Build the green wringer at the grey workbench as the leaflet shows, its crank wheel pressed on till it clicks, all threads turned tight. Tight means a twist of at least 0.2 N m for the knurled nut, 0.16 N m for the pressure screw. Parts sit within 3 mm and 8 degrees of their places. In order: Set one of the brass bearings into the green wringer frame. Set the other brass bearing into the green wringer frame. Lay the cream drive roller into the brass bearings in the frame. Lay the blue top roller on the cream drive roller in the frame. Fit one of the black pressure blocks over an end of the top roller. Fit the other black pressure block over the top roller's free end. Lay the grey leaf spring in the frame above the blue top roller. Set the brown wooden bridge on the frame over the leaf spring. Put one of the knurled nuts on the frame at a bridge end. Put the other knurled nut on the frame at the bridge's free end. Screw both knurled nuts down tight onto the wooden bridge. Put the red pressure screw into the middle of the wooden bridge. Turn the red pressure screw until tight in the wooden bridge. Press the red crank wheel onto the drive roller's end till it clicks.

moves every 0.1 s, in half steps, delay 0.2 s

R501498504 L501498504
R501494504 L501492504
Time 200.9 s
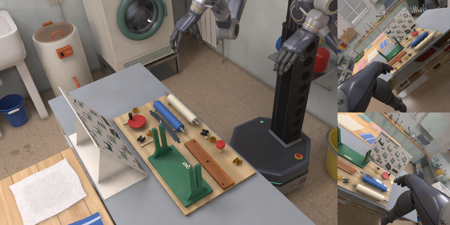C541 R499686567500600500410500456096t515488623i521606624m504606625r487607622l472604602e545698617 L590689522500600500590500544096t515512623i521394624m504394625r487393622l472396602e659700528

R500480503e500480500 L501478501e499480499
R500462503e500462500 L501464501e499466501
R501454504e500454500 L501456504e499458501
R503458506e500458500 L503458506e499460501
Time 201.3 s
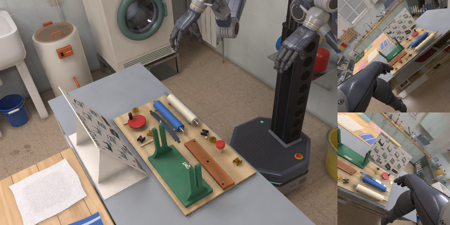C541 R499683567500600500410500456096t515488623i521606624m504606625r487607622l472604602e545697616 L590686522500600500590500544096t515512623i521394624m504394625r487393622l472396602e659698528

R501468504e501468501 L501466504e500470503
R501484501 L500484503
R501496501
hold
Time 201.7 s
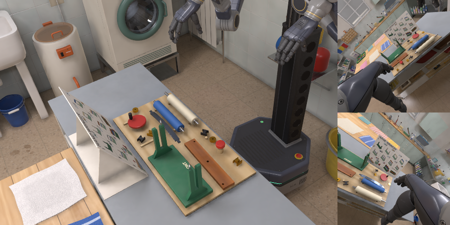C541 R499675568500600500410500456096t515488623i521606624m504606625r487607622l472604602e545688616 L590678522500600500590500544096t515512623i521394624m504394625r487393622l472396602e659689528

hold
hold
L514500520506494509500e521512524
L529504538514488520500e542528557
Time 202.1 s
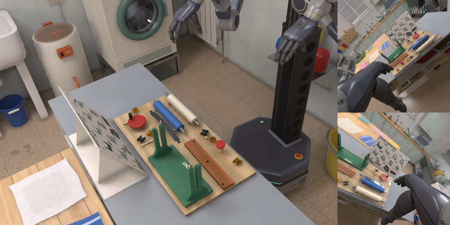C541 R499675567500600500410500456096t515488623i521606624m504606625r487607622l472604602e545687616 L590678522500600500590500544096t515512623i521394624m504394625r487393622l472396602e659689528

L543508558522484528500e563548595
L552512570529480536500e564560633
L555514575531478537500e546568660
L553514574531478537500e514572671
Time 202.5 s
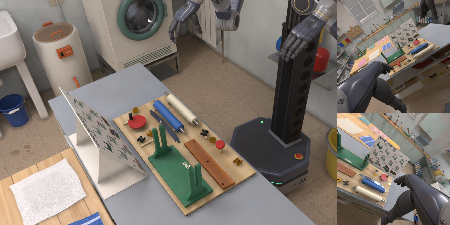C541 R499675567500600500410500456096t515488623i521606624m504606625r487607622l472604602e545687616 L596680531483598512585508553096t515512623i521394624m504394625r487393622l472396602e667695540

L550514571531478537500e479570670
L548514568529480536500e438572642
L541512561524484530500
L535512550520488523500e430540575
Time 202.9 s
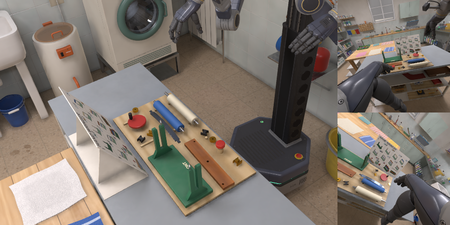C541 R499675568500600500410500456096t515488623i521606624m504606625r487607622l472604602e545687616 L607682547453584527570517570096t515512623i521394624m504394625r487393622l472396602e671710577

L532512544520490520500e454514585
L531510543517490520500e467494600
L532508544517488520500e467480612
L531508543515488518500e465472604
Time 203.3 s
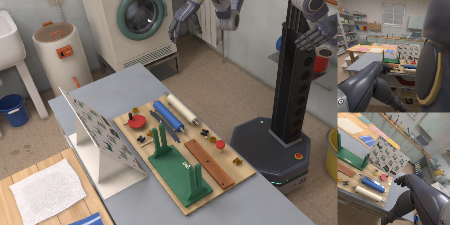C541 R499675567500600500410500456096t515488623i521606624m504606625r487607622l472604602e545687616 L613685558435569533559518579096t515512623i521394624m504394625r487393622l472396602e655720598

L520506528510492513500e477478568
hold
L501500501
L501500501501500499500
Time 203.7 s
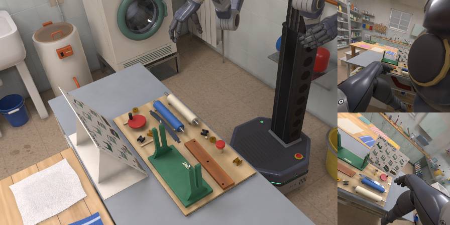C541 R499675568500600500410500456096t515488623i521606624m504606625r487607622l472604602e545687616 L617686565426558534551517584096t515512623i521394624m504394625r487393622l472396602e648716618

hold
hold
hold
hold
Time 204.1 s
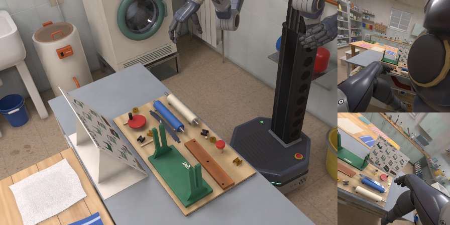C541 R499675567500600500410500456096t515488623i521606624m504606625r487607622l472604602e545687616 L617686564426558534551516584096t515512623i521394624m504394625r487393622l472396602e648715618

L501498504
L503498506
hold
hold
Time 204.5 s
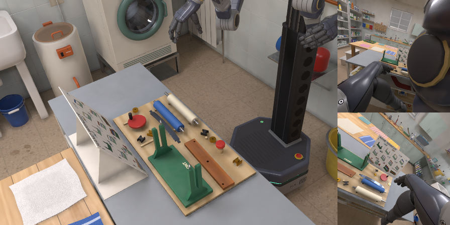C541 R499675567500600500410500456096t515488623i521606624m504606625r487607622l472604602e545687616 L617685565426558534551516584096t515512623i521394624m504394625r487393622l472396602e648715619

hold
L500500503
L499502501
L496506499500502503500
L492510494e493504499
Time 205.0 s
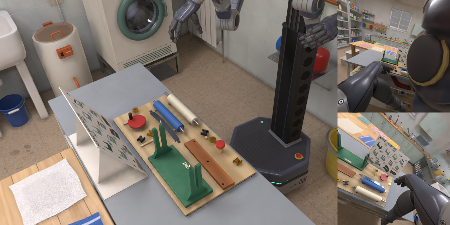C541 R499675567500600500410500456096t515488623i521606624m504606625r487607622l472604602e545687616 L617686565426558534551516584096t515512623i521394624m504394625r487393622l472396602e648715619

L487514493500504503500e492504500
L483518491500504503500e486508494
L477520489500506503500e480514489
L473524487500506503500e480514486
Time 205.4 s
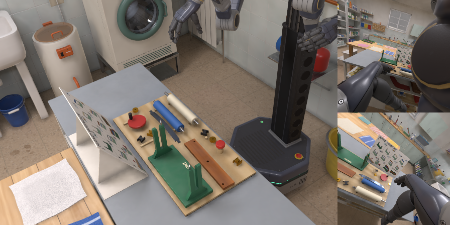C541 R499675567500600500410500456096t515488623i521606624m504606625r487607622l472604602e545687616 L615688563425556536553517583096t515512623i521394624m504394625r487393622l472396602e647716618

L468526484499508501500e476516484
L462528484497510503500e473518481
L456528484496512501500e470518479
L451526484494514500500e470520476
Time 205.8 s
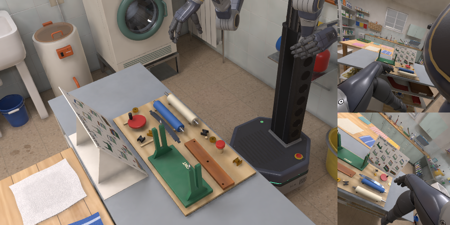C541 R499675567500600500410500456096t515488623i521606624m504606625r487607622l472604602e545687616 L608694560427555541558518580096t515512623i521394624m504394625r487393622l472396602e642720615

L444524485490514499500e469518472
L441522485487516499500e468520470
L439518487484518496500e468518467
L436514490480518494500e468516464
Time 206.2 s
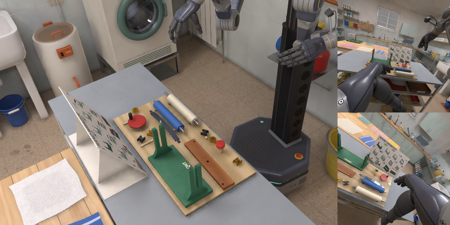C541 R499675567500600500410500456096t515488623i521606624m504606625r487607622l472604602e545687616 L596700556431557546566522572096t515512623i521394624m504394625r487393622l472396602e635724610

L435512491477518494500e469516463
L438508491476518493500e471514462
L441504494473518493500e473510459
L442500495472518491500e475510457
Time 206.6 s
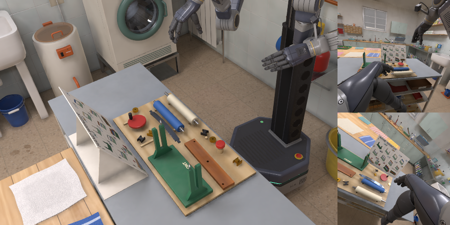C541 R499675567500600500410500456096t515488623i521606624m504606625r487607622l472604602e545687616 L582704553441566547577529557096t515512623i521394624m504394625r487393622l472396602e628728602

L446498494469516491500e476508456
L449496494466516491500
L455496497466516491500
L460494497469514491500
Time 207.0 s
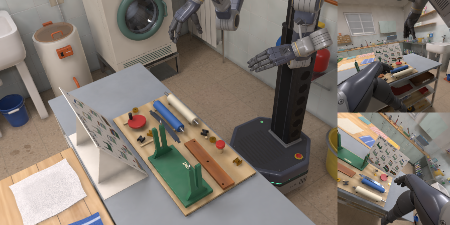C541 R499675567500600500410500456096t515488623i521606624m504606625r487607622l472604602e545687616 L570705550452579538586534539096t515512623i521394624m504394625r487393622l472396602e623730592

L465492496469512491500e486500463
L469490497469510494500e492498463
L473490496472508494500e492500466
L477492500475508494500e490498470
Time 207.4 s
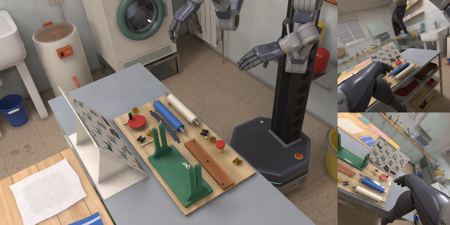C541 R499675567500600500410500456096t515488623i521606624m504606625r487607622l472604602e545687616 L561704548461589522591535521096t515512623i521394624m504394625r487393622l472396602e618730583

L482492498477508494500e492498474
L486494500482506496500e494498480
L490494499486504497500
L494496500490502499500
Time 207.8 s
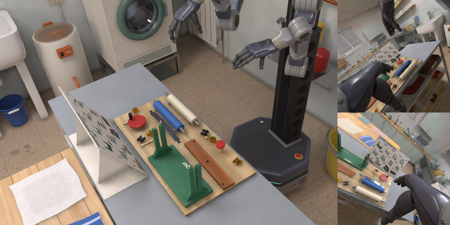C541 R499675567500600500410500456096t515488623i521606624m504606625r487607622l472604602e545687616 L557703546466594507594533509096t515512623i521394624m504394625r487393622l472396602e616730576

L497496503494502500500
hold
hold
hold
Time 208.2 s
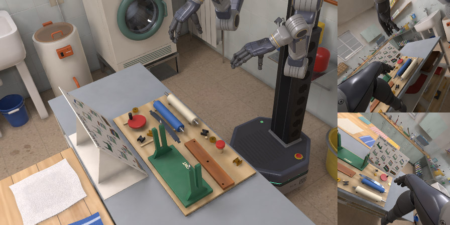C541 R499675567500600500410500456096t515488623i521606624m504606625r487607622l472604602e545687616 L555702546467595502594533505096t515512623i521394624m504394625r487393622l472396602e615730574

R499498504
R496496507499500501500
R490494510497500503500
R482492513496498504500e479504513
R474488517496498507500e469506520
R469486522493498510500e466506522
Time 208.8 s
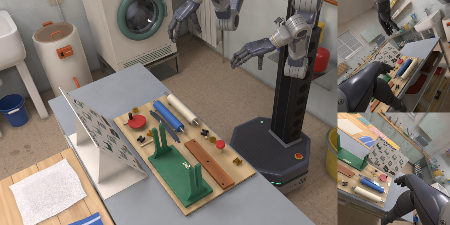C541 R497674568499600499410499456096t515488623i521606624m504606625r487607622l472604602e545687617 L555702546467594502594533505096t515512623i521394624m504394625r487393622l472396602e615730574

R463482528491496511500e463508528
R459480532493494513500e456508535
R459480535494494514500e453508541
R457480539493494516500e452510548
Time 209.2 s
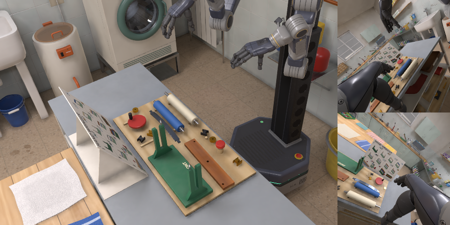C541 R490672572492600495411491455096t515488623i521606624m504606625r487607622l472604602e537689622 L555702546467594502594533505096t515512623i521394624m504394625r487393622l472396602e615730574

R459480544494492517500e449512556
R462484546496490518500e449512565
R464486549497488520500e451514570
R471490554498486518500e456514577
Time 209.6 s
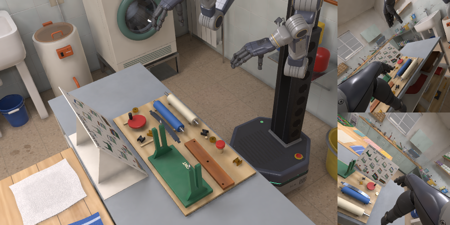C541 R480667580481598490416478451096t515488623i521606624m504606625r487607622l472604602e527691632 L555702546467594502594533505096t515512623i521394624m504394625r487393622l472396602e615730574

R477494556500486517500e457510585
R480494559500488514500e461506589
R484500564503492511500e467502592
R490504566504492510500e472500597
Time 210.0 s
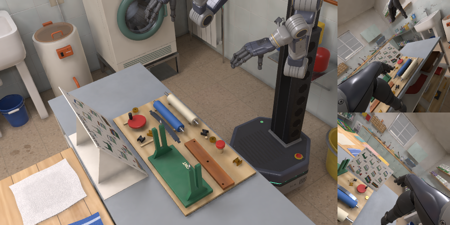C541 R473665590468594486425466443096t515488623i521606624m504606625r487607622l472604602e516693649 L555702546467594502594533505096t515512623i521394624m504394625r487393622l472396602e615730574

R495512566504492507500e480500599
R504520566507492504500e488500602
R509526567508490500500e497498602
R517534565509490497500e506498600
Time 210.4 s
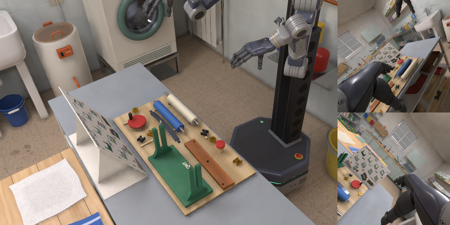C541 R470666604462591487432462437096t515488623i521606624m504606625r487607622l472604602e510694670 L555702546467594502594533505096t515512623i521394624m504394625r487393622l472396602e615730574

R522540562510490496500e515500598
R529544561510490493500e522498596
R535546558509490489500e529498592
R541548555506492486500e535498584
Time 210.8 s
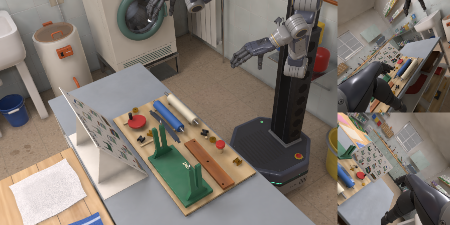C541 R473674618463592490437467430096t515488623i521606624m504606625r487607622l472604602e512694693 L555702546467594502594533505096t515512623i521394624m504394625r487393622l472396602e615730574

R546548553507492484500e538498578
R549548550506492483500e542498571
R549544544503494483500e545496563
R552540539503496483500e543498555
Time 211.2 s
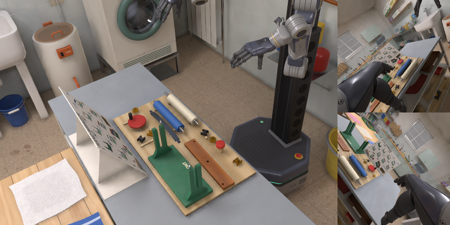C541 R482685631472596493439477424096t515488623i521606624m504606625r487607622l472604602e519694712 L555702546467594502594533505096t515512623i521394624m504394625r487393622l472396602e615730574

R552536533502496482500e542496548
R548532531502498482500e541496541
R538526533502502484500e538492536
R527520536503506486500e531488534
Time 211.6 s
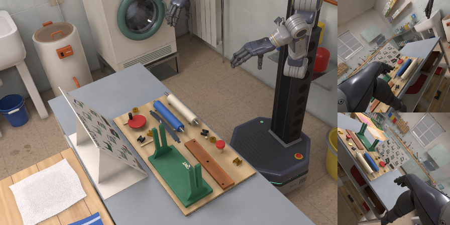C541 R493695640485599494440487421096t515488623i521606624m504606625r487607622l472604602e529694725 L555702546467594502594533505096t515512623i521394624m504394625r487393622l472396602e615730574

R515514538506510489500e522482528
R505512537507514490500e517482523
R504508530506512492500e514484517
R504504521503508494500e510490510
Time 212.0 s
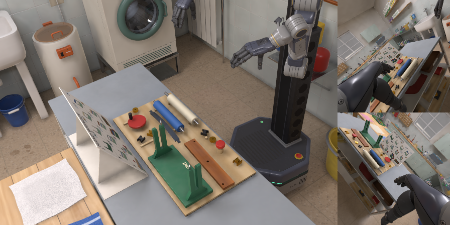C541 R499700648496600497436495424096t515488623i521606624m504606625r487607622l472604602e537691732 L555702546467594502594533505096t515512623i521394624m504394625r487393622l472396602e615730574

R503502511503504497500e503494506
hold
hold
hold
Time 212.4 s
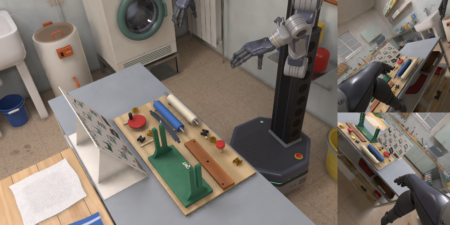C541 R500701653500600500430500428096t515488623i521606624m504606625r487607622l472604602e540689735 L555702546467594502594533505096t515512623i521394624m504394625r487393622l472396602e615730574

hold
hold
R506498500
hold
R503498500
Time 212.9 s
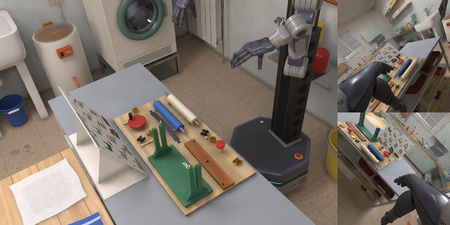C541 R500701653500600500431501428096t515488623i521606624m504606625r487607622l472604602e539689735 L555702546467594502594533505096t515512623i521394624m504394625r487393622l472396602e615729574

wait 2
B501501500
B505506501
B512514503
B520522505
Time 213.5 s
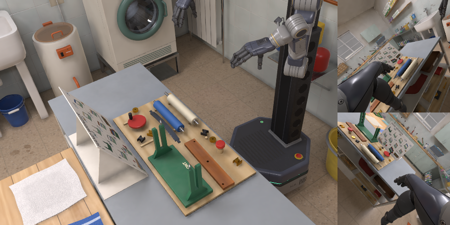C541 R500701652500600500431500428096t515488623i521606624m504606625r487607622l472604602e539689735 L555702546467594502594533505096t515512623i521394624m504394625r487393622l472396602e615729574

B526530507
B531536508
B536541509
B540545510
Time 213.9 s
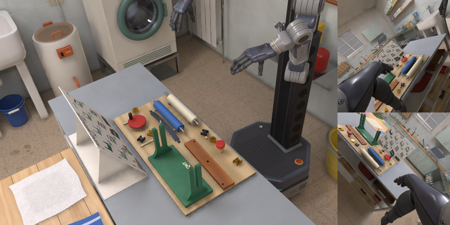C541 R496701637500600500432500427096t515488623i521606624m504606625r487607622l472604602e534689722 L553702532467594501594533507096t515512623i521394624m504394625r487393622l472396602e613729562

B542549511
B543550511
B543550511
B542548511
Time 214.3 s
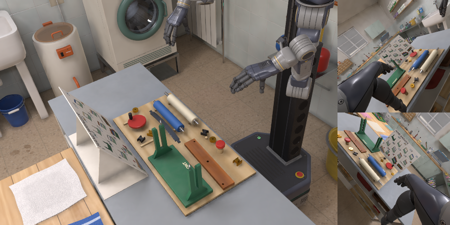C541 R489701607500600500434500425096t515488623i521606624m504606625r487607622l472604602e526689695 L549702503467595500594533510096t515512623i521394624m504394625r487393622l472396602e609729537

B540546511
B537542510
B532537508
B527531506
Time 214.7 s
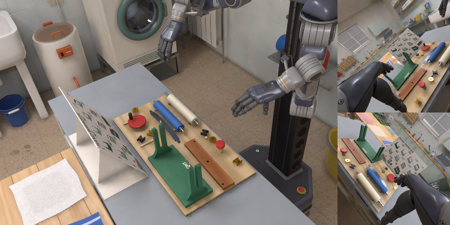C541 R483701575500600501437501423096t515488623i521606624m504606625r487607622l472604602e517689664 L547702474467594499594533513096t515512623i521394624m504394625r487393622l472396602e605729510

B521524505
B514516504
B507508502
hold
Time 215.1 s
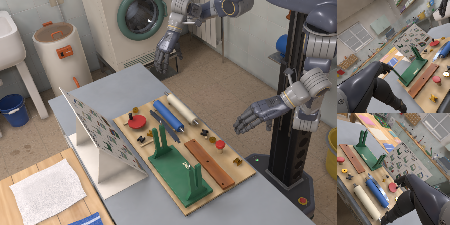C541 R480701556500600501438501421096t515488623i521606624m504606625r487607622l472604602e512689644 L546702456467594499593533515096t515512623i521394624m504394625r487393622l472396602e603729491

hold
hold
hold
hold
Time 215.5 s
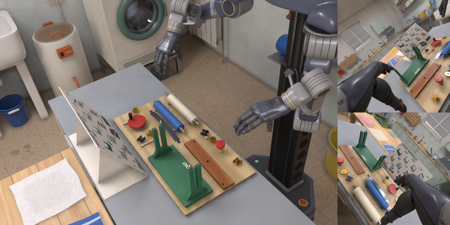C541 R480701556500600500438500421096t515488623i521606624m504606625r487607622l472604602e511689641 L546702456467594498593533515096t515512623i521394624m504394625r487393622l472396602e603729489

hold
hold
hold
hold
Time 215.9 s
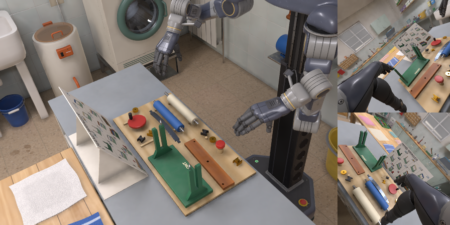C541 R480701555500600501438501421096t515488623i521606624m504606625r487607622l472604602e511689641 L546702455467594499593533515096t515512623i521394624m504394625r487393622l472396602e603729489

hold
Lm500502500
Li498500500m500519499r500511501l500502501
Li496500500m500544485r500542494l502524507
Li495500500m502555462r502563467l506554496
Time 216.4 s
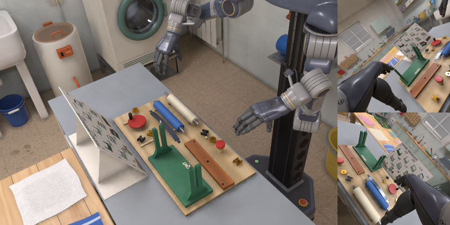C541 R480701555500600500438500421096t515488623i521606624m504606625r487607622l472604602e511689641 L546702455467594498593533515096t515512623i521394624m504394625r487393622l472396602e603729489

Lm502541456r503551448l507561468
Li498500500m502518469l505539455
Ll501511465
Lm500501494l500499483
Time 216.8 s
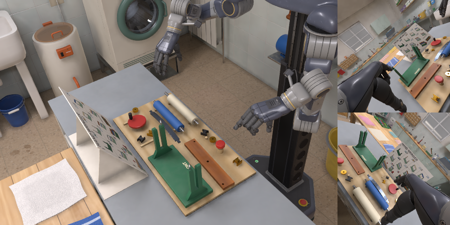C541 R480701555500600500438501421096t515488623i521606624m504606625r487607622l472604602e511689641 L546702455467594498593533515073t515512623i516395624m505452591r489457591l477450598e603729489

Lt500499500i500501500m500500495r500499495
R499502511 L493504508t500491501i500509501
R493506529 L479512519503496500500t500487501i500511501
R484514551 L458522537507492502500t500485501i500515501r500500499
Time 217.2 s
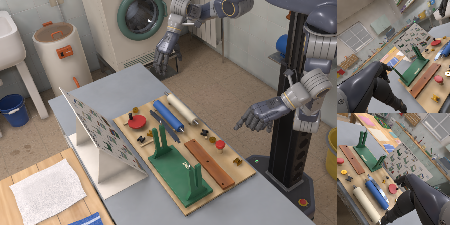C541 R480701555500600500438501421096t515488623i521606624m504606625r487607622l472604602e511689641 L546702455467594498593533515071t515512623i516395624m506456576r490460569l478461561e603729489

R476520573 L434534555512488503500t500487500i500514500
R477520570 L422542565515482503500t500487500i500513500
R483512549e543510515 L419544568517478505500t500486500i500512500
R493506523e520502509 L419544568519476505500t500487500i500512500
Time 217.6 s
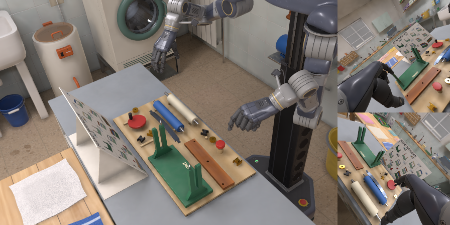C541 R476704565500600500438500421096t515488623i521606624m504606625r487607622l472604602e521693645 L536707462467594502592532522046t515496624i516412625m506456574r490459566l478461560e606730497

R499502506 L419546568522476505500t500490500i500505500
R502498499500500500500 L417548566523474507500t500498500i500505500
L417548566523472507500t500499500
L419546568523470507500t500501500i500501500
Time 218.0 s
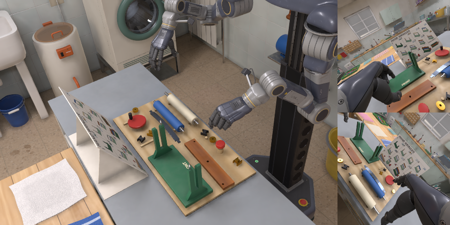C541 R473706572500600500438500421096t515488623i521606624m504606625r487607622l472604602e527695647 L518717478463593510586530542024t515480624i516426625m506456574r490459566l478461560e613730502

L419546568526470507500t501484497i501515497m500500498r500500498l501500498
L417548566526470507500t500497500i499502500m500500501r500501500l500500499
L416548562525472506500t501485497i501514497m500500499r500500499l500500499
L415548558523472507500t499506501i499494501m500500501r500500501l500500501
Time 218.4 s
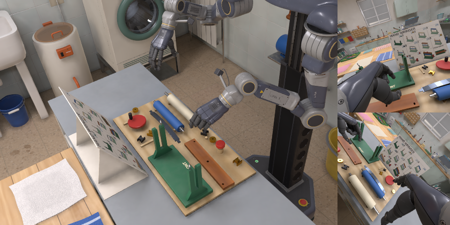C541 R473706572500600500438500421096t515488623i521606624m504606625r487607622l472604602e527695647 L499727493456588518573523564019t515477624i516430625m506456574r490459566l479461560e608730496

R504500499 L414548556523472507500
L412548553522474505500
L411548549521476504500
L413544544519480505500
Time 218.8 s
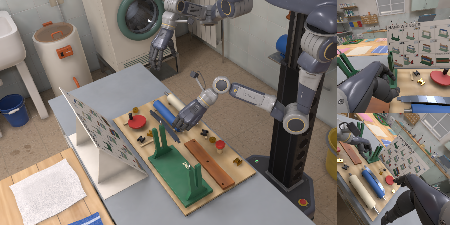C541 R473706572500600500438500421096t515488623i521606624m504606625r487607622l472604602e527695647 L479738506449583523557513581014t515474624i516433625m506456574r490460566l479461560e590728490

L416542539517484505500
L434532530512488503500
L458520518508492501500
L481510508
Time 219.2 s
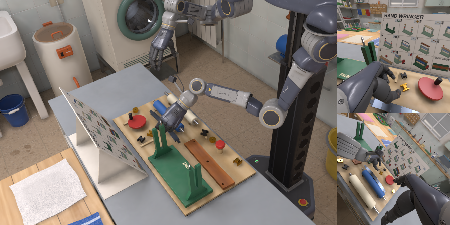C541 R473706572500600500438500421096t515488623i521606624m504606625r487607622l472604602e527695647 L459749517442578525544503590019t515477624i515430625m506456574r490460566l479461560e570721493

L496502501503498500500
hold
hold
hold
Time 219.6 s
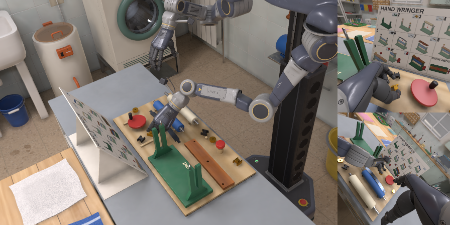C541 R473706572500600500438500421096t515488623i521606624m504606625r487607622l472604602e527695647 L452751520441577526540500591019t515477624i515430625m506456574r490460566l479461560e564717495

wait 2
L505500496
L503500495
hold
L503498497
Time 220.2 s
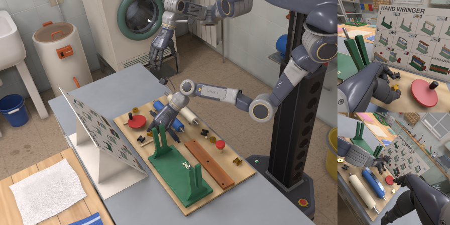C541 R473706572500600500438500421096t515488623i521606624m504606625r487607622l472604602e527695647 L452752519441576526540500592019t515477624i515430625m506456574r490460566l479461560e564717495

hold
hold
L503506500
L503518500
L504530499
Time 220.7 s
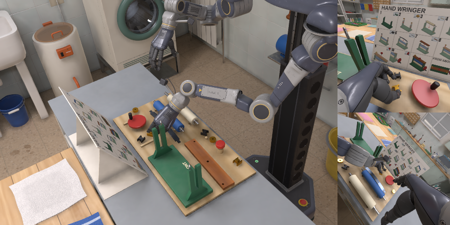C541 R473706572500600500438500421096t515488623i521606624m504606625r487607622l472604602e527695647 L453752519441576526540500592019t515477624i515430625m506456574r490460566l479461560e564717495

L504536499t501498500
L503532500t501495500i500504500
L503520500t500495500
L503510500t500496500i500504500
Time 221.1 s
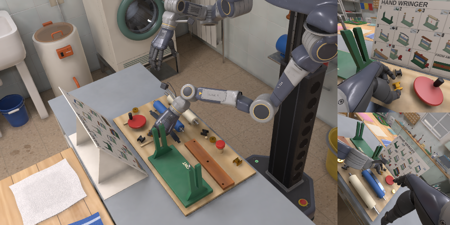C541 R473706572500600500438500421096t515488623i521606624m504606625r487607622l472604602e527695647 L453758519441576526540500592019t515477624i515430625m506456574r490460566l479461560e565717496

Lt500496500i500504500
Li500504500
Lt500496500i500504500
Lt500497499i500503499
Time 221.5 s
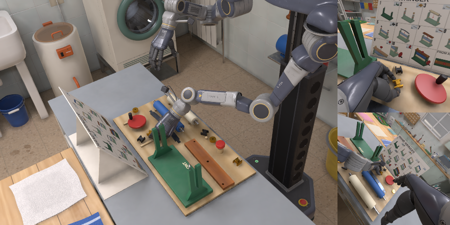C541 R473706572500600500438500421096t515488623i521606624m504606625r487607622l472604602e527695647 L453761519441576526540500592012t515472624i515434625m506457574r490460566l479461560e565717496

L502498499498500501500t500491497i501509497m500500498r500500497l500500498
Lt501486496i502513496m500500497l501500497
Lt500491498i501507498m500500497r500500497
L504490499t500494499i501505499m500500497r500500497l501499497
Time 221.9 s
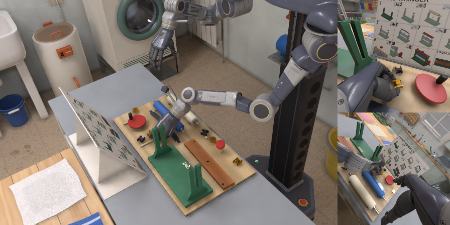C541 R473706572500600500438500421096t515488623i521606624m504606625r487607622l472604602e527695647 L453761519441576526540500592009t515471624i515436625m506456573r490460565l479461559e565717496

L504478499m500500497r500500497e495496491
L505458493500494500500m500500497r500500497l500500498
L509438485500484500500m500500497r500500497l500500498
L514416476500470500500
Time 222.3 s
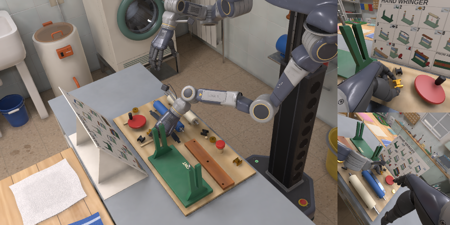C541 R473706572500600500438500421096t515488623i521606624m504606625r487607622l472604602e527695647 L453758519441576525540501592010t515471624i516436625m506456569r490460561l479460555e565717495

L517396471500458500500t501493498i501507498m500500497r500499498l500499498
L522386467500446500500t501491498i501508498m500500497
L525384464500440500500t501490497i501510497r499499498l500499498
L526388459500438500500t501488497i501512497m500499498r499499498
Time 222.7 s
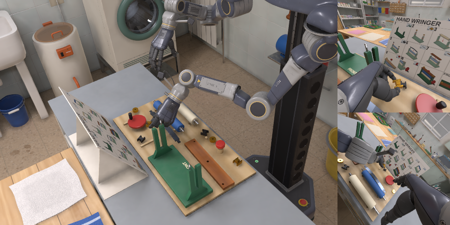C541 R473706572500600500438500421096t515488623i521606624m504606625r487607622l472604602e527695647 L456739512436576510515500599009t515470624i516436625m506456566r491459558l479460553e561715497

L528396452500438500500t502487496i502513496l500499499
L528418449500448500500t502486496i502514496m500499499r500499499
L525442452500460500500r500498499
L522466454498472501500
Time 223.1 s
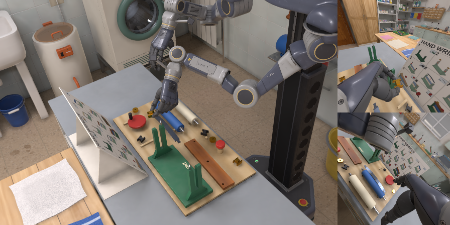C541 R473706573500600500438500421096t515488623i521606624m504606625r487607622l472604602e527695647 L461716502438576481471500596009t515470624i516436625m506455563r490458557l478458551e550705503

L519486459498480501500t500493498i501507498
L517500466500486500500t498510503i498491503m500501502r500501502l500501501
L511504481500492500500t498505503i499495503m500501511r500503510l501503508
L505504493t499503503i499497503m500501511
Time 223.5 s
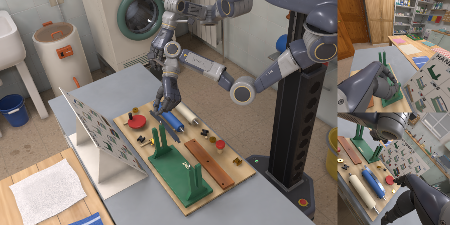C541 R473706572500600500438500421096t515488623i521606624m504606625r487607622l472604602e527695647 L465710492443576470453500588000t517459621i517447622m506455563r490457556l478458551e547700503

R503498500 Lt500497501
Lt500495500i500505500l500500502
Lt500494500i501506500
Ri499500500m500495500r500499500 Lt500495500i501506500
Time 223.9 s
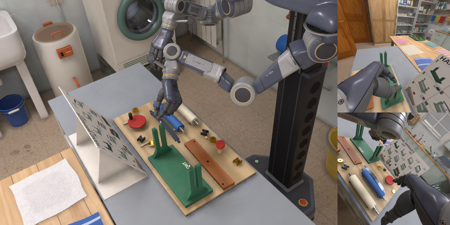C541 R473706572500600500438500421096t515488623i521606624m504606625r487607622l472604602e527695647 L466711491444576468451500587000t515463625i516443626m506456574r490460566l479461559e547701502

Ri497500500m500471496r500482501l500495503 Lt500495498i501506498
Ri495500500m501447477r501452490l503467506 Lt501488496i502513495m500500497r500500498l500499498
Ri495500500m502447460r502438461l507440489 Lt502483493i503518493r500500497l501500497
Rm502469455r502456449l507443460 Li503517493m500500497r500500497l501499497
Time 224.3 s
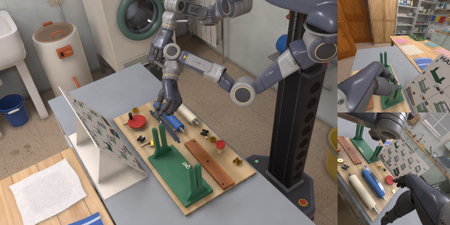C541 R473706572500600500438500421093t515488623i519606624m504587624r488595623l472601604e527695647 L466711491444576468451500587000t515459624i517447626m506456574r490460566l479461559e547701502

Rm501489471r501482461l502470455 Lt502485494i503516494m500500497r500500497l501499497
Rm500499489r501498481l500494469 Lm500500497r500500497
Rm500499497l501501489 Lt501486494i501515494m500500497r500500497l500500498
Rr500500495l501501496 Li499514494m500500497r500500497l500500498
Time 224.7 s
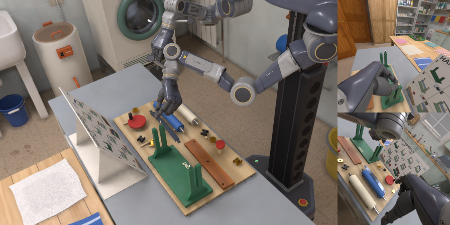C541 R473706572500600500438500421072t515488623i515605624m506544576r489540572l478538567e527695647 L466711491444576468451500587000t515457624i520449626m506456570r490460562l479460556e547701502

R501506492497502500500t500508502i500486502 L512498493499504498500t500490495i497511494r500500499
R494516479495506497500t500512502i500483502l500500499 L529496485499510496500t502507500i495496500m500500502r500500502l500500502
R484532461487512493500t500512501i500485501 L551494471497522493500t503524503i495478503m500500506l500501504
R478548443478520489500t500511500i500489500 L573492457493536485500t503528503i496471503m500500506r500499505l500501503
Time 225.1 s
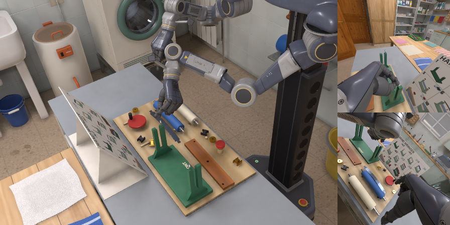C541 R473707571501600498437499422064t515492624i515597625m506543575r490540566l479539560e527695647 L467711490444577469453501588000t511452621i521454623m506456567r490460559l479460553e548702501

R473560432470528485500t500509500i500489500 L588492450491546479500t503523502m500500505
R470568427463534483500t500510500i500489500 L589490451490552478500t500510500i498489500l500500502
R470570427458538480500t500510500i500490500e537570434 L585490455490556478500t501503500i499498499r500500502
R469570430457540478500t500509500i500495500 L580490459490558478500t501500500
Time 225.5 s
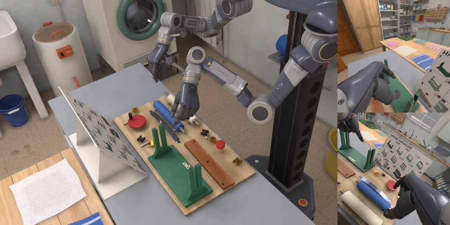C541 R467719558509597479425493435041t515506625i515581626m506543575r490540566l478539560e527705639 L483710481446582481481510598023t514479624i517427626m506456574r490459564l478461557e561714491

R471568431458540480500t500509500i500496500 L577492461488558476500r500501501l501500501
R474570429457540481500t500501499i500495499 L572492462488558476500i499501500
R473572424457540481500t501519496i502477494m500500498r500501498l501500498 L571492461488556476500t500499500
R470572421459538481500t500504500i499500500m500501500r501500500l501500500 L571494461488556476500
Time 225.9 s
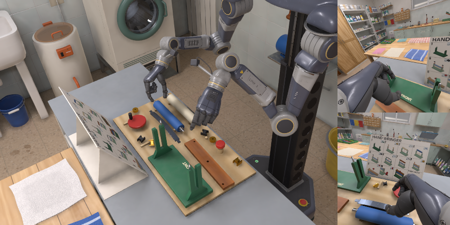C541 R461734541514583447408490462026t515517625i515574626m506543575r490540566l478539560e536720623 L500708473457590496526517595024t514480624i516426626m506456574r490460566l479461559e579723483

R474570423465534482500i499506501r500500501 L571494461488558476500t501499501
R480560434473526486500m500500501r500500501l500500501 L571494461488558476500e532502479
R484546448481518492500 L574494461488558476500e523498471
R491528469489512496500t500499500 L580494459488558476500e515494467
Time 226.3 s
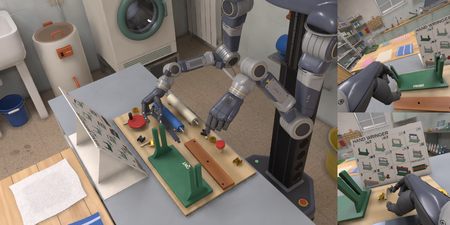C541 R455749523507563423401498489019t515523624i515570625m506544574r490540566l479539559e544728606 L516707464474596504566515573023t515479624i515427626m506456574r490460566l479461559e591726482

R496514485 L580494462490554478500
R499504496 L566496467492542483500
L553498473496530488500
R501498502 L548496477496526488500e521488460
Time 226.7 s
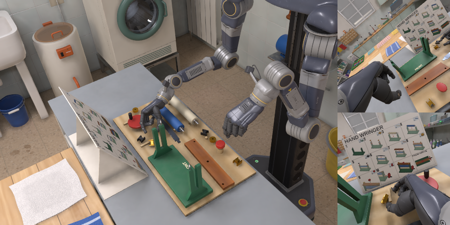C541 R452754516504558418400500495021t515521625i515572625m506543574r490540566l479539560e542728603 L534706455491600503592507540022t515479625i515427626m506456574r490460566l479461559e595725475

L542496479497520490500e538486452
L537498483498514494500e543486461
L524500491499508496500e528492477
L510500497e510496490
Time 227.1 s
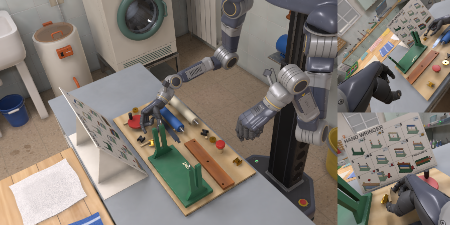C541 R452754516504558418400500496022t515521625i515572625m506543574r490540566l479539560e542728603 L544706450499600500597501523022t515479625i515427626m506456574r490460566l479461559e600723468

hold
hold
hold
hold
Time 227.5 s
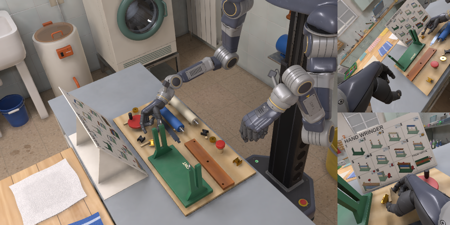C541 R452754516504558418400500496022t515521625i515572625m506543574r490540566l479539560e542728603 L546706449501600500598499521022t515479625i515427626m506456574r490460566l479461559e604722465

L500498503
hold
L500498503
hold
hold
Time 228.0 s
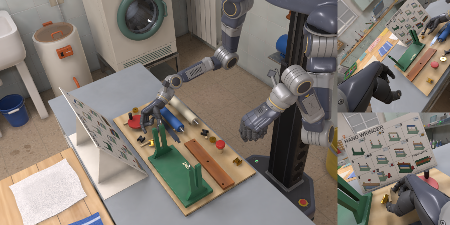C541 R452754516504558418400500496022t515521625i515572625m506543574r490540566l479539560e542728603 L545706449501600500598499521022t515479625i515427626m506456574r490460566l479461559e603722465

R501508489
R501516479498500501500
R502522473
R500520472
R502516478
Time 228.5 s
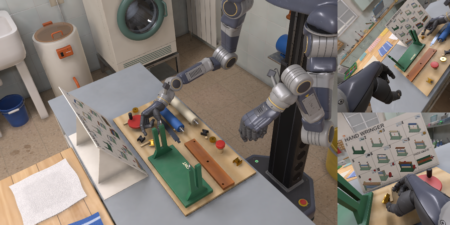C541 R452756513504557418400500495022t515521625i515572625m506543574r490540566l479539560e540728603 L545706449501600500598499521022t515479625i515427626m506456574r490460566l479461559e603722464

R503510488
R502504496
hold
hold
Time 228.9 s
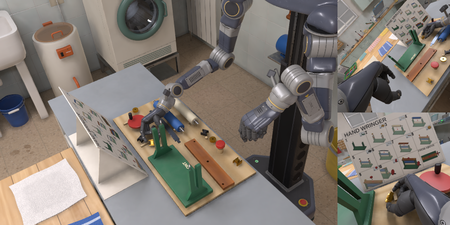C541 R452760508503557418400500495022t515521625i515572625m506543574r490540566l479539560e537727602 L545706449501600500598499521022t515479625i515427626m506456574r490460566l479461559e603722465

Rt500505500i500496500
Rt500506500i500495500
R503498500i500495500
Rt500505500i500495500
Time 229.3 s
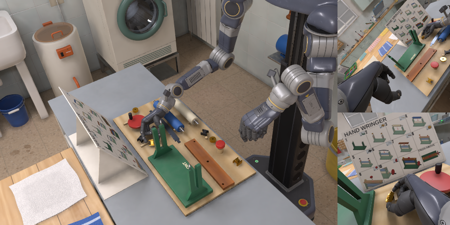C541 R452760508503557418400499496019t515523625i515571625m506543574r490540566l479539560e537727602 L545706449501600500598499521022t515479625i515427626m506456574r490460566l479461559e603722465

Rt500499500i500495500
Rt500502499i500497499
Rt500509498i501492498m500500498r500500498l500500499
Rt501516496i502488497m500500497r500500497l501500497
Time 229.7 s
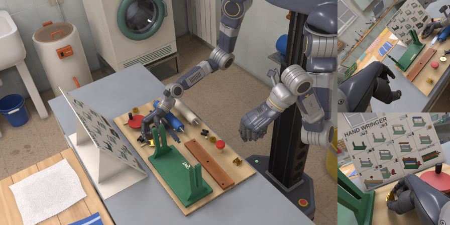C541 R452760508503557418400499496014t515526625i515567626m506543574r490540566l479539560e537727602 L545706449501600500598499521022t515479625i515427626m506456574r490460566l479461559e603722465

Rt501517495i502486496m500500497
Rt502517495i502485495m500500497r500500497l501501497
Rt502513496i502486496m500500497r500500497l501500497
Rt501508498i501491498m500500497
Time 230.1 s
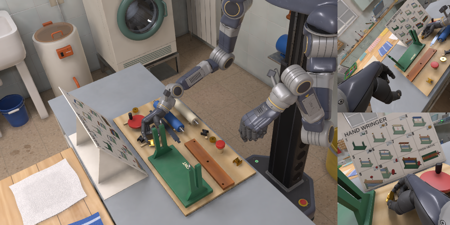C541 R452760508503557418400499495011t515529624i515566625m506543571r490540563l479539557e537727602 L545706449501600500598499521022t515479625i515427626m506456574r490460566l479461559e603722465

Rt501507499i501493499m500500497r500500497l500500498
Rm500500497l500501498
Rm500500497r500501498
Rm500501498l500501499
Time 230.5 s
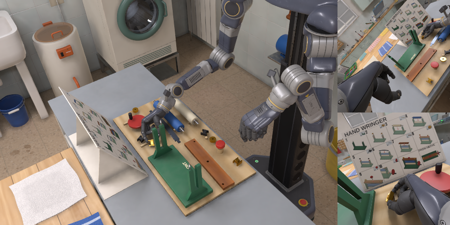C541 R452760508503557418400499496012t515528624i515566626m506544567r490540560l479539554e537727602 L545706449501600500598499521022t515479625i515427626m506456574r490460566l479461559e603722465

hold
R500500503m500501499r499501499l500501499
hold
hold
hold
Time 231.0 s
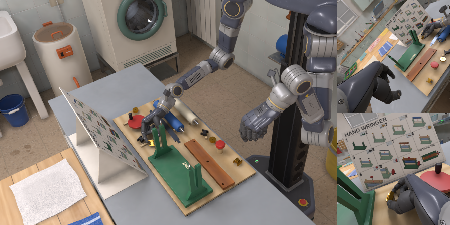C541 R452760508503557418400499496013t515528625i515567626m506544565r490541558l479541553e537727602 L545706449501600500598499521022t515479625i515427626m506456574r490460566l479461559e603722465

R501496502
R503484503
R503470503
R501470502505496506500
R503476500510490515500
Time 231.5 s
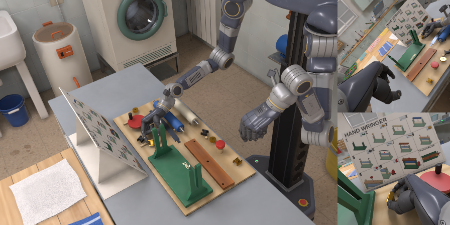C541 R452759508503557418400499495013t515528625i515567626m506545564r490541558l478541552e537728602 L545706449501600500598499521022t515479625i515427626m506456574r490460566l479461559e603722465

R507478499520480528500e479490522
R513478500527470540500
R514478502531466545500
R516482500531466545500
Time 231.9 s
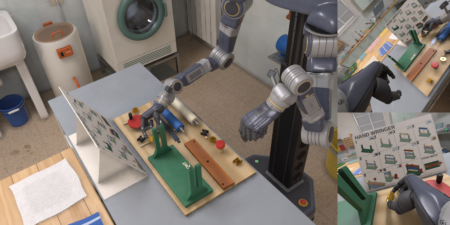C541 R453753508503564423401489487013t515528625i515567626m506545564r490541558l478541552e536727603 L545706449501600500598499521022t515479625i515427626m506456574r490460566l479461559e603722465

R517484499531466545500
R519486498532466546500
R520490499532466546500t501508498i501492498r500501499
R521494501531466545500t501510497i501490497m500500499
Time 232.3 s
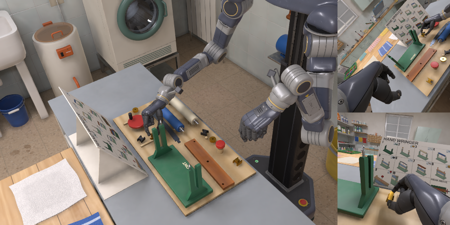C541 R456750509495580441417464457013t515528625i515567626m506545564r490541558l478541552e529723611 L545706449501600500598499521022t515479625i515427626m506456574r490460566l479461559e603722465

R520496502531468545500t501512497i502489497l500500499e460470530
R520498499531468545500t501513496i502487496r500501499
R520502499531466545500t501515496i502486496
R521504501532466546500t501516495i502485495m500500499r500501499
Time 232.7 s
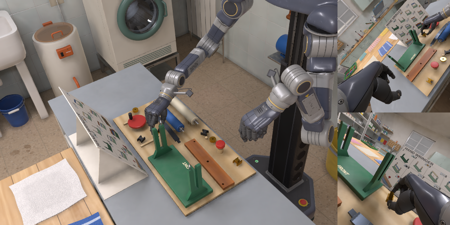C541 R459749509478588459447454429012t515528624i515566625m506545564r490542557l478541552e522717617 L545706449501600500598499521022t515479625i515427626m506456574r490460566l479461559e603722465

R521506501532466546500
R521510501531466545500t501511497i502490497
R520514502531466545500t501507499i501494499
R517516502532468543500m500500501
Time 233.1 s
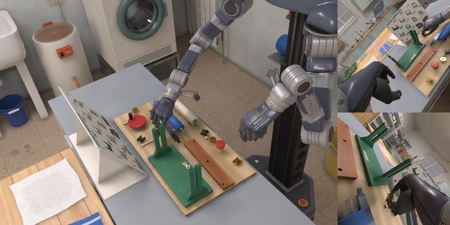C541 R462750510456585472483461409012t515528624i515566625m507545563r490543556l478541551e515711621 L545706449501600500598499521022t515479625i515427626m506456574r490460566l479461559e603722464

R517518502531468542500r500500501
R517518502527470540500t500507498i501492498l501500501
R510516502521478532500
R506512501513486520500
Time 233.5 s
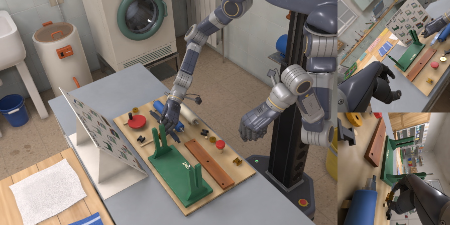C541 R465754510436573477517485403013t516528625i515567626m507545563r490543556l478541551e509707622 L545706449501600500598499521022t515479625i515427626m506456574r490460566l479461559e603722465

R504510502508492509500
R501508502
hold
hold
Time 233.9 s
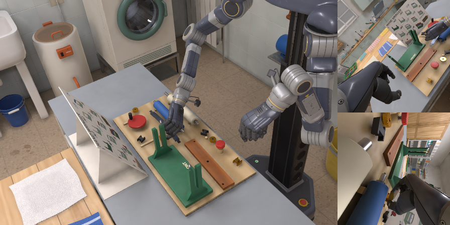C541 R466756510427564476530500405013t516528624i515566625m507545563r490543557l479541552e507706621 L545706449501600500598499521022t515479625i515427626m506456574r490460566l479461559e603722465

hold
R498502501
R496506498500502500500
R493508495
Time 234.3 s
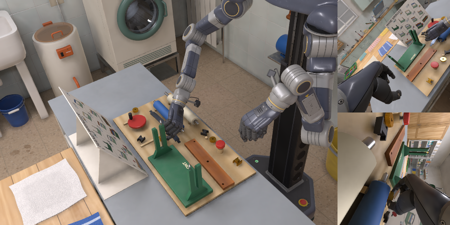C541 R466757510427564476530500405013t515528624i515566625m507545563r490543557l479541552e507706621 L545706449501600500598499521022t515479625i515427626m506456574r490460566l479461559e603722465

R495508497500500497500
R500508500
R507506502500500497500
R508508504502500496500
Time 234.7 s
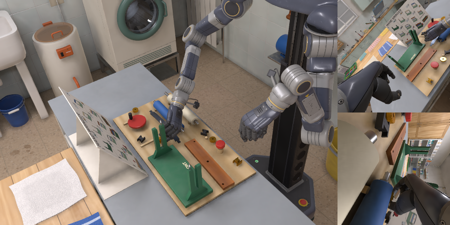C541 R464759509427565477530500405013t515528624i515566625m507545563r490543557l479541552e506706620 L545706449501600500598499521022t515479625i515427626m506456574r490460566l479461559e603722465

R508508504502500496500
R505506503502500496500
R504504502502502496500
hold
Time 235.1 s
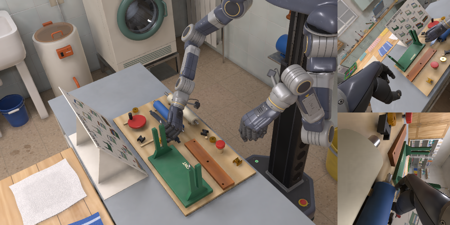C541 R466761510429567478530500405013t515527624i515566625m507545563r490543557l479541552e506706620 L545706449501600500598499521022t515479625i515427626m506456574r490460566l479461559e603722465

R503500500
R501500502
hold
Rt500506499i500495499m500500501
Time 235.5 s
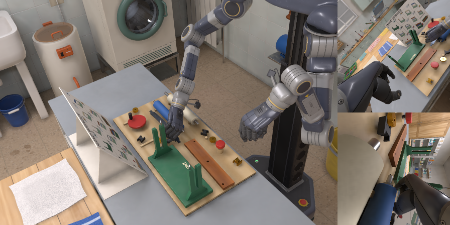C541 R466761510430568479529500404013t515527624i515566625m507545563r490543557l479541552e505706619 L545706449501600500598499521022t515479625i515427626m506456574r490460566l479461559e603722465

R501498502t500502500i500498500m500500501
Rt500499500i500501500m500500499
Rt500498500i500502500m500500499
R500494500t500497500i500503500
R503480500t500496500i500504500
R503468500499500498500t500498500i500501500m500499503r500500502l500499502
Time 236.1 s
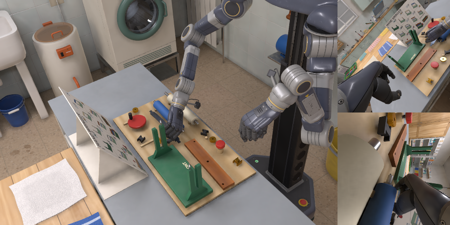C541 R466761510430568479529500404016t515525624i515568625m507545563r490543557l479541552e505705619 L545706449501600500598499521022t515479625i515427626m506456574r490460566l479461559e603722465

R501470502495504494500i500501500m500500506r500498504
R500478500493510488500m500500506r500500504l500498505
R498484501487522474500m500500506r500498505
R497486500480532462500m500499505r500499504l500500503
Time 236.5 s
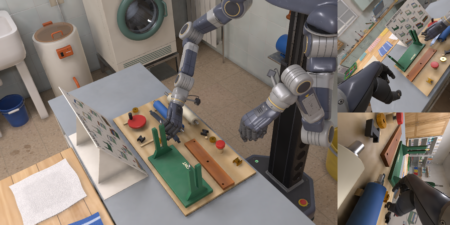C541 R466756510432570479527497404019t515523624i515570625m507544567r490542560l478540554e503703620 L545706449501600500598499521022t515479625i515427626m506456574r490460566l479461559e603722465

R496488501476536458500r500498503l500500502
R494490502477538455500m500500502r500500502
R493492503477538455500m500500502l501500502
R493494503477538455500r500500501
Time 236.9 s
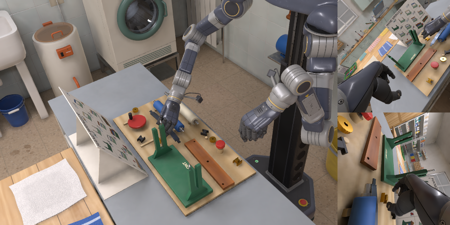C541 R466754510449584481500479402019t515523624i515571625m507543573r490540565l478539558e507706620 L545706449501600500598499521022t515479625i515427626m506456574r490460566l479461559e603722465

R493496503477538455500
R493496503475538456500
R492496506475538456500
R492498506477540455500
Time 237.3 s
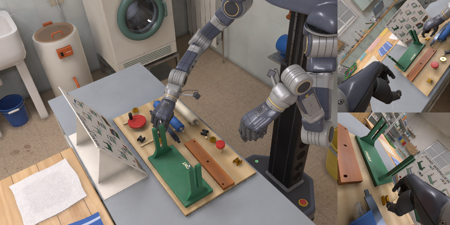C541 R465753510475594476463468413019t515523624i515571625m507543574r490540566l479539559e514712619 L545706449501600500598499521022t515479625i515427626m506456574r490460566l479461559e603722465

R492498506477538455500
R494498505477538455500
R492498506477538455500
R495498507478538456500
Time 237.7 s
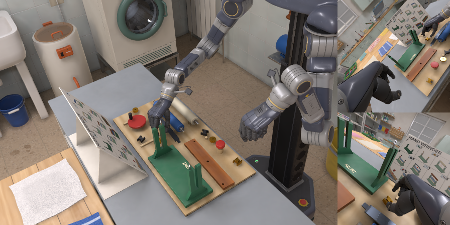C541 R464753511499593462429473435019t515523624i515571625m507543574r490540566l479539559e522719615 L545706449501600500598499521022t515479625i515427626m506456574r490460566l479461559e603722465

R495498507479536458500e523514481
R495498507480532462500e516510485
R497498505486524473500
R498498504492516483500
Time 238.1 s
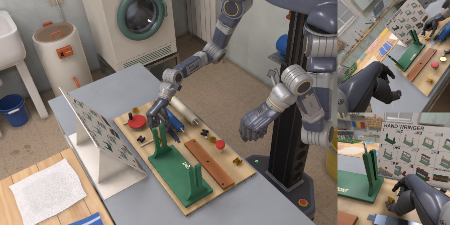C541 R463752511516582445408492461019t515523624i515571625m507543574r490540566l479539559e529723610 L545706449501600500598499521022t515479625i515427626m506456574r490460566l479461559e603722465

R501496502495506491500
hold
hold
R501500502
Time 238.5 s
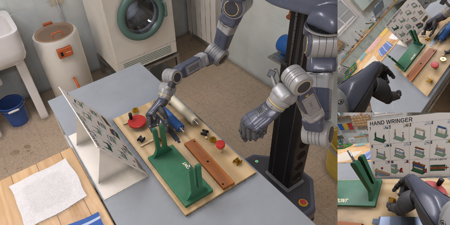C541 R462752511520576438404501471019t515523624i515571625m507543574r490540566l479539559e531725608 L545706449501600500598499521022t515479625i515427626m506456574r490460566l479461559e603722465

R501502502500500503500
R501512502
R498526501501502502500
R498536501
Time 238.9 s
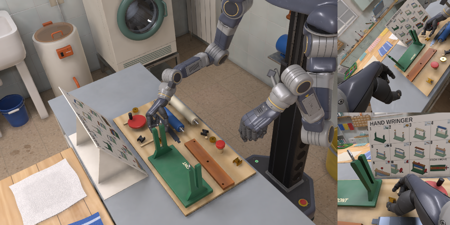C541 R462752511519576438404500471019t515523624i515571625m507543574r490540566l479539559e531725608 L545706449501600500598499521022t515479625i515427626m506456574r490460566l479461559e603722465

R501538502t500505500i500495500
R503532503
R501520502t500505500i500494500
R501508502t500505500i500494500
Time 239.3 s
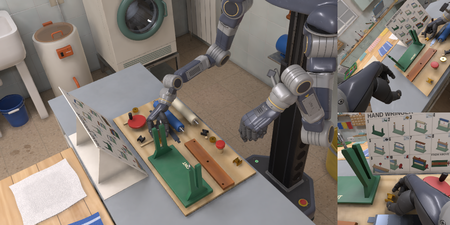C541 R462760511518577439404500471016t515525625i515569626m507543574r490540566l479539559e533725606 L545706449501600500598499521022t515479625i515427626m506456574r490460566l479461559e603722465

Ri500494500
Rt499505500i501493500
Rt499504499i501494499
Rt500510497i502490497m500500498r500500498l500500498
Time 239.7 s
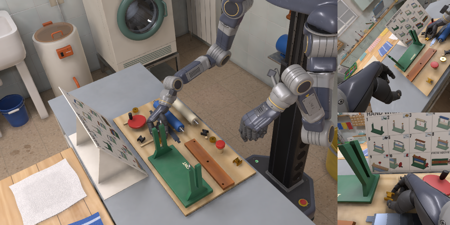C541 R462761512518577438404499472011t516528625i515565626m507543574r490540566l479539559e534726606 L545706449501600500598499521022t515479625i515427626m506456574r490460566l479461559e603722465

Rt500517494i502485494m500500497r500500497
Rt500518494i502484494m500500497l501500497
R503492500t500518495i502484495m500500497r500500497
R503478500500502500500m500500497r500500497l501500498
R505456496498510501500t501515496i502486496m500500497l500500498
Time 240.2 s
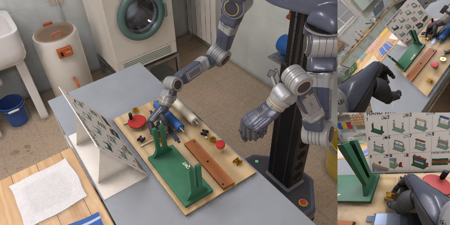C541 R462761512518577438404500471009t516529624i515562625m507543572r490540564l479539557e534726606 L545706449501600500598499521022t515479625i515427626m506456574r490460566l479461559e603722465

R508438494500522503500t501510498i502490497m500500497r500500497l500500498
R511418491501540502500t501508498i502491497m500500497l500500498e530514463
R512404493500554500500t501510497i502490497m500500497r500501497l500501498e512508464
R511402494500562500500t501513497i501489497m500500497l500501498
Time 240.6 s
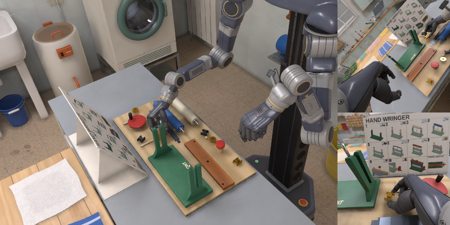C541 R462753511512577437402499479009t515529624i515563626m507543568r490540560l479540555e538727603 L545706449501600500598499521022t515479625i515427626m506456574r490460566l479461559e603722464

R508408494501564502500t501514496i501487496m500500497
R504410489500564503500t501515496i502485496m500501498r499501498l500501499
R503412482500564503500t502516495i503483494l500501499
R507416471500564503500t502517495m500501499
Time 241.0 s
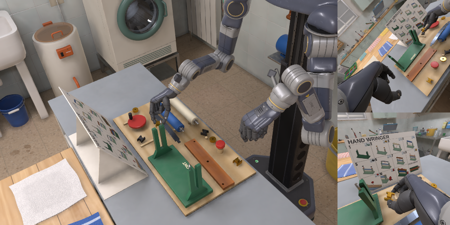C541 R463733509484577439403499523009t516529624i515563626m507543565r490541558l479541552e534728596 L545706449501600500598499521022t515479625i515427626m506456574r490460566l479461559e603722464

R512422457500560503500i503483494r500502499
R516438449498552501500e432434377
R516456446500542500500e470444389
R514476453500532500500e518472404
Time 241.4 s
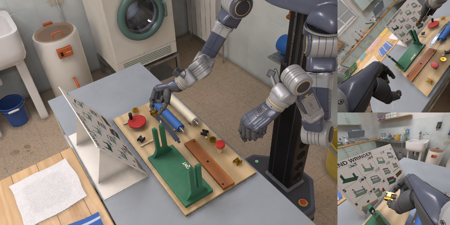C541 R463716504456576452424497565009t516529624i515563626m507545563r490542556l478542551e511718577 L545706449501600500598499521022t515479625i515427626m506456574r490460566l479461559e603722464

R511492460500522500500e545494422
R511508468500516500500t501515496i502486496e540498445
R510516477500514500500t501510498i501490498e524494463
R504520486498512501500t501509498i501492498
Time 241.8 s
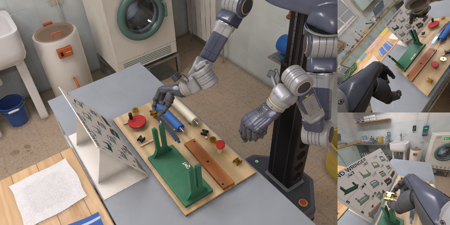C541 R465710493445576465443497582009t516529624i516563626m507545563r490543556l478542551e512711556 L545706449501600500598499521022t515479625i515427626m506456574r490460566l479461559e603722465

R502520493498508501500t501508498m499500501r500500501
R502516499
R501510502l500500501
R501504504500500500500
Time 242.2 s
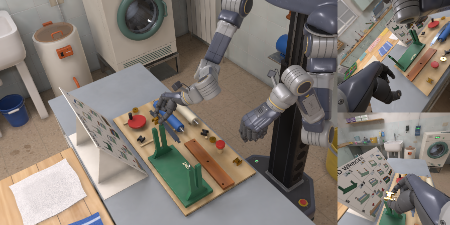C541 R467714489442576470451497587010t516529625i515563626m507545563r490543556l478542551e516710550 L545706449501600500598499521022t515479625i515427626m506456574r490460566l479461559e603722464

hold
hold
hold
R501498502
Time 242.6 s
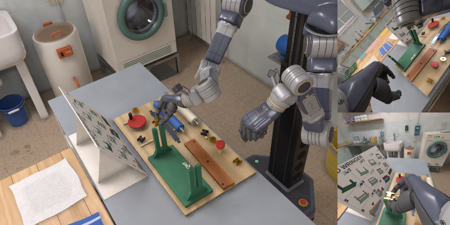C541 R467716489442576470452497587010t516529625i516563626m506545564r490543557l478542552e517710550 L545706449501600500598499521022t515479625i515427626m506456574r490460566l479461559e603722464

R501500502
R503510503500500503500
R501524504501502504500
R501528504
R503530503
R503540503
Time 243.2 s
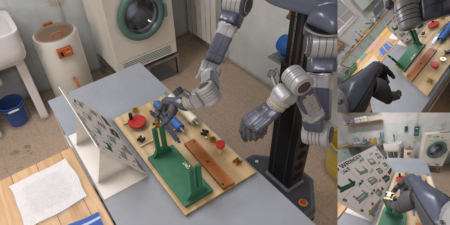C541 R466719489440575471452496588010t516529625i516563626m506545564r490543557l478542552e517711551 L545706449501600500598499521022t515479625i515427626m506456574r490460566l479461559e603722465

R500556503
R501574504
R503582503
R501580502
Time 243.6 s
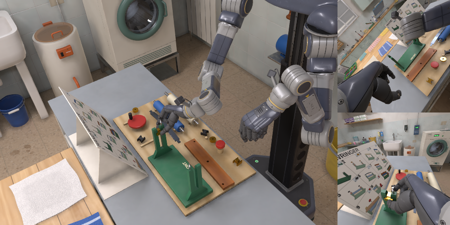C541 R466730489440575471452496588010t516529625i516563626m506545564r490543557l478542552e520714553 L545706449501600500598499521022t515479625i515427626m506456574r490460566l479461559e603722465

R500570503t501510497i501490497
R501546504t501512497i501488496l501500499
R503526503t501510497i501490497m500500499r500500499
R503510503t501509498i501491498
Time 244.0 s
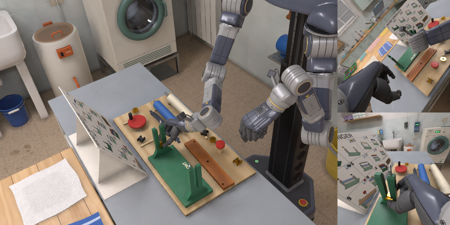C541 R466747489440575471453496588010t516529624i515563626m506545564r490543557l478542552e523717555 L545706449501600500598499521022t515479625i515427626m506456574r490460566l479461559e603722464

hold
Rm500500501
Rr500500501l500500501
hold
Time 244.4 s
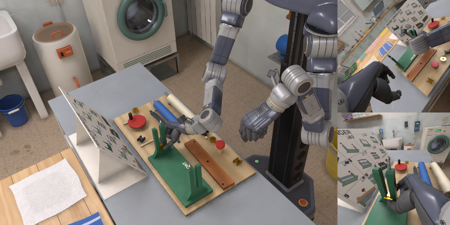C541 R467749489440575471452496588010t516529625i515563626m506545563r490543556l479542551e524717556 L545706449501600500598499521022t515479625i515427626m506456574r490460566l479461559e603722465

hold
Rt500504499i500495499 L498514510503508500500t500498500i500502500e512504508
Rt500500499i500499500r500500499l500500499 L492532519509518498500e521508517
R503496503t500498500i500501500 L488554527516530495500e517510525
R504496505t500497500i500503500 L484568531524542491500
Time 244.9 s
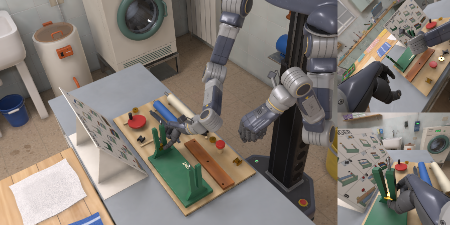C541 R467749489440575471452496588010t516529625i515564626m506544564r490543557l478542552e524717556 L545708450501600502599499516021t515478625i515428626m506456574r490460566l479461559e604722465

R512486508t500496500i500504499 L482570532528550490500
R518474513t501500500i500500499 L482566532528552490500e499498493
R524466517503494500500t500494500i500507500m500499503r500498502l500500501 L482564532528552490500e509486470
R524464524507484499500t499496500i500506500m500499505r500499504l501498505 L483564529529552492500e511476450
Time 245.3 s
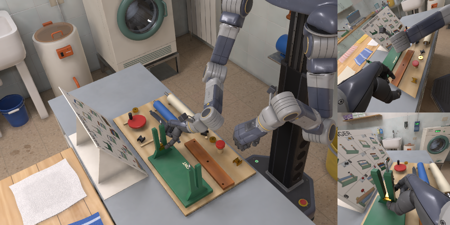C541 R468747490441575471452496588016t516525624i515567626m506545564r490543556l478542551e524718556 L541723457511598519598492483020t515477625i515429626m506456574r490460566l479461559e607724470

R524456542513470500500i500505500r500499504l500499504 L484566531531552491500e504468441
R523450561519458498500t499499500m500500506r500499507 L485568533530552489500e487464439
R518450570523448497500m500500505l501498503 L482570535525548490500e467468455
R512454572526442497500m500500502r500499504l501498503 L481568533522542492500e450478473
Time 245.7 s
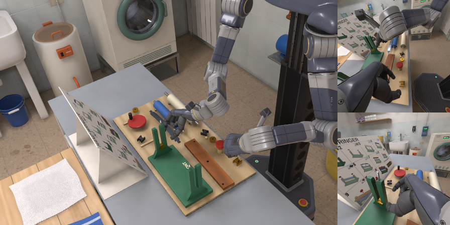C541 R474738497446578467438490578022t516521624i515573626m506544569r490541560l478540555e526722564 L538737464530590532582493443020t515477625i515429626m506456574r490460566l479461559e608720460

R508458571527440496500m500500502r500500502l501499503 L486552527516530495500
R504462566527440496500m500500502 L492534519510516497500
R503464564527442499500 L498516510504506499500
R502466563527442499500l500500501
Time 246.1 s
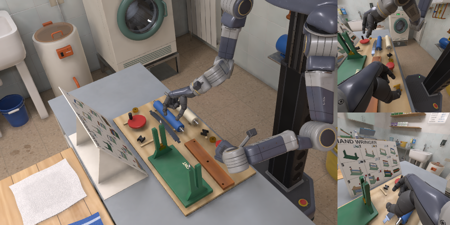C541 R477729512465586464411481541022t515521624i515573626m506543573r490540566l479539558e536728584 L535750470544583535563499422020t515477625i515429626m506456574r490460566l479461559e600715454

R500466561527440496500i500499500 L501500502
R500468561527440496500
R500468561527440499500
R503466562527438499500
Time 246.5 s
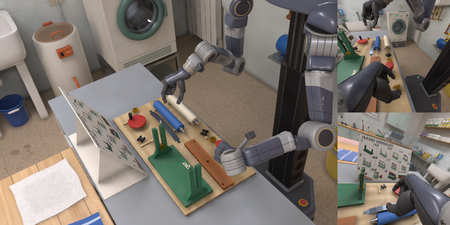C541 R478722525483594470402480495022t515521624i515573626m506543574r490540566l479539559e548730590 L535751471545582535562500421020t515477625i515429626m506456574r490460566l479461559e598715454

R504464563527438496500e425492506
R504460566527440496500
R506458572526444497500
R506460572523448497500
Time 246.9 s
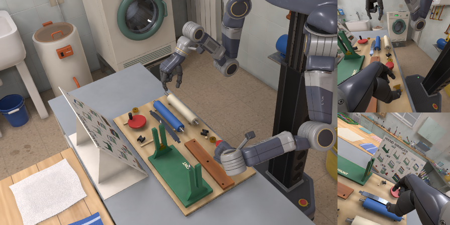C541 R478714540495599485415488449022t515521624i515572626m506543574r490540566l479539559e540729590 L535752471545582535562500421020t515477625i515429626m506456574r490460566l479461559e598715454

R505468557517462496500e428472532
R506478539510478497500e451474547
R503490520506490498500e474482538
hold
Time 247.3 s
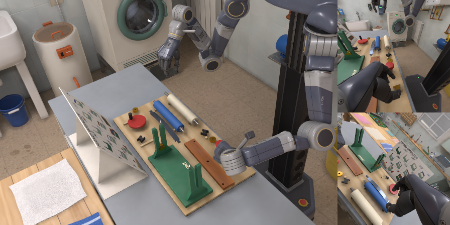C541 R479707554499600499436498423022t515521624i515572626m506543574r490540566l479539559e523724596 L535752471545582535562500422020t515477625i515429626m506456574r490460566l479461559e598715454

hold
hold
hold
L502510499
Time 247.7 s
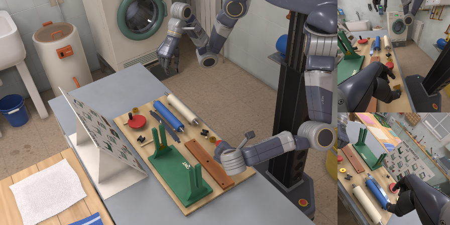C541 R479706555500600500438500422022t515521624i515572626m506543574r490540566l479539559e520722601 L535752471545582535562500422020t515477625i515429626m506456574r490460566l479461559e598715454

L503524497
L503532497
L503534500t500495500i500506500
L501528502
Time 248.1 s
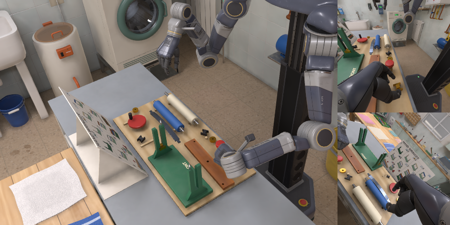C541 R479706555500600500438500422022t515521624i515572626m506543574r490540566l479539559e520722601 L535755470545582535562500422020t515477625i515429626m506456574r490460566l479461559e598715454

L501520502t500495500i500507500
L503510500t499495500i500507500
Lt499495500i500507500
Lt500497499i501505499
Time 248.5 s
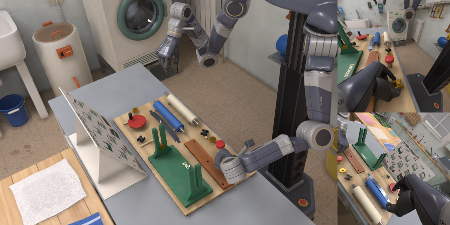C541 R479706555500600500438500422022t515521624i515572626m506543574r490540566l479539559e520722601 L535761470545582535562500422012t515472625i515435626m506456574r490460566l479461559e597716455

Lt501491497i502510496m500500498r500500498l500500499
Lt502485495i503515494m500500497r500500497l500500497
Lt502483495i502515495m500500497
L501496502t502483495i502515495m500500497r500500497l501500497
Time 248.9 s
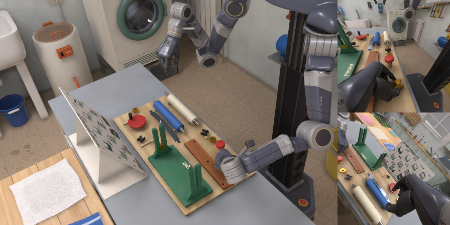C541 R479706555500600500438500422022t515521624i515572626m506543574r490540566l479539559e520722601 L535761470545582535562500421010t515472625i516437626m507456573r490460565l479461559e597716455

L501486502m500500497r500500497
L501476502500498500500m500500497r500500497l501499498
L497468497500488500500m500500497r500500497l500500498
L492460493501474502500
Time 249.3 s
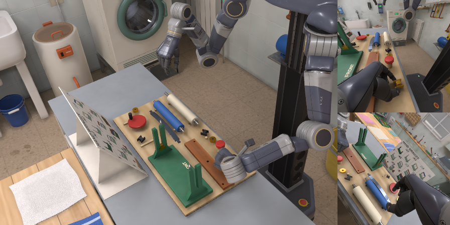C541 R479706555500600500438500422022t515521624i515572626m506543574r490540566l479539559e520722601 L535759470545582535562500422009t515471624i515437625m507456570r490460561l479461555e597716455

L489452486501458502500m500500497r500499497l500500498
L487446480502444499500e539514517
L488446479502438499500m500500497e543518527
L492450481500438500500m500500497r499499499l500499499e540524540
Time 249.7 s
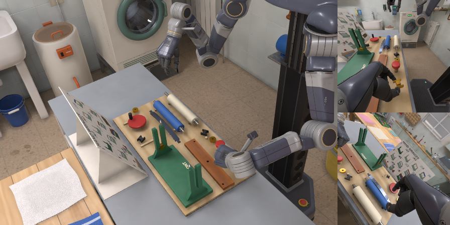C541 R479706555500600500438500422022t515521624i515572626m506543574r490540566l479539559e520722601 L532750468534582545579501439009t515471624i515437625m507456566r491460558l479460553e602717457

L495454481500438500500e534526549
L496456483502438499500e527526553
L496458483502438499500m500499499r500499499l500499499
L495460481500438500500
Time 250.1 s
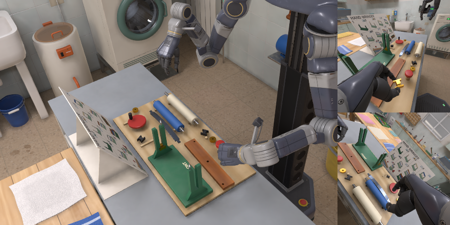C541 R479706555500600500438500422022t515521624i515572626m506543574r490540566l479539559e520722601 L529739464510582557598501483009t515471624i515437625m507456563r490459557l479459552e611722465

L495462481500438500500
L495464484500438500500
L492466483500438497500
L489468483500438497500
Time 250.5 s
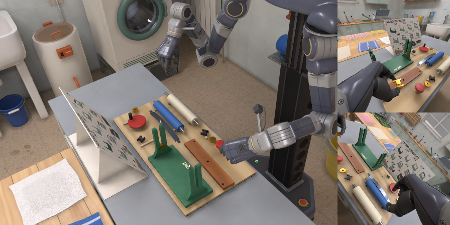C541 R479706555500600500438500422022t515521624i515572626m506543574r490540566l479539559e519722601 L527731460482582555595500530010t515471624i515437625m507455562r490458556l478458551e613727479

L486470483500438500500
L483470483500436500500
L481472482500436500500
L478476482500438500500
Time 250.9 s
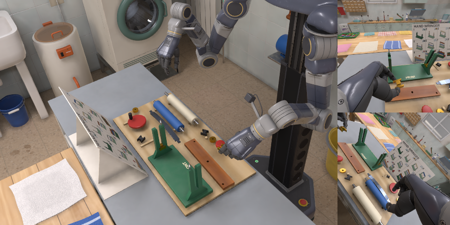C541 R479706555500600500438500422022t515521624i515572626m506543574r490540566l479539559e519722601 L523724455460582541571500571010t515471624i515437625m507455562r490458556l478458551e611730490

L475478482500438500500
L474478480499436498500e478486425
L470480478499436498500e460478406
L466482476500436500500e435470406
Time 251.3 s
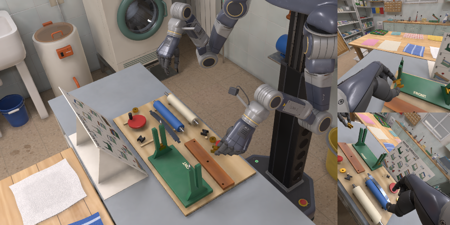C541 R479706555500600500438500422022t515521624i515572626m506543574r490540566l479539559e519722601 L517719450446582518531499595010t515471624i515437625m507455562r490458556l478458551e610729488

L460482476501436502500
L457484475500436500500
L453488476500440500500
L451490478500448500500
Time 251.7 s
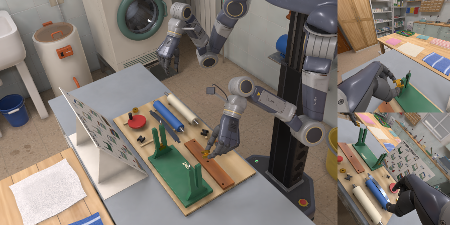C541 R479706555500600500438500422022t515521624i515572626m506543574r490540566l479539559e520722601 L508715444444582491483499599010t515471624i515437625m507455562r490458556l478458551e596723469

L462496484500462500500
R504498502 L477500490500478500500
L491504495500490503500
L500506497
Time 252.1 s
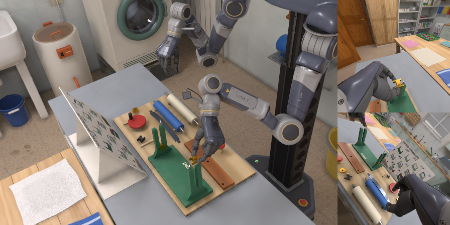C541 R479706555500600500438500422022t515521624i515572626m506543574r490540566l479539559e520722601 L499714439451582472451500587010t515471624i515437625m507455562r490458556l478458551e576714463

hold
hold
hold
L503512500500500500500
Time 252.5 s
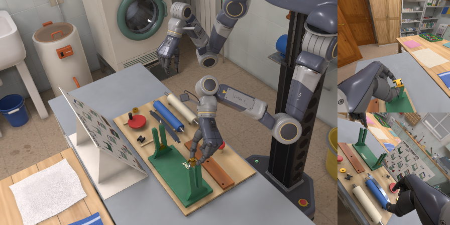C541 R480706555500600500438500422022t515521624i515572626m506543574r490540566l479539559e520722601 L498715438450582471448499585010t515471624i515437625m507455562r490458556l478458551e574713464

L504524502500498500500
L504526502e508506501
L503522500
L503526500
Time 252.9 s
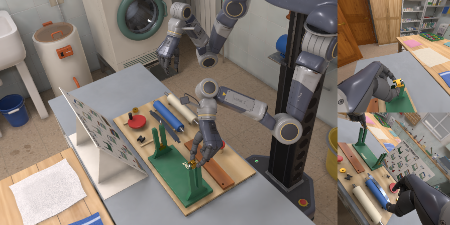C541 R479706555500600500438500422022t515521624i515572626m506543574r490540566l479539559e520722601 L498718438451582470448499585010t515471624i515437625m507455562r490458556l478458551e576715465

L503532500
L503548500
L503566500
L503574500
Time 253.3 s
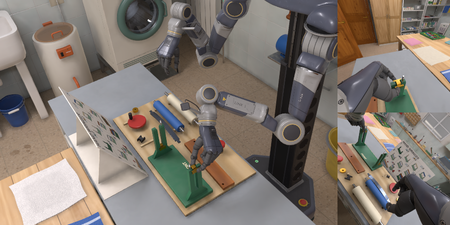C541 R479706555500600500438500422022t515521624i515572626m506543574r490540566l479539559e519722601 L498725438451582470447499585010t515471624i515437625m507455562r490458556l478458551e578716466

L504574502
L504566502e516510510
L503554500501498502500
L503536500
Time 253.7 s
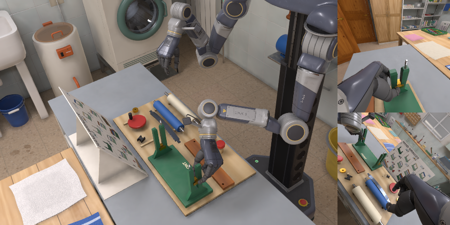C541 R479706555500600500438500422022t515521624i515572626m506543574r490540566l479539559e519722601 L498742438451582470447499585010t515471624i515437625m507455562r490458556l478458551e583721470

L501520502500500500500
hold
hold
L503500500
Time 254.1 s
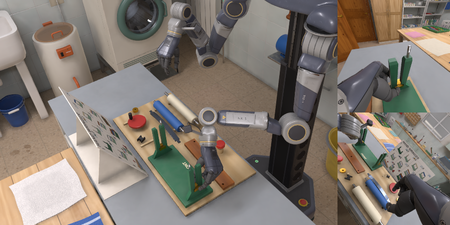C541 R479706555500600500438500422022t515521624i515572626m506543574r490540566l479539559e520722601 L498749438451582470447499585010t515471624i515437625m507455562r490458556l478458551e585722471

hold
Lt502488497i502512497r500499500
Lt501496499i501504499
L504498502t500501500i500499500r500501500
Lt499502500i499498500r500501500
Lt499503500i499497500
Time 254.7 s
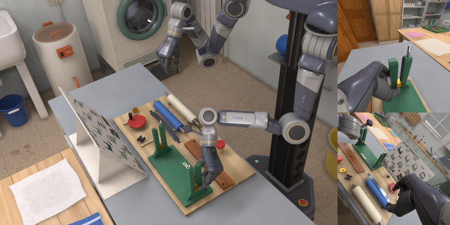C541 R479706555500600500438500422022t515521624i515572626m506543574r490540566l479539559e520722601 L498749438451582470447499585010t516471624i516437626m507455562r490457556l478458551e585722471

L508488504t500504500i500496500
L513478507t499504500i500495500m500501505r500500503l500501503
L516478507m500501506r500501504
L512482506m499499507r500501508l501502506
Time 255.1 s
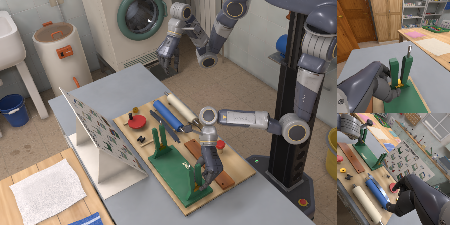C541 R479706555500600500438500422022t515521624i515572626m506543574r490540566l479539559e519722601 L499748439451582470447499585015t516474624i515433626m507455562r490458556l478459551e586722472

L508490504m499500506l500500504
Lm500500502l500500503
Lm500500502r500500502l500500502
Lm500500502
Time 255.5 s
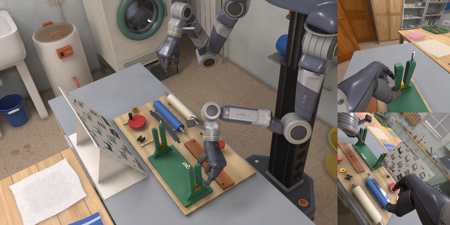C541 R479706555500600500438500422022t515521624i515572626m506543574r490540566l479539559e519722601 L501744440451582470447499585020t515477624i515429626m506455570r490460564l479460556e587723472

Lm500501503
Lt500503501i500495501m500501507l500500501
Lt500514502i502484502m499497522
Lt500526501i505474501m498476543
Lt500530498i505473498m497445545
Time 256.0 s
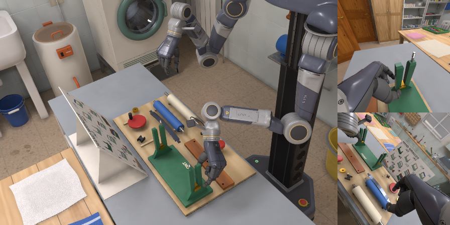C541 R479706555500600500438500422022t515521624i515572626m506543574r490540566l479539559e519722601 L501744440451582470447499585020t515478625i515428626m506457574r490460565l478460558e587723472

Lt500522497i507481497m501447528l501501501
Lm502460508
Lm502483500
hold
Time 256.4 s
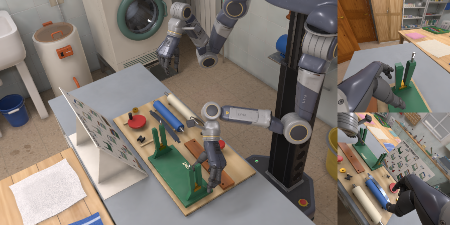C541 R479706555500600500438500422022t515521624i515572626m506543574r490540566l479539559e519722601 L501744440451582470447499585089t515508624i521397625m504411625r490460566l478461559e587723472

Ri500501500 Lt500496502i500501501m501500500
R499498511t500497500i500504500 L505498509t500488501i500513501m500510500
R493498526e502494524 L512498521500502500500t500484501i500515501m500511500
R483500552i500502500e506490549 L519498543499506498500t500488501m500511500
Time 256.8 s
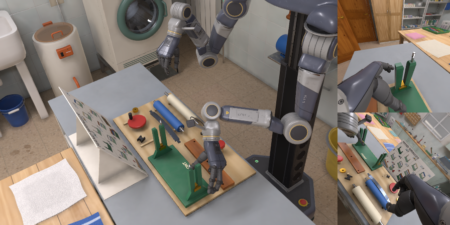C541 R479706555500600500438500422022t515521624i515573626m506543574r490540566l479539559e519722601 L501744440451582470447499585096t515511623i524394624m506395626r490460566l479461560e587723472

R473500581e511486568 L524498565498514494500i500510500m500512500
R466498599e516480577 L517496589497524490500i500511500m500512500
R465500603e519474582 L507494605496532485500t500500498i500505500m500511500
R463500604e522468582 L495494612496540483500t500494499i500504500m500505500
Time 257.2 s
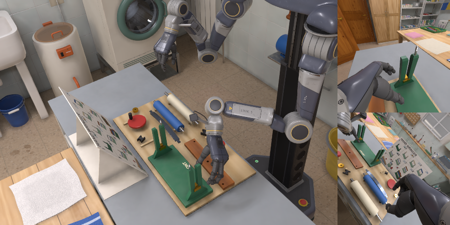C541 R475706566500600500438500422026t515518624i515576626m506543574r490540566l479539559e521720610 L504744449451583472452501588070t515495627i524411625m506409626r490460566l479461560e590725476

R463500604499500498500e519468569 L486494611497546480500t500492500i500502500m500503500
R466498599e512474547 L481494610495548478500t500501500m500502500
R470498588e504478530 L475494610495552478500t500496500i500505500m500505499r500500499l500499498
R477498567 L474494608494554477500t500498500i500501500m500500499r500500501l500499500
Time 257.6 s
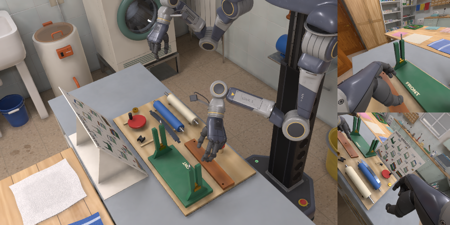C541 R467706589501600500438500422026t515518624i515576626m506543574r490540566l479539559e526714627 L504743473456588483480508598057t515491625i524418626m506419626r490460566l479461560e589725478

R485500545 L472496609494554477500m500499500e439476500
R495500522 L470498609497556477500t500500499r500500501l500500501e434472507
R501498507 L470500609497556477500t500498500i500499500e434470514
L470502609495554478500t500498500
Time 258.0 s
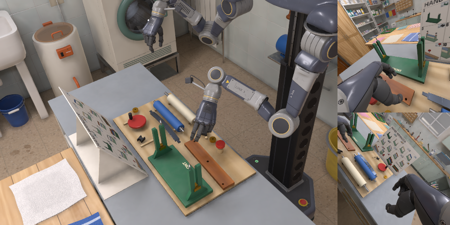C541 R461706605501600499438500422026t515518624i515576626m506543574r490540566l479539559e526710632 L498742498468594494521513597053t515489625i524421626m506421625r490460566l479460559e577721478

L471506611495550478500
L471508611497548480500
L474512611498546481500
L477516606497538484500e450462553
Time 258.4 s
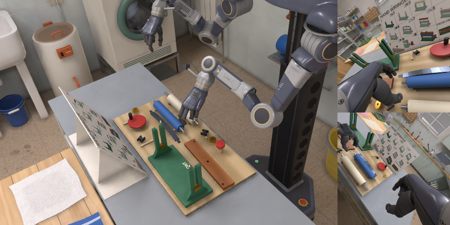C541 R461706606501600500438500422026t515518624i515576626m506543574r490540566l479539559e526710633 L491743523484599500560509580052t515487625i524420626m506420625r490460566l479461560e562714484

L479518599497532487500
L486516578498524491500
L492510550499514496500
L496504524502506499500
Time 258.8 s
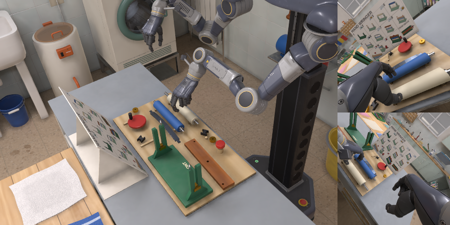C541 R461706606501600500438500422026t515518624i515576626m506543574r490540566l479539559e526710633 L486747547498600500581502558052t515487625i524420626m506420625r490460566l479461560e551706496

L501500507
hold
hold
R503498500
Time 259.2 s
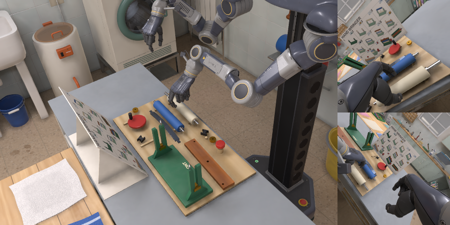C541 R461706606501600500438500422026t515518624i515576626m506543574r490540566l479539559e526710632 L485749554500600499585500552052t515487625i524420626m506420625r490460566l479461560e550704501

hold
L504500499
R504496499 L505500496
hold
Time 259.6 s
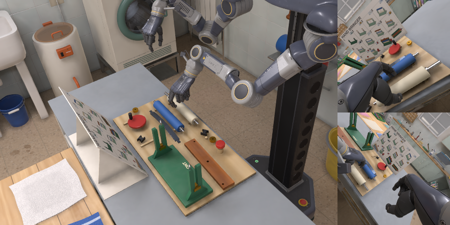C541 R461706606501600500438500422026t515518624i515576626m506543574r490540566l479539559e526710632 L485749554500600500585500552052t515487625i524420626m506420625r490460566l479461560e550704501

hold
hold
L504512499
L504524499
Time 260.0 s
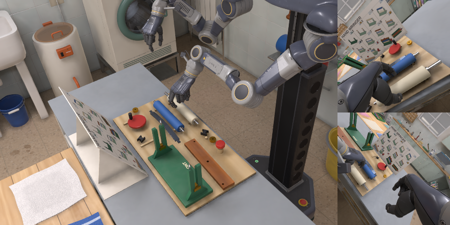C541 R461706606501600500438500422026t515518624i515576626m506543574r490540566l479539559e526710633 L485749554500600500585500552052t515487625i524420626m506420625r490460566l479461560e550704501

L504534499
L503536500t500496500i500504500m500504500
L503530500t500495500i500505500m500505500
L504520499t500495500i500505500m500505500
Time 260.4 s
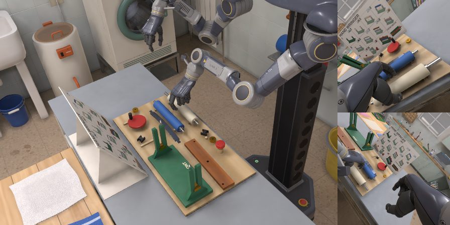C541 R461706606501600500438500422026t515518624i515576626m506543574r490540566l479539559e526710633 L485754554500600500585500552052t515487625i524420626m506420625r490460566l479461560e551706501

Lt500495500i500506500m500505500
L502502499t500496500i500506500m500505500
Lt500495500i500506500m500505500
Lt500499500i500502500m500501500
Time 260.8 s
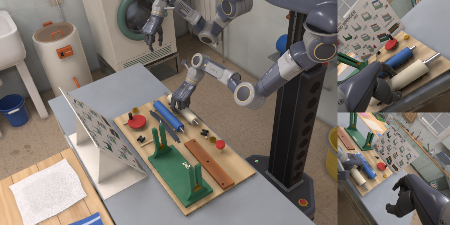C541 R461706606501600500438500422026t515518624i515576626m506543574r490540566l479539559e526710633 L485758554500600500585500552041t515481625i524426626m506426625r490460566l479461560e552707502

Lt501481495i499509497m500508497r500500498l500500499
Lt503464487i498518494m500516493r500500497l500500497
L504498499t506453478i497525491m499523490
Lr500500497l501500497
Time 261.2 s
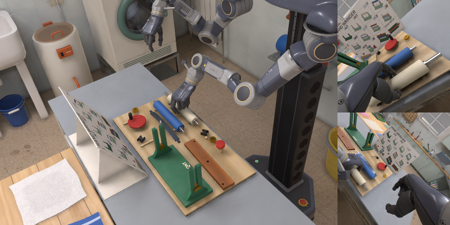C541 R461706606501600500438500422026t515518624i515576626m506543574r490540566l479539559e526710633 L485759554500600500585500552034t515478624i524429625m506429625r490460565l479461559e552707502

Li497526491m499523490r500500497l501499498
Ll501499498
Lr500500497l500500498
hold
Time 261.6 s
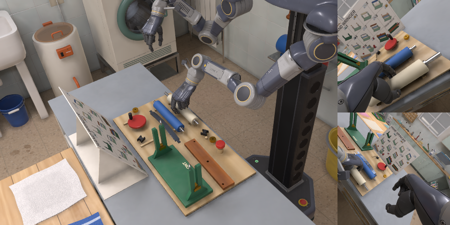C541 R461706606501600500438500422026t515518624i515576626m506543574r490540566l479539559e526710633 L485759554500600500585500552032t516477624i525429625m507429625r491460561l479460555e552707502

L501494502t505455478r500500497l500500498
hold
hold
Lr499499498l500499498
hold
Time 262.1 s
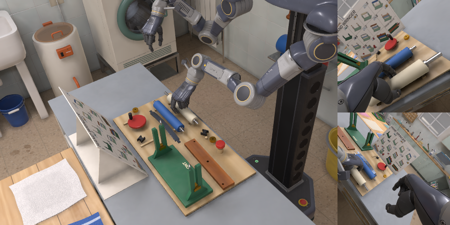C541 R461706606501600500438500422026t515518624i515576626m506543574r490540566l479539559e526710633 L485759554500600500585500553032t516477624i525429625m508429625r491460558l479460553e552707502

hold
L503484497r500498499l500499499
L503470495
L500460477e491492479
L498452456
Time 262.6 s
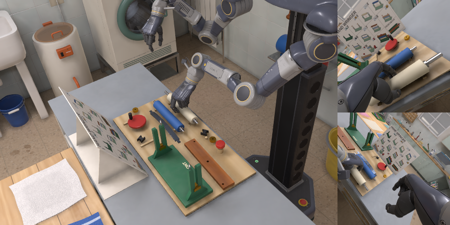C541 R461706606501600500438500422026t515518624i515576626m506543574r490540566l479539559e526710633 L485757553500600500585500553032t516477624i525429625m508429625r490458556l478458551e552707502

R503498497 L495440430
L497432410
L498430402
L500432400e511494434
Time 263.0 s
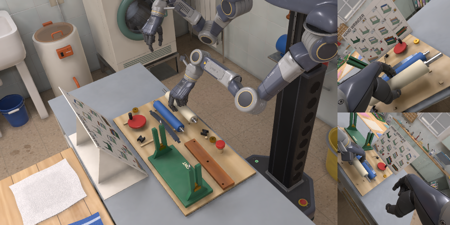C541 R461706606501600500438500422026t515518624i515576626m506543574r490540566l479539559e526710633 L484746542500600500585500552032t516477624i525429625m508429625r490457556l478458551e552706494

L501432399500498500500e513490436
L502432401e514490440
L504434399e515490442
L503436398e516486443
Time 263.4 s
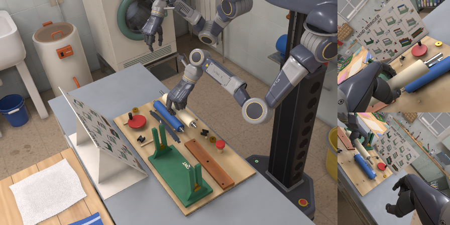C541 R461706605501600500438500422026t515518624i515576626m506543574r490540566l479539559e526710632 L483731520500600500585500553032t515477624i525429625m508429625r490457556l478458551e555706479

L503436395e516484446
L503436395e514480448
L500438395e514478450
L496444396e514476453
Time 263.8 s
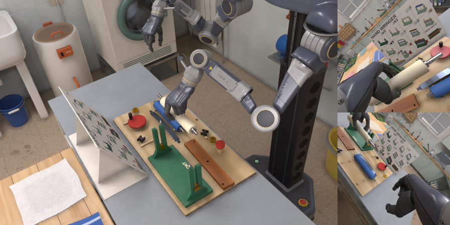C541 R461706605501600500438500422026t515518624i515576626m506543574r490540566l479539559e526710633 L483718497500600500585500553032t515477624i525429625m508429625r490457556l478458551e559703467

L494454403e513476459
L491466409e514480466
L492484429e511488476
L494500451t507455478e512498486
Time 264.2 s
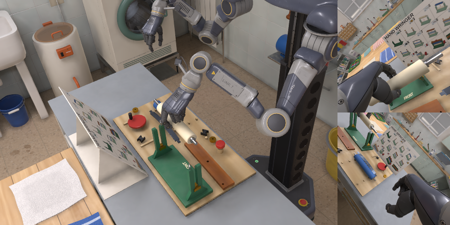C541 R461706605501600500438500422026t515518624i515576626m506543574r490540566l479539559e526710633 L482708475500600500585500553032t515477624i525429625m508429625r490457556l478458551e562698456

L494516467e512506493
L496526475e515510496
L500532484
L502530493
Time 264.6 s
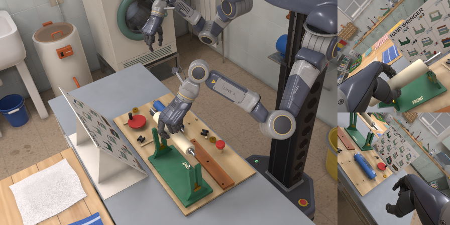C541 R461706605501600500438500422026t515518624i515576626m506543574r490540566l479539559e526710633 L480709464500600500585500553032t517477624i525429625m508429625r490457556l478458551e565698453

L503520497
L503510500
hold
hold
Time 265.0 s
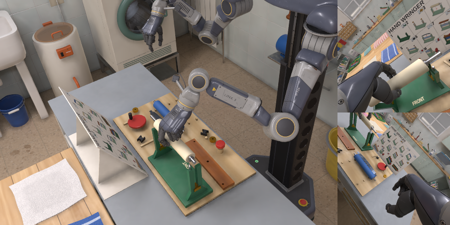C541 R461706605501600500438500422026t515518624i515576626m506543574r490540566l479539559e526710633 L479716463500600500585500553032t517477624i525429625m508429625r490457556l478458551e568701453

L504496499
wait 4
L504498499
hold
hold
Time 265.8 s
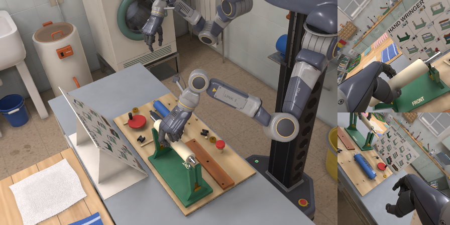C541 R461706605501600500438500422026t515518624i515576626m506543574r490540566l479539559e526710633 L479716463500600500585500553032t517477624i525429625m508429625r490457556l478458551e568701453

hold
L504508499500502500500
L506520498497504500500
L506526498
L503524500
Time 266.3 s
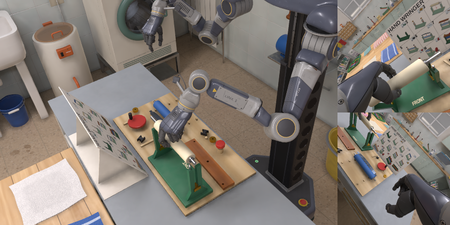C541 R461706605501600500438500422026t515518624i515576626m506543574r490540566l479539559e526710633 L480717463500600500585500553032t517477624i525429625m508429625r490457556l478458551e569702454

L503526500
L503532500
L504554499
L504574499e523524512
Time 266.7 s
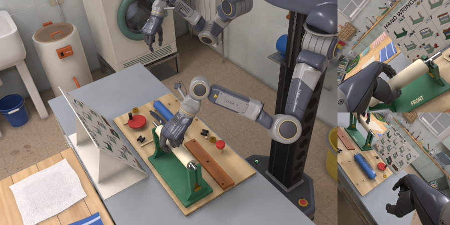C541 R461706605501600500438500422026t515518624i515576626m506543574r490540566l479539559e526710633 L480724463500600499586500552032t517477624i525429625m508429625r490457556l478458551e571705455

L504576499e522522511
L503566500
L504544502
L503520500
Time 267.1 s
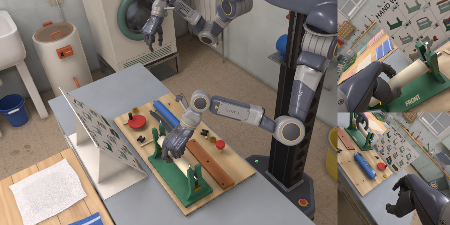C541 R461706605501600500438500422026t515518624i515576626m506543574r490540566l479539559e526710633 L480739462501600499586500552032t517477624i525429625m508429625r490457556l478458551e576710458

L504506499
hold
L503498500
hold
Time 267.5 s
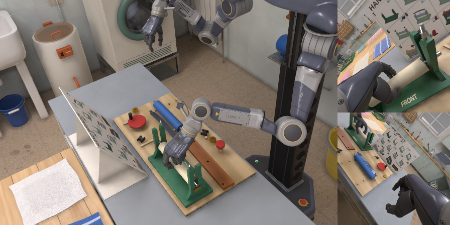C541 R461706606501600500438500422026t515518624i515576626m506543574r490540566l479539559e526710633 L480745463500600499586500552032t517477624i525429625m508429625r490457556l478458551e578712459

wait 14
Lt504455478
hold
hold
hold
hold
Lt504457480i496524492m498522491
Lt502477494i498512498m499511497
Lt500501500i501500500m500501500
Lt500502500i500499500m500499500
Lt500502500i500497500m500497500
Lt500502500i500497500m500496500
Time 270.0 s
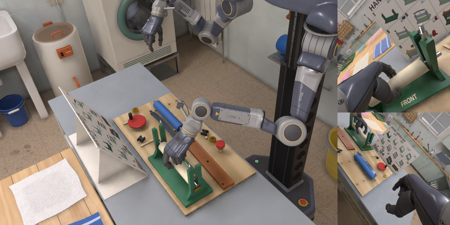C541 R461706606501600500438500422026t515518624i515576626m506543574r490540566l479539559e526710633 L480745463500600499586500552034t516478624i525428626m508428625r490457556l478458551e578712459

L504496499t500509500i500492500m500492500r500501502l500501502
L504482499t499507500i499494500m499494500r500501504l500501503
L503466500t499504500i499497500m499498500r500503505l501502506
L504462505i499500500m499500500r500501506l500501504
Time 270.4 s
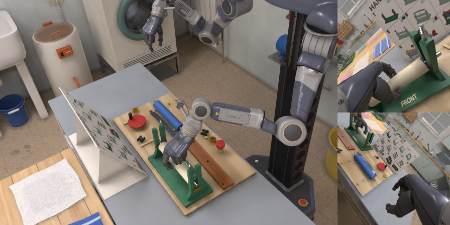C541 R461706606501600500438500422026t515518624i515576626m506543574r490540566l479539559e526710633 L480745463500600499586500552043t516482625i525424626m508423625r490458556l478458551e578712459

L507464512
L511470527498500501500r500500504l500500502
L516476546498500504500
L524486575497500505500r500500502e498510517
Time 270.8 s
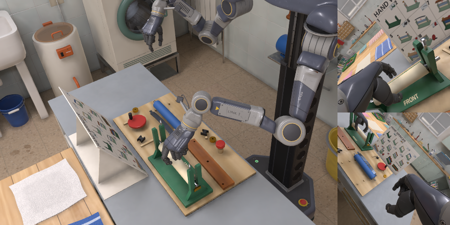C541 R461706605501600500438500422026t515518624i515576626m506543574r490540566l479539559e526710633 L480738464500600499586500552051t516486625i524421626m507421625r490460563l478460556e576711458

L529492600495500507500l500500501e494512525
L523500612496500508500e488514536
L513510615496500511500e479512540
L497516615496500511500l501500501e465504543
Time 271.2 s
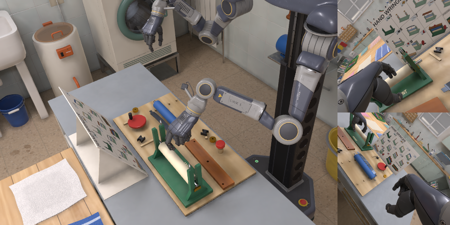C541 R461706605501600500438500422026t515518624i515576626m506543574r490540566l479539559e526710633 L484734479496600496585505552051t516486625i524421626m506421625r490460565l478460558e575713462

L485522612495500509500e454494548
L472524609495500509500l501501501e446486554
L465528607495500509500e442482559
L464528606496500511500e443480566
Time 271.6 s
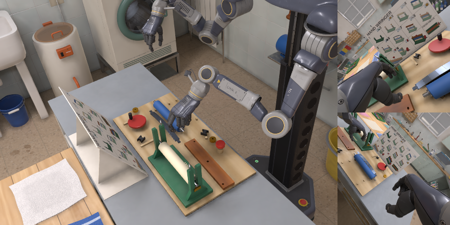C541 R461706606501600500438500422026t515518624i515576626m506543574r490540566l479539559e526710633 L484738505489599492585514551051t516486625i524421626m506421625r490460566l479460559e568714472

L466528604498500510500e446476574
L469526599498500507500e452472577
L472524589
L480518565
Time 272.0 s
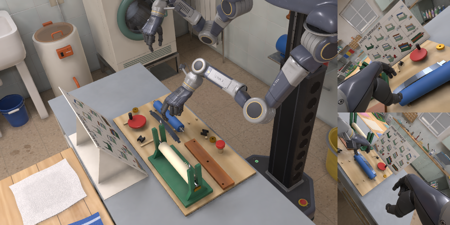C541 R461706606501600500438500422026t515518624i515576626m506543574r490540566l479539559e526710633 L475744528482598488583521551051t516486625i524421626m506421625r490460566l479461559e556709486

L490510539
L497504515
hold
hold
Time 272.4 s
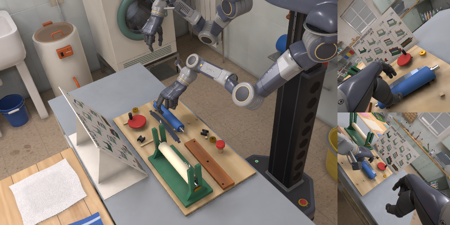C541 R461706606501600500438500422026t515518624i515576626m506543574r490540566l479539559e526710633 L470749543481597488583523551051t516486625i524421626m506421625r490460566l479461559e550704499

hold
L504510499
L504524499
L503534497
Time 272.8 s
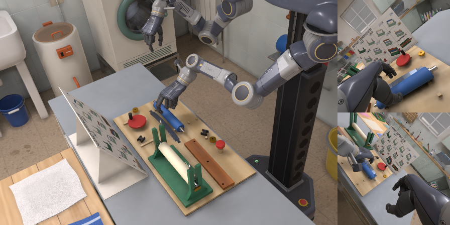C541 R461706605501600500438500422026t515518624i515576626m506543574r490540566l479539559e526710633 L470749543481597488583523551051t516486625i524421626m506421625r490460566l479461559e550704500

L502536499t499496500i500504500m500504500
L502528499t499495500i500505500m500505500
L504518499t500495500i500505500m500505500
L504508499t500495500i500506500m500505500
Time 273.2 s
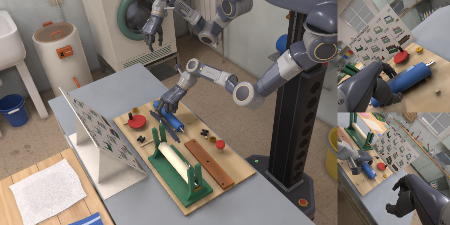C541 R461706606501600500438500422026t515518624i515576626m506543574r490540566l479539559e526710633 L470756543481597488583523551049t515486625i524421626m506421625r490460566l479461559e551706501

Lt500496500i500506500m500505500
Lt500496500i500506500m500505500
Lt501492499i499505499m500504499
Lt502473492i498513496m499512495r500500498l500500498
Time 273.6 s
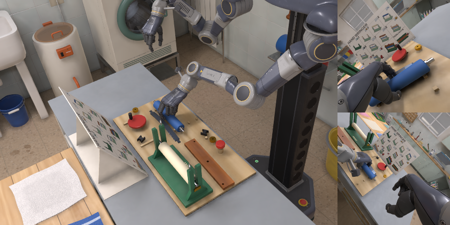C541 R461706605501600500438500422026t515518624i515576626m506543574r490540566l479539559e526710633 L470758543481597488583523551037t515480625i524428626m506428626r490460566l479461559e552706501

Lt505457483i497521493m499520492r500500497
Lt505454478i497524491m499522490l501500497
Lt506453478i497526491m499524490r500500497
Lr500500497l501499497
hold
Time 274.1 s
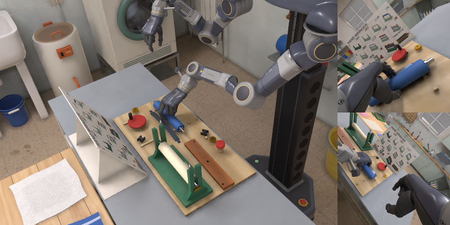C541 R461706606501600500438500422026t515518624i515576626m506543574r490540566l479539559e526710633 L470758543481597488583522551033t515477624i523429625m506429625r490460563l479461557e552706501

Lr500500497l500500498
L503486497l500500498
L503474495t506454478r500499497l500500498
L504462479
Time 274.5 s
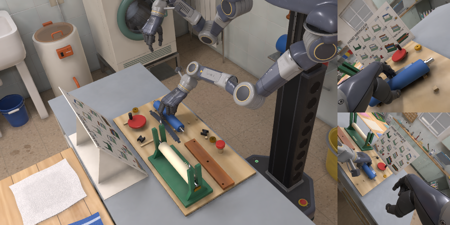C541 R461706606501600500438500422026t515518624i515576626m506543574r490540566l479539559e526710633 L470758543481597488583522551033t515477624i523429625m506429625r490460560l479460554e552706501

L508454455
L515444429r499499499l500499499e513508436
L520434407e520510423
L524428399e528510423
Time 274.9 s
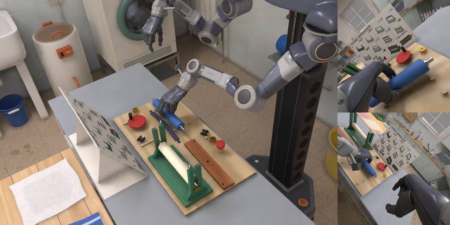C541 R461706606501600499438500422026t515518624i515576626m506543574r490540566l479539559e526710633 L470752539481597488583522551033t515477624i523429625m506430625r491459558l479460552e553707496

L526424402t505453478r500499499l500499499e530508432
L526420408e526502440
L524418409e525498444
L523416407e521492447
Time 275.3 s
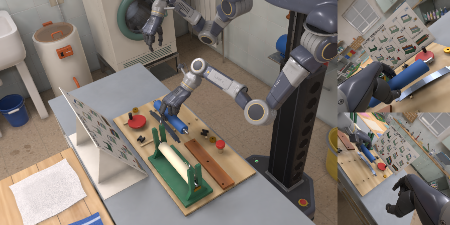C541 R461706605501600500438500422026t515518624i515576626m506543574r490540566l479539559e526710633 L475737518481597488583523551033t515477624i523429625m506430625r490458557l478459551e559710479

L519418405e517486448
L516424402e516482449
L511428399e516480449
L507438397e519482454
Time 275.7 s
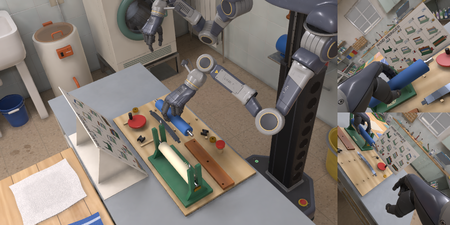C541 R461706606501600500438500422026t515518624i515576626m506543574r490540566l479539559e526710633 L479720497481597488583523551033t515477625i523430625m506430625r490458556l478458551e564709467

L505450398e520484458
L504474415e523492468
L501496435e524500478
L502514455e524508488
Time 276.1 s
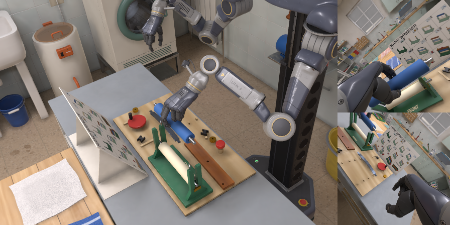C541 R461706605501600500438500422026t515518624i515576626m506543574r490540566l479539559e526710633 L480707475481597488583522551033t515477625i523430625m506430625r490458556l478458551e569705457

L503526469t504453477r500499499e525514496
L502534480
L502534490
L503524497
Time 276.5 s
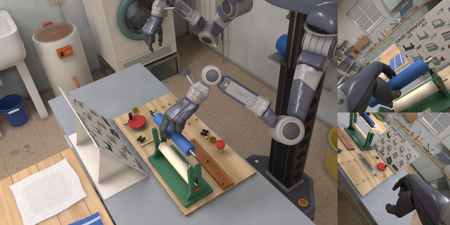C541 R461706605501600500438500422026t515518624i515576626m506543574r490540566l479539559e526710633 L480710464481597488583522551033t515477624i523430625m506430625r490457556l478458551e574706454

L504510499
hold
hold
L503496500
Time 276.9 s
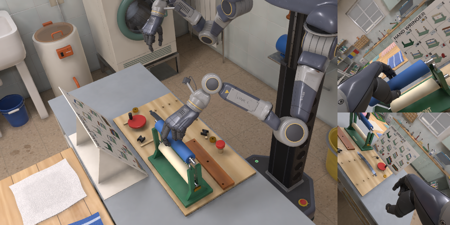C541 R461706605501600500438500422026t515518624i515576626m506543574r490540566l479539559e526710633 L480716462481597488583523551033t514477624i523430625m506430625r490457556l478458551e577709456

hold
L503498500
L503508500
L503518503501498502500
L504522502
L504522502
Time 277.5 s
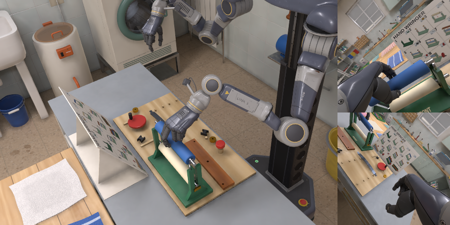C541 R461706605501600500438500422026t515518624i515576626m506543574r490540566l479539559e526710633 L480718462481597488583523551033t514477624i523430625m506430625r490457556l478458551e577710456

L504526499
L504532499
L503544500e516512507
L503554500
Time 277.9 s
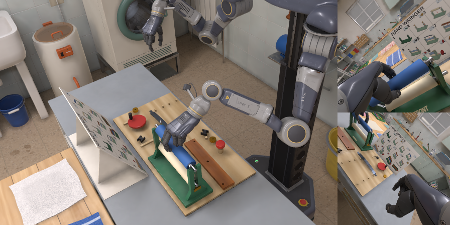C541 R461706605501600500438500422026t515518624i515576626m506543574r490540566l479539559e526710633 L480724462480597488582523552033t514477624i523430625m506429625r490457556l478458551e580712458

L504542499
L504522499
L503506500
hold
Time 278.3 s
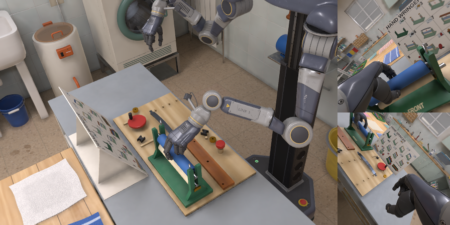C541 R461706605501600500438500422026t515518624i515576626m506543574r490540566l479539559e526710633 L480734462480597488582523552033t513477624i523430625m506429625r490457556l478458551e584716461

hold
hold
R499508480497504500500t500503500i500497500 Lt502474493i499513497m500513496
R495520458494512499500t500508499i500492499m500500499r500500499l500501499 Lt499500500i500501500m500501500
R488534428489524499500t500502500i500498500m500501500r499500500l500501500 Lt500501500i500499500m500499500
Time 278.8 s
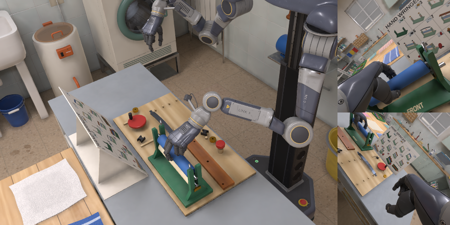C541 R461706605501600500438500422026t515518624i515576626m506543574r490540566l479539559e526710633 L480735463480597488582523552033t513477624i523430625m506429625r490457556l478458551e584716461

R484546403483534498500t500508499i500493499m500500499r500500499l500500499 Lt500502500i500497500m500497500
R482552394478542498500t500500501i499500500m500500501r500500501l500500501 Lt500502499i500496500m500496500
R482552394473550496500t500504499i500494499m500499500r500500499l501500500 L504496499t501508499i500492500m500492500r500501502l500501501
R482554394471554495500t500497500i500502500m500500501r500500501l501500501 L504482499i500493500m500493500r500504503l501503503
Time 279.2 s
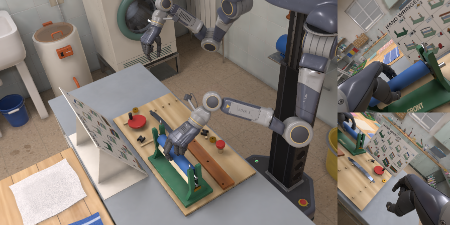C541 R458714591502600491426495433019t515523624i515571625m506544574r490540566l478539559e529717623 L480735463480597488582523552038t513481625i523428625m506427626r490457556l478458551e584716461

R482554394469558497500 L504468499t502499500i501500500m501501500r500503510l501502509
R483554396469560497500 L513466497t502483498i500509499m501510498r500501508l501501507
R483552396469560497500 L529472492t501495501i501503500m500503500r500499506l500500505
R483552396472558497500 L559472481t500496500i500502500m500503500
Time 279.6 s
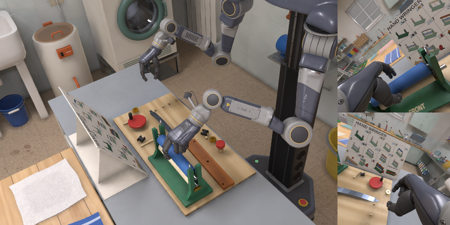C541 R453726566498595470405488470018t515524624i515570625m506543574r490540566l479539559e538727605 L480731462480597488582523552051t514487624i523421626m506421626r490460560l479461554e583715460

R484552397472556497500 L586468472t501483496i499510498m500510497r500500499l500500499e562520501
R485550399472552497500 L600466468t500496499i500503499m500503499r499500500l501500500e572522506
R485548399475548497500 L605468467t500504501i501500501m500499501r500500501l500500501
R484546400478542498500 L606470466502504496500i501495501l500500501
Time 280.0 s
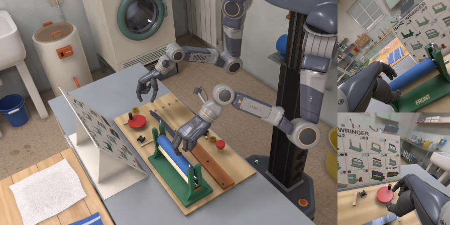C541 R448737543484587453402490515019t515523624i515571625m506543574r490540566l479539560e546730595 L492725458480597488582523552031t515474623i523428625m506429625r490460565l479461559e591718460

R482544404480538498500e412482489 L606470463504512492500m500497501
R484532423486528498500e421480481 L610472461504518486500
R490518449490518500500e448484480 L613474458505524483500
R497508474 L614472460506528482500
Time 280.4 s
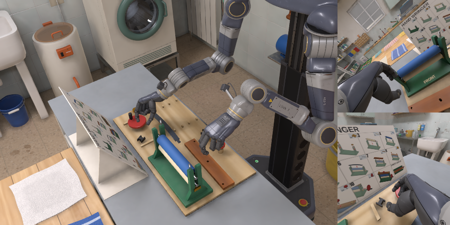C541 R444747521470579447411497546019t515523624i515571625m506543574r490540566l479539560e533728594 L515718451482598490585521549035t515478624i524428625m506428625r490460566l479461560e607723466

L615468461506528482500
L609466464507526484500
L601466465507522487500e546468461
R501500502 L578472473504516489500e545468467
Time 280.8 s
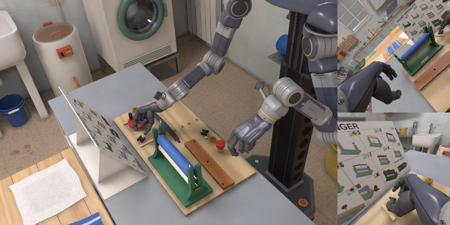C541 R442750513465577446415499553019t515523624i515571625m506543574r490540566l479539560e526726591 L539712442492600496594508532036t515478624i524428625m506427625r490460566l479461560e618720463

L553482483502508493500e542470476
L527490492502504496500e529480485
L510496500e512490493
Le502498496
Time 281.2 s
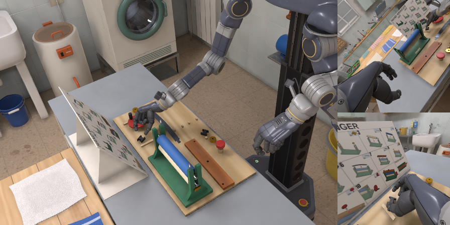C541 R442750513466577446415499553019t515523624i515571625m506543574r490540566l479539560e526726591 L556706436499600500598501521036t515478624i524428625m506427625r490460566l479461560e628714458

R500500503
hold
hold
hold
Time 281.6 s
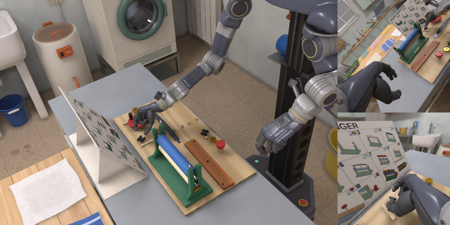C541 R442750513466577446415499553019t515523624i515571625m506543574r490540566l479539560e526726591 L558706436500600501598500520036t515478624i524428625m506427625r490460566l479461560e629713457

R500500503 L500500503
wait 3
R499512506499502498500
R501524507497502500500
R499534506
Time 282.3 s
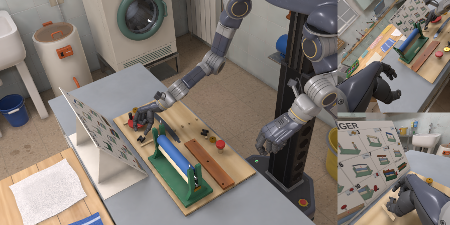C541 R442750513466577446415499553019t515523624i515571625m506543574r490540566l479539560e526726591 L557706436500600501598500520036t515478624i524428625m506427625r490460566l479461560e629713457

R499538506t500503500i500497500
R500530503t500504500i500496500
R501520502
Rt500503500i500496500
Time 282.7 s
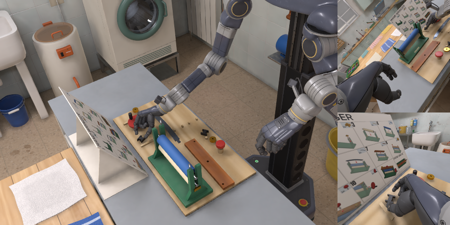C541 R442757514465576446416500554019t515523624i515570625m506543574r490540566l479539560e528726591 L557706436500600501598500520036t515478624i524428625m506427625r490460566l479461560e629713457

Rt500503500i500496500
Ri500496500
R501500502t500503500i500496500
Ri500497499r500500499
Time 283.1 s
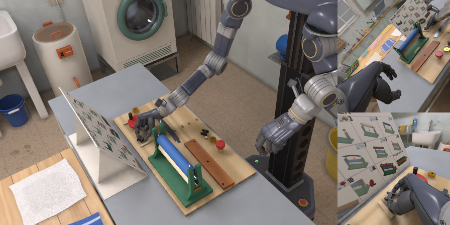C541 R442760514465576446416500554012t515527624i515566625m506543574r490540566l479539560e529727591 L557706436500600501598500520036t515478624i524428625m506427625r490460566l479461560e629713457

Rt500510498i501490497m500500497r500500497l500500498
Rt501517495i502483494
Rt501519494i503482494m500500497r500500497l501500497
R501496502t501519494i503481494m500500497r500500497
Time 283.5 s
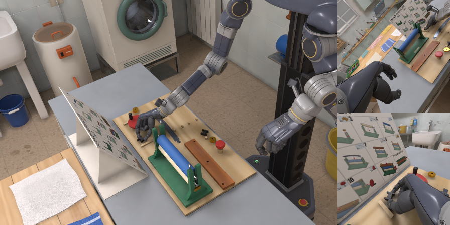C541 R442760514465576446416500554010t515529624i515563625m506544573r490540565l479539559e529727591 L557706436500600501598500520036t515478624i524428625m506427625r490460566l479461560e629713457

R501486502m500500497r500500497l501500497
R503472500m500500497r500500497
R509454492t502519494m500500497r500500497l500500498
R519440482500502500500m500500497r500500497l500500498
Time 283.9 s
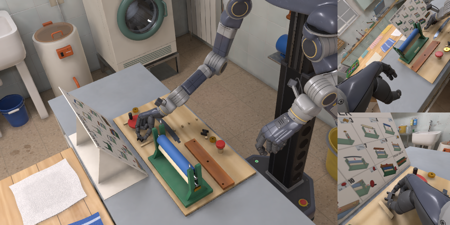C541 R442758514465576446416500554009t515530624i515563625m506544569r490540561l480539555e529727591 L557706436500600501598500520036t515478624i524428625m506427625r490460566l479461560e629713457

R524426476500510500500e463486483
R527414470500518500500m500500497r500501498l500501498
R530402463500526500500
R530394458500532500500
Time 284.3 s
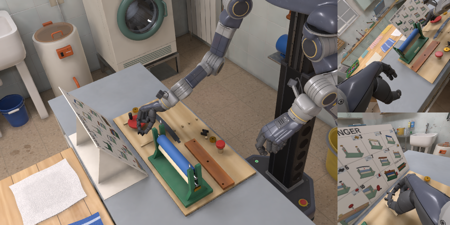C541 R446744509462576447419500558009t515530624i515563625m507544566r491540558l479539553e525725589 L557706436500600501598500520036t515478624i524428625m506427625r490460566l479461560e629713457

R532390457500536500500m500501498r499501499l500501499
R533396455500536500500e444438399
R536418458500528500500e463444412
R536442466499520498500r500501499l500501499
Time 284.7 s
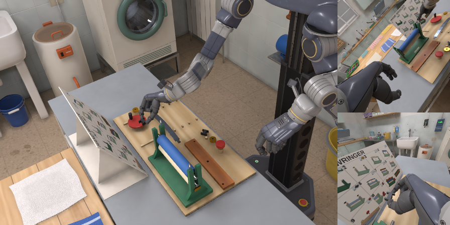C541 R452722500451576458435500576009t515530624i515563625m507544563r490541557l479541552e512717573 L557706436500600501598500520036t515478624i524428625m506427625r490460566l479461560e629713457

R536466474499514498500
R535482480500510500500
R535498482e522500470
R533506487500502500500e535512477
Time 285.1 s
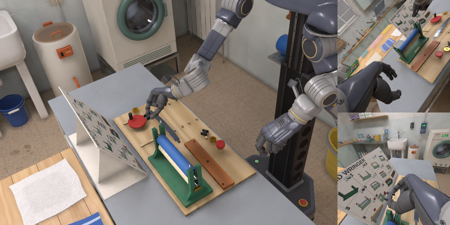C541 R460711493446576465447501585009t515530624i515563625m507545563r490542556l478542551e507707557 L557706436500600501598500520036t515478624i524428625m506427625r490460566l479461560e629713457

R524512491e528512487
R516516495
R507512499
R503508503
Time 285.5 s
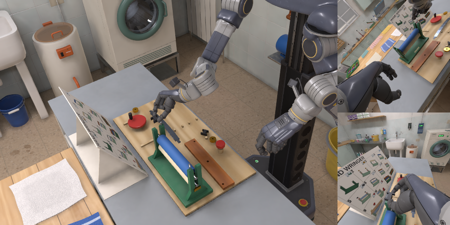C541 R466712490445576466448500586009t515530624i515563625m507545563r490542556l478542551e513709552 L558706436500600501598500520036t515478624i524428625m506427625r490460566l479461560e629713457

hold
hold
hold
R501510502498502501500
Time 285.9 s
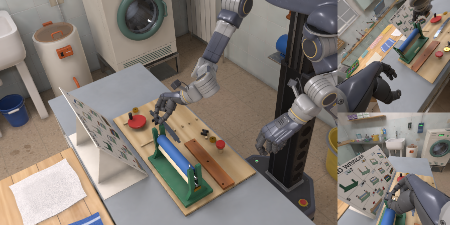C541 R466714489445576466448500585009t515530624i515563625m507545563r490542556l478542551e514709552 L557706436500600501598500520036t515478624i524428625m506427625r490460566l479461560e629713457

R503522500500504503500
R503524500500504503500
R501522502
R501524504
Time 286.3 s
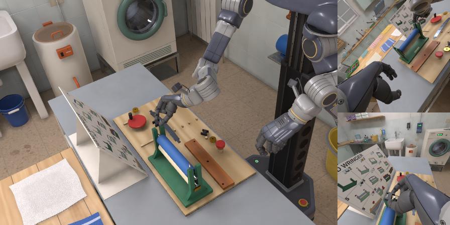C541 R466717489443576467450500586009t515530624i515563625m507545563r490542556l478542551e514710553 L557706436500600501598500520036t515478624i524428625m506427625r490460566l479461560e629713457

R501526504
R500532503
R501534502
R503528503
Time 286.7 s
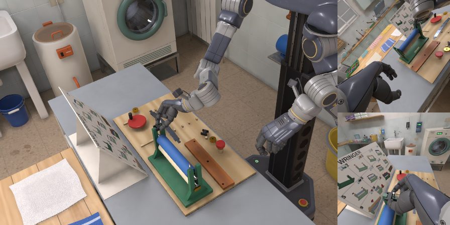C541 R466723489443575467450500587009t515530624i515563625m507545563r490542556l478542551e516712554 L557706436500600501598500520036t515478624i524428625m506427625r490460566l479461560e629713457

R501516504
R501506504
hold
hold
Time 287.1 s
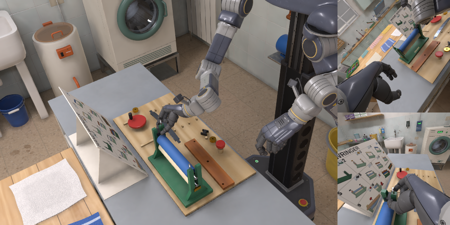C541 R466728489443575467450500587009t515530624i515563625m507545563r490542556l478542551e518714555 L557706436500600501598500520036t515478624i524428625m506427625r490460566l479461560e629713457

hold
hold
Rt501510497i502491497 L489506519500508500500t500496499m500501499
R503498503t499500500i500499500 L477516539500518500500t501487497i499505499m500506498r500500498l500500498
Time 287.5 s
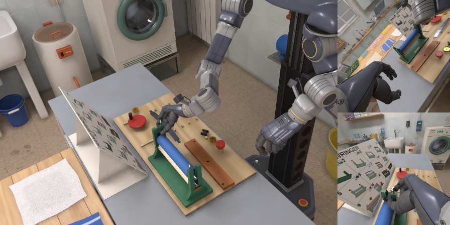C541 R466728489443575467450500587009t516530624i515563625m507545563r490542556l478542551e518714555 L557706436500600501598500520036t515478624i524428625m506427625r490460566l479461560e629713457

Rt500498500i500501500 L463530563500534497500t500496500i500501500m500501500r499500500l501500500
R503496503t500497500i500502500 L451540580502548496500t501488497i499506499m500505499r500500498l500500499
R509486508t500497500i500503500 L448542585505558496500t499506501i500500501m500499501r500500501l500500501
R518474513t500501500i500499500 L450542581505562496500t499506501e472500487
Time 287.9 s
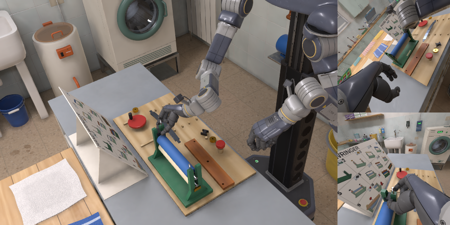C541 R467728489443575467450500587012t515527624i515565626m507545563r490542556l478542551e518714555 L551711445502600501600498501025t516471623i523430625m506431624r490460565l479461559e626715458

R523468520503496500500t500495500i500506500m500499503r500499502l500499502 L455540575502564496500i501498501e470492478
R523468525507486499500m500499506r500499504l500499503 L458536572503564497500e462490474
R521464542513472500500i500506500l501498506 L460534571505562496500e453486471
R522462559519458498500m500500506r500499506l500499503 L460534568505562496500
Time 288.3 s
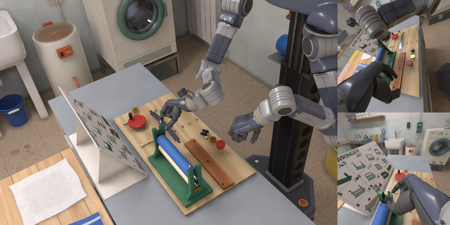C541 R471723492444576467447499585017t515524624i515568625m507544564r490542557l478541552e518714556 L541721462507600502589495455030t515475624i524430625m506430625r490460566l478461560e620716456

R519466569523448497500m500500506e522538575 L460534568505562496500
R514472571526444500500r500499504l500500502 L461534567505562496500
R509476569526442500500 L461534567502562496500
R509478565527440499500r500500502 L460534565503562497500
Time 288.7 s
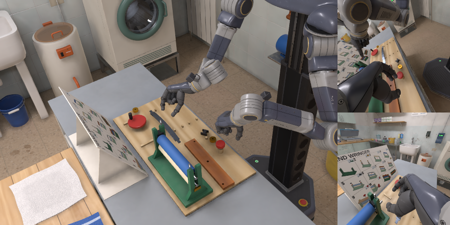C541 R475716504458582462422489562021t515521624i515572626m507544572r490540563l478540555e520720569 L532729477511599501558494419030t515476624i524430625m506430625r490460566l478461560e608712450

R506482562527440499500l500500502 L460536568505564496500
R503484562527440499500m499500501 L458538572505564496500
R503486562527440499500 L455540575505562496500
R503488562527440499500m500500501l501500501 L453542579503562497500
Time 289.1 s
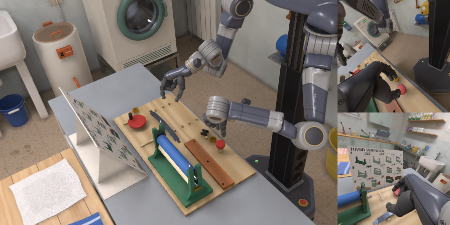C541 R477712518476590464404482519022t515521624i515572626m507544573r490540566l478540558e528726584 L523737491515599498513496401030t515476624i524430625m506430625r490460566l478461560e589707447

R503490562527440499500l501499501 L453542582503556497500e389462553
R502488560527440499500e472490533 L455538578503548497500
R504488563527440499500e456484538 L465528559502534499500
R505488567527440499500 L479518538500518500500
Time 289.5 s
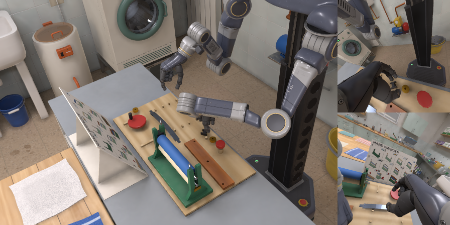C541 R478710532491596475406484471022t515521624i515572626m506543574r490540566l479539560e533728591 L512746508516598493469499405030t515476624i524430625m506430625r490460566l478461560e564700456

R507486569526444497500 L491508515501506502500
R508486568524448498500
R508488555517462499500
R507492538510476500500e483486529 L504498499
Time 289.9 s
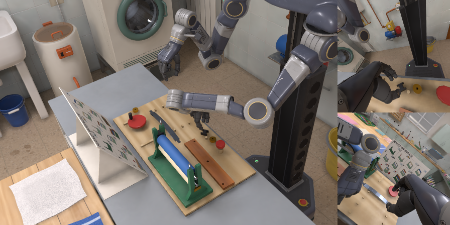C541 R479707548499600493427494432022t515521624i515572626m506544574r490540566l479539560e523724599 L507750515516598492457500410030t515476624i524430625m506430625r490460566l478461560e553696465

R506496521e490490523
R503498507502498499500e495496509
Re497498500
hold
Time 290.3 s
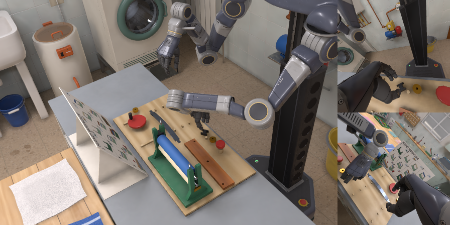C541 R479706556499600499438499421022t515521624i515572626m506544574r490540566l479539560e520721605 L507749515515599492457500410030t515476624i524430625m506430625r490460566l478461560e554696465

hold
hold
R505500496 L504500499
hold
hold
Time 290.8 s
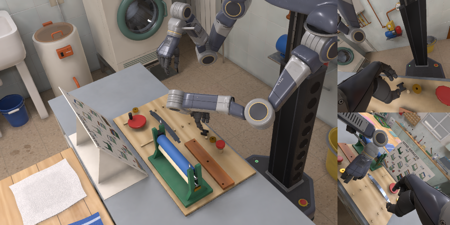C541 R479706555500600500438500422022t515521624i515572626m506544574r490540566l479539560e519721605 L507749515515599492457500410030t515476624i524430625m506430625r490460566l478461560e554696465

hold
L503512497
L503526497500502500500
L503534497
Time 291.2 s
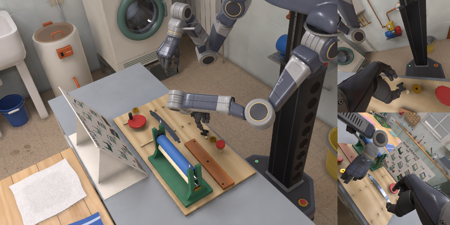C541 R480706555500600500438500422022t515521624i515572626m506544574r490540566l479539560e519721605 L508750515515599492457500410030t515476624i524430625m506430625r490460566l478461560e554697465

L503536497t500496500i500505500m500504500
R504498499 L504530499t500495500
L503520500i500506500m500504500
L503510500t500496500i500506500m500504500
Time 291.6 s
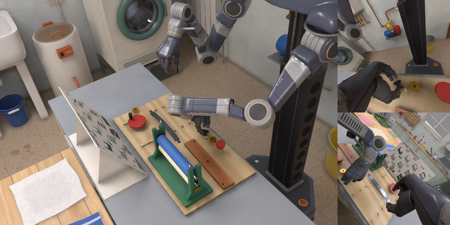C541 R480706555500600500438500422022t515521624i515572626m506544574r490540566l479539560e519721605 L508757514516598492456500410029t515475624i524431626m506431625r490460566l478461560e554698467

Lt500501500i500501500m500504500
Lt500498499i499503499m500501499
Lt501489497i499506498m500503498r500500498l501500498
Lt502481494i499509497m500506497r500500497
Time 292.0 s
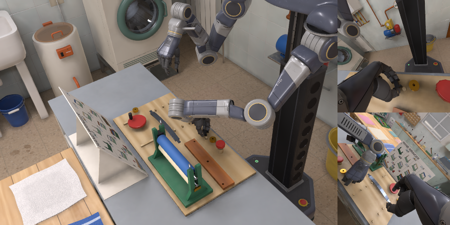C541 R480706555500600500438500422022t515521624i515572626m506544574r490540566l479539560e519721605 L508760515516598492456500410021t515472625i524436626m506435625r490460566l478461560e554699468

Lt502480494i499510497m499508497l501500497
Li498510497r500500497
Lr500500497l501500497
L502496499r500500497
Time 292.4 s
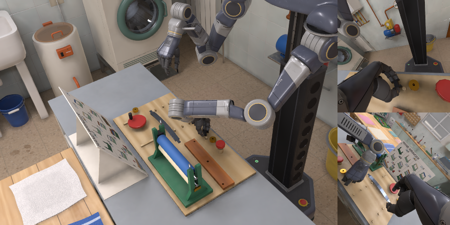C541 R480706555500600500438500422022t515521624i515572626m506544574r490540566l479539560e519721605 L508760514515598492456500410019t515470624i524437625m507436624r490460564l479461558e554699468

L502486499r500500497l500500498
L503476497r500500497l500500498
L502470486502496499500
L498468468502492499500r500499498l500499498
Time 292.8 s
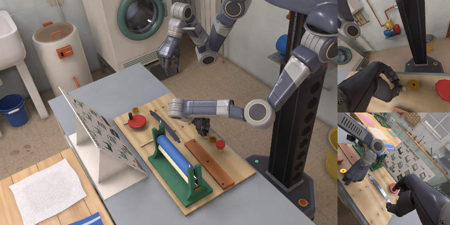C541 R480706555500600500438500422022t515521624i515572626m506544574r490540566l479539560e519721605 L508758514515598492456500410019t515470624i524437625m506436624r490460560l479461555e554699467

L494456441500486500500
L491444418500478500500e520478448
L490438405500470500500r499499499l500499499
L492436401500464500500
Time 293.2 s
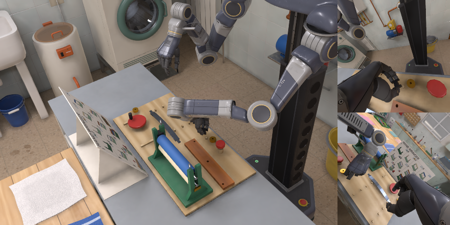C541 R480706555500600500438500422022t515521624i515572626m506544574r490540566l479539560e519721605 L507751507516598494462500408019t515470624i524437625m506436624r491459558l479460552e556697462

L494434400500460500500
L495434401500458500500r500499499l500499499
L498432404499456498500
L499430406499456498500e532468457
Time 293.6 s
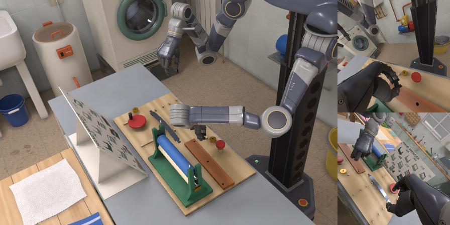C541 R480706555500600500438500422022t515521624i515572626m506544574r490540566l479539560e519721605 L504737486517599498488500401019t515470624i524437625m506436624r490459557l478459551e563693450

L498430404500458500500
L496432403498458501500
L489444404499462498500
L481458403499466498500
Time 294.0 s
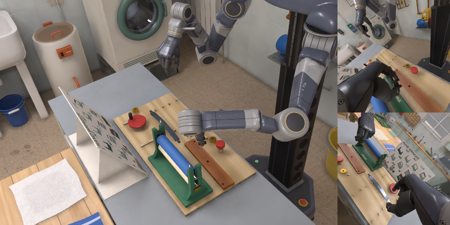C541 R480706555500600500438500422022t515521624i515572626m506544574r490540566l479539560e519721605 L503722465517598504521500402019t515470624i524437625m506436624r490458556l478458551e571687441

L471474410498472501500
L470490421498478501500
L477500446498488501500
L487504472498494501500
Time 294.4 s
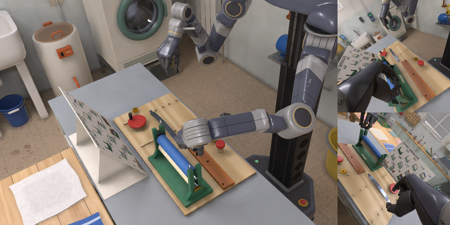C541 R480706555500600500438500422022t515521624i515572626m506544574r490540566l479539560e519721605 L499712444516598508546500411019t515470624i524437625m506436624r490458556l478458551e570679437

L495506491
L500506500
L503504503
hold
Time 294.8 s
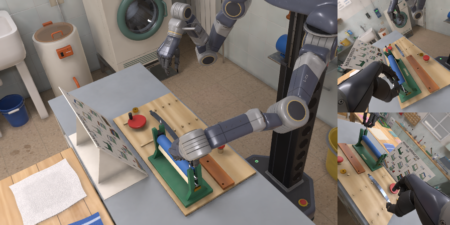C541 R480706555500600500438500422022t515521624i515572626m506544574r490540566l479539560e519721605 L495713435515598509552500414019t515470624i524437625m506436624r490458556l478458551e566674438

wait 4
L503498503
hold
hold
hold
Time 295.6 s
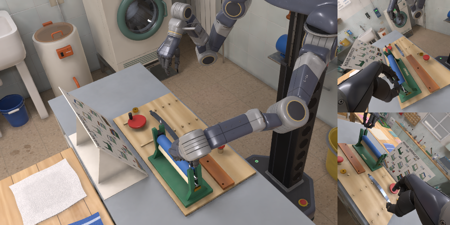C541 R480706555500600500438500422022t515521624i515572626m506544574r490540566l479539560e519721605 L495714436515598509552500414019t515470624i524437625m506436624r490458556l478458551e566674438

L504510505499496498500
L505520506499492498500
L504524505
L503524503500498500500e501504502
L503524503
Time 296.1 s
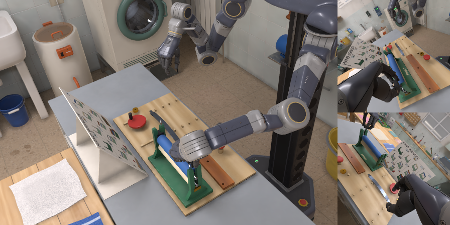C541 R480706555500600500438500422022t515521624i515572626m506544574r490540566l479539560e519721605 L495716436515598509554499416019t515470624i524437625m506436624r490458556l478458551e567676438

L504526502
L504532502
L503536503
L503528503
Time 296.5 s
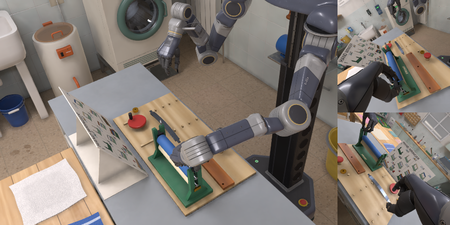C541 R480706555500600500438500422022t515521624i515572626m506544574r490540566l479539560e520721605 L495722437515598509555499416019t515470624i524437625m506436624r490458556l478458551e568678438

L504516502t501482495i499511497m500507498r500499500
L504506502
hold
hold
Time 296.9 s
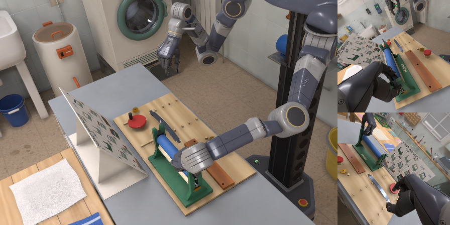C541 R480706555500600500438500422022t515521624i515572626m506544574r490540566l479539560e520721605 L495728437515598509555499416019t514470624i524437625m506436625r490458556l478458551e568681439

R498512494t500503500i500497500 Lt502486496i499508498m500506498
R490530485500504500500t500505499i500494499m500500499l500500499 L503498500t501495499i499503499m500502499
R482556471500510500500t500502500i500498500m499500500l500501500 Lt500501500i500499500m500499500
R476576460500516503500t500506499i500494499m500500499l500500499 L503496503t500502500i500498500m500498500
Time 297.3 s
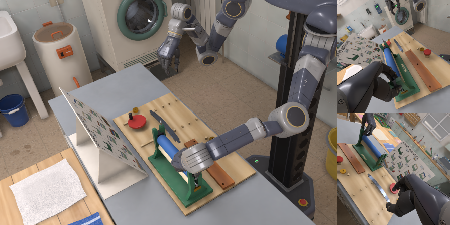C541 R479707554500600500438500422021t515522624i515572626m506544574r490540566l479539560e520721604 L495728437515598509555499416019t513471624i524437626m506436625r490457556l478458551e568681440

R474586454500522503500t500499500i500501500m500500501l500500501 L503482503t500503500i500497500m500497500
R472588453500526503500 L504468502500498500500t500499500i500500499m499500500
R472590453498526504500 L505464503t500504500i500495500m500496500
R472590453498524504500t500499501 L509468508500496500500t501505500i500493500m500495500r500500503l500501501
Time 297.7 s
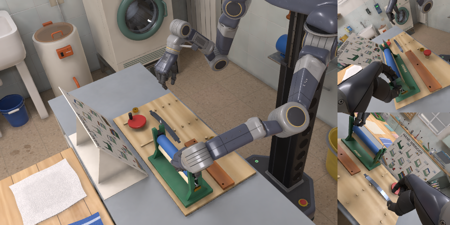C541 R474722546500600500429500429013t515527624i516567625m506543574r490540566l479539559e533727599 L495727437515598509555499416024t513473624i524435626m506434625r490457556l478458551e568680439

R475584456498520504500 L523466515498486501500r500501504l501502505
R477572462498516501500 L541462519496478501500r500502507l500502504e570526475
R484550474498512501500m500500499 L563460518496468501500t501501500l501501506
R490530485 L579462516494458502500r500500503
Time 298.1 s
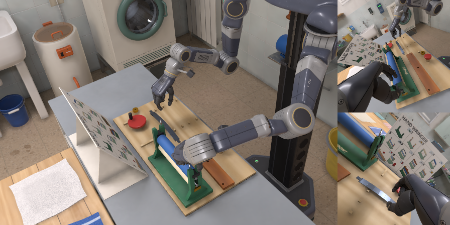C541 R468742536498600499418498443017t515524624i516569625m506543575r490540566l479539560e542729594 L497719438515598509559499419034t514478624i524429626m506429625r490457558l478459552e573681437

R498514491 L592468509494448505500r500500502l501500504
L601476501493442503500r500500502l500500502
L600482494493440503500e614544521
R500500503 L598488491493440503500r500501501
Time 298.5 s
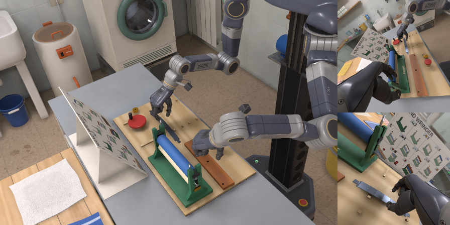C541 R465750531498600499415498447017t515524625i516569625m506544574r490540566l479539560e542729594 L513712440510599508581497442035t515478624i524428626m506428625r490459564l479460558e596691434

L601490488493440503500r500501501
L605490487491442502500
L603488491491448502500
L597486496493456501500
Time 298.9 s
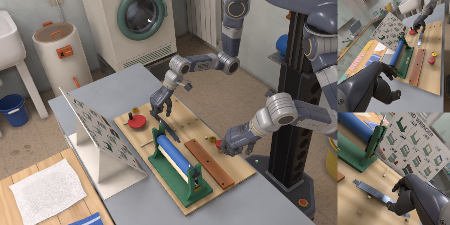C541 R465750531498600499415497447017t515524625i516569625m506544574r490540566l479539560e542729594 L535709438503600505599498485035t515478624i524428626m506428625r490460566l479461559e620702441

L574488500497470500500e544514539
L545490502499486498500
L521494501499496498500
hold
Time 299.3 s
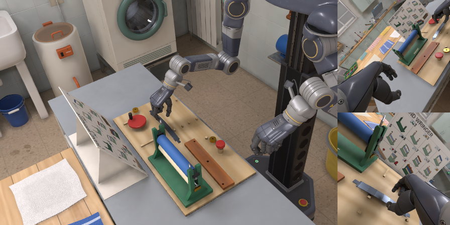C541 R465750532498600499415497447017t515524625i516569625m506544574r490540566l479539560e542729594 L555707436500600501598500519036t515478624i524428626m506428625r490460566l479461559e634709454

L501500502
hold
hold
hold
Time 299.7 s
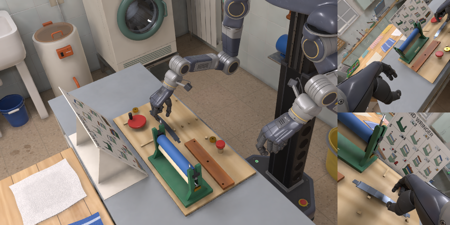C541 R465750531498600499415497447017t515524625i516569625m506544574r490540566l479539560e542729594 L558706436500600500598500520036t515478624i524428626m506428625r490460566l479461559e636709455

R501500504
R499500506
hold
hold
hold
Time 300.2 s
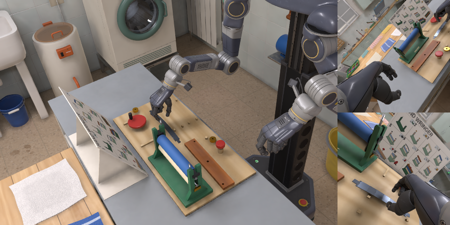C541 R465750532498600499415497447017t515524625i516569625m506544574r490540566l479539560e542729594 L558706436501600500598499520036t515478624i524428626m506428625r490460566l479461559e636709455

R500518503
R500538503500502500500
R500548503
R500546503
R500534503
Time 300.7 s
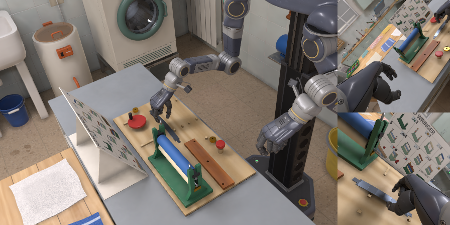C541 R464754532498600499415498448017t515524625i516569625m506544574r490540566l479539560e544730593 L558706436501600500598499520036t515478624i524428626m506428625r490460566l479461559e636709455

R501518502
R501506502
hold
R500506503
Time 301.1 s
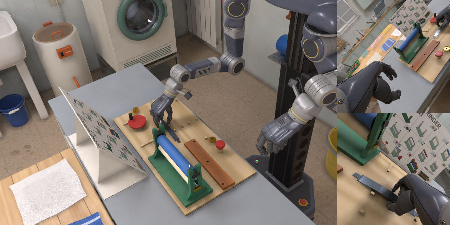C541 R464761532498600499415497448017t515524625i516569625m506544574r490540566l479539560e547730593 L558706436501600500598499520036t515478624i524428626m506428625r490460566l479461559e636709455

hold
R501504502
R501496502
R501488502
R501488502
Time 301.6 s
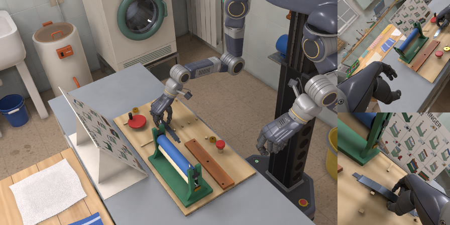C541 R464761532498600499415498448017t515524625i516569625m506544574r490540566l479539560e547730593 L558706436501600500598499520036t515478624i524428626m506428625r490460566l479461559e636709455

hold
hold
hold
Rt500505500i500497501
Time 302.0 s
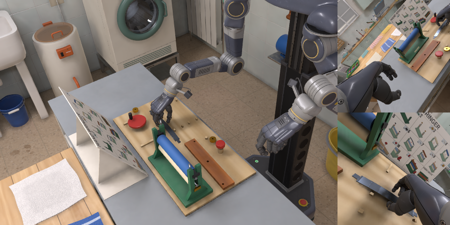C541 R464760532498600499415498448017t515524625i516569625m506544574r490540566l479539560e547730593 L558706436501600500598499520036t515478624i524428626m506428625r490460566l479461559e636709455

Rt500506500
Rt500506500i500495500
Rt500505500i500493500
Rt499500500i500493500
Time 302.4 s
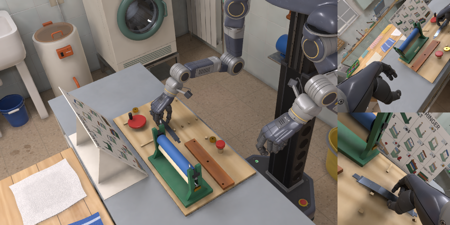C541 R464760532498600499415497448012t515528625i516567626m506543574r490540566l479539560e547730593 L558706436501600500598499520036t515478624i524428626m506428625r490460566l479461559e636709455

Rt500502499i500498499
Rt501508498i501493498m500500499r500500499l500500499
Rt501515496i501489496m500500497r500500497l501500497
Rt501518495i502486495
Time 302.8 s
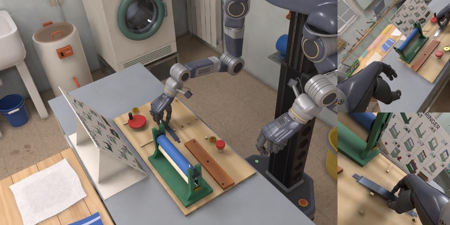C541 R464759532498600499415497448009t515529625i515563626m506543574r490540566l479539560e547730593 L558706436501600500598499520036t515478624i524428626m506428625r490460566l479461559e636709455

Rt501516495i502486495m500500497r500500497l501500497
Rt502517495i503485495m500500497r500500497l501500497
Rm500500497
Rm500500497r500500497l500500498
Rt501516495m500500497r500500497l500500498
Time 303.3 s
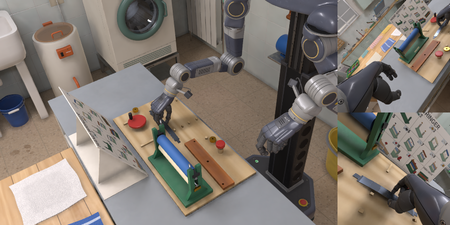C541 R464760532498600499415498448007t515531624i515563625m507544570r490540562l479539556e547730593 L558706436501600500598499520036t515478624i524428626m506428625r490460566l479461559e636709455

hold
R501496502m500500497r500501498l500501498
R501486502
R502476499
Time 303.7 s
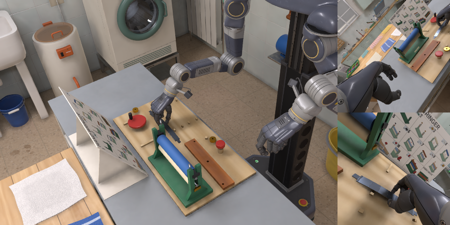C541 R464760532498600499415497448007t515531624i516563626m507544566r491540559l479539553e547730593 L558706436501600500598499520036t515478624i524428626m506428625r490460566l479461559e636709455

R504466486t502516495m500501498r499501499l500501499
R511454468e455494511
R517436448e429488508
R521422434r500502499l500501499e409480496
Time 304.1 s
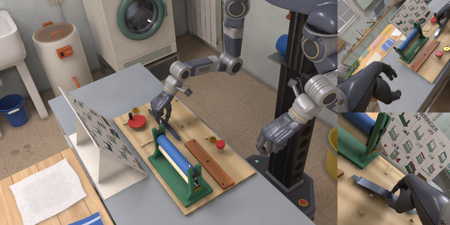C541 R465755531498600499415497448007t515531624i516563626m507544564r490541557l479540552e544730593 L558706436501600500598499520036t515478624i524428626m506428625r490460566l479461559e636709455

R522414428e398472482
R522410431e397464467
R520406435e401456454
R517404438
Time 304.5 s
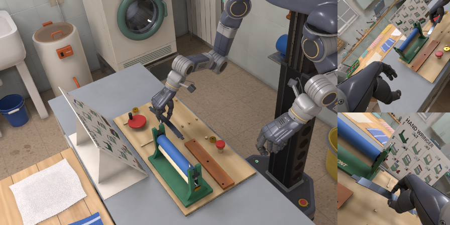C541 R469740517497600499415497448007t515531624i516563626m507545563r490543556l478542551e526725592 L558706436501600500598499520036t515478624i524428626m506428625r490460566l479461559e636709455

R514408438
R514418435
R515438426
R516458415
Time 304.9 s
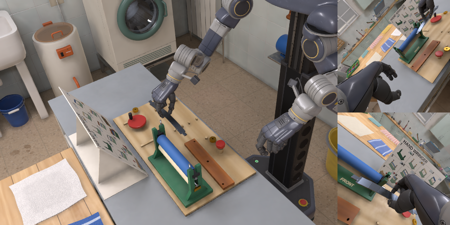C541 R472719502497600499415497448007t515531624i516563626m507545563r490543556l478542551e506715580 L558706436501600500598499520036t515478624i524428626m506428625r490460566l479461559e636709455

R518474401
R520486394e494452423
R521498401t503516495e502458432
R518504417
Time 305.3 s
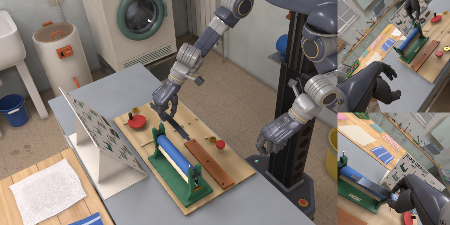C541 R476709483498600499415498448007t515531624i516563626m507545563r490543556l478542551e500703562 L558706436501600500598499520036t515478624i524428626m506428625r490460566l479461559e636709455

R512506444
R506506469
R502508490
R500506500
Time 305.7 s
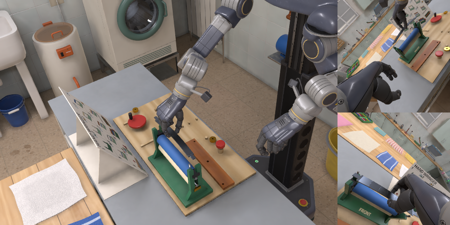C541 R480710464498600500415498448007t516531624i516563626m507545563r490543556l478542551e501695549 L558706435501600500598499520036t515478624i524428626m506428625r490460566l479461559e636709455

hold
R501500504498500501500
hold
hold
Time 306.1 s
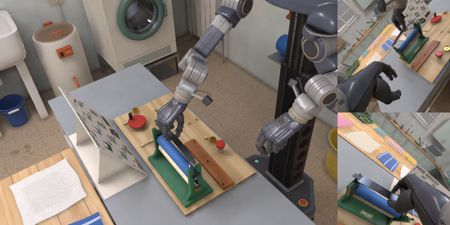C541 R480711462498600499415498448007t516531624i516563626m507545563r490543556l478542551e502695548 L558706436501600500598499520036t515478624i524428626m506428625r490460566l479461559e636709455

hold
hold
hold
R498496504
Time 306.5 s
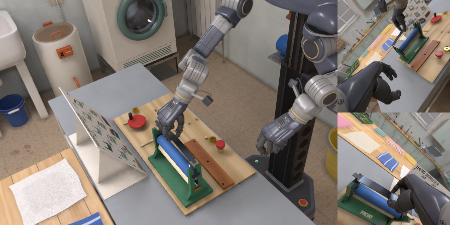C541 R480712462497600499415497448007t516531624i516563626m507545563r490543556l478542551e502696548 L558706436501600500598499520036t515478624i524428626m506428625r490460566l479461559e636709455

hold
hold
R503498503
hold
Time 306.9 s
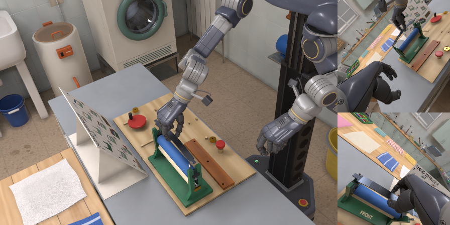C541 R480711462497600499415497448007t516531624i516563626m507545563r490543556l478542551e502696548 L558706436501600500598499520036t515478624i524428626m506428625r490460566l479461559e636709455

R503504503
R504514505
R502524506500500503500
R501526504
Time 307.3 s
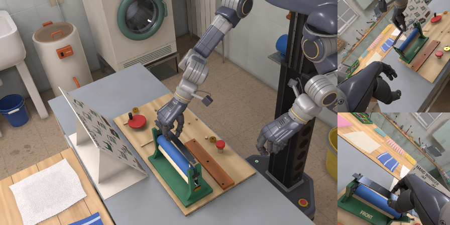C541 R480712462497600499415497448007t516531624i516563626m507545563r490543556l478542551e502696548 L558706436501600500598499520036t515478624i524428626m506428625r490460566l479461559e636709455

R503524503
R501522504
R501522504
R500526503
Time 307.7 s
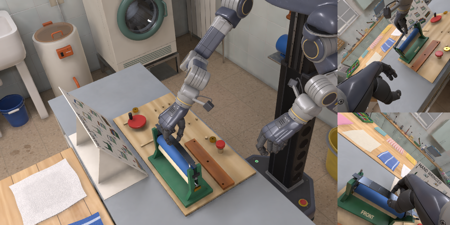C541 R480718463496600499415496448007t516531624i516563626m507545563r490543556l478542551e503699550 L558706436501600500598499520036t515478624i524428626m506428625r490460566l479461559e636709455

R500526503
R503518503
R501510504
hold
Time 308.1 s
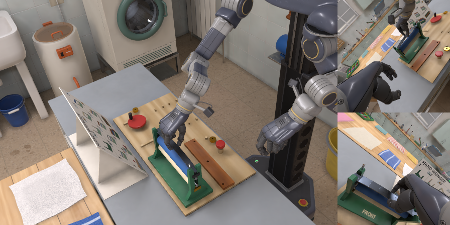C541 R480724463496600499415496448007t516531624i516563626m507545563r490543556l478542551e505701551 L558706436501600500598499520036t515478624i524428626m506428625r490460566l479461559e636709455

hold
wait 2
R501498502 Lt500501500i499498500
Lt500508502i498490502m500508496
Lt500520501i495478501m499524477
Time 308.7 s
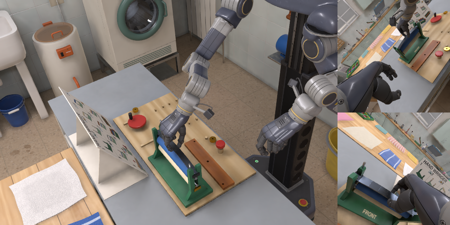C541 R480725463496600499415496448007t516531624i516563626m507545563r490543556l478542551e505702552 L558706436501600500598499520036t515478624i524428626m506428625r490460566l479461559e636709455

Lt500528499i494472498m500526462
Lt501525497i494478496m501518459
Li496488497m501506476
Lm500500488
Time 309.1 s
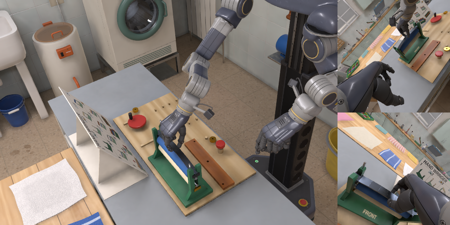C541 R480725463496600499415496448007t516531624i516563626m507545563r490543556l478542551e505702552 L558706436501600500598499520058t515501625i518402626m505454594r490460566l479461559e636709455

Lm500500495
hold
Rt501511497i501489497 L498502507t499490502i499510502
Rt500503499i500497499 L485512517500498500500t499483502i499517502
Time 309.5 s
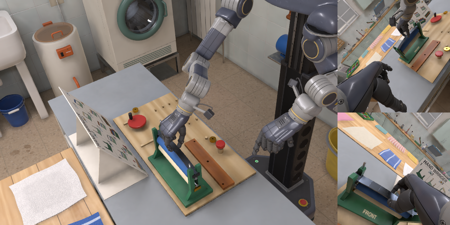C541 R480725463496600499415496448007t516531624i516563626m507545563r490543556l478542551e505702552 L558706436501600500598499520071t516512623i516394624m506456575r490460566l479461559e636709455

Rt500499500i500501500 L468526528500496500500t500484501i500516501
Rt500498500i500502500 L447548545500492500500t500489500i500511500
R501494504t500497500i500503500 L430564559500488500500t500501500i501500500m500500499
R501478504t500495500i500504500m500500501 L422570565498484501500t500492500i500508500m500500498r500500499l500500499e458538537
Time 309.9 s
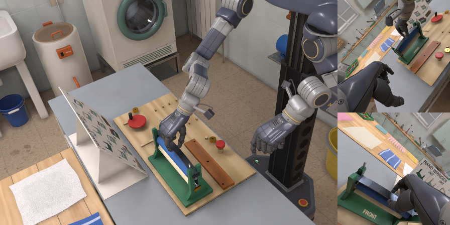C541 R480725462496600499415496448010t516530625i516564626m507545563r490543556l478542551e505702552 L553711439501600500597499523046t515495625i515412626m506457575r490460566l479461559e634711456

R499466506i500504500m500499503r500499502l500499502 L422570565498482501500t500496500i500503500m500500499r499500500l500501500
R501468514t500494500i500506500m500499507r500499504l500499503 L423570564498482501500t500494500i500505500
R502476532t499496500i499504500m500498507r500497505l501498506e488500517 L422570565498482501500t501487499i501512499m500500497r500500497l500500498
R500482567500498500500m500500506r500499506l500499504e487518544 L422570565498482501500t500501500i500499500m500500501r500500501l501500500
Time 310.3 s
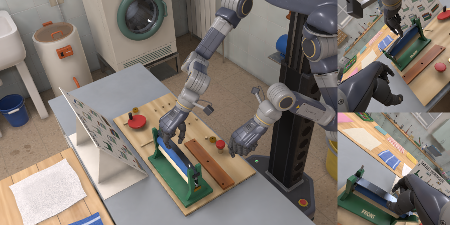C541 R480720463496600498415496448016t516525625i516569626m507544565r490542557l478541552e504701551 L536727453501600501594499534038t515490625i515417626m506457573r490460566l478461559e624719464

R498484599502494499500m500500505l500500503e491534569 L423570564498484501500t500503500r500500501
R497484618502488499500r500501503l500500502e497542582 L426568562498486501500r500500502
R498484622502482499500r500500502e505542589 L434562555498488501500l500500501
R499484624502478496500r500500502e510538589 L452544539498492501500
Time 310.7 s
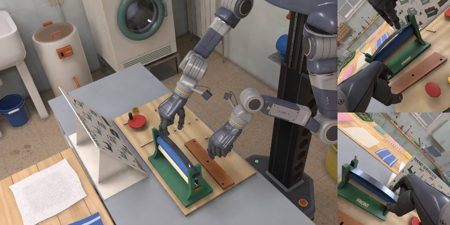C541 R480716479496600499416496445021t515522625i515572626m507543573r490541563l478540557e502705560 L518742467500600500589499545036t515488625i515418626m506457574r490460566l479461559e614724471

R501484622502476496500l501500501e518532586 L471526521
R501484622503474497500r500499501 L488512507
R500482621503476497500
R501482620503478497500l500499501
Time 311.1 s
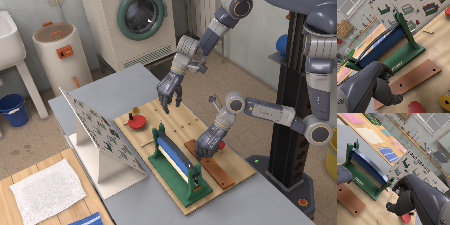C541 R479713506498600498426498432021t515522625i515572626m507543574r490541565l479540558e505714580 L509751474500600500587500550038t515490625i515416626m506457574r490460566l479461560e605725471

R502482614503482497500 L503498500
R501484604502488499500
R502484596502494499500 L503500500500498500500
R504486597
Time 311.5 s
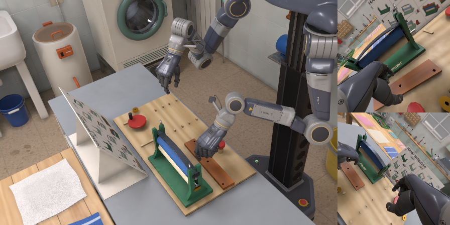C541 R479709531499600499437499422021t515521625i515572626m507543574r490540566l479539559e512719594 L509751474500600500587500550038t515490625i515416626m506457574r490460566l479461560e605725471

R505486596e520500548
R503490574e510494551
R502494547e504492540 L501498502
R503496520
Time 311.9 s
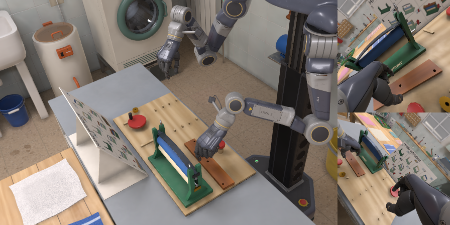C541 R479706551499600500438499421021t515521625i515572626m507543574r490540566l479539560e518721603 L509751474500600500586500550038t515490625i515416626m506457574r490460566l479461560e605725471

hold
hold
R502500499
hold
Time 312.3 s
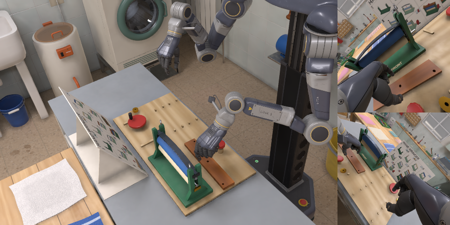C541 R480706555500600500438500421021t515521625i515572626m507543574r490540566l479539560e519720608 L509751474500600500586500550038t515490625i515416626m506457574r490460566l479461560e605725471

hold
R504500499
hold
hold
L502502499
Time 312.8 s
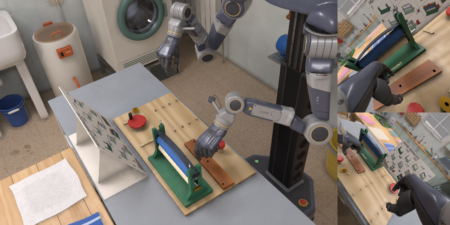C541 R480706555500600500438500421021t515521625i515572626m507543574r490540566l479539560e519720608 L509751474500600500586500550038t515490625i515416626m506457574r490460566l479461560e605725471

L503512497500502500500
L503522497
L503532497
L502536499t500496500i500503500
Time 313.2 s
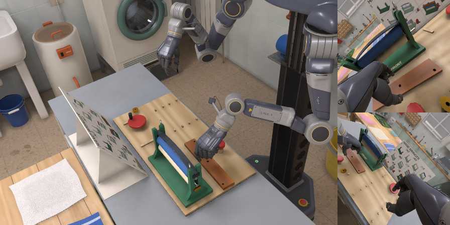C541 R480706555500600500438500421021t515521625i515572626m507543574r490540566l479539560e519720608 L509753474500600500587500550038t515490625i515416626m506457574r490460566l479461560e605725471

L503530500t500495500i500504500
L503520500i500504500
L503508500501500502500t500496500i500505500
L503502500t500497500i500505500
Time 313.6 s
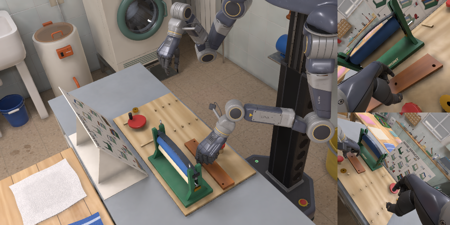C541 R480706555500600500438500421021t515521625i515572626m507543574r490540566l479539560e519720608 L509760474500600500587500550033t515486625i515419626m506457574r490460566l479461560e608726475

Lt500496500i500502500
Lt500499499i500503499
Lt501493499i501509499m500500498r500500498l500500498
Lt500488498i501514498m500500497r500500497l501500497
Lt501486498i502515498m500500497
Lt501485498i502515498m500500497r500500497l501499497
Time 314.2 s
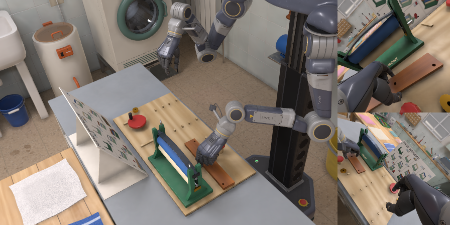C541 R480706555500600500438500421021t515521625i515572626m507543574r490540566l479539560e519720608 L509761474500600500587500550029t515484624i515423625m506457573r490460565l479461559e609727476

Lm500500497r500500497
L502498499i501515497m500500497l500500498
Lm500500497r500500497l500500498
hold
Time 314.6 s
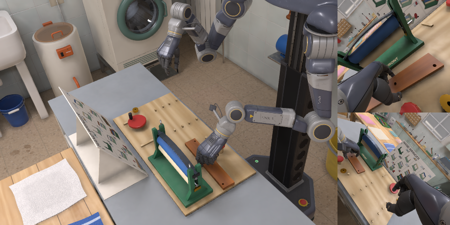C541 R480706555500600500438500421021t515521625i515572626m507543574r490540566l479539560e519720608 L509761474500600500587500550028t515483624i516424626m506457569r490460561l479460555e609727476

Lm501500497r500499497l500499498
hold
L503490500m500500497r500499498l500499498
L502472499e490492478
L495446497e473484457
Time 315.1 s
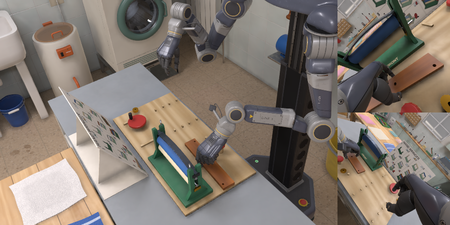C541 R480706555500600500438500421021t515521625i515572626m507543574r490540566l479539560e519720608 L509761473500600500587500550028t515484625i515424625m507457566r490460558l479460553e608727476

L484420493i501514498m500499499r500499499l500499499e451474442
L474400493e432464434
L468392492e421454433
L468388492500498500500t501484497r499498499e417448441
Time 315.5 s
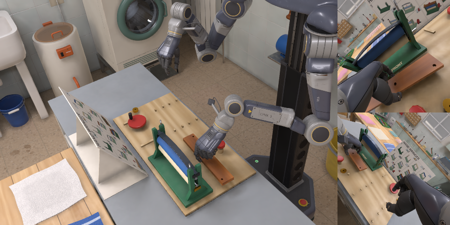C541 R480706555500600500438500421021t515521625i515572626m507543574r490540566l479539560e519720608 L507750472500600500587500550029t515484625i515424625m506456564r490459557l478459551e603724468

L470388491e417442451
L470396491500498500500e423442462
L468414489e433446471
L465434485e447452479
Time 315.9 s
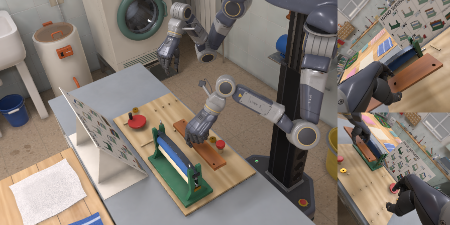C541 R480706555500600500438500421021t515521625i515572626m507543574r490540566l479539560e519720608 L500726471500600500586500550029t515483624i515423626m506456563r490457556l478458551e586713455

L460454479501498502500e457460485
L453472474
L445486470
L450494473
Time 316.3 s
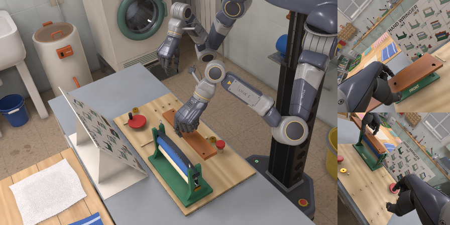C541 R480706555500600500438500421021t515521625i515572626m507543574r490540566l479539560e519720608 L491711467500600501586500551028t515483624i515423626m506456563r490457556l478458551e573702450

L468502482
L485506491
L497506497
L503504500
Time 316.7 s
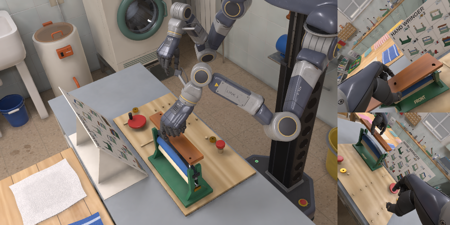C541 R480706555500600500438500421021t515521625i515572626m507543574r490540566l479539560e519720608 L481710462500600501586500551028t515483624i515423626m506456563r490457556l478458551e567697450

L504502499
hold
hold
hold
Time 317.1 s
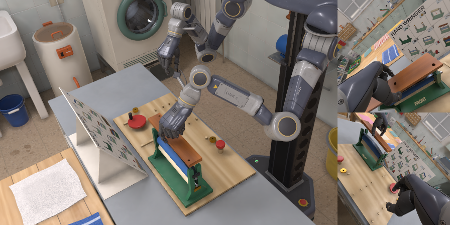C541 R480706555500600500438500421021t515521625i515572626m507543574r490540566l479539560e519720608 L480711461499600501586500552028t515483624i515423626m506456563r490457556l478458551e568698450

L504504505
L503510507498498501500
L504512505
L503514500
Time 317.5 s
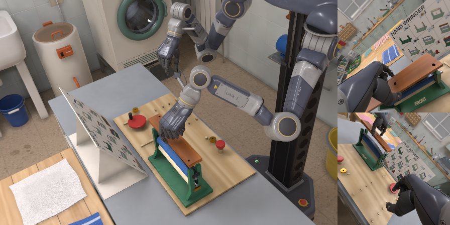C541 R480706555500600500438500421021t515521625i515572626m507543574r490540566l479539560e519720608 L480711462499600501586500552028t515483624i515423626m506456563r490457556l478458551e568698451

L503522500
L503528500t500486498i502516497
L503524500
L503514500
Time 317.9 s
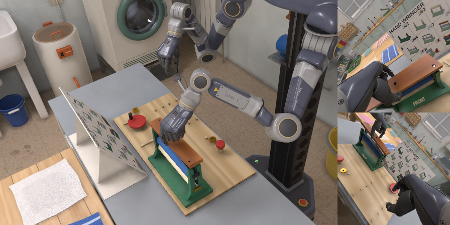C541 R480706555500600500438500421021t515521625i515572626m507543574r490540566l479539560e519720608 L480715462499600500585501552028t515483624i515423626m506456563r490457556l478458551e569700452

L503506500
hold
hold
Lt500492499i500508499
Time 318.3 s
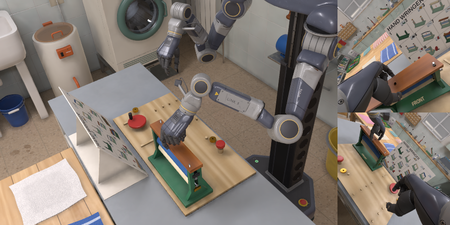C541 R480706555500600500438500421021t515521625i515572626m507543574r490540566l479539560e519720608 L480719462499600500585501552029t515483624i515424625m506456563r490457556l478458551e571702452

L503498500t500501500i500501500
Lt500502500i500498500
L503496500t500503500i500497500e498492494
L503482500t500503500i500496500
L503468500t500494500i500505500m500501511r500503510l501503509
L507470505t500494500i500505500
L512478511i500505500
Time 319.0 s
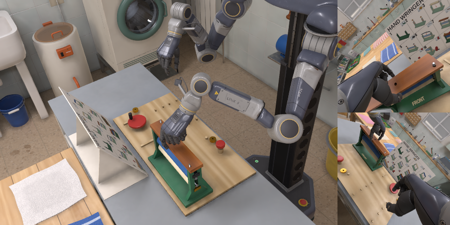C541 R480706555500600500438500421021t515521625i515572626m507543574r490540566l479539560e519720608 L480718462499600500585501552034t515487625i515420626m506456563r490457556l478458551e570701451

L529488530500502500500t500499500i500502500
L548498551t501494499i501507499m500499500l500499500
L564508567499506498500t500497500i500502500m500500501
L570518577499508498500t500496499i500505499m499500500e525530516
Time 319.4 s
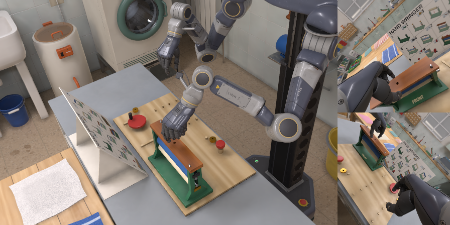C541 R480706555500600500438500421021t515522625i515572626m507543574r490540566l479539560e519720608 L483713465499600500586501552025t515481625i515425626m506457574r490460566l479461560e570700451

L564532574500508497500t500501500i500499500m500500501l501500500e528532516
L554548567500508497500i500499500
L544566557502508499500
L538582551
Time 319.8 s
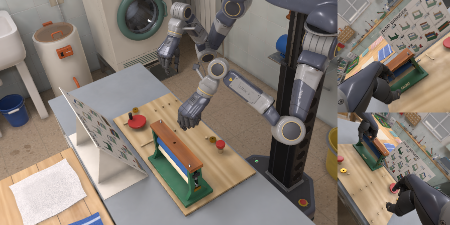C541 R480706555500600500438500421021t515521625i515572626m507543574r490540566l479539560e519720608 L497717481499600499588501548019t515477624i515430625m506457574r490460566l478460559e575707455

L540590547e560546536
L544590549e564542538
L549580548
L548568546
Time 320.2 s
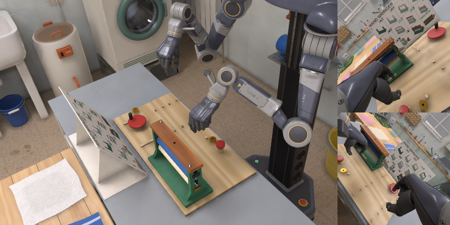C541 R480706555500600500438500421021t515521625i515572626m507543574r490540566l479539560e519720608 L505734493500600500590500545021t515479624i515428625m506456574r490460566l479461559e587718463

L536546535
L525526521
L513512510
hold
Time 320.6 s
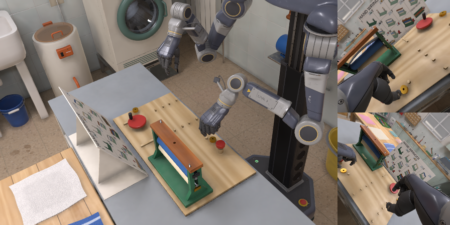C541 R480706555500600500438500421021t515521625i515572626m507543574r490540566l479539560e519720608 L515749502500600500589500545021t515479624i515428625m506456574r490460566l479461559e600725472

hold
hold
L503512497500502500500
L503524497
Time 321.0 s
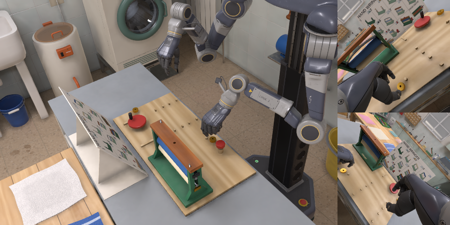C541 R480706555500600500438500421021t515521625i515572626m507543574r490540566l479539560e519720608 L516751503500600500590500545021t515479624i515428625m506456574r490460566l479461559e602726473

L503534497499502498500e511496491
L503536497t500496500i500503500e507496489
L502530499i500504500
L503520500t500496500i500504500
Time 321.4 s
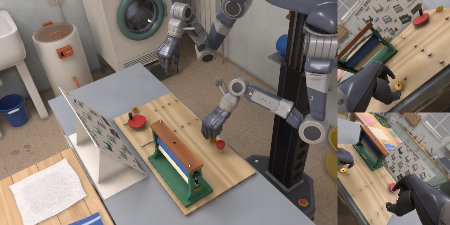C541 R480706555500600500438500421021t515521625i515572626m507543574r490540566l479539560e519720608 L516756503500600500590500543021t515479624i515428625m506456574r490460566l479461559e604725473

L503508500t500497500i500504500
Lt500497500i500504500
Lt500497500i500504500
Lt500499500i500502500
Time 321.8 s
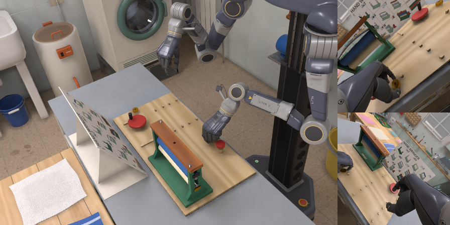C541 R480706555500600500438500421021t515521625i515572626m507543574r490540566l479539560e519720608 L516760503501600500590499543015t515474624i516432625m506456574r490460566l479461559e605725472

Lt500497499i500504499m500500499
Lt500492498i501509498m500500497r500500497l500500498
Lt501488497i502512497
L503488500m500500497l501500497
L500476497t501487497i501512497m500500497r500500497
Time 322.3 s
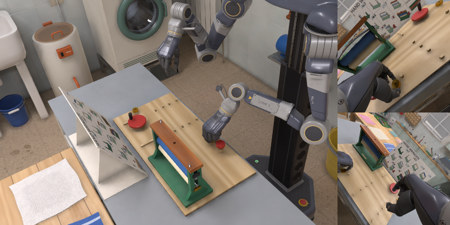C541 R480706555500600500438500421021t515521625i515572626m507543574r490540566l479539560e519720608 L516760503501600500590500543012t515473624i515435625m506456573r490460565l479461559e605725472

L496470485500496500500t501489497i501510497m500500497l501499498
L491464469500490500500t501493499i500506499m500500497r500500497l500500498
L481448448500480500500t500495499i500504499m500500497r500499497l500500498
L473432432498468501500m500500497l500500498e447484476
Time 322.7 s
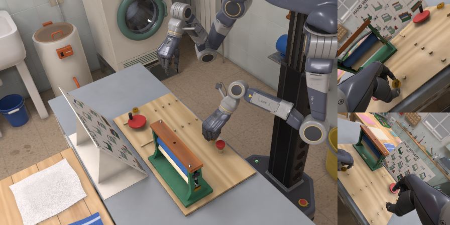C541 R480706555500600500438500421021t515521625i515572626m507543574r490540566l479539560e519720608 L515756501501600500590500544011t515472624i515436625m507456569r490460561l479460556e603725472

L472420427498460501500t501493499i501507498e427472464
L476412429500456500500t501492498i501508497m500499498r500499498l500499499e419466463
L479410432500454500500t501491498i501509497m500499498l500499499e418460465
R503498500 L481414431500456500500t501489497i501510497m500499498l500499498e422456470
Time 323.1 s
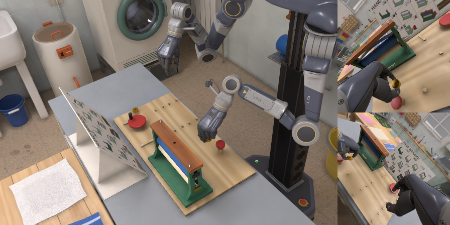C541 R480706555500600500438500421021t515521625i515572626m507543574r490540566l479539560e519720608 L510742488500600499578500563012t515472624i515435626m507456566r490459559l479460553e593722468

L483430437500464500500t501488497i502511497m500500498r500499499e442460475
L486448444500472500500i502512497r500499499l500499499
L486458450498476501500t501488497e466452461
L485462443497478500500r500499499e474438442
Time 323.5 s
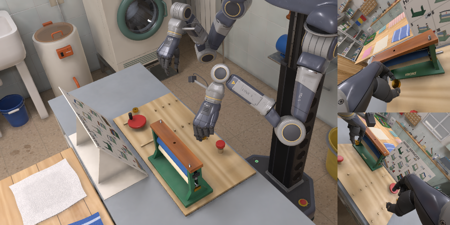C541 R480706555500600500438500421021t515521625i515572626m507543574r490540566l479539560e519720608 L505725473501600500554499584012t515472624i515435625m507455564r490458557l478459552e577714462

L482462427499480498500t501490497i501510497e481444451
L478464415500486500500t501494499i501506499e488460466
L473466406500492500500t501495499i501505499m500500501r500500501l501501501e496466470
L473472406m500500502e500468472
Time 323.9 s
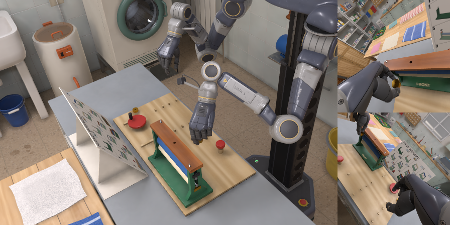C541 R480706555500600500438500421021t515521625i515572626m507543574r490540566l479539560e519720608 L501716460501600500539500592012t515472624i515435625m507455563r490457556l478458551e571702452

L473480412r500501502e501472476
L479490432t500493498i501507498r500500501e502480483
L488496456t500491498i501509498m500500499r500500499
L495502478t500490497i501510497l500499499
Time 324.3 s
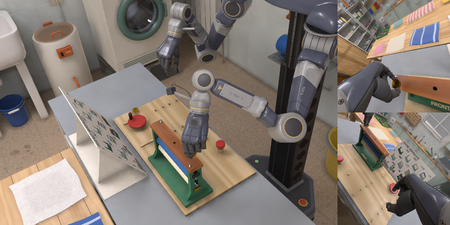C541 R480706555500600500438500421021t515521625i515572626m507543574r490540566l479539560e519720608 L495710440502600500536499593012t515472624i515435625m507455564r490457557l479459552e571695446

L501506494t501494499i501506499
Lt501495499i501505499m500500501r499500500l500500501
L503502503r500500501
Lm500500502
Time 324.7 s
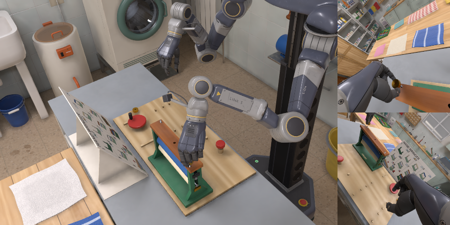C541 R480706555500600500438500421021t515521625i515572626m507543574r490540566l479539560e519720608 L493711434502600500536500593012t515472624i515435625m507455564r490458557l478458551e571694445

Lr500500501
hold
L503502500500500503500
L504506502501500507500
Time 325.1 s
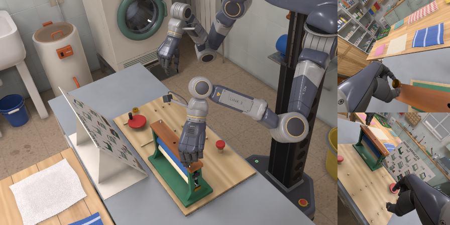C541 R480706555500600500438500421021t515521625i515572626m507543574r490540566l479539560e519720608 L493711434501600500536500593012t515472624i516435626m507456565r490458558l478459553e571694445

L505508503501500507500
L503510503
L501510502
L501510502
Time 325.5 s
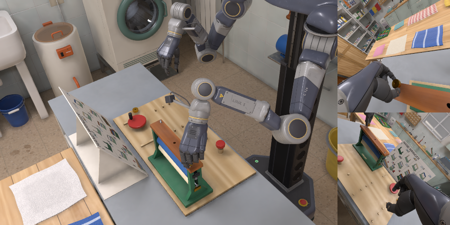C541 R480706555500600500438500421021t515521625i515572626m507543574r490540566l479539560e519720608 L493713434498600500536501593012t515472624i516435626m507455565r490458558l478459553e573696445

hold
hold
R500500500 Lt501494499
R488512502500498500500e506498511
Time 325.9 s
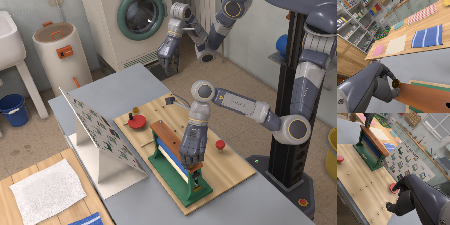C541 R480706555500600500438500421021t515521625i515572626m507543574r490540566l479539560e519720608 L493714434498600500536501593012t515473624i516435625m507455565r490458558l478459553e574697446

R474526503500492500500e512498521
R451544506500484500500e517502515 L503500500
R432562508500476500500e513504507
R422572509498470501500e502500506
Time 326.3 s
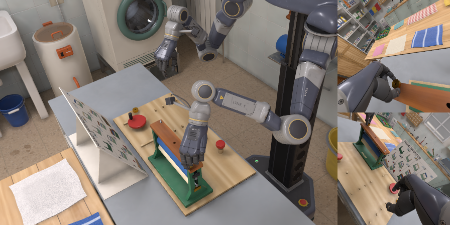C541 R475710555500600500442500419021t515521625i515572626m507543574r490540566l479539560e520720610 L493714434497600500536501593012t515473624i516435625m507455565r490458558l478459553e574697446

R419574508498466501500
R418574509498462501500 Li500505499
R418572509498462501500
R419572508500462503500
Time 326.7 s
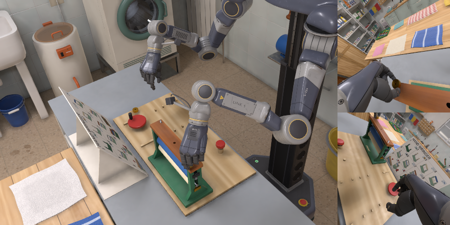C541 R458726557501600500462500407021t515522625i515572626m507543574r490540566l479539560e520719612 L493714434497600500536501593012t515473624i516435625m507455565r490458558l478459553e574698446

R421572507500464503500
R425568506500470503500
R433558505500478503500
R453540505498486501500
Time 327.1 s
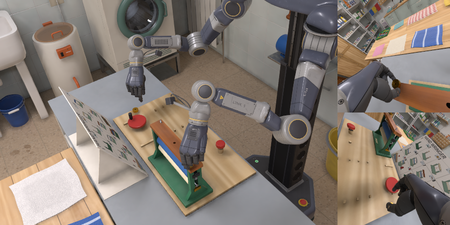C541 R440743559501600500489500401021t515522625i515572626m507543574r490540566l479539560e509712612 L493714434497600500536501593012t515473624i515435625m507455565r490458558l478459553e574698446

R473524501498492501500
R490510500 Lt502494499
Lt502493498i501506498
R503498500501500502500
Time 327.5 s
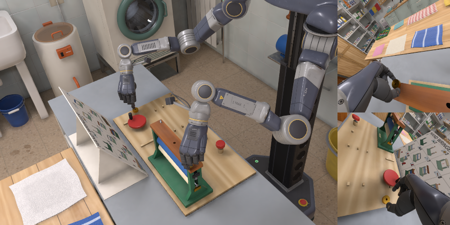C541 R430751560501600499499499400021t515522625i515572626m507543574r490540566l479539560e500706609 L493714434498600500536501593012t515473624i515435625m507455565r490458558l478459553e574698446

Lm500500499r500500499
R502500499
R502510499
R503522500
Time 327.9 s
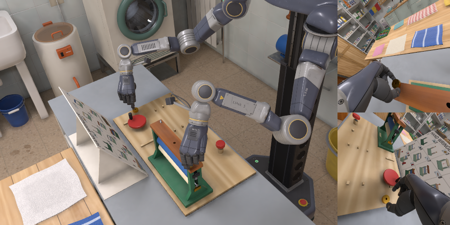C541 R430751560500600500499500400021t515522625i515572626m507543574r490540566l479539560e500706608 L493715434498600500536501593012t515472624i515435625m507455565r490458558l478459553e574698446

R504534502
R503536500501500502500t500505500i500494500
R502528499t500506500
R503518500i500493500
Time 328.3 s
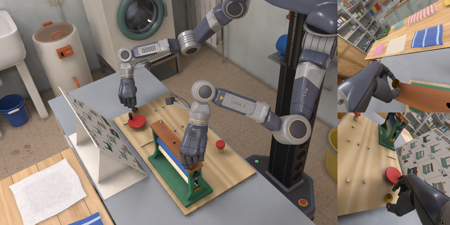C541 R430757560500600500499500400021t515522625i515572626m507543574r490540566l479539560e500706607 L493715434498600500536501593012t515472624i515435625m507456565r490458558l478459553e574698446

R503508500t500505500i500493500
Rt500505500i500493500
Rt500502499i500497499
Rt500507498i501493498m500500499r500501499l500500499
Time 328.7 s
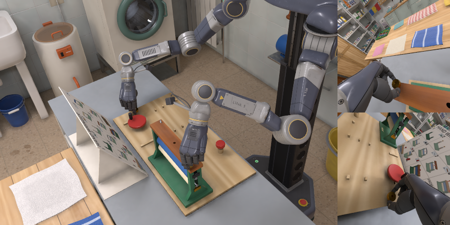C541 R430761560500600500499500400012t515527625i515565626m507543574r490540566l479539560e501707606 L493715434498600500536501593012t515472624i515435625m507456565r490458558l478459553e574698446

R503500500t501512496i502489496m500500497r500500497l501500497
Rt501514496i502487496
R503496500m500500497r500500497l501501497
R503484500t501514497i502486496m500500497r500500497l501500497
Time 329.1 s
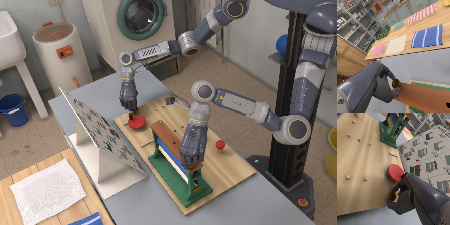C541 R430761560500600500499500400010t515528624i515563626m507543572r490540564l479539558e501707606 L493715434498600500536501593012t515472624i515435625m507456565r490458558l478459553e574698446

R503472497m500500497r500500497l500500498
R510462487m500500497r500500497l500500498
R520454474
R534444452m500500497r500501497l500501498
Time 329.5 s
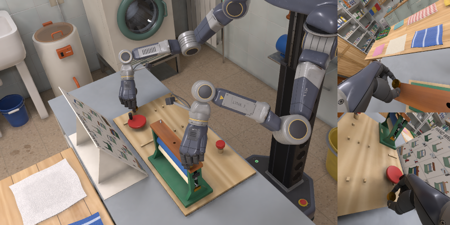C541 R430757559500600500499500400010t515528625i515563626m507544569r491540561l479539555e501707607 L493715434498600500536501593012t515472624i515435625m507456565r490458558l478459553e574698446

R543436435500496500500
R548430423500488500500m500500497l500501498
R549430420500480500500r499501499
R546428420499474498500e466472473
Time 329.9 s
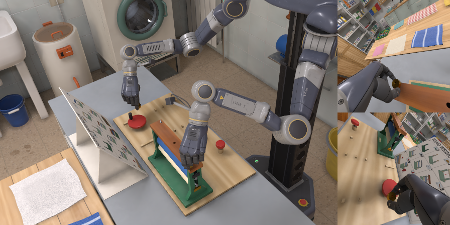C541 R437745548499600500501500400010t515528625i515563626m507544566r491541558l479540552e502709606 L493715434498600500536501593012t515472624i515435625m507456565r490458558l478459553e574698446

R543426419499468498500m500501498r499501499l500501499e457462468
R542428418500464500500
R540430416500462500500
R542436412500462500500r500502499
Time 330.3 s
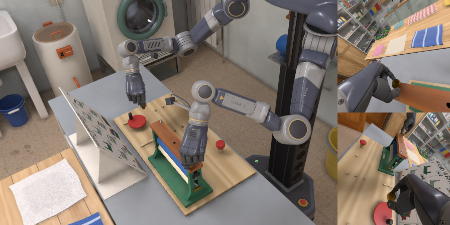C541 R447729530499600500522500403010t515528625i515563626m507544563r490542557l478541551e496704601 L493715434498600500536501593012t515472624i515435625m507456565r490458558l478459553e574698446

R544444408500462500500
R549454407500464500500
R551462407499468498500
R551472413499472498500e490458426
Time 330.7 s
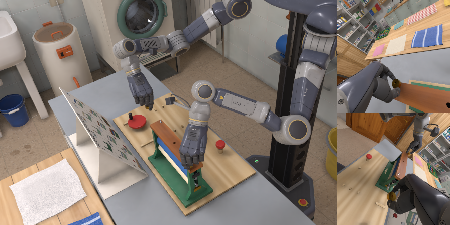C541 R456716510499600501550501413011t515528625i515563626m507545562r490543556l478542551e487694587 L493715434498600500536501593012t515472624i515435625m507456565r490458558l478459553e574698446

R545478422500480500500
R533488448498488501500
R520496471498494501500
R508502488 Lt500492499l500500499
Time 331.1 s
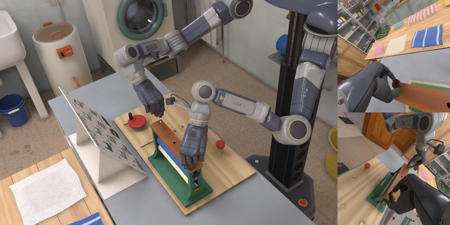C541 R466710492499600501565501424011t515528625i515563626m507545562r490543556l478542551e485685571 L493715434498600500536501593012t516473624i515435625m507456565r490458558l478459553e574698446

R503504497 Li501507499m500500499
R503504503 Lr500499499
Lt500494499i500504499
Lm500500501r500500501l501500501
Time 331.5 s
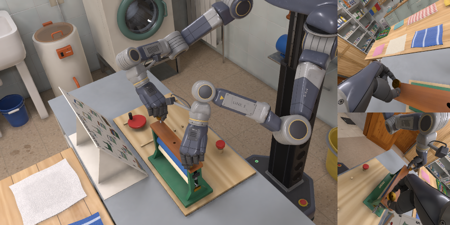C541 R468711489499600500566501425011t515528625i515563626m507545562r490543556l478542551e485685568 L493715434498600500536501593012t515472624i515436625m507456564r490458557l478459552e574698446

hold
R501500502 Lm500500502
R500504503500498497500
R498510504502498493500
R500512503
R503512500
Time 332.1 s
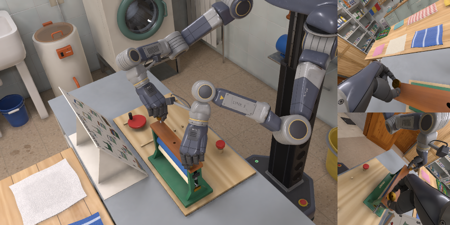C541 R467712489500600501566500425011t515528625i515563626m507545562r490543556l478542551e485685568 L493715434498600500536501593012t515472624i515435625m507456565r490458558l479459553e574698446

R503510500 Li501505499
R503506500 Li501504499
hold
R501500502
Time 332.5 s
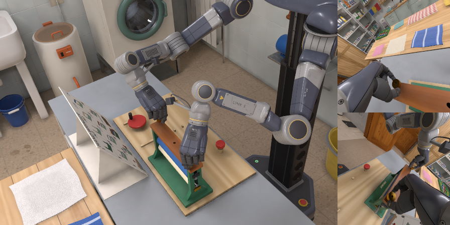C541 R467715489502600501567499426011t515528625i515563626m507545562r490543556l478542551e486685567 L493715434498600500536501593012t515472624i515435625m507456566r490458558l479459553e574698446

hold
hold
R501498502500524500500 L500498500500524500500
R501500502500550500500 L500498500500550500500
R503500503500578500500 L502500499500578500500i500505499e555508479
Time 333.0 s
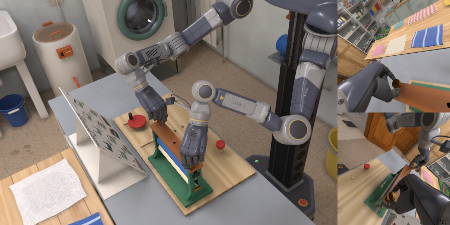C541 R467715489502600501565500424010t515528625i515563626m507545562r490543556l478542551e486686567 L493715434498600500538501593012t515472624i515435625m507456566r490458558l479459553e574698446

R501500502500598500500 L500500500500600500500t501492498i501506499
R501500502500606500500t503514496e522548544 L500500500500606503500t501494498i501505499
R501500502500606500500 L498498501500606503500t500495499
R501500502500604500500 L498498501501606502500t500495499i501506499
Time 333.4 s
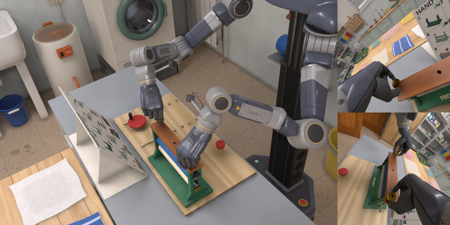C541 R467715489502600500508500400010t514528625i515563626m507545562r490543556l478542551e489696577 L493715434499600501585500553011t515471624i515435625m507456566r490458558l479459553e584699442

R501500502500604500500 L498500504500606500500t500493498i501509498m500500499r500500499l500500499
R501500502500606500500 L498500504498608501500t500491498i501510498m500500498
R501500502502610499500 L501500504501610502500t501490497i502511497r500500498
R501500502502606499500e506482431 L501498504501608502500t501489497i502512497l500499499
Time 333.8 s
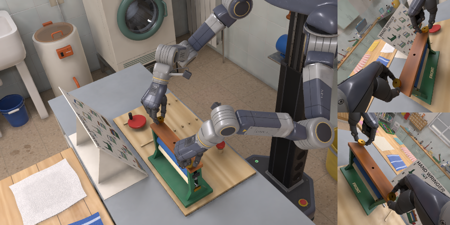C541 R467715490502600498435500424011t514528625i515563626m507545562r490543556l478542551e494703579 L492715434500600502597500476010t515471624i515435625m507456565r490458558l478459552e587695438

R501500502503600500500 L501500504498602501500t501490497m500499499r500499499
R504500502503588500500t502508498i501494498 L501500504498588501500t500495499i501506499
R504500502503572500500t501501500i500501500 L504498505500570500500t500501500i500499500m500500501r500500501l500501501
R504500502503534500500t501499500i500502500 Lt500502500i500498500m500501501
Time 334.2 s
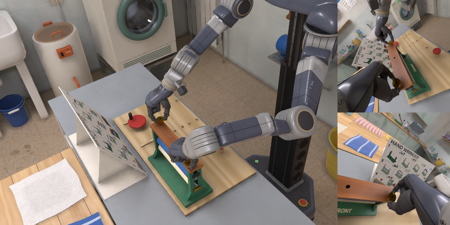C541 R467715490500600497400500490011t513527624i515562626m507545562r490543556l478542551e496701566 L491715434500600502552501415010t515470624i515435625m507455563r490457556l478458551e573682437

R503498500503486500500t501498500i499503500 L504500502500486500500t500503500i500497500
R503498503502444499500t501496500i500503500e485510543 L506500501497444500500t500503500i500497500e561546477
R503498503502418499500t501494500i500507500m500500502r500499502l500499501 L507498502497418500500t500503500i500497500
R503500503500406500500t501496500m500499507r500496504l501498505 L504498505500406500500
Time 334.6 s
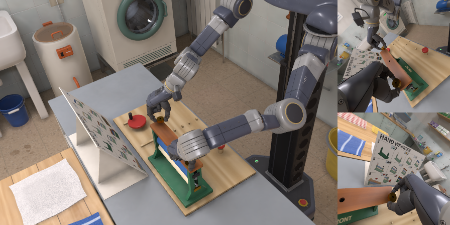C541 R467715489500600498400500501015t514525625i515565626m507545562r490543556l478542551e498699559 L491715434501600502543501410014t515473624i515432626m507456564r490457557l478459552e565676439

R501500502500402500500t501500500i500504500m499499509r500499505l500499504e488512568 L503498503501400502500t500502500i500498500m500500502r500501501l501500501
R500500503500398500500i500501500m499499507r500499503l501498504 L501498504500396500500i500499500m500501505r500500503l501502503
R500498503499394498500m499500505r500501504l501499504 L501498504500396500500t500502501m499501507r500502506l501502503
R501498502499394498500m500500502l501499504 L501498504500396500500m499500506r500501504l501502503e523526510
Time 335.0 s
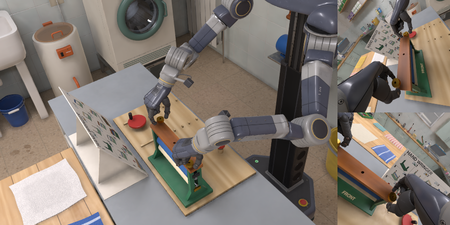C541 R467715489501600500424500435021t515522625i515571626m506543570r490541560l478540555e495703573 L492715434500600501592500460018t515475624i515429626m507456565r490458558l478459553e583690436

R501498502500396500500m500500502r500501503 L501498504500396500500m499500505r499500503l501501503
R501498502499396498500r500500502 L501498504500396500500m500500502r500500502l500500502
R501498502499392498500t500506500i500494500r500499503l500500501 L500498503499392498500t500494500i500506500m500500502r500501503l500499503
R501498502497388500500m500501501r500499502 L500500500499388498500e429488521
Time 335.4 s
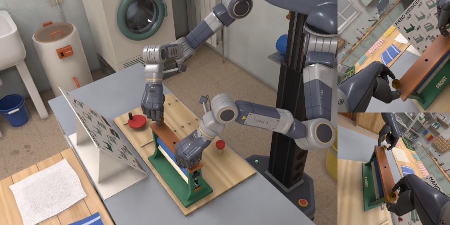C541 R467715490501600501492501400020t515523625i515571626m506543573r490542564l479539559e491699580 L492715434499600501593500536019t515477625i515429626m506457573r490459563l479462557e589697439

R501498502497398500500i500494500 L501498502499398498500t500494500i500506500
R503498500497420500500t500505500i500493500 L503498500499420498500t500499500i500507500l500500501
R504498502498450501500t500505500i500498500 L503498500500448497500i500506500
R504498502498478501500t500504498i500495498 L503498500500476497500t502494499i500504499
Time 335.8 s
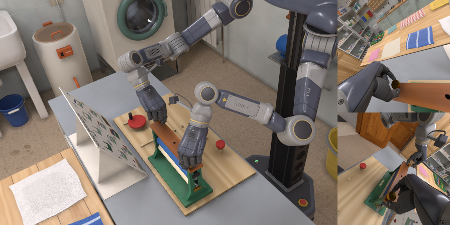C541 R467715490501600500564500423012t515528625i515566626m506544574r490541566l479539560e486688571 L492715434499600500542500591013t514473625i515434626m506457574r490460566l479461559e577696443

Rt500509497i501490497m500500497r500500497l500501498 Lt502488497i501507497m500500499r500500499l500500499
Rt500513496i502486496l501500497 L503498503500500500500t502486497i501508497m500500497r500500497l501500497
Ri502487496m500500497r500500497l501501497 Lt502491498i501505499
Rt500514496i502487496m500500497r500500497l501501497 Li501506498m500500497r500500497l501500497
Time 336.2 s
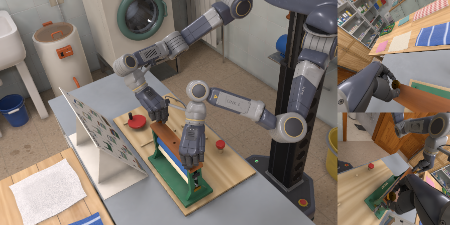C541 R467715489501600499576499435011t516528624i515564626m506544573r490541565l478539558e485683565 L492715434499600500526500597011t514473625i515437626m506457573r490460565l478461559e571695446

Rm500500497r500500497 Lm500500497r500500497l500500498
Rm500500497r500500497l500500498 Lm500500497l500500498
R503496503m500500497r500500497l500500498
Lm500500497r500499498l500499498
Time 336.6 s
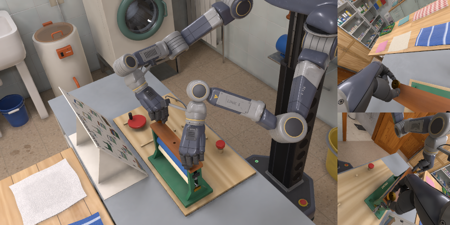C541 R467715489501600500576499434010t516529624i515563625m506544569r490541561l479540555e485683565 L492715434499600500526500596011t514473625i515436625m506456569r490460561l479461556e571695446

Rm500500497r500501497l500501498
hold
Rm500500497l500501498
R503496503501504502500 L501498502500504500500
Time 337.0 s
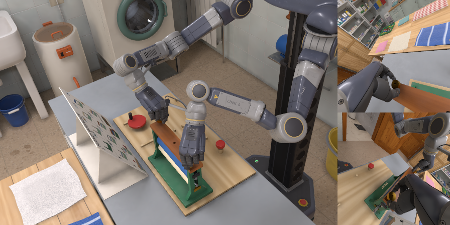C541 R467715489501600500575499434010t515529624i515564625m506544566r490541558l479541553e485683566 L492715434499600500526500596012t514473625i515436625m506456566r490459559l479460554e571695446

R503496503501524502500m500501498r499501499l500501499 L501498502500524500500
R501498502500550500500 L501498502500550500500t502491498m500499500r499499499e538506480
R501498502500580500500e509548557 L504498502500580500500t501489497i501507498m500499499l500499499
R501498502501604502500 L504500502500602500500t500488497i501508498m500499498r500499498
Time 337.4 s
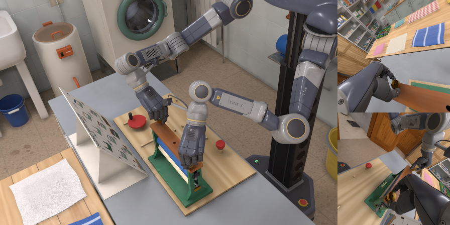C541 R467715490500600500566500425010t514529624i515564625m507545563r490542556l478542551e486685567 L492715434500600500539500592011t515473625i515437625m506456566r490459559l479460553e572695445

R501498502500612500500 L503500500500610500500t499488497i502510498r500499498l500499498
R501496502500610500500 L503498500501612502500t499487497i502512497m500500498
R501498502500608500500 L503498500501610502500t499486496i502513496r500499499e527482479
R498498501500606500500 L502500499500606503500i502514496
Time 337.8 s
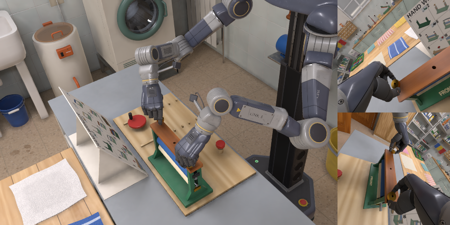C541 R467715490500600501496501400010t514529624i515564625m507545563r490542556l478542551e489697579 L492715435501600500591499541011t516471624i515436625m506455564r490458557l478459552e586697440

R498498501500606500500 L502500499500604503500t498487496
R500498500500606500500 L501498502501606502500
R498498501501606502500e506486434 L500500500500606500500
R498498501503606500500 L502500499500606500500
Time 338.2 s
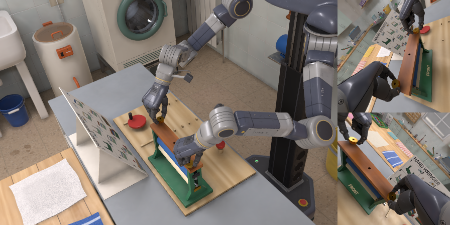C541 R467715490501600500426501433011t514529624i515564625m507545563r490542556l478542551e494702577 L492715435500600500593500463010t516471624i516436625m507455563r490457556l478459551e587692436

R500496503503598500500t502508498i501493498 L503498500500598500500t499492498i501508498
R500496503501580502500t500502500i500499500 L501498502500580500500t500499500i500502500
R501496502501546502500t500499500i500502500 L501498502500548500500t500502500i500499500
R501498502500496500500t501499500i500503500e494494502 L503498503500498500500t500503500i500498500
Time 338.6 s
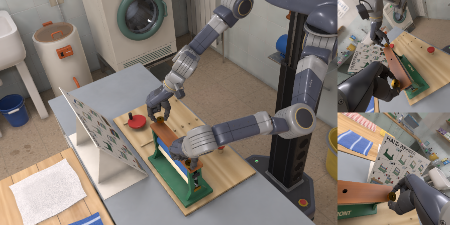C541 R467715490501600500400501501011t513528624i515563625m507545563r490542556l478542551e496699562 L492715434499600500543500410010t516471624i516435626m506455563r490457556l478459551e572680437

R500498503502452499500t501497500i500504500e484506541 L504500502500452500500t499504500i500497500
R503498503502418499500t501496500i500506500m500500502r500499501l500499501 L505500503502418499500t499505500i500495500m500500502r500501501l500501501e578556479
R504500502500400500500t501497500m500499505r501497503l500500503 L503498503502400499500i500496499m500501506r500501504l500501504
R503500503497396500500t501499500m500500506r500499506l500499504 L501498504500396500500m500502507r500501504l500501503
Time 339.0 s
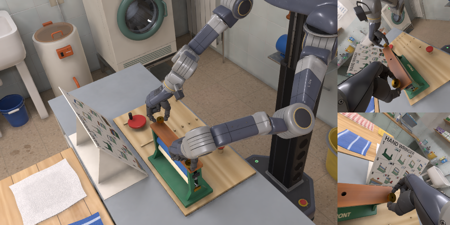C541 R467715489501600500401501488017t513524625i515567625m507545563r490542556l478542551e496698561 L492715434499600500554500416016t516474624i515432626m506455563r490457556l478459551e571679437

R501500504499394498500t501500500m500500506r500499505l501497504 L501496504500396500500m500501507l501501505
R500500503499394498500m500500505l501498505e484494551 L501496504501396502500m500500505r500501505l501501504
R501500502497394500500m500500502r500500502 L501498504501396502500i500501500r500501505l501501504
R501498502497394500500m500500502r500500502 L500498503500396500500r500501504
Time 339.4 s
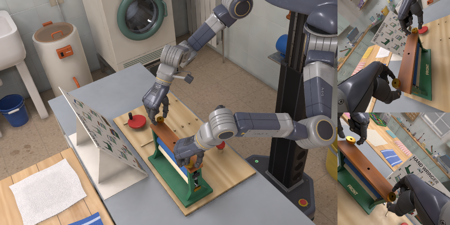C541 R467715490500600501438501421020t514522624i515571625m507545570r490540562l478540556e494702576 L492715434500600500598500479019t515477624i515429625m506457571r490459561l478460556e587692436

R501498502499396498500m500500502r500500502l500500502 L501498502502396499500m500500501
R501498502499394498500t501506500i500495500m500499503r500500503 L501500502502392499500t500495500i500504500r500500501l500500501e451496516
R501498502499388498500 L501500502500388500500
R501498502497398500500i500495500 L501498502499398498500t500495500
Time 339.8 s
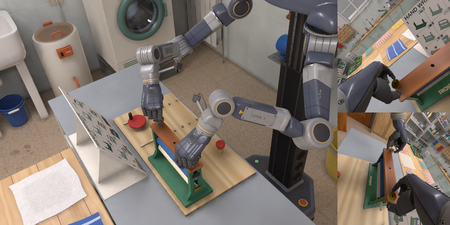C541 R467715490500600501512501401020t514523624i515571625m507544573r490540564l478539559e489697580 L492715434499600501584500554019t515477624i515429625m507457573r490460565l479461559e587697439

R503496500497420500500t500505500i500495500 L503498500499420498500t499500500i500504500
R503496500499450498500i500495500 L503496500499448498500t500501500
R504498502500478500500t500501499i500497499 L504498502i500504500e477486503
Rt500506498i501493498m500500499r500500499l501500499 L504498502500494497500i500504500
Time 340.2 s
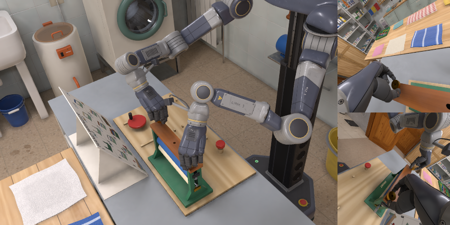C541 R467715489501600500572500431011t515528625i515566626m507544574r490540566l478539560e485685568 L492715434498600500532500595014t515474625i516434625m507457574r490460566l479461560e574695444

Rt501511496i502489496m500500497r500500497l501500497 Li500504500
Rt501513496i502488496 L503500503500500500500t500498500i499500500
Rt501513497m500500497r500500497l501500497 Lt500493499i500504499r500500499l500500499
Rt500513497m500500497r500500497l501500497 Lt500488497i501509497m500500497r500500497l501500497
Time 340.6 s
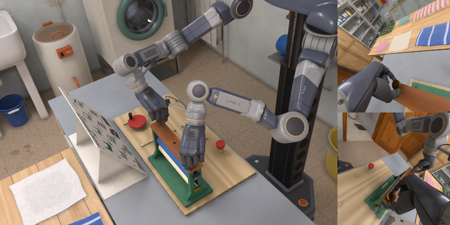C541 R467715489500600500575500434010t516529624i515564625m507544572r490540564l479539558e485683566 L492715434500600500526500597013t515475625i515437626m507457574r490460566l479461560e571693444

Rm500500497 Lt501486496i502513496
Rm500500497r500500497l500500498 L501498502t501488497m500500497r500500497
Ri502488497m500500497r500501497l500500498 Lt501487497i502513496m500500497r500500497l501500497
L503498503m500500497
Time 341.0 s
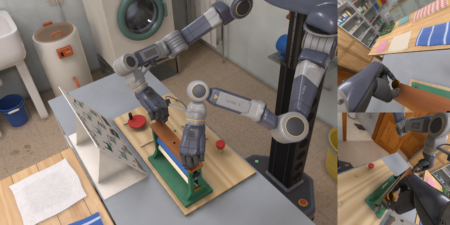C541 R467715490500600500575500434010t515530624i515565625m507544569r490540561l479539555e485683566 L492715434499600500526500596010t515472624i515437625m507457571r490460563l479461557e571693444

Rm500500497r500501498l500501498 Lm500500497r500500497
Lm500500497r500500497l500500498
Rm500500497r500501498
R504498502500504500500 L501498502500504500500m500500497r499499498l500499498
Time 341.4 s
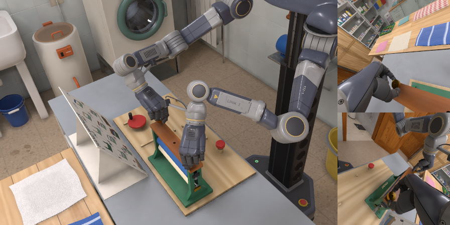C541 R467715490500600500575500434010t515530624i516565625m507544565r490541558l479540552e485683566 L492715434499600500526500596010t515472624i515437625m507457568r491460560l480461554e571693444

R503498503500524500500m500501498r500501499l500501499 L500498503500524500500
R501498502500550500500 L503498503500550500500
R501500502500580500500e509548559 L503500503500580500500m500499498r500499499l500499499
R501500502500602500500t503513497r499501499 L501500504500604500500
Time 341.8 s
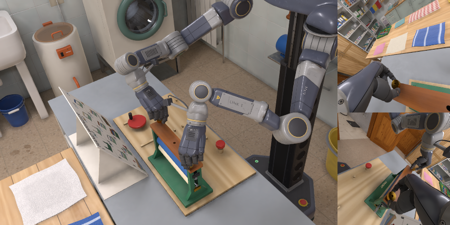C541 R467715490501600501566500425010t514530624i516564625m507544563r490541557l478541551e485684568 L492715434500600500538500592010t515472624i515437625m507457565r490459558l479460552e573694444

R501498502500608500500 L501500504501610502500e565502476
R501498502500606500500 L503500503501606502500m500499499r500499499l500499499
R501498502500606500500 L503500503500606500500
R501498502500606500500 L503500503500606500500
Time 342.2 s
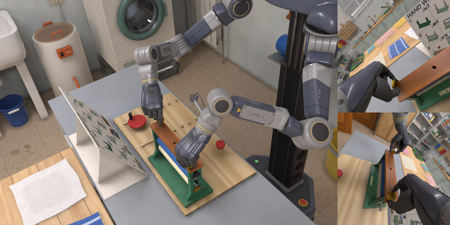C541 R467715490500600501498501400010t514529624i516564625m507545562r490542556l478541551e488695580 L492715434500600500591500541010t515471624i515436625m507456563r490459557l479459551e587696439

R501500502500606500500 L503500503501604502500
R501500502501606502500 L503500503501604502500
R500500500503606500500 L503500503500606500500
R500500500503606500500e507478420 L503500503500606500500
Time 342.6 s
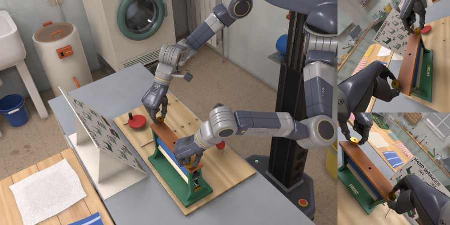C541 R467715490501600499427500431010t514529625i516564625m507545562r490542556l478541551e493701579 L492715435500600500594500465010t515471624i515436625m507455562r490458556l478458551e588692436

R500498503503600500500t502509498i500493498 L503498503500600500500t500493498i501509498r500499500
R500498503501582502500t501502500i500499500 L503498503500582500500t500498500i500502500r500499500
R501498502501552502500t501500500i500502500 L503498503500550500500t500501500i500499500r500501500
R501498502502502499500t502499500i501503500 L503498503500500500500t500502500i500498500r500501500
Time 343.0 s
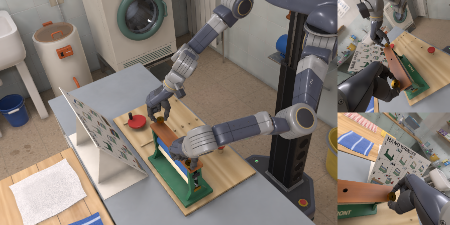C541 R467715490500600499400500499011t513528625i516563625m507545562r490542556l478541551e495698563 L492715435500600500544500410011t515472624i515436626m507455562r490457556l478458551e572679437

R503500503502456499500t502498500i501504500 L503500500498454501500t500503500i500496500e546532481
R501500504502422499500t501495499i500505500m500500501r500500501l500500501e481514566 L503500500498420501500t500504500i500494500m500500501r500500501l500500501
R503500503500402500500t501496499i499504500m500499506r500500503l500500503 L503498503500402500500i500495500m500501505r500500503l500502504
R503498503500392500500t501498499m499500507r500499504l500499503 L501498504500394500500m500502507r500501503l500501503
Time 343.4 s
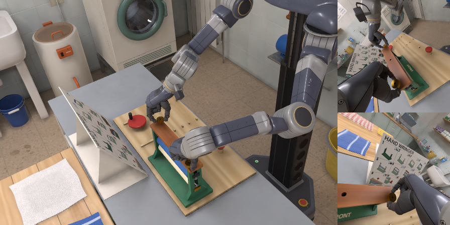C541 R467715489500600500401500490016t514525625i517567625m507545562r490542556l478541551e496698562 L492715434500600500553500415016t515474625i515432626m507455562r490458556l478458551e571678437

R503500503499390498500m499500506r500498507l501498505 L501498504500392500500i500499500m499502507r500501507l501502505e552562514
R500500503499392498500t500501500i499501500m500500506r500500504l500499503 L500498503501392502500m499500506l500500503
R500500503499394498500m500499504r500500504l500500503 L500498503501394502500i500501500m500500505l500500503
R498498501499394498500m500499503r500500502l500500502 L501498502502394499500m500500502r500500502l500500502
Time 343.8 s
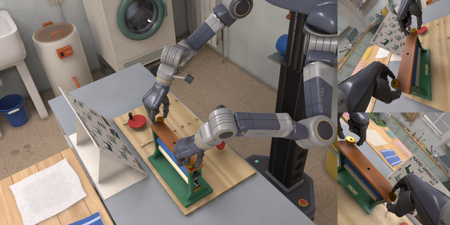C541 R467715490500600501438501422020t515522624i516570625m506544569r490541562l478540556e493701577 L493715435500600500598500478019t515477625i515428626m506457570r491459562l478460555e587692436

R501498502499392498500m500500502r500499503l501499503 L501498502502392499500t500498500i500502500m500500502r500500502l501501503
R503498500497388500500t500504500i500496500 L501498502500388500500t500494500i500507500
R503498500497386500500 L501500502499386498500
R501496502497400500500t500504500i500495500 L501498502499400498500t500495500i500507500e426482523
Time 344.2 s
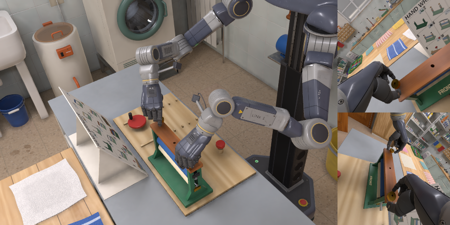C541 R467715490500600501514501401019t515523624i515571625m506543573r490540565l478539559e489696580 L492715435499600501583500556018t515476625i515430626m506457573r490460565l479461559e587698440

R504496502499422498500t500503500i500495500 L503498500499422498500t500495500i500502500
R504498502499452498500t500503500i500495500 L504498502499452498500t500497499i500505499
Rt500503500i500501500 L504498502500480500500t501492498i501509498m500500499r500500499l500500499
Rt500501500i501497499 Lt502488496i502514496m500500497r500500497l500500497
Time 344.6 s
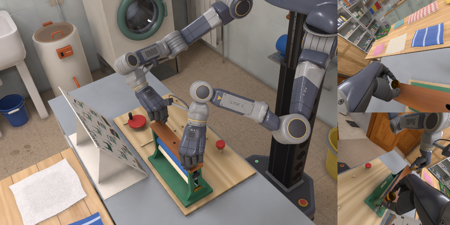C541 R467715489501600500573499431012t515527624i515566626m506544574r490540566l479539560e485684568 L492715434499600500531500595011t514472625i515435626m506457574r490459566l479461560e573696445

R503498503t500506499i501492498m500500498r500500498l500500498 Lt502486496i502514495l501500497
Rt501511497i502487497m500500497r500500497l501500497 Lt502485496i502515495m500500497r500500497
R503500503501514502500t501512497m500500497 L501498502499516498500m500500497r499500497l501499497
R503500503501538502500t501513496i502487496m500500497r500500497l501501497e499522534 L501498502499540498500t502486496m500500497
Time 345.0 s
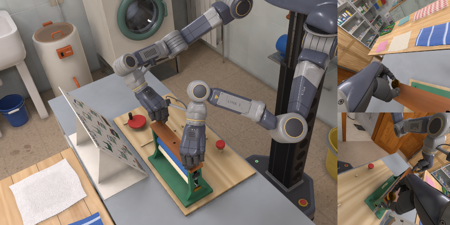C541 R467715489501600500575499434011t515528624i515565625m506544573r490540565l478539559e485683566 L492715434499600500526500596010t515471624i515437626m506457571r491460563l479461557e571695446

R503500503501568502500m500500497r500500497 L503498503500568500500i502514496m500500497r500500497
R500500503500596500500m500500497l501501498 L503498503500596500500m500500497r500499497l500500498e567510472
R500500503500610500500t503512497m500500497r500500497l500500498 L503498503500610500500
R501498502500612500500 L503498503501610502500m500500497r500499497l500500498
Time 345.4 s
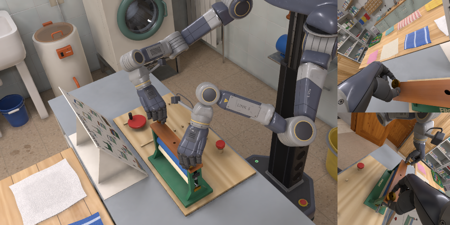C541 R467715490500600501545501411010t514529624i516564625m507544569r490540561l479540555e485688573 L492715434500600500561500579010t516471624i515436626m506457568r490460560l479460554e577697444

R501498502500610500500m500500497r500501497l500500498 L500498503501608502500
R501500502500606500500 L500498503501606502500
R501500502500606500500i501488497m500500497r500501498l500501498 L503498503501606502500i503516495m500499498r499499499l500499499
R501500502500608500500e508498453 L503498503500608500500
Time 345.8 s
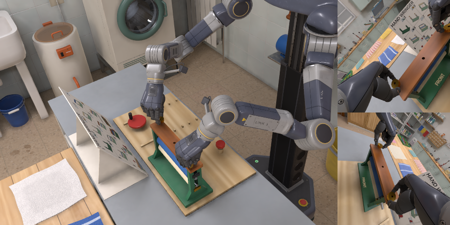C541 R467715490501600500465501406010t515529624i516563625m507544566r490541558l479540553e490698582 L492715434500600500600500509009t516471624i515436626m507457565r490459557l479460552e589697439

R501500502503610500500 L503498503500610500500
R501500502503608500500i502489497m500501499r500501499l500501499 L503500503500608500500
R501500502501604502500t502510498i501492498 L503498503500604500500t499490498i501512497l500499500
R501498502503586500500t501504499i500497499e511476424 L504498505498586501500t500497499i500504499l500499500
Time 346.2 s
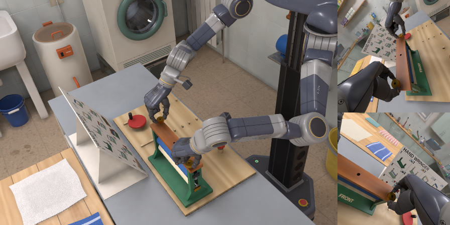C541 R467715490501600500408501461010t514528624i515563625m507544564r490541557l478541551e492699573 L492715434500600500575500434010t516470624i515436626m507456563r490458556l478459551e582688436

R501498502503560500500t501500500i500501500m500499501r500499501l500499501 L504498505500560503500t500501500i500499500l500501500
R501498502502512499500t501498500i500503500 L503498503500510500500t500502500i500497500l500501500
R503500503502464499500t502498500i500504500 L501498502499462498500t500503500i500497500e534522488
R503500503502426499500t501497500i500505500 L504500502499426498500t500503500i500496500
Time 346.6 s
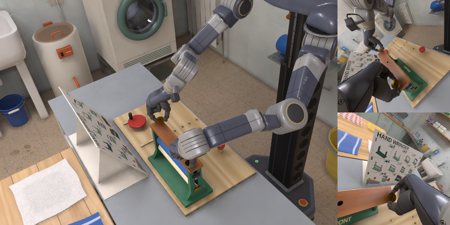C541 R467715490500600499401500513013t513526624i515564625m507544563r490541557l478541551e495696559 L492715435499600501531501405012t516473624i515435626m507456563r490458556l478459551e566676439

R504500502500404500500t501497500i500505500m500500504r500500502l501499503e484516577 L503500503500406500500t499504500i500495500m500501505r500500502l500500503
R503498503500396500500t500498500m500500506r500499506 L501498502501396502500m500502507r500502506l501501503
R501498504499396498500m500499507 L500496503501394502500i500499499m500502507r500500505l501501506e565548501
R501500502499396498500i500501500m499500506r500500503l500500505 L501498504500396500500m500500506r500500502
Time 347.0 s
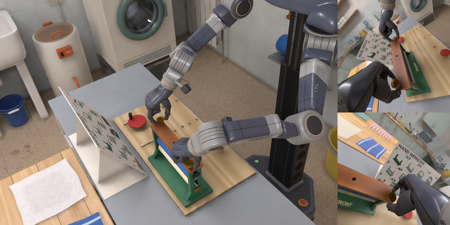C541 R467715489500600501410501456019t515523624i515569625m507544566r490541559l478540553e493698570 L492715434500600500578500438018t516476624i515429626m507456565r490458558l478459553e579686436

R501500502499394498500r500500502 L501498504500396500500m500499504r500500502l501501504
R500498503499394498500t500501500r500500502l500500504 L500498503501396502500m500500502r500500502
R500498503497396500500m500500502 L500498500500396500500m500499502
R500498500497394500500t500506500i499496500r500500502 L501500502502394499500t500495500i500504500r500501503l500500501e457500514
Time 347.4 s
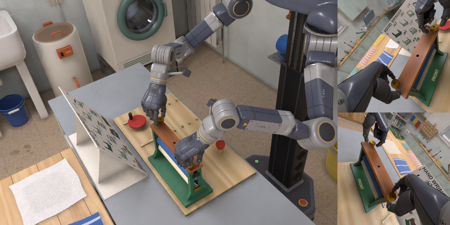C541 R467715490500600501468501405020t515522624i515571625m506543573r490540564l478539558e491699581 L492715435500600500599500512019t515477624i515429625m507457573r490459562l478461558e590695437

R501498502499390498500i500496500 L501500502500388500500
R503498500499394498500t500505500i500495500 L503498500499392498500t500495500i500504500
R503498500499412498500t500505500i500495500 L503498500499412498500t500496500i500504500
R504496502497440500500t500505500i500495500 L503498500499440498500t500498500i500504500e447482517
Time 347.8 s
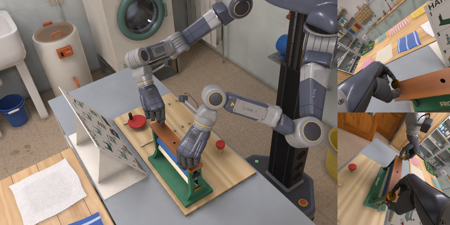C541 R467715490500600501546501411013t515527625i515568625m506543574r490540566l478539560e486690577 L492715435499600500560500580014t515473624i515432625m507456574r490460565l478461559e582697441

R504496502498470501500t500501500i500499500 L504498502500470497500t500501500i500504500
R504498502t500505498i501495498m500501499r500500499l501500499 Li500504500
Rt500510497i501490497m500500497r500500497l501500497 L504498502500498500500t501494499
Rt501514496i502488496 L503498503500500500500t501489497i501508497m500500497r500500498l501499498
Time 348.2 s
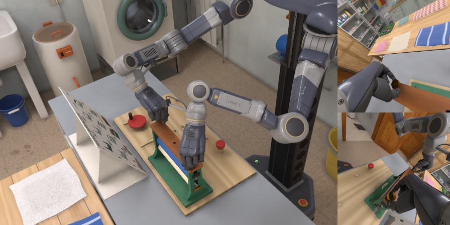C541 R467715490500600500576500434011t515528625i515566626m506543574r490540566l478539560e485682567 L492715434499600500527500596013t515473625i515435626m507456574r490460566l478461559e572694445

R503498503500508500500m500500497r500500497 L503500503500508500500t501485496i502512496r500500497
R501498502500528500500i502488497m500500497r500500497l500500498 L501498502500530500500m500500497l501499497
R501498502500556500500m500500497l500500498e501530546 L503498500500556500500i502513496m500500497r500500497
R503500503501586502500i501489497m500500497r500500497l500500498 L501498502500584500500m500500497r500500497l501500498
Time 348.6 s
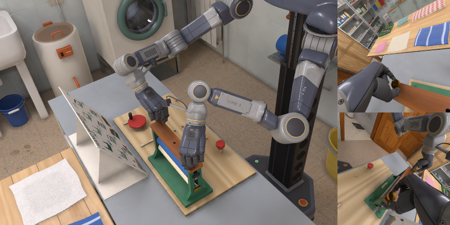C541 R467715489501600500572500431009t515529624i516564625m506543571r491540562l479539557e485683567 L492715434499600500531500595010t515471624i515436625m507456572r490460563l479460558e572694445

R503500503501604502500m500500497r500500497l500501498 L501498502500604500500m500500497l500500498e568506473
R501498502500608500500 L503498503500610500500m500500497r500500497l500500498
R501498502499608498500m500500497r499501498l500501498 L503498503501606502500
R501500502499606498500 L501498502501604502500i502513496m500500497r500499497l500499498
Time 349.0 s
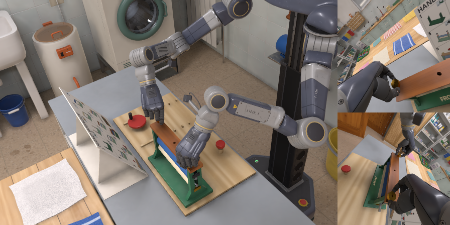C541 R467715490500600501514501401009t514529624i516564625m506544567r491540559l479540554e486692580 L492715434501600500583500555010t516471624i515436625m507456568r490460561l479460555e584696440

R501500502500606500500 L501498502501606502500
R500498500501606502500m500501498r500501499l500501498 L503500503501606502500m500500497r500499498l500499498
R500498500501606502500 L503498503501604502500
R500500500502606499500e505486429 L501498502500604500500
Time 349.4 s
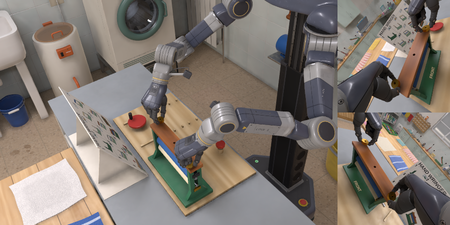C541 R467715490501600500439500421009t514529624i516564625m506544565r490540557l478541552e490699582 L492715434500600500598500479010t516470624i515435625m507456565r490459558l478459553e589694437

R501500502502606499500t503514496m500501499r500502499 L503500503498606501500t500489497i502514496m500499499r500499499l500499499
R500498503503596500500t503508498i501494498r500501500 L503498503500598503500t500494498i501508498
R501498502503578500500t501501500i500499500m500500501r500499500 L503498503501578502500t500499500i500501500m500500501r500500501l500500501
R501498502503542500500t501499500i500502500m500499501 L503498503500540500500t500501500i500498500m500501501r500501501l500501501
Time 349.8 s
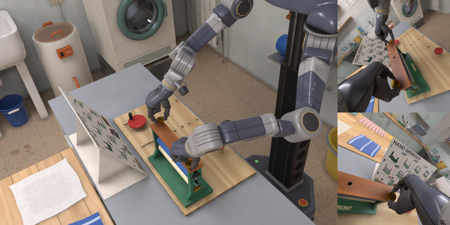C541 R467715490501600499401501487011t513529624i516563625m506545563r490542556l478542551e492697568 L492715435500600500555500416010t515470624i515435625m507455563r490458556l478458551e576683436

R503498503501492502500t501498500i500503500r500499500 L503498503497490500500t500502500i500497500e508498494
R503498503500448500500t501497500i500504500e484506544 L503498503497446500500t500503500i500496500
R503500503502416499500t501496499i500504500m500500502r500500502l500499501 L504500502500416500500t500503500i500496500
R503500503502400499500t501497500i500503501m500499506r500499505l501497503 L501498502500400500500t500503500m500500502r500500502l501500501
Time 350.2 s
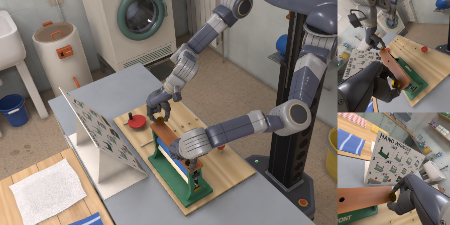C541 R467715489500600499400500501014t514526625i516566625m506544564r490541557l478542551e494695560 L492715434500600500542500409013t515473624i515433625m507456564r490459557l478459552e568676438

R503498503499394498500i500502500m500499507l501498505e489512578 L500498503500394500500m500500506r500500504l501502503
R500500503499390498500t501500500i500502500m500500506 L501498504501392502500t500502500m499501507r500501503l501501503e549560517
R500500503499392498500m500500502r500500502l500500502 L501498504501392502500m499500506r500500502l501502503
R500498503497394500500m500500502r500500502l500500503 L500498503501394502500m499500505r500500502l501501503
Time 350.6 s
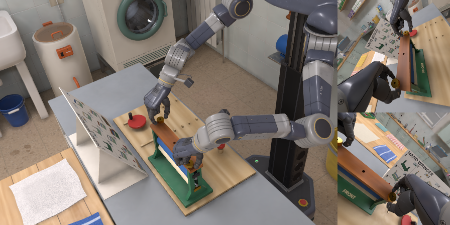C541 R467715490501600501426501433019t514522624i516570625m506543570r490540561l479539555e491698576 L493716434500600499593499462018t515476624i515429625m507456568r490459560l478460554e585689435

R501498502497394500500m500500502r500500502 L501498502500396500500m500500502r500500502
R500498500499394498500t500501500m500500503r500500504l500500503 L501498502502396499500t500499500i500502500m500500502r500500505l500500503
R500498500499394498500t500504500i499496500 L501500502502394499500t500496500i500505500
R501498502499392498500 L501500502499390498500
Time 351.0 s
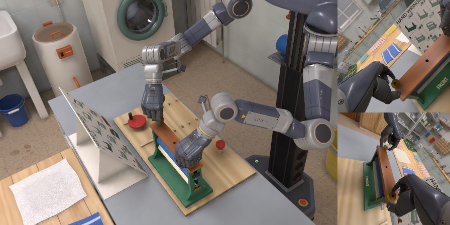C541 R467716490500600501497501400019t515523624i516571625m506543573r490540563l479539558e488696583 L493715435499600500592500540019t515477624i515429625m506457573r490460563l479461557e589698440

R504498502497404500500t500504500 L501498502499402498500t500496500i500505500e428482522
R504496502497424500500t500504500i500496500 L503498500499424498500t500496500i500505500
R504498502498454501500i500496500 L504498502499454498500i500505500
R504498502500480500500t500504500i501496500 L504498502499480498500t500501500i500501500
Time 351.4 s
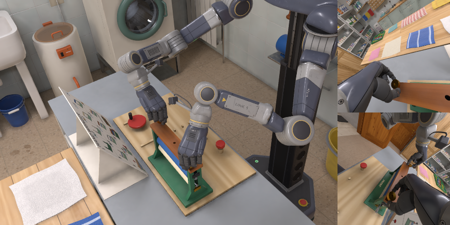C541 R467715490501600500565500424013t515527624i515567625m507543574r490540566l478539559e484685572 L492715434499600500540500592013t515473624i515434626m506457574r490460566l479461559e576697445

R504498502500496500500t499500500i500499500 Lt501496499i501506498r500500499
Rt500505499i501495499m500500499r500501499 Lt501490498i501510497m500500497r500500497l500499498
Rt501510497i501490497m500500497r500500497l501500498 Lt502486497i502513496l501500497
R501500502500516500500t502514496i502488496 L501498502500516500500m500500497r500500497l501499497
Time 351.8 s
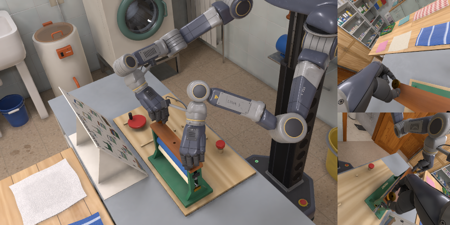C541 R467715490501600500575499434012t515527625i515566626m507543574r490540566l478539559e484681567 L493715434499600500526500597011t515473624i516436625m506457574r490460566l479461559e571696447

R501500502501538502500t501513496m500500497r500500497l501501497 L501498502500540500500i502514496m500500497r500500497l501499498
R501498502501566502500t501514496m500500497r500500497e503536554 L501498502500568500500m500500497r500500497l500500498e551508477
R501500502500592500500i501488497m500500497r500500497l500500498 L500500503500592500500t500487496m500500497r500500497l500500498
R501500502500604500500i501489497m500500497r500500497l500500498 L501500504501604502500i502513496m500500497r500500497l500500498
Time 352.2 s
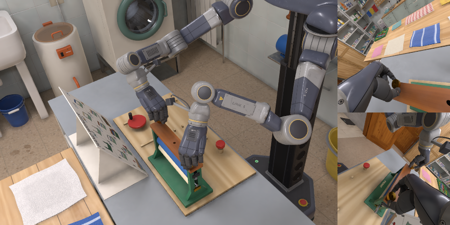C541 R467715490500600501561500421010t515529624i516564625m507543571r490540563l479540556e484684570 L493715434500600500546500589010t516471624i515436625m506457570r490460562l479460556e574697445

R501498502500606500500t502513497m500500497r500500497l500500498 L503498503501606502500
R501500502500606500500 L503500503500604500500t500488497m500500497r500499497l500499498e534486478
R501500502500606500500t503513497m500500497r500501497l500501498 L503500503500604500500
R501500502500606500500 L503498503500606500500
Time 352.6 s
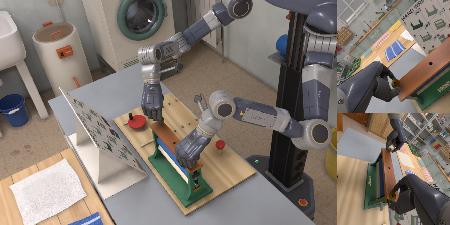C541 R467716490500600501488501401010t514529624i515564625m507544567r491540559l479540554e488694583 L492715434500600500595500532009t516470624i515435626m506457566r491460559l479460553e587698441

R501500502500608500500e506502454 L503500503500608500500t500489497m500499498r499499499l500499499
R501500502502610499500m500501498r499501499l500501498 L503500503500610500500
R501500502503608500500 L503500503500608500500
R501500502503606500500t502512497i501491498l500501499e511478412 L503500503500606500500t500491498i502512497r500499499
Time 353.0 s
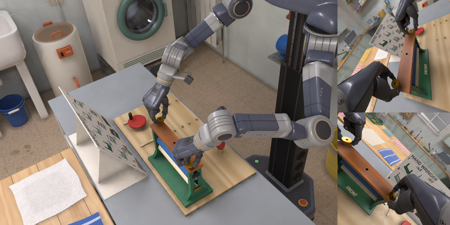C541 R467715490501600499420500440010t514529624i515564625m507544564r491541557l479541552e490698579 L492715434500600499589500455010t515470624i515435626m506456563r490458557l478459552e586692436

R501498502503590500500t501505499i500496499m500500501l500500501 L504498505501590502500t500496499i501505499
R501498502503568500500t501500500i500501500m500499501r501499500 L504498505501566502500t500501500i500499500r500501500
R501498502503522500500t501498500i500502500 L503498503500520500500t500501500i500498500r500501501
R503500503503474500500t501497500i500503500 L503498503499472498500t500502500i500497500
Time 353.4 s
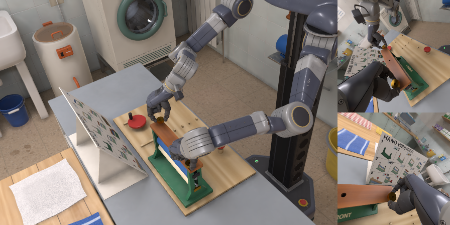C541 R467715490501600499400501506011t513528624i515564625m507544563r490541556l478542551e493695563 L492715435499600501537501407011t515472624i515436626m506456563r490458556l478458551e569678438

R501500504500434500500t501497500i500504500 L504500502499432498500t500503500i500496500e566548480
R501500504499408498500t500497500e481514579 L503500503500408500500t500505500i500495500m500501505r500500503l501502502
R503498503499396498500t501498500i500503500m500500504r499500503l500500501 L503498503500398500500t500503500i500497500m500502507r500501504l501502503
R503498503500394500500m500500505 L500496503500396500500m500501508l500502506
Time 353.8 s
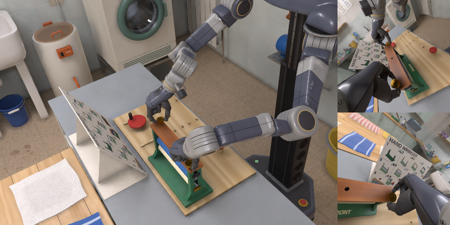C541 R467716489500600500402500479016t514524625i515568625m507544564r491541557l478542552e492696565 L493716434500600500562500421016t515474624i515431626m506456563r490459557l478458551e573681437

R501500502500394500500m500500506r500499504l501497503 L500498503500394500500m500500506r500501506l500501505
R501500502499396498500i500501500m499500506r500500505l500499503e488490546 L500498503500394500500m500499504
R500498503499396498500l500499502 L500498503501396502500r500499503
R500498503499394498500r500501503l500500502 L501498502501396502500m500499502r500500502l500500502
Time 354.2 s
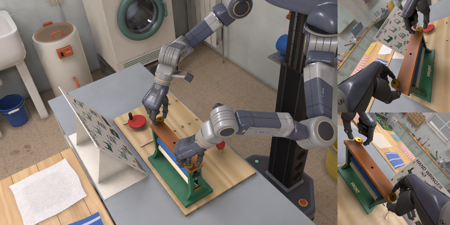C541 R468716489500600501446501416018t515523624i515570625m507543570r490540560l478540554e490698581 L493716434500600500599500489019t515477624i515429626m506457572r490460563l478461557e588693437

R501498502499394498500t500505500i500497500m500500502r500500503l501499504 L501500502500394500500t500496500i500505500
R501498502499394498500t500506500i500496500 L501500502499392498500t500495500i500506500r500500501
R501498502497394500500i500496500 L501498502499394498500i500506500e427486520
R503498500496408498500t500502500i500496500 L503498500500410500500t500496500i500501500
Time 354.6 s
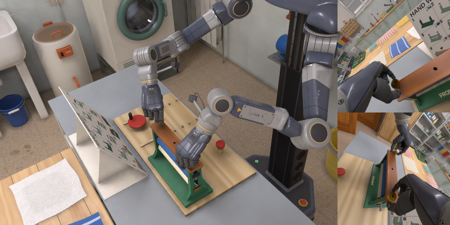C541 R467716490500600501522501403016t515525625i515570625m506543573r490540565l479539558e486692582 L492715435499600501578500562016t515475624i515431626m506456574r490460566l478461560e586698440

R504496499499432498500t500499500i500496500 L503498500499432498500t500496500
R506496501500462500500i500496500 L506498501500460497500t500498499i500505499
Ri500495500 L504498502t501494498i501510498m500500498r500500499l501500499
Ri500495500 Lt501489497i501514496m500500497r500500497l501500497
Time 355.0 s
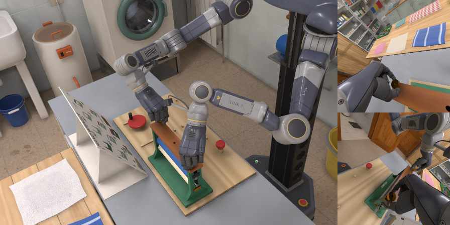C541 R467715489501600500574499432013t515527625i515565625m506543574r490540566l479539559e484682569 L492715435499600500529501596012t515472625i515433626m506456574r490460566l478461560e573695445

Rt500507499i500497499 Lt501487497i502514496m500500497
Rt501512497i501493497m500500498r500500498l500500498 Lm500500497r500500497l501500497
Rt501516496i502489496m500500497r500500497 Lm500500497r500500497l501499497
R503500503t501514496i502488496l501500497 Lm500500497r500500497
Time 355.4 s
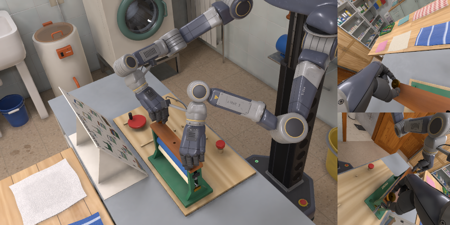C541 R468715489501600500575500434011t515527625i515563626m506543574r490540566l479539559e484681567 L492715434499600500526500596010t515471624i515436625m507456571r490460563l479461557e571695445

R503500503m500500497r500500497 Lm500500497r500500497l500500498
Rm500500497r500500497l501501498 Lm500500497r500500497l500500498
Rm500500497r500500497l500500498
Lm500500497r500499498l500499498
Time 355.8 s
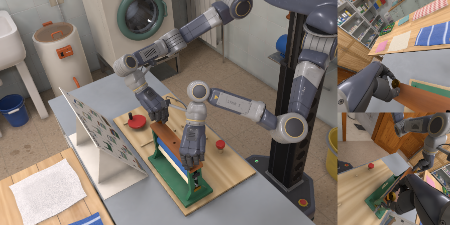C541 R467716489501600500575500434010t515529624i515563625m506543570r490540562l479539556e484681567 L493715434500600500527500596010t515471624i516436626m507456568r490460560l479460554e571695445

Rm500500497r500500497l500500498
R503500503500510500500 L501498502500510500500
R503500503500532500500 L501498502500534500500m500499498r499499499l500499499
R501500504501560502500m500500497r499501498l500501498e503534552 L504498502500562500500e549506478
R500500503501588502500 L503500503500588500500
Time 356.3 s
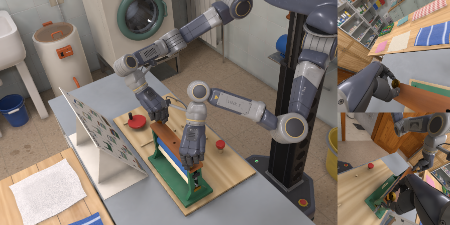C541 R467716489501600500573500432010t515529624i515563625m506543567r491540559l479540553e484682568 L492715434500600500530500596010t515471624i515436625m507456564r491459558l479459552e572695445

R500500503500604500500 L503500503501602502500r500499499
R500500503498606501500m500501499r500502499l500501499 L503498503501606502500e558500476
R501500502500606500500 L503500503500606503500
R501500502500606500500 L503500503501604502500
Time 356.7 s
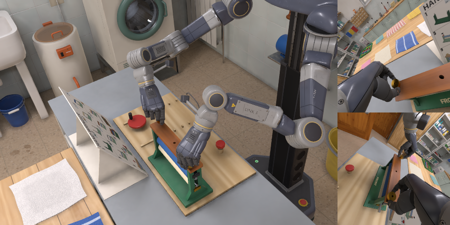C541 R467716490501600501522501402010t514529624i516564625m506543564r490541557l479541552e486691581 L493715434500600500579500562010t516471624i515436626m507455563r490458557l478459551e584697441

R501500502500606500500e507508484 L503498503500604500500
R501500502500604500500 L503500503500606500500
R500500503503604500500 L503500503501606502500
R500500503503606500500 L503500503501606502500t499489497i502515496r500499499
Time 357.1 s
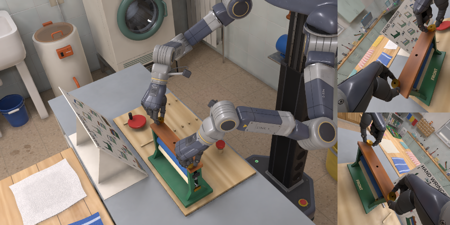C541 R467716490501600500445500416010t514529624i516563625m506544563r490542556l478541551e489696583 L492716434500600500599500488010t516470624i515435626m507455563r490458556l478459551e589693436

R501500502501608502500t504513497m500501499e510482413 L503500503500606500500
R501500502501596502500t502507499i501494499 L503498503500594500500t499495498i501508498
R500500503502576499500t500501500i500501500m500499500 L503498503500576500500t501500500i501500500r500501500
Rt500499500i500502500m500499501 Lt501501500i500498500
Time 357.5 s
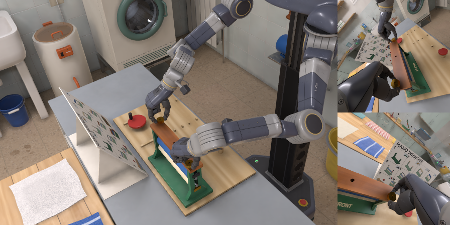C541 R467716490500600499402500480010t514528624i516563625m506545563r490542556l478541551e491695568 L492716434499600500561500420010t515470624i515435626m507455563r490457556l478459551e576683436

R503500503503486500500t501498500i500503500 L503498503500486500500t501502500i500497500
R503498503500442500500t501497499i500504500e485506548 L503498503500442500500t500503500i500496500e559542481
R503498503500414500500 L504500502499412498500t500505500i500495500m500501503r500501502l500501501
R503500503500400500500t500498500 L503498503499398498500i500497500m500501506r500501503l501503503
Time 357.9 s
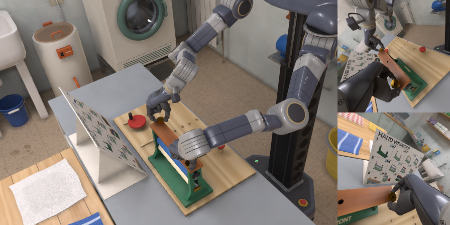C541 R467716490500600500400500506014t513526625i516565625m507544563r490542556l478541551e492694561 L492716434500600501537501407013t515472624i515433626m507455563r490458556l478459551e568677438

R503500503500396500500i500502500m500500503r500499502l500499501e489510576 L501498504500396500500r500501507l500502505
R501498502499396498500t501499500m500500506r500499504l500499503 L500498503501396502500m500500506
R498498501499396498500t501500500i499502500m500500506l501497504 L500498503501398502500m499500506l500500502e538530506
R498498501499398498500t501500500m500500506r500499506l501499506 L500498503500400500500m500501504r500500502l501500502
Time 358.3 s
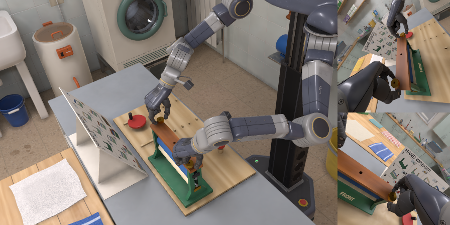C541 R467716490500600501420501440018t513523624i516568625m507544564r490542557l478541551e489696578 L493716434501600500589499454019t515477624i515429626m507456568r490459560l479461554e585690435

R501498502499398498500m500500505l500500504 L501498502500398500500m500500502r500500502
R501498502497396500500m500500504r500499505l500500504 L501498502500396500500t500499500i500503499m500500502r500500503l500500503
R501498502497394500500t501505500i500496500 L501500502500394500500t500495500i500507499
R501498502499392498500 L501500502500392500500i500506500l500500502e429490521
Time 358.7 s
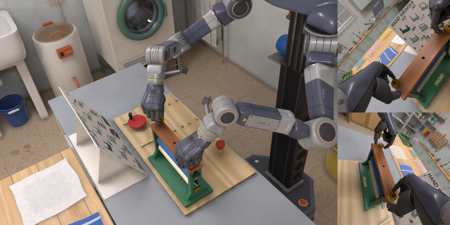C541 R467716490500600502485502401019t514523624i515570625m507544572r490540563l479539557e487694584 L493716434500600500596500529019t515477624i515429626m507457573r490460564l479461557e590695437

R503498500499402498500 L501498502500400500500i500504500
R503496500497422500500t500503500i500496500 L503498500499420498500t500496500i500499500
R504498502497450500500t500503500i500496500 L504498502500450497500t500499500i500502500
R504498502500478500500t500503500i500496500 L504498502500478497500t501494498i501507498m500500498r500500498l500500499
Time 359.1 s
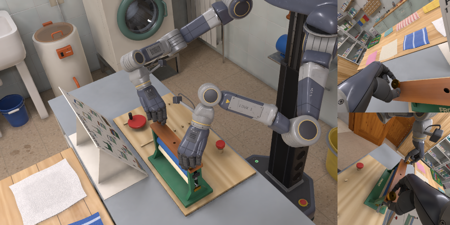C541 R467716490501600501559500419013t515527624i515567625m507544574r490540566l478539559e484685574 L492716434498600500548501588013t515473624i515434626m506457575r490459566l479461560e577695442

R504498502t500501500i501499500 Lt501490497i501512497m500500497r500500497l501500497
Rt500506498i501494498m500500499r500500499l500500499 Lt501489497m500500497
Rt501511497i502490497m500500497r500500497l501500497 Lm500500497r500500497l501499497
Rt501513496i502488496 Li502510497m500500497r500500497l501500497
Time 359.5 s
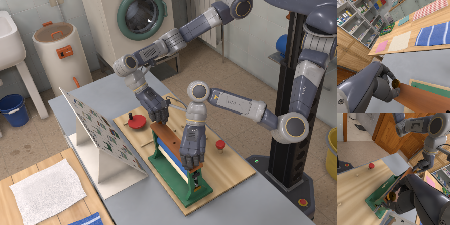C541 R467716490501600500576499435012t515528625i515565626m507544574r490540566l478539559e484681568 L493716434499600500526500596011t515472624i515436625m506456573r490459565l479461558e572694444

Rm500500497r500500497l501501497 Lt501489497i502511497m500500497
Ri501489497m500500497r500500497l501501497 Lm500500497r500500497l500500498
Rm500500497 Lm500500497l500500498
Rm500500497r500500497l500500498 Lt501488497m500500497r499500497
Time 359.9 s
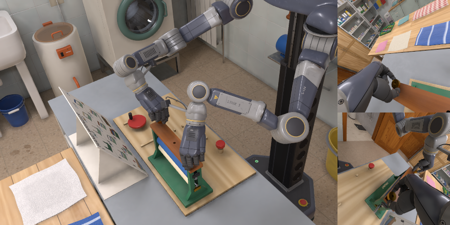C541 R467716490501600500575500434010t516529624i516564625m507544571r490540563l479539556e484681568 L493716434500600500526500596011t515472624i516436625m507456569r491460561l480461555e572694444

Li501512497m500500497l500499498
Rt501512497m500500497r500501497l500500498
R503496500498504501500 L503498503500504500500m500499497r500499498
R503496500498524501500m500500497l500501499 L503498503500524500500
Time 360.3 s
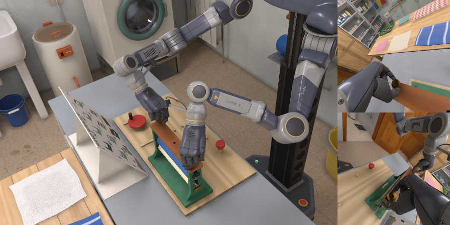C541 R467716490501600500575500434010t515529624i515564625m507544567r490540559l479540553e484681568 L493716434500600500527500596010t515472624i515436625m507456566r490460558l479461553e572694444

R503498500500550500500r499501499l500501499e499524544 L503498503500550500500r500499499l500499499e541504480
R501498502501578502500 L501498502501578502500
R501498502501598502500m500501499r499501499l500501499 L501498502501598502500
R501498502500604500500 L503498503500604500500t500489497i502513496r500498499l500499500e564502477
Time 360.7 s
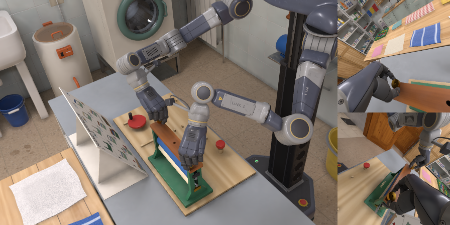C541 R467716489500600500562500421010t515529624i515564625m507544564r490541557l479540552e484684573 L493716434500600500544500590011t516471624i515436625m507455563r490459557l479459551e576694442

R501498502499602498500 L503500503498602501500
R501498502499602498500r500502499 L503500503501600502500
R501498502500602500500 L503498503501600502500
R503498500500600500500 L503498503500602500500
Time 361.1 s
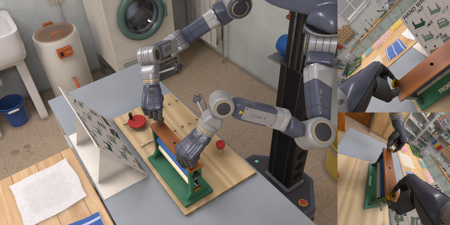C541 R467716490500600501491501400011t515528624i515564625m507545563r490542556l478541551e486693585 L492716434500600500594500535010t516471624i515435626m507455563r490457556l478458551e589695438

R501498502500602500500e503498449 L503500503500604500500
R501498502503606500500 L503500503500604500500
R501498502503608500500 L504498505500608500500
R501498502503606500500t503510498i501492498e515480406 L505498503500606500500t500493498i502510497
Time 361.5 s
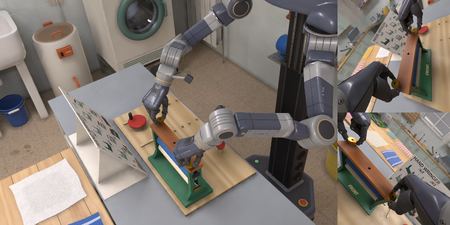C541 R467716490501600499425500434011t514529624i515563625m507545563r490543556l478541551e488696580 L492716434500600500592500461010t515471624i515435625m507455563r490457556l478458551e587690435

R503498503503590500500t501503499i500498499 L505498503500588500500t500497499i500503499
R503498503501562502500t500499500i500501500 L503498503500560500500t501501500i500499500
R503498503501512502500t501498500i500502500 L503498503498512501500t501502500i500498500
R503498503502464499500t501497500i500503500 L503498503497464500500t500503500i500497500e538524487
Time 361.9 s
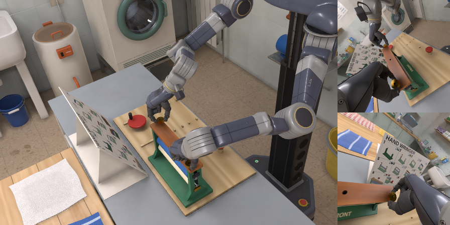C541 R467716490501600499400501503011t513528624i515564625m507545563r490543556l478541551e491693563 L492716435500600501541501409011t515471624i515435625m507455563r490457556l478458551e570677437

R503498503502428499500t501497500i500504500e480506562 L504498502499426498500t499504500i500495500
R503500503502406499500t500497500m500500501r500499501l500500501 L504498502500404500500t500502500
R503500503500396500500i500503500m500499505r500498504l500499503 L501500502501396502500t500501500i500498500
R503500503499394498500t501499500m500500506r500499503e492506576 L500500503501396502500i500499500m500500501e556560509
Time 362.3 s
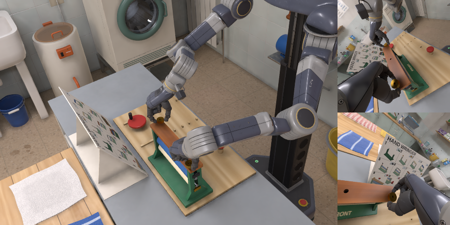C541 R467716489500600500401500484016t514525624i515567625m507545563r490543556l478541551e490693567 L493716434500600500557500418016t516474624i515432625m507455563r490457556l478458551e575681435

R500500503499396498500m499500506r500498506l501498506 L499498506500396500500t500501500m500501505r500501502l500500503
R500500503499398498500m499500506r500499504l501500504 L500496503500398500500m500502507r500502506l501502505
R500498503497398500500m500500502r500500504l500500503 L501498502501400502500m500502508r500502504l501503505
R501498502497400500500m500500502r500500502l500500502 L501498502501400502500m500500506r500503504l501502504
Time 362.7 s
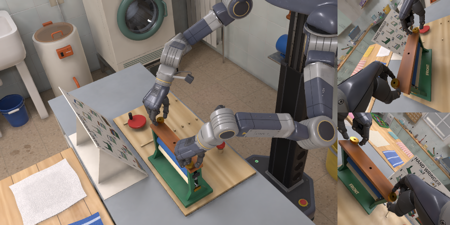C541 R468716489500600501441501419019t515523624i515570625m507545569r490541560l478540554e488695583 L493716434500600500598500482018t516476624i515429625m507456564r490457556l478458551e589693436

R501498502499400498500t500504500i500498500m500499503r500499503l501499502 L501498502502398499500t499497501i500505500m500499505r500501506l500501504
R501498502499396498500i500497500m500499503l501499502 L501500502500396497500
R501498502499394498500t500504500 L501500502499394498500t500496500i500506500
R503498500497410500500t500504500i500497500 L503498500499408498500t500495500i500506500
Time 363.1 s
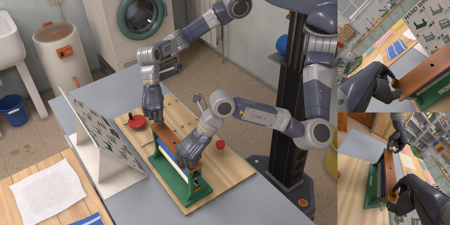C541 R468716490500600501513501401018t515524624i515570625m506544573r490540564l478539558e485691583 L493716435499600501584500555018t515476624i515430626m507457573r490461563l479461557e586697440

R504498499497432500500i500497500 L503498500499432498500t500495500i500506500e443482518
R504498502498462501500t500499500i500497500 L504498502499462498500t500499499i500502499
R504496502498486501500i500497500 Lt502494498i501506498m500500499r500500499l501500499
R504498502i500497500 L504500502502498499500t502489496i502511496m500500497r500500497l501500497
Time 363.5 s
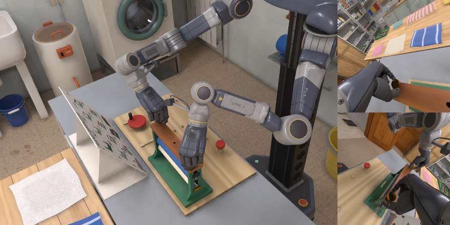C541 R467716489501600500571499430012t515528624i515567625m506543574r490540566l479539560e483681570 L492716434499600500532500595012t514472625i515435626m507456574r490460566l478461559e573696445

Ri500496500 Lt502487497i502513496
R503500503501504502500i500496500 L503498503500502500500m500500497r500500497
R503500503503522500500t500504499i500498499e498504520 L503498503500522500500m500500497r500500497l501500498
R501500502500546500500t501509498i501494498m500500498r500501498l500500498 L501498502500546500500m500500497r500500497l501499498
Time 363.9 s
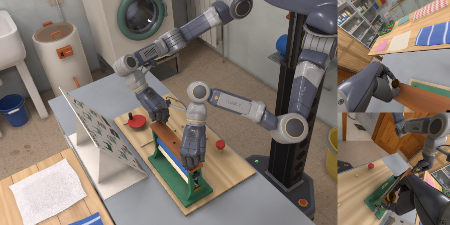C541 R468716489501600499576499435013t515526624i515564625m506543574r490540566l479539560e483681568 L493716434499600500527500596010t515471624i515436625m507456572r490460564l479461557e572695445

R501500504500576500500t501514497i501490497m500500497r500500497l501500497 L501498502500576500500m500500497r500500497l500499498
R501498504500598500500i502489497m500500497 L503498503500598500500m500500497r500500497l500500498e568510473
R503498503500606500500t502512497m500500497r500500497l501501497e523556548 L503498503500606503500m500500497l500500498
R503498500500606500500i502488496m500500497r500500497 L501498504501606502500t500489497m500500497r500499497l500499498
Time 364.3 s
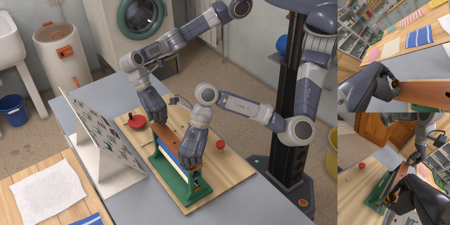C541 R467716489500600500549500413010t514528624i516563625m507543573r490540564l479539558e484686577 L493716434500600500557500582010t516471624i515436625m507456569r490460561l479460555e579697443

R503498500500606500500t503511497m500500497l500500498 L501498504500604500500
R501500502500604500500m500500497r500500497l500500498 L503498503501604502500m500500497l500499499
R503498503500604500500 L504498505501606502500t500489497i502514496m500499498r499499499l500499499
R503498503503606500500t504512497i501489497m500500497r500501497l500501498 L504498505501606502500
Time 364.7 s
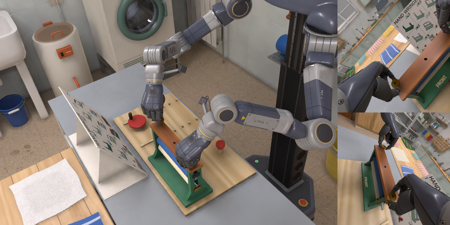C541 R467716489500600500472500404010t513528624i516563625m507543569r490540561l479540555e488695585 L492716434501600500599500517010t516470624i515435625m507456565r491460557l479459552e590696438

R504500502503606500500 L504498505500606500500
R504498502503608500500m500500497l500501498e505480417 L504500505500608500500t500490497r500498499
R503498503503606500500t502508498i501492498e505468414 L504498505500606500500t500493498i501510498r500499500
R504498502501588502500t501502499i501497499m500500501l500500501 L504498505500586500500t500498500i500503500
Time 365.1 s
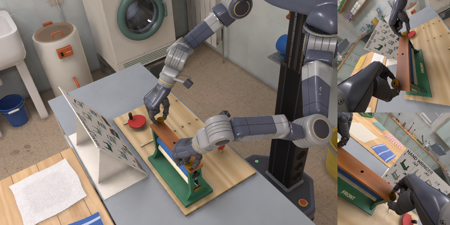C541 R467716490501600500412501452010t514528624i515563625m507544566r490541558l479540553e490697575 L492716434500600500581500442010t515470624i515435625m507455563r490459557l478458551e582688436

R504498502501558502500t500499500i500501500r500500501 L504498505500556500500t501501500i500499500r500501500
R504498502503506500500t500498500i500503500 L504498505500506500500t501502500i500497500r500501500
R504498502503458500500t501497500i500503500e487502531 L504498505500460500500t500503500i500496500
R503500503502424499500t500497500i500503500 L504498502500424500500t500504500i500495500m500500501r500500501l500500501e573552480
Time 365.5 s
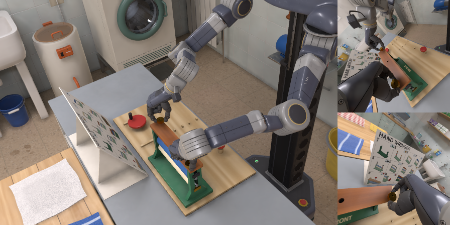C541 R467716490500600499401500513012t514527624i516564625m507543565r490541557l478541553e493693560 L492716435500600500532501405012t515472624i515434626m507455563r490458556l478458551e566676439

R503500503500404497500 L501498502500402500500m500501505r500501502l500500503
R503498503499396498500t500499500i500502500m500500502r500499501l500499501 L501498504500396500500m499502507r500501506l500501504
R500498503498394501500t501499500i500502500m500500505r500500502l501499504e489506573 L501498504500396500500m499501507r500501505l501502506
R500500503498394501500m500500506r500501504 L500498503500396500500t500501500m499500506
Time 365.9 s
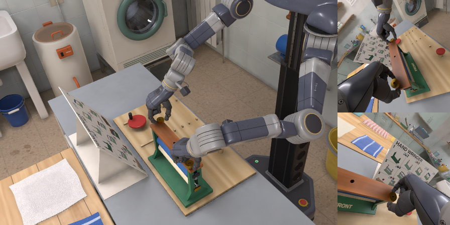C541 R468716489501600501407501464017t514524624i515568625m507544566r490541558l478541553e490695572 L493716434500600500573500432018t515476624i515429626m507455565r490459557l478458552e580686435

R500500503499396498500m500500505r500501504l501500504 L500498503501396502500m500500502r500500502l500500502
R500498500499396498500m499500503r500500504l500499502 L500498503501396502500i500501500m500500502r500500502l500500502
R500498500499394498500i499501500m499500502l500500502 L501498502500394500500m500500502r500500502e479506512
R501498502499394498500t500504500i499496500r500499503l500500502 L501498502502394499500t500495500i500506500r500500503l501501502
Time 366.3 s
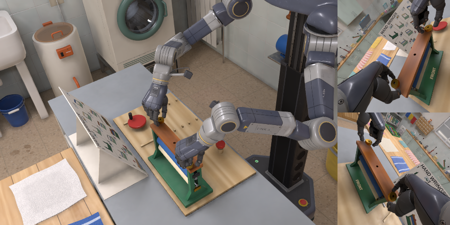C541 R468716490500600501460501408018t515523624i516570625m507543572r490541562l479539557e488695585 L493716435500600500600500504019t515477624i515428626m506457572r490460563l479460558e590695437

R501498502499392498500 L503500500502392499500i500506500
R501498502497396500500i500495500 L503500500499396498500i500507500e424486523
R503496500497416500500t500503500i500495500 L503498500499414498500t500496500i500502499
R504496502497442500500t500498500i500495500 L503498500499440498500t500496500
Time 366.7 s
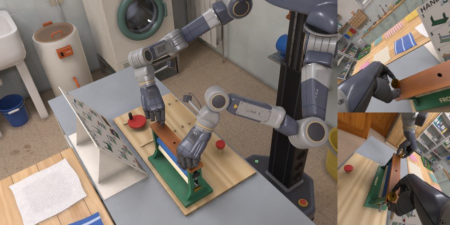C541 R467716490500600501538501408015t515526624i515568625m506543574r491540566l479539560e484688579 L493716435499600501567500574014t515474624i515432626m506457574r490460566l479461560e583696441

R504498502498470501500i501495500 L504498502500470497500t500498499i500505499
Rt500501500i500497499 Lt501493498i501510498m500500498r500499498l500500498
Rt501507499i501493498m500500499r500501499l500500499 Lt502489497i502515497m500500497r500500497l500500497
Rt501512498i501489497m500500497r500500497l500500497 Lt502488497i502514496m500500497r500500497l501500497
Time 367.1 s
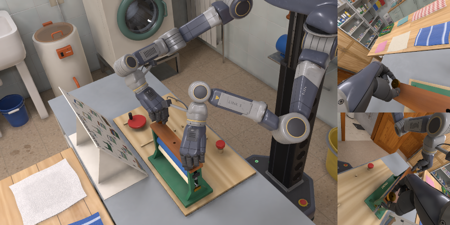C541 R468716489501600499575499434013t515525624i515564626m506543574r491540566l479539560e483680568 L493716434499600500527500596011t515472625i515434625m506457574r490460566l479461560e572694444

Rt501513497i502488496l501500497 Lm500500497r500500497l501500497
Rt501513497i502487496m500500497r500500497 Lt502487496m500500497r500500497
Rm500500497r500500497l501501497 Lm500500497r500500497l500500498
R502500506m500500497 Lm500500497r500500497l500500498
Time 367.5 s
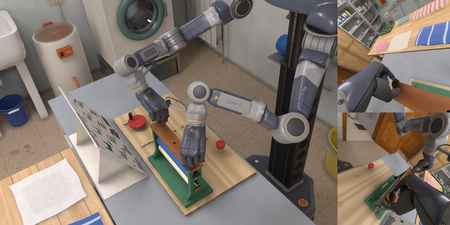C541 R468716489500600500576500435010t515527624i515563625m506543571r491540564l479539557e483680568 L493716434500600500527500596010t515472624i515437625m506457571r490460563l479461557e572694445

Rm500500497r499500497l500500498
Rm500500497r499500497l500500498 Lt501488497m500500497r500499497l500499498
hold
Rm500500497r500501498l500501498 Lm500500497l500499498
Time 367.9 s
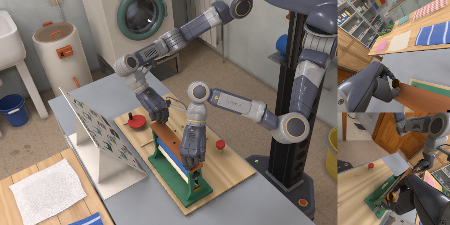C541 R468716489500600500575500434010t515528624i515563625m506544568r490540560l479540555e483680568 L493716434500600500527500596010t515471624i515436625m506457567r491460559l479461554e572694444

R503500503502518499500 L503498503500516500500
R503500503502542499500 L501498504500540500500m500499498r499499499l500499499
R501500504500570500500m500501498r500501499l500501499e502536560 L501498504500570500500e554508477
R501500504501594502500 L501500504500596500500
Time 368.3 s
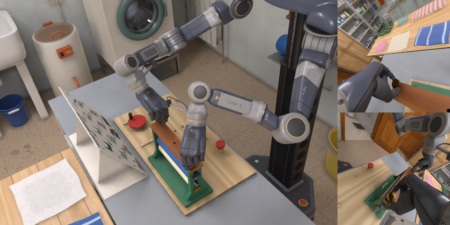C541 R468716489500600500572500430010t514528624i515563625m506544565r490541558l478541552e483681569 L493716434500600500531500595010t516471624i515436625m506457564r491459557l479460552e573694444

R503500503500604500500e523558554 L501500504501606502500m500499500r500499499l500499499
R501500504500606500500r500501499l500500499 L501498504501606502500
R501500504500606500500 L501498504501604502500e536488481
R503500503500606500500e518528493 L502500506501604502500
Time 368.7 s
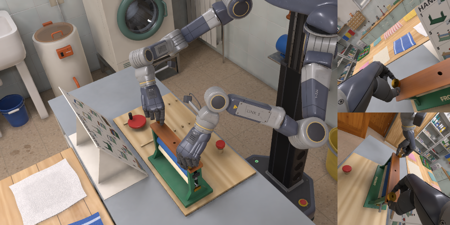C541 R467716489500600501516501401011t513528624i515563625m506545563r490541557l478542552e486691582 L493716434500600500582500557010t516470624i515435626m506455563r490458556l478459551e586696439

R503500503500606500500 L502500506501604502500
R503500503501606502500 L504500505500606500500
R503500503501606502500 L504500505500606500500
R503500503501608502500e507482423 L504500505500608500500
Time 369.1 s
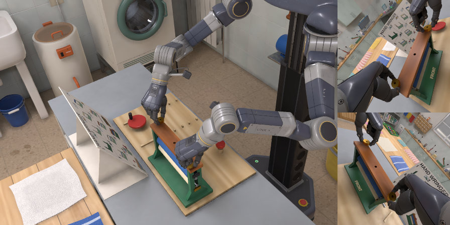C541 R467716490501600500441501419010t513528624i515563625m506545563r490542556l478542551e490698582 L492716434500600500598500482010t515470624i515435626m506455563r490458556l478458551e590692435

R503500503503608500500t503510498i501490497r500501500e504468415 L505500506500608500500t501492498i502512497r500499500
R503500503503592500500t501504499i500496499 L505498506502590499500t500497499i501504499
R504500502501566502500t500499500i500501500r500499500 L505498506502566499500t500501500i500499500r500501500
R504500502501516502500t500498500i500502500r500499500 L504498505500518500500t500502500i500498500r500501500
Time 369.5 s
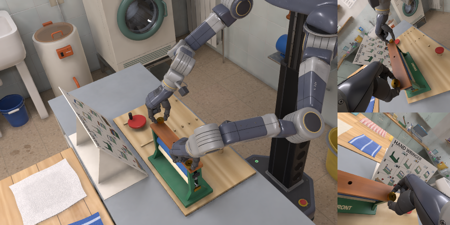C541 R467716490501600499401501486011t514528624i515563625m506545563r490542556l478542551e491695567 L492716434499600499555500417010t515470624i515435626m506455563r490458556l478458551e575681436

R504498502501466502500t501497500i500503500 L504498505499468498500t500503500i500497500
R503498503500428500500t500496500i500504500e482508563 L504498502499426498500t500503500i500496500e571548479
R503498503500402500500t501497500i500506500m500500502r500498502l500499501 L503498503500402500500t500504500i500496500m500501505r500500503l500501501
R503498503500394500500m500498507r500499506l501498505 L503498503500394500500m500502507r500501504l501502505
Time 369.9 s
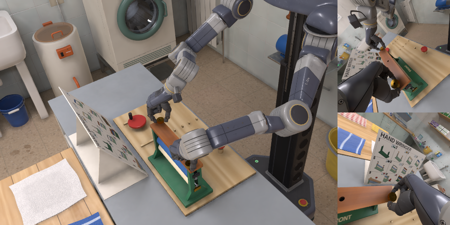C541 R467716490500600500400500502014t514525624i515565625m506545563r490542556l478542551e492694563 L493716435500600500542500409014t515473624i515433626m506455563r490458556l478458551e570678437

R501500502499394498500m500498508l501499504e489506573 L501498504500394500500m500502508r500502508l500502504e557560511
R498498501499394498500m500499507r500500504l500499503 L500498503501394502500m500500506r500501506l501502506
R500498503497394500500m500501505r500500502l500500502 L498498501501396502500m500500504
R501498502497394500500i500499500r500500502 L500498503500396500500r500500502l501500504
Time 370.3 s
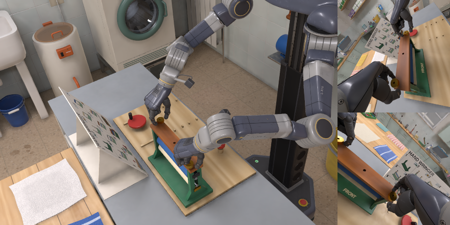C541 R468716490501600501426501432019t514523624i515571625m506543569r490541561l479540555e489696580 L493716435500600499593499463019t515477624i515429626m506457569r490459560l478460554e587691436

R501498502499394498500l500500502 L501498502500394500500m500500502r500500502l500500502
R500498500499394498500t501504500i500495500m500500501r500500503l501499503 L501500502500394500500t500496501i500506500
R500498500497392500500m500500501 L501500502502392499500
R503498500497396500500t501504500i500495500 L503500500502396499500t500496500i500506500
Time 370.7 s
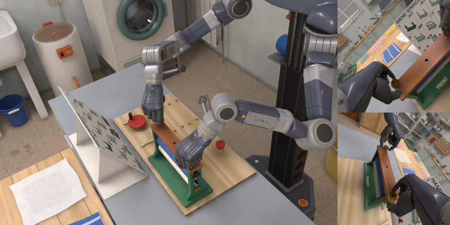C541 R468716490500600501497501400020t514523624i515571625m506543573r490541564l478540557e487693584 L493716435499600500592501540019t515477624i515429626m506457573r490460565l479461559e588697439

R504498502497414500500t500503500i500495500l500500501 L503498500499414498500t500494500i500501500
R504498502497438500500t500503500i500495500 L504498502499438498500t500494500e447482517
R504498502498468501500t500503500i500494500 L504498502499466498500t500499499i500504499
Rt500502500i500496499 Lt501495498i501509498m500500499r500500499l500500499
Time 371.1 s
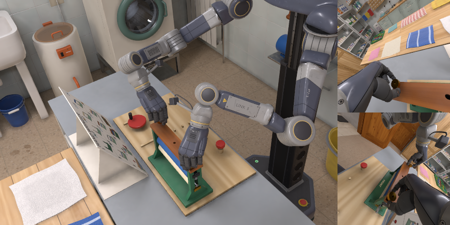C541 R467716490501600500565500424013t515527624i515566626m506543574r491540566l479539559e484684572 L493716434499600500541500591012t515473625i515434626m506457574r490460566l479461559e575697445

Rt500507498i501492497m500500498r500500498l500501499 Lt501490497i501513497m500500497r500500497l501500497
Rt501512497i502488496m500500497r500500497l501500497 Lt501487496i502514496
R503498503500506500500t501513496i502488496m500500497 L503498503502506499500m500500497r500500497l501499497
R503498503500526500500t500513496i502487496m500500497r499500497l501500497e498510522 L503498503502526499500t501486496i502513496m500500497r500500497l501499497
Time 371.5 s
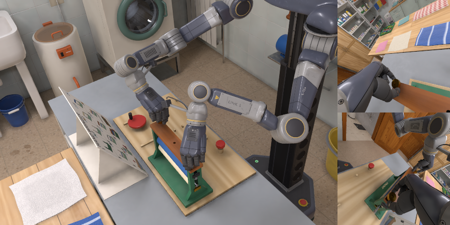C541 R468716489500600500575499434011t515527624i515564626m506543574r491540566l479539559e484681568 L493716434499600500526501596010t515471624i515436626m507457573r490460565l479461558e572696446

R503498503500552500500m500500497r499500497 L503498503500552500500m500500497
R503498503501580502500t501513497m500500497l500500498 L503498503498580501500t501488497m500500497r500500497l500500498
R501498502501600502500t502513497m500500497r500500497l500500498 L503498503500600500500e567508475
R501498502500606500500e524554542 L503498503500606500500t501487497m500500497r500499497l500500498
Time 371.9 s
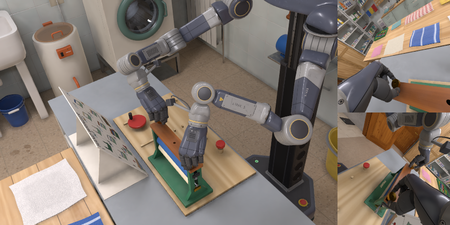C541 R468716490500600500561500420010t514528624i515563625m506544570r490540562l479539556e484684574 L493716434500600500545500589009t515471624i515436625m507457569r490460561l479460555e576697444

R501498502499606498500t503513497m500500497r500501497l500501498 L501498504501606502500
R501498502499606498500 L501498504501606502500t500489497i503515496m500500497l500499498
R503498503500606500500m500500497r500501498l500501498 L502500506501606502500m500500497r499499498
R503498503501604502500 L502500506501606502500
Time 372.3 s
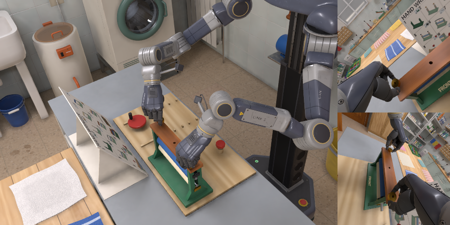C541 R468716489500600500488500401010t514528624i515563625m507544567r490540559l479540554e488695584 L493716434500600500595500533009t516470624i515435626m507457566r491459558l479460552e589697439

R503498503503604500500 L504500505500606500500m500499499r499499499l500499499
R503498503502606499500t504513497m500501499r500501499l500501499 L504500505500606500500
R503500503502610499500e505476417 L504500505500608500500
R503498503503604500500t502508498i501493498 L504498505500602500500t500493498i501509497r500499500
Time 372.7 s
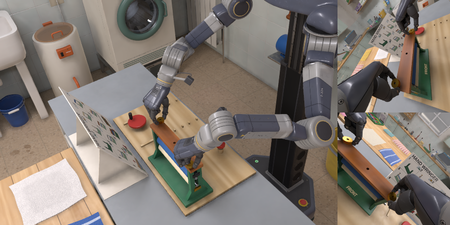C541 R467716490501600500421500438010t514528624i515563625m507544564r490541557l478541552e491699578 L493716434500600499589500455009t515470624i516435626m507456563r490458556l478459551e585691436

R503498503504582502500t500501500i500499500m500499500r500499500l500499500e510472426 L504498505500582500500t500499500i500501500r501500500
R503498503500548500500t500499500i500501500m500499501r500499501l500499501 L504498505502550499500t500501500i500498500r500501500
R502498506490504500500t501498500i500503500 L503498503502504496500t499502500i500497500m500501500r500501500
R502502509477464500500t501497500i500504500 L503498503502464493500t499503500i500497500
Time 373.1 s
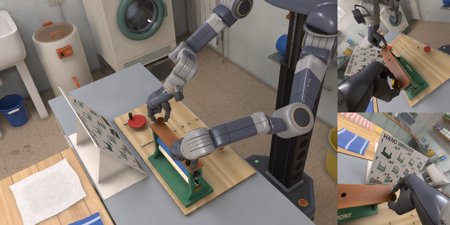C541 R467716490500600499400500506011t512527624i515563625m507545563r490542556l478541551e493694562 L492716435499600500537501407011t515471624i515435626m507456563r490458556l478458551e568678438

R500502510462440497500t501494500i500506500m500500502r500500501l501500501 L501498502504436489500t499506500i500494500m500501502r500500502l500501501e542528485
R499504511448432490500t501496500i499506500m500500505r500499504l501500502 L500498500509422485500t500505500m500500506r500501504l500501503
R497506512439434482500i500506500m500500506l501499505 L500500500514420486500i500497500m500500506r500499505l501502506
R495508509437440473500t501500500m500500506r500500506e554558593 L499502498520420487500m499500506r500501506
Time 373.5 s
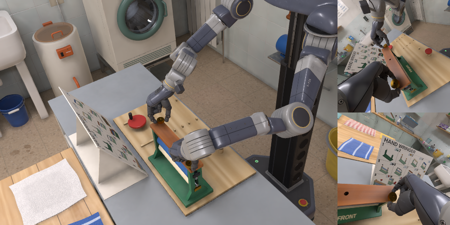C541 R467716490503598483401501488017t513524624i515567625m507544564r490541557l478540552e494701573 L493716435504600504554501416016t515474624i515431626m507457564r490459556l478459551e571679437

R491510508436446464500m500500502e556550550 L499500496524420488500m499500505l500501502
R488512504434454456500t501500500i500502500m500500504r500501503l500500502e558546502 L501502492528422490500r500502503l500500502e546536499
R490516503433462449500r500500502l500500502e542532479 L505502491531422493500r500500502
R494514502439472449500 L508502494534424498500m500500502r500500502
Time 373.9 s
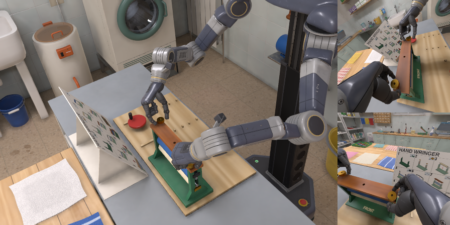C541 R467717491536578449417502445021t514522624i515572625m507544571r490540564l479539557e505714592 L493716435507597522592501462020t515478624i515428626m506457571r490460563l479461556e581688436

R498510504453484458500i499501501 L509502498538426503500l500500502
R500506503472492471500r500500501l500500501 L511504501539428507500
R500502503487498487500i500499500 L511508504541428513500t503500500
Ri500498500 L511508504543430522500t502501500e552576568
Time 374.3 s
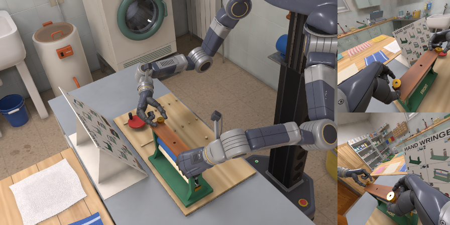C541 R466718490568534435431500428022t515522624i515574625m507543574r490540565l479539559e511719588 L493716433489588546598502519021t513478624i515427626m506457574r490460566l478461558e593699439

R503498503499500498500 L511508504542434530500
Ri500499500 L511508504540440537500
R501500502 L512510506541446544500
L509510505536458545500
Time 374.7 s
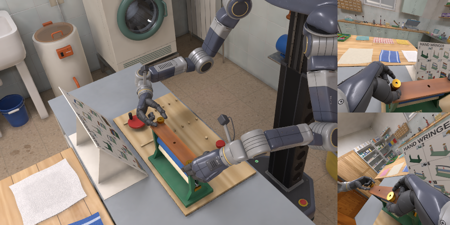C541 R466717491570525434432500427021t515522624i515573626m507543574r490540566l478539559e512719587 L494717434450567555575501566021t516478624i516427626m506457574r490460566l478461559e604715454

L507508505526474538500t499500500
L504506502516486526500
L503504500507494512500
hold
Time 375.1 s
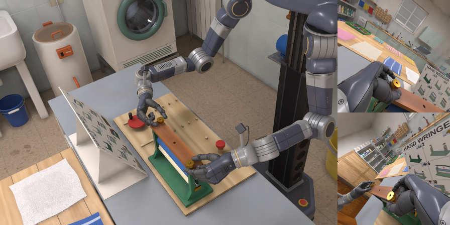C541 R466718491571525434432500427021t515522624i515572626m507543574r490540566l478539560e512719587 L494717434417531547550501587021t516478624i516427626m506457574r490460566l478461559e609727478

hold
hold
hold
hold
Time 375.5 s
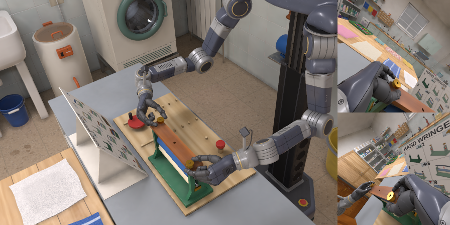C541 R466718491571525434432500427021t515522624i515572626m507543574r490540566l478539560e512719587 L494717434415525546547500588021t515479624i516427626m506457574r490460566l478461559e609728481

R503498500
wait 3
R503498500501500502500t500501500i500498500 L498498501t500499500i499503499
R504498499t501510498i501489498m500500499r500500499l501500499 L494498502500500497500t501490498i501512497m500499499r500499499l501500499
Rt500503500i500496500m499500500r499500500l501500500 Lt500497500i500504500m500499500r500499500l501500500
Rt500503500i500496500 L501500502500500500500t500497501i500503501r500500501
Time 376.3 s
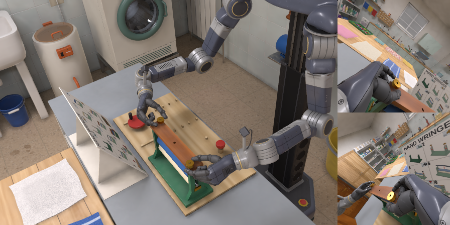C541 R466718490571526434432500427021t515522624i515572626m507543574r490540566l478539560e512719587 L494717434415525546547500588021t515478624i515428626m506457574r490460566l478461559e609728481

Rt500497501i500498501 Lt500504501i499501501
Ri500496500m500500501 Li500505500
Ri500495500 Li500506500
Rt500505499i500495499 Lt500501500i500503500
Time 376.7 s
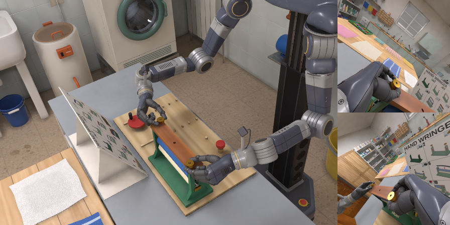C541 R467718490570526434432500427014t515526624i516566626m506543574r490540566l479539559e512719587 L493717434415526546547500588015t515475625i515434626m506456574r490460566l479461559e609728480

Rt502527492i504475490m500500498r500500498l500500499 Lt502476494i504521492m500500498r500500498l500500499
Rt505545479i509459475m500500497r500500497l500500497 Lt505456481i508538478m500500497r500500497l500500497
Rt508551470i512453465m500500497 Lt507448470i511547465m500500497
Rt507550470m500500497r500500497l501500497 Lm500500497r500500497
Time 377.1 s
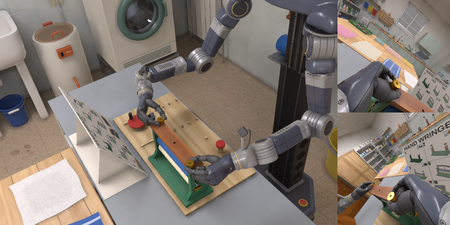C541 R467718490570526434432500427011t515527624i515562625m506543574r490540566l479539559e512719587 L493718434415526546547500588012t515474624i516438626m506456574r490460566l479461559e609728480

Rt508550470i512452465m500500497r500500497 Lt507449470i511547465m500500497r500500497l501499498
Rt507548471i512450465m500500497l501501498 L502498499t508452471i512550465m500500497r500500497l501499498
Rt507546472i512448464m500500497r500500497l500501498 Lt508454473i513552464m500500497r500500497l500499498
hold
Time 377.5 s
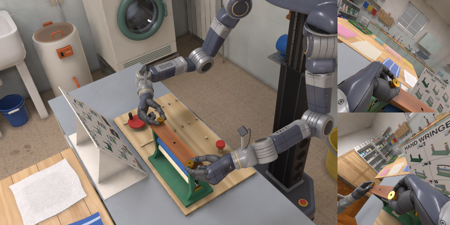C541 R467718491571526434432500427007t515532623i515564625m506544570r490540562l479539556e512719587 L493717435415526546548500588008t515468623i515435625m506456570r490460562l479460556e609728481

Rm500500497r500501497l500500498 Lt508455473m500500497r500500497l500500498
hold
Rm500500497r500501498l500501498 Lm500500497r500499498l500499498
hold
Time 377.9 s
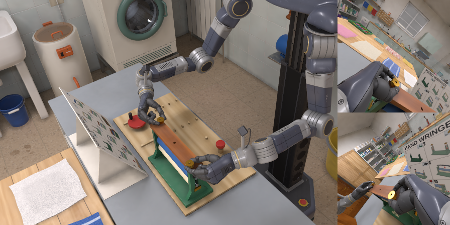C541 R467718491571526434432500427007t515532623i515565625m506544566r490541559l478540553e512719587 L493717435415526546548500588007t515468623i515435625m506456566r491460559l479460553e609728481

R497498500500506500500 L501500494500504500500
R501500502500532500500m500501499r500501499l500501499 L497502490502530499500m500499499r499499499l500499499e486486447
R505500503500560500500 L494504487502558499500e465468405
R507498505500564500500 L493500488498564501500e457456399
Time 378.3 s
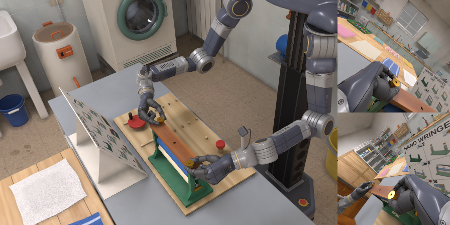C541 R467718491568526431429500430007t515532623i515565625m506544564r490541557l478541552e513719587 L493718435417526550551499586007t515468623i515435625m506456564r491459557l478459552e609728480

R503498503498538501500i512447463m500501499r500501499 L494498489498538501500r500498499
Rt508544473
R494498502 L499498496500500500500
R496498501500502500500
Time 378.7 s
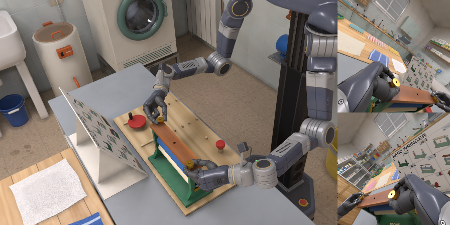C541 R468718491541526413409500458007t514533622i515566625m506545563r490542556l478542551e532727590 L493718434439526575578500563008t515468623i515435624m506455563r490458556l478458551e602721463

hold
hold
R498500501500528500500 L495500494500526500500
R503500503500550500500 L491500492500548500500
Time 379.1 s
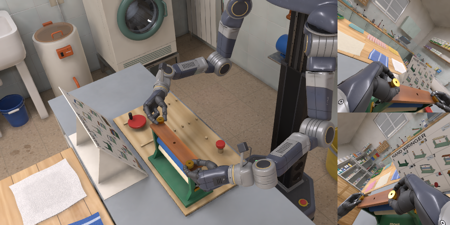C541 R468718491541526412409500458007t514533622i515566625m506545562r490543556l478542551e532728590 L493718434439526575578500563008t515468623i515435624m506455563r490457556l478458551e602721463

R503498503498538501500 L494498492500536500500
hold
Rt508542474i513445462
hold
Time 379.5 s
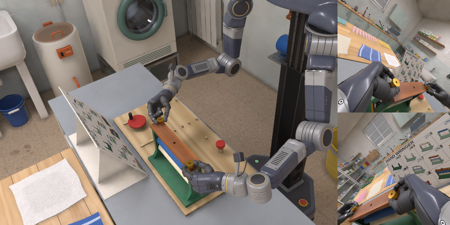C541 R468718490519526405402500480007t514534622i515567625m506545562r490543556l478542551e543730590 L493718434458526587590500543008t515468623i515435624m506455563r490457556l478458551e595713453

R494498502500506500500 L497498497500502500500
R497498503500518500500 L496500495500514500500
R498500504501530502500 L493500495500528500500
R500500503501534502500 L492500493500532500500
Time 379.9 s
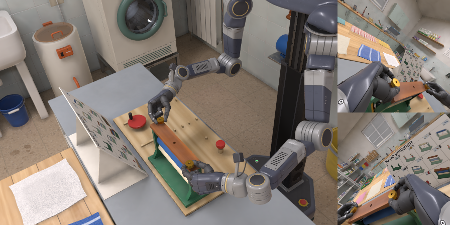C541 R468718490517526405402501482007t514534622i515566625m506545562r490543556l478542551e543730590 L493718434460526588591500542008t515468623i515435624m506455563r490457556l478458551e595713452

R499498506498530501500 L493498495500528500500
R497498505498518501500 L495498497499516498500
hold
Lt505454472i512551465
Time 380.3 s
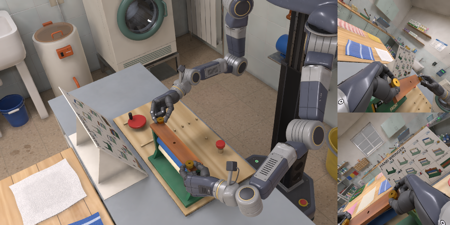C541 R469718490497526404400500503007t514535622i515567625m506545562r490543556l478542551e550730590 L493718434479526594598500522008t516469623i515436624m506455563r490457556l478458551e585703445

hold
R494500505500506500500t509541475i514444461 L497498497500504500500
R497500505500518500500 L495500497500514500500
R499500506500526500500 L495500497499522498500
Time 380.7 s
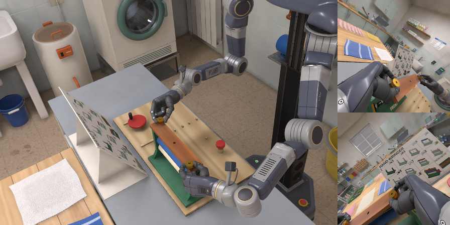C541 R469717490496526404400500504007t514535622i515567625m506545562r490543556l478542551e550730590 L493718434480526594598500521008t516469623i515435624m506455563r490457556l478458551e583702444

R499500506500528500500 L496498498499520498500
R499500506500530500500 L497496500500512500500
R498498507498524501500
Rt509540477
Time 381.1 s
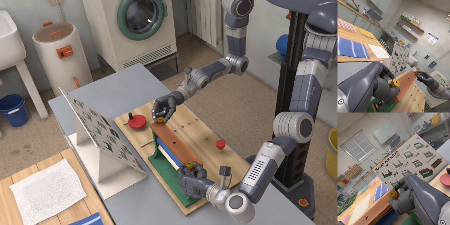C541 R469718490481527406402500520006t514535622i515568625m506545562r490543556l478542551e551730591 L493718434492526596600500508009t516469623i515436624m506455563r490457556l478458551e573691442

hold
hold
R500500503500500500500 L500498503500500500500
hold
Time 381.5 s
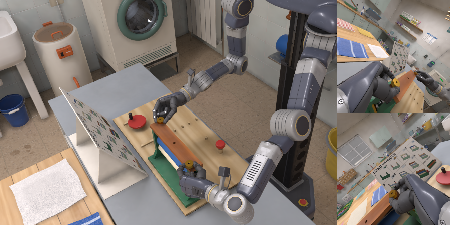C541 R469717490475526407403500526006t514536622i515569625m506545562r490543556l478542551e551730591 L493718434493525596600500507009t516469623i515436624m506455563r490457556l478458551e570688442

hold
hold
R492498506500500500500t506529485i510451475 L500498500499498498500t503463481i508542477
R489498509t502511496i503481495 L500496500499494498500t501486496i503516496
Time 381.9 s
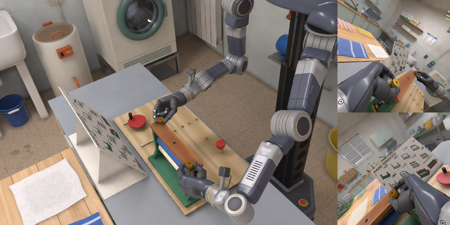C541 R469718490476526406403500525005t514537621i515570625m506545562r490543556l478542551e551730591 L493718434493525597600500507009t516469623i515436624m506455563r490457556l478458551e571688442

Rt500499500i500501500 Lt500501500i500499500
R495498507t500501499i499505500 Lt500501500i499497500
Rt500501499i499507500 Lt500501499i499496499
R495500504500498500500t501500499i500506500 L501498502500498500500t500502499i499496500
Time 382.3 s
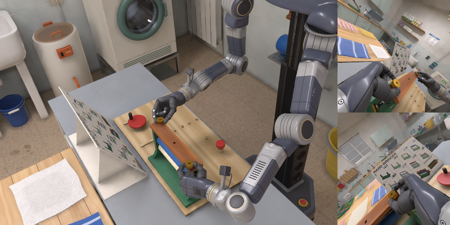C541 R468717490477526406403500524010t513532622i515569625m506545562r490543556l478542551e552730591 L492718434490526596599500510012t516472624i516435625m506455563r490457556l478458551e574692442

R497502503502488499500t501491501m500499505r500500503l501498503 L504498502500488500500t500509500i500492501m500501505r500502504l501502503
R495500504502478499500t502489502i501500500m500498507r500499504l501497504 L507498505500478500500t500509500i500494501m500500506r500501504l500501503
R495498504500472500500t501488502i500498500m500499508r500498507l500499504 L508498507500472500500t499506501i500497501m500500506r500502507l500501504
R495498504498470501500t501495501m500500506r500499504l500499502 L507498505500470500500t500501500m500500506l500501502
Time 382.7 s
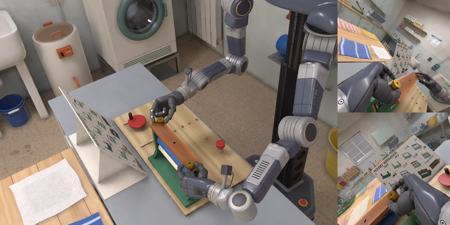C541 R468718490482527405402501519019t514526623i515575625m506545565r490542557l478541552e552730591 L492718433484526595599499516021t515478624i515428625m506456566r490458558l479459552e578696442

R497498503498470501500t500500501i500499500m500500505r500500504l500500502 L507498505500470500500t500498500m500501505r500500504l501503504
R497498503500470500500t500502500m500500502r500500502 L505498506498472501500t500498500m500500502r500500502l501502503
R496498501500470500500m500500502r500500502l500500502 L505498506498472501500m500500502r500500502
R494498499500460500500r500500502 L508500507500462500500l500500502
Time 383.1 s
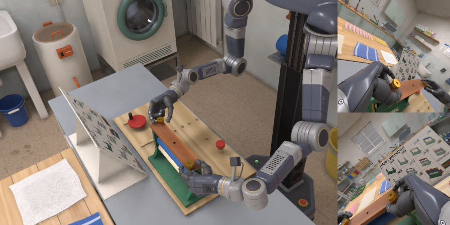C541 R467718491503526404400500497024t515519625i515574625m506544573r490541563l478540556e549730590 L493718434464526589593499538024t515481624i515427626m506456573r490459564l479461557e591710449

R494498499500448500500r500500502l500500502 L509500508500448500500r500500501
R494498499498440501500 L509498511500440500500
R493498498498432501500r500499501 L507498512500434500500l500499501
R490496498500436500500l501500501 L507496512500436500500
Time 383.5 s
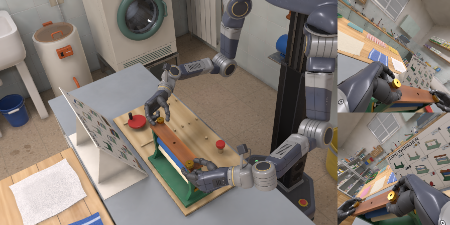C541 R467718490535527410407501464023t515520624i515574625m506544574r490541566l478540558e538729589 L493718434436526572575499566024t516480624i515427626m506456574r490459565l479462559e601721463

R493496498500452500500 L505494509498452501500
R499496498500470500500 L504496505498470501500
R503498497500486500500 L504498502
hold
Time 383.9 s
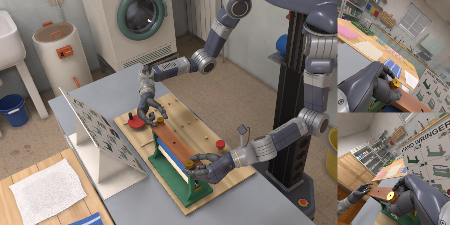C541 R466718491568526431429500430023t515520624i515573625m506544574r490540566l479540559e515721587 L493717435413526541542500591024t515480624i515427626m506456574r490459566l479461560e607729484

hold
hold
Rt500501500i500498500 L500500497500510500500t500499500i500502500
R500500503t500512498i501489498m500500499r500500498l500500499 L499502493498518501500t501489498i502513497m500500499r500500499l500500499e502492460
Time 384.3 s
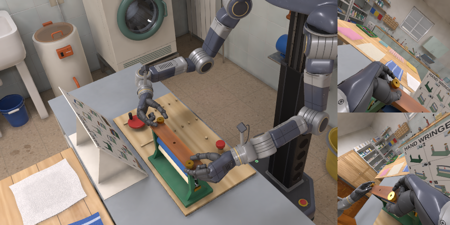C541 R467717490570526434432500427023t515520624i515573625m506544574r490540566l479540559e512719586 L494717434411526538539500592024t515480624i515427626m506456574r490459566l479461560e607729487

Rt500503500i500498500m499500500r499500500l500499500 L501500494498514501500t500497500i500504500m500500501r500500501l501500500
Rt500503500i500497500m500500501 Lt500497500i500504500
Rt500496501i499499501m500500501r500500501 Lt499504501i499500501m500500501
L501498502i500504500
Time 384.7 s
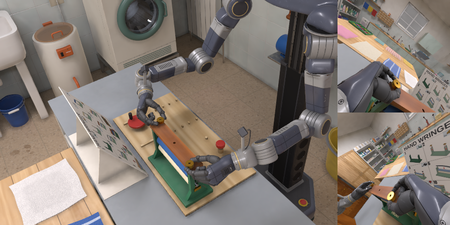C541 R466718490570526434432500427015t515526624i516568625m506544574r490540566l479539559e512719586 L493718434415526546548501588015t516475624i516434625m506456574r490459566l479461560e607728482

R501498502i500496500 Li500504500
Ri500495500 Lt500501500i500504500
Ri500495500 Li500504500
Ri500495500 Lt500497500i500502500
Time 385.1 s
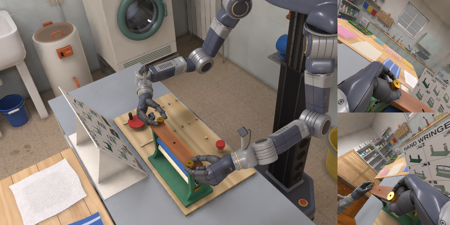C541 R466717490570526434431500427016t515523624i515565625m506543574r490540566l479539559e512719586 L493717434415526546547501588017t515478624i516436625m506456575r490459566l479461560e607728482

Rt502521495i503482494m500500498r500501498l500501499 Lt502475494i504521492m500500498r500500498l500500498
Rt504540484i507465481m500500497r500500497l501501498 Lt505457482i508538478m500500497r500500497l500500497
Rt507551470i511454465m500500497r500500497l501500497 Lt507449470i511546465m500500497
Rm500500497r500500497l501500497 Lt507450471m500500497r500500497l500500497
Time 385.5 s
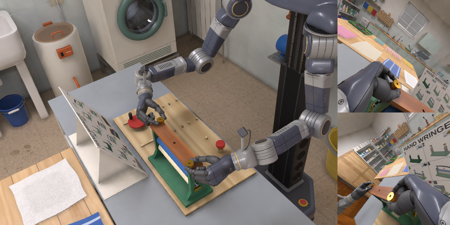C541 R466718490570526434431500427010t516527624i515561625m506544573r490540565l478539559e512719586 L493718433415526546547500588011t515474624i517440625m506456574r490459565l479461559e607728482

Rt507551469i511453465m500500497r500500497 Lt507450470i511547464m500500497r500500497
Rt507548472m500500497r500500497l500500498 Lt507452472i512549465m500500497l501500498
Rt507545473i512449465m500500497r500500497l500500498 Lt507454473i512551464m500500497r500500497l501499498
Rm500500497l500501498
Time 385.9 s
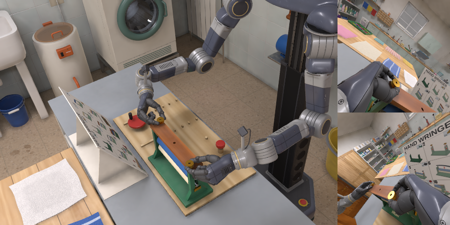C541 R467718491570526434432500427007t515532623i515565624m506544570r490540562l479539555e512719586 L493717434415526546548500588008t515469623i515436624m507456570r490460561l479461556e607728482

Rm500500497r500501497l500501498 Lt508455473m500500497r500500497l500500498
Lm500500497l500500498
Rm500500497l500501498
Rr499501499 Lm500500497r499499498l500499499
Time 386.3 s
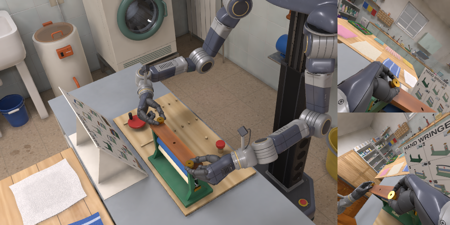C541 R467718491571526434432500427007t515532623i515565624m507544566r490540558l479540553e512719586 L493717434415526546548500588008t515469623i515436624m507456566r491460559l479460553e607728482

R497498500500506500500 L501500494500504500500
R501500502500528500500m500501499r500501499l500501499 L498502491500526500500
R503500503500546500500 L496500488500544500500m500499499r500498499l500499499
R501498502500536500500 L498498491500534500500
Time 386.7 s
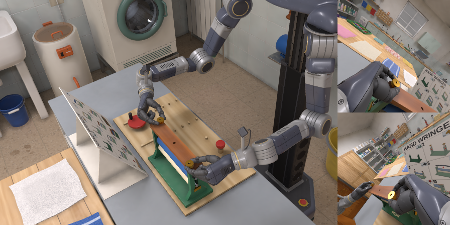C541 R467718491568526431429500430007t515532623i515565624m507544563r490541557l478541551e513719587 L493718434417526549551500586008t515469623i515436624m507456563r490459557l479459552e607728481

R497498500i513447464r499501499 L501498494
hold
hold
R500502500498530501500t509542475i513446463r500501500 L498500494500528500500
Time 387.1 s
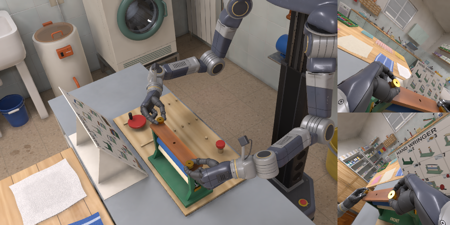C541 R467717491554526420417501444007t514534622i515566625m507545563r490542556l478542551e524725589 L493718434428526564566500575009t516470623i515437624m507455562r490457556l478458551e605724470

R501500502498552501500 L495500491500550500500
R500498500500540500500 L498498491501538502500
hold
R494500499498506501500
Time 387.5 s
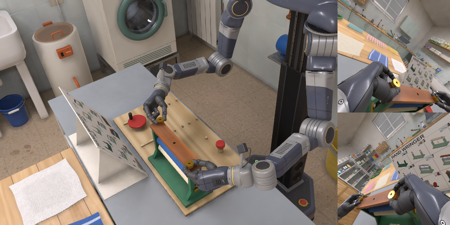C541 R468717491536526411407500463006t514534622i515567625m507545563r490543556l478542551e533728589 L493718434443526578580501559009t516470623i515437624m507455562r490457556l478458551e602720462

hold
hold
R497500500500528500500 L498498494500526497500
R501502502500550500500 L494500492500548497500
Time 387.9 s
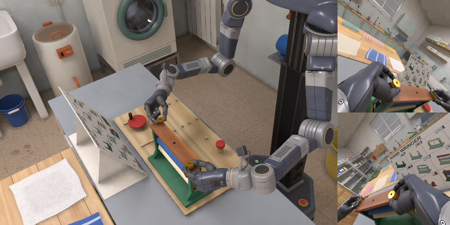C541 R468717491534526410406500465006t514534622i515567625m507545563r490543556l478542551e536728589 L493718434444526579582501558009t516470623i515437624m507455562r490457556l478458551e600719459

R500500500500542503500 L495498494500540500500
R497500500t509541476i513445461 Lt505453472i512550467
R493500501
hold
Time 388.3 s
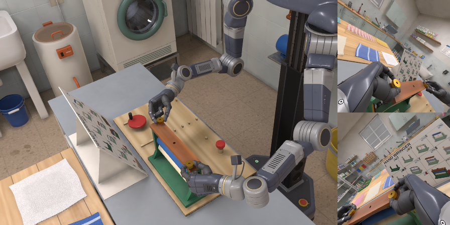C541 R468717491513526404401500487006t513535621i515568625m507545563r490543556l478542551e545730590 L492718434464526589593501538009t517471624i516438623m507455562r490457556l478458551e592710450

R493500501500506500500
R494500499500516500500 L499498496502512499500
R496502501500526500500 L499498496502524499500
R496502501498532501500 L496498495500532500500
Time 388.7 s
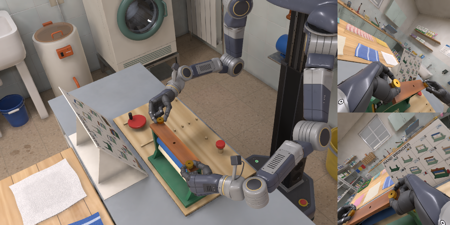C541 R468717491512526404401501488006t513535621i515568625m507545563r490543556l478542551e546730590 L492718434464526590593500537009t517471624i516437623m507455562r490457556l478458551e592710449

R498502501500536503500t511539477 L496498495500534500500
R497500503500530503500 L497498497500526500500t504452471i511550467
L499498498500514500500
R495500497t508542474i512447467 Lt506458475i512552464
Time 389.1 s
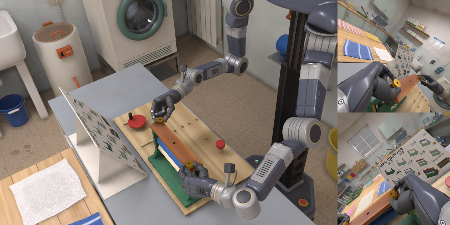C541 R469717491492527404400500508006t513537621i515570625m507545563r490543556l478542551e551730590 L493718433483526595598501518008t516470623i515437624m507455562r490457556l478458551e581699443

L494500512
hold
Rt504523490i505469489 Lt503478491i506531487
R493500495500496500500t501499500i500499500 L494500512500498500500t501500500i500501500
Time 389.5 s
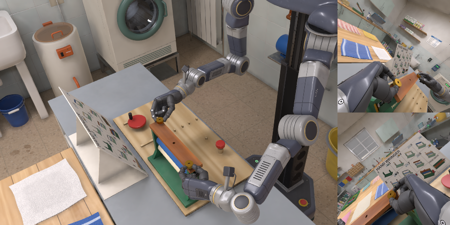C541 R468717491488526404401500512004t513537621i515568624m507545563r490543556l478542551e552730591 L493717432486526596599501515004t514465622i515436624m507455562r490457556l478458551e577694442

R493500495498494501500t501498500i499501500 L494500512500496500500t500501500i500498500
Rt500499499i498504499 Lt501500499i500495500
R497500497t501500500i499505500 L499500511t501500499i500495500
Rt501493501i500506500m500499503r500499502l500499501 Lt501508500i500492500m500501503r500501502l500501501
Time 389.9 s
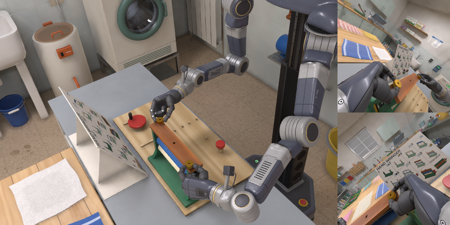C541 R468717491490526404401500510010t513531622i515568624m507545563r490543556l478542551e552730590 L493717432484526595599500516009t513470622i515436624m507455562r490457556l478458551e578696442

R496500501500494500500t502490502i500505501m500499506r500500504l501497503 L498502507499492498500t502510502i500493501m500501506r500503503l501503503
R495500504500482500500t502489502i500502501r500497505l500498504 L502500506499480498500t502511502i500497501m500500507r500502506l501502505
R495498504500472500500t501494502i500498501m500500506r500498506l501499506 L508498507500472500500t501508502i500499501m500500506r500501504l500501503
R497498503500464500500t500499501i500498500m500500506r500499505l501499505 L511498507500464500500t500504501m499500506r500500503l500500502e567562536
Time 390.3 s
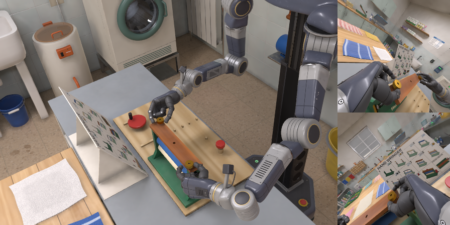C541 R467718490494526404400500506021t514523623i515575625m507544567r490542559l478540553e551730590 L492718433480526594598500520021t515478623i515427625m507456567r490459558l479460553e580698443

R496498501500458500500r500500504 L509498505500458500500t500499500r500500502l500500502e569562547
R494498499500454500500t500501500l500500502 L508498507501456502500t500497500r500500502
R493498498500450500500r500500502e414486505 L505500509500452500500m500500501r500500502
R492500496500436500500l500500501 L507500512500438500500t499498500r500500502l500500502
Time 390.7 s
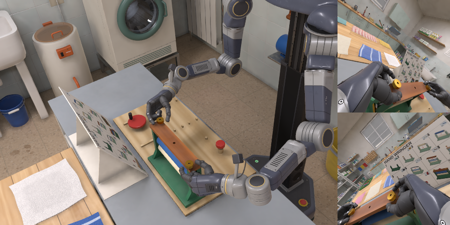C541 R467718490521526406402501478023t515520624i515573625m507543573r490541565l479539558e544730589 L493718433455526585588500547026t516482624i515427626m506456573r490460563l478461556e595712451

R490498498498428501500 L508498514498430501500r500500502
R493496498497442500500 L507496512498442501500m500500501r500500502
R496496498499462498500 L503496507498462501500l501500501
R502498499500482500500 L503496503500482503500
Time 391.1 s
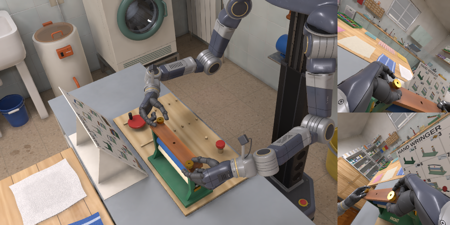C541 R466718490561526426423500436023t515520624i515573625m507544574r490541566l479539559e521724589 L493718434421526556558500581023t516480624i515427626m506456574r490460565l478461558e606725472

hold
L506500501500500500500
R503498500500500500500 L504500502
hold
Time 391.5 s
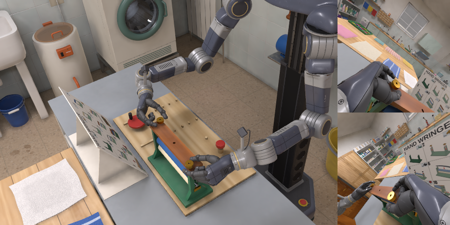C541 R466717490570526433431500427023t515520624i515573625m507544574r490541566l479539559e512719587 L493717434415525546547500588023t515480624i515427626m506456574r490460566l479461559e607728481

hold
hold
Rt500502500 L501498502t500499500i500502500
R501500502t501506499i501496500 L500498500t500494499i500506499
Rt502523494i503479495m500500498r500500498l500501498 Lt502477494i503523493m500500498r500500498l500500499
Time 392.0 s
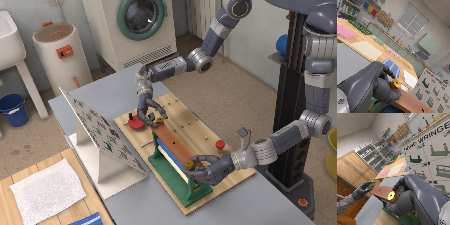C541 R466717490570526434431500427023t515520624i515573625m507544574r490541566l479539559e512719587 L493718434415526546547500588023t515480624i515427626m506456574r490460566l479461559e607728481

R501498502t500504500i500496500m500500501r500499500l501500500 L501498502t504459483i506540482m500500497r500500497l500500497
Rt500496501i499499501l500500501 Lt500504501i499497502m500500501r500500501l500500501
Rt501516496i501486496m499500500r500500499l501500500 Lt501484496i501514496m500501500r499500500l500500501
Rt504537484i506465484m500500497r500500497l500500498 Lt504465485i505532484m500500498r500499498l500499499
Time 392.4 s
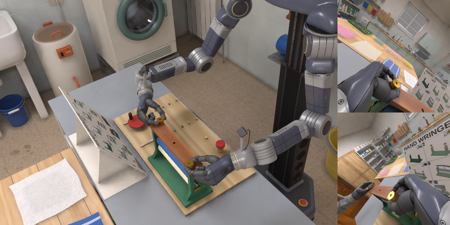C541 R466718490570526434431500427012t516528623i516565624m507543573r490540565l479539558e512719587 L493718434415526546548500588010t515472623i517437623m506456573r490460564l479461558e607728481

Rt507551470i510454469l501500497 Lt508451471i509544470m500500497r500500497l501500497
Rm500500497r500500497 Lt507453472m500500497r500500497l501499497
Rt507549470i510455469m500500497r500500497l501501497 L505498496500498500500t508452471i510545469m500500497r500500497l501499498
R494498505500500500500t506547471m500500497 Lt507454472m500500497l500500498
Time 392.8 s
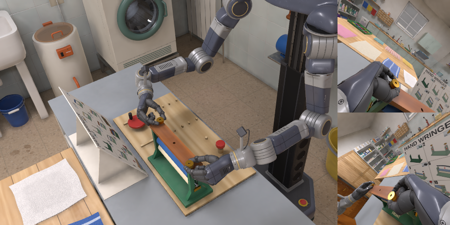C541 R467718490570526434432500427008t516530623i516563624m506543572r490540564l479539557e512719587 L492718434415526546548500588007t515470623i516438624m506457571r490459563l479460557e607728481

Rt506546472i510454469m500500497r500500497l500500498 Lm500500497r500500497l500500498
Rt506545472m500500497r500501497l500500498 Lt507456473i510547468m500500497l500500498
Lm500500497r500499497l500499498
Ri510453469m500500497r500501498l500501498
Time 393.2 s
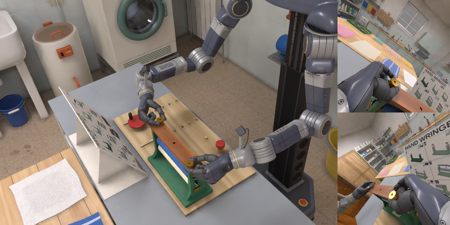C541 R468718490571526434432500427006t516533623i516564624m506544568r490540560l479540554e512719587 L492718435415526547548500588004t515466622i516437624m506457568r490460560l479460554e607728481

Lm500499498l500499498
Lm500499498r499499498
Rm500501498r500501499l500501499
L508498488500498500500
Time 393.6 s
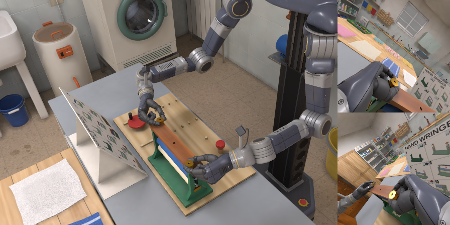C541 R468718490571526434432500427006t516533623i516564624m506544565r490541558l479541552e512719587 L492718435415526547548500588004t515466622i516437624m506456564r490459557l478459552e607728481

R495498507503520500500 L506500485500516500500
R498500510503544500500r499501499 L503500482500540500500
R498498510500542500500 L505498481500538500500
R492498509498522501500t506542474i510452468r499501499
L509496482t506457472i510545470m500499500r500499500
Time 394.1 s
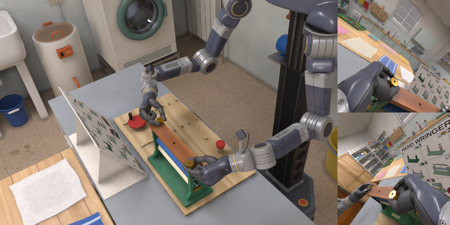C541 R468718490561527425422501437005t516535622i516564624m506545563r490542557l478541551e519723589 L492718436423526559561500579004t516465622i516438624m506456563r490458556l478459551e606726474

hold
R502500499500500500500 L502500499500500500500
L502500499
Rt507541475i511451467
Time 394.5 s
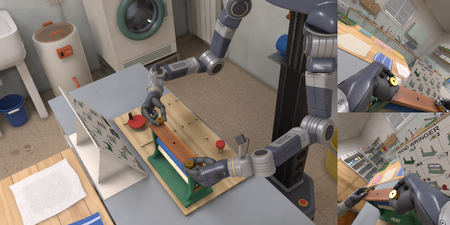C541 R468718490555526420417500444004t515535622i516565624m506545563r489542556l478542551e523725589 L491718436429526565567500574001t517463621i516438623m506455563r490458556l478458551e605724470

hold
hold
R501500502500500500500 L501500502500500500500
hold
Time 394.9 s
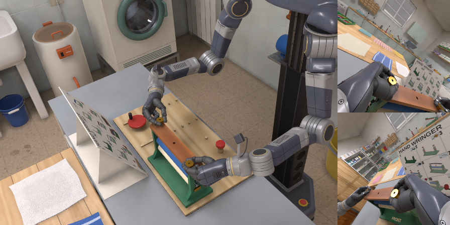C541 R470718488555527421418500443000t516539621i516563623m506545563r489542556l478542551e524725589 L491718438429527565568500573000t517459620i517442622m506454562r490457556l478458551e605724470

R497500503t506536477i512452467 L503500497
Lt506463476i509539474
hold
R501498502500500500500 L501498502500500500500
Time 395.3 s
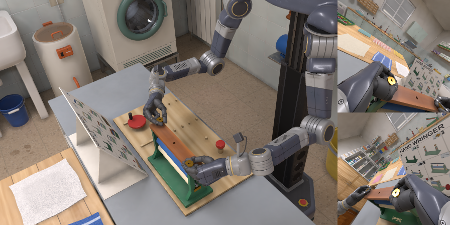C541 R470718488555527421418500442000t517543620i516560622m506545562r489542556l478542551e524725589 L490718438430528566568501573000t517458620i517444621m506454562r490457556l478458551e605724470

hold
hold
hold
R486498514499502498500t503529483i508462477 L512498486504496502500t504469482i507532481m500501501
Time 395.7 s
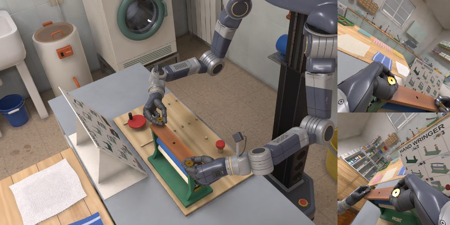C541 R470718487555528421418499442000t517543620i516559622m506545561r489542556l478542551e524725589 L490718438430529565568501573000t517458620i517445621m506454562r490457556l478458551e605724470

R475498523497504497500t501512495i503484494m500500501 L520496471505494503500t501487495i502514495m500500501
R472496525499506498500t500499500i499500500 L521496468504492502500t500501500i500501500
Rt500500499i499501499m500501500 L519496469t500501499i500500499m500499500
Rt500501498i500501499 Lt500500498i501500498
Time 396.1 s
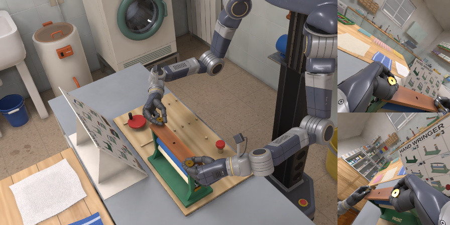C541 R470718488556526421418500442000t517539622i517560623m506545562r489542556l478542551e524725589 L491718437430527566568500573000t517461621i516443623m506454563r490457556l478458551e605724470

R487498513499502498500t500503498i501500499 L513496482501494502500t500498498i501500498
R489500506500490500500t498492500i500506500m500499505r500498503l500499503 L511498488500484500500t498508500i500492500m500500502r500502503l501502502
R488498504500476500500t498489501i500509501m500498507r500498506 L511498494500472500500t497510501i499488502m500502507r500502506l501502505
R491498502500470500500t497488501i499511501m500499508r501498506l501498506 L507498499500470500500t497510501i499485502m500501506r500502506l500501504
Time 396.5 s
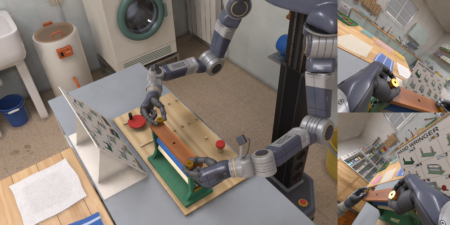C541 R467718490556526421418500443010t517531623i516568624m506545562r489542556l478542551e523725589 L492718435427526563565499576010t518470623i517437623m506454563r490457556l478459551e605725470

R496498501500472500500i500504501m500499507r500500503 L504498505498474501500t498507501i499494501m500502508r500500503l500501503
R498498501500484500500t500498501i500498501m500500505r500500502l500500503 L502498506498484501500t499502501i499501500r500500502l500500502
Rm500500503r500500502l500500502 Lt500499501m500501504r500500502
Ri500497500m500500502r500500502 L504498502m500500502r500500502l501500502
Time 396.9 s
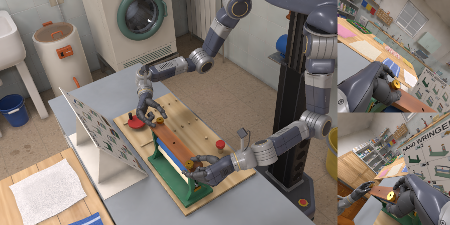C541 R466717491570526433431500428026t514519624i515577625m506543572r490540562l479539557e512719587 L493718434415526546548500588027t515481624i515423625m506456571r490460562l478461556e607728480

Rt500501500m500500501r500500502 Lr500500502
Rr500500502l501500501 Lr500500502l500500502
Ll500500502
Lr500500501
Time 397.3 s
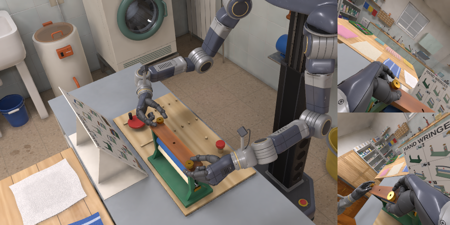C541 R466717491570526434432500427023t515520625i515573625m506543574r490540565l478539559e511719587 L493717434415526545547500588024t515480625i515426625m506456574r490460565l479461558e607728481

hold
L501498502
hold
R500498500
hold
Rt500505499i500495499 Lt500496500i500504501
R502498499t502523494i503478494m500500498r500500498l500500498
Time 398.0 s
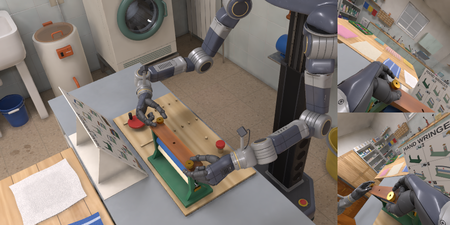C541 R466717490570526434431500427023t515520624i515573625m506543574r490540566l479539559e511719587 L493717434415526545547500588024t515480625i515426625m506456574r490460566l478461560e607728481

Rt500504500i500496500m500501500r500500501l500499500 L504500502t500494500i500504500
Rt500496501i499500501m500500501r500500501l500500501 Lt500495500i500507500
Rt502516496i501487497m499500500r500501500l501500500 Lt500495500
R502498499500498500500t504537484i505466484m500500497r500500497l501500498 Lt500495500i500506500
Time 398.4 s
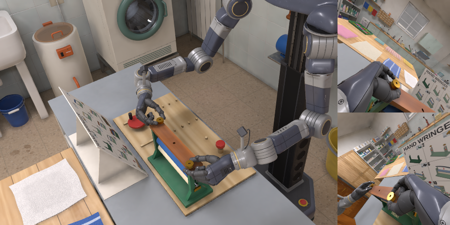C541 R466717490570526434432500427014t515526624i516565624m506544573r490540565l479539559e511718587 L493718434415526545547500588017t515475625i515430626m506456574r490460566l478461560e607728481

Rt507552470i509455470m500500497l501500497 Lt500500499i501507500
R503498500t507550471i509456470m500500497r500500497 Lt500498499i500503499
Rt508549471m500500497r500500497l500500497 Lt502477493i504522492m500500499r500500499l500500499
Rt509546472i509460473m500500497r500500497 Lt505458481i508539479m500500497r500500497l501500497
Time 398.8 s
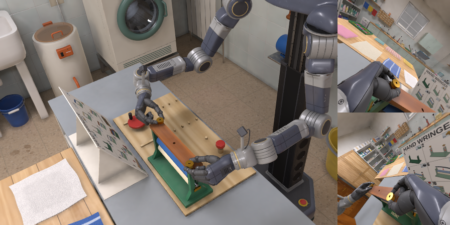C541 R465717491571526434432500427006t514530623i517560623m506544571r490540563l479539557e510718586 L493718434415526545547500588012t515473625i515436626m506456574r490460566l478461560e607728482

Rm500500497r500500497l500500498 Lt508449468i512548465
Ri509460473m500500497r500500497l500501498 Lm500500497r500500497l501499497
Lt507453469i511548464m500500497r500500497l501499497
Rt509544473i509460474m500500497r500501498l500501498 Lt507456472i512549465m500500497
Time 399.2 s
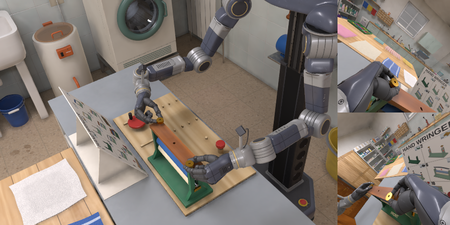C541 R464717492571526434432500427003t514533622i516559622m506544567r490540560l479539554e510718587 L492718436415526546548500588003t516465623i516438625m506456571r490460563l479461557e607728481

Lt507459474i512549465m500500497r500500497l500500498
Li511546467m500500497l500500498
Rt509539474m500501498r499501499l500501499 L518496481501496502500t505463475r500499497l500500498
hold
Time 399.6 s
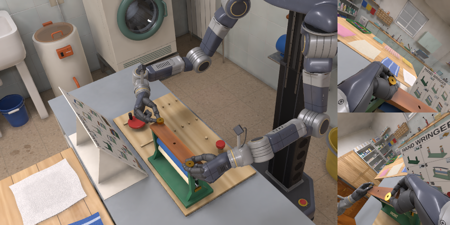C541 R464717492571526434432500427000t513538621i516556622m506544564r490541558l478540552e510718587 L491718437416527547549500587000t517459621i516440623m507456568r490460560l479460554e607728481

Lt505463476m500500497r500499498l500499498
Ri509463474r500501499l500501499
hold
R518502491501512502500 L517496476500510500500t505464476m500499499r499499499l500499499
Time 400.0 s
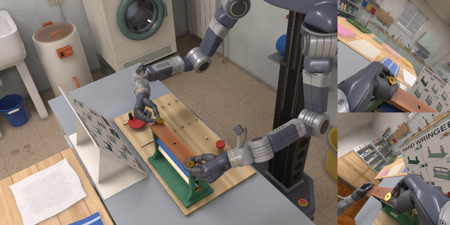C541 R464717492570526434431500427000t513538621i516556622m506545563r490542557l478541551e510718587 L491718437416526547549500587000t517459621i516441623m507456564r490459557l479459552e607728482

R522502492501538502500 L516498472500536500500
R522500492501542502500 L515496470501538502500
R518500488498522501500t508537476r500501500 L516496472503520503500t506462473i510543470r500499499
Rt508532481i508465477
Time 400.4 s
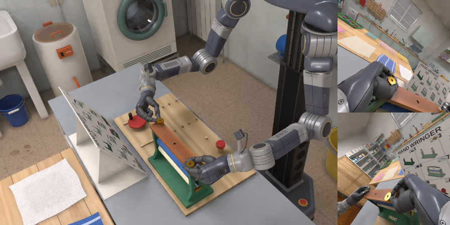C541 R464717492558526423420500440000t513540620i516558623m506545563r490542556l478542551e517722588 L491718437426527561563500577000t517458621i517443622m507455562r490458556l478458551e606726475

Rt507527485i507468481m500500501l501499501 L517498473501496502500i509540472
R514500486t506523489i506472485r500500501
Rt505519491i504477488m500500502
R506498495t505514494i504481491m500500502r500499502l500500502 L506500495501500502500
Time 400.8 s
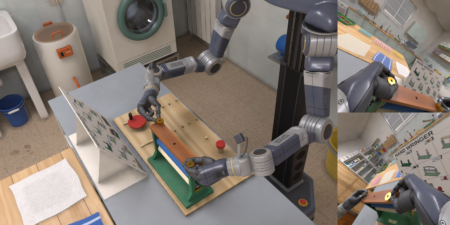C541 R464717492553525419417500445000t513541620i516558623m506545563r490543556l478542551e523724589 L491718437429527565568500574000t517458620i517445621m507455561r490457556l478458550e605724470

Rt504509497i502486494m500500503l500499502
Rt502507498i499489495r500499502
Rt502504499i495495498m500499502r500499502l501499502
Rt503498501i498503501m500499502
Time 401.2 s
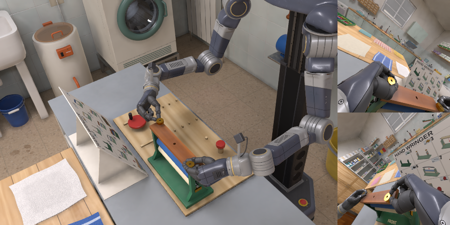C541 R464717492553526419417500445000t513538621i520555623m506545566r490542558l478541553e522724589 L491718437429528565568500573000t517458620i517445621m507454561r490457556l478458550e605725470

Rt503495502i498507502m500499503r500500502l501500502
R503498497500500500500 L504500499500500500500
Rm500500503r500499502l500500502
Rt502501500i500497500
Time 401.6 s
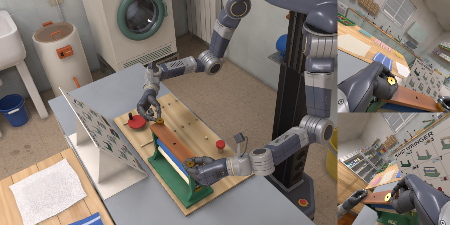C541 R464717492553525419417500445000t514537622i516558623m507543569r490541561l479540555e522724589 L491718437429528565568501574000t517458620i517446621m507454561r490457556l478458550e605724470

Rt502503500i501495500
R503498500t502504499i501494499 L503498500500500500500
Rt502505499i501494499
Rt502507498i501494498m500500499
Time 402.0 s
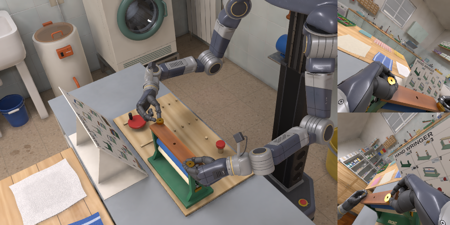C541 R463716493553525419416500445000t514536622i516557624m507543571r490540562l479540557e522724589 L491718437429529564568501574000t517458620i517446621m507454561r490457556l478458550e605725470

Rt502501500i500501500
Ri499502501
R506500495t501499500i499504501m500500501 Lt502479489i504522489m500500501
R516504487500498500500t501493501i499510502m500500502r500500502l500500501 Lt500499500i500501500
R522504485t501486502i499516502l500500502 Lt500501500i500499500
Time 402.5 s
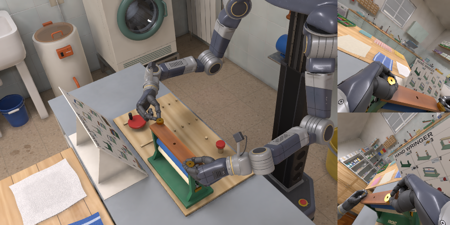C541 R463716493553525419416500445000t514537622i517554623m507543570r490540562l479540557e522724589 L491718437429530564568501574000t517458620i517446621m507454561r490457556l478458550e605725470

R520504487503498500500t501484503i499516502m500500502r500500502 Lt500502500i500498500m500500501
Rt501481503m500500502r500500502 Lt500502500i500498500
Rt500491501l500499501 Lt500512501i500491501m500502503r500501502l500501501
R500500500500492500500t500497500 Lt499517503i499484503m500501505r500502506l501502505
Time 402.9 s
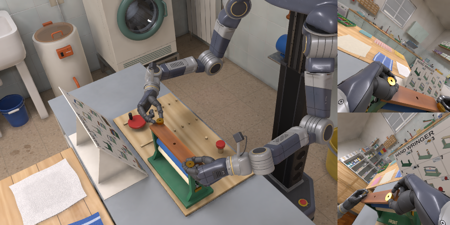C541 R465717491554526420417500444014t515527624i516569625m507543572r490540564l478540558e523724589 L491718437429529564567501574000t517461621i517442622m507454561r490457556l478458550e605725470

R497500500500480500500t500501500 Li499482503m499500507r500501504l500501504
R496498498500472500500l501500500 Lt499509502i499492502m499501506r500501503l501502504
R496498498500470500500 Li499500500m500501505r500501505l500501504
R497498500500478500500 Lm500502508l501501504
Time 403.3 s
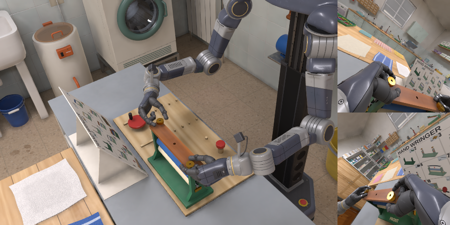C541 R466717490559526424421500438024t515519625i515573626m507543574r490540566l478539559e519723588 L491718437429529565568501574019t516476623i516427625m507455566r490459560l478460554e605725470

Lm500501508r500500504
Lm500500509l501500502
R503500503 Lt499500500m500499508l500500501
Lm500498507
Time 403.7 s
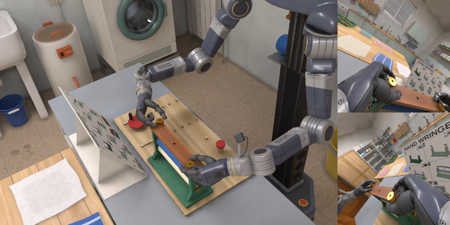C541 R466717490571526434432500427023t515520625i515573626m507543574r490540566l479539559e511718586 L491718436429529564567501574022t516479624i515427625m506458571r490460565l479461559e605725470

Lm499497506
Lm499496506
R497500503
hold
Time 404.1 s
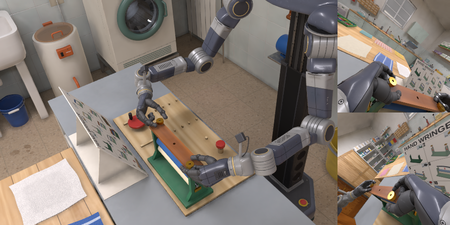C541 R466717490570526434432500427023t515520625i515573626m507543574r490540566l479539559e511718586 L492718436429529564567501574022t515479624i515427625m506458574r490460566l479461560e605725470

R498500504
Lm500497505
Lt500501500
Rt500504500i500496500
R498500501497498500500t501511498i501488498r500500499
R500500500t500504500i500496500r500500501 Lm500498504
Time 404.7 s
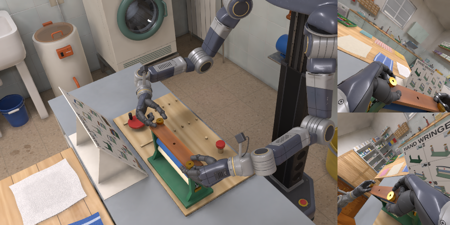C541 R466717490570526434432500427023t515520625i515573626m507543574r490540566l479539559e511718586 L492718436429529564567501574023t515480624i515427625m506456575r490460566l479461560e605725470

Rt500504500i500495500 Lm500498503
Rt500509498i501491498r499500500
Rt503531488i505470487m500500498r500500497l500500498
Rt506547474i509456472m500500497 Lt500499500m500499503
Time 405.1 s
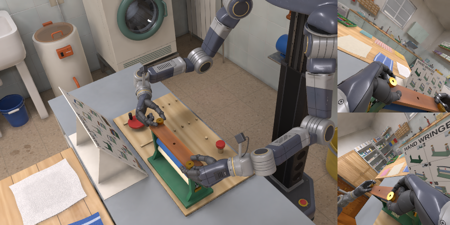C541 R466718489571526434432500426014t515525624i516567626m507543574r490540566l479539559e510718586 L492718436429529564567501574024t515480624i515427625m506456575r490460566l479461560e605724470

R500498503t507549470i510454468m500500497r500500497l501500497
Rt508550470i511453468m500500497r500500497 Lm500500503
Ri510456470m500500497r500500497l501501498 Lt499500500
Rt508545472i510457471m500500497r500500497l500500498
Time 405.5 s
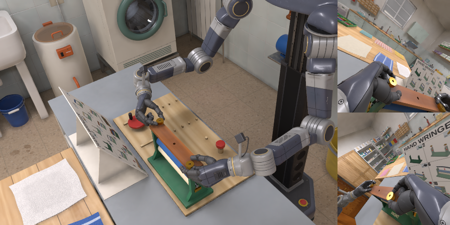C541 R465717490571526434432500427006t514531623i516561623m507544571r490540563l479539557e510718586 L491718436429529564567501574024t515480624i515427625m506456574r490460566l479461560e605724470

Rm500500497r500500497l500500498
hold
Rt509545472m500500497r500501497l500501498 Lm499501503
hold
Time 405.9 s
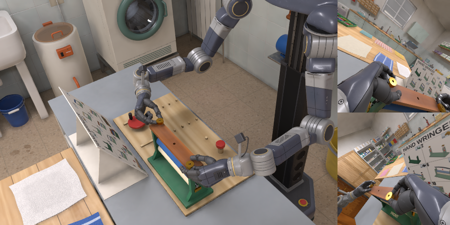C541 R464717491571526434432500427004t514533622i516560623m507544567r490540560l479540554e510718586 L491718436429529564567501574023t515479624i515427625m506456574r490460566l479461560e605724470

hold
R513500494500524500500m500501498r499501499l500501499
R516500497500546500500 Lm500501503
R515498496500536500500
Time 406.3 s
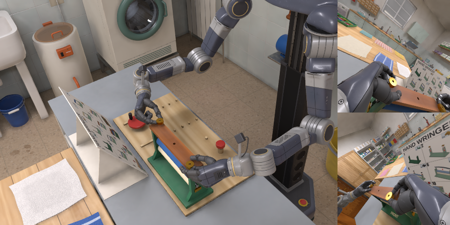C541 R464717491571526434432500427004t514533622i516560623m507544565r490541557l479540552e510718586 L491718436429529564567501574023t515480624i515427625m506456574r490460566l479461560e605724470

Rt508540476i509461475r500501499l500501499
Rt507534481i508463478r500502499 Lm501501502
Rt506531485i507467483r500501500 Lm501501501
Rt504523491i504477490m500500501l500499501 L498500510
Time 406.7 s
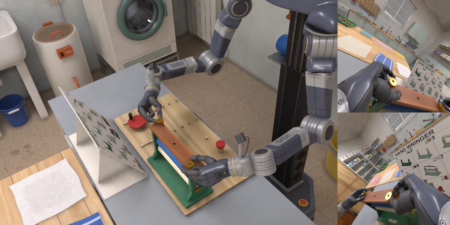C541 R465717492553526420417500445001t513536621i516559623m507545563r490542557l478542552e522724589 L492718436429529564567501574023t515480624i515427625m506457575r490460566l479461560e605724470

Rt501509497i501492497 L507496497504500502500t498500500
R513496487t500501499i500502499m500501500r500499500l501500500 L518490481505498503500
R513496487t500500499i499504500m500500499l500501500 L521486475t500500501
R511498488498500501500t501499499i500505500 L521480478501498502500t501500500m499499499
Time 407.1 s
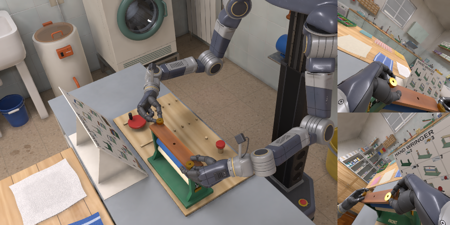C541 R464717492553526419417500445002t514534622i517557623m507545564r490542557l478541552e522724589 L492717436429528565568500574023t515480624i515427625m507457576r490460566l479461560e605724470

Rt501498500i500505501 L520472484m499499498
R509498492t502491502i499510502m500499505r500500502l501498502 L522466482m500499499
R506488495t503490502i499512502m499499506r500499506l500499503 L519468485m500500499
R505478496t504491502i499508501m499500506l501498505 L512476490
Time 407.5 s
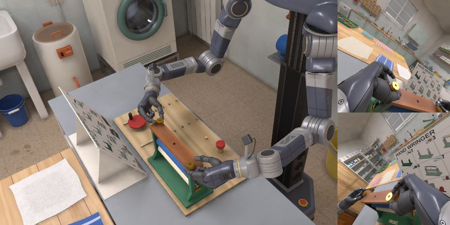C541 R465717491553525419417500445009t512530622i516564623m507545563r490542557l478542552e523724589 L496713431428526564566500575023t515480624i515427625m506457575r490460566l479461560e606724469

R503474500t502496501i500501500m499500506r500499503l500500503 L507486497
R503476503t500501501i500497500m500500505r500500502 L503494500
R501484504m500500502r500500502l500500502
Rm500500502
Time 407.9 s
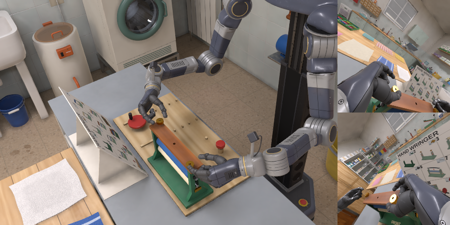C541 R466713489554525420417500444024t516520624i515574625m506544570r490540562l478540556e522724588 L498708428428526564566500575023t515480624i515427625m506457574r490460566l479461560e606723467

Rr500500502
Rm500500502r500500502l501500501
hold
Rl501499501
R503498500l500499501
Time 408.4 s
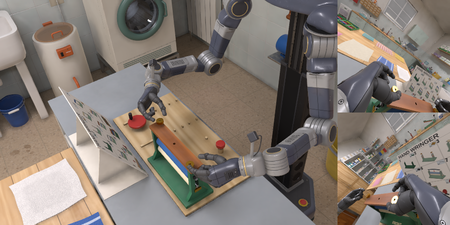C541 R466712490554525419417500445020t515522625i515571625m506543574r490540566l479540559e521724589 L498708429428526564566500575023t515480624i515427625m506457574r490460566l479461560e606723466

hold
R504498502
hold
hold
hold
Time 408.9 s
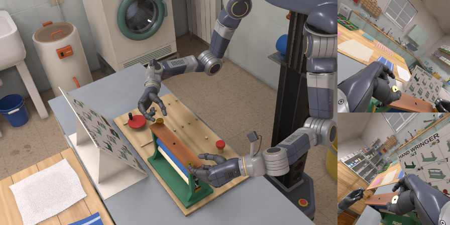C541 R466711490554525419417500445020t515522625i515571625m506543574r490540566l478539559e522724589 L498708429428526564566500575023t515480624i515427625m506457574r490460566l479461560e606723466

Rt500499500i500502501m500500501
Rt500492501i501510502m499501512
Rt500480501i502520502m499510532
R501498502t500471499i505526499m499538546
Rt500474497i504523497m500559537
Ri503515497m501546518
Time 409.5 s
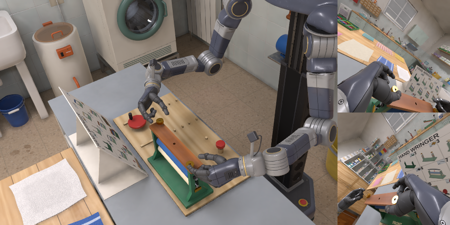C541 R466712490554525419417500445043t515509626i517587628m505547597r490540566l478539559e522724589 L498708429428526564566500575023t515480624i515427625m506457574r490460566l479461560e606723467

Ri504507498m501530502
Rm501511500
hold
R506496501501500502500t500510501i501495500m500493500 L505498503499502498500t500505500i500495500
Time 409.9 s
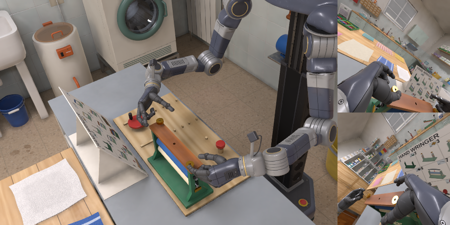C541 R466711490554525419417500445096t515489623i522604625m506603625r490540566l478539559e522724589 L498708429428526564566500575023t515480624i515427625m506457574r490460566l479461560e606723466

R522488498505496506500t500517502i501489501m500488500 L523496510491506495500
R539480497509494511500t500516501i501491500m500489500 L542492517478510489500
R554478497514490517500t500513500m500488500 L560488526462518479500
R566484496519486523500t500512500i500494499m500488500e496498508 L570488533452524472500e530488476
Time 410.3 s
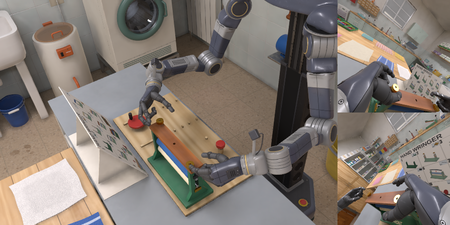C541 R469710489554529421418499443080t515500624i524594627m506597625r490540566l478539559e522724589 L501708430430531565568502573029t515484624i515423625m506457574r490460566l479461560e607723467

R577502497525482534500t500506500i500491500m500488500 L569488535448526470500
R584518499531478542500t500506500i500490500m500489500 L563490534447526469500
R584532499535476544500i500490500m500495500 L560490534445528467500
R581542499538474547500t500503500i500496500m500496500 L559492535445528467500
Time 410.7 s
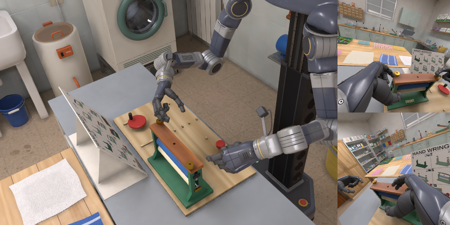C541 R484710489553553434426492433056t515513624i524586626m506583626r490540566l478539559e522724590 L516707436451566557581510558030t515484624i515422625m506457574r490460566l479461560e612721464

R578550499537474550500t500498500m500499500 L560492536445526467500
R576554498537474550500t501512498i499494499m500492498r500500499l501500499 L563492537447526469500e522472464
R576560498538474547500t500502500i500497500m500499500r500500501l501500500 L567492539451526470500e526472469
R577564497538474547500t501513499i499493499m500494499r500500499l500500499 L567492539455524472500e522476477
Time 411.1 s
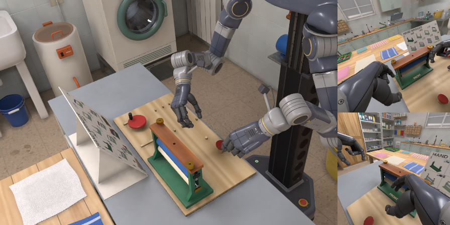C541 R501721489538585463444489418049t515514624i524580626m506578626r490540566l478539559e523725589 L531707442480593530593508537030t515485624i515422625m506457574r490460566l479461560e616717457

R579570493533476545500t500496501i500501500m500503501r500500501l500500501e493498482 L555494533467518481500e517486486
R575568491528480539500 L539496523481510489500e512492493
R555552495521486527500 L519498511492504493500e505496496
R533530497511492514500 Le500496497
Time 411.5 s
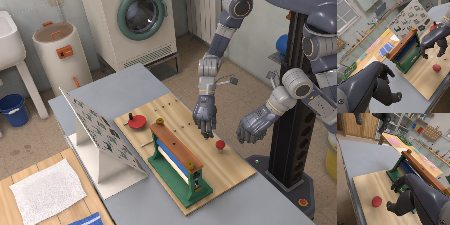C541 R517737489510599492463497407038t516522624i523575625m506574625r490540566l479539559e523724586 L544706448498600502598501521030t515485624i515422625m506457574r490460566l479461560e621712452

R514514499
R504504502501500502500
hold
R503498503 L501498504
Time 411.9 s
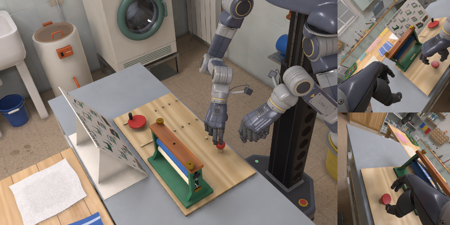C541 R523743488501600501468501405044t515517625i523576625m506576626r490540566l479539560e523724584 L546706448501600500598499520030t515485624i515422625m506457574r490460566l479461560e622712452

hold
hold
R500506503
R498520501497500500500
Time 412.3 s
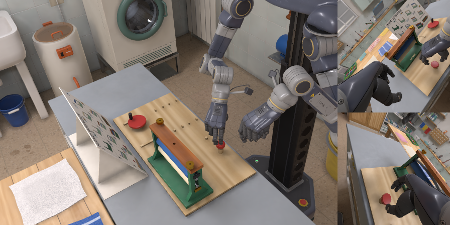C541 R523743488500600501468501405044t515517625i523576625m506576626r490540566l479539560e522724583 L546706449501600500598499520030t515485624i515422625m506457574r490460566l479461560e622712452

R498532501
R501536502t500502500i500499500m500499500
R501534502t500506500i500495500m500495500
R501524502
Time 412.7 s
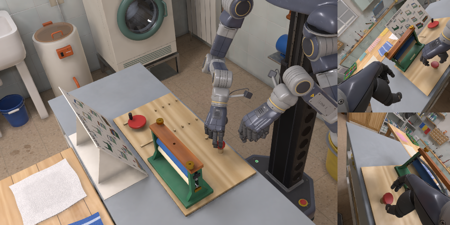C541 R522748488500600500468500405044t515517625i523576625m506576626r490540566l479539560e525725585 L546706449501600500598499520030t515485624i515422625m506457574r490460566l479461560e622712452

R500514503t500505500i500495500m500495500
R500504503t500505500i500495500m500494500
Rt499500500i500495500
Ri500495500m500497500
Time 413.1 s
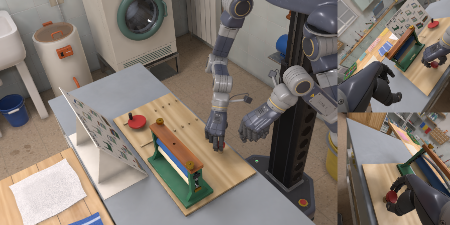C541 R522753488500600500468500405033t516523625i523571625m506571626r490540566l479539560e529727587 L546706449501600500598499520030t515485624i515422625m506457574r490460566l479461560e622712452

Rt500503499i500499500m500498499
Rt501512498i500499500m500497499r500500498l500500499
Rt502518496i500496499m500494498r500500497l500500497
R503486503t502518496i499493498m500492497l501500497
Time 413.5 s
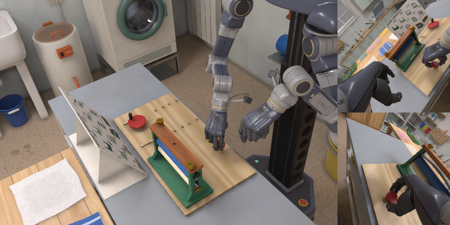C541 R522753488500600500468500405031t515522625i523568626m506568626r490540566l479539560e529727587 L546706449501600500598499520030t515485624i515422625m506457574r490460566l479461560e622712452

R500468503m500491497r500500497
R497458500i499492498m500490497r500500497l501501497
R496458498500496500500t501517496
R480450491500488500500r500500497l500500498
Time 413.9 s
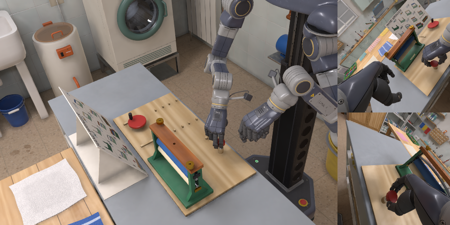C541 R522748488500600500467500405028t516525624i524568625m506568626r490540563l479539557e527726586 L546706449501600500598499520030t515485624i515422625m506457574r490460566l479461560e622712452

R458438480500476500500r500500497l500500498
R443420471500460500500
R440404466500446500500r500501497l500501498
R442398467500438500500
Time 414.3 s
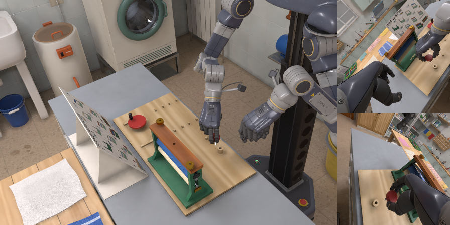C541 R516736484500600500481500402028t516525625i524567625m506568626r490540559l479540554e516721581 L546706449501600500598499520030t515485624i515422625m506457574r490460566l479461560e622712452

R444398465499434498500
R439410462499436498500r499501499l500501499
R431430455497440500500
R430450454497448500500
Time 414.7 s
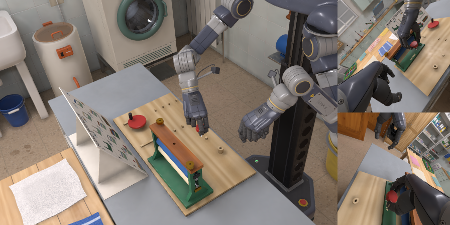C541 R502715476500600501527501404028t516525625i524567625m506568626r490541557l479541552e497703569 L545706449501600500598499520030t515485624i515422625m506457574r490460566l479461560e622712452

R435468457499460498500r500502499
R437482460500468500500
R448492467498476501500
R462500479498484501500
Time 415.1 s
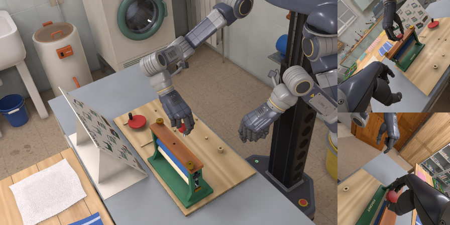C541 R488705466501600500559500419028t516525625i524567625m506568626r490543556l478542551e491684554 L546706449501600500598499520030t515485624i515422625m506457574r490460566l479461560e622712452

R477506490498492501500
R490508500
R498506504
hold
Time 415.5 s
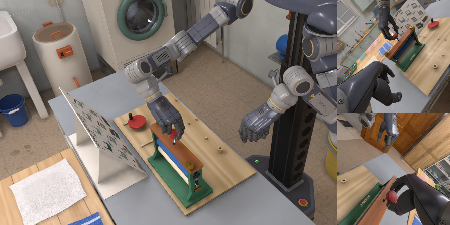C541 R480705460501600500568499426028t516525625i524567625m506568626r490543556l478542551e493672544 L546706448501600500598499520030t515485624i515422625m506457574r490460566l479461560e622712452

hold
hold
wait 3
R502498506
hold
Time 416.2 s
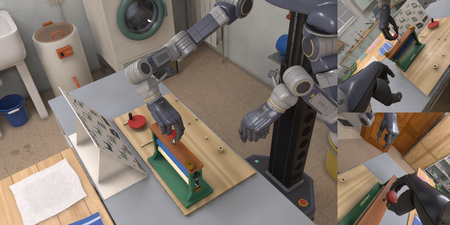C541 R480706460501600499567499426028t516525625i524567625m506568626r490543556l478542551e493673544 L546706449501600500598499520030t515485624i515422625m506457574r490460566l479461560e622712452

hold
R501498504
R501500504
R501504507493500501500
R502506512487500503500
R502508512490500503500
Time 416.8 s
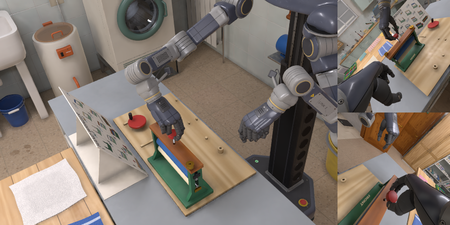C541 R480706461501600499567499426028t516525625i524567625m506568626r490543556l478542551e493673545 L546706449501600500598499520030t515485624i515422625m506457574r490460566l479461560e622712452

R502512509494500502500e492510512
R503516503
R501520502
R501518502
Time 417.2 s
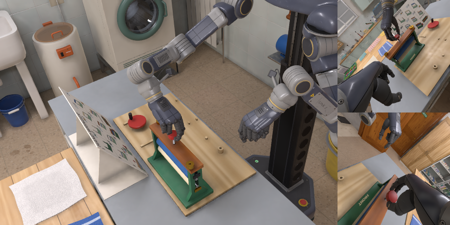C541 R480708462499600493568495426028t516525625i524567625m506568626r490543556l478542551e491679550 L546706449501600500598499520030t515485624i515422625m506457574r490460566l479461560e622712452

R503514503
R501506504
hold
hold
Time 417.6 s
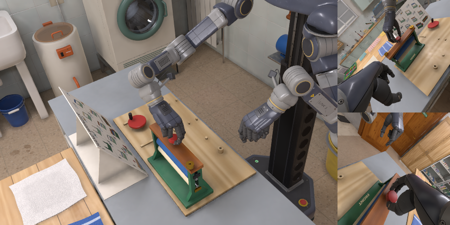C541 R480712462499600492567495426028t516525625i524567625m506568626r490543556l478542551e491680550 L546706448501600500598499520030t515485624i515422625m506457574r490460566l479461560e622712452

R503500503500522500500
R503500503500550500500
R505500503500574500500t503517496m500490496e508560539
R504500502500592500500
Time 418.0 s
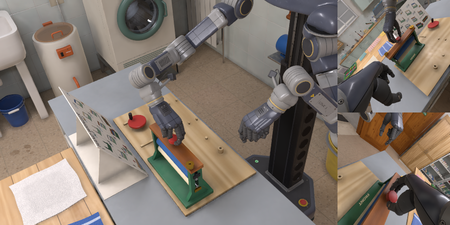C541 R480713461498600493563496422028t515525625i524567625m506568626r490543556l478542551e491682552 L546706448501600501598499520030t515485624i515422625m506457574r490460566l479461560e622712452

R503500500500600500500
R506500501500602500500
R504500499500604500500
R503500497501604502500
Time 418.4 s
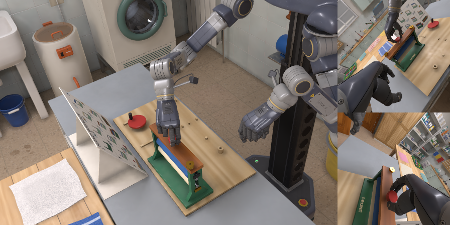C541 R480713461494600496503496400028t515525625i524567625m507569626r490543556l478542551e493693559 L546706449501600500598499520030t515485624i515422625m506457574r490460566l479461560e622712452

R502500499501606502500
R502500499501610502500
R500500497501612502500
R499500498501614502500
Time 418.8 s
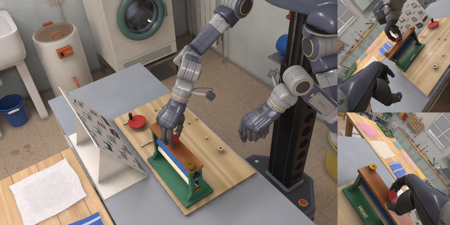C541 R480713461493600501432496427028t515525625i524567625m507569626r490543556l478542551e498694552 L546706449501600500598499520030t515485624i515422625m506457574r490460566l479461560e622712452

R499500498501600502500t502509498i499496499m500495498
R500500500503578500500t501500500i500501500m500501500
Rt501499500i500502500m500502500
R503498503500486500500t501498500i500504500m500502500e486504511
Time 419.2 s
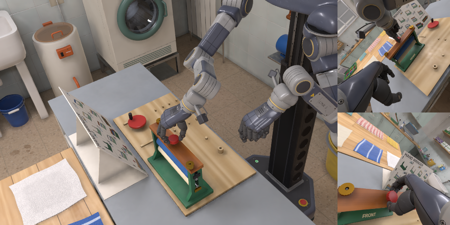C541 R480713460496600506400496499028t514525625i524567625m507569626r490543556l478542551e509685534 L546706449501600500598499520030t515485624i515422625m506457574r490460566l479461560e622712452

R502498506499442498500t500496500i500504500m500503500
R502500509497410497500i500504500m500503500r500499502l500499501
R502500509497394497500i500503500r500500504l500498504
R503498507497390497500m500500499r500499505l500499503e454538586
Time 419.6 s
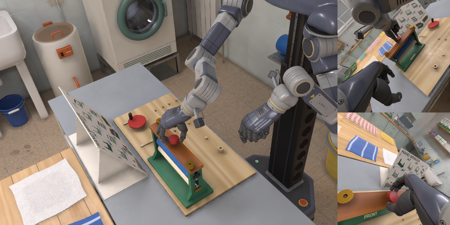C541 R480713460496600506400496496034t515522625i524570625m507572626r490543556l478542551e508685534 L546706448501600501598499520030t515485624i515422625m506457574r490460566l479461560e622712452

R501498504497390497500r500497505l501499506
R500498503499392496500r500497504
R500498503499396496500r500498503l501499504
R500498503499398496500r500500502
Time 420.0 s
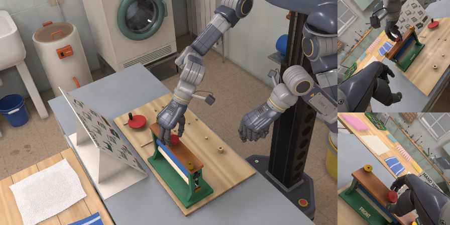C541 R480713461495600501435498424038t515520625i524573625m507573625r490541561l478540555e498694552 L546706449501600500598499520030t515485624i515422625m506457574r490460566l479461560e622712452

R500498503501398494500t500506500i500495500m500495500r500501503
R498496501501398494500e482444474
R500496500500402497500t500506500i500495500r500500501
R500496500499418498500t500501499i500495500m500495500
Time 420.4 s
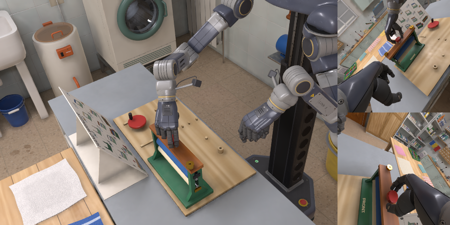C541 R480714461498600500507500400036t515521625i524572625m507572625r490540565l479539559e494692556 L546706449501600500598499520030t515485624i515422625m506457574r490460566l479461560e622712452

R504498502500438497500t500504499i499498500m500499500
R504498502500466500500t500511497i499497499m500497499r500500498l500500499
R503498503t501518496i499495498m500496498r500500497l500500497
Rt500520495i499494498m499495498l501500497
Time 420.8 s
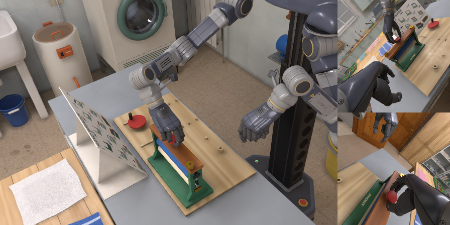C541 R480713461501600500563500422031t516522625i524568626m507568625r490540566l479539559e493678546 L546706449501600500598499520030t515485624i515422625m506457574r490460566l479461560e622712452

Rr500500497
R504498502500504500500t500517496m500494498r500500497l501501497
R501498502500524500500
R500498500500548500500r500500497
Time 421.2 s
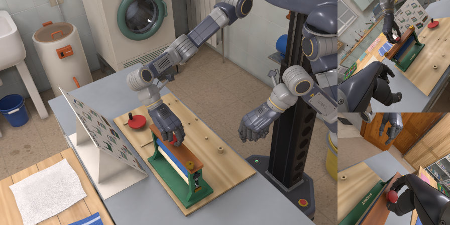C541 R480713461500600500567500426028t516524624i523568625m506568625r490540563l479539556e494677545 L545706449501600500598499520030t515485624i515422625m506457574r490460566l479461560e622712452

R503498500501574502500r500501497l500500498
R503498500501596502500e517576537
R500498500498606501500
R498498501498608501500r499501498l500501499
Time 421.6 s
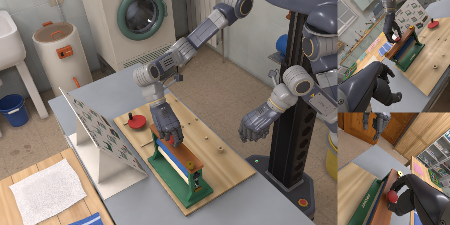C541 R480713461500600501539501408029t515524624i523568625m507568625r490540559l479540554e493685552 L546706449501600500598499520030t515485624i515422625m506457574r490460566l479461560e622712452

R498498501498610501500
R498498501498612501500
R498498501501614502500t503517496r500501499l500501499
R498498501501614502500
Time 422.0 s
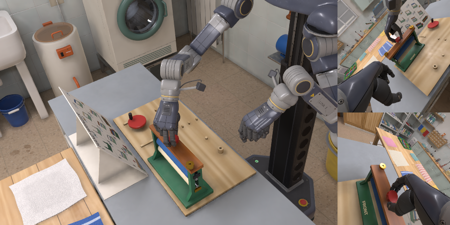C541 R480713461501600501461501408029t514524624i523567625m507568625r490541557l479541552e498696555 L546706449501600500598499520030t515485624i515422625m506457574r490460566l479461560e622712452

R497498503500612503500
R498498504500610503500t502515497i500495499m499494498r500501499
R498498504500594503500t501506499i500498500m500498499
R498498504501570502500t500499500i500501500m500501500r500499500
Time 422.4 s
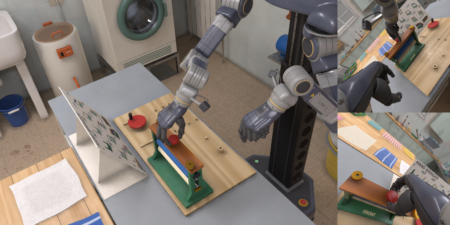C541 R480713461501600500405501467029t514524624i523567625m507568625r490542556l478542551e505693542 L546706449501600500598499520030t515485624i515422625m506457574r490460566l479461560e622712452

R498498504501522502500t500498500i500502500m500502500r500499501
R500498503500474500500t501497500i500503500m500503500
R498498504500432500500i500503500m500503500
R501498504500404500500t500498500e455542572
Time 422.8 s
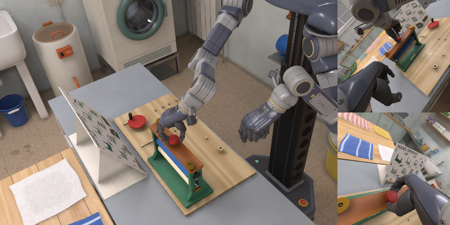C541 R480713461501600500401500515032t514522625i524569625m506570625r490542556l478542551e511686532 L546706448501600501598499520030t515485624i515422625m506457574r490460566l479461560e622712452

R503498503497392500500
R503498503499388498500l500500501
R503498503499388498500i500501500r500500503l500499501
R503498500497390500500t501501500m500501500r500499504l501498505
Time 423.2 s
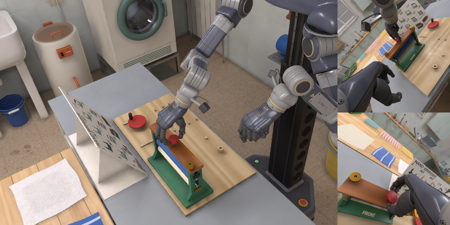C541 R480713461500600501412501452037t514520625i524571625m506572625r490542557l478542551e503694546 L546706449501600500598499520030t515485624i515422625m506457574r490460566l479461560e622712452

R503498500497392500500i500501500r500499507l500499503
R501498502499392498500t501503500i500499500m500499500r500499507l501499507
R501498504499394498500t500506500i500496500m500495500
R501496504499394498500
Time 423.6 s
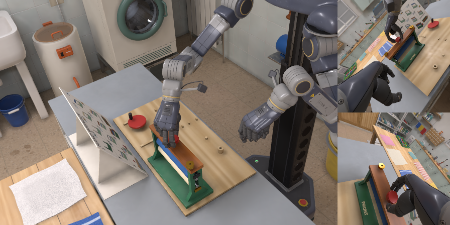C541 R480713461500600501476501403038t515520625i524572625m506573625r490541561l478540555e498696555 L546706449501600500598499520030t515485624i515422625m506457574r490460566l479461560e622712452

R503496503499406498500t500501500i500496500m500495500
R503498500499428498500t500502499i499500500m500499500
R504498502497456500500t501509498i499498499m500498499r500500499l500500499
R503498503497482500500t501516496i499495499m500496498r500500497l500500497
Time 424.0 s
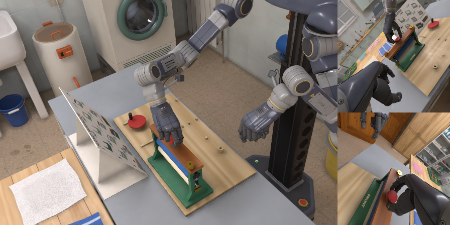C541 R480713461500600501550501414031t515523625i524569625m506569625r490540566l479539560e495684548 L546706449501600500598499520030t515485624i515422625m506457574r490460566l479461560e622712452

Rt501518496i500493499m500494498
Rt500517496r500500497l501500497
Rr500500497l501501498
R504498502501514502500i499494498r500500497l501501498
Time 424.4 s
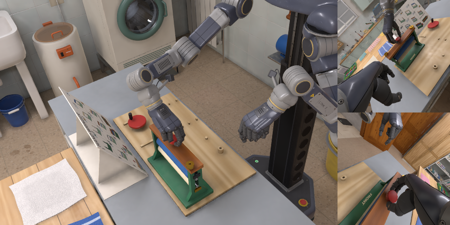C541 R480713461501600500567499425029t516524624i523568625m506568625r490540564l479539557e496679543 L546706449501600500598499520030t515485624i515422625m506457574r490460566l479461560e622712452

R501498502501536502500r500500497l500500498
R501498502500564500500e492552547
R501498502500590500500t502516496m499494498r500501497l500500498
R501498502498604501500
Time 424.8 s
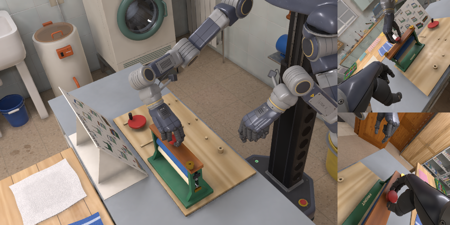C541 R480713461500600501557500418029t515524624i524568625m507568625r490540560l479540555e495682546 L546706449501600500598499520030t515485624i515422625m506457574r490460566l479461560e622712452

R500498500498606501500
R500498500500608500500r499501498l500501498
R500498500501610502500
R500498500501610502500
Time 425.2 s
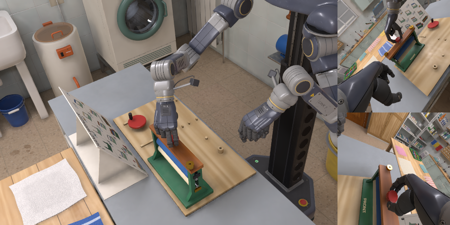C541 R480713461501600500488501401028t515524624i524568625m506568625r490541558l479540553e496694555 L546706449501600500598499520030t515485624i515422625m506457574r490460566l479461560e622712452

R498498501501612502500t503516496r500502499l500501499
R498498501501612502500
R497498503501612502500e538456423
R498498504501602502500t502509498i499497499m500497499
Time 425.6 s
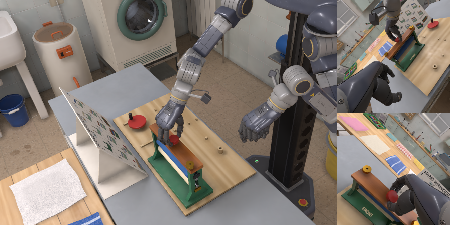C541 R480714461501600500419501442028t514524624i524568625m506568625r490542556l478541551e502695548 L546706449501600500598499520030t515485624i515422625m506457574r490460566l479461560e622712452

R498498504503580503500t500501500i500499500m500499500r500499500
R498498504501542502500t500499500i500502500m500501500
R499498506500492500500t501498500i500503500m500503500
R501498504500448500500t501498500i500504500m500503500
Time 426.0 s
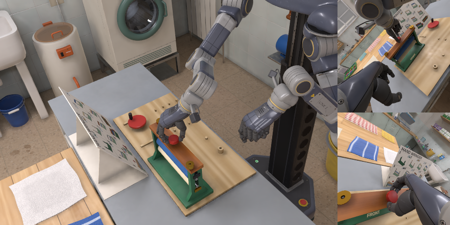C541 R480714461501600500401501511030t514523624i524568625m506568625r490543556l478542551e510686533 L546706448501600500598499520030t515485624i515422625m506457574r490460566l479461560e622712452

R501498504500414500500i500502500e460540563
R501498504500396500500t500499500
R503500503500390500500
R503500503500388500500
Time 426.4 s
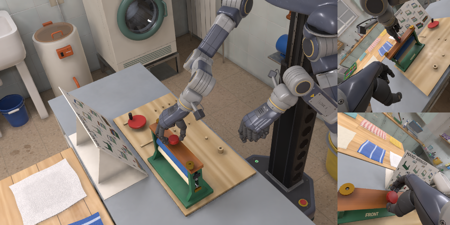C541 R480713461501600500402501479036t515521625i524571625m506571625r490542556l478542551e506691540 L546706449501600500598499520030t515485624i515422625m506457574r490460566l479461560e622712452

R501498502499388498500i500501500m500501500r500499504l500500503e468506549
R501498502499390498500m500502500r500499503l500499504
R501498502499392498500i500501501r500499507l501498506
R503498503499394498500t500506500i500497501m501496500r500499508l501497507
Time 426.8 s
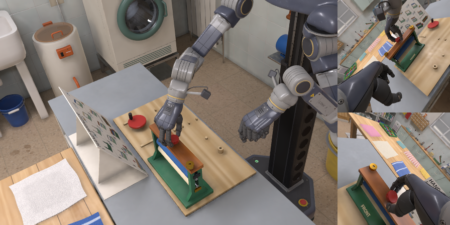C541 R480713461500600501450501413036t515520624i524571625m506572625r490542556l478542551e499696554 L546706449500600500598499520030t515485624i515422625m506457574r490460566l479461560e622712452

R501498504499394498500l501498505
R503498503499400498500i500495500r500500503
R501496502497420500500t500499500i500494500m500501500
R504498502497442500500t500505499i500497499m500498499
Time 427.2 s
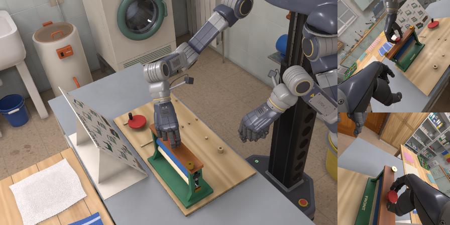C541 R480714461500600502528502404032t515523625i524570626m506570625r490540565l479539559e495689552 L546706449501600500598499520030t515485624i515422625m506457574r490460566l479461560e622712452

R503498503499470498500t500512498i499496499m499496499r500500498l500501498
Rt501516497m499495499r500500497l501500497
Rt501516496i499496499m500495499l501500497
Rt501517495i499494498m500494498r500500497l501500497
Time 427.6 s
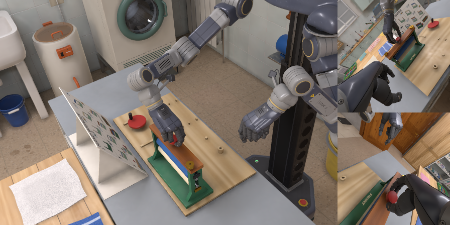C541 R480713461501600500567500425030t515523625i524567625m506568625r490540566l479539559e495678544 L546706448501600500598499520030t515485624i515422625m506457574r490460566l479461560e622712452

R503498500498508501500i499493498r500500497
R503498500500528503500t500516496l500500498
R501498502501554502500r500500497l500500498
R501498502500580500500l500500498e496558552
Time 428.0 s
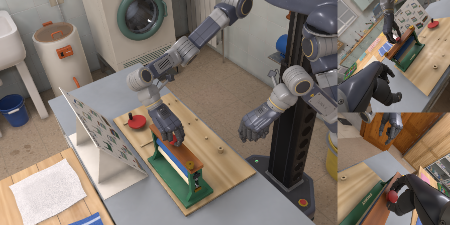C541 R480713461501600500565500424029t515524624i523568625m506568625r490540562l479539555e495679544 L545706449501600500598499520030t515485624i515422625m506457574r490460566l479461560e622712452

R500498500500598500500
R500498500500606500500t501517496r500501498l500501498e524558524
R500498500498608501500 L501500502
R500498500498608501500
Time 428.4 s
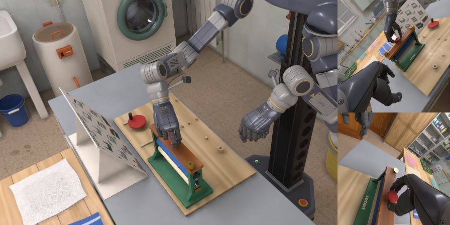C541 R480714461500600501516501401029t514524624i523567625m506568625r491540559l479539553e495691554 L546706449501600500598499520030t515485624i515422625m506457574r490460566l479461560e622712452

R498498501501610502500t502517496r499501499l500501499
R498498501501612502500
R497498503501612502500
R498498504501612502500m500494498r500501499l500501500
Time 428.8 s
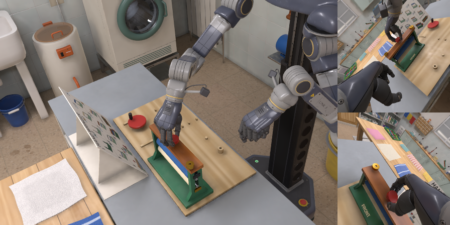C541 R480714461501600500439501421029t514524624i523567625m506568625r490541557l479541552e501698552 L546706449501600500598499520030t515485624i515422625m506457574r490460566l479461560e622712452

R498498504501610502500t502513497i500496499m500495498
R498498504501590502500t501504500i500499500m500498500
R499498506503560500500t500499500i500501500m500501500r500499500l500499500
R499498506502512499500t501498500i500502500m500502500e500484490
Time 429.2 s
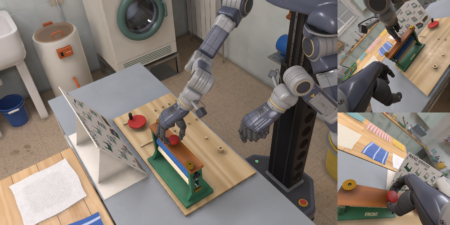C541 R480714461501600499400500491029t514524624i524567625m506568625r490542556l478542551e509691537 L546706449501600500598499520030t515485624i515422625m506457574r490460566l479461560e622712452

R501498504500464500500t501497500i500504500m500503500
R499500506500424500500m500503500
R501500504500400500500t500498500m500502500
R503498503500392500500i500502500r500500503l501500501
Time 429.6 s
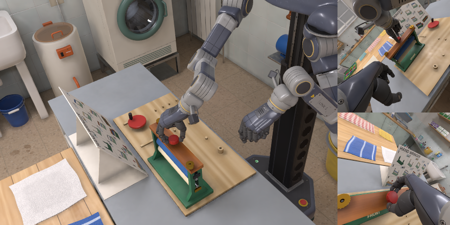C541 R480713461500600500400500503034t514521625i524569625m506570625r490541556l478541551e510689535 L546706448501600501598499520030t515485624i515422625m506457574r490460566l479461560e622712452

R503498503500390500500r500499504l500500503e464524564
R503498503499388498500t501500500m500501500l501499503
R503500503499390498500t501501500r500500505l501498506
R501498502499392498500r500500504
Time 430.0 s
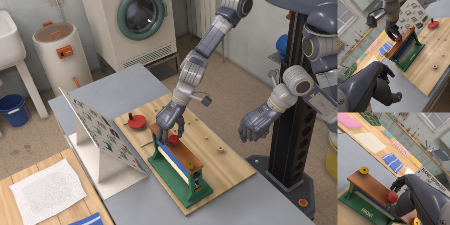C541 R480713461500600501427501432038t514519625i524572625m506572625r490541559l478541552e502697549 L546706449501600500598499520030t515485624i515422625m506457574r490460566l479461560e622712452

R501498502499394498500t501505500i500497500m500497500r500500505l500499505
R501498502499394498500t500506500i500495500m500496500
R503498503499394498500t500506500m500496500
R503496503499410498500t500500499i500495500m500496500
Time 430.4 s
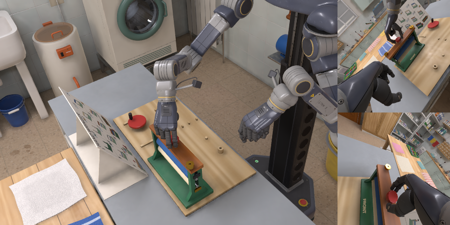C541 R480714461500600501500501400036t515521625i524572625m506573625r490540564l479539558e497694554 L546706449501600500598499520030t515485624i515422625m506457574r490460566l479461560e622712452

R501496502497432500500i499500500m500496500
R503498503497462500500t500504499i500499500m501500500
R504498505500486500500t500512498i500497499m500499499r500500499l501501499
Rt501516498i500495499m500498499r500500497l501500497
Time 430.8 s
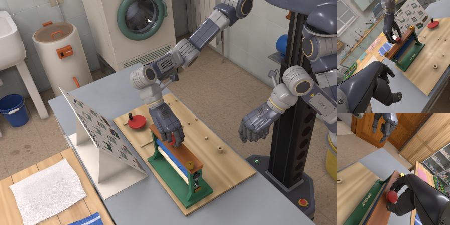C541 R480714461500600500562500422031t515521624i524568626m506568625r490540566l478539560e496681545 L546706449501600500598499520030t515485624i515422625m506457574r490460566l479461560e622712452

Rt501516497i499495499m500496499
R501498502500502500500t501517496i499493498m500494498r500500497l501500497
R503498500500520500500r500500497l501501497
R503498500500542500500
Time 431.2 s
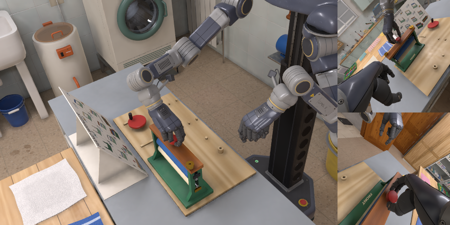C541 R480713461500600500567500426029t515524625i524568625m506568625r490540564l479539557e496679543 L545706449501600500598499520030t515485624i515422625m506457574r490460566l479461560e622712452

R501500502498570501500t502517496r500500497l500500498
R501500502498594501500r500500497l500500498e501566553
R501498502500606500500
R501498502500606500500
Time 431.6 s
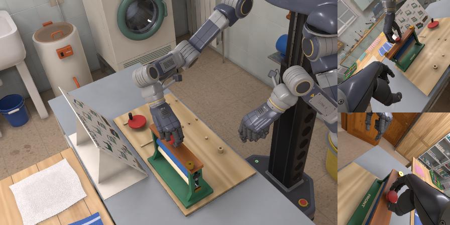C541 R480714461500600501542501409028t514524624i524567625m506568625r490540560l479540555e496687549 L546706449501600500598499520030t515485624i515422625m506457574r490460566l479461560e622712452

R500500500500606500500t503517496r500501498l500501498
R500500500500610500500
R500500503501612502500
R500500503501612502500t504517496r499501499l500501499
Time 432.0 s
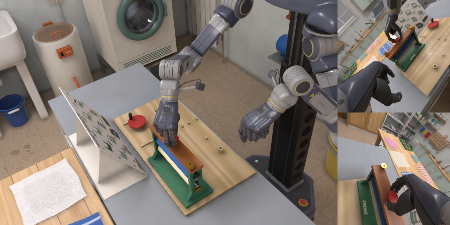C541 R480714461501600501465501406028t514524624i524567625m506568625r491540558l479540553e498697554 L546706449501600500598499520030t515485624i515422625m506457574r490460566l479461560e622712452

R500500503501612502500
R500498503501612502500t504516496e538452423
R500498503503598503500t502508498i499497499m500497499
R498498504503574503500t499500500i500501500m500501500r501500500l500499500
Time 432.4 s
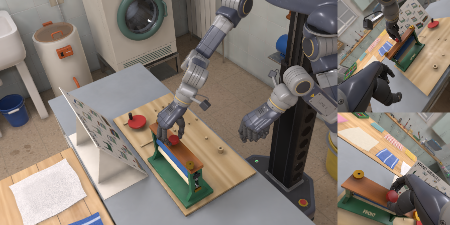C541 R480714461501600500407501464028t515525624i524568625m506568625r490541556l478541551e505694543 L546706449501600500598499520030t515485624i515422625m506457574r490460566l479461560e622712452

R499498506501532502500t500499500i500502500m500502500
R501498504500482500500t500498500i500503500m500503500
R499500506500438500500t501497500i500504500m500503500
R499500506500408500500i500503500
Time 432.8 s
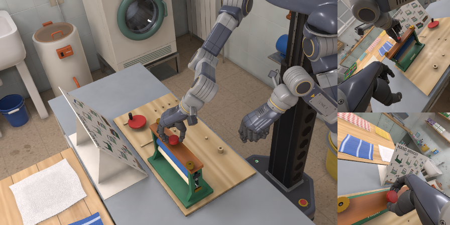C541 R480713461500600500401500515031t514523625i524569625m506570625r491541556l478541551e512686532 L546706448501600501598499520030t515485624i515422625m506457574r490460566l479461560e622712452

R501500504500394497500m500501500e456538573
R504498502499390498500t500499500r499499502l501500501
R503498500500390500500r499499506l501499505
R503498500500390500500m500501500
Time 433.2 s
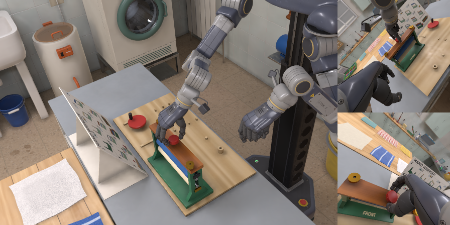C541 R480714461501600501411501455037t514520625i524572625m507573625r491541556l478541551e504695545 L546706449501600500598499520030t515485624i515422625m506457574r490460566l479461560e622712452

R503498503499390498500t501500500i500501500l500499503
R501498504497392497500r500500502l500500503
R500498503497394497500t500506500i500496501m500496501r500500504l500500504
R501498502499394498500i500496500m500496500
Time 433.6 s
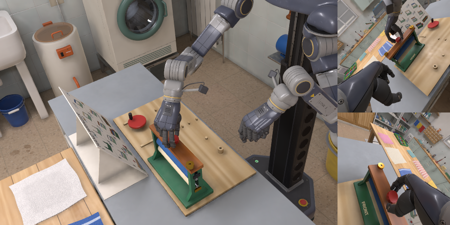C541 R480714461500600501473501404038t515520625i524573625m507573625r490540562l479539556e498696554 L546706449501600500598499520030t515485624i515422625m506457574r490460566l479461560e622712452

R504496502499404498500t500506500i500495500m500495500
R504496502497424500500t500500499i500494500m500494500
R504498502497448500500m500499500
R503498503500476500500t500504499i499499500m500499500
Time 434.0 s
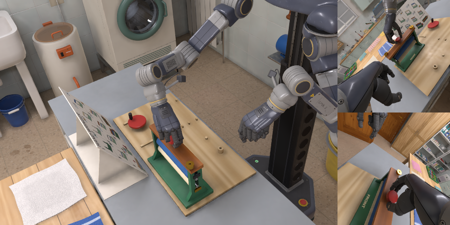C541 R480714461500600501548501412031t515523625i524569625m507570625r490540566l478539559e495685548 L546706449501600500598499520030t515485624i515422625m506457574r490460566l479461560e622712452

R501498504500494500500t500512498i499499499m500498499r500500499l500500499
Rt500517497i499497498m500495498r500500497l501500497
hold
R501498502500510500500t500513498r500500497
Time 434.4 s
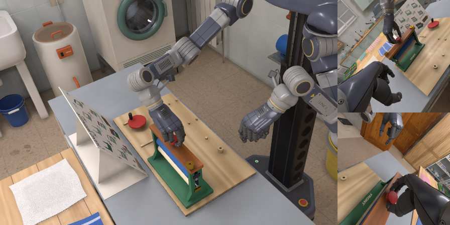C541 R480714461500600500567500426030t516522624i524567626m506568626r490540566l478539559e496679543 L546706449501600500598499520030t515485624i515422625m506457574r490460566l479461560e622712452

R501498502501532502500t500513497i499495499m499494498r500500497l501500498
R501498502501560502500t500515497i499494499m499493498l501500498e492550545
R501500502500586500500t501517496m499492497r500500497l500500498
R500500503498600501500l500500498
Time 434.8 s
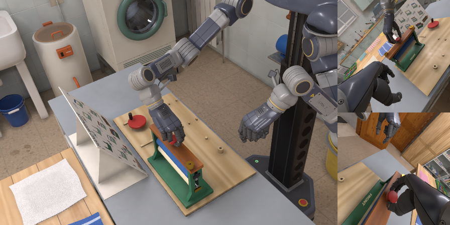C541 R480714461500600501559501419029t515524625i524567625m507568625r490540562l479539556e495682546 L546706449501600500598499520030t515485624i515422625m506457574r490460566l479461560e622712452

R500498503498606501500i499494498r500501497l500500498
R498500501500608500500l500501498
R498500501500608500500
R500498503500610500500r500501498l500501499
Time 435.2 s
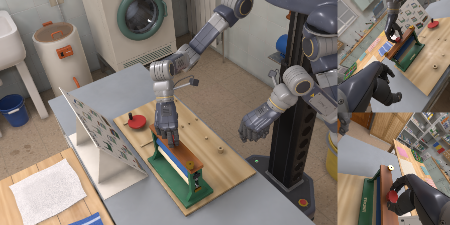C541 R480714461500600501492501400028t515525624i524567625m506568625r490540559l479539554e496695555 L546706449501600500598499520030t515485624i515422625m506457574r490460566l479461560e622712452

R500500503500612500500
R498500504500612500500e529470433
R498498504501612502500r499501499l500501499
R498498504503606500500t501511497i499495499m500495498
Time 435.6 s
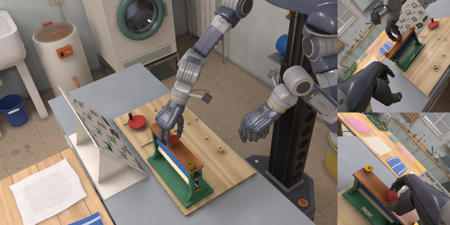C541 R480714461501600500421501438028t515525624i524567625m506568625r490542557l478541552e502696549 L546706449501600500598499520030t515485624i515422625m506457574r490460566l479461560e622712452

R499498506501584502500t500503500i500499500m500499500r501500500l500500501
R501498507501550502500t500499500i500501500m500501500r501499501l500499501
R499498506500502500500t500498500i500503500m500502500
R501500504499454498500t500497500i500504500m500504500
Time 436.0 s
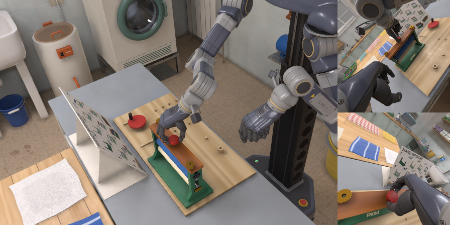C541 R480714461500600500400500509029t515524624i524567625m506569625r490542556l478542551e510687534 L546706448501600501598499520030t515485624i515422625m506457574r490460566l479461560e622712452

R501500504499418498500
R500498503500398500500t500498500i500501500e456542573
R501498502500390500500i500501500r499499502l501499502
R504500502499388498500r499499506l501498503
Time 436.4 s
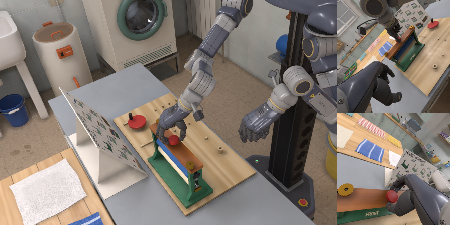C541 R480714461501600500401501483036t514521625i524571625m506572625r491541557l478541552e507691539 L546706449501600500598499520030t515485624i515422625m506457574r490460566l479461560e622712452

R504498502499388498500i500501500l501499505e469510553
R503498500497390500500t501500500i500501500m501500500r500500503
R501498502496392498500r500500502l500500503
R503498503497394497500t500506500i500496500m500495500r500500504l500500503
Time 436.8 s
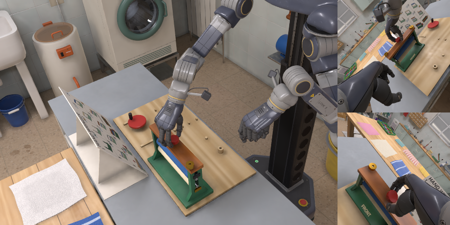C541 R480714461500600502447501415038t514520625i524572625m506573625r490540562l479539555e499697553 L546706449501600500598499520030t515485624i515422625m506457574r490460566l479461560e622712452

R501496502499394498500m500495500r500500503
R501496502499398498500t500506500i500496500m500495500
R503496503499416498500t500501500i500496501m500499500
R504498502497438500500i500496500
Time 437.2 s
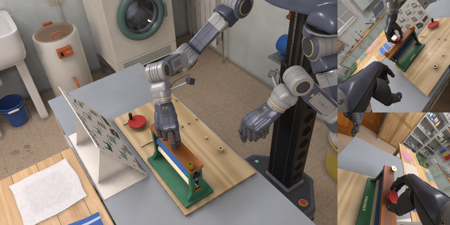C541 R480714461500600501525501403032t515523625i524570625m506570626r490540566l478539559e495690553 L546706449501600500598499520030t515485624i515422625m506457574r490460566l479461560e622712452

R503498503497466500500i500494500
R503498503500488500500t500507498i499498499m500498499
Rt500514497i499496499m500495498r500500499l501500498
Rt501516496i499495498m500494498r500500497
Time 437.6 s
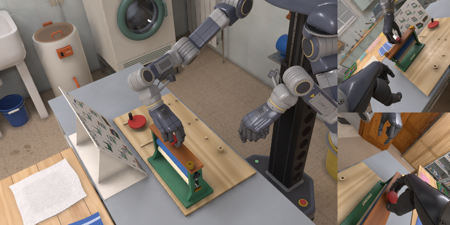C541 R480714461501600500566500425031t516521625i524566626m506569626r490540566l478539560e495679544 L546706448501600500598499520030t515485624i515422625m506457574r490460566l479461560e622712452

R501498502498504501500t500514497m500495499l501500497
R501498502498524501500r500500497
R501498502500548500500t501515496i499494498m500494498r500500497l501500497
R500498503500576500500t501517496i499493499r500500497
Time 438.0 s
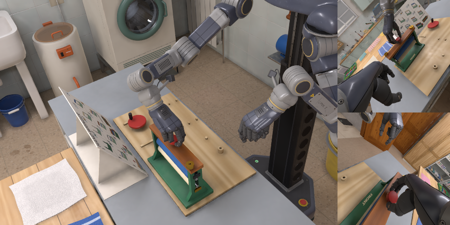C541 R480714461501600500566500425029t516523625i524566625m506567625r490540563l479539558e495679544 L546706449501600500598499520030t515485624i515422625m506457574r490460566l479461560e622712452

R500498503501596502500t502519495i499492498m500493497r500500497l500500498e500556551
R500498503500604500500r500501497l500500498
R500498503500606500500t502518496l500500498
R500498503500608500500i498492498r500501498l500501498
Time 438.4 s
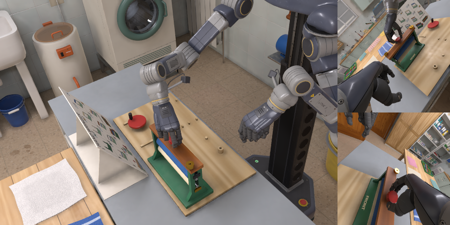C541 R480714461500600501520501402028t515524624i524566626m507568625r490540560l479539555e495691554 L546706449501600500598499520030t515485624i515422625m506457574r490460566l479461560e622712452

R500498503500610500500
R500498503500612500500r499501498l500501499
R498498504501612502500
R499498506503612500500e534462427
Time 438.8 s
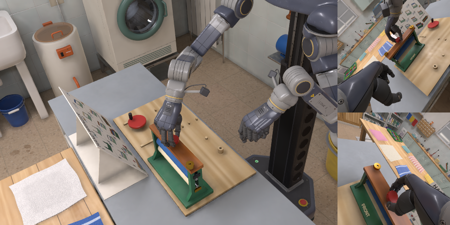C541 R480714461501600500443500418028t515524625i524566626m507568625r490541558l479540552e499696554 L546706449501600501598499520030t515485624i515422625m506457574r490460566l479461560e622712452

R499498506502612499500t502515497i499492498m499493498r500501499l500501499
R499498506501594502500t501506499i499497499m500497499l500501500
R502498506501566502500t499500500i500501500m500501500r500500501l500500501
R502498506500520500500t500498500i500502500m500502500r500499501l500499501
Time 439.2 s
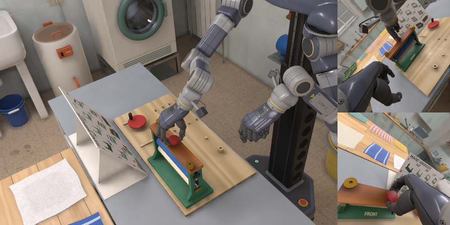C541 R480714461501600500401501488028t516524625i524567626m507568625r490542556l478541551e507690539 L546706448501600500598499520030t515485624i515422625m506457574r490460566l479461560e622712452

R501498504500472500500t500497500i500503500m500503500
R499500506500430500500t500496500i500503500m500504500
R501500504499404498500t500496500i500503500m500503500e454542570
R501498502499392498500t500498500i500503500m500501500r500500502l501499502
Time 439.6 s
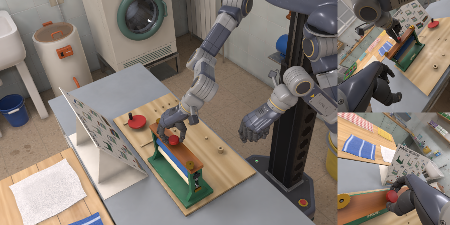C541 R480714461500600500400500506033t516522625i524569626m506570625r490541557l478540552e509687535 L546706448501600501598499520030t515485624i515422625m506457574r490460566l479461560e622712452

R503498500499388498500t500500499r500500504l501498503
R503498500499388498500t500501500i499501500r500499503l501499505
R503498500497390500500r500499506
R503498503497392500500e473486527
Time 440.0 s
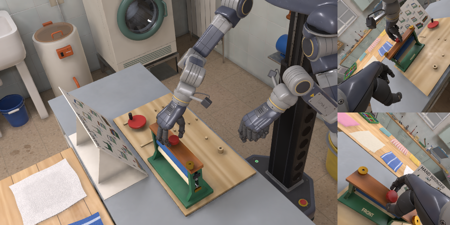C541 R480714461501600501425501434039t515519625i524573626m506573625r490541559l478539554e501695550 L546706449501600500598499520030t515485624i515422625m506457574r490460566l479461560e622712452

R501498504499392498500t500502500i500497500m500498500r500500505l500500503
R500496503497394497500t499506500i500494500m500495500r500500502
R501496502497394497500i500494500
R503496500497406500500t500506500i500494500m500495500
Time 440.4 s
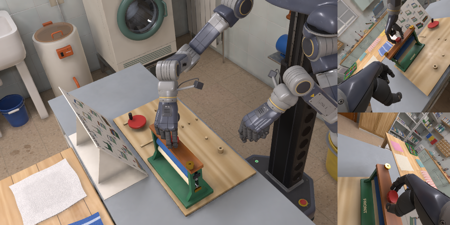C541 R480714461500600502497502400038t516520625i524573626m506573625r490540565l479539558e495693556 L546706449501600500598499520030t515485624i515422625m506457574r490460566l479461560e622712452

R503498503497428500500t500504499i500498499m500499499
R503498503497456500500t500511498i500496499m500497499r500500498l501501498
R503498503500482500500t500517495i499494498m500495498r500500497
R503498503500496500500t500518495i499494498m500494498r500500497l501501497
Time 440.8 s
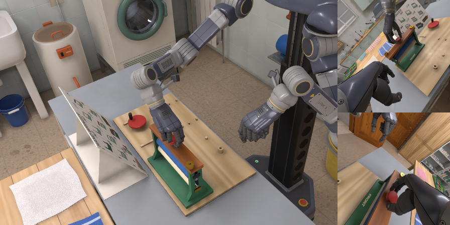C541 R480714461500600501560500420030t516523625i524567626m506568625r490540566l478539560e494681546 L546706449501600500598499520030t515485624i515422625m506457574r490460566l479461560e622712452

Rt499519495i499493498m500493498r500500497
Rr500500497l500500498
R501498502500514503500t499517496r500500497l500500498
R501498502500538503500r500500497l500500498
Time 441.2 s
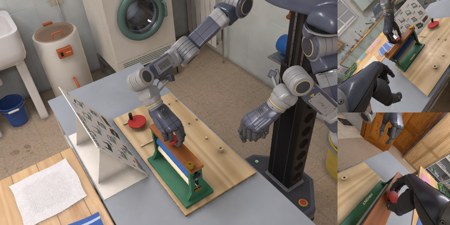C541 R480714461501600500567500426028t516524624i524566625m506568625r490540563l479540557e495679544 L545706449501600500598499520030t515485624i515422625m506457574r490460566l479461560e622712452

R501498502500566500500
R500498500500590500500r500501497l500501498
R500498500500602500500t501516496i499495499l500501498e516562536
R500498503500606500500t501517496i499494499l500501498
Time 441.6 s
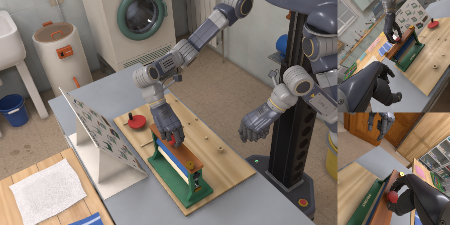C541 R481714461500600501545500411028t515524625i524566625m507568625r490540559l479540554e494686550 L546706449501600500598499520030t515485624i515422625m506457574r490460566l479461560e622712452

R500498503500608500500t502518496r500501499l500501498
R500500503501608502500m499491497
R498500504501610502500i499493498r499501499
R498498504501612502500
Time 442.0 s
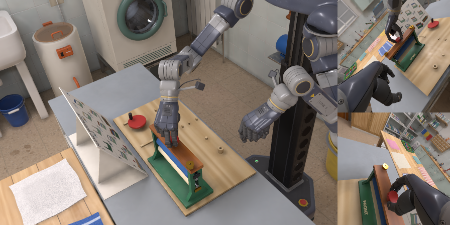C541 R481714461501600500468501405028t515525625i524566625m507569625r490541557l478541552e498697555 L546706449501600501598499520030t515485624i515422625m506457574r490460566l479461560e622712452

R497500505500612500500
R498500507500612500500r500502499
R499498506501602502500t500509498i499496499m500495499r500501500
R501498507501580502500t500501500i500499500m500499500r500499500
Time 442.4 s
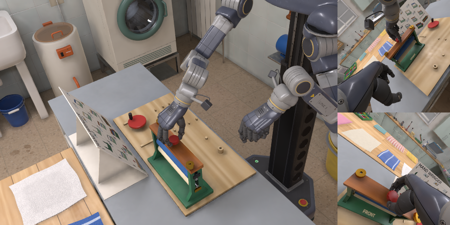C541 R480714461501600500409501460028t515525625i524567625m506569625r490542556l478542551e505695544 L546706448501600500598499520030t515485624i515422625m506457574r490460566l479461560e622712452

R501498507500540500500t500499500i500501500m500502500r500499500
R501498507500490500500t500498500i500503500m500503500
R499498506500446500500t500497500i499503500m500504500e470526539
R500500503499414498500t499496500i499505500m500504500r500499502l500499501
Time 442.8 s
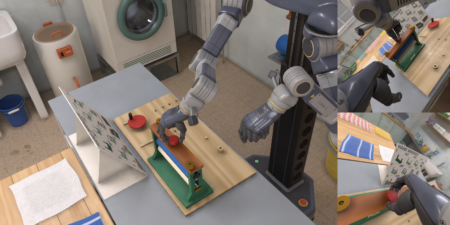C541 R480714461500600500401500516030t516524625i525568626m506570626r490542556l478542551e512687532 L546706448501600501598499520030t515485624i515422625m506457574r490460566l479461560e622712452

R501500502499394498500i499503500m500501500l500499504
R503500500499388498500r500499506l500499503
R503498500500388500500t500500499r500499504l501499505e465518562
R503498500499390498500
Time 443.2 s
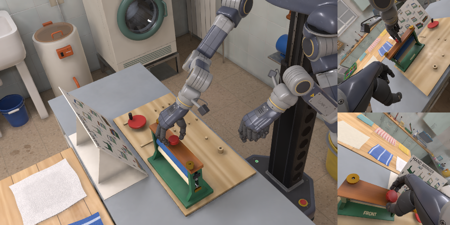C541 R480714461500600500409501459039t515520625i524573626m506574626r490541558l478541552e505695544 L546706449501600500598499520030t515485624i515422625m506457574r490460566l479461560e622712452

R503496503499390498500r500500502l500500503
R503496503497392500500r500500502l500500502
R501496502496394498500t500504501i500494500m500495500r500500504l501499503
R501498502497394497500l501499502
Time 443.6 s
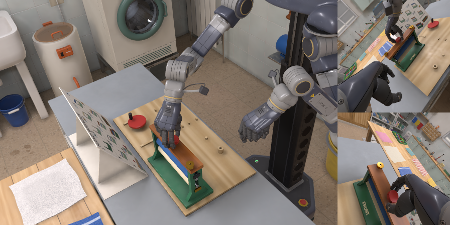C541 R481714461500600502469502405038t515520624i524573626m506573626r490540562l478540557e498697555 L546706449501600500598499520030t515485624i515422625m506457574r490460566l479461560e622712452

R501496502499400498500t500504500i500494500m500494500
R503496503497420500500i500494500m500499500
R503496503497444500500t500505499i500498499m500499499
R503498503499470498500t500511498i499497499m500496498r500500499l500500499
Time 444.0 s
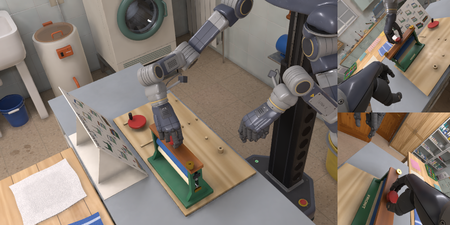C541 R480714461500600501545501411031t515522625i524568626m506569626r490540566l479539560e495686549 L546706449501600500598499520030t515485624i515422625m506457574r490460566l479461560e622712452

Rt500518496i499495498m500493498r500500497l501500497
Rt499519495i499494498m500493498
R501498502i499493498r500500497
R501498502500508503500r500500497l501500497
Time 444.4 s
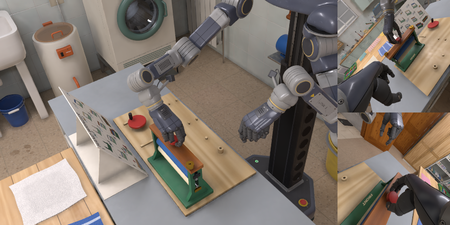C541 R481714461501600500567499426029t517523625i523566625m506568625r490540565l479539558e496679544 L546706449501600500598499520030t515485624i515422625m506457574r490460566l479461560e622712452

R501498502500528503500
R500498500501554502500r500500497
R500498500500582500500i499494499r500501497l500500498
R498498501498600501500e503560549
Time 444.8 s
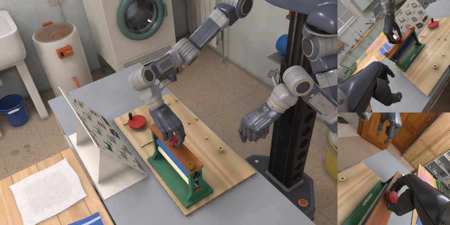C541 R481714461500600500560500420028t516524624i523565625m506568625r490540561l480539555e495682546 L546706449501600500598499520030t515485624i515422625m506457574r490460566l479461560e622712452

R498498501500606503500
R498498501501606502500m500492497r500501498l500501499
R497500503500608500500
R497500503500610500500
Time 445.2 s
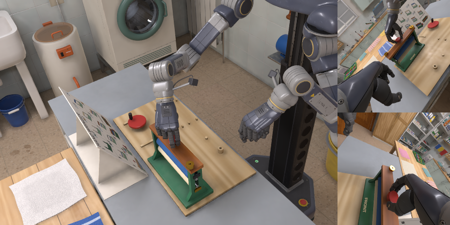C541 R481714461500600501496501400028t515525624i524566625m506569625r490540558l479539553e496695555 L546706449501600500598499520030t515485624i515422625m506457574r490460566l479461560e622712452

R497500505500612500500t500516496i499493498m499491497r499501499l500501499
R497498505501612502500
R496500508501612502500t500514497i499494498r499501499l500501499e534462427
R498498510501608502500t500511498i499495499m500493498e537450424
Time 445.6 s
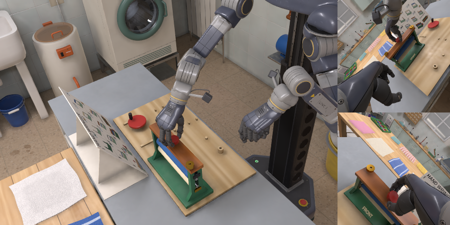C541 R481714460501600500424501435028t515525624i524566625m507569625r490541557l479540552e502697549 L546706448501600501598499520030t515485624i515422625m506457574r490460566l479461560e622712452

R500498510503590500500t500504499i500498499m500498499e537450434
R500498510502562499500t499499500i500501500m500501500l500499501
R500498510500512500500t499498500i500502500m500502500r500499501
R501500507500462500500t499497500i499503500m500503500
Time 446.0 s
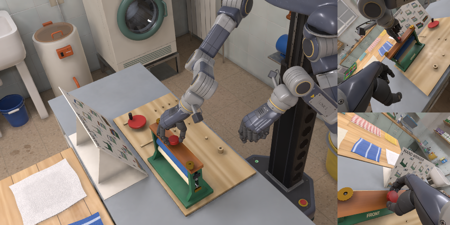C541 R480714460500600500400500506028t516525624i524567625m506569625r490542556l478541551e510688534 L546706448501600501598499520030t515485624i515422625m506457574r490460566l479461560e622712452

R501502504502424499500t500497500i500503500m500504500
R501500502500400497500i500502500m500502500
R503498500499390498500t500499500i500501500e459536574
R503498500497390500500i500502500r500500502l501500502
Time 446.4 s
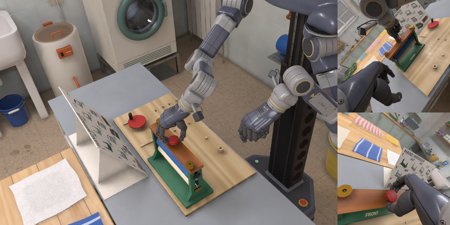C541 R480714461500600501401500487035t515521624i524570625m506572625r490541557l478540552e507691539 L546706449501600500598499520030t515485624i515422625m506457574r490460566l479461560e622712452

R503498500499390498500
R503498503499390498500r500499505l501499505
R503498503497390500500
R501498502499392498500t500504500i500496500m500497500r500500506l501499505
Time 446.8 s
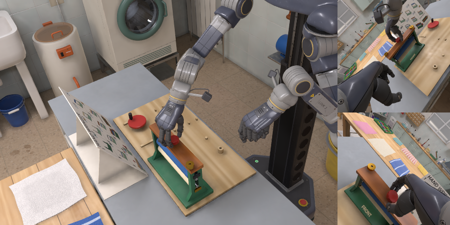C541 R480714461500600501443501418038t515520624i524573626m506573625r490541559l478540554e500697553 L546706449501600500598499520030t515485624i515422625m506457574r490460566l479461560e622712452

R500498503499394498500t500506500i500494500m500495500
R501496502497396497500m500495500r500500503l500500502
R501496502497412497500t499500500i500494500m500495500
R503496503497432500500t500503499i499498499m500499499
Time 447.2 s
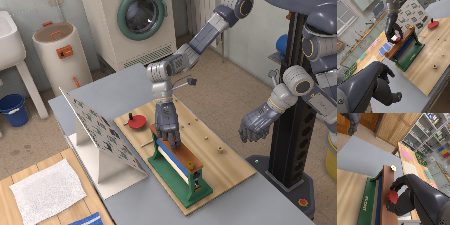C541 R481714461500600501521501402032t515523625i524570626m506571625r490540565l479539559e495691553 L546706449501600500598499520030t515485624i515422625m506457574r490460566l479461560e622712452

R503498503498460501500t499511498i499497499m500498499r500500498l500500498
Rt500517496i499495498m500496498r500500497l501500497
Rt500519495i499494498m500494498
Rr500500497l501501497
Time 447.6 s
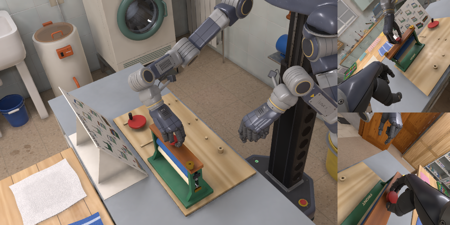C541 R481714461501600501566500425030t516522625i524567625m506569625r490540565l478539559e495680544 L546706448501600500598499520030t515485624i515422625m506457574r490460566l479461560e622712452

Rt500516496r500500497
R503498500500518500500l501501498
R503498500500542500500r500501497l500500498
R501498502498570501500e494556551
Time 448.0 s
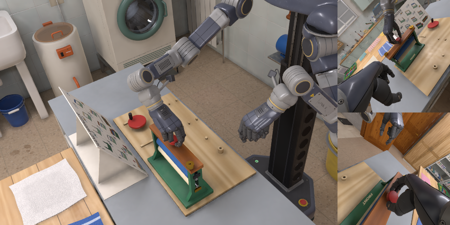C541 R480714461500600500567500426028t516525624i524567625m506569625r490540561l479540556e495679544 L546706449501600500598499520030t515485624i515422625m506457574r490460566l479461560e622712452

R501498502500594503500t500516496r500501497l500500498
R501498502500606500500
R500498500500606500500
R498498501500606500500i499494499r500501498l500501499
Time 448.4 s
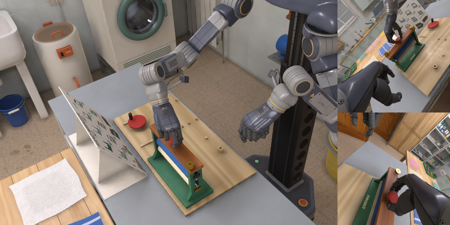C541 R481714461500600501524501403028t515525624i524567625m506569625r490541558l479540553e495690553 L546706449501600500598499520030t515485624i515422625m506457574r490460566l479461560e622712452

R500498503500610500500
R498498504500612500500
R498498504501612502500t502515496r499501499l500501499e525478442
R497498505501612502500
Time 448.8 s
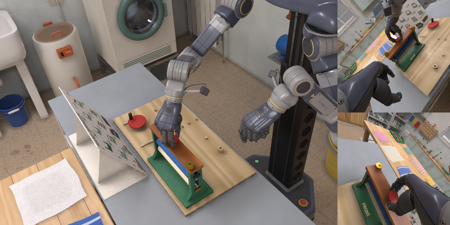C541 R481714461501600500446501416028t514525624i524567625m506569625r490542556l478541552e499697554 L546706448501600501598499520030t515485624i515422625m506457574r490460566l479461560e622712452

R498498507500612500500t502514497
R498498507500598500500t500507498i500497499m500497499
R501498507501574502500t499500500i499500500m500501500r501500500l500499501
R501498507501530502500t499499500i500502500m500502500
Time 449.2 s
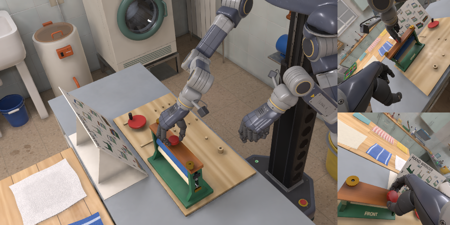C541 R480714461501600500401501484028t516525624i524567625m506569625r490543556l478542551e506691539 L546706448501600501598499520030t515485624i515422625m506457574r490460566l479461560e622712452

R501498507500480500500t499497500i500503500m500503500
R499500506499438498500t499497500i500503500m500503500e465530546
R500500503499408498500m500502500
R501500502499392498500i500502500r500499501
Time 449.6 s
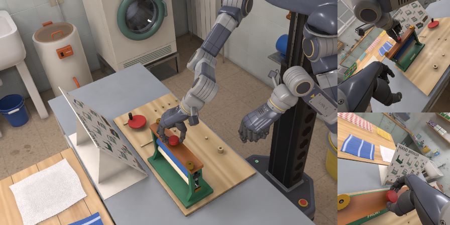C541 R480714461500600500400500508033t515523624i524570625m506571625r490542556l478541552e510688534 L546706448501600501598499520030t515485624i515422625m506457574r490460566l479461560e622712452

R503498500499390498500t500499500r500499504l501499504
R503498500500390500500i500501500l501499503
R504498502497388500500r499499507e469504548
R504498502499390498500l501498503
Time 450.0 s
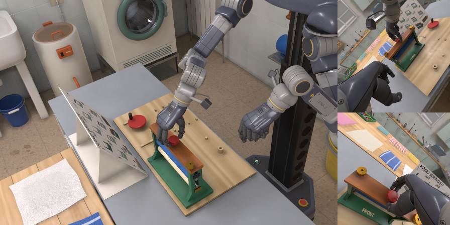C541 R480714461501600501422501438037t515521624i524573625m506573625r491542557l478540553e501696549 L546706449501600500598499520030t515485624i515422625m506457574r490460566l479461560e622712452

R501496502499392498500r499500504
R500496503497394497500t500505500i500495500m500495500r500500503l500500504
R501498502497394497500
R504498502497404500500t500505500i500495500m500495500l500501502
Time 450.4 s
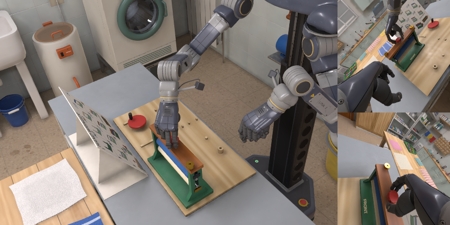C541 R481714461500600502493502400038t515520624i524573625m506573625r490541564l479538557e496694555 L546706449501600500598499520030t515485624i515422625m506457574r490460566l479461560e622712452

R503496503497424500500t501500500i500495500m500501500
R503496503499450498500i500495500
R503496503499476498500t500503500i500499500m500499500
Rt499511498i499498499m500495499r500500499l501500499
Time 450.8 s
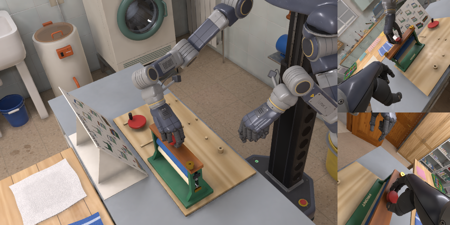C541 R481714461500600501559500419031t515522625i524567626m506570625r490541566l478539560e495682547 L546706449501600500598499520030t515485624i515422625m506457574r490460566l479461560e622712452

Rt499513497i499498499m500494499r500500497l501500497
Rt499511498m500497499
R501500502500512503500t499512498i499496499m500496499r500500497l501500497
R500500500500532503500t499513497i499495499m500494498r500500497l501500498
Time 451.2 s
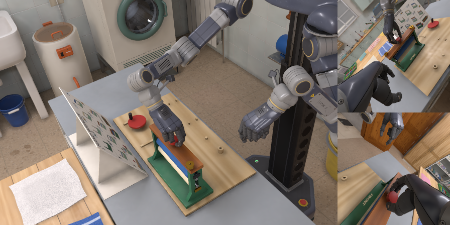C541 R481714461501600500567500426029t516523625i524566625m506568625r490541565l479539558e495679544 L546706449501600500598499520030t515485624i515422625m506457574r490460566l479461560e622712452

R501498502500558500500t500515496l500500498
R501500502500586500500t500517496i499494499m499493498r500500497l500500498
R501500502500602500500i499494498l500500498
R500500503500604500500r500501497l500501498e522552521
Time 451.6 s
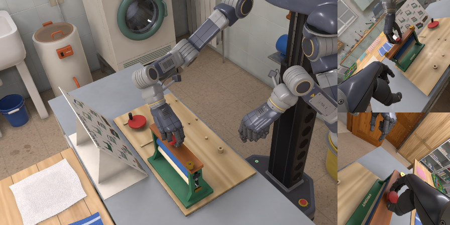C541 R481714461500600501548500412028t515524625i524566625m507568625r490540561l479539555e494686549 L546706449501600500598499520030t515485624i515422625m506457574r490460566l479461560e622712452

R497500503500606500500t502516496i499493498m500492497l500501498
R498500504500610500500
R498500504501612502500r500501498l500501499
R498498504503612500500
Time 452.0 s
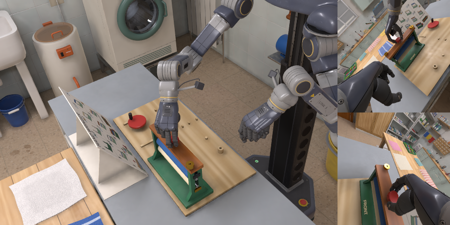C541 R481714461501600500473500404028t514525624i524566625m506569625r490541558l479540553e498697555 L546706449501600500598499520030t515485624i515422625m506457574r490460566l479461560e622712452

R498498507502612499500
R496500508501612502500m499490497r499501499l500501499
R499500508501606502500t503509498i499495499m500494498r500501499e538450426
R501498507501584502500t503502500i499498500m500499500r501500500l500500501
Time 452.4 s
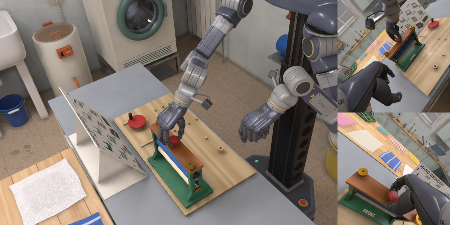C541 R480714461501600500410501456028t512525624i524566625m506570625r490542556l478541552e505696545 L546706448501600501598499520030t515485624i515422625m506457574r490460566l479461560e622712452

R502498506500552500500t502499500i499500499m500502500r500499501l500499501
R503498503500506500500t503498500i499501499m500504500
R501500502500464500500t502497500i500502499m500505500
R500500503500432500500t501497500i500502500m500504500
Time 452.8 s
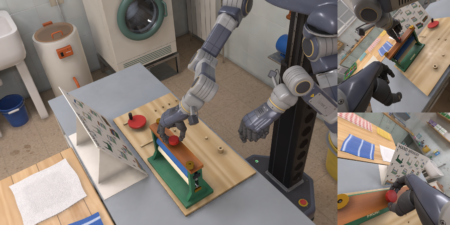C541 R480714462500600500401500516030t511524624i524569626m506569625r491542556l478541552e512687533 L546706449501600500598499520030t515485624i515422625m506457574r490460566l479461560e622712452

R500500503500414500500t500497500m500501500
R503498503499408498500i500502500r500500502l501500501e463532563
R503498503499408498500t502506500i500495500m500495500r500499509l501498508
R501498502500408500500t502506500i500495500
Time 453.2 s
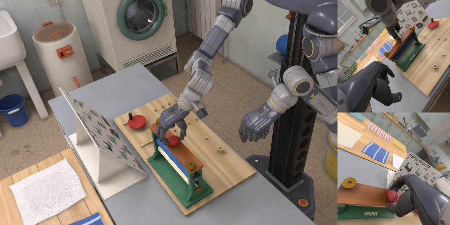C541 R480714461500600501404500472037t513521624i524571625m506574625r490541557l478541552e507694542 L546706449501600500598499520030t515485624i515422625m506457574r490460566l479461560e622712452

R501498502500414500500m500496500
R503498503497432500500t501500500i499499500m500499500
R503498503497452500500t500507499i499497499m500497499l500500499
R503498503499476498500t500513497i499494498m500495498r500500497l501500497
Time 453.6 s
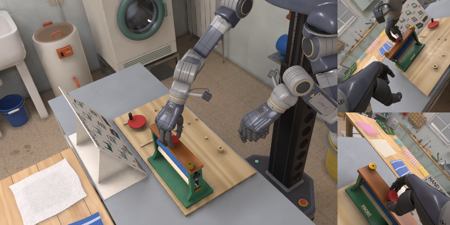C541 R480714461500600501443501418031t515524624i524569626m506570625r490540565l479539560e501698552 L546706449501600500598499520030t515485624i515422625m506457574r490460566l479461560e622712452

R500498503t500516496i499492498m500493498
R500498503i499494499m500493498r500500497l501501497
Rt499515496i499493499m500492498r500500497l501501497
hold
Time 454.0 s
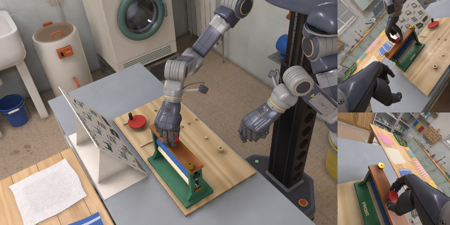C541 R481714461501600500463500407028t516525624i524568625m506570625r490540564l479539557e500698554 L546706449501600500598499520030t515485624i515422625m506457574r490460566l479461560e622712452

Rr500500497l500500498
Rr500500497l500500498
R498498501
Rr500501497l500501498
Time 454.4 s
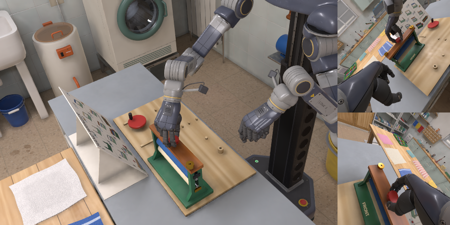C541 R481714461501600500462500407028t515525624i524567625m506569625r490540560l479540554e500698555 L546706449501600500598499520030t515485624i515422625m506457574r490460566l479461560e622712452

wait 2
Rt499519495i499493498m500492497r500501499l500501499
Rt500527491i499489497m500488496r499502499
Rt500528490m500488495
Rt500530490i498488496m499487495
R500498503
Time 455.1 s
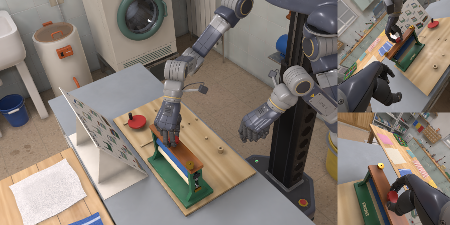C541 R480714461501600500462500407027t515525624i524566625m506568625r490543556l478542551e500698554 L546706449501600500598499520030t515485624i515422625m506457574r490460566l479461560e622712452

R500498503500502500500
R498498504500518500500
R497498503501540502500
R495498504501566502500e511494478
R495498507501584502500
R493498508501584502500t507528490i498489497m500484494
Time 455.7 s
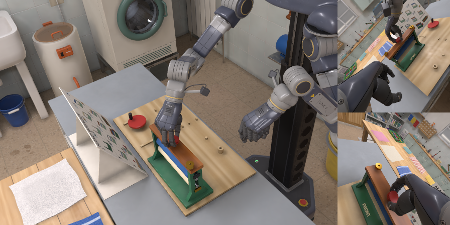C541 R481714461501600500450501414027t512526624i524565625m506569625r490543556l478542551e501698553 L546706448501600500598499520030t515485624i515422625m506457574r490460566l479461560e622712452

R492498509501572502500t510528491
R495498509498544501500
Rt513528491
hold
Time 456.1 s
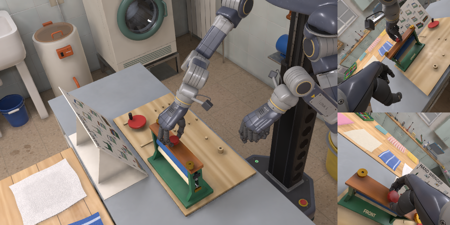C541 R481714460501600500411501454025t506527623i525565625m507570625r490543556l478542551e505696545 L546706448501600501598499520030t515485624i515422625m506457574r490460566l479461560e622712452

Rt515528491
R501498504500500500500
hold
Rt514529490
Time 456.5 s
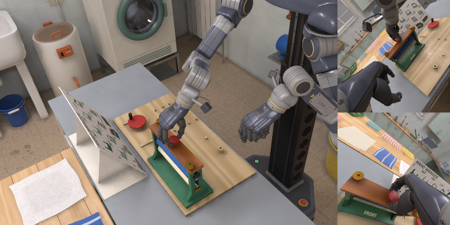C541 R481714460500600499409500459026t507527624i525565625m507570625r490543556l478542551e505696544 L546706448501600500598499520030t515485624i515422625m506457574r490460566l479461560e622712452

hold
R503498503500500500500t515529490
hold
hold
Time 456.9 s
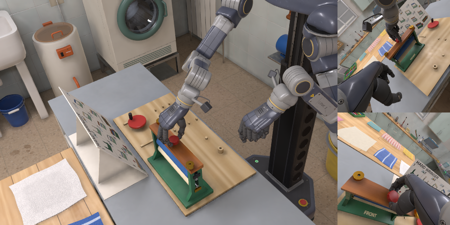C541 R481714460500600499409500458026t509527624i525565625m507570625r490543556l478542551e506696544 L546706449501600500598499520030t515485624i515422625m506457574r490460566l479461560e622712452

hold
Rt500524491i497488496m499482493
R501498507t493518493i498488496m499482493
Rt491516494m500485495
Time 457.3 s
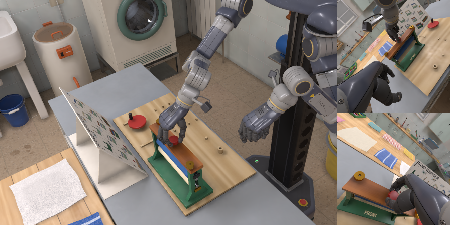C541 R481714460500600499409500458018t526534623i524565625m506570625r490543556l478542551e506696544 L546706448501600501598499520030t515485624i515422625m506457574r490460566l479461560e622712452

hold
Rt494514494i498491497m500486495
R499500511t493507497i499496498m500490496r500499502l500499501
R496500514503498500500t491493502i500505501m501498499r500499504l500499503
R497500515503494500500t489483503i500511501m501504500r501497507l501497506
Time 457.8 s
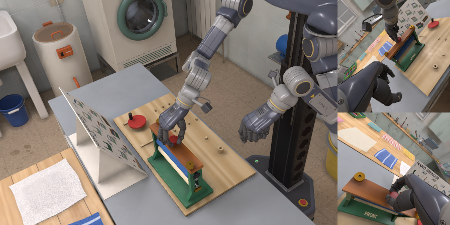C541 R481714459500600499409500458012t527538621i523562624m505569625r490543556l478542551e506696544 L546706448501600501598499520030t515485624i515422625m506457574r490460566l479461560e622712452

R498500514503488500500t488482503i500511501m501504500r500498507l501498507
R498500510502474499500t487486501i500509501m500504500r500499505
R500498503499458498500t494499500i500497500m500496500r500500503
R500500500500436500500t499503500i500496500
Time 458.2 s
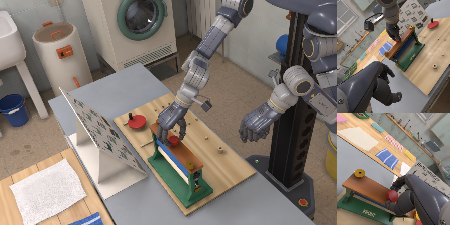C541 R480714461500600500413500451036t517522624i524573625m506573625r490540564l479539558e505696545 L546706449500600500598499520030t515485624i515422625m506457574r490460566l479461560e622712452

R503500500500420500500t501503500i500494500m500495500
R503498503499428498500i500495500m500499500
R503496503497446500500t501500500i500495500m500501500
R503498503498470501500t501502500i500499500m500499500
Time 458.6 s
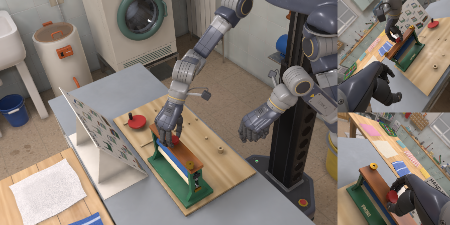C541 R480714461500600501446501416032t514522624i524569625m506569626r490540566l479539559e502698552 L546706448501600500598499520030t515485624i515422625m506457574r490460566l479461560e622712452

Rt501507499i500497499m500496499r500500499
Rt500510498m500495498r500500497l501500497
Rt500508499
Rt500509498i499496499m500495498r500500497
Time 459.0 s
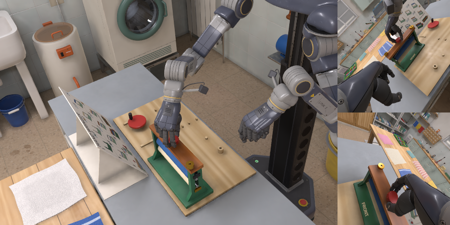C541 R480714461500600500463500407030t515523624i524567625m506569625r490540565l479539559e500698554 L546706449501600500598499520030t515485624i515422625m506457574r490460566l479461560e622712452

Rt501510498i499495499r500500497l501501497
hold
R499498506t501512498i499494499m500493499r500500497
Rm500493498r500500497l500500498
Rl500500498
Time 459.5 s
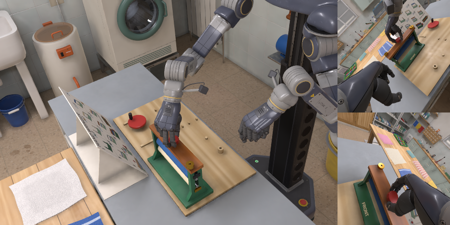C541 R480714461500600500463500407029t515524624i524566625m506569625r490540561l479540555e500698554 L546706449501600500598499520030t515485624i515422625m506457574r490460566l479461560e622712452

Rt500512497r500501498
Ri499493498l500501499
Rt501519495i498490497m499489497
Rt502527491i498486495m499486494r499501499
Rt502528491l500501499
Rt502529490i498485495m500484494r499501499
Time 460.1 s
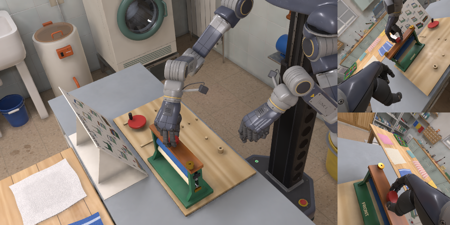C541 R481714461500600500463500407027t515525624i524566625m506568625r490541557l479541552e500698554 L546706448501600500598499520030t515485624i515422625m506457574r490460566l479461560e622712452

Ri498486496r500501499
Rr500502499
R501500504500510500500
R501500504500530500500
R498500504500554500500e507496484
R498500504502576499500
R495500507500586500500t508528491
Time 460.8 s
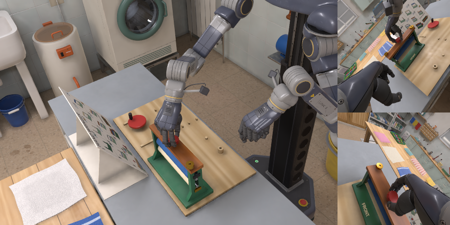C541 R481714461500600500454500411027t514525624i525565625m507569626r490543556l478541551e501699554 L546706449501600500598499520030t515485624i515422625m506457574r490460566l479461560e622712452

R495500509501580502500t511527491m498481493
R496498508501558502500t514527491
Rt516527491m497481492
R499500508500508500500
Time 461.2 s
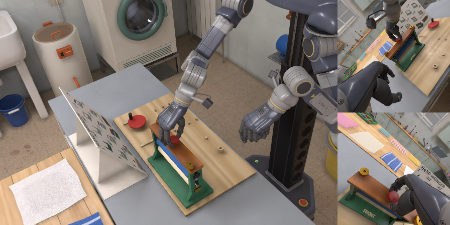C541 R481714460500600500414500449025t506526623i526564625m508570626r490543556l478541551e505697546 L546706448501600501598499520030t515485624i515422625m506457574r490460566l479461560e622712452

R499500508t516528491
hold
Rt507515497i498493498m500491497
R499498508502504499500t498500500i500499500m501500500
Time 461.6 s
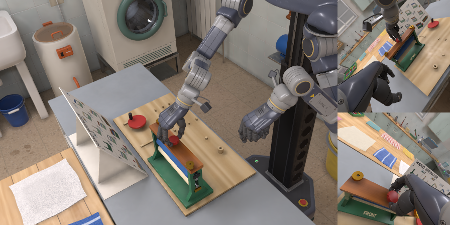C541 R480714461500600499409500459026t510526624i526564625m506569626r490543556l478541551e506696544 L546706448501600500598499520030t515485624i515422625m506457574r490460566l479461560e622712452

Rt498499500i500501500m500501500
Rt498498500i500502500m500502500
Rt499497499i499503499m500504499
Rt501493500i499508500m500507500r500499502l500499501
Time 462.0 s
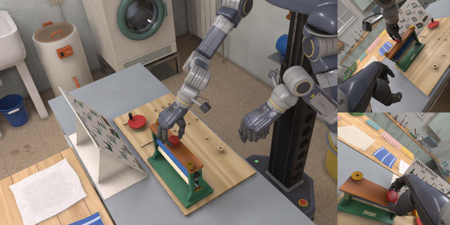C541 R480714461501600500408501460029t510524624i527567626m506570626r490543556l478541551e506696544 L546706448501600500598499520030t515485624i515422625m506457574r490460566l479461560e622712452

R501490502t503494500i499509500m500505500r500497503l501497503
R501472502t504497501i498507500m500502500r500499505l500498505
R499468506t504494501i498507500m500505500r500499503
R497476512t503487500i499512500m500513500r500500502l500500502
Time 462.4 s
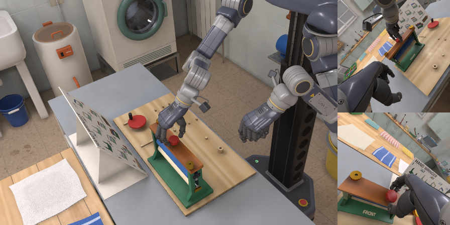C541 R480713461501600500408501461042t511518624i526574626m506576626r490542558l478540552e506695544 L546706449501600500598499520030t515485624i515422625m506457574r490460566l479461560e622712452

R487488528t502480500i500519500m500521500r500500502l501500502
R475496548t501479500i500520500m500521500r500500502
R464498567500506500500r500500502e478520546
R457496583500512500500m500506499r500500502l500500502e477520552
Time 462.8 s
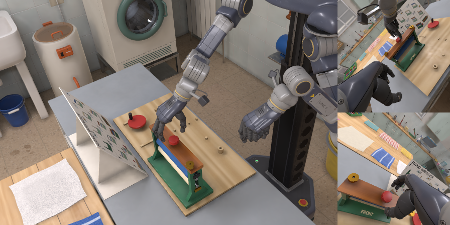C541 R479708464500600500408500461068t515506625i524589626m506589626r490541561l478539556e504694544 L546706448501600501598499520030t515485624i515422625m506457574r490460566l479461560e622712452

R458492585500516500500r500500502e484518547
R466488573500518500500r500500502l500500502e488512536
R476494560500518500500
R477506552501516502500r500499501
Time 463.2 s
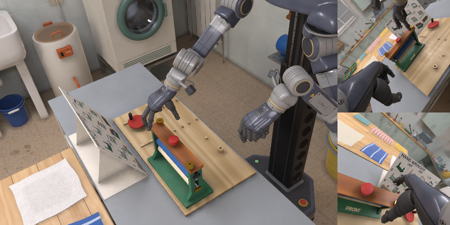C541 R470708480500600500405500468095t515492624i524602626m506602625r490541564l478539558e500699555 L546706449501600500598499520030t515485624i515422625m506457574r490460566l479461560e622712452

R469524558503520500500r500499501
R458546572502528499500
R450562581500534500500
R447568584500538500500
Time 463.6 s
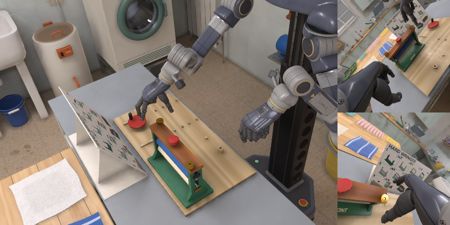C541 R464709492500600500402500481095t515492624i524602626m506602625r490540566l478539560e500703562 L546706448501600501598499520030t515485624i515422625m506457574r490460566l479461560e622712452

R448570583500538500500
R448570583501538502500e517526543
R447570581501536502500
R447570581500532500500
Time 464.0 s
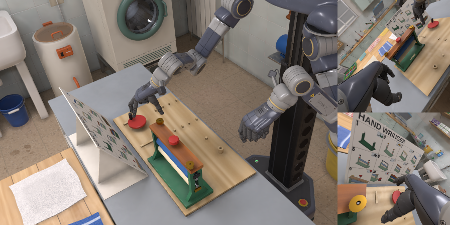C541 R452724510501600500400501509095t515492624i524602626m506602625r490540566l479539560e504711572 L546706449501600500598499520030t515485624i515422625m506457574r490460566l479461560e622712452

R450570578500528500500
R452564574501524502500
R462552561501518502500
R474534541498512501500
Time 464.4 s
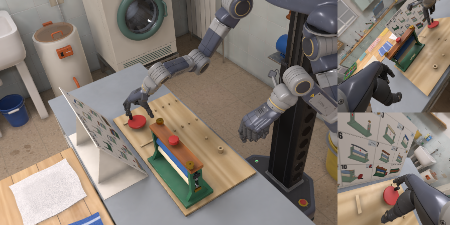C541 R440740527501600500406501533095t515492624i524602626m506602625r490540566l479539560e508716580 L546706449501600500598499520030t515485624i515422625m506457574r490460566l479461560e622712452

R488518523498506501500
hold
hold
hold
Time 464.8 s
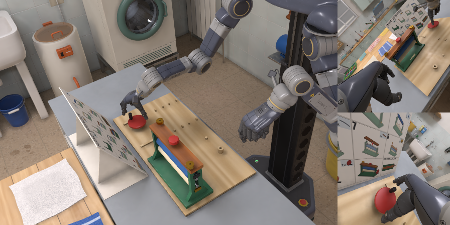C541 R434749537501600500410501543095t515492624i524602626m506602625r490540566l479539560e510717583 L546706449501600500598499520030t515485624i515422625m506457574r490460566l479461560e622712452

hold
hold
R502498499
hold
hold
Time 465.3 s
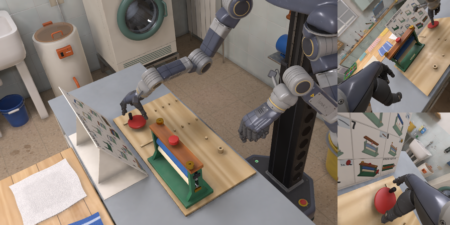C541 R434749537500600500410500543095t515492624i524602626m506602625r490540566l479539560e510717583 L546706449501600500598499520030t515485624i515422625m506457574r490460566l479461560e622712452

hold
R503510503
R504524505500502500500
R502534506
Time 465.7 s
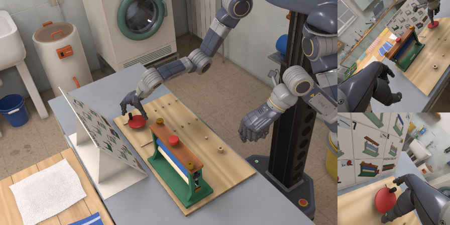C541 R434749537500600500409500543095t515492624i524602626m506602625r490540566l479539560e510717582 L546706449501600500598499520030t515485624i515422625m506457574r490460566l479461560e622712452

R503536503t500504500i500498500m500495500
R501530502t500505500i500497500m500494500
R501520502t500505500m500494500
R501508502t500504500i500497500m500494501
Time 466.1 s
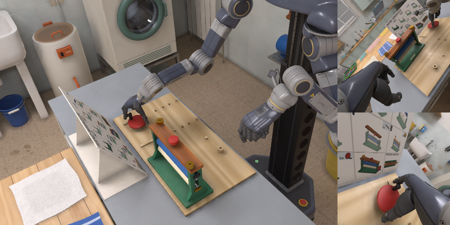C541 R434756537500600500410500543091t515494625i524600626m506600625r490540566l479539560e512718583 L546706449501600500598499520030t515485624i515422625m506457574r490460566l479461560e622712452

Rt500505500i500496500m500495500
Rt500505500m500495500
Rt499500500i500497500m500501500
Ri500497500m500501500
Ri500497500
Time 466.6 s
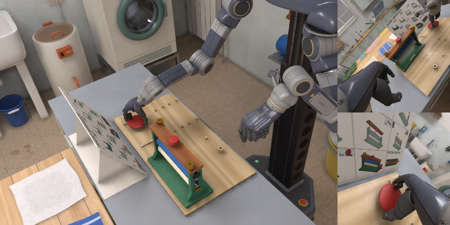C541 R434758537500600500410500543080t516499624i524595626m506594625r490540566l479539560e512719583 L546706449501600500598499520030t515485624i515422625m506457574r490460566l479461560e622712452

Rt500501500i500502500
Rt501526500i499491501m500488499r500500499l500500499
Rt503550493i498477500m500476497r500500497l501500497
Rt505565482i498466497m500467493
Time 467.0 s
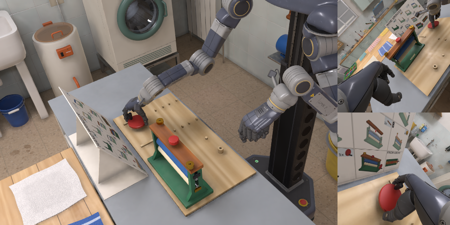C541 R434758537500600500410500543081t515497624i524594626m506595625r490540566l479539560e512719583 L546706449501600500598499520030t515485624i515422625m506457574r490460566l479461560e622712452

Rr500500497l501501497
Rt505563480i497465496m499466492r500500497l501501497
R501498502 L500500500t501494500i500504500
R501488502r500500497l500500498e491496505 L487504493501506504500i500505500
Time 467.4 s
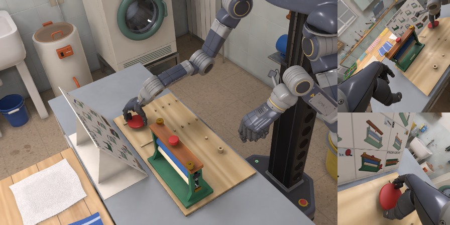C541 R434758537500600500410500543075t515503625i525593626m506593625r490540563l479539557e512719583 L546706449501600500598499520030t515485624i515422625m506457574r490460566l479461560e622712452

R503476500 L471508483503514513500t500494500
R505472491489498496500r500501497l500500498 L448514467506526523500t500496500i500504500
R511474481478496492500 L431522455508536532500t500496500i500504500
R517476473463494483500 L426524452510544538500i500504500
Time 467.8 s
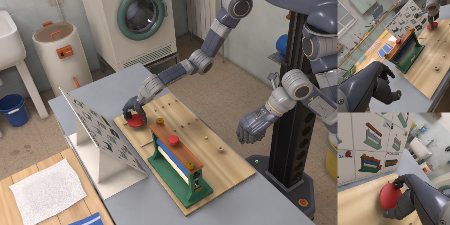C541 R434756537500600500410500543075t515503625i523593626m505593625r490540559l479540554e511718583 L542707447496600502599503515022t515479624i515426625m506457574r490460566l479461560e622713453

R519478467451492478500m501466492r499501499l500501499 L427526454510546541500t500496500i500504500
R520480464444490475500 L430526454510546541500t500496500i500504500
R519484467442490475500 L428526455510544541500t500496500i500504500
R517488471444490475500r500501499l500501499 L428526455510538538500t500496500i500504500
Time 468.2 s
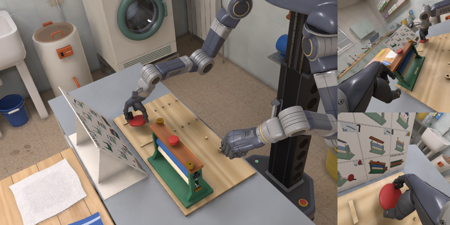C541 R438751530512596475409521537075t515503625i523593626m505593625r490541557l479540552e512719584 L525712437473595514595528486016t515475624i515430625m506457574r490460566l479461560e618715455

R519490472446492477500 L431526458508534532500t500496500i500504500
R519494472446492477500 L447520469503524523500t500496500i500504500
R522500470444490475500 L464514480501514514500t500496500i500504500
R524502466442490475500 L484506490t500496500i500504500
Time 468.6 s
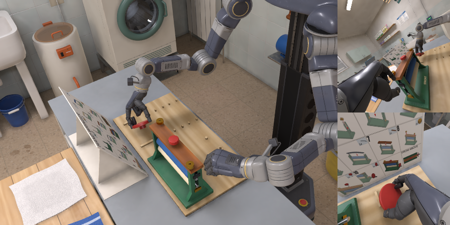C541 R442747521531573440414549515075t515503625i524593626m506593625r490542556l478541551e515721586 L509717428456584532575554463009t515470624i516435625m506457574r490460566l479461560e605709447

R525506464442490475500 Lt499496500i500505500
R527508460444492475500 Lt499496500i500505500
R527506457448492477500 L503500503t499496500i500505500
R524504463459494484500 Lt500496500i500505500
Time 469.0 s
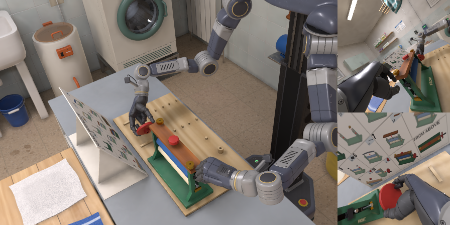C541 R448747513547535419425564484075t514503625i524593626m506593625r490542556l478542551e518722585 L503719425453580536569559458002t515465624i516440625m506457574r490460566l479461560e599706444

R517502471473496488500 L501500502t500495500i500505500
R513500482487498493500 Lt501495500i501505500
R508498491 Lt501490497i502511497
R507498497 Lt504472486i506529485m500500497r500500498l500499498
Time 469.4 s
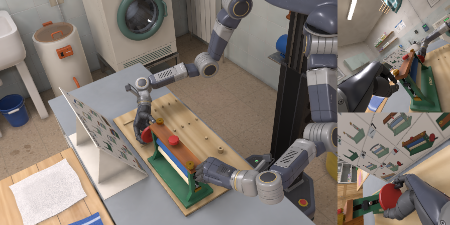C541 R453747504554502416435565460075t514503625i524593626m506593625r490542556l478542551e518722582 L503719425453581536569559458000t515461625i516445626m506457574r490460566l479461560e599706444

Lt506460476i509540474r500500497l501500497
Lt504469483i506532481m500500497r500500497l501499497
Lt504478489i505523488m500500497r500500497l501499497
Lt504487494i503514494m500500497r500500497
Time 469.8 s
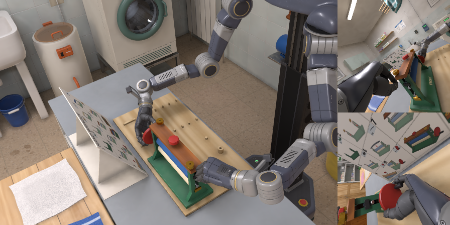C541 R454747503554500416436565459075t514503625i524593626m506593625r490542556l478542551e518722581 L503719425453581536569559458000t514457624i517449625m506457572r490460564l479461558e599706444

Lt503496498i502505498m500500497r500500497l500500498
Lt501500499i499501500m500500497r500500497l500500498
Lm500500497l500500498
L500498503t501500499m500499498r500499499l500499499
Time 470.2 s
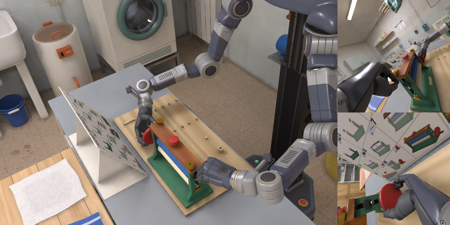C541 R454747503554500416436565459075t514503625i524593626m506593625r490542556l478542551e518722581 L503719425453581536569559458000t514456623i523450625m506457568r490460560l479460555e599706444

Li500502499m500499500
L501498502m500500501r500499501l500500501
Lm500500502e502492493
Lr500500501l500501501
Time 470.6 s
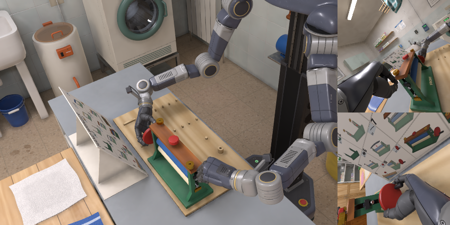C541 R454747503554500416436565459075t514503625i524593626m506593625r490542556l478542551e518722581 L503719425453581536569559458000t513459623i518449626m506456566r490459559l479459553e599706444

hold
R502496499 L501500504
R507494492 L499500508t502497499r500500501l501500501
R510494487497502500500 L496500511
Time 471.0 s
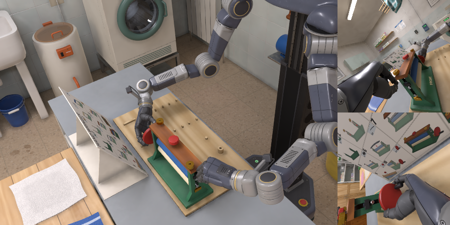C541 R454747503554500416436565459075t514503625i524593626m506593625r490542556l478542551e518722581 L503719425453581536569559458000t512460623i518451625m506456567r490459560l478460554e599705443

R508496488 L496502514
R507496492 L494502515i500498500
R508496494 L493502516
R508498494 L494502515
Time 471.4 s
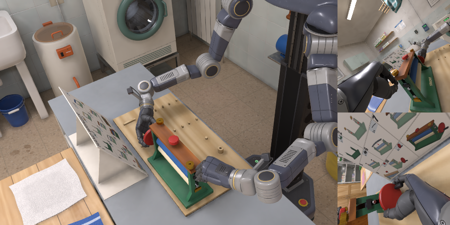C541 R455746500553499415436565459075t514503625i524593626m506593625r490542556l478542551e519722581 L502720426453581536569559458000t512461623i518451625m506456568r490459561l479460555e599706444

R507498492 L496502511
R507498492 L498500510
Rt507562480r500501499
Lt501498499
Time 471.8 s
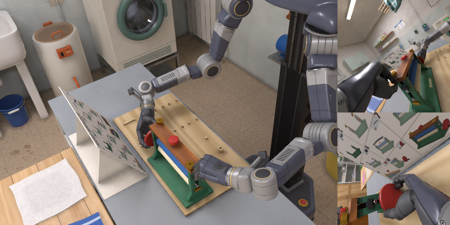C541 R456746498553499415436564459075t514503625i524593626m506593625r490542556l478542551e520723580 L501721429453581536569559458000t513461623i518451625m506456568r490459561l479460555e599707445

hold
hold
R505498496e494498505 L499500506
R508498491 L498502507
R511498488 L496502511
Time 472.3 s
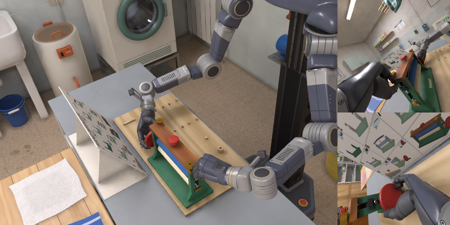C541 R457746498553499415436565459075t514503625i524593626m506593625r490543556l478542551e520723580 L500721429453581536569559458000t512461623i518451625m506456568r490459561l479460555e599708446

R513498484 L496502514500502500500i500496501
R518498481 L494504515
R520498477 L495506517
Rt507564480i498467496m500467493 L495506517i500492502
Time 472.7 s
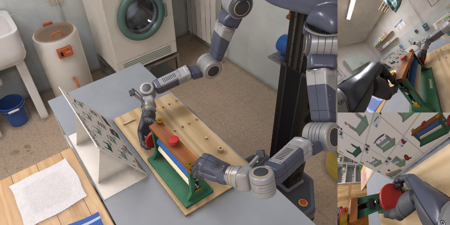C541 R457746496553499415435564459075t514503624i524592626m506593625r490543556l478542551e520723581 L499721430453581535569559458000t512463623i519455624m506456568r490459561l479460555e598708446

R521498478 Lt502495498
Li500490503
hold
Li501489503
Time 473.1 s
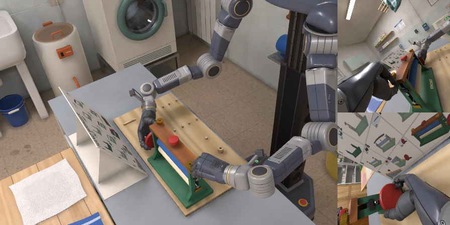C541 R457746496552499415435565460075t514502624i524592626m506593625r490543556l478542551e521723581 L499721430452581535569559458000t511465623i519458623m506456568r490459561l479460555e598708446

R523498474 L497508518t502495499
R526498472 L496508521
L496508521i500488503
Lt502495498
Li501486504
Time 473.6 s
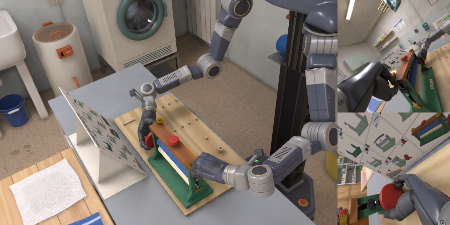C541 R457746496552499414435565460075t514502624i524592625m506593625r490543556l478542551e521723581 L499721431452581535569559458000t511466623i519459622m506456568r490459561l479460555e598708446

R524498473 Lt502495498i501486504
R526498472 Li501486504
R528498467 L496508521i501486504
R529498466 L495510522i501486504
L495510522i501485504
Lt502494499i501484505
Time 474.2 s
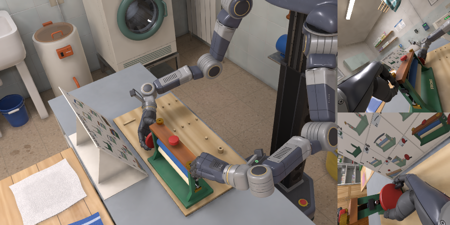C541 R457746495551499414435565460075t513502624i524591625m506593624r490543556l478542551e521723581 L498721431452581535569559458000t511467622i520460621m506456568r490459561l479460555e598708446

Li501484505
Li501484505
R528498467 Li501484505
R524498473 L501508514i501484505
R520498477 L505506509i501484505
R515496483498498501500 L508502501t502494499i501484505
R510496490498500501500t504551490i498476499m500475496 L511498494i501485504
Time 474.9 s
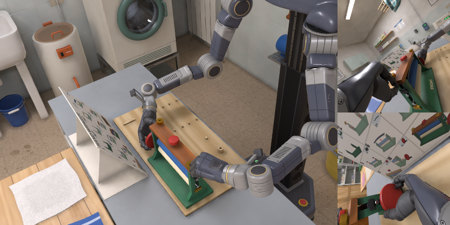C541 R457746495551499414435565461075t513502624i524591625m506592624r490543556l478542551e521723581 L498721431453581535569559458000t510467623i520462621m506456568r490459561l479460555e598708446

R508496494t501518500i499492501m500491500 L511494491i501488503
R505496496t500499500i500501500m500501500 L511494488i501490502
R505498496500500500500t500498500i500502500m500502500 L516496482t502489496i502502497m500500501
R505498496t501497499i500503500m500502500 L526496472t503479491i502515490
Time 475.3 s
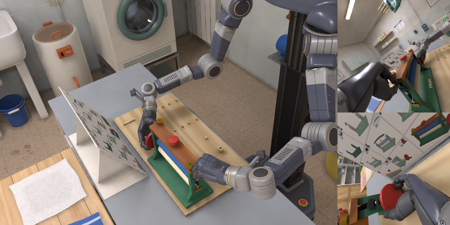C541 R457746496551500414434564461076t513502624i524592626m506593624r490543556l478542551e522724581 L500721430453581536569559458000t511463622i520453624m506456568r490459561l479460555e598707446

Rt501497499i500504500m500503500 L543490461t502491496i500507494m500500502r500500501l500500501
R501498502t502488498i500508500m500511500r500498504l500499504 L559480455t502515503i500488502m500500504r500501503l500501502e525482480
Rt501488499i500509499m500511501r500499503l500499503 L572472455t504530504i500469504m500500502r500502503l500501504
R499498506t501493500i499507499r500498507l501498506 L576470460t502530504i499469504m500500504r500501503
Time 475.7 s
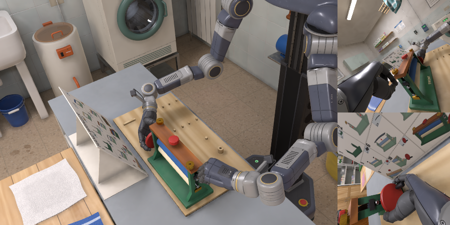C541 R458746495551500414434564461083t513498623i524596626m506596624r490543556l478542551e522724581 L506720423453581536569559458000t508455619i518453622m506456569r490459561l479460555e600706444

Rt501500501r500499504l500499503 L559474471t500518501i498480501
Rt501503501i499500500m500498500l500500503 L539482482t501505501i498495500m500500503r500500502l500500501
R500500503t500503501i500498501m500497500r500500502l500500502 L519490492r500499501
Rm500497500r500500502 L507496499t501498500i498502499
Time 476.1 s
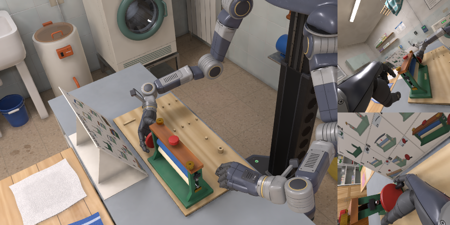C541 R457745495551500414434564461096t515487623i524605624m506607625r490540562l478539556e522724581 L520714414453581536569559458030t512484623i519422627m506456573r490460565l479461559e606703441

Rr500500502 Lt501498500i499502499
Rr500500502l501500501 Lt501498500
Rr500500502 Li499501500
R501498504 Li499501500
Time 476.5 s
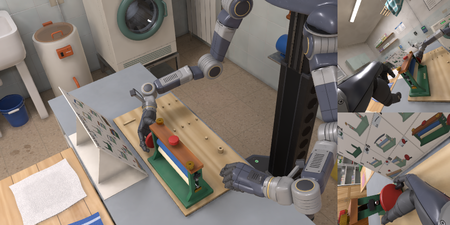C541 R457746495551500414434564461096t515490624i524603625m506604625r490540565l478539558e522724581 L523713413453581536569559458028t514483624i516424626m506456574r491459566l479461559e607702440

R494498518 Lt501499500
R482498532
R474500544 Li500501500
R470498549 Lt501499501
R477496544
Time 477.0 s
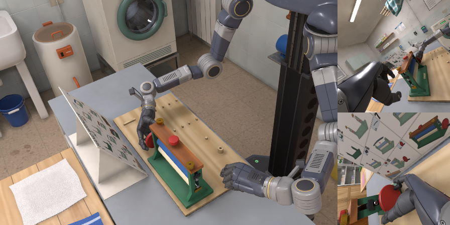C541 R455746498551500414434564461096t515490624i524602625m506604625r490540566l479540559e521723581 L523713413453581536569559458027t514482624i515424626m506456574r491459566l479461559e607702440

R483490539
R491472546
R498452555
R508438555
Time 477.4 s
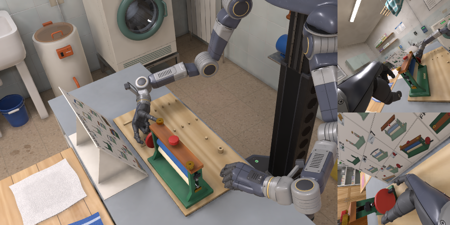C541 R450745508551500414434564461096t515490624i524602625m506604625r490540566l479540559e518722583 L523713413453581536569559458026t515481625i515425626m506456574r491459566l479461559e607702440

R516436549
R518448535
R513466523
R507482512
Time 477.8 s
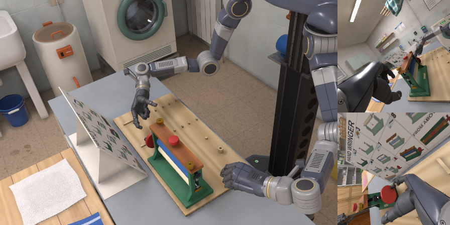C541 R451733519550500414434564462096t515490624i524602625m506604625r490540566l479540559e520723587 L523713413453581536569559458025t515481625i515425626m506456574r491459566l479461559e607702440

hold
hold
hold
hold
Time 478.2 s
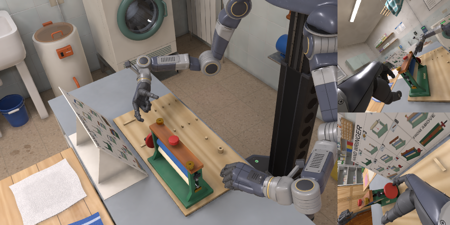C541 R452728522550500414434564461096t515490624i524602625m506604625r490540566l479540559e522724588 L523713413453581536569559458025t515481625i515425626m506456574r491459566l479461559e607702440

hold
hold
hold
hold
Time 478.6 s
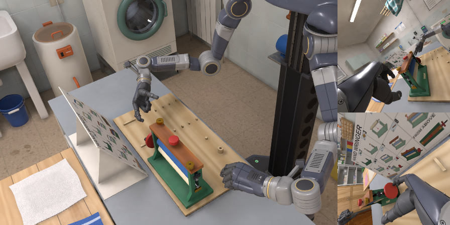C541 R452728522551500414434564461096t515490624i524602625m506604625r490540566l479540559e521724588 L523713413453581536569559458025t515481625i515425626m506456574r491459566l479461559e607702440

hold
hold
hold
hold
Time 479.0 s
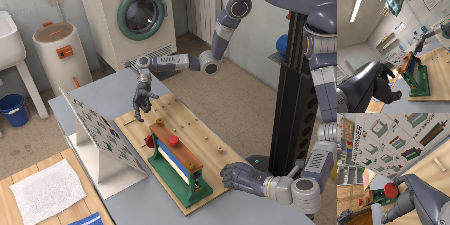C541 R452728522551500414434564461096t515490624i524602625m506604625r490540566l479540559e521724588 L523713413453581536569559458025t515481625i515425626m506456574r491459566l479461559e607702440

done
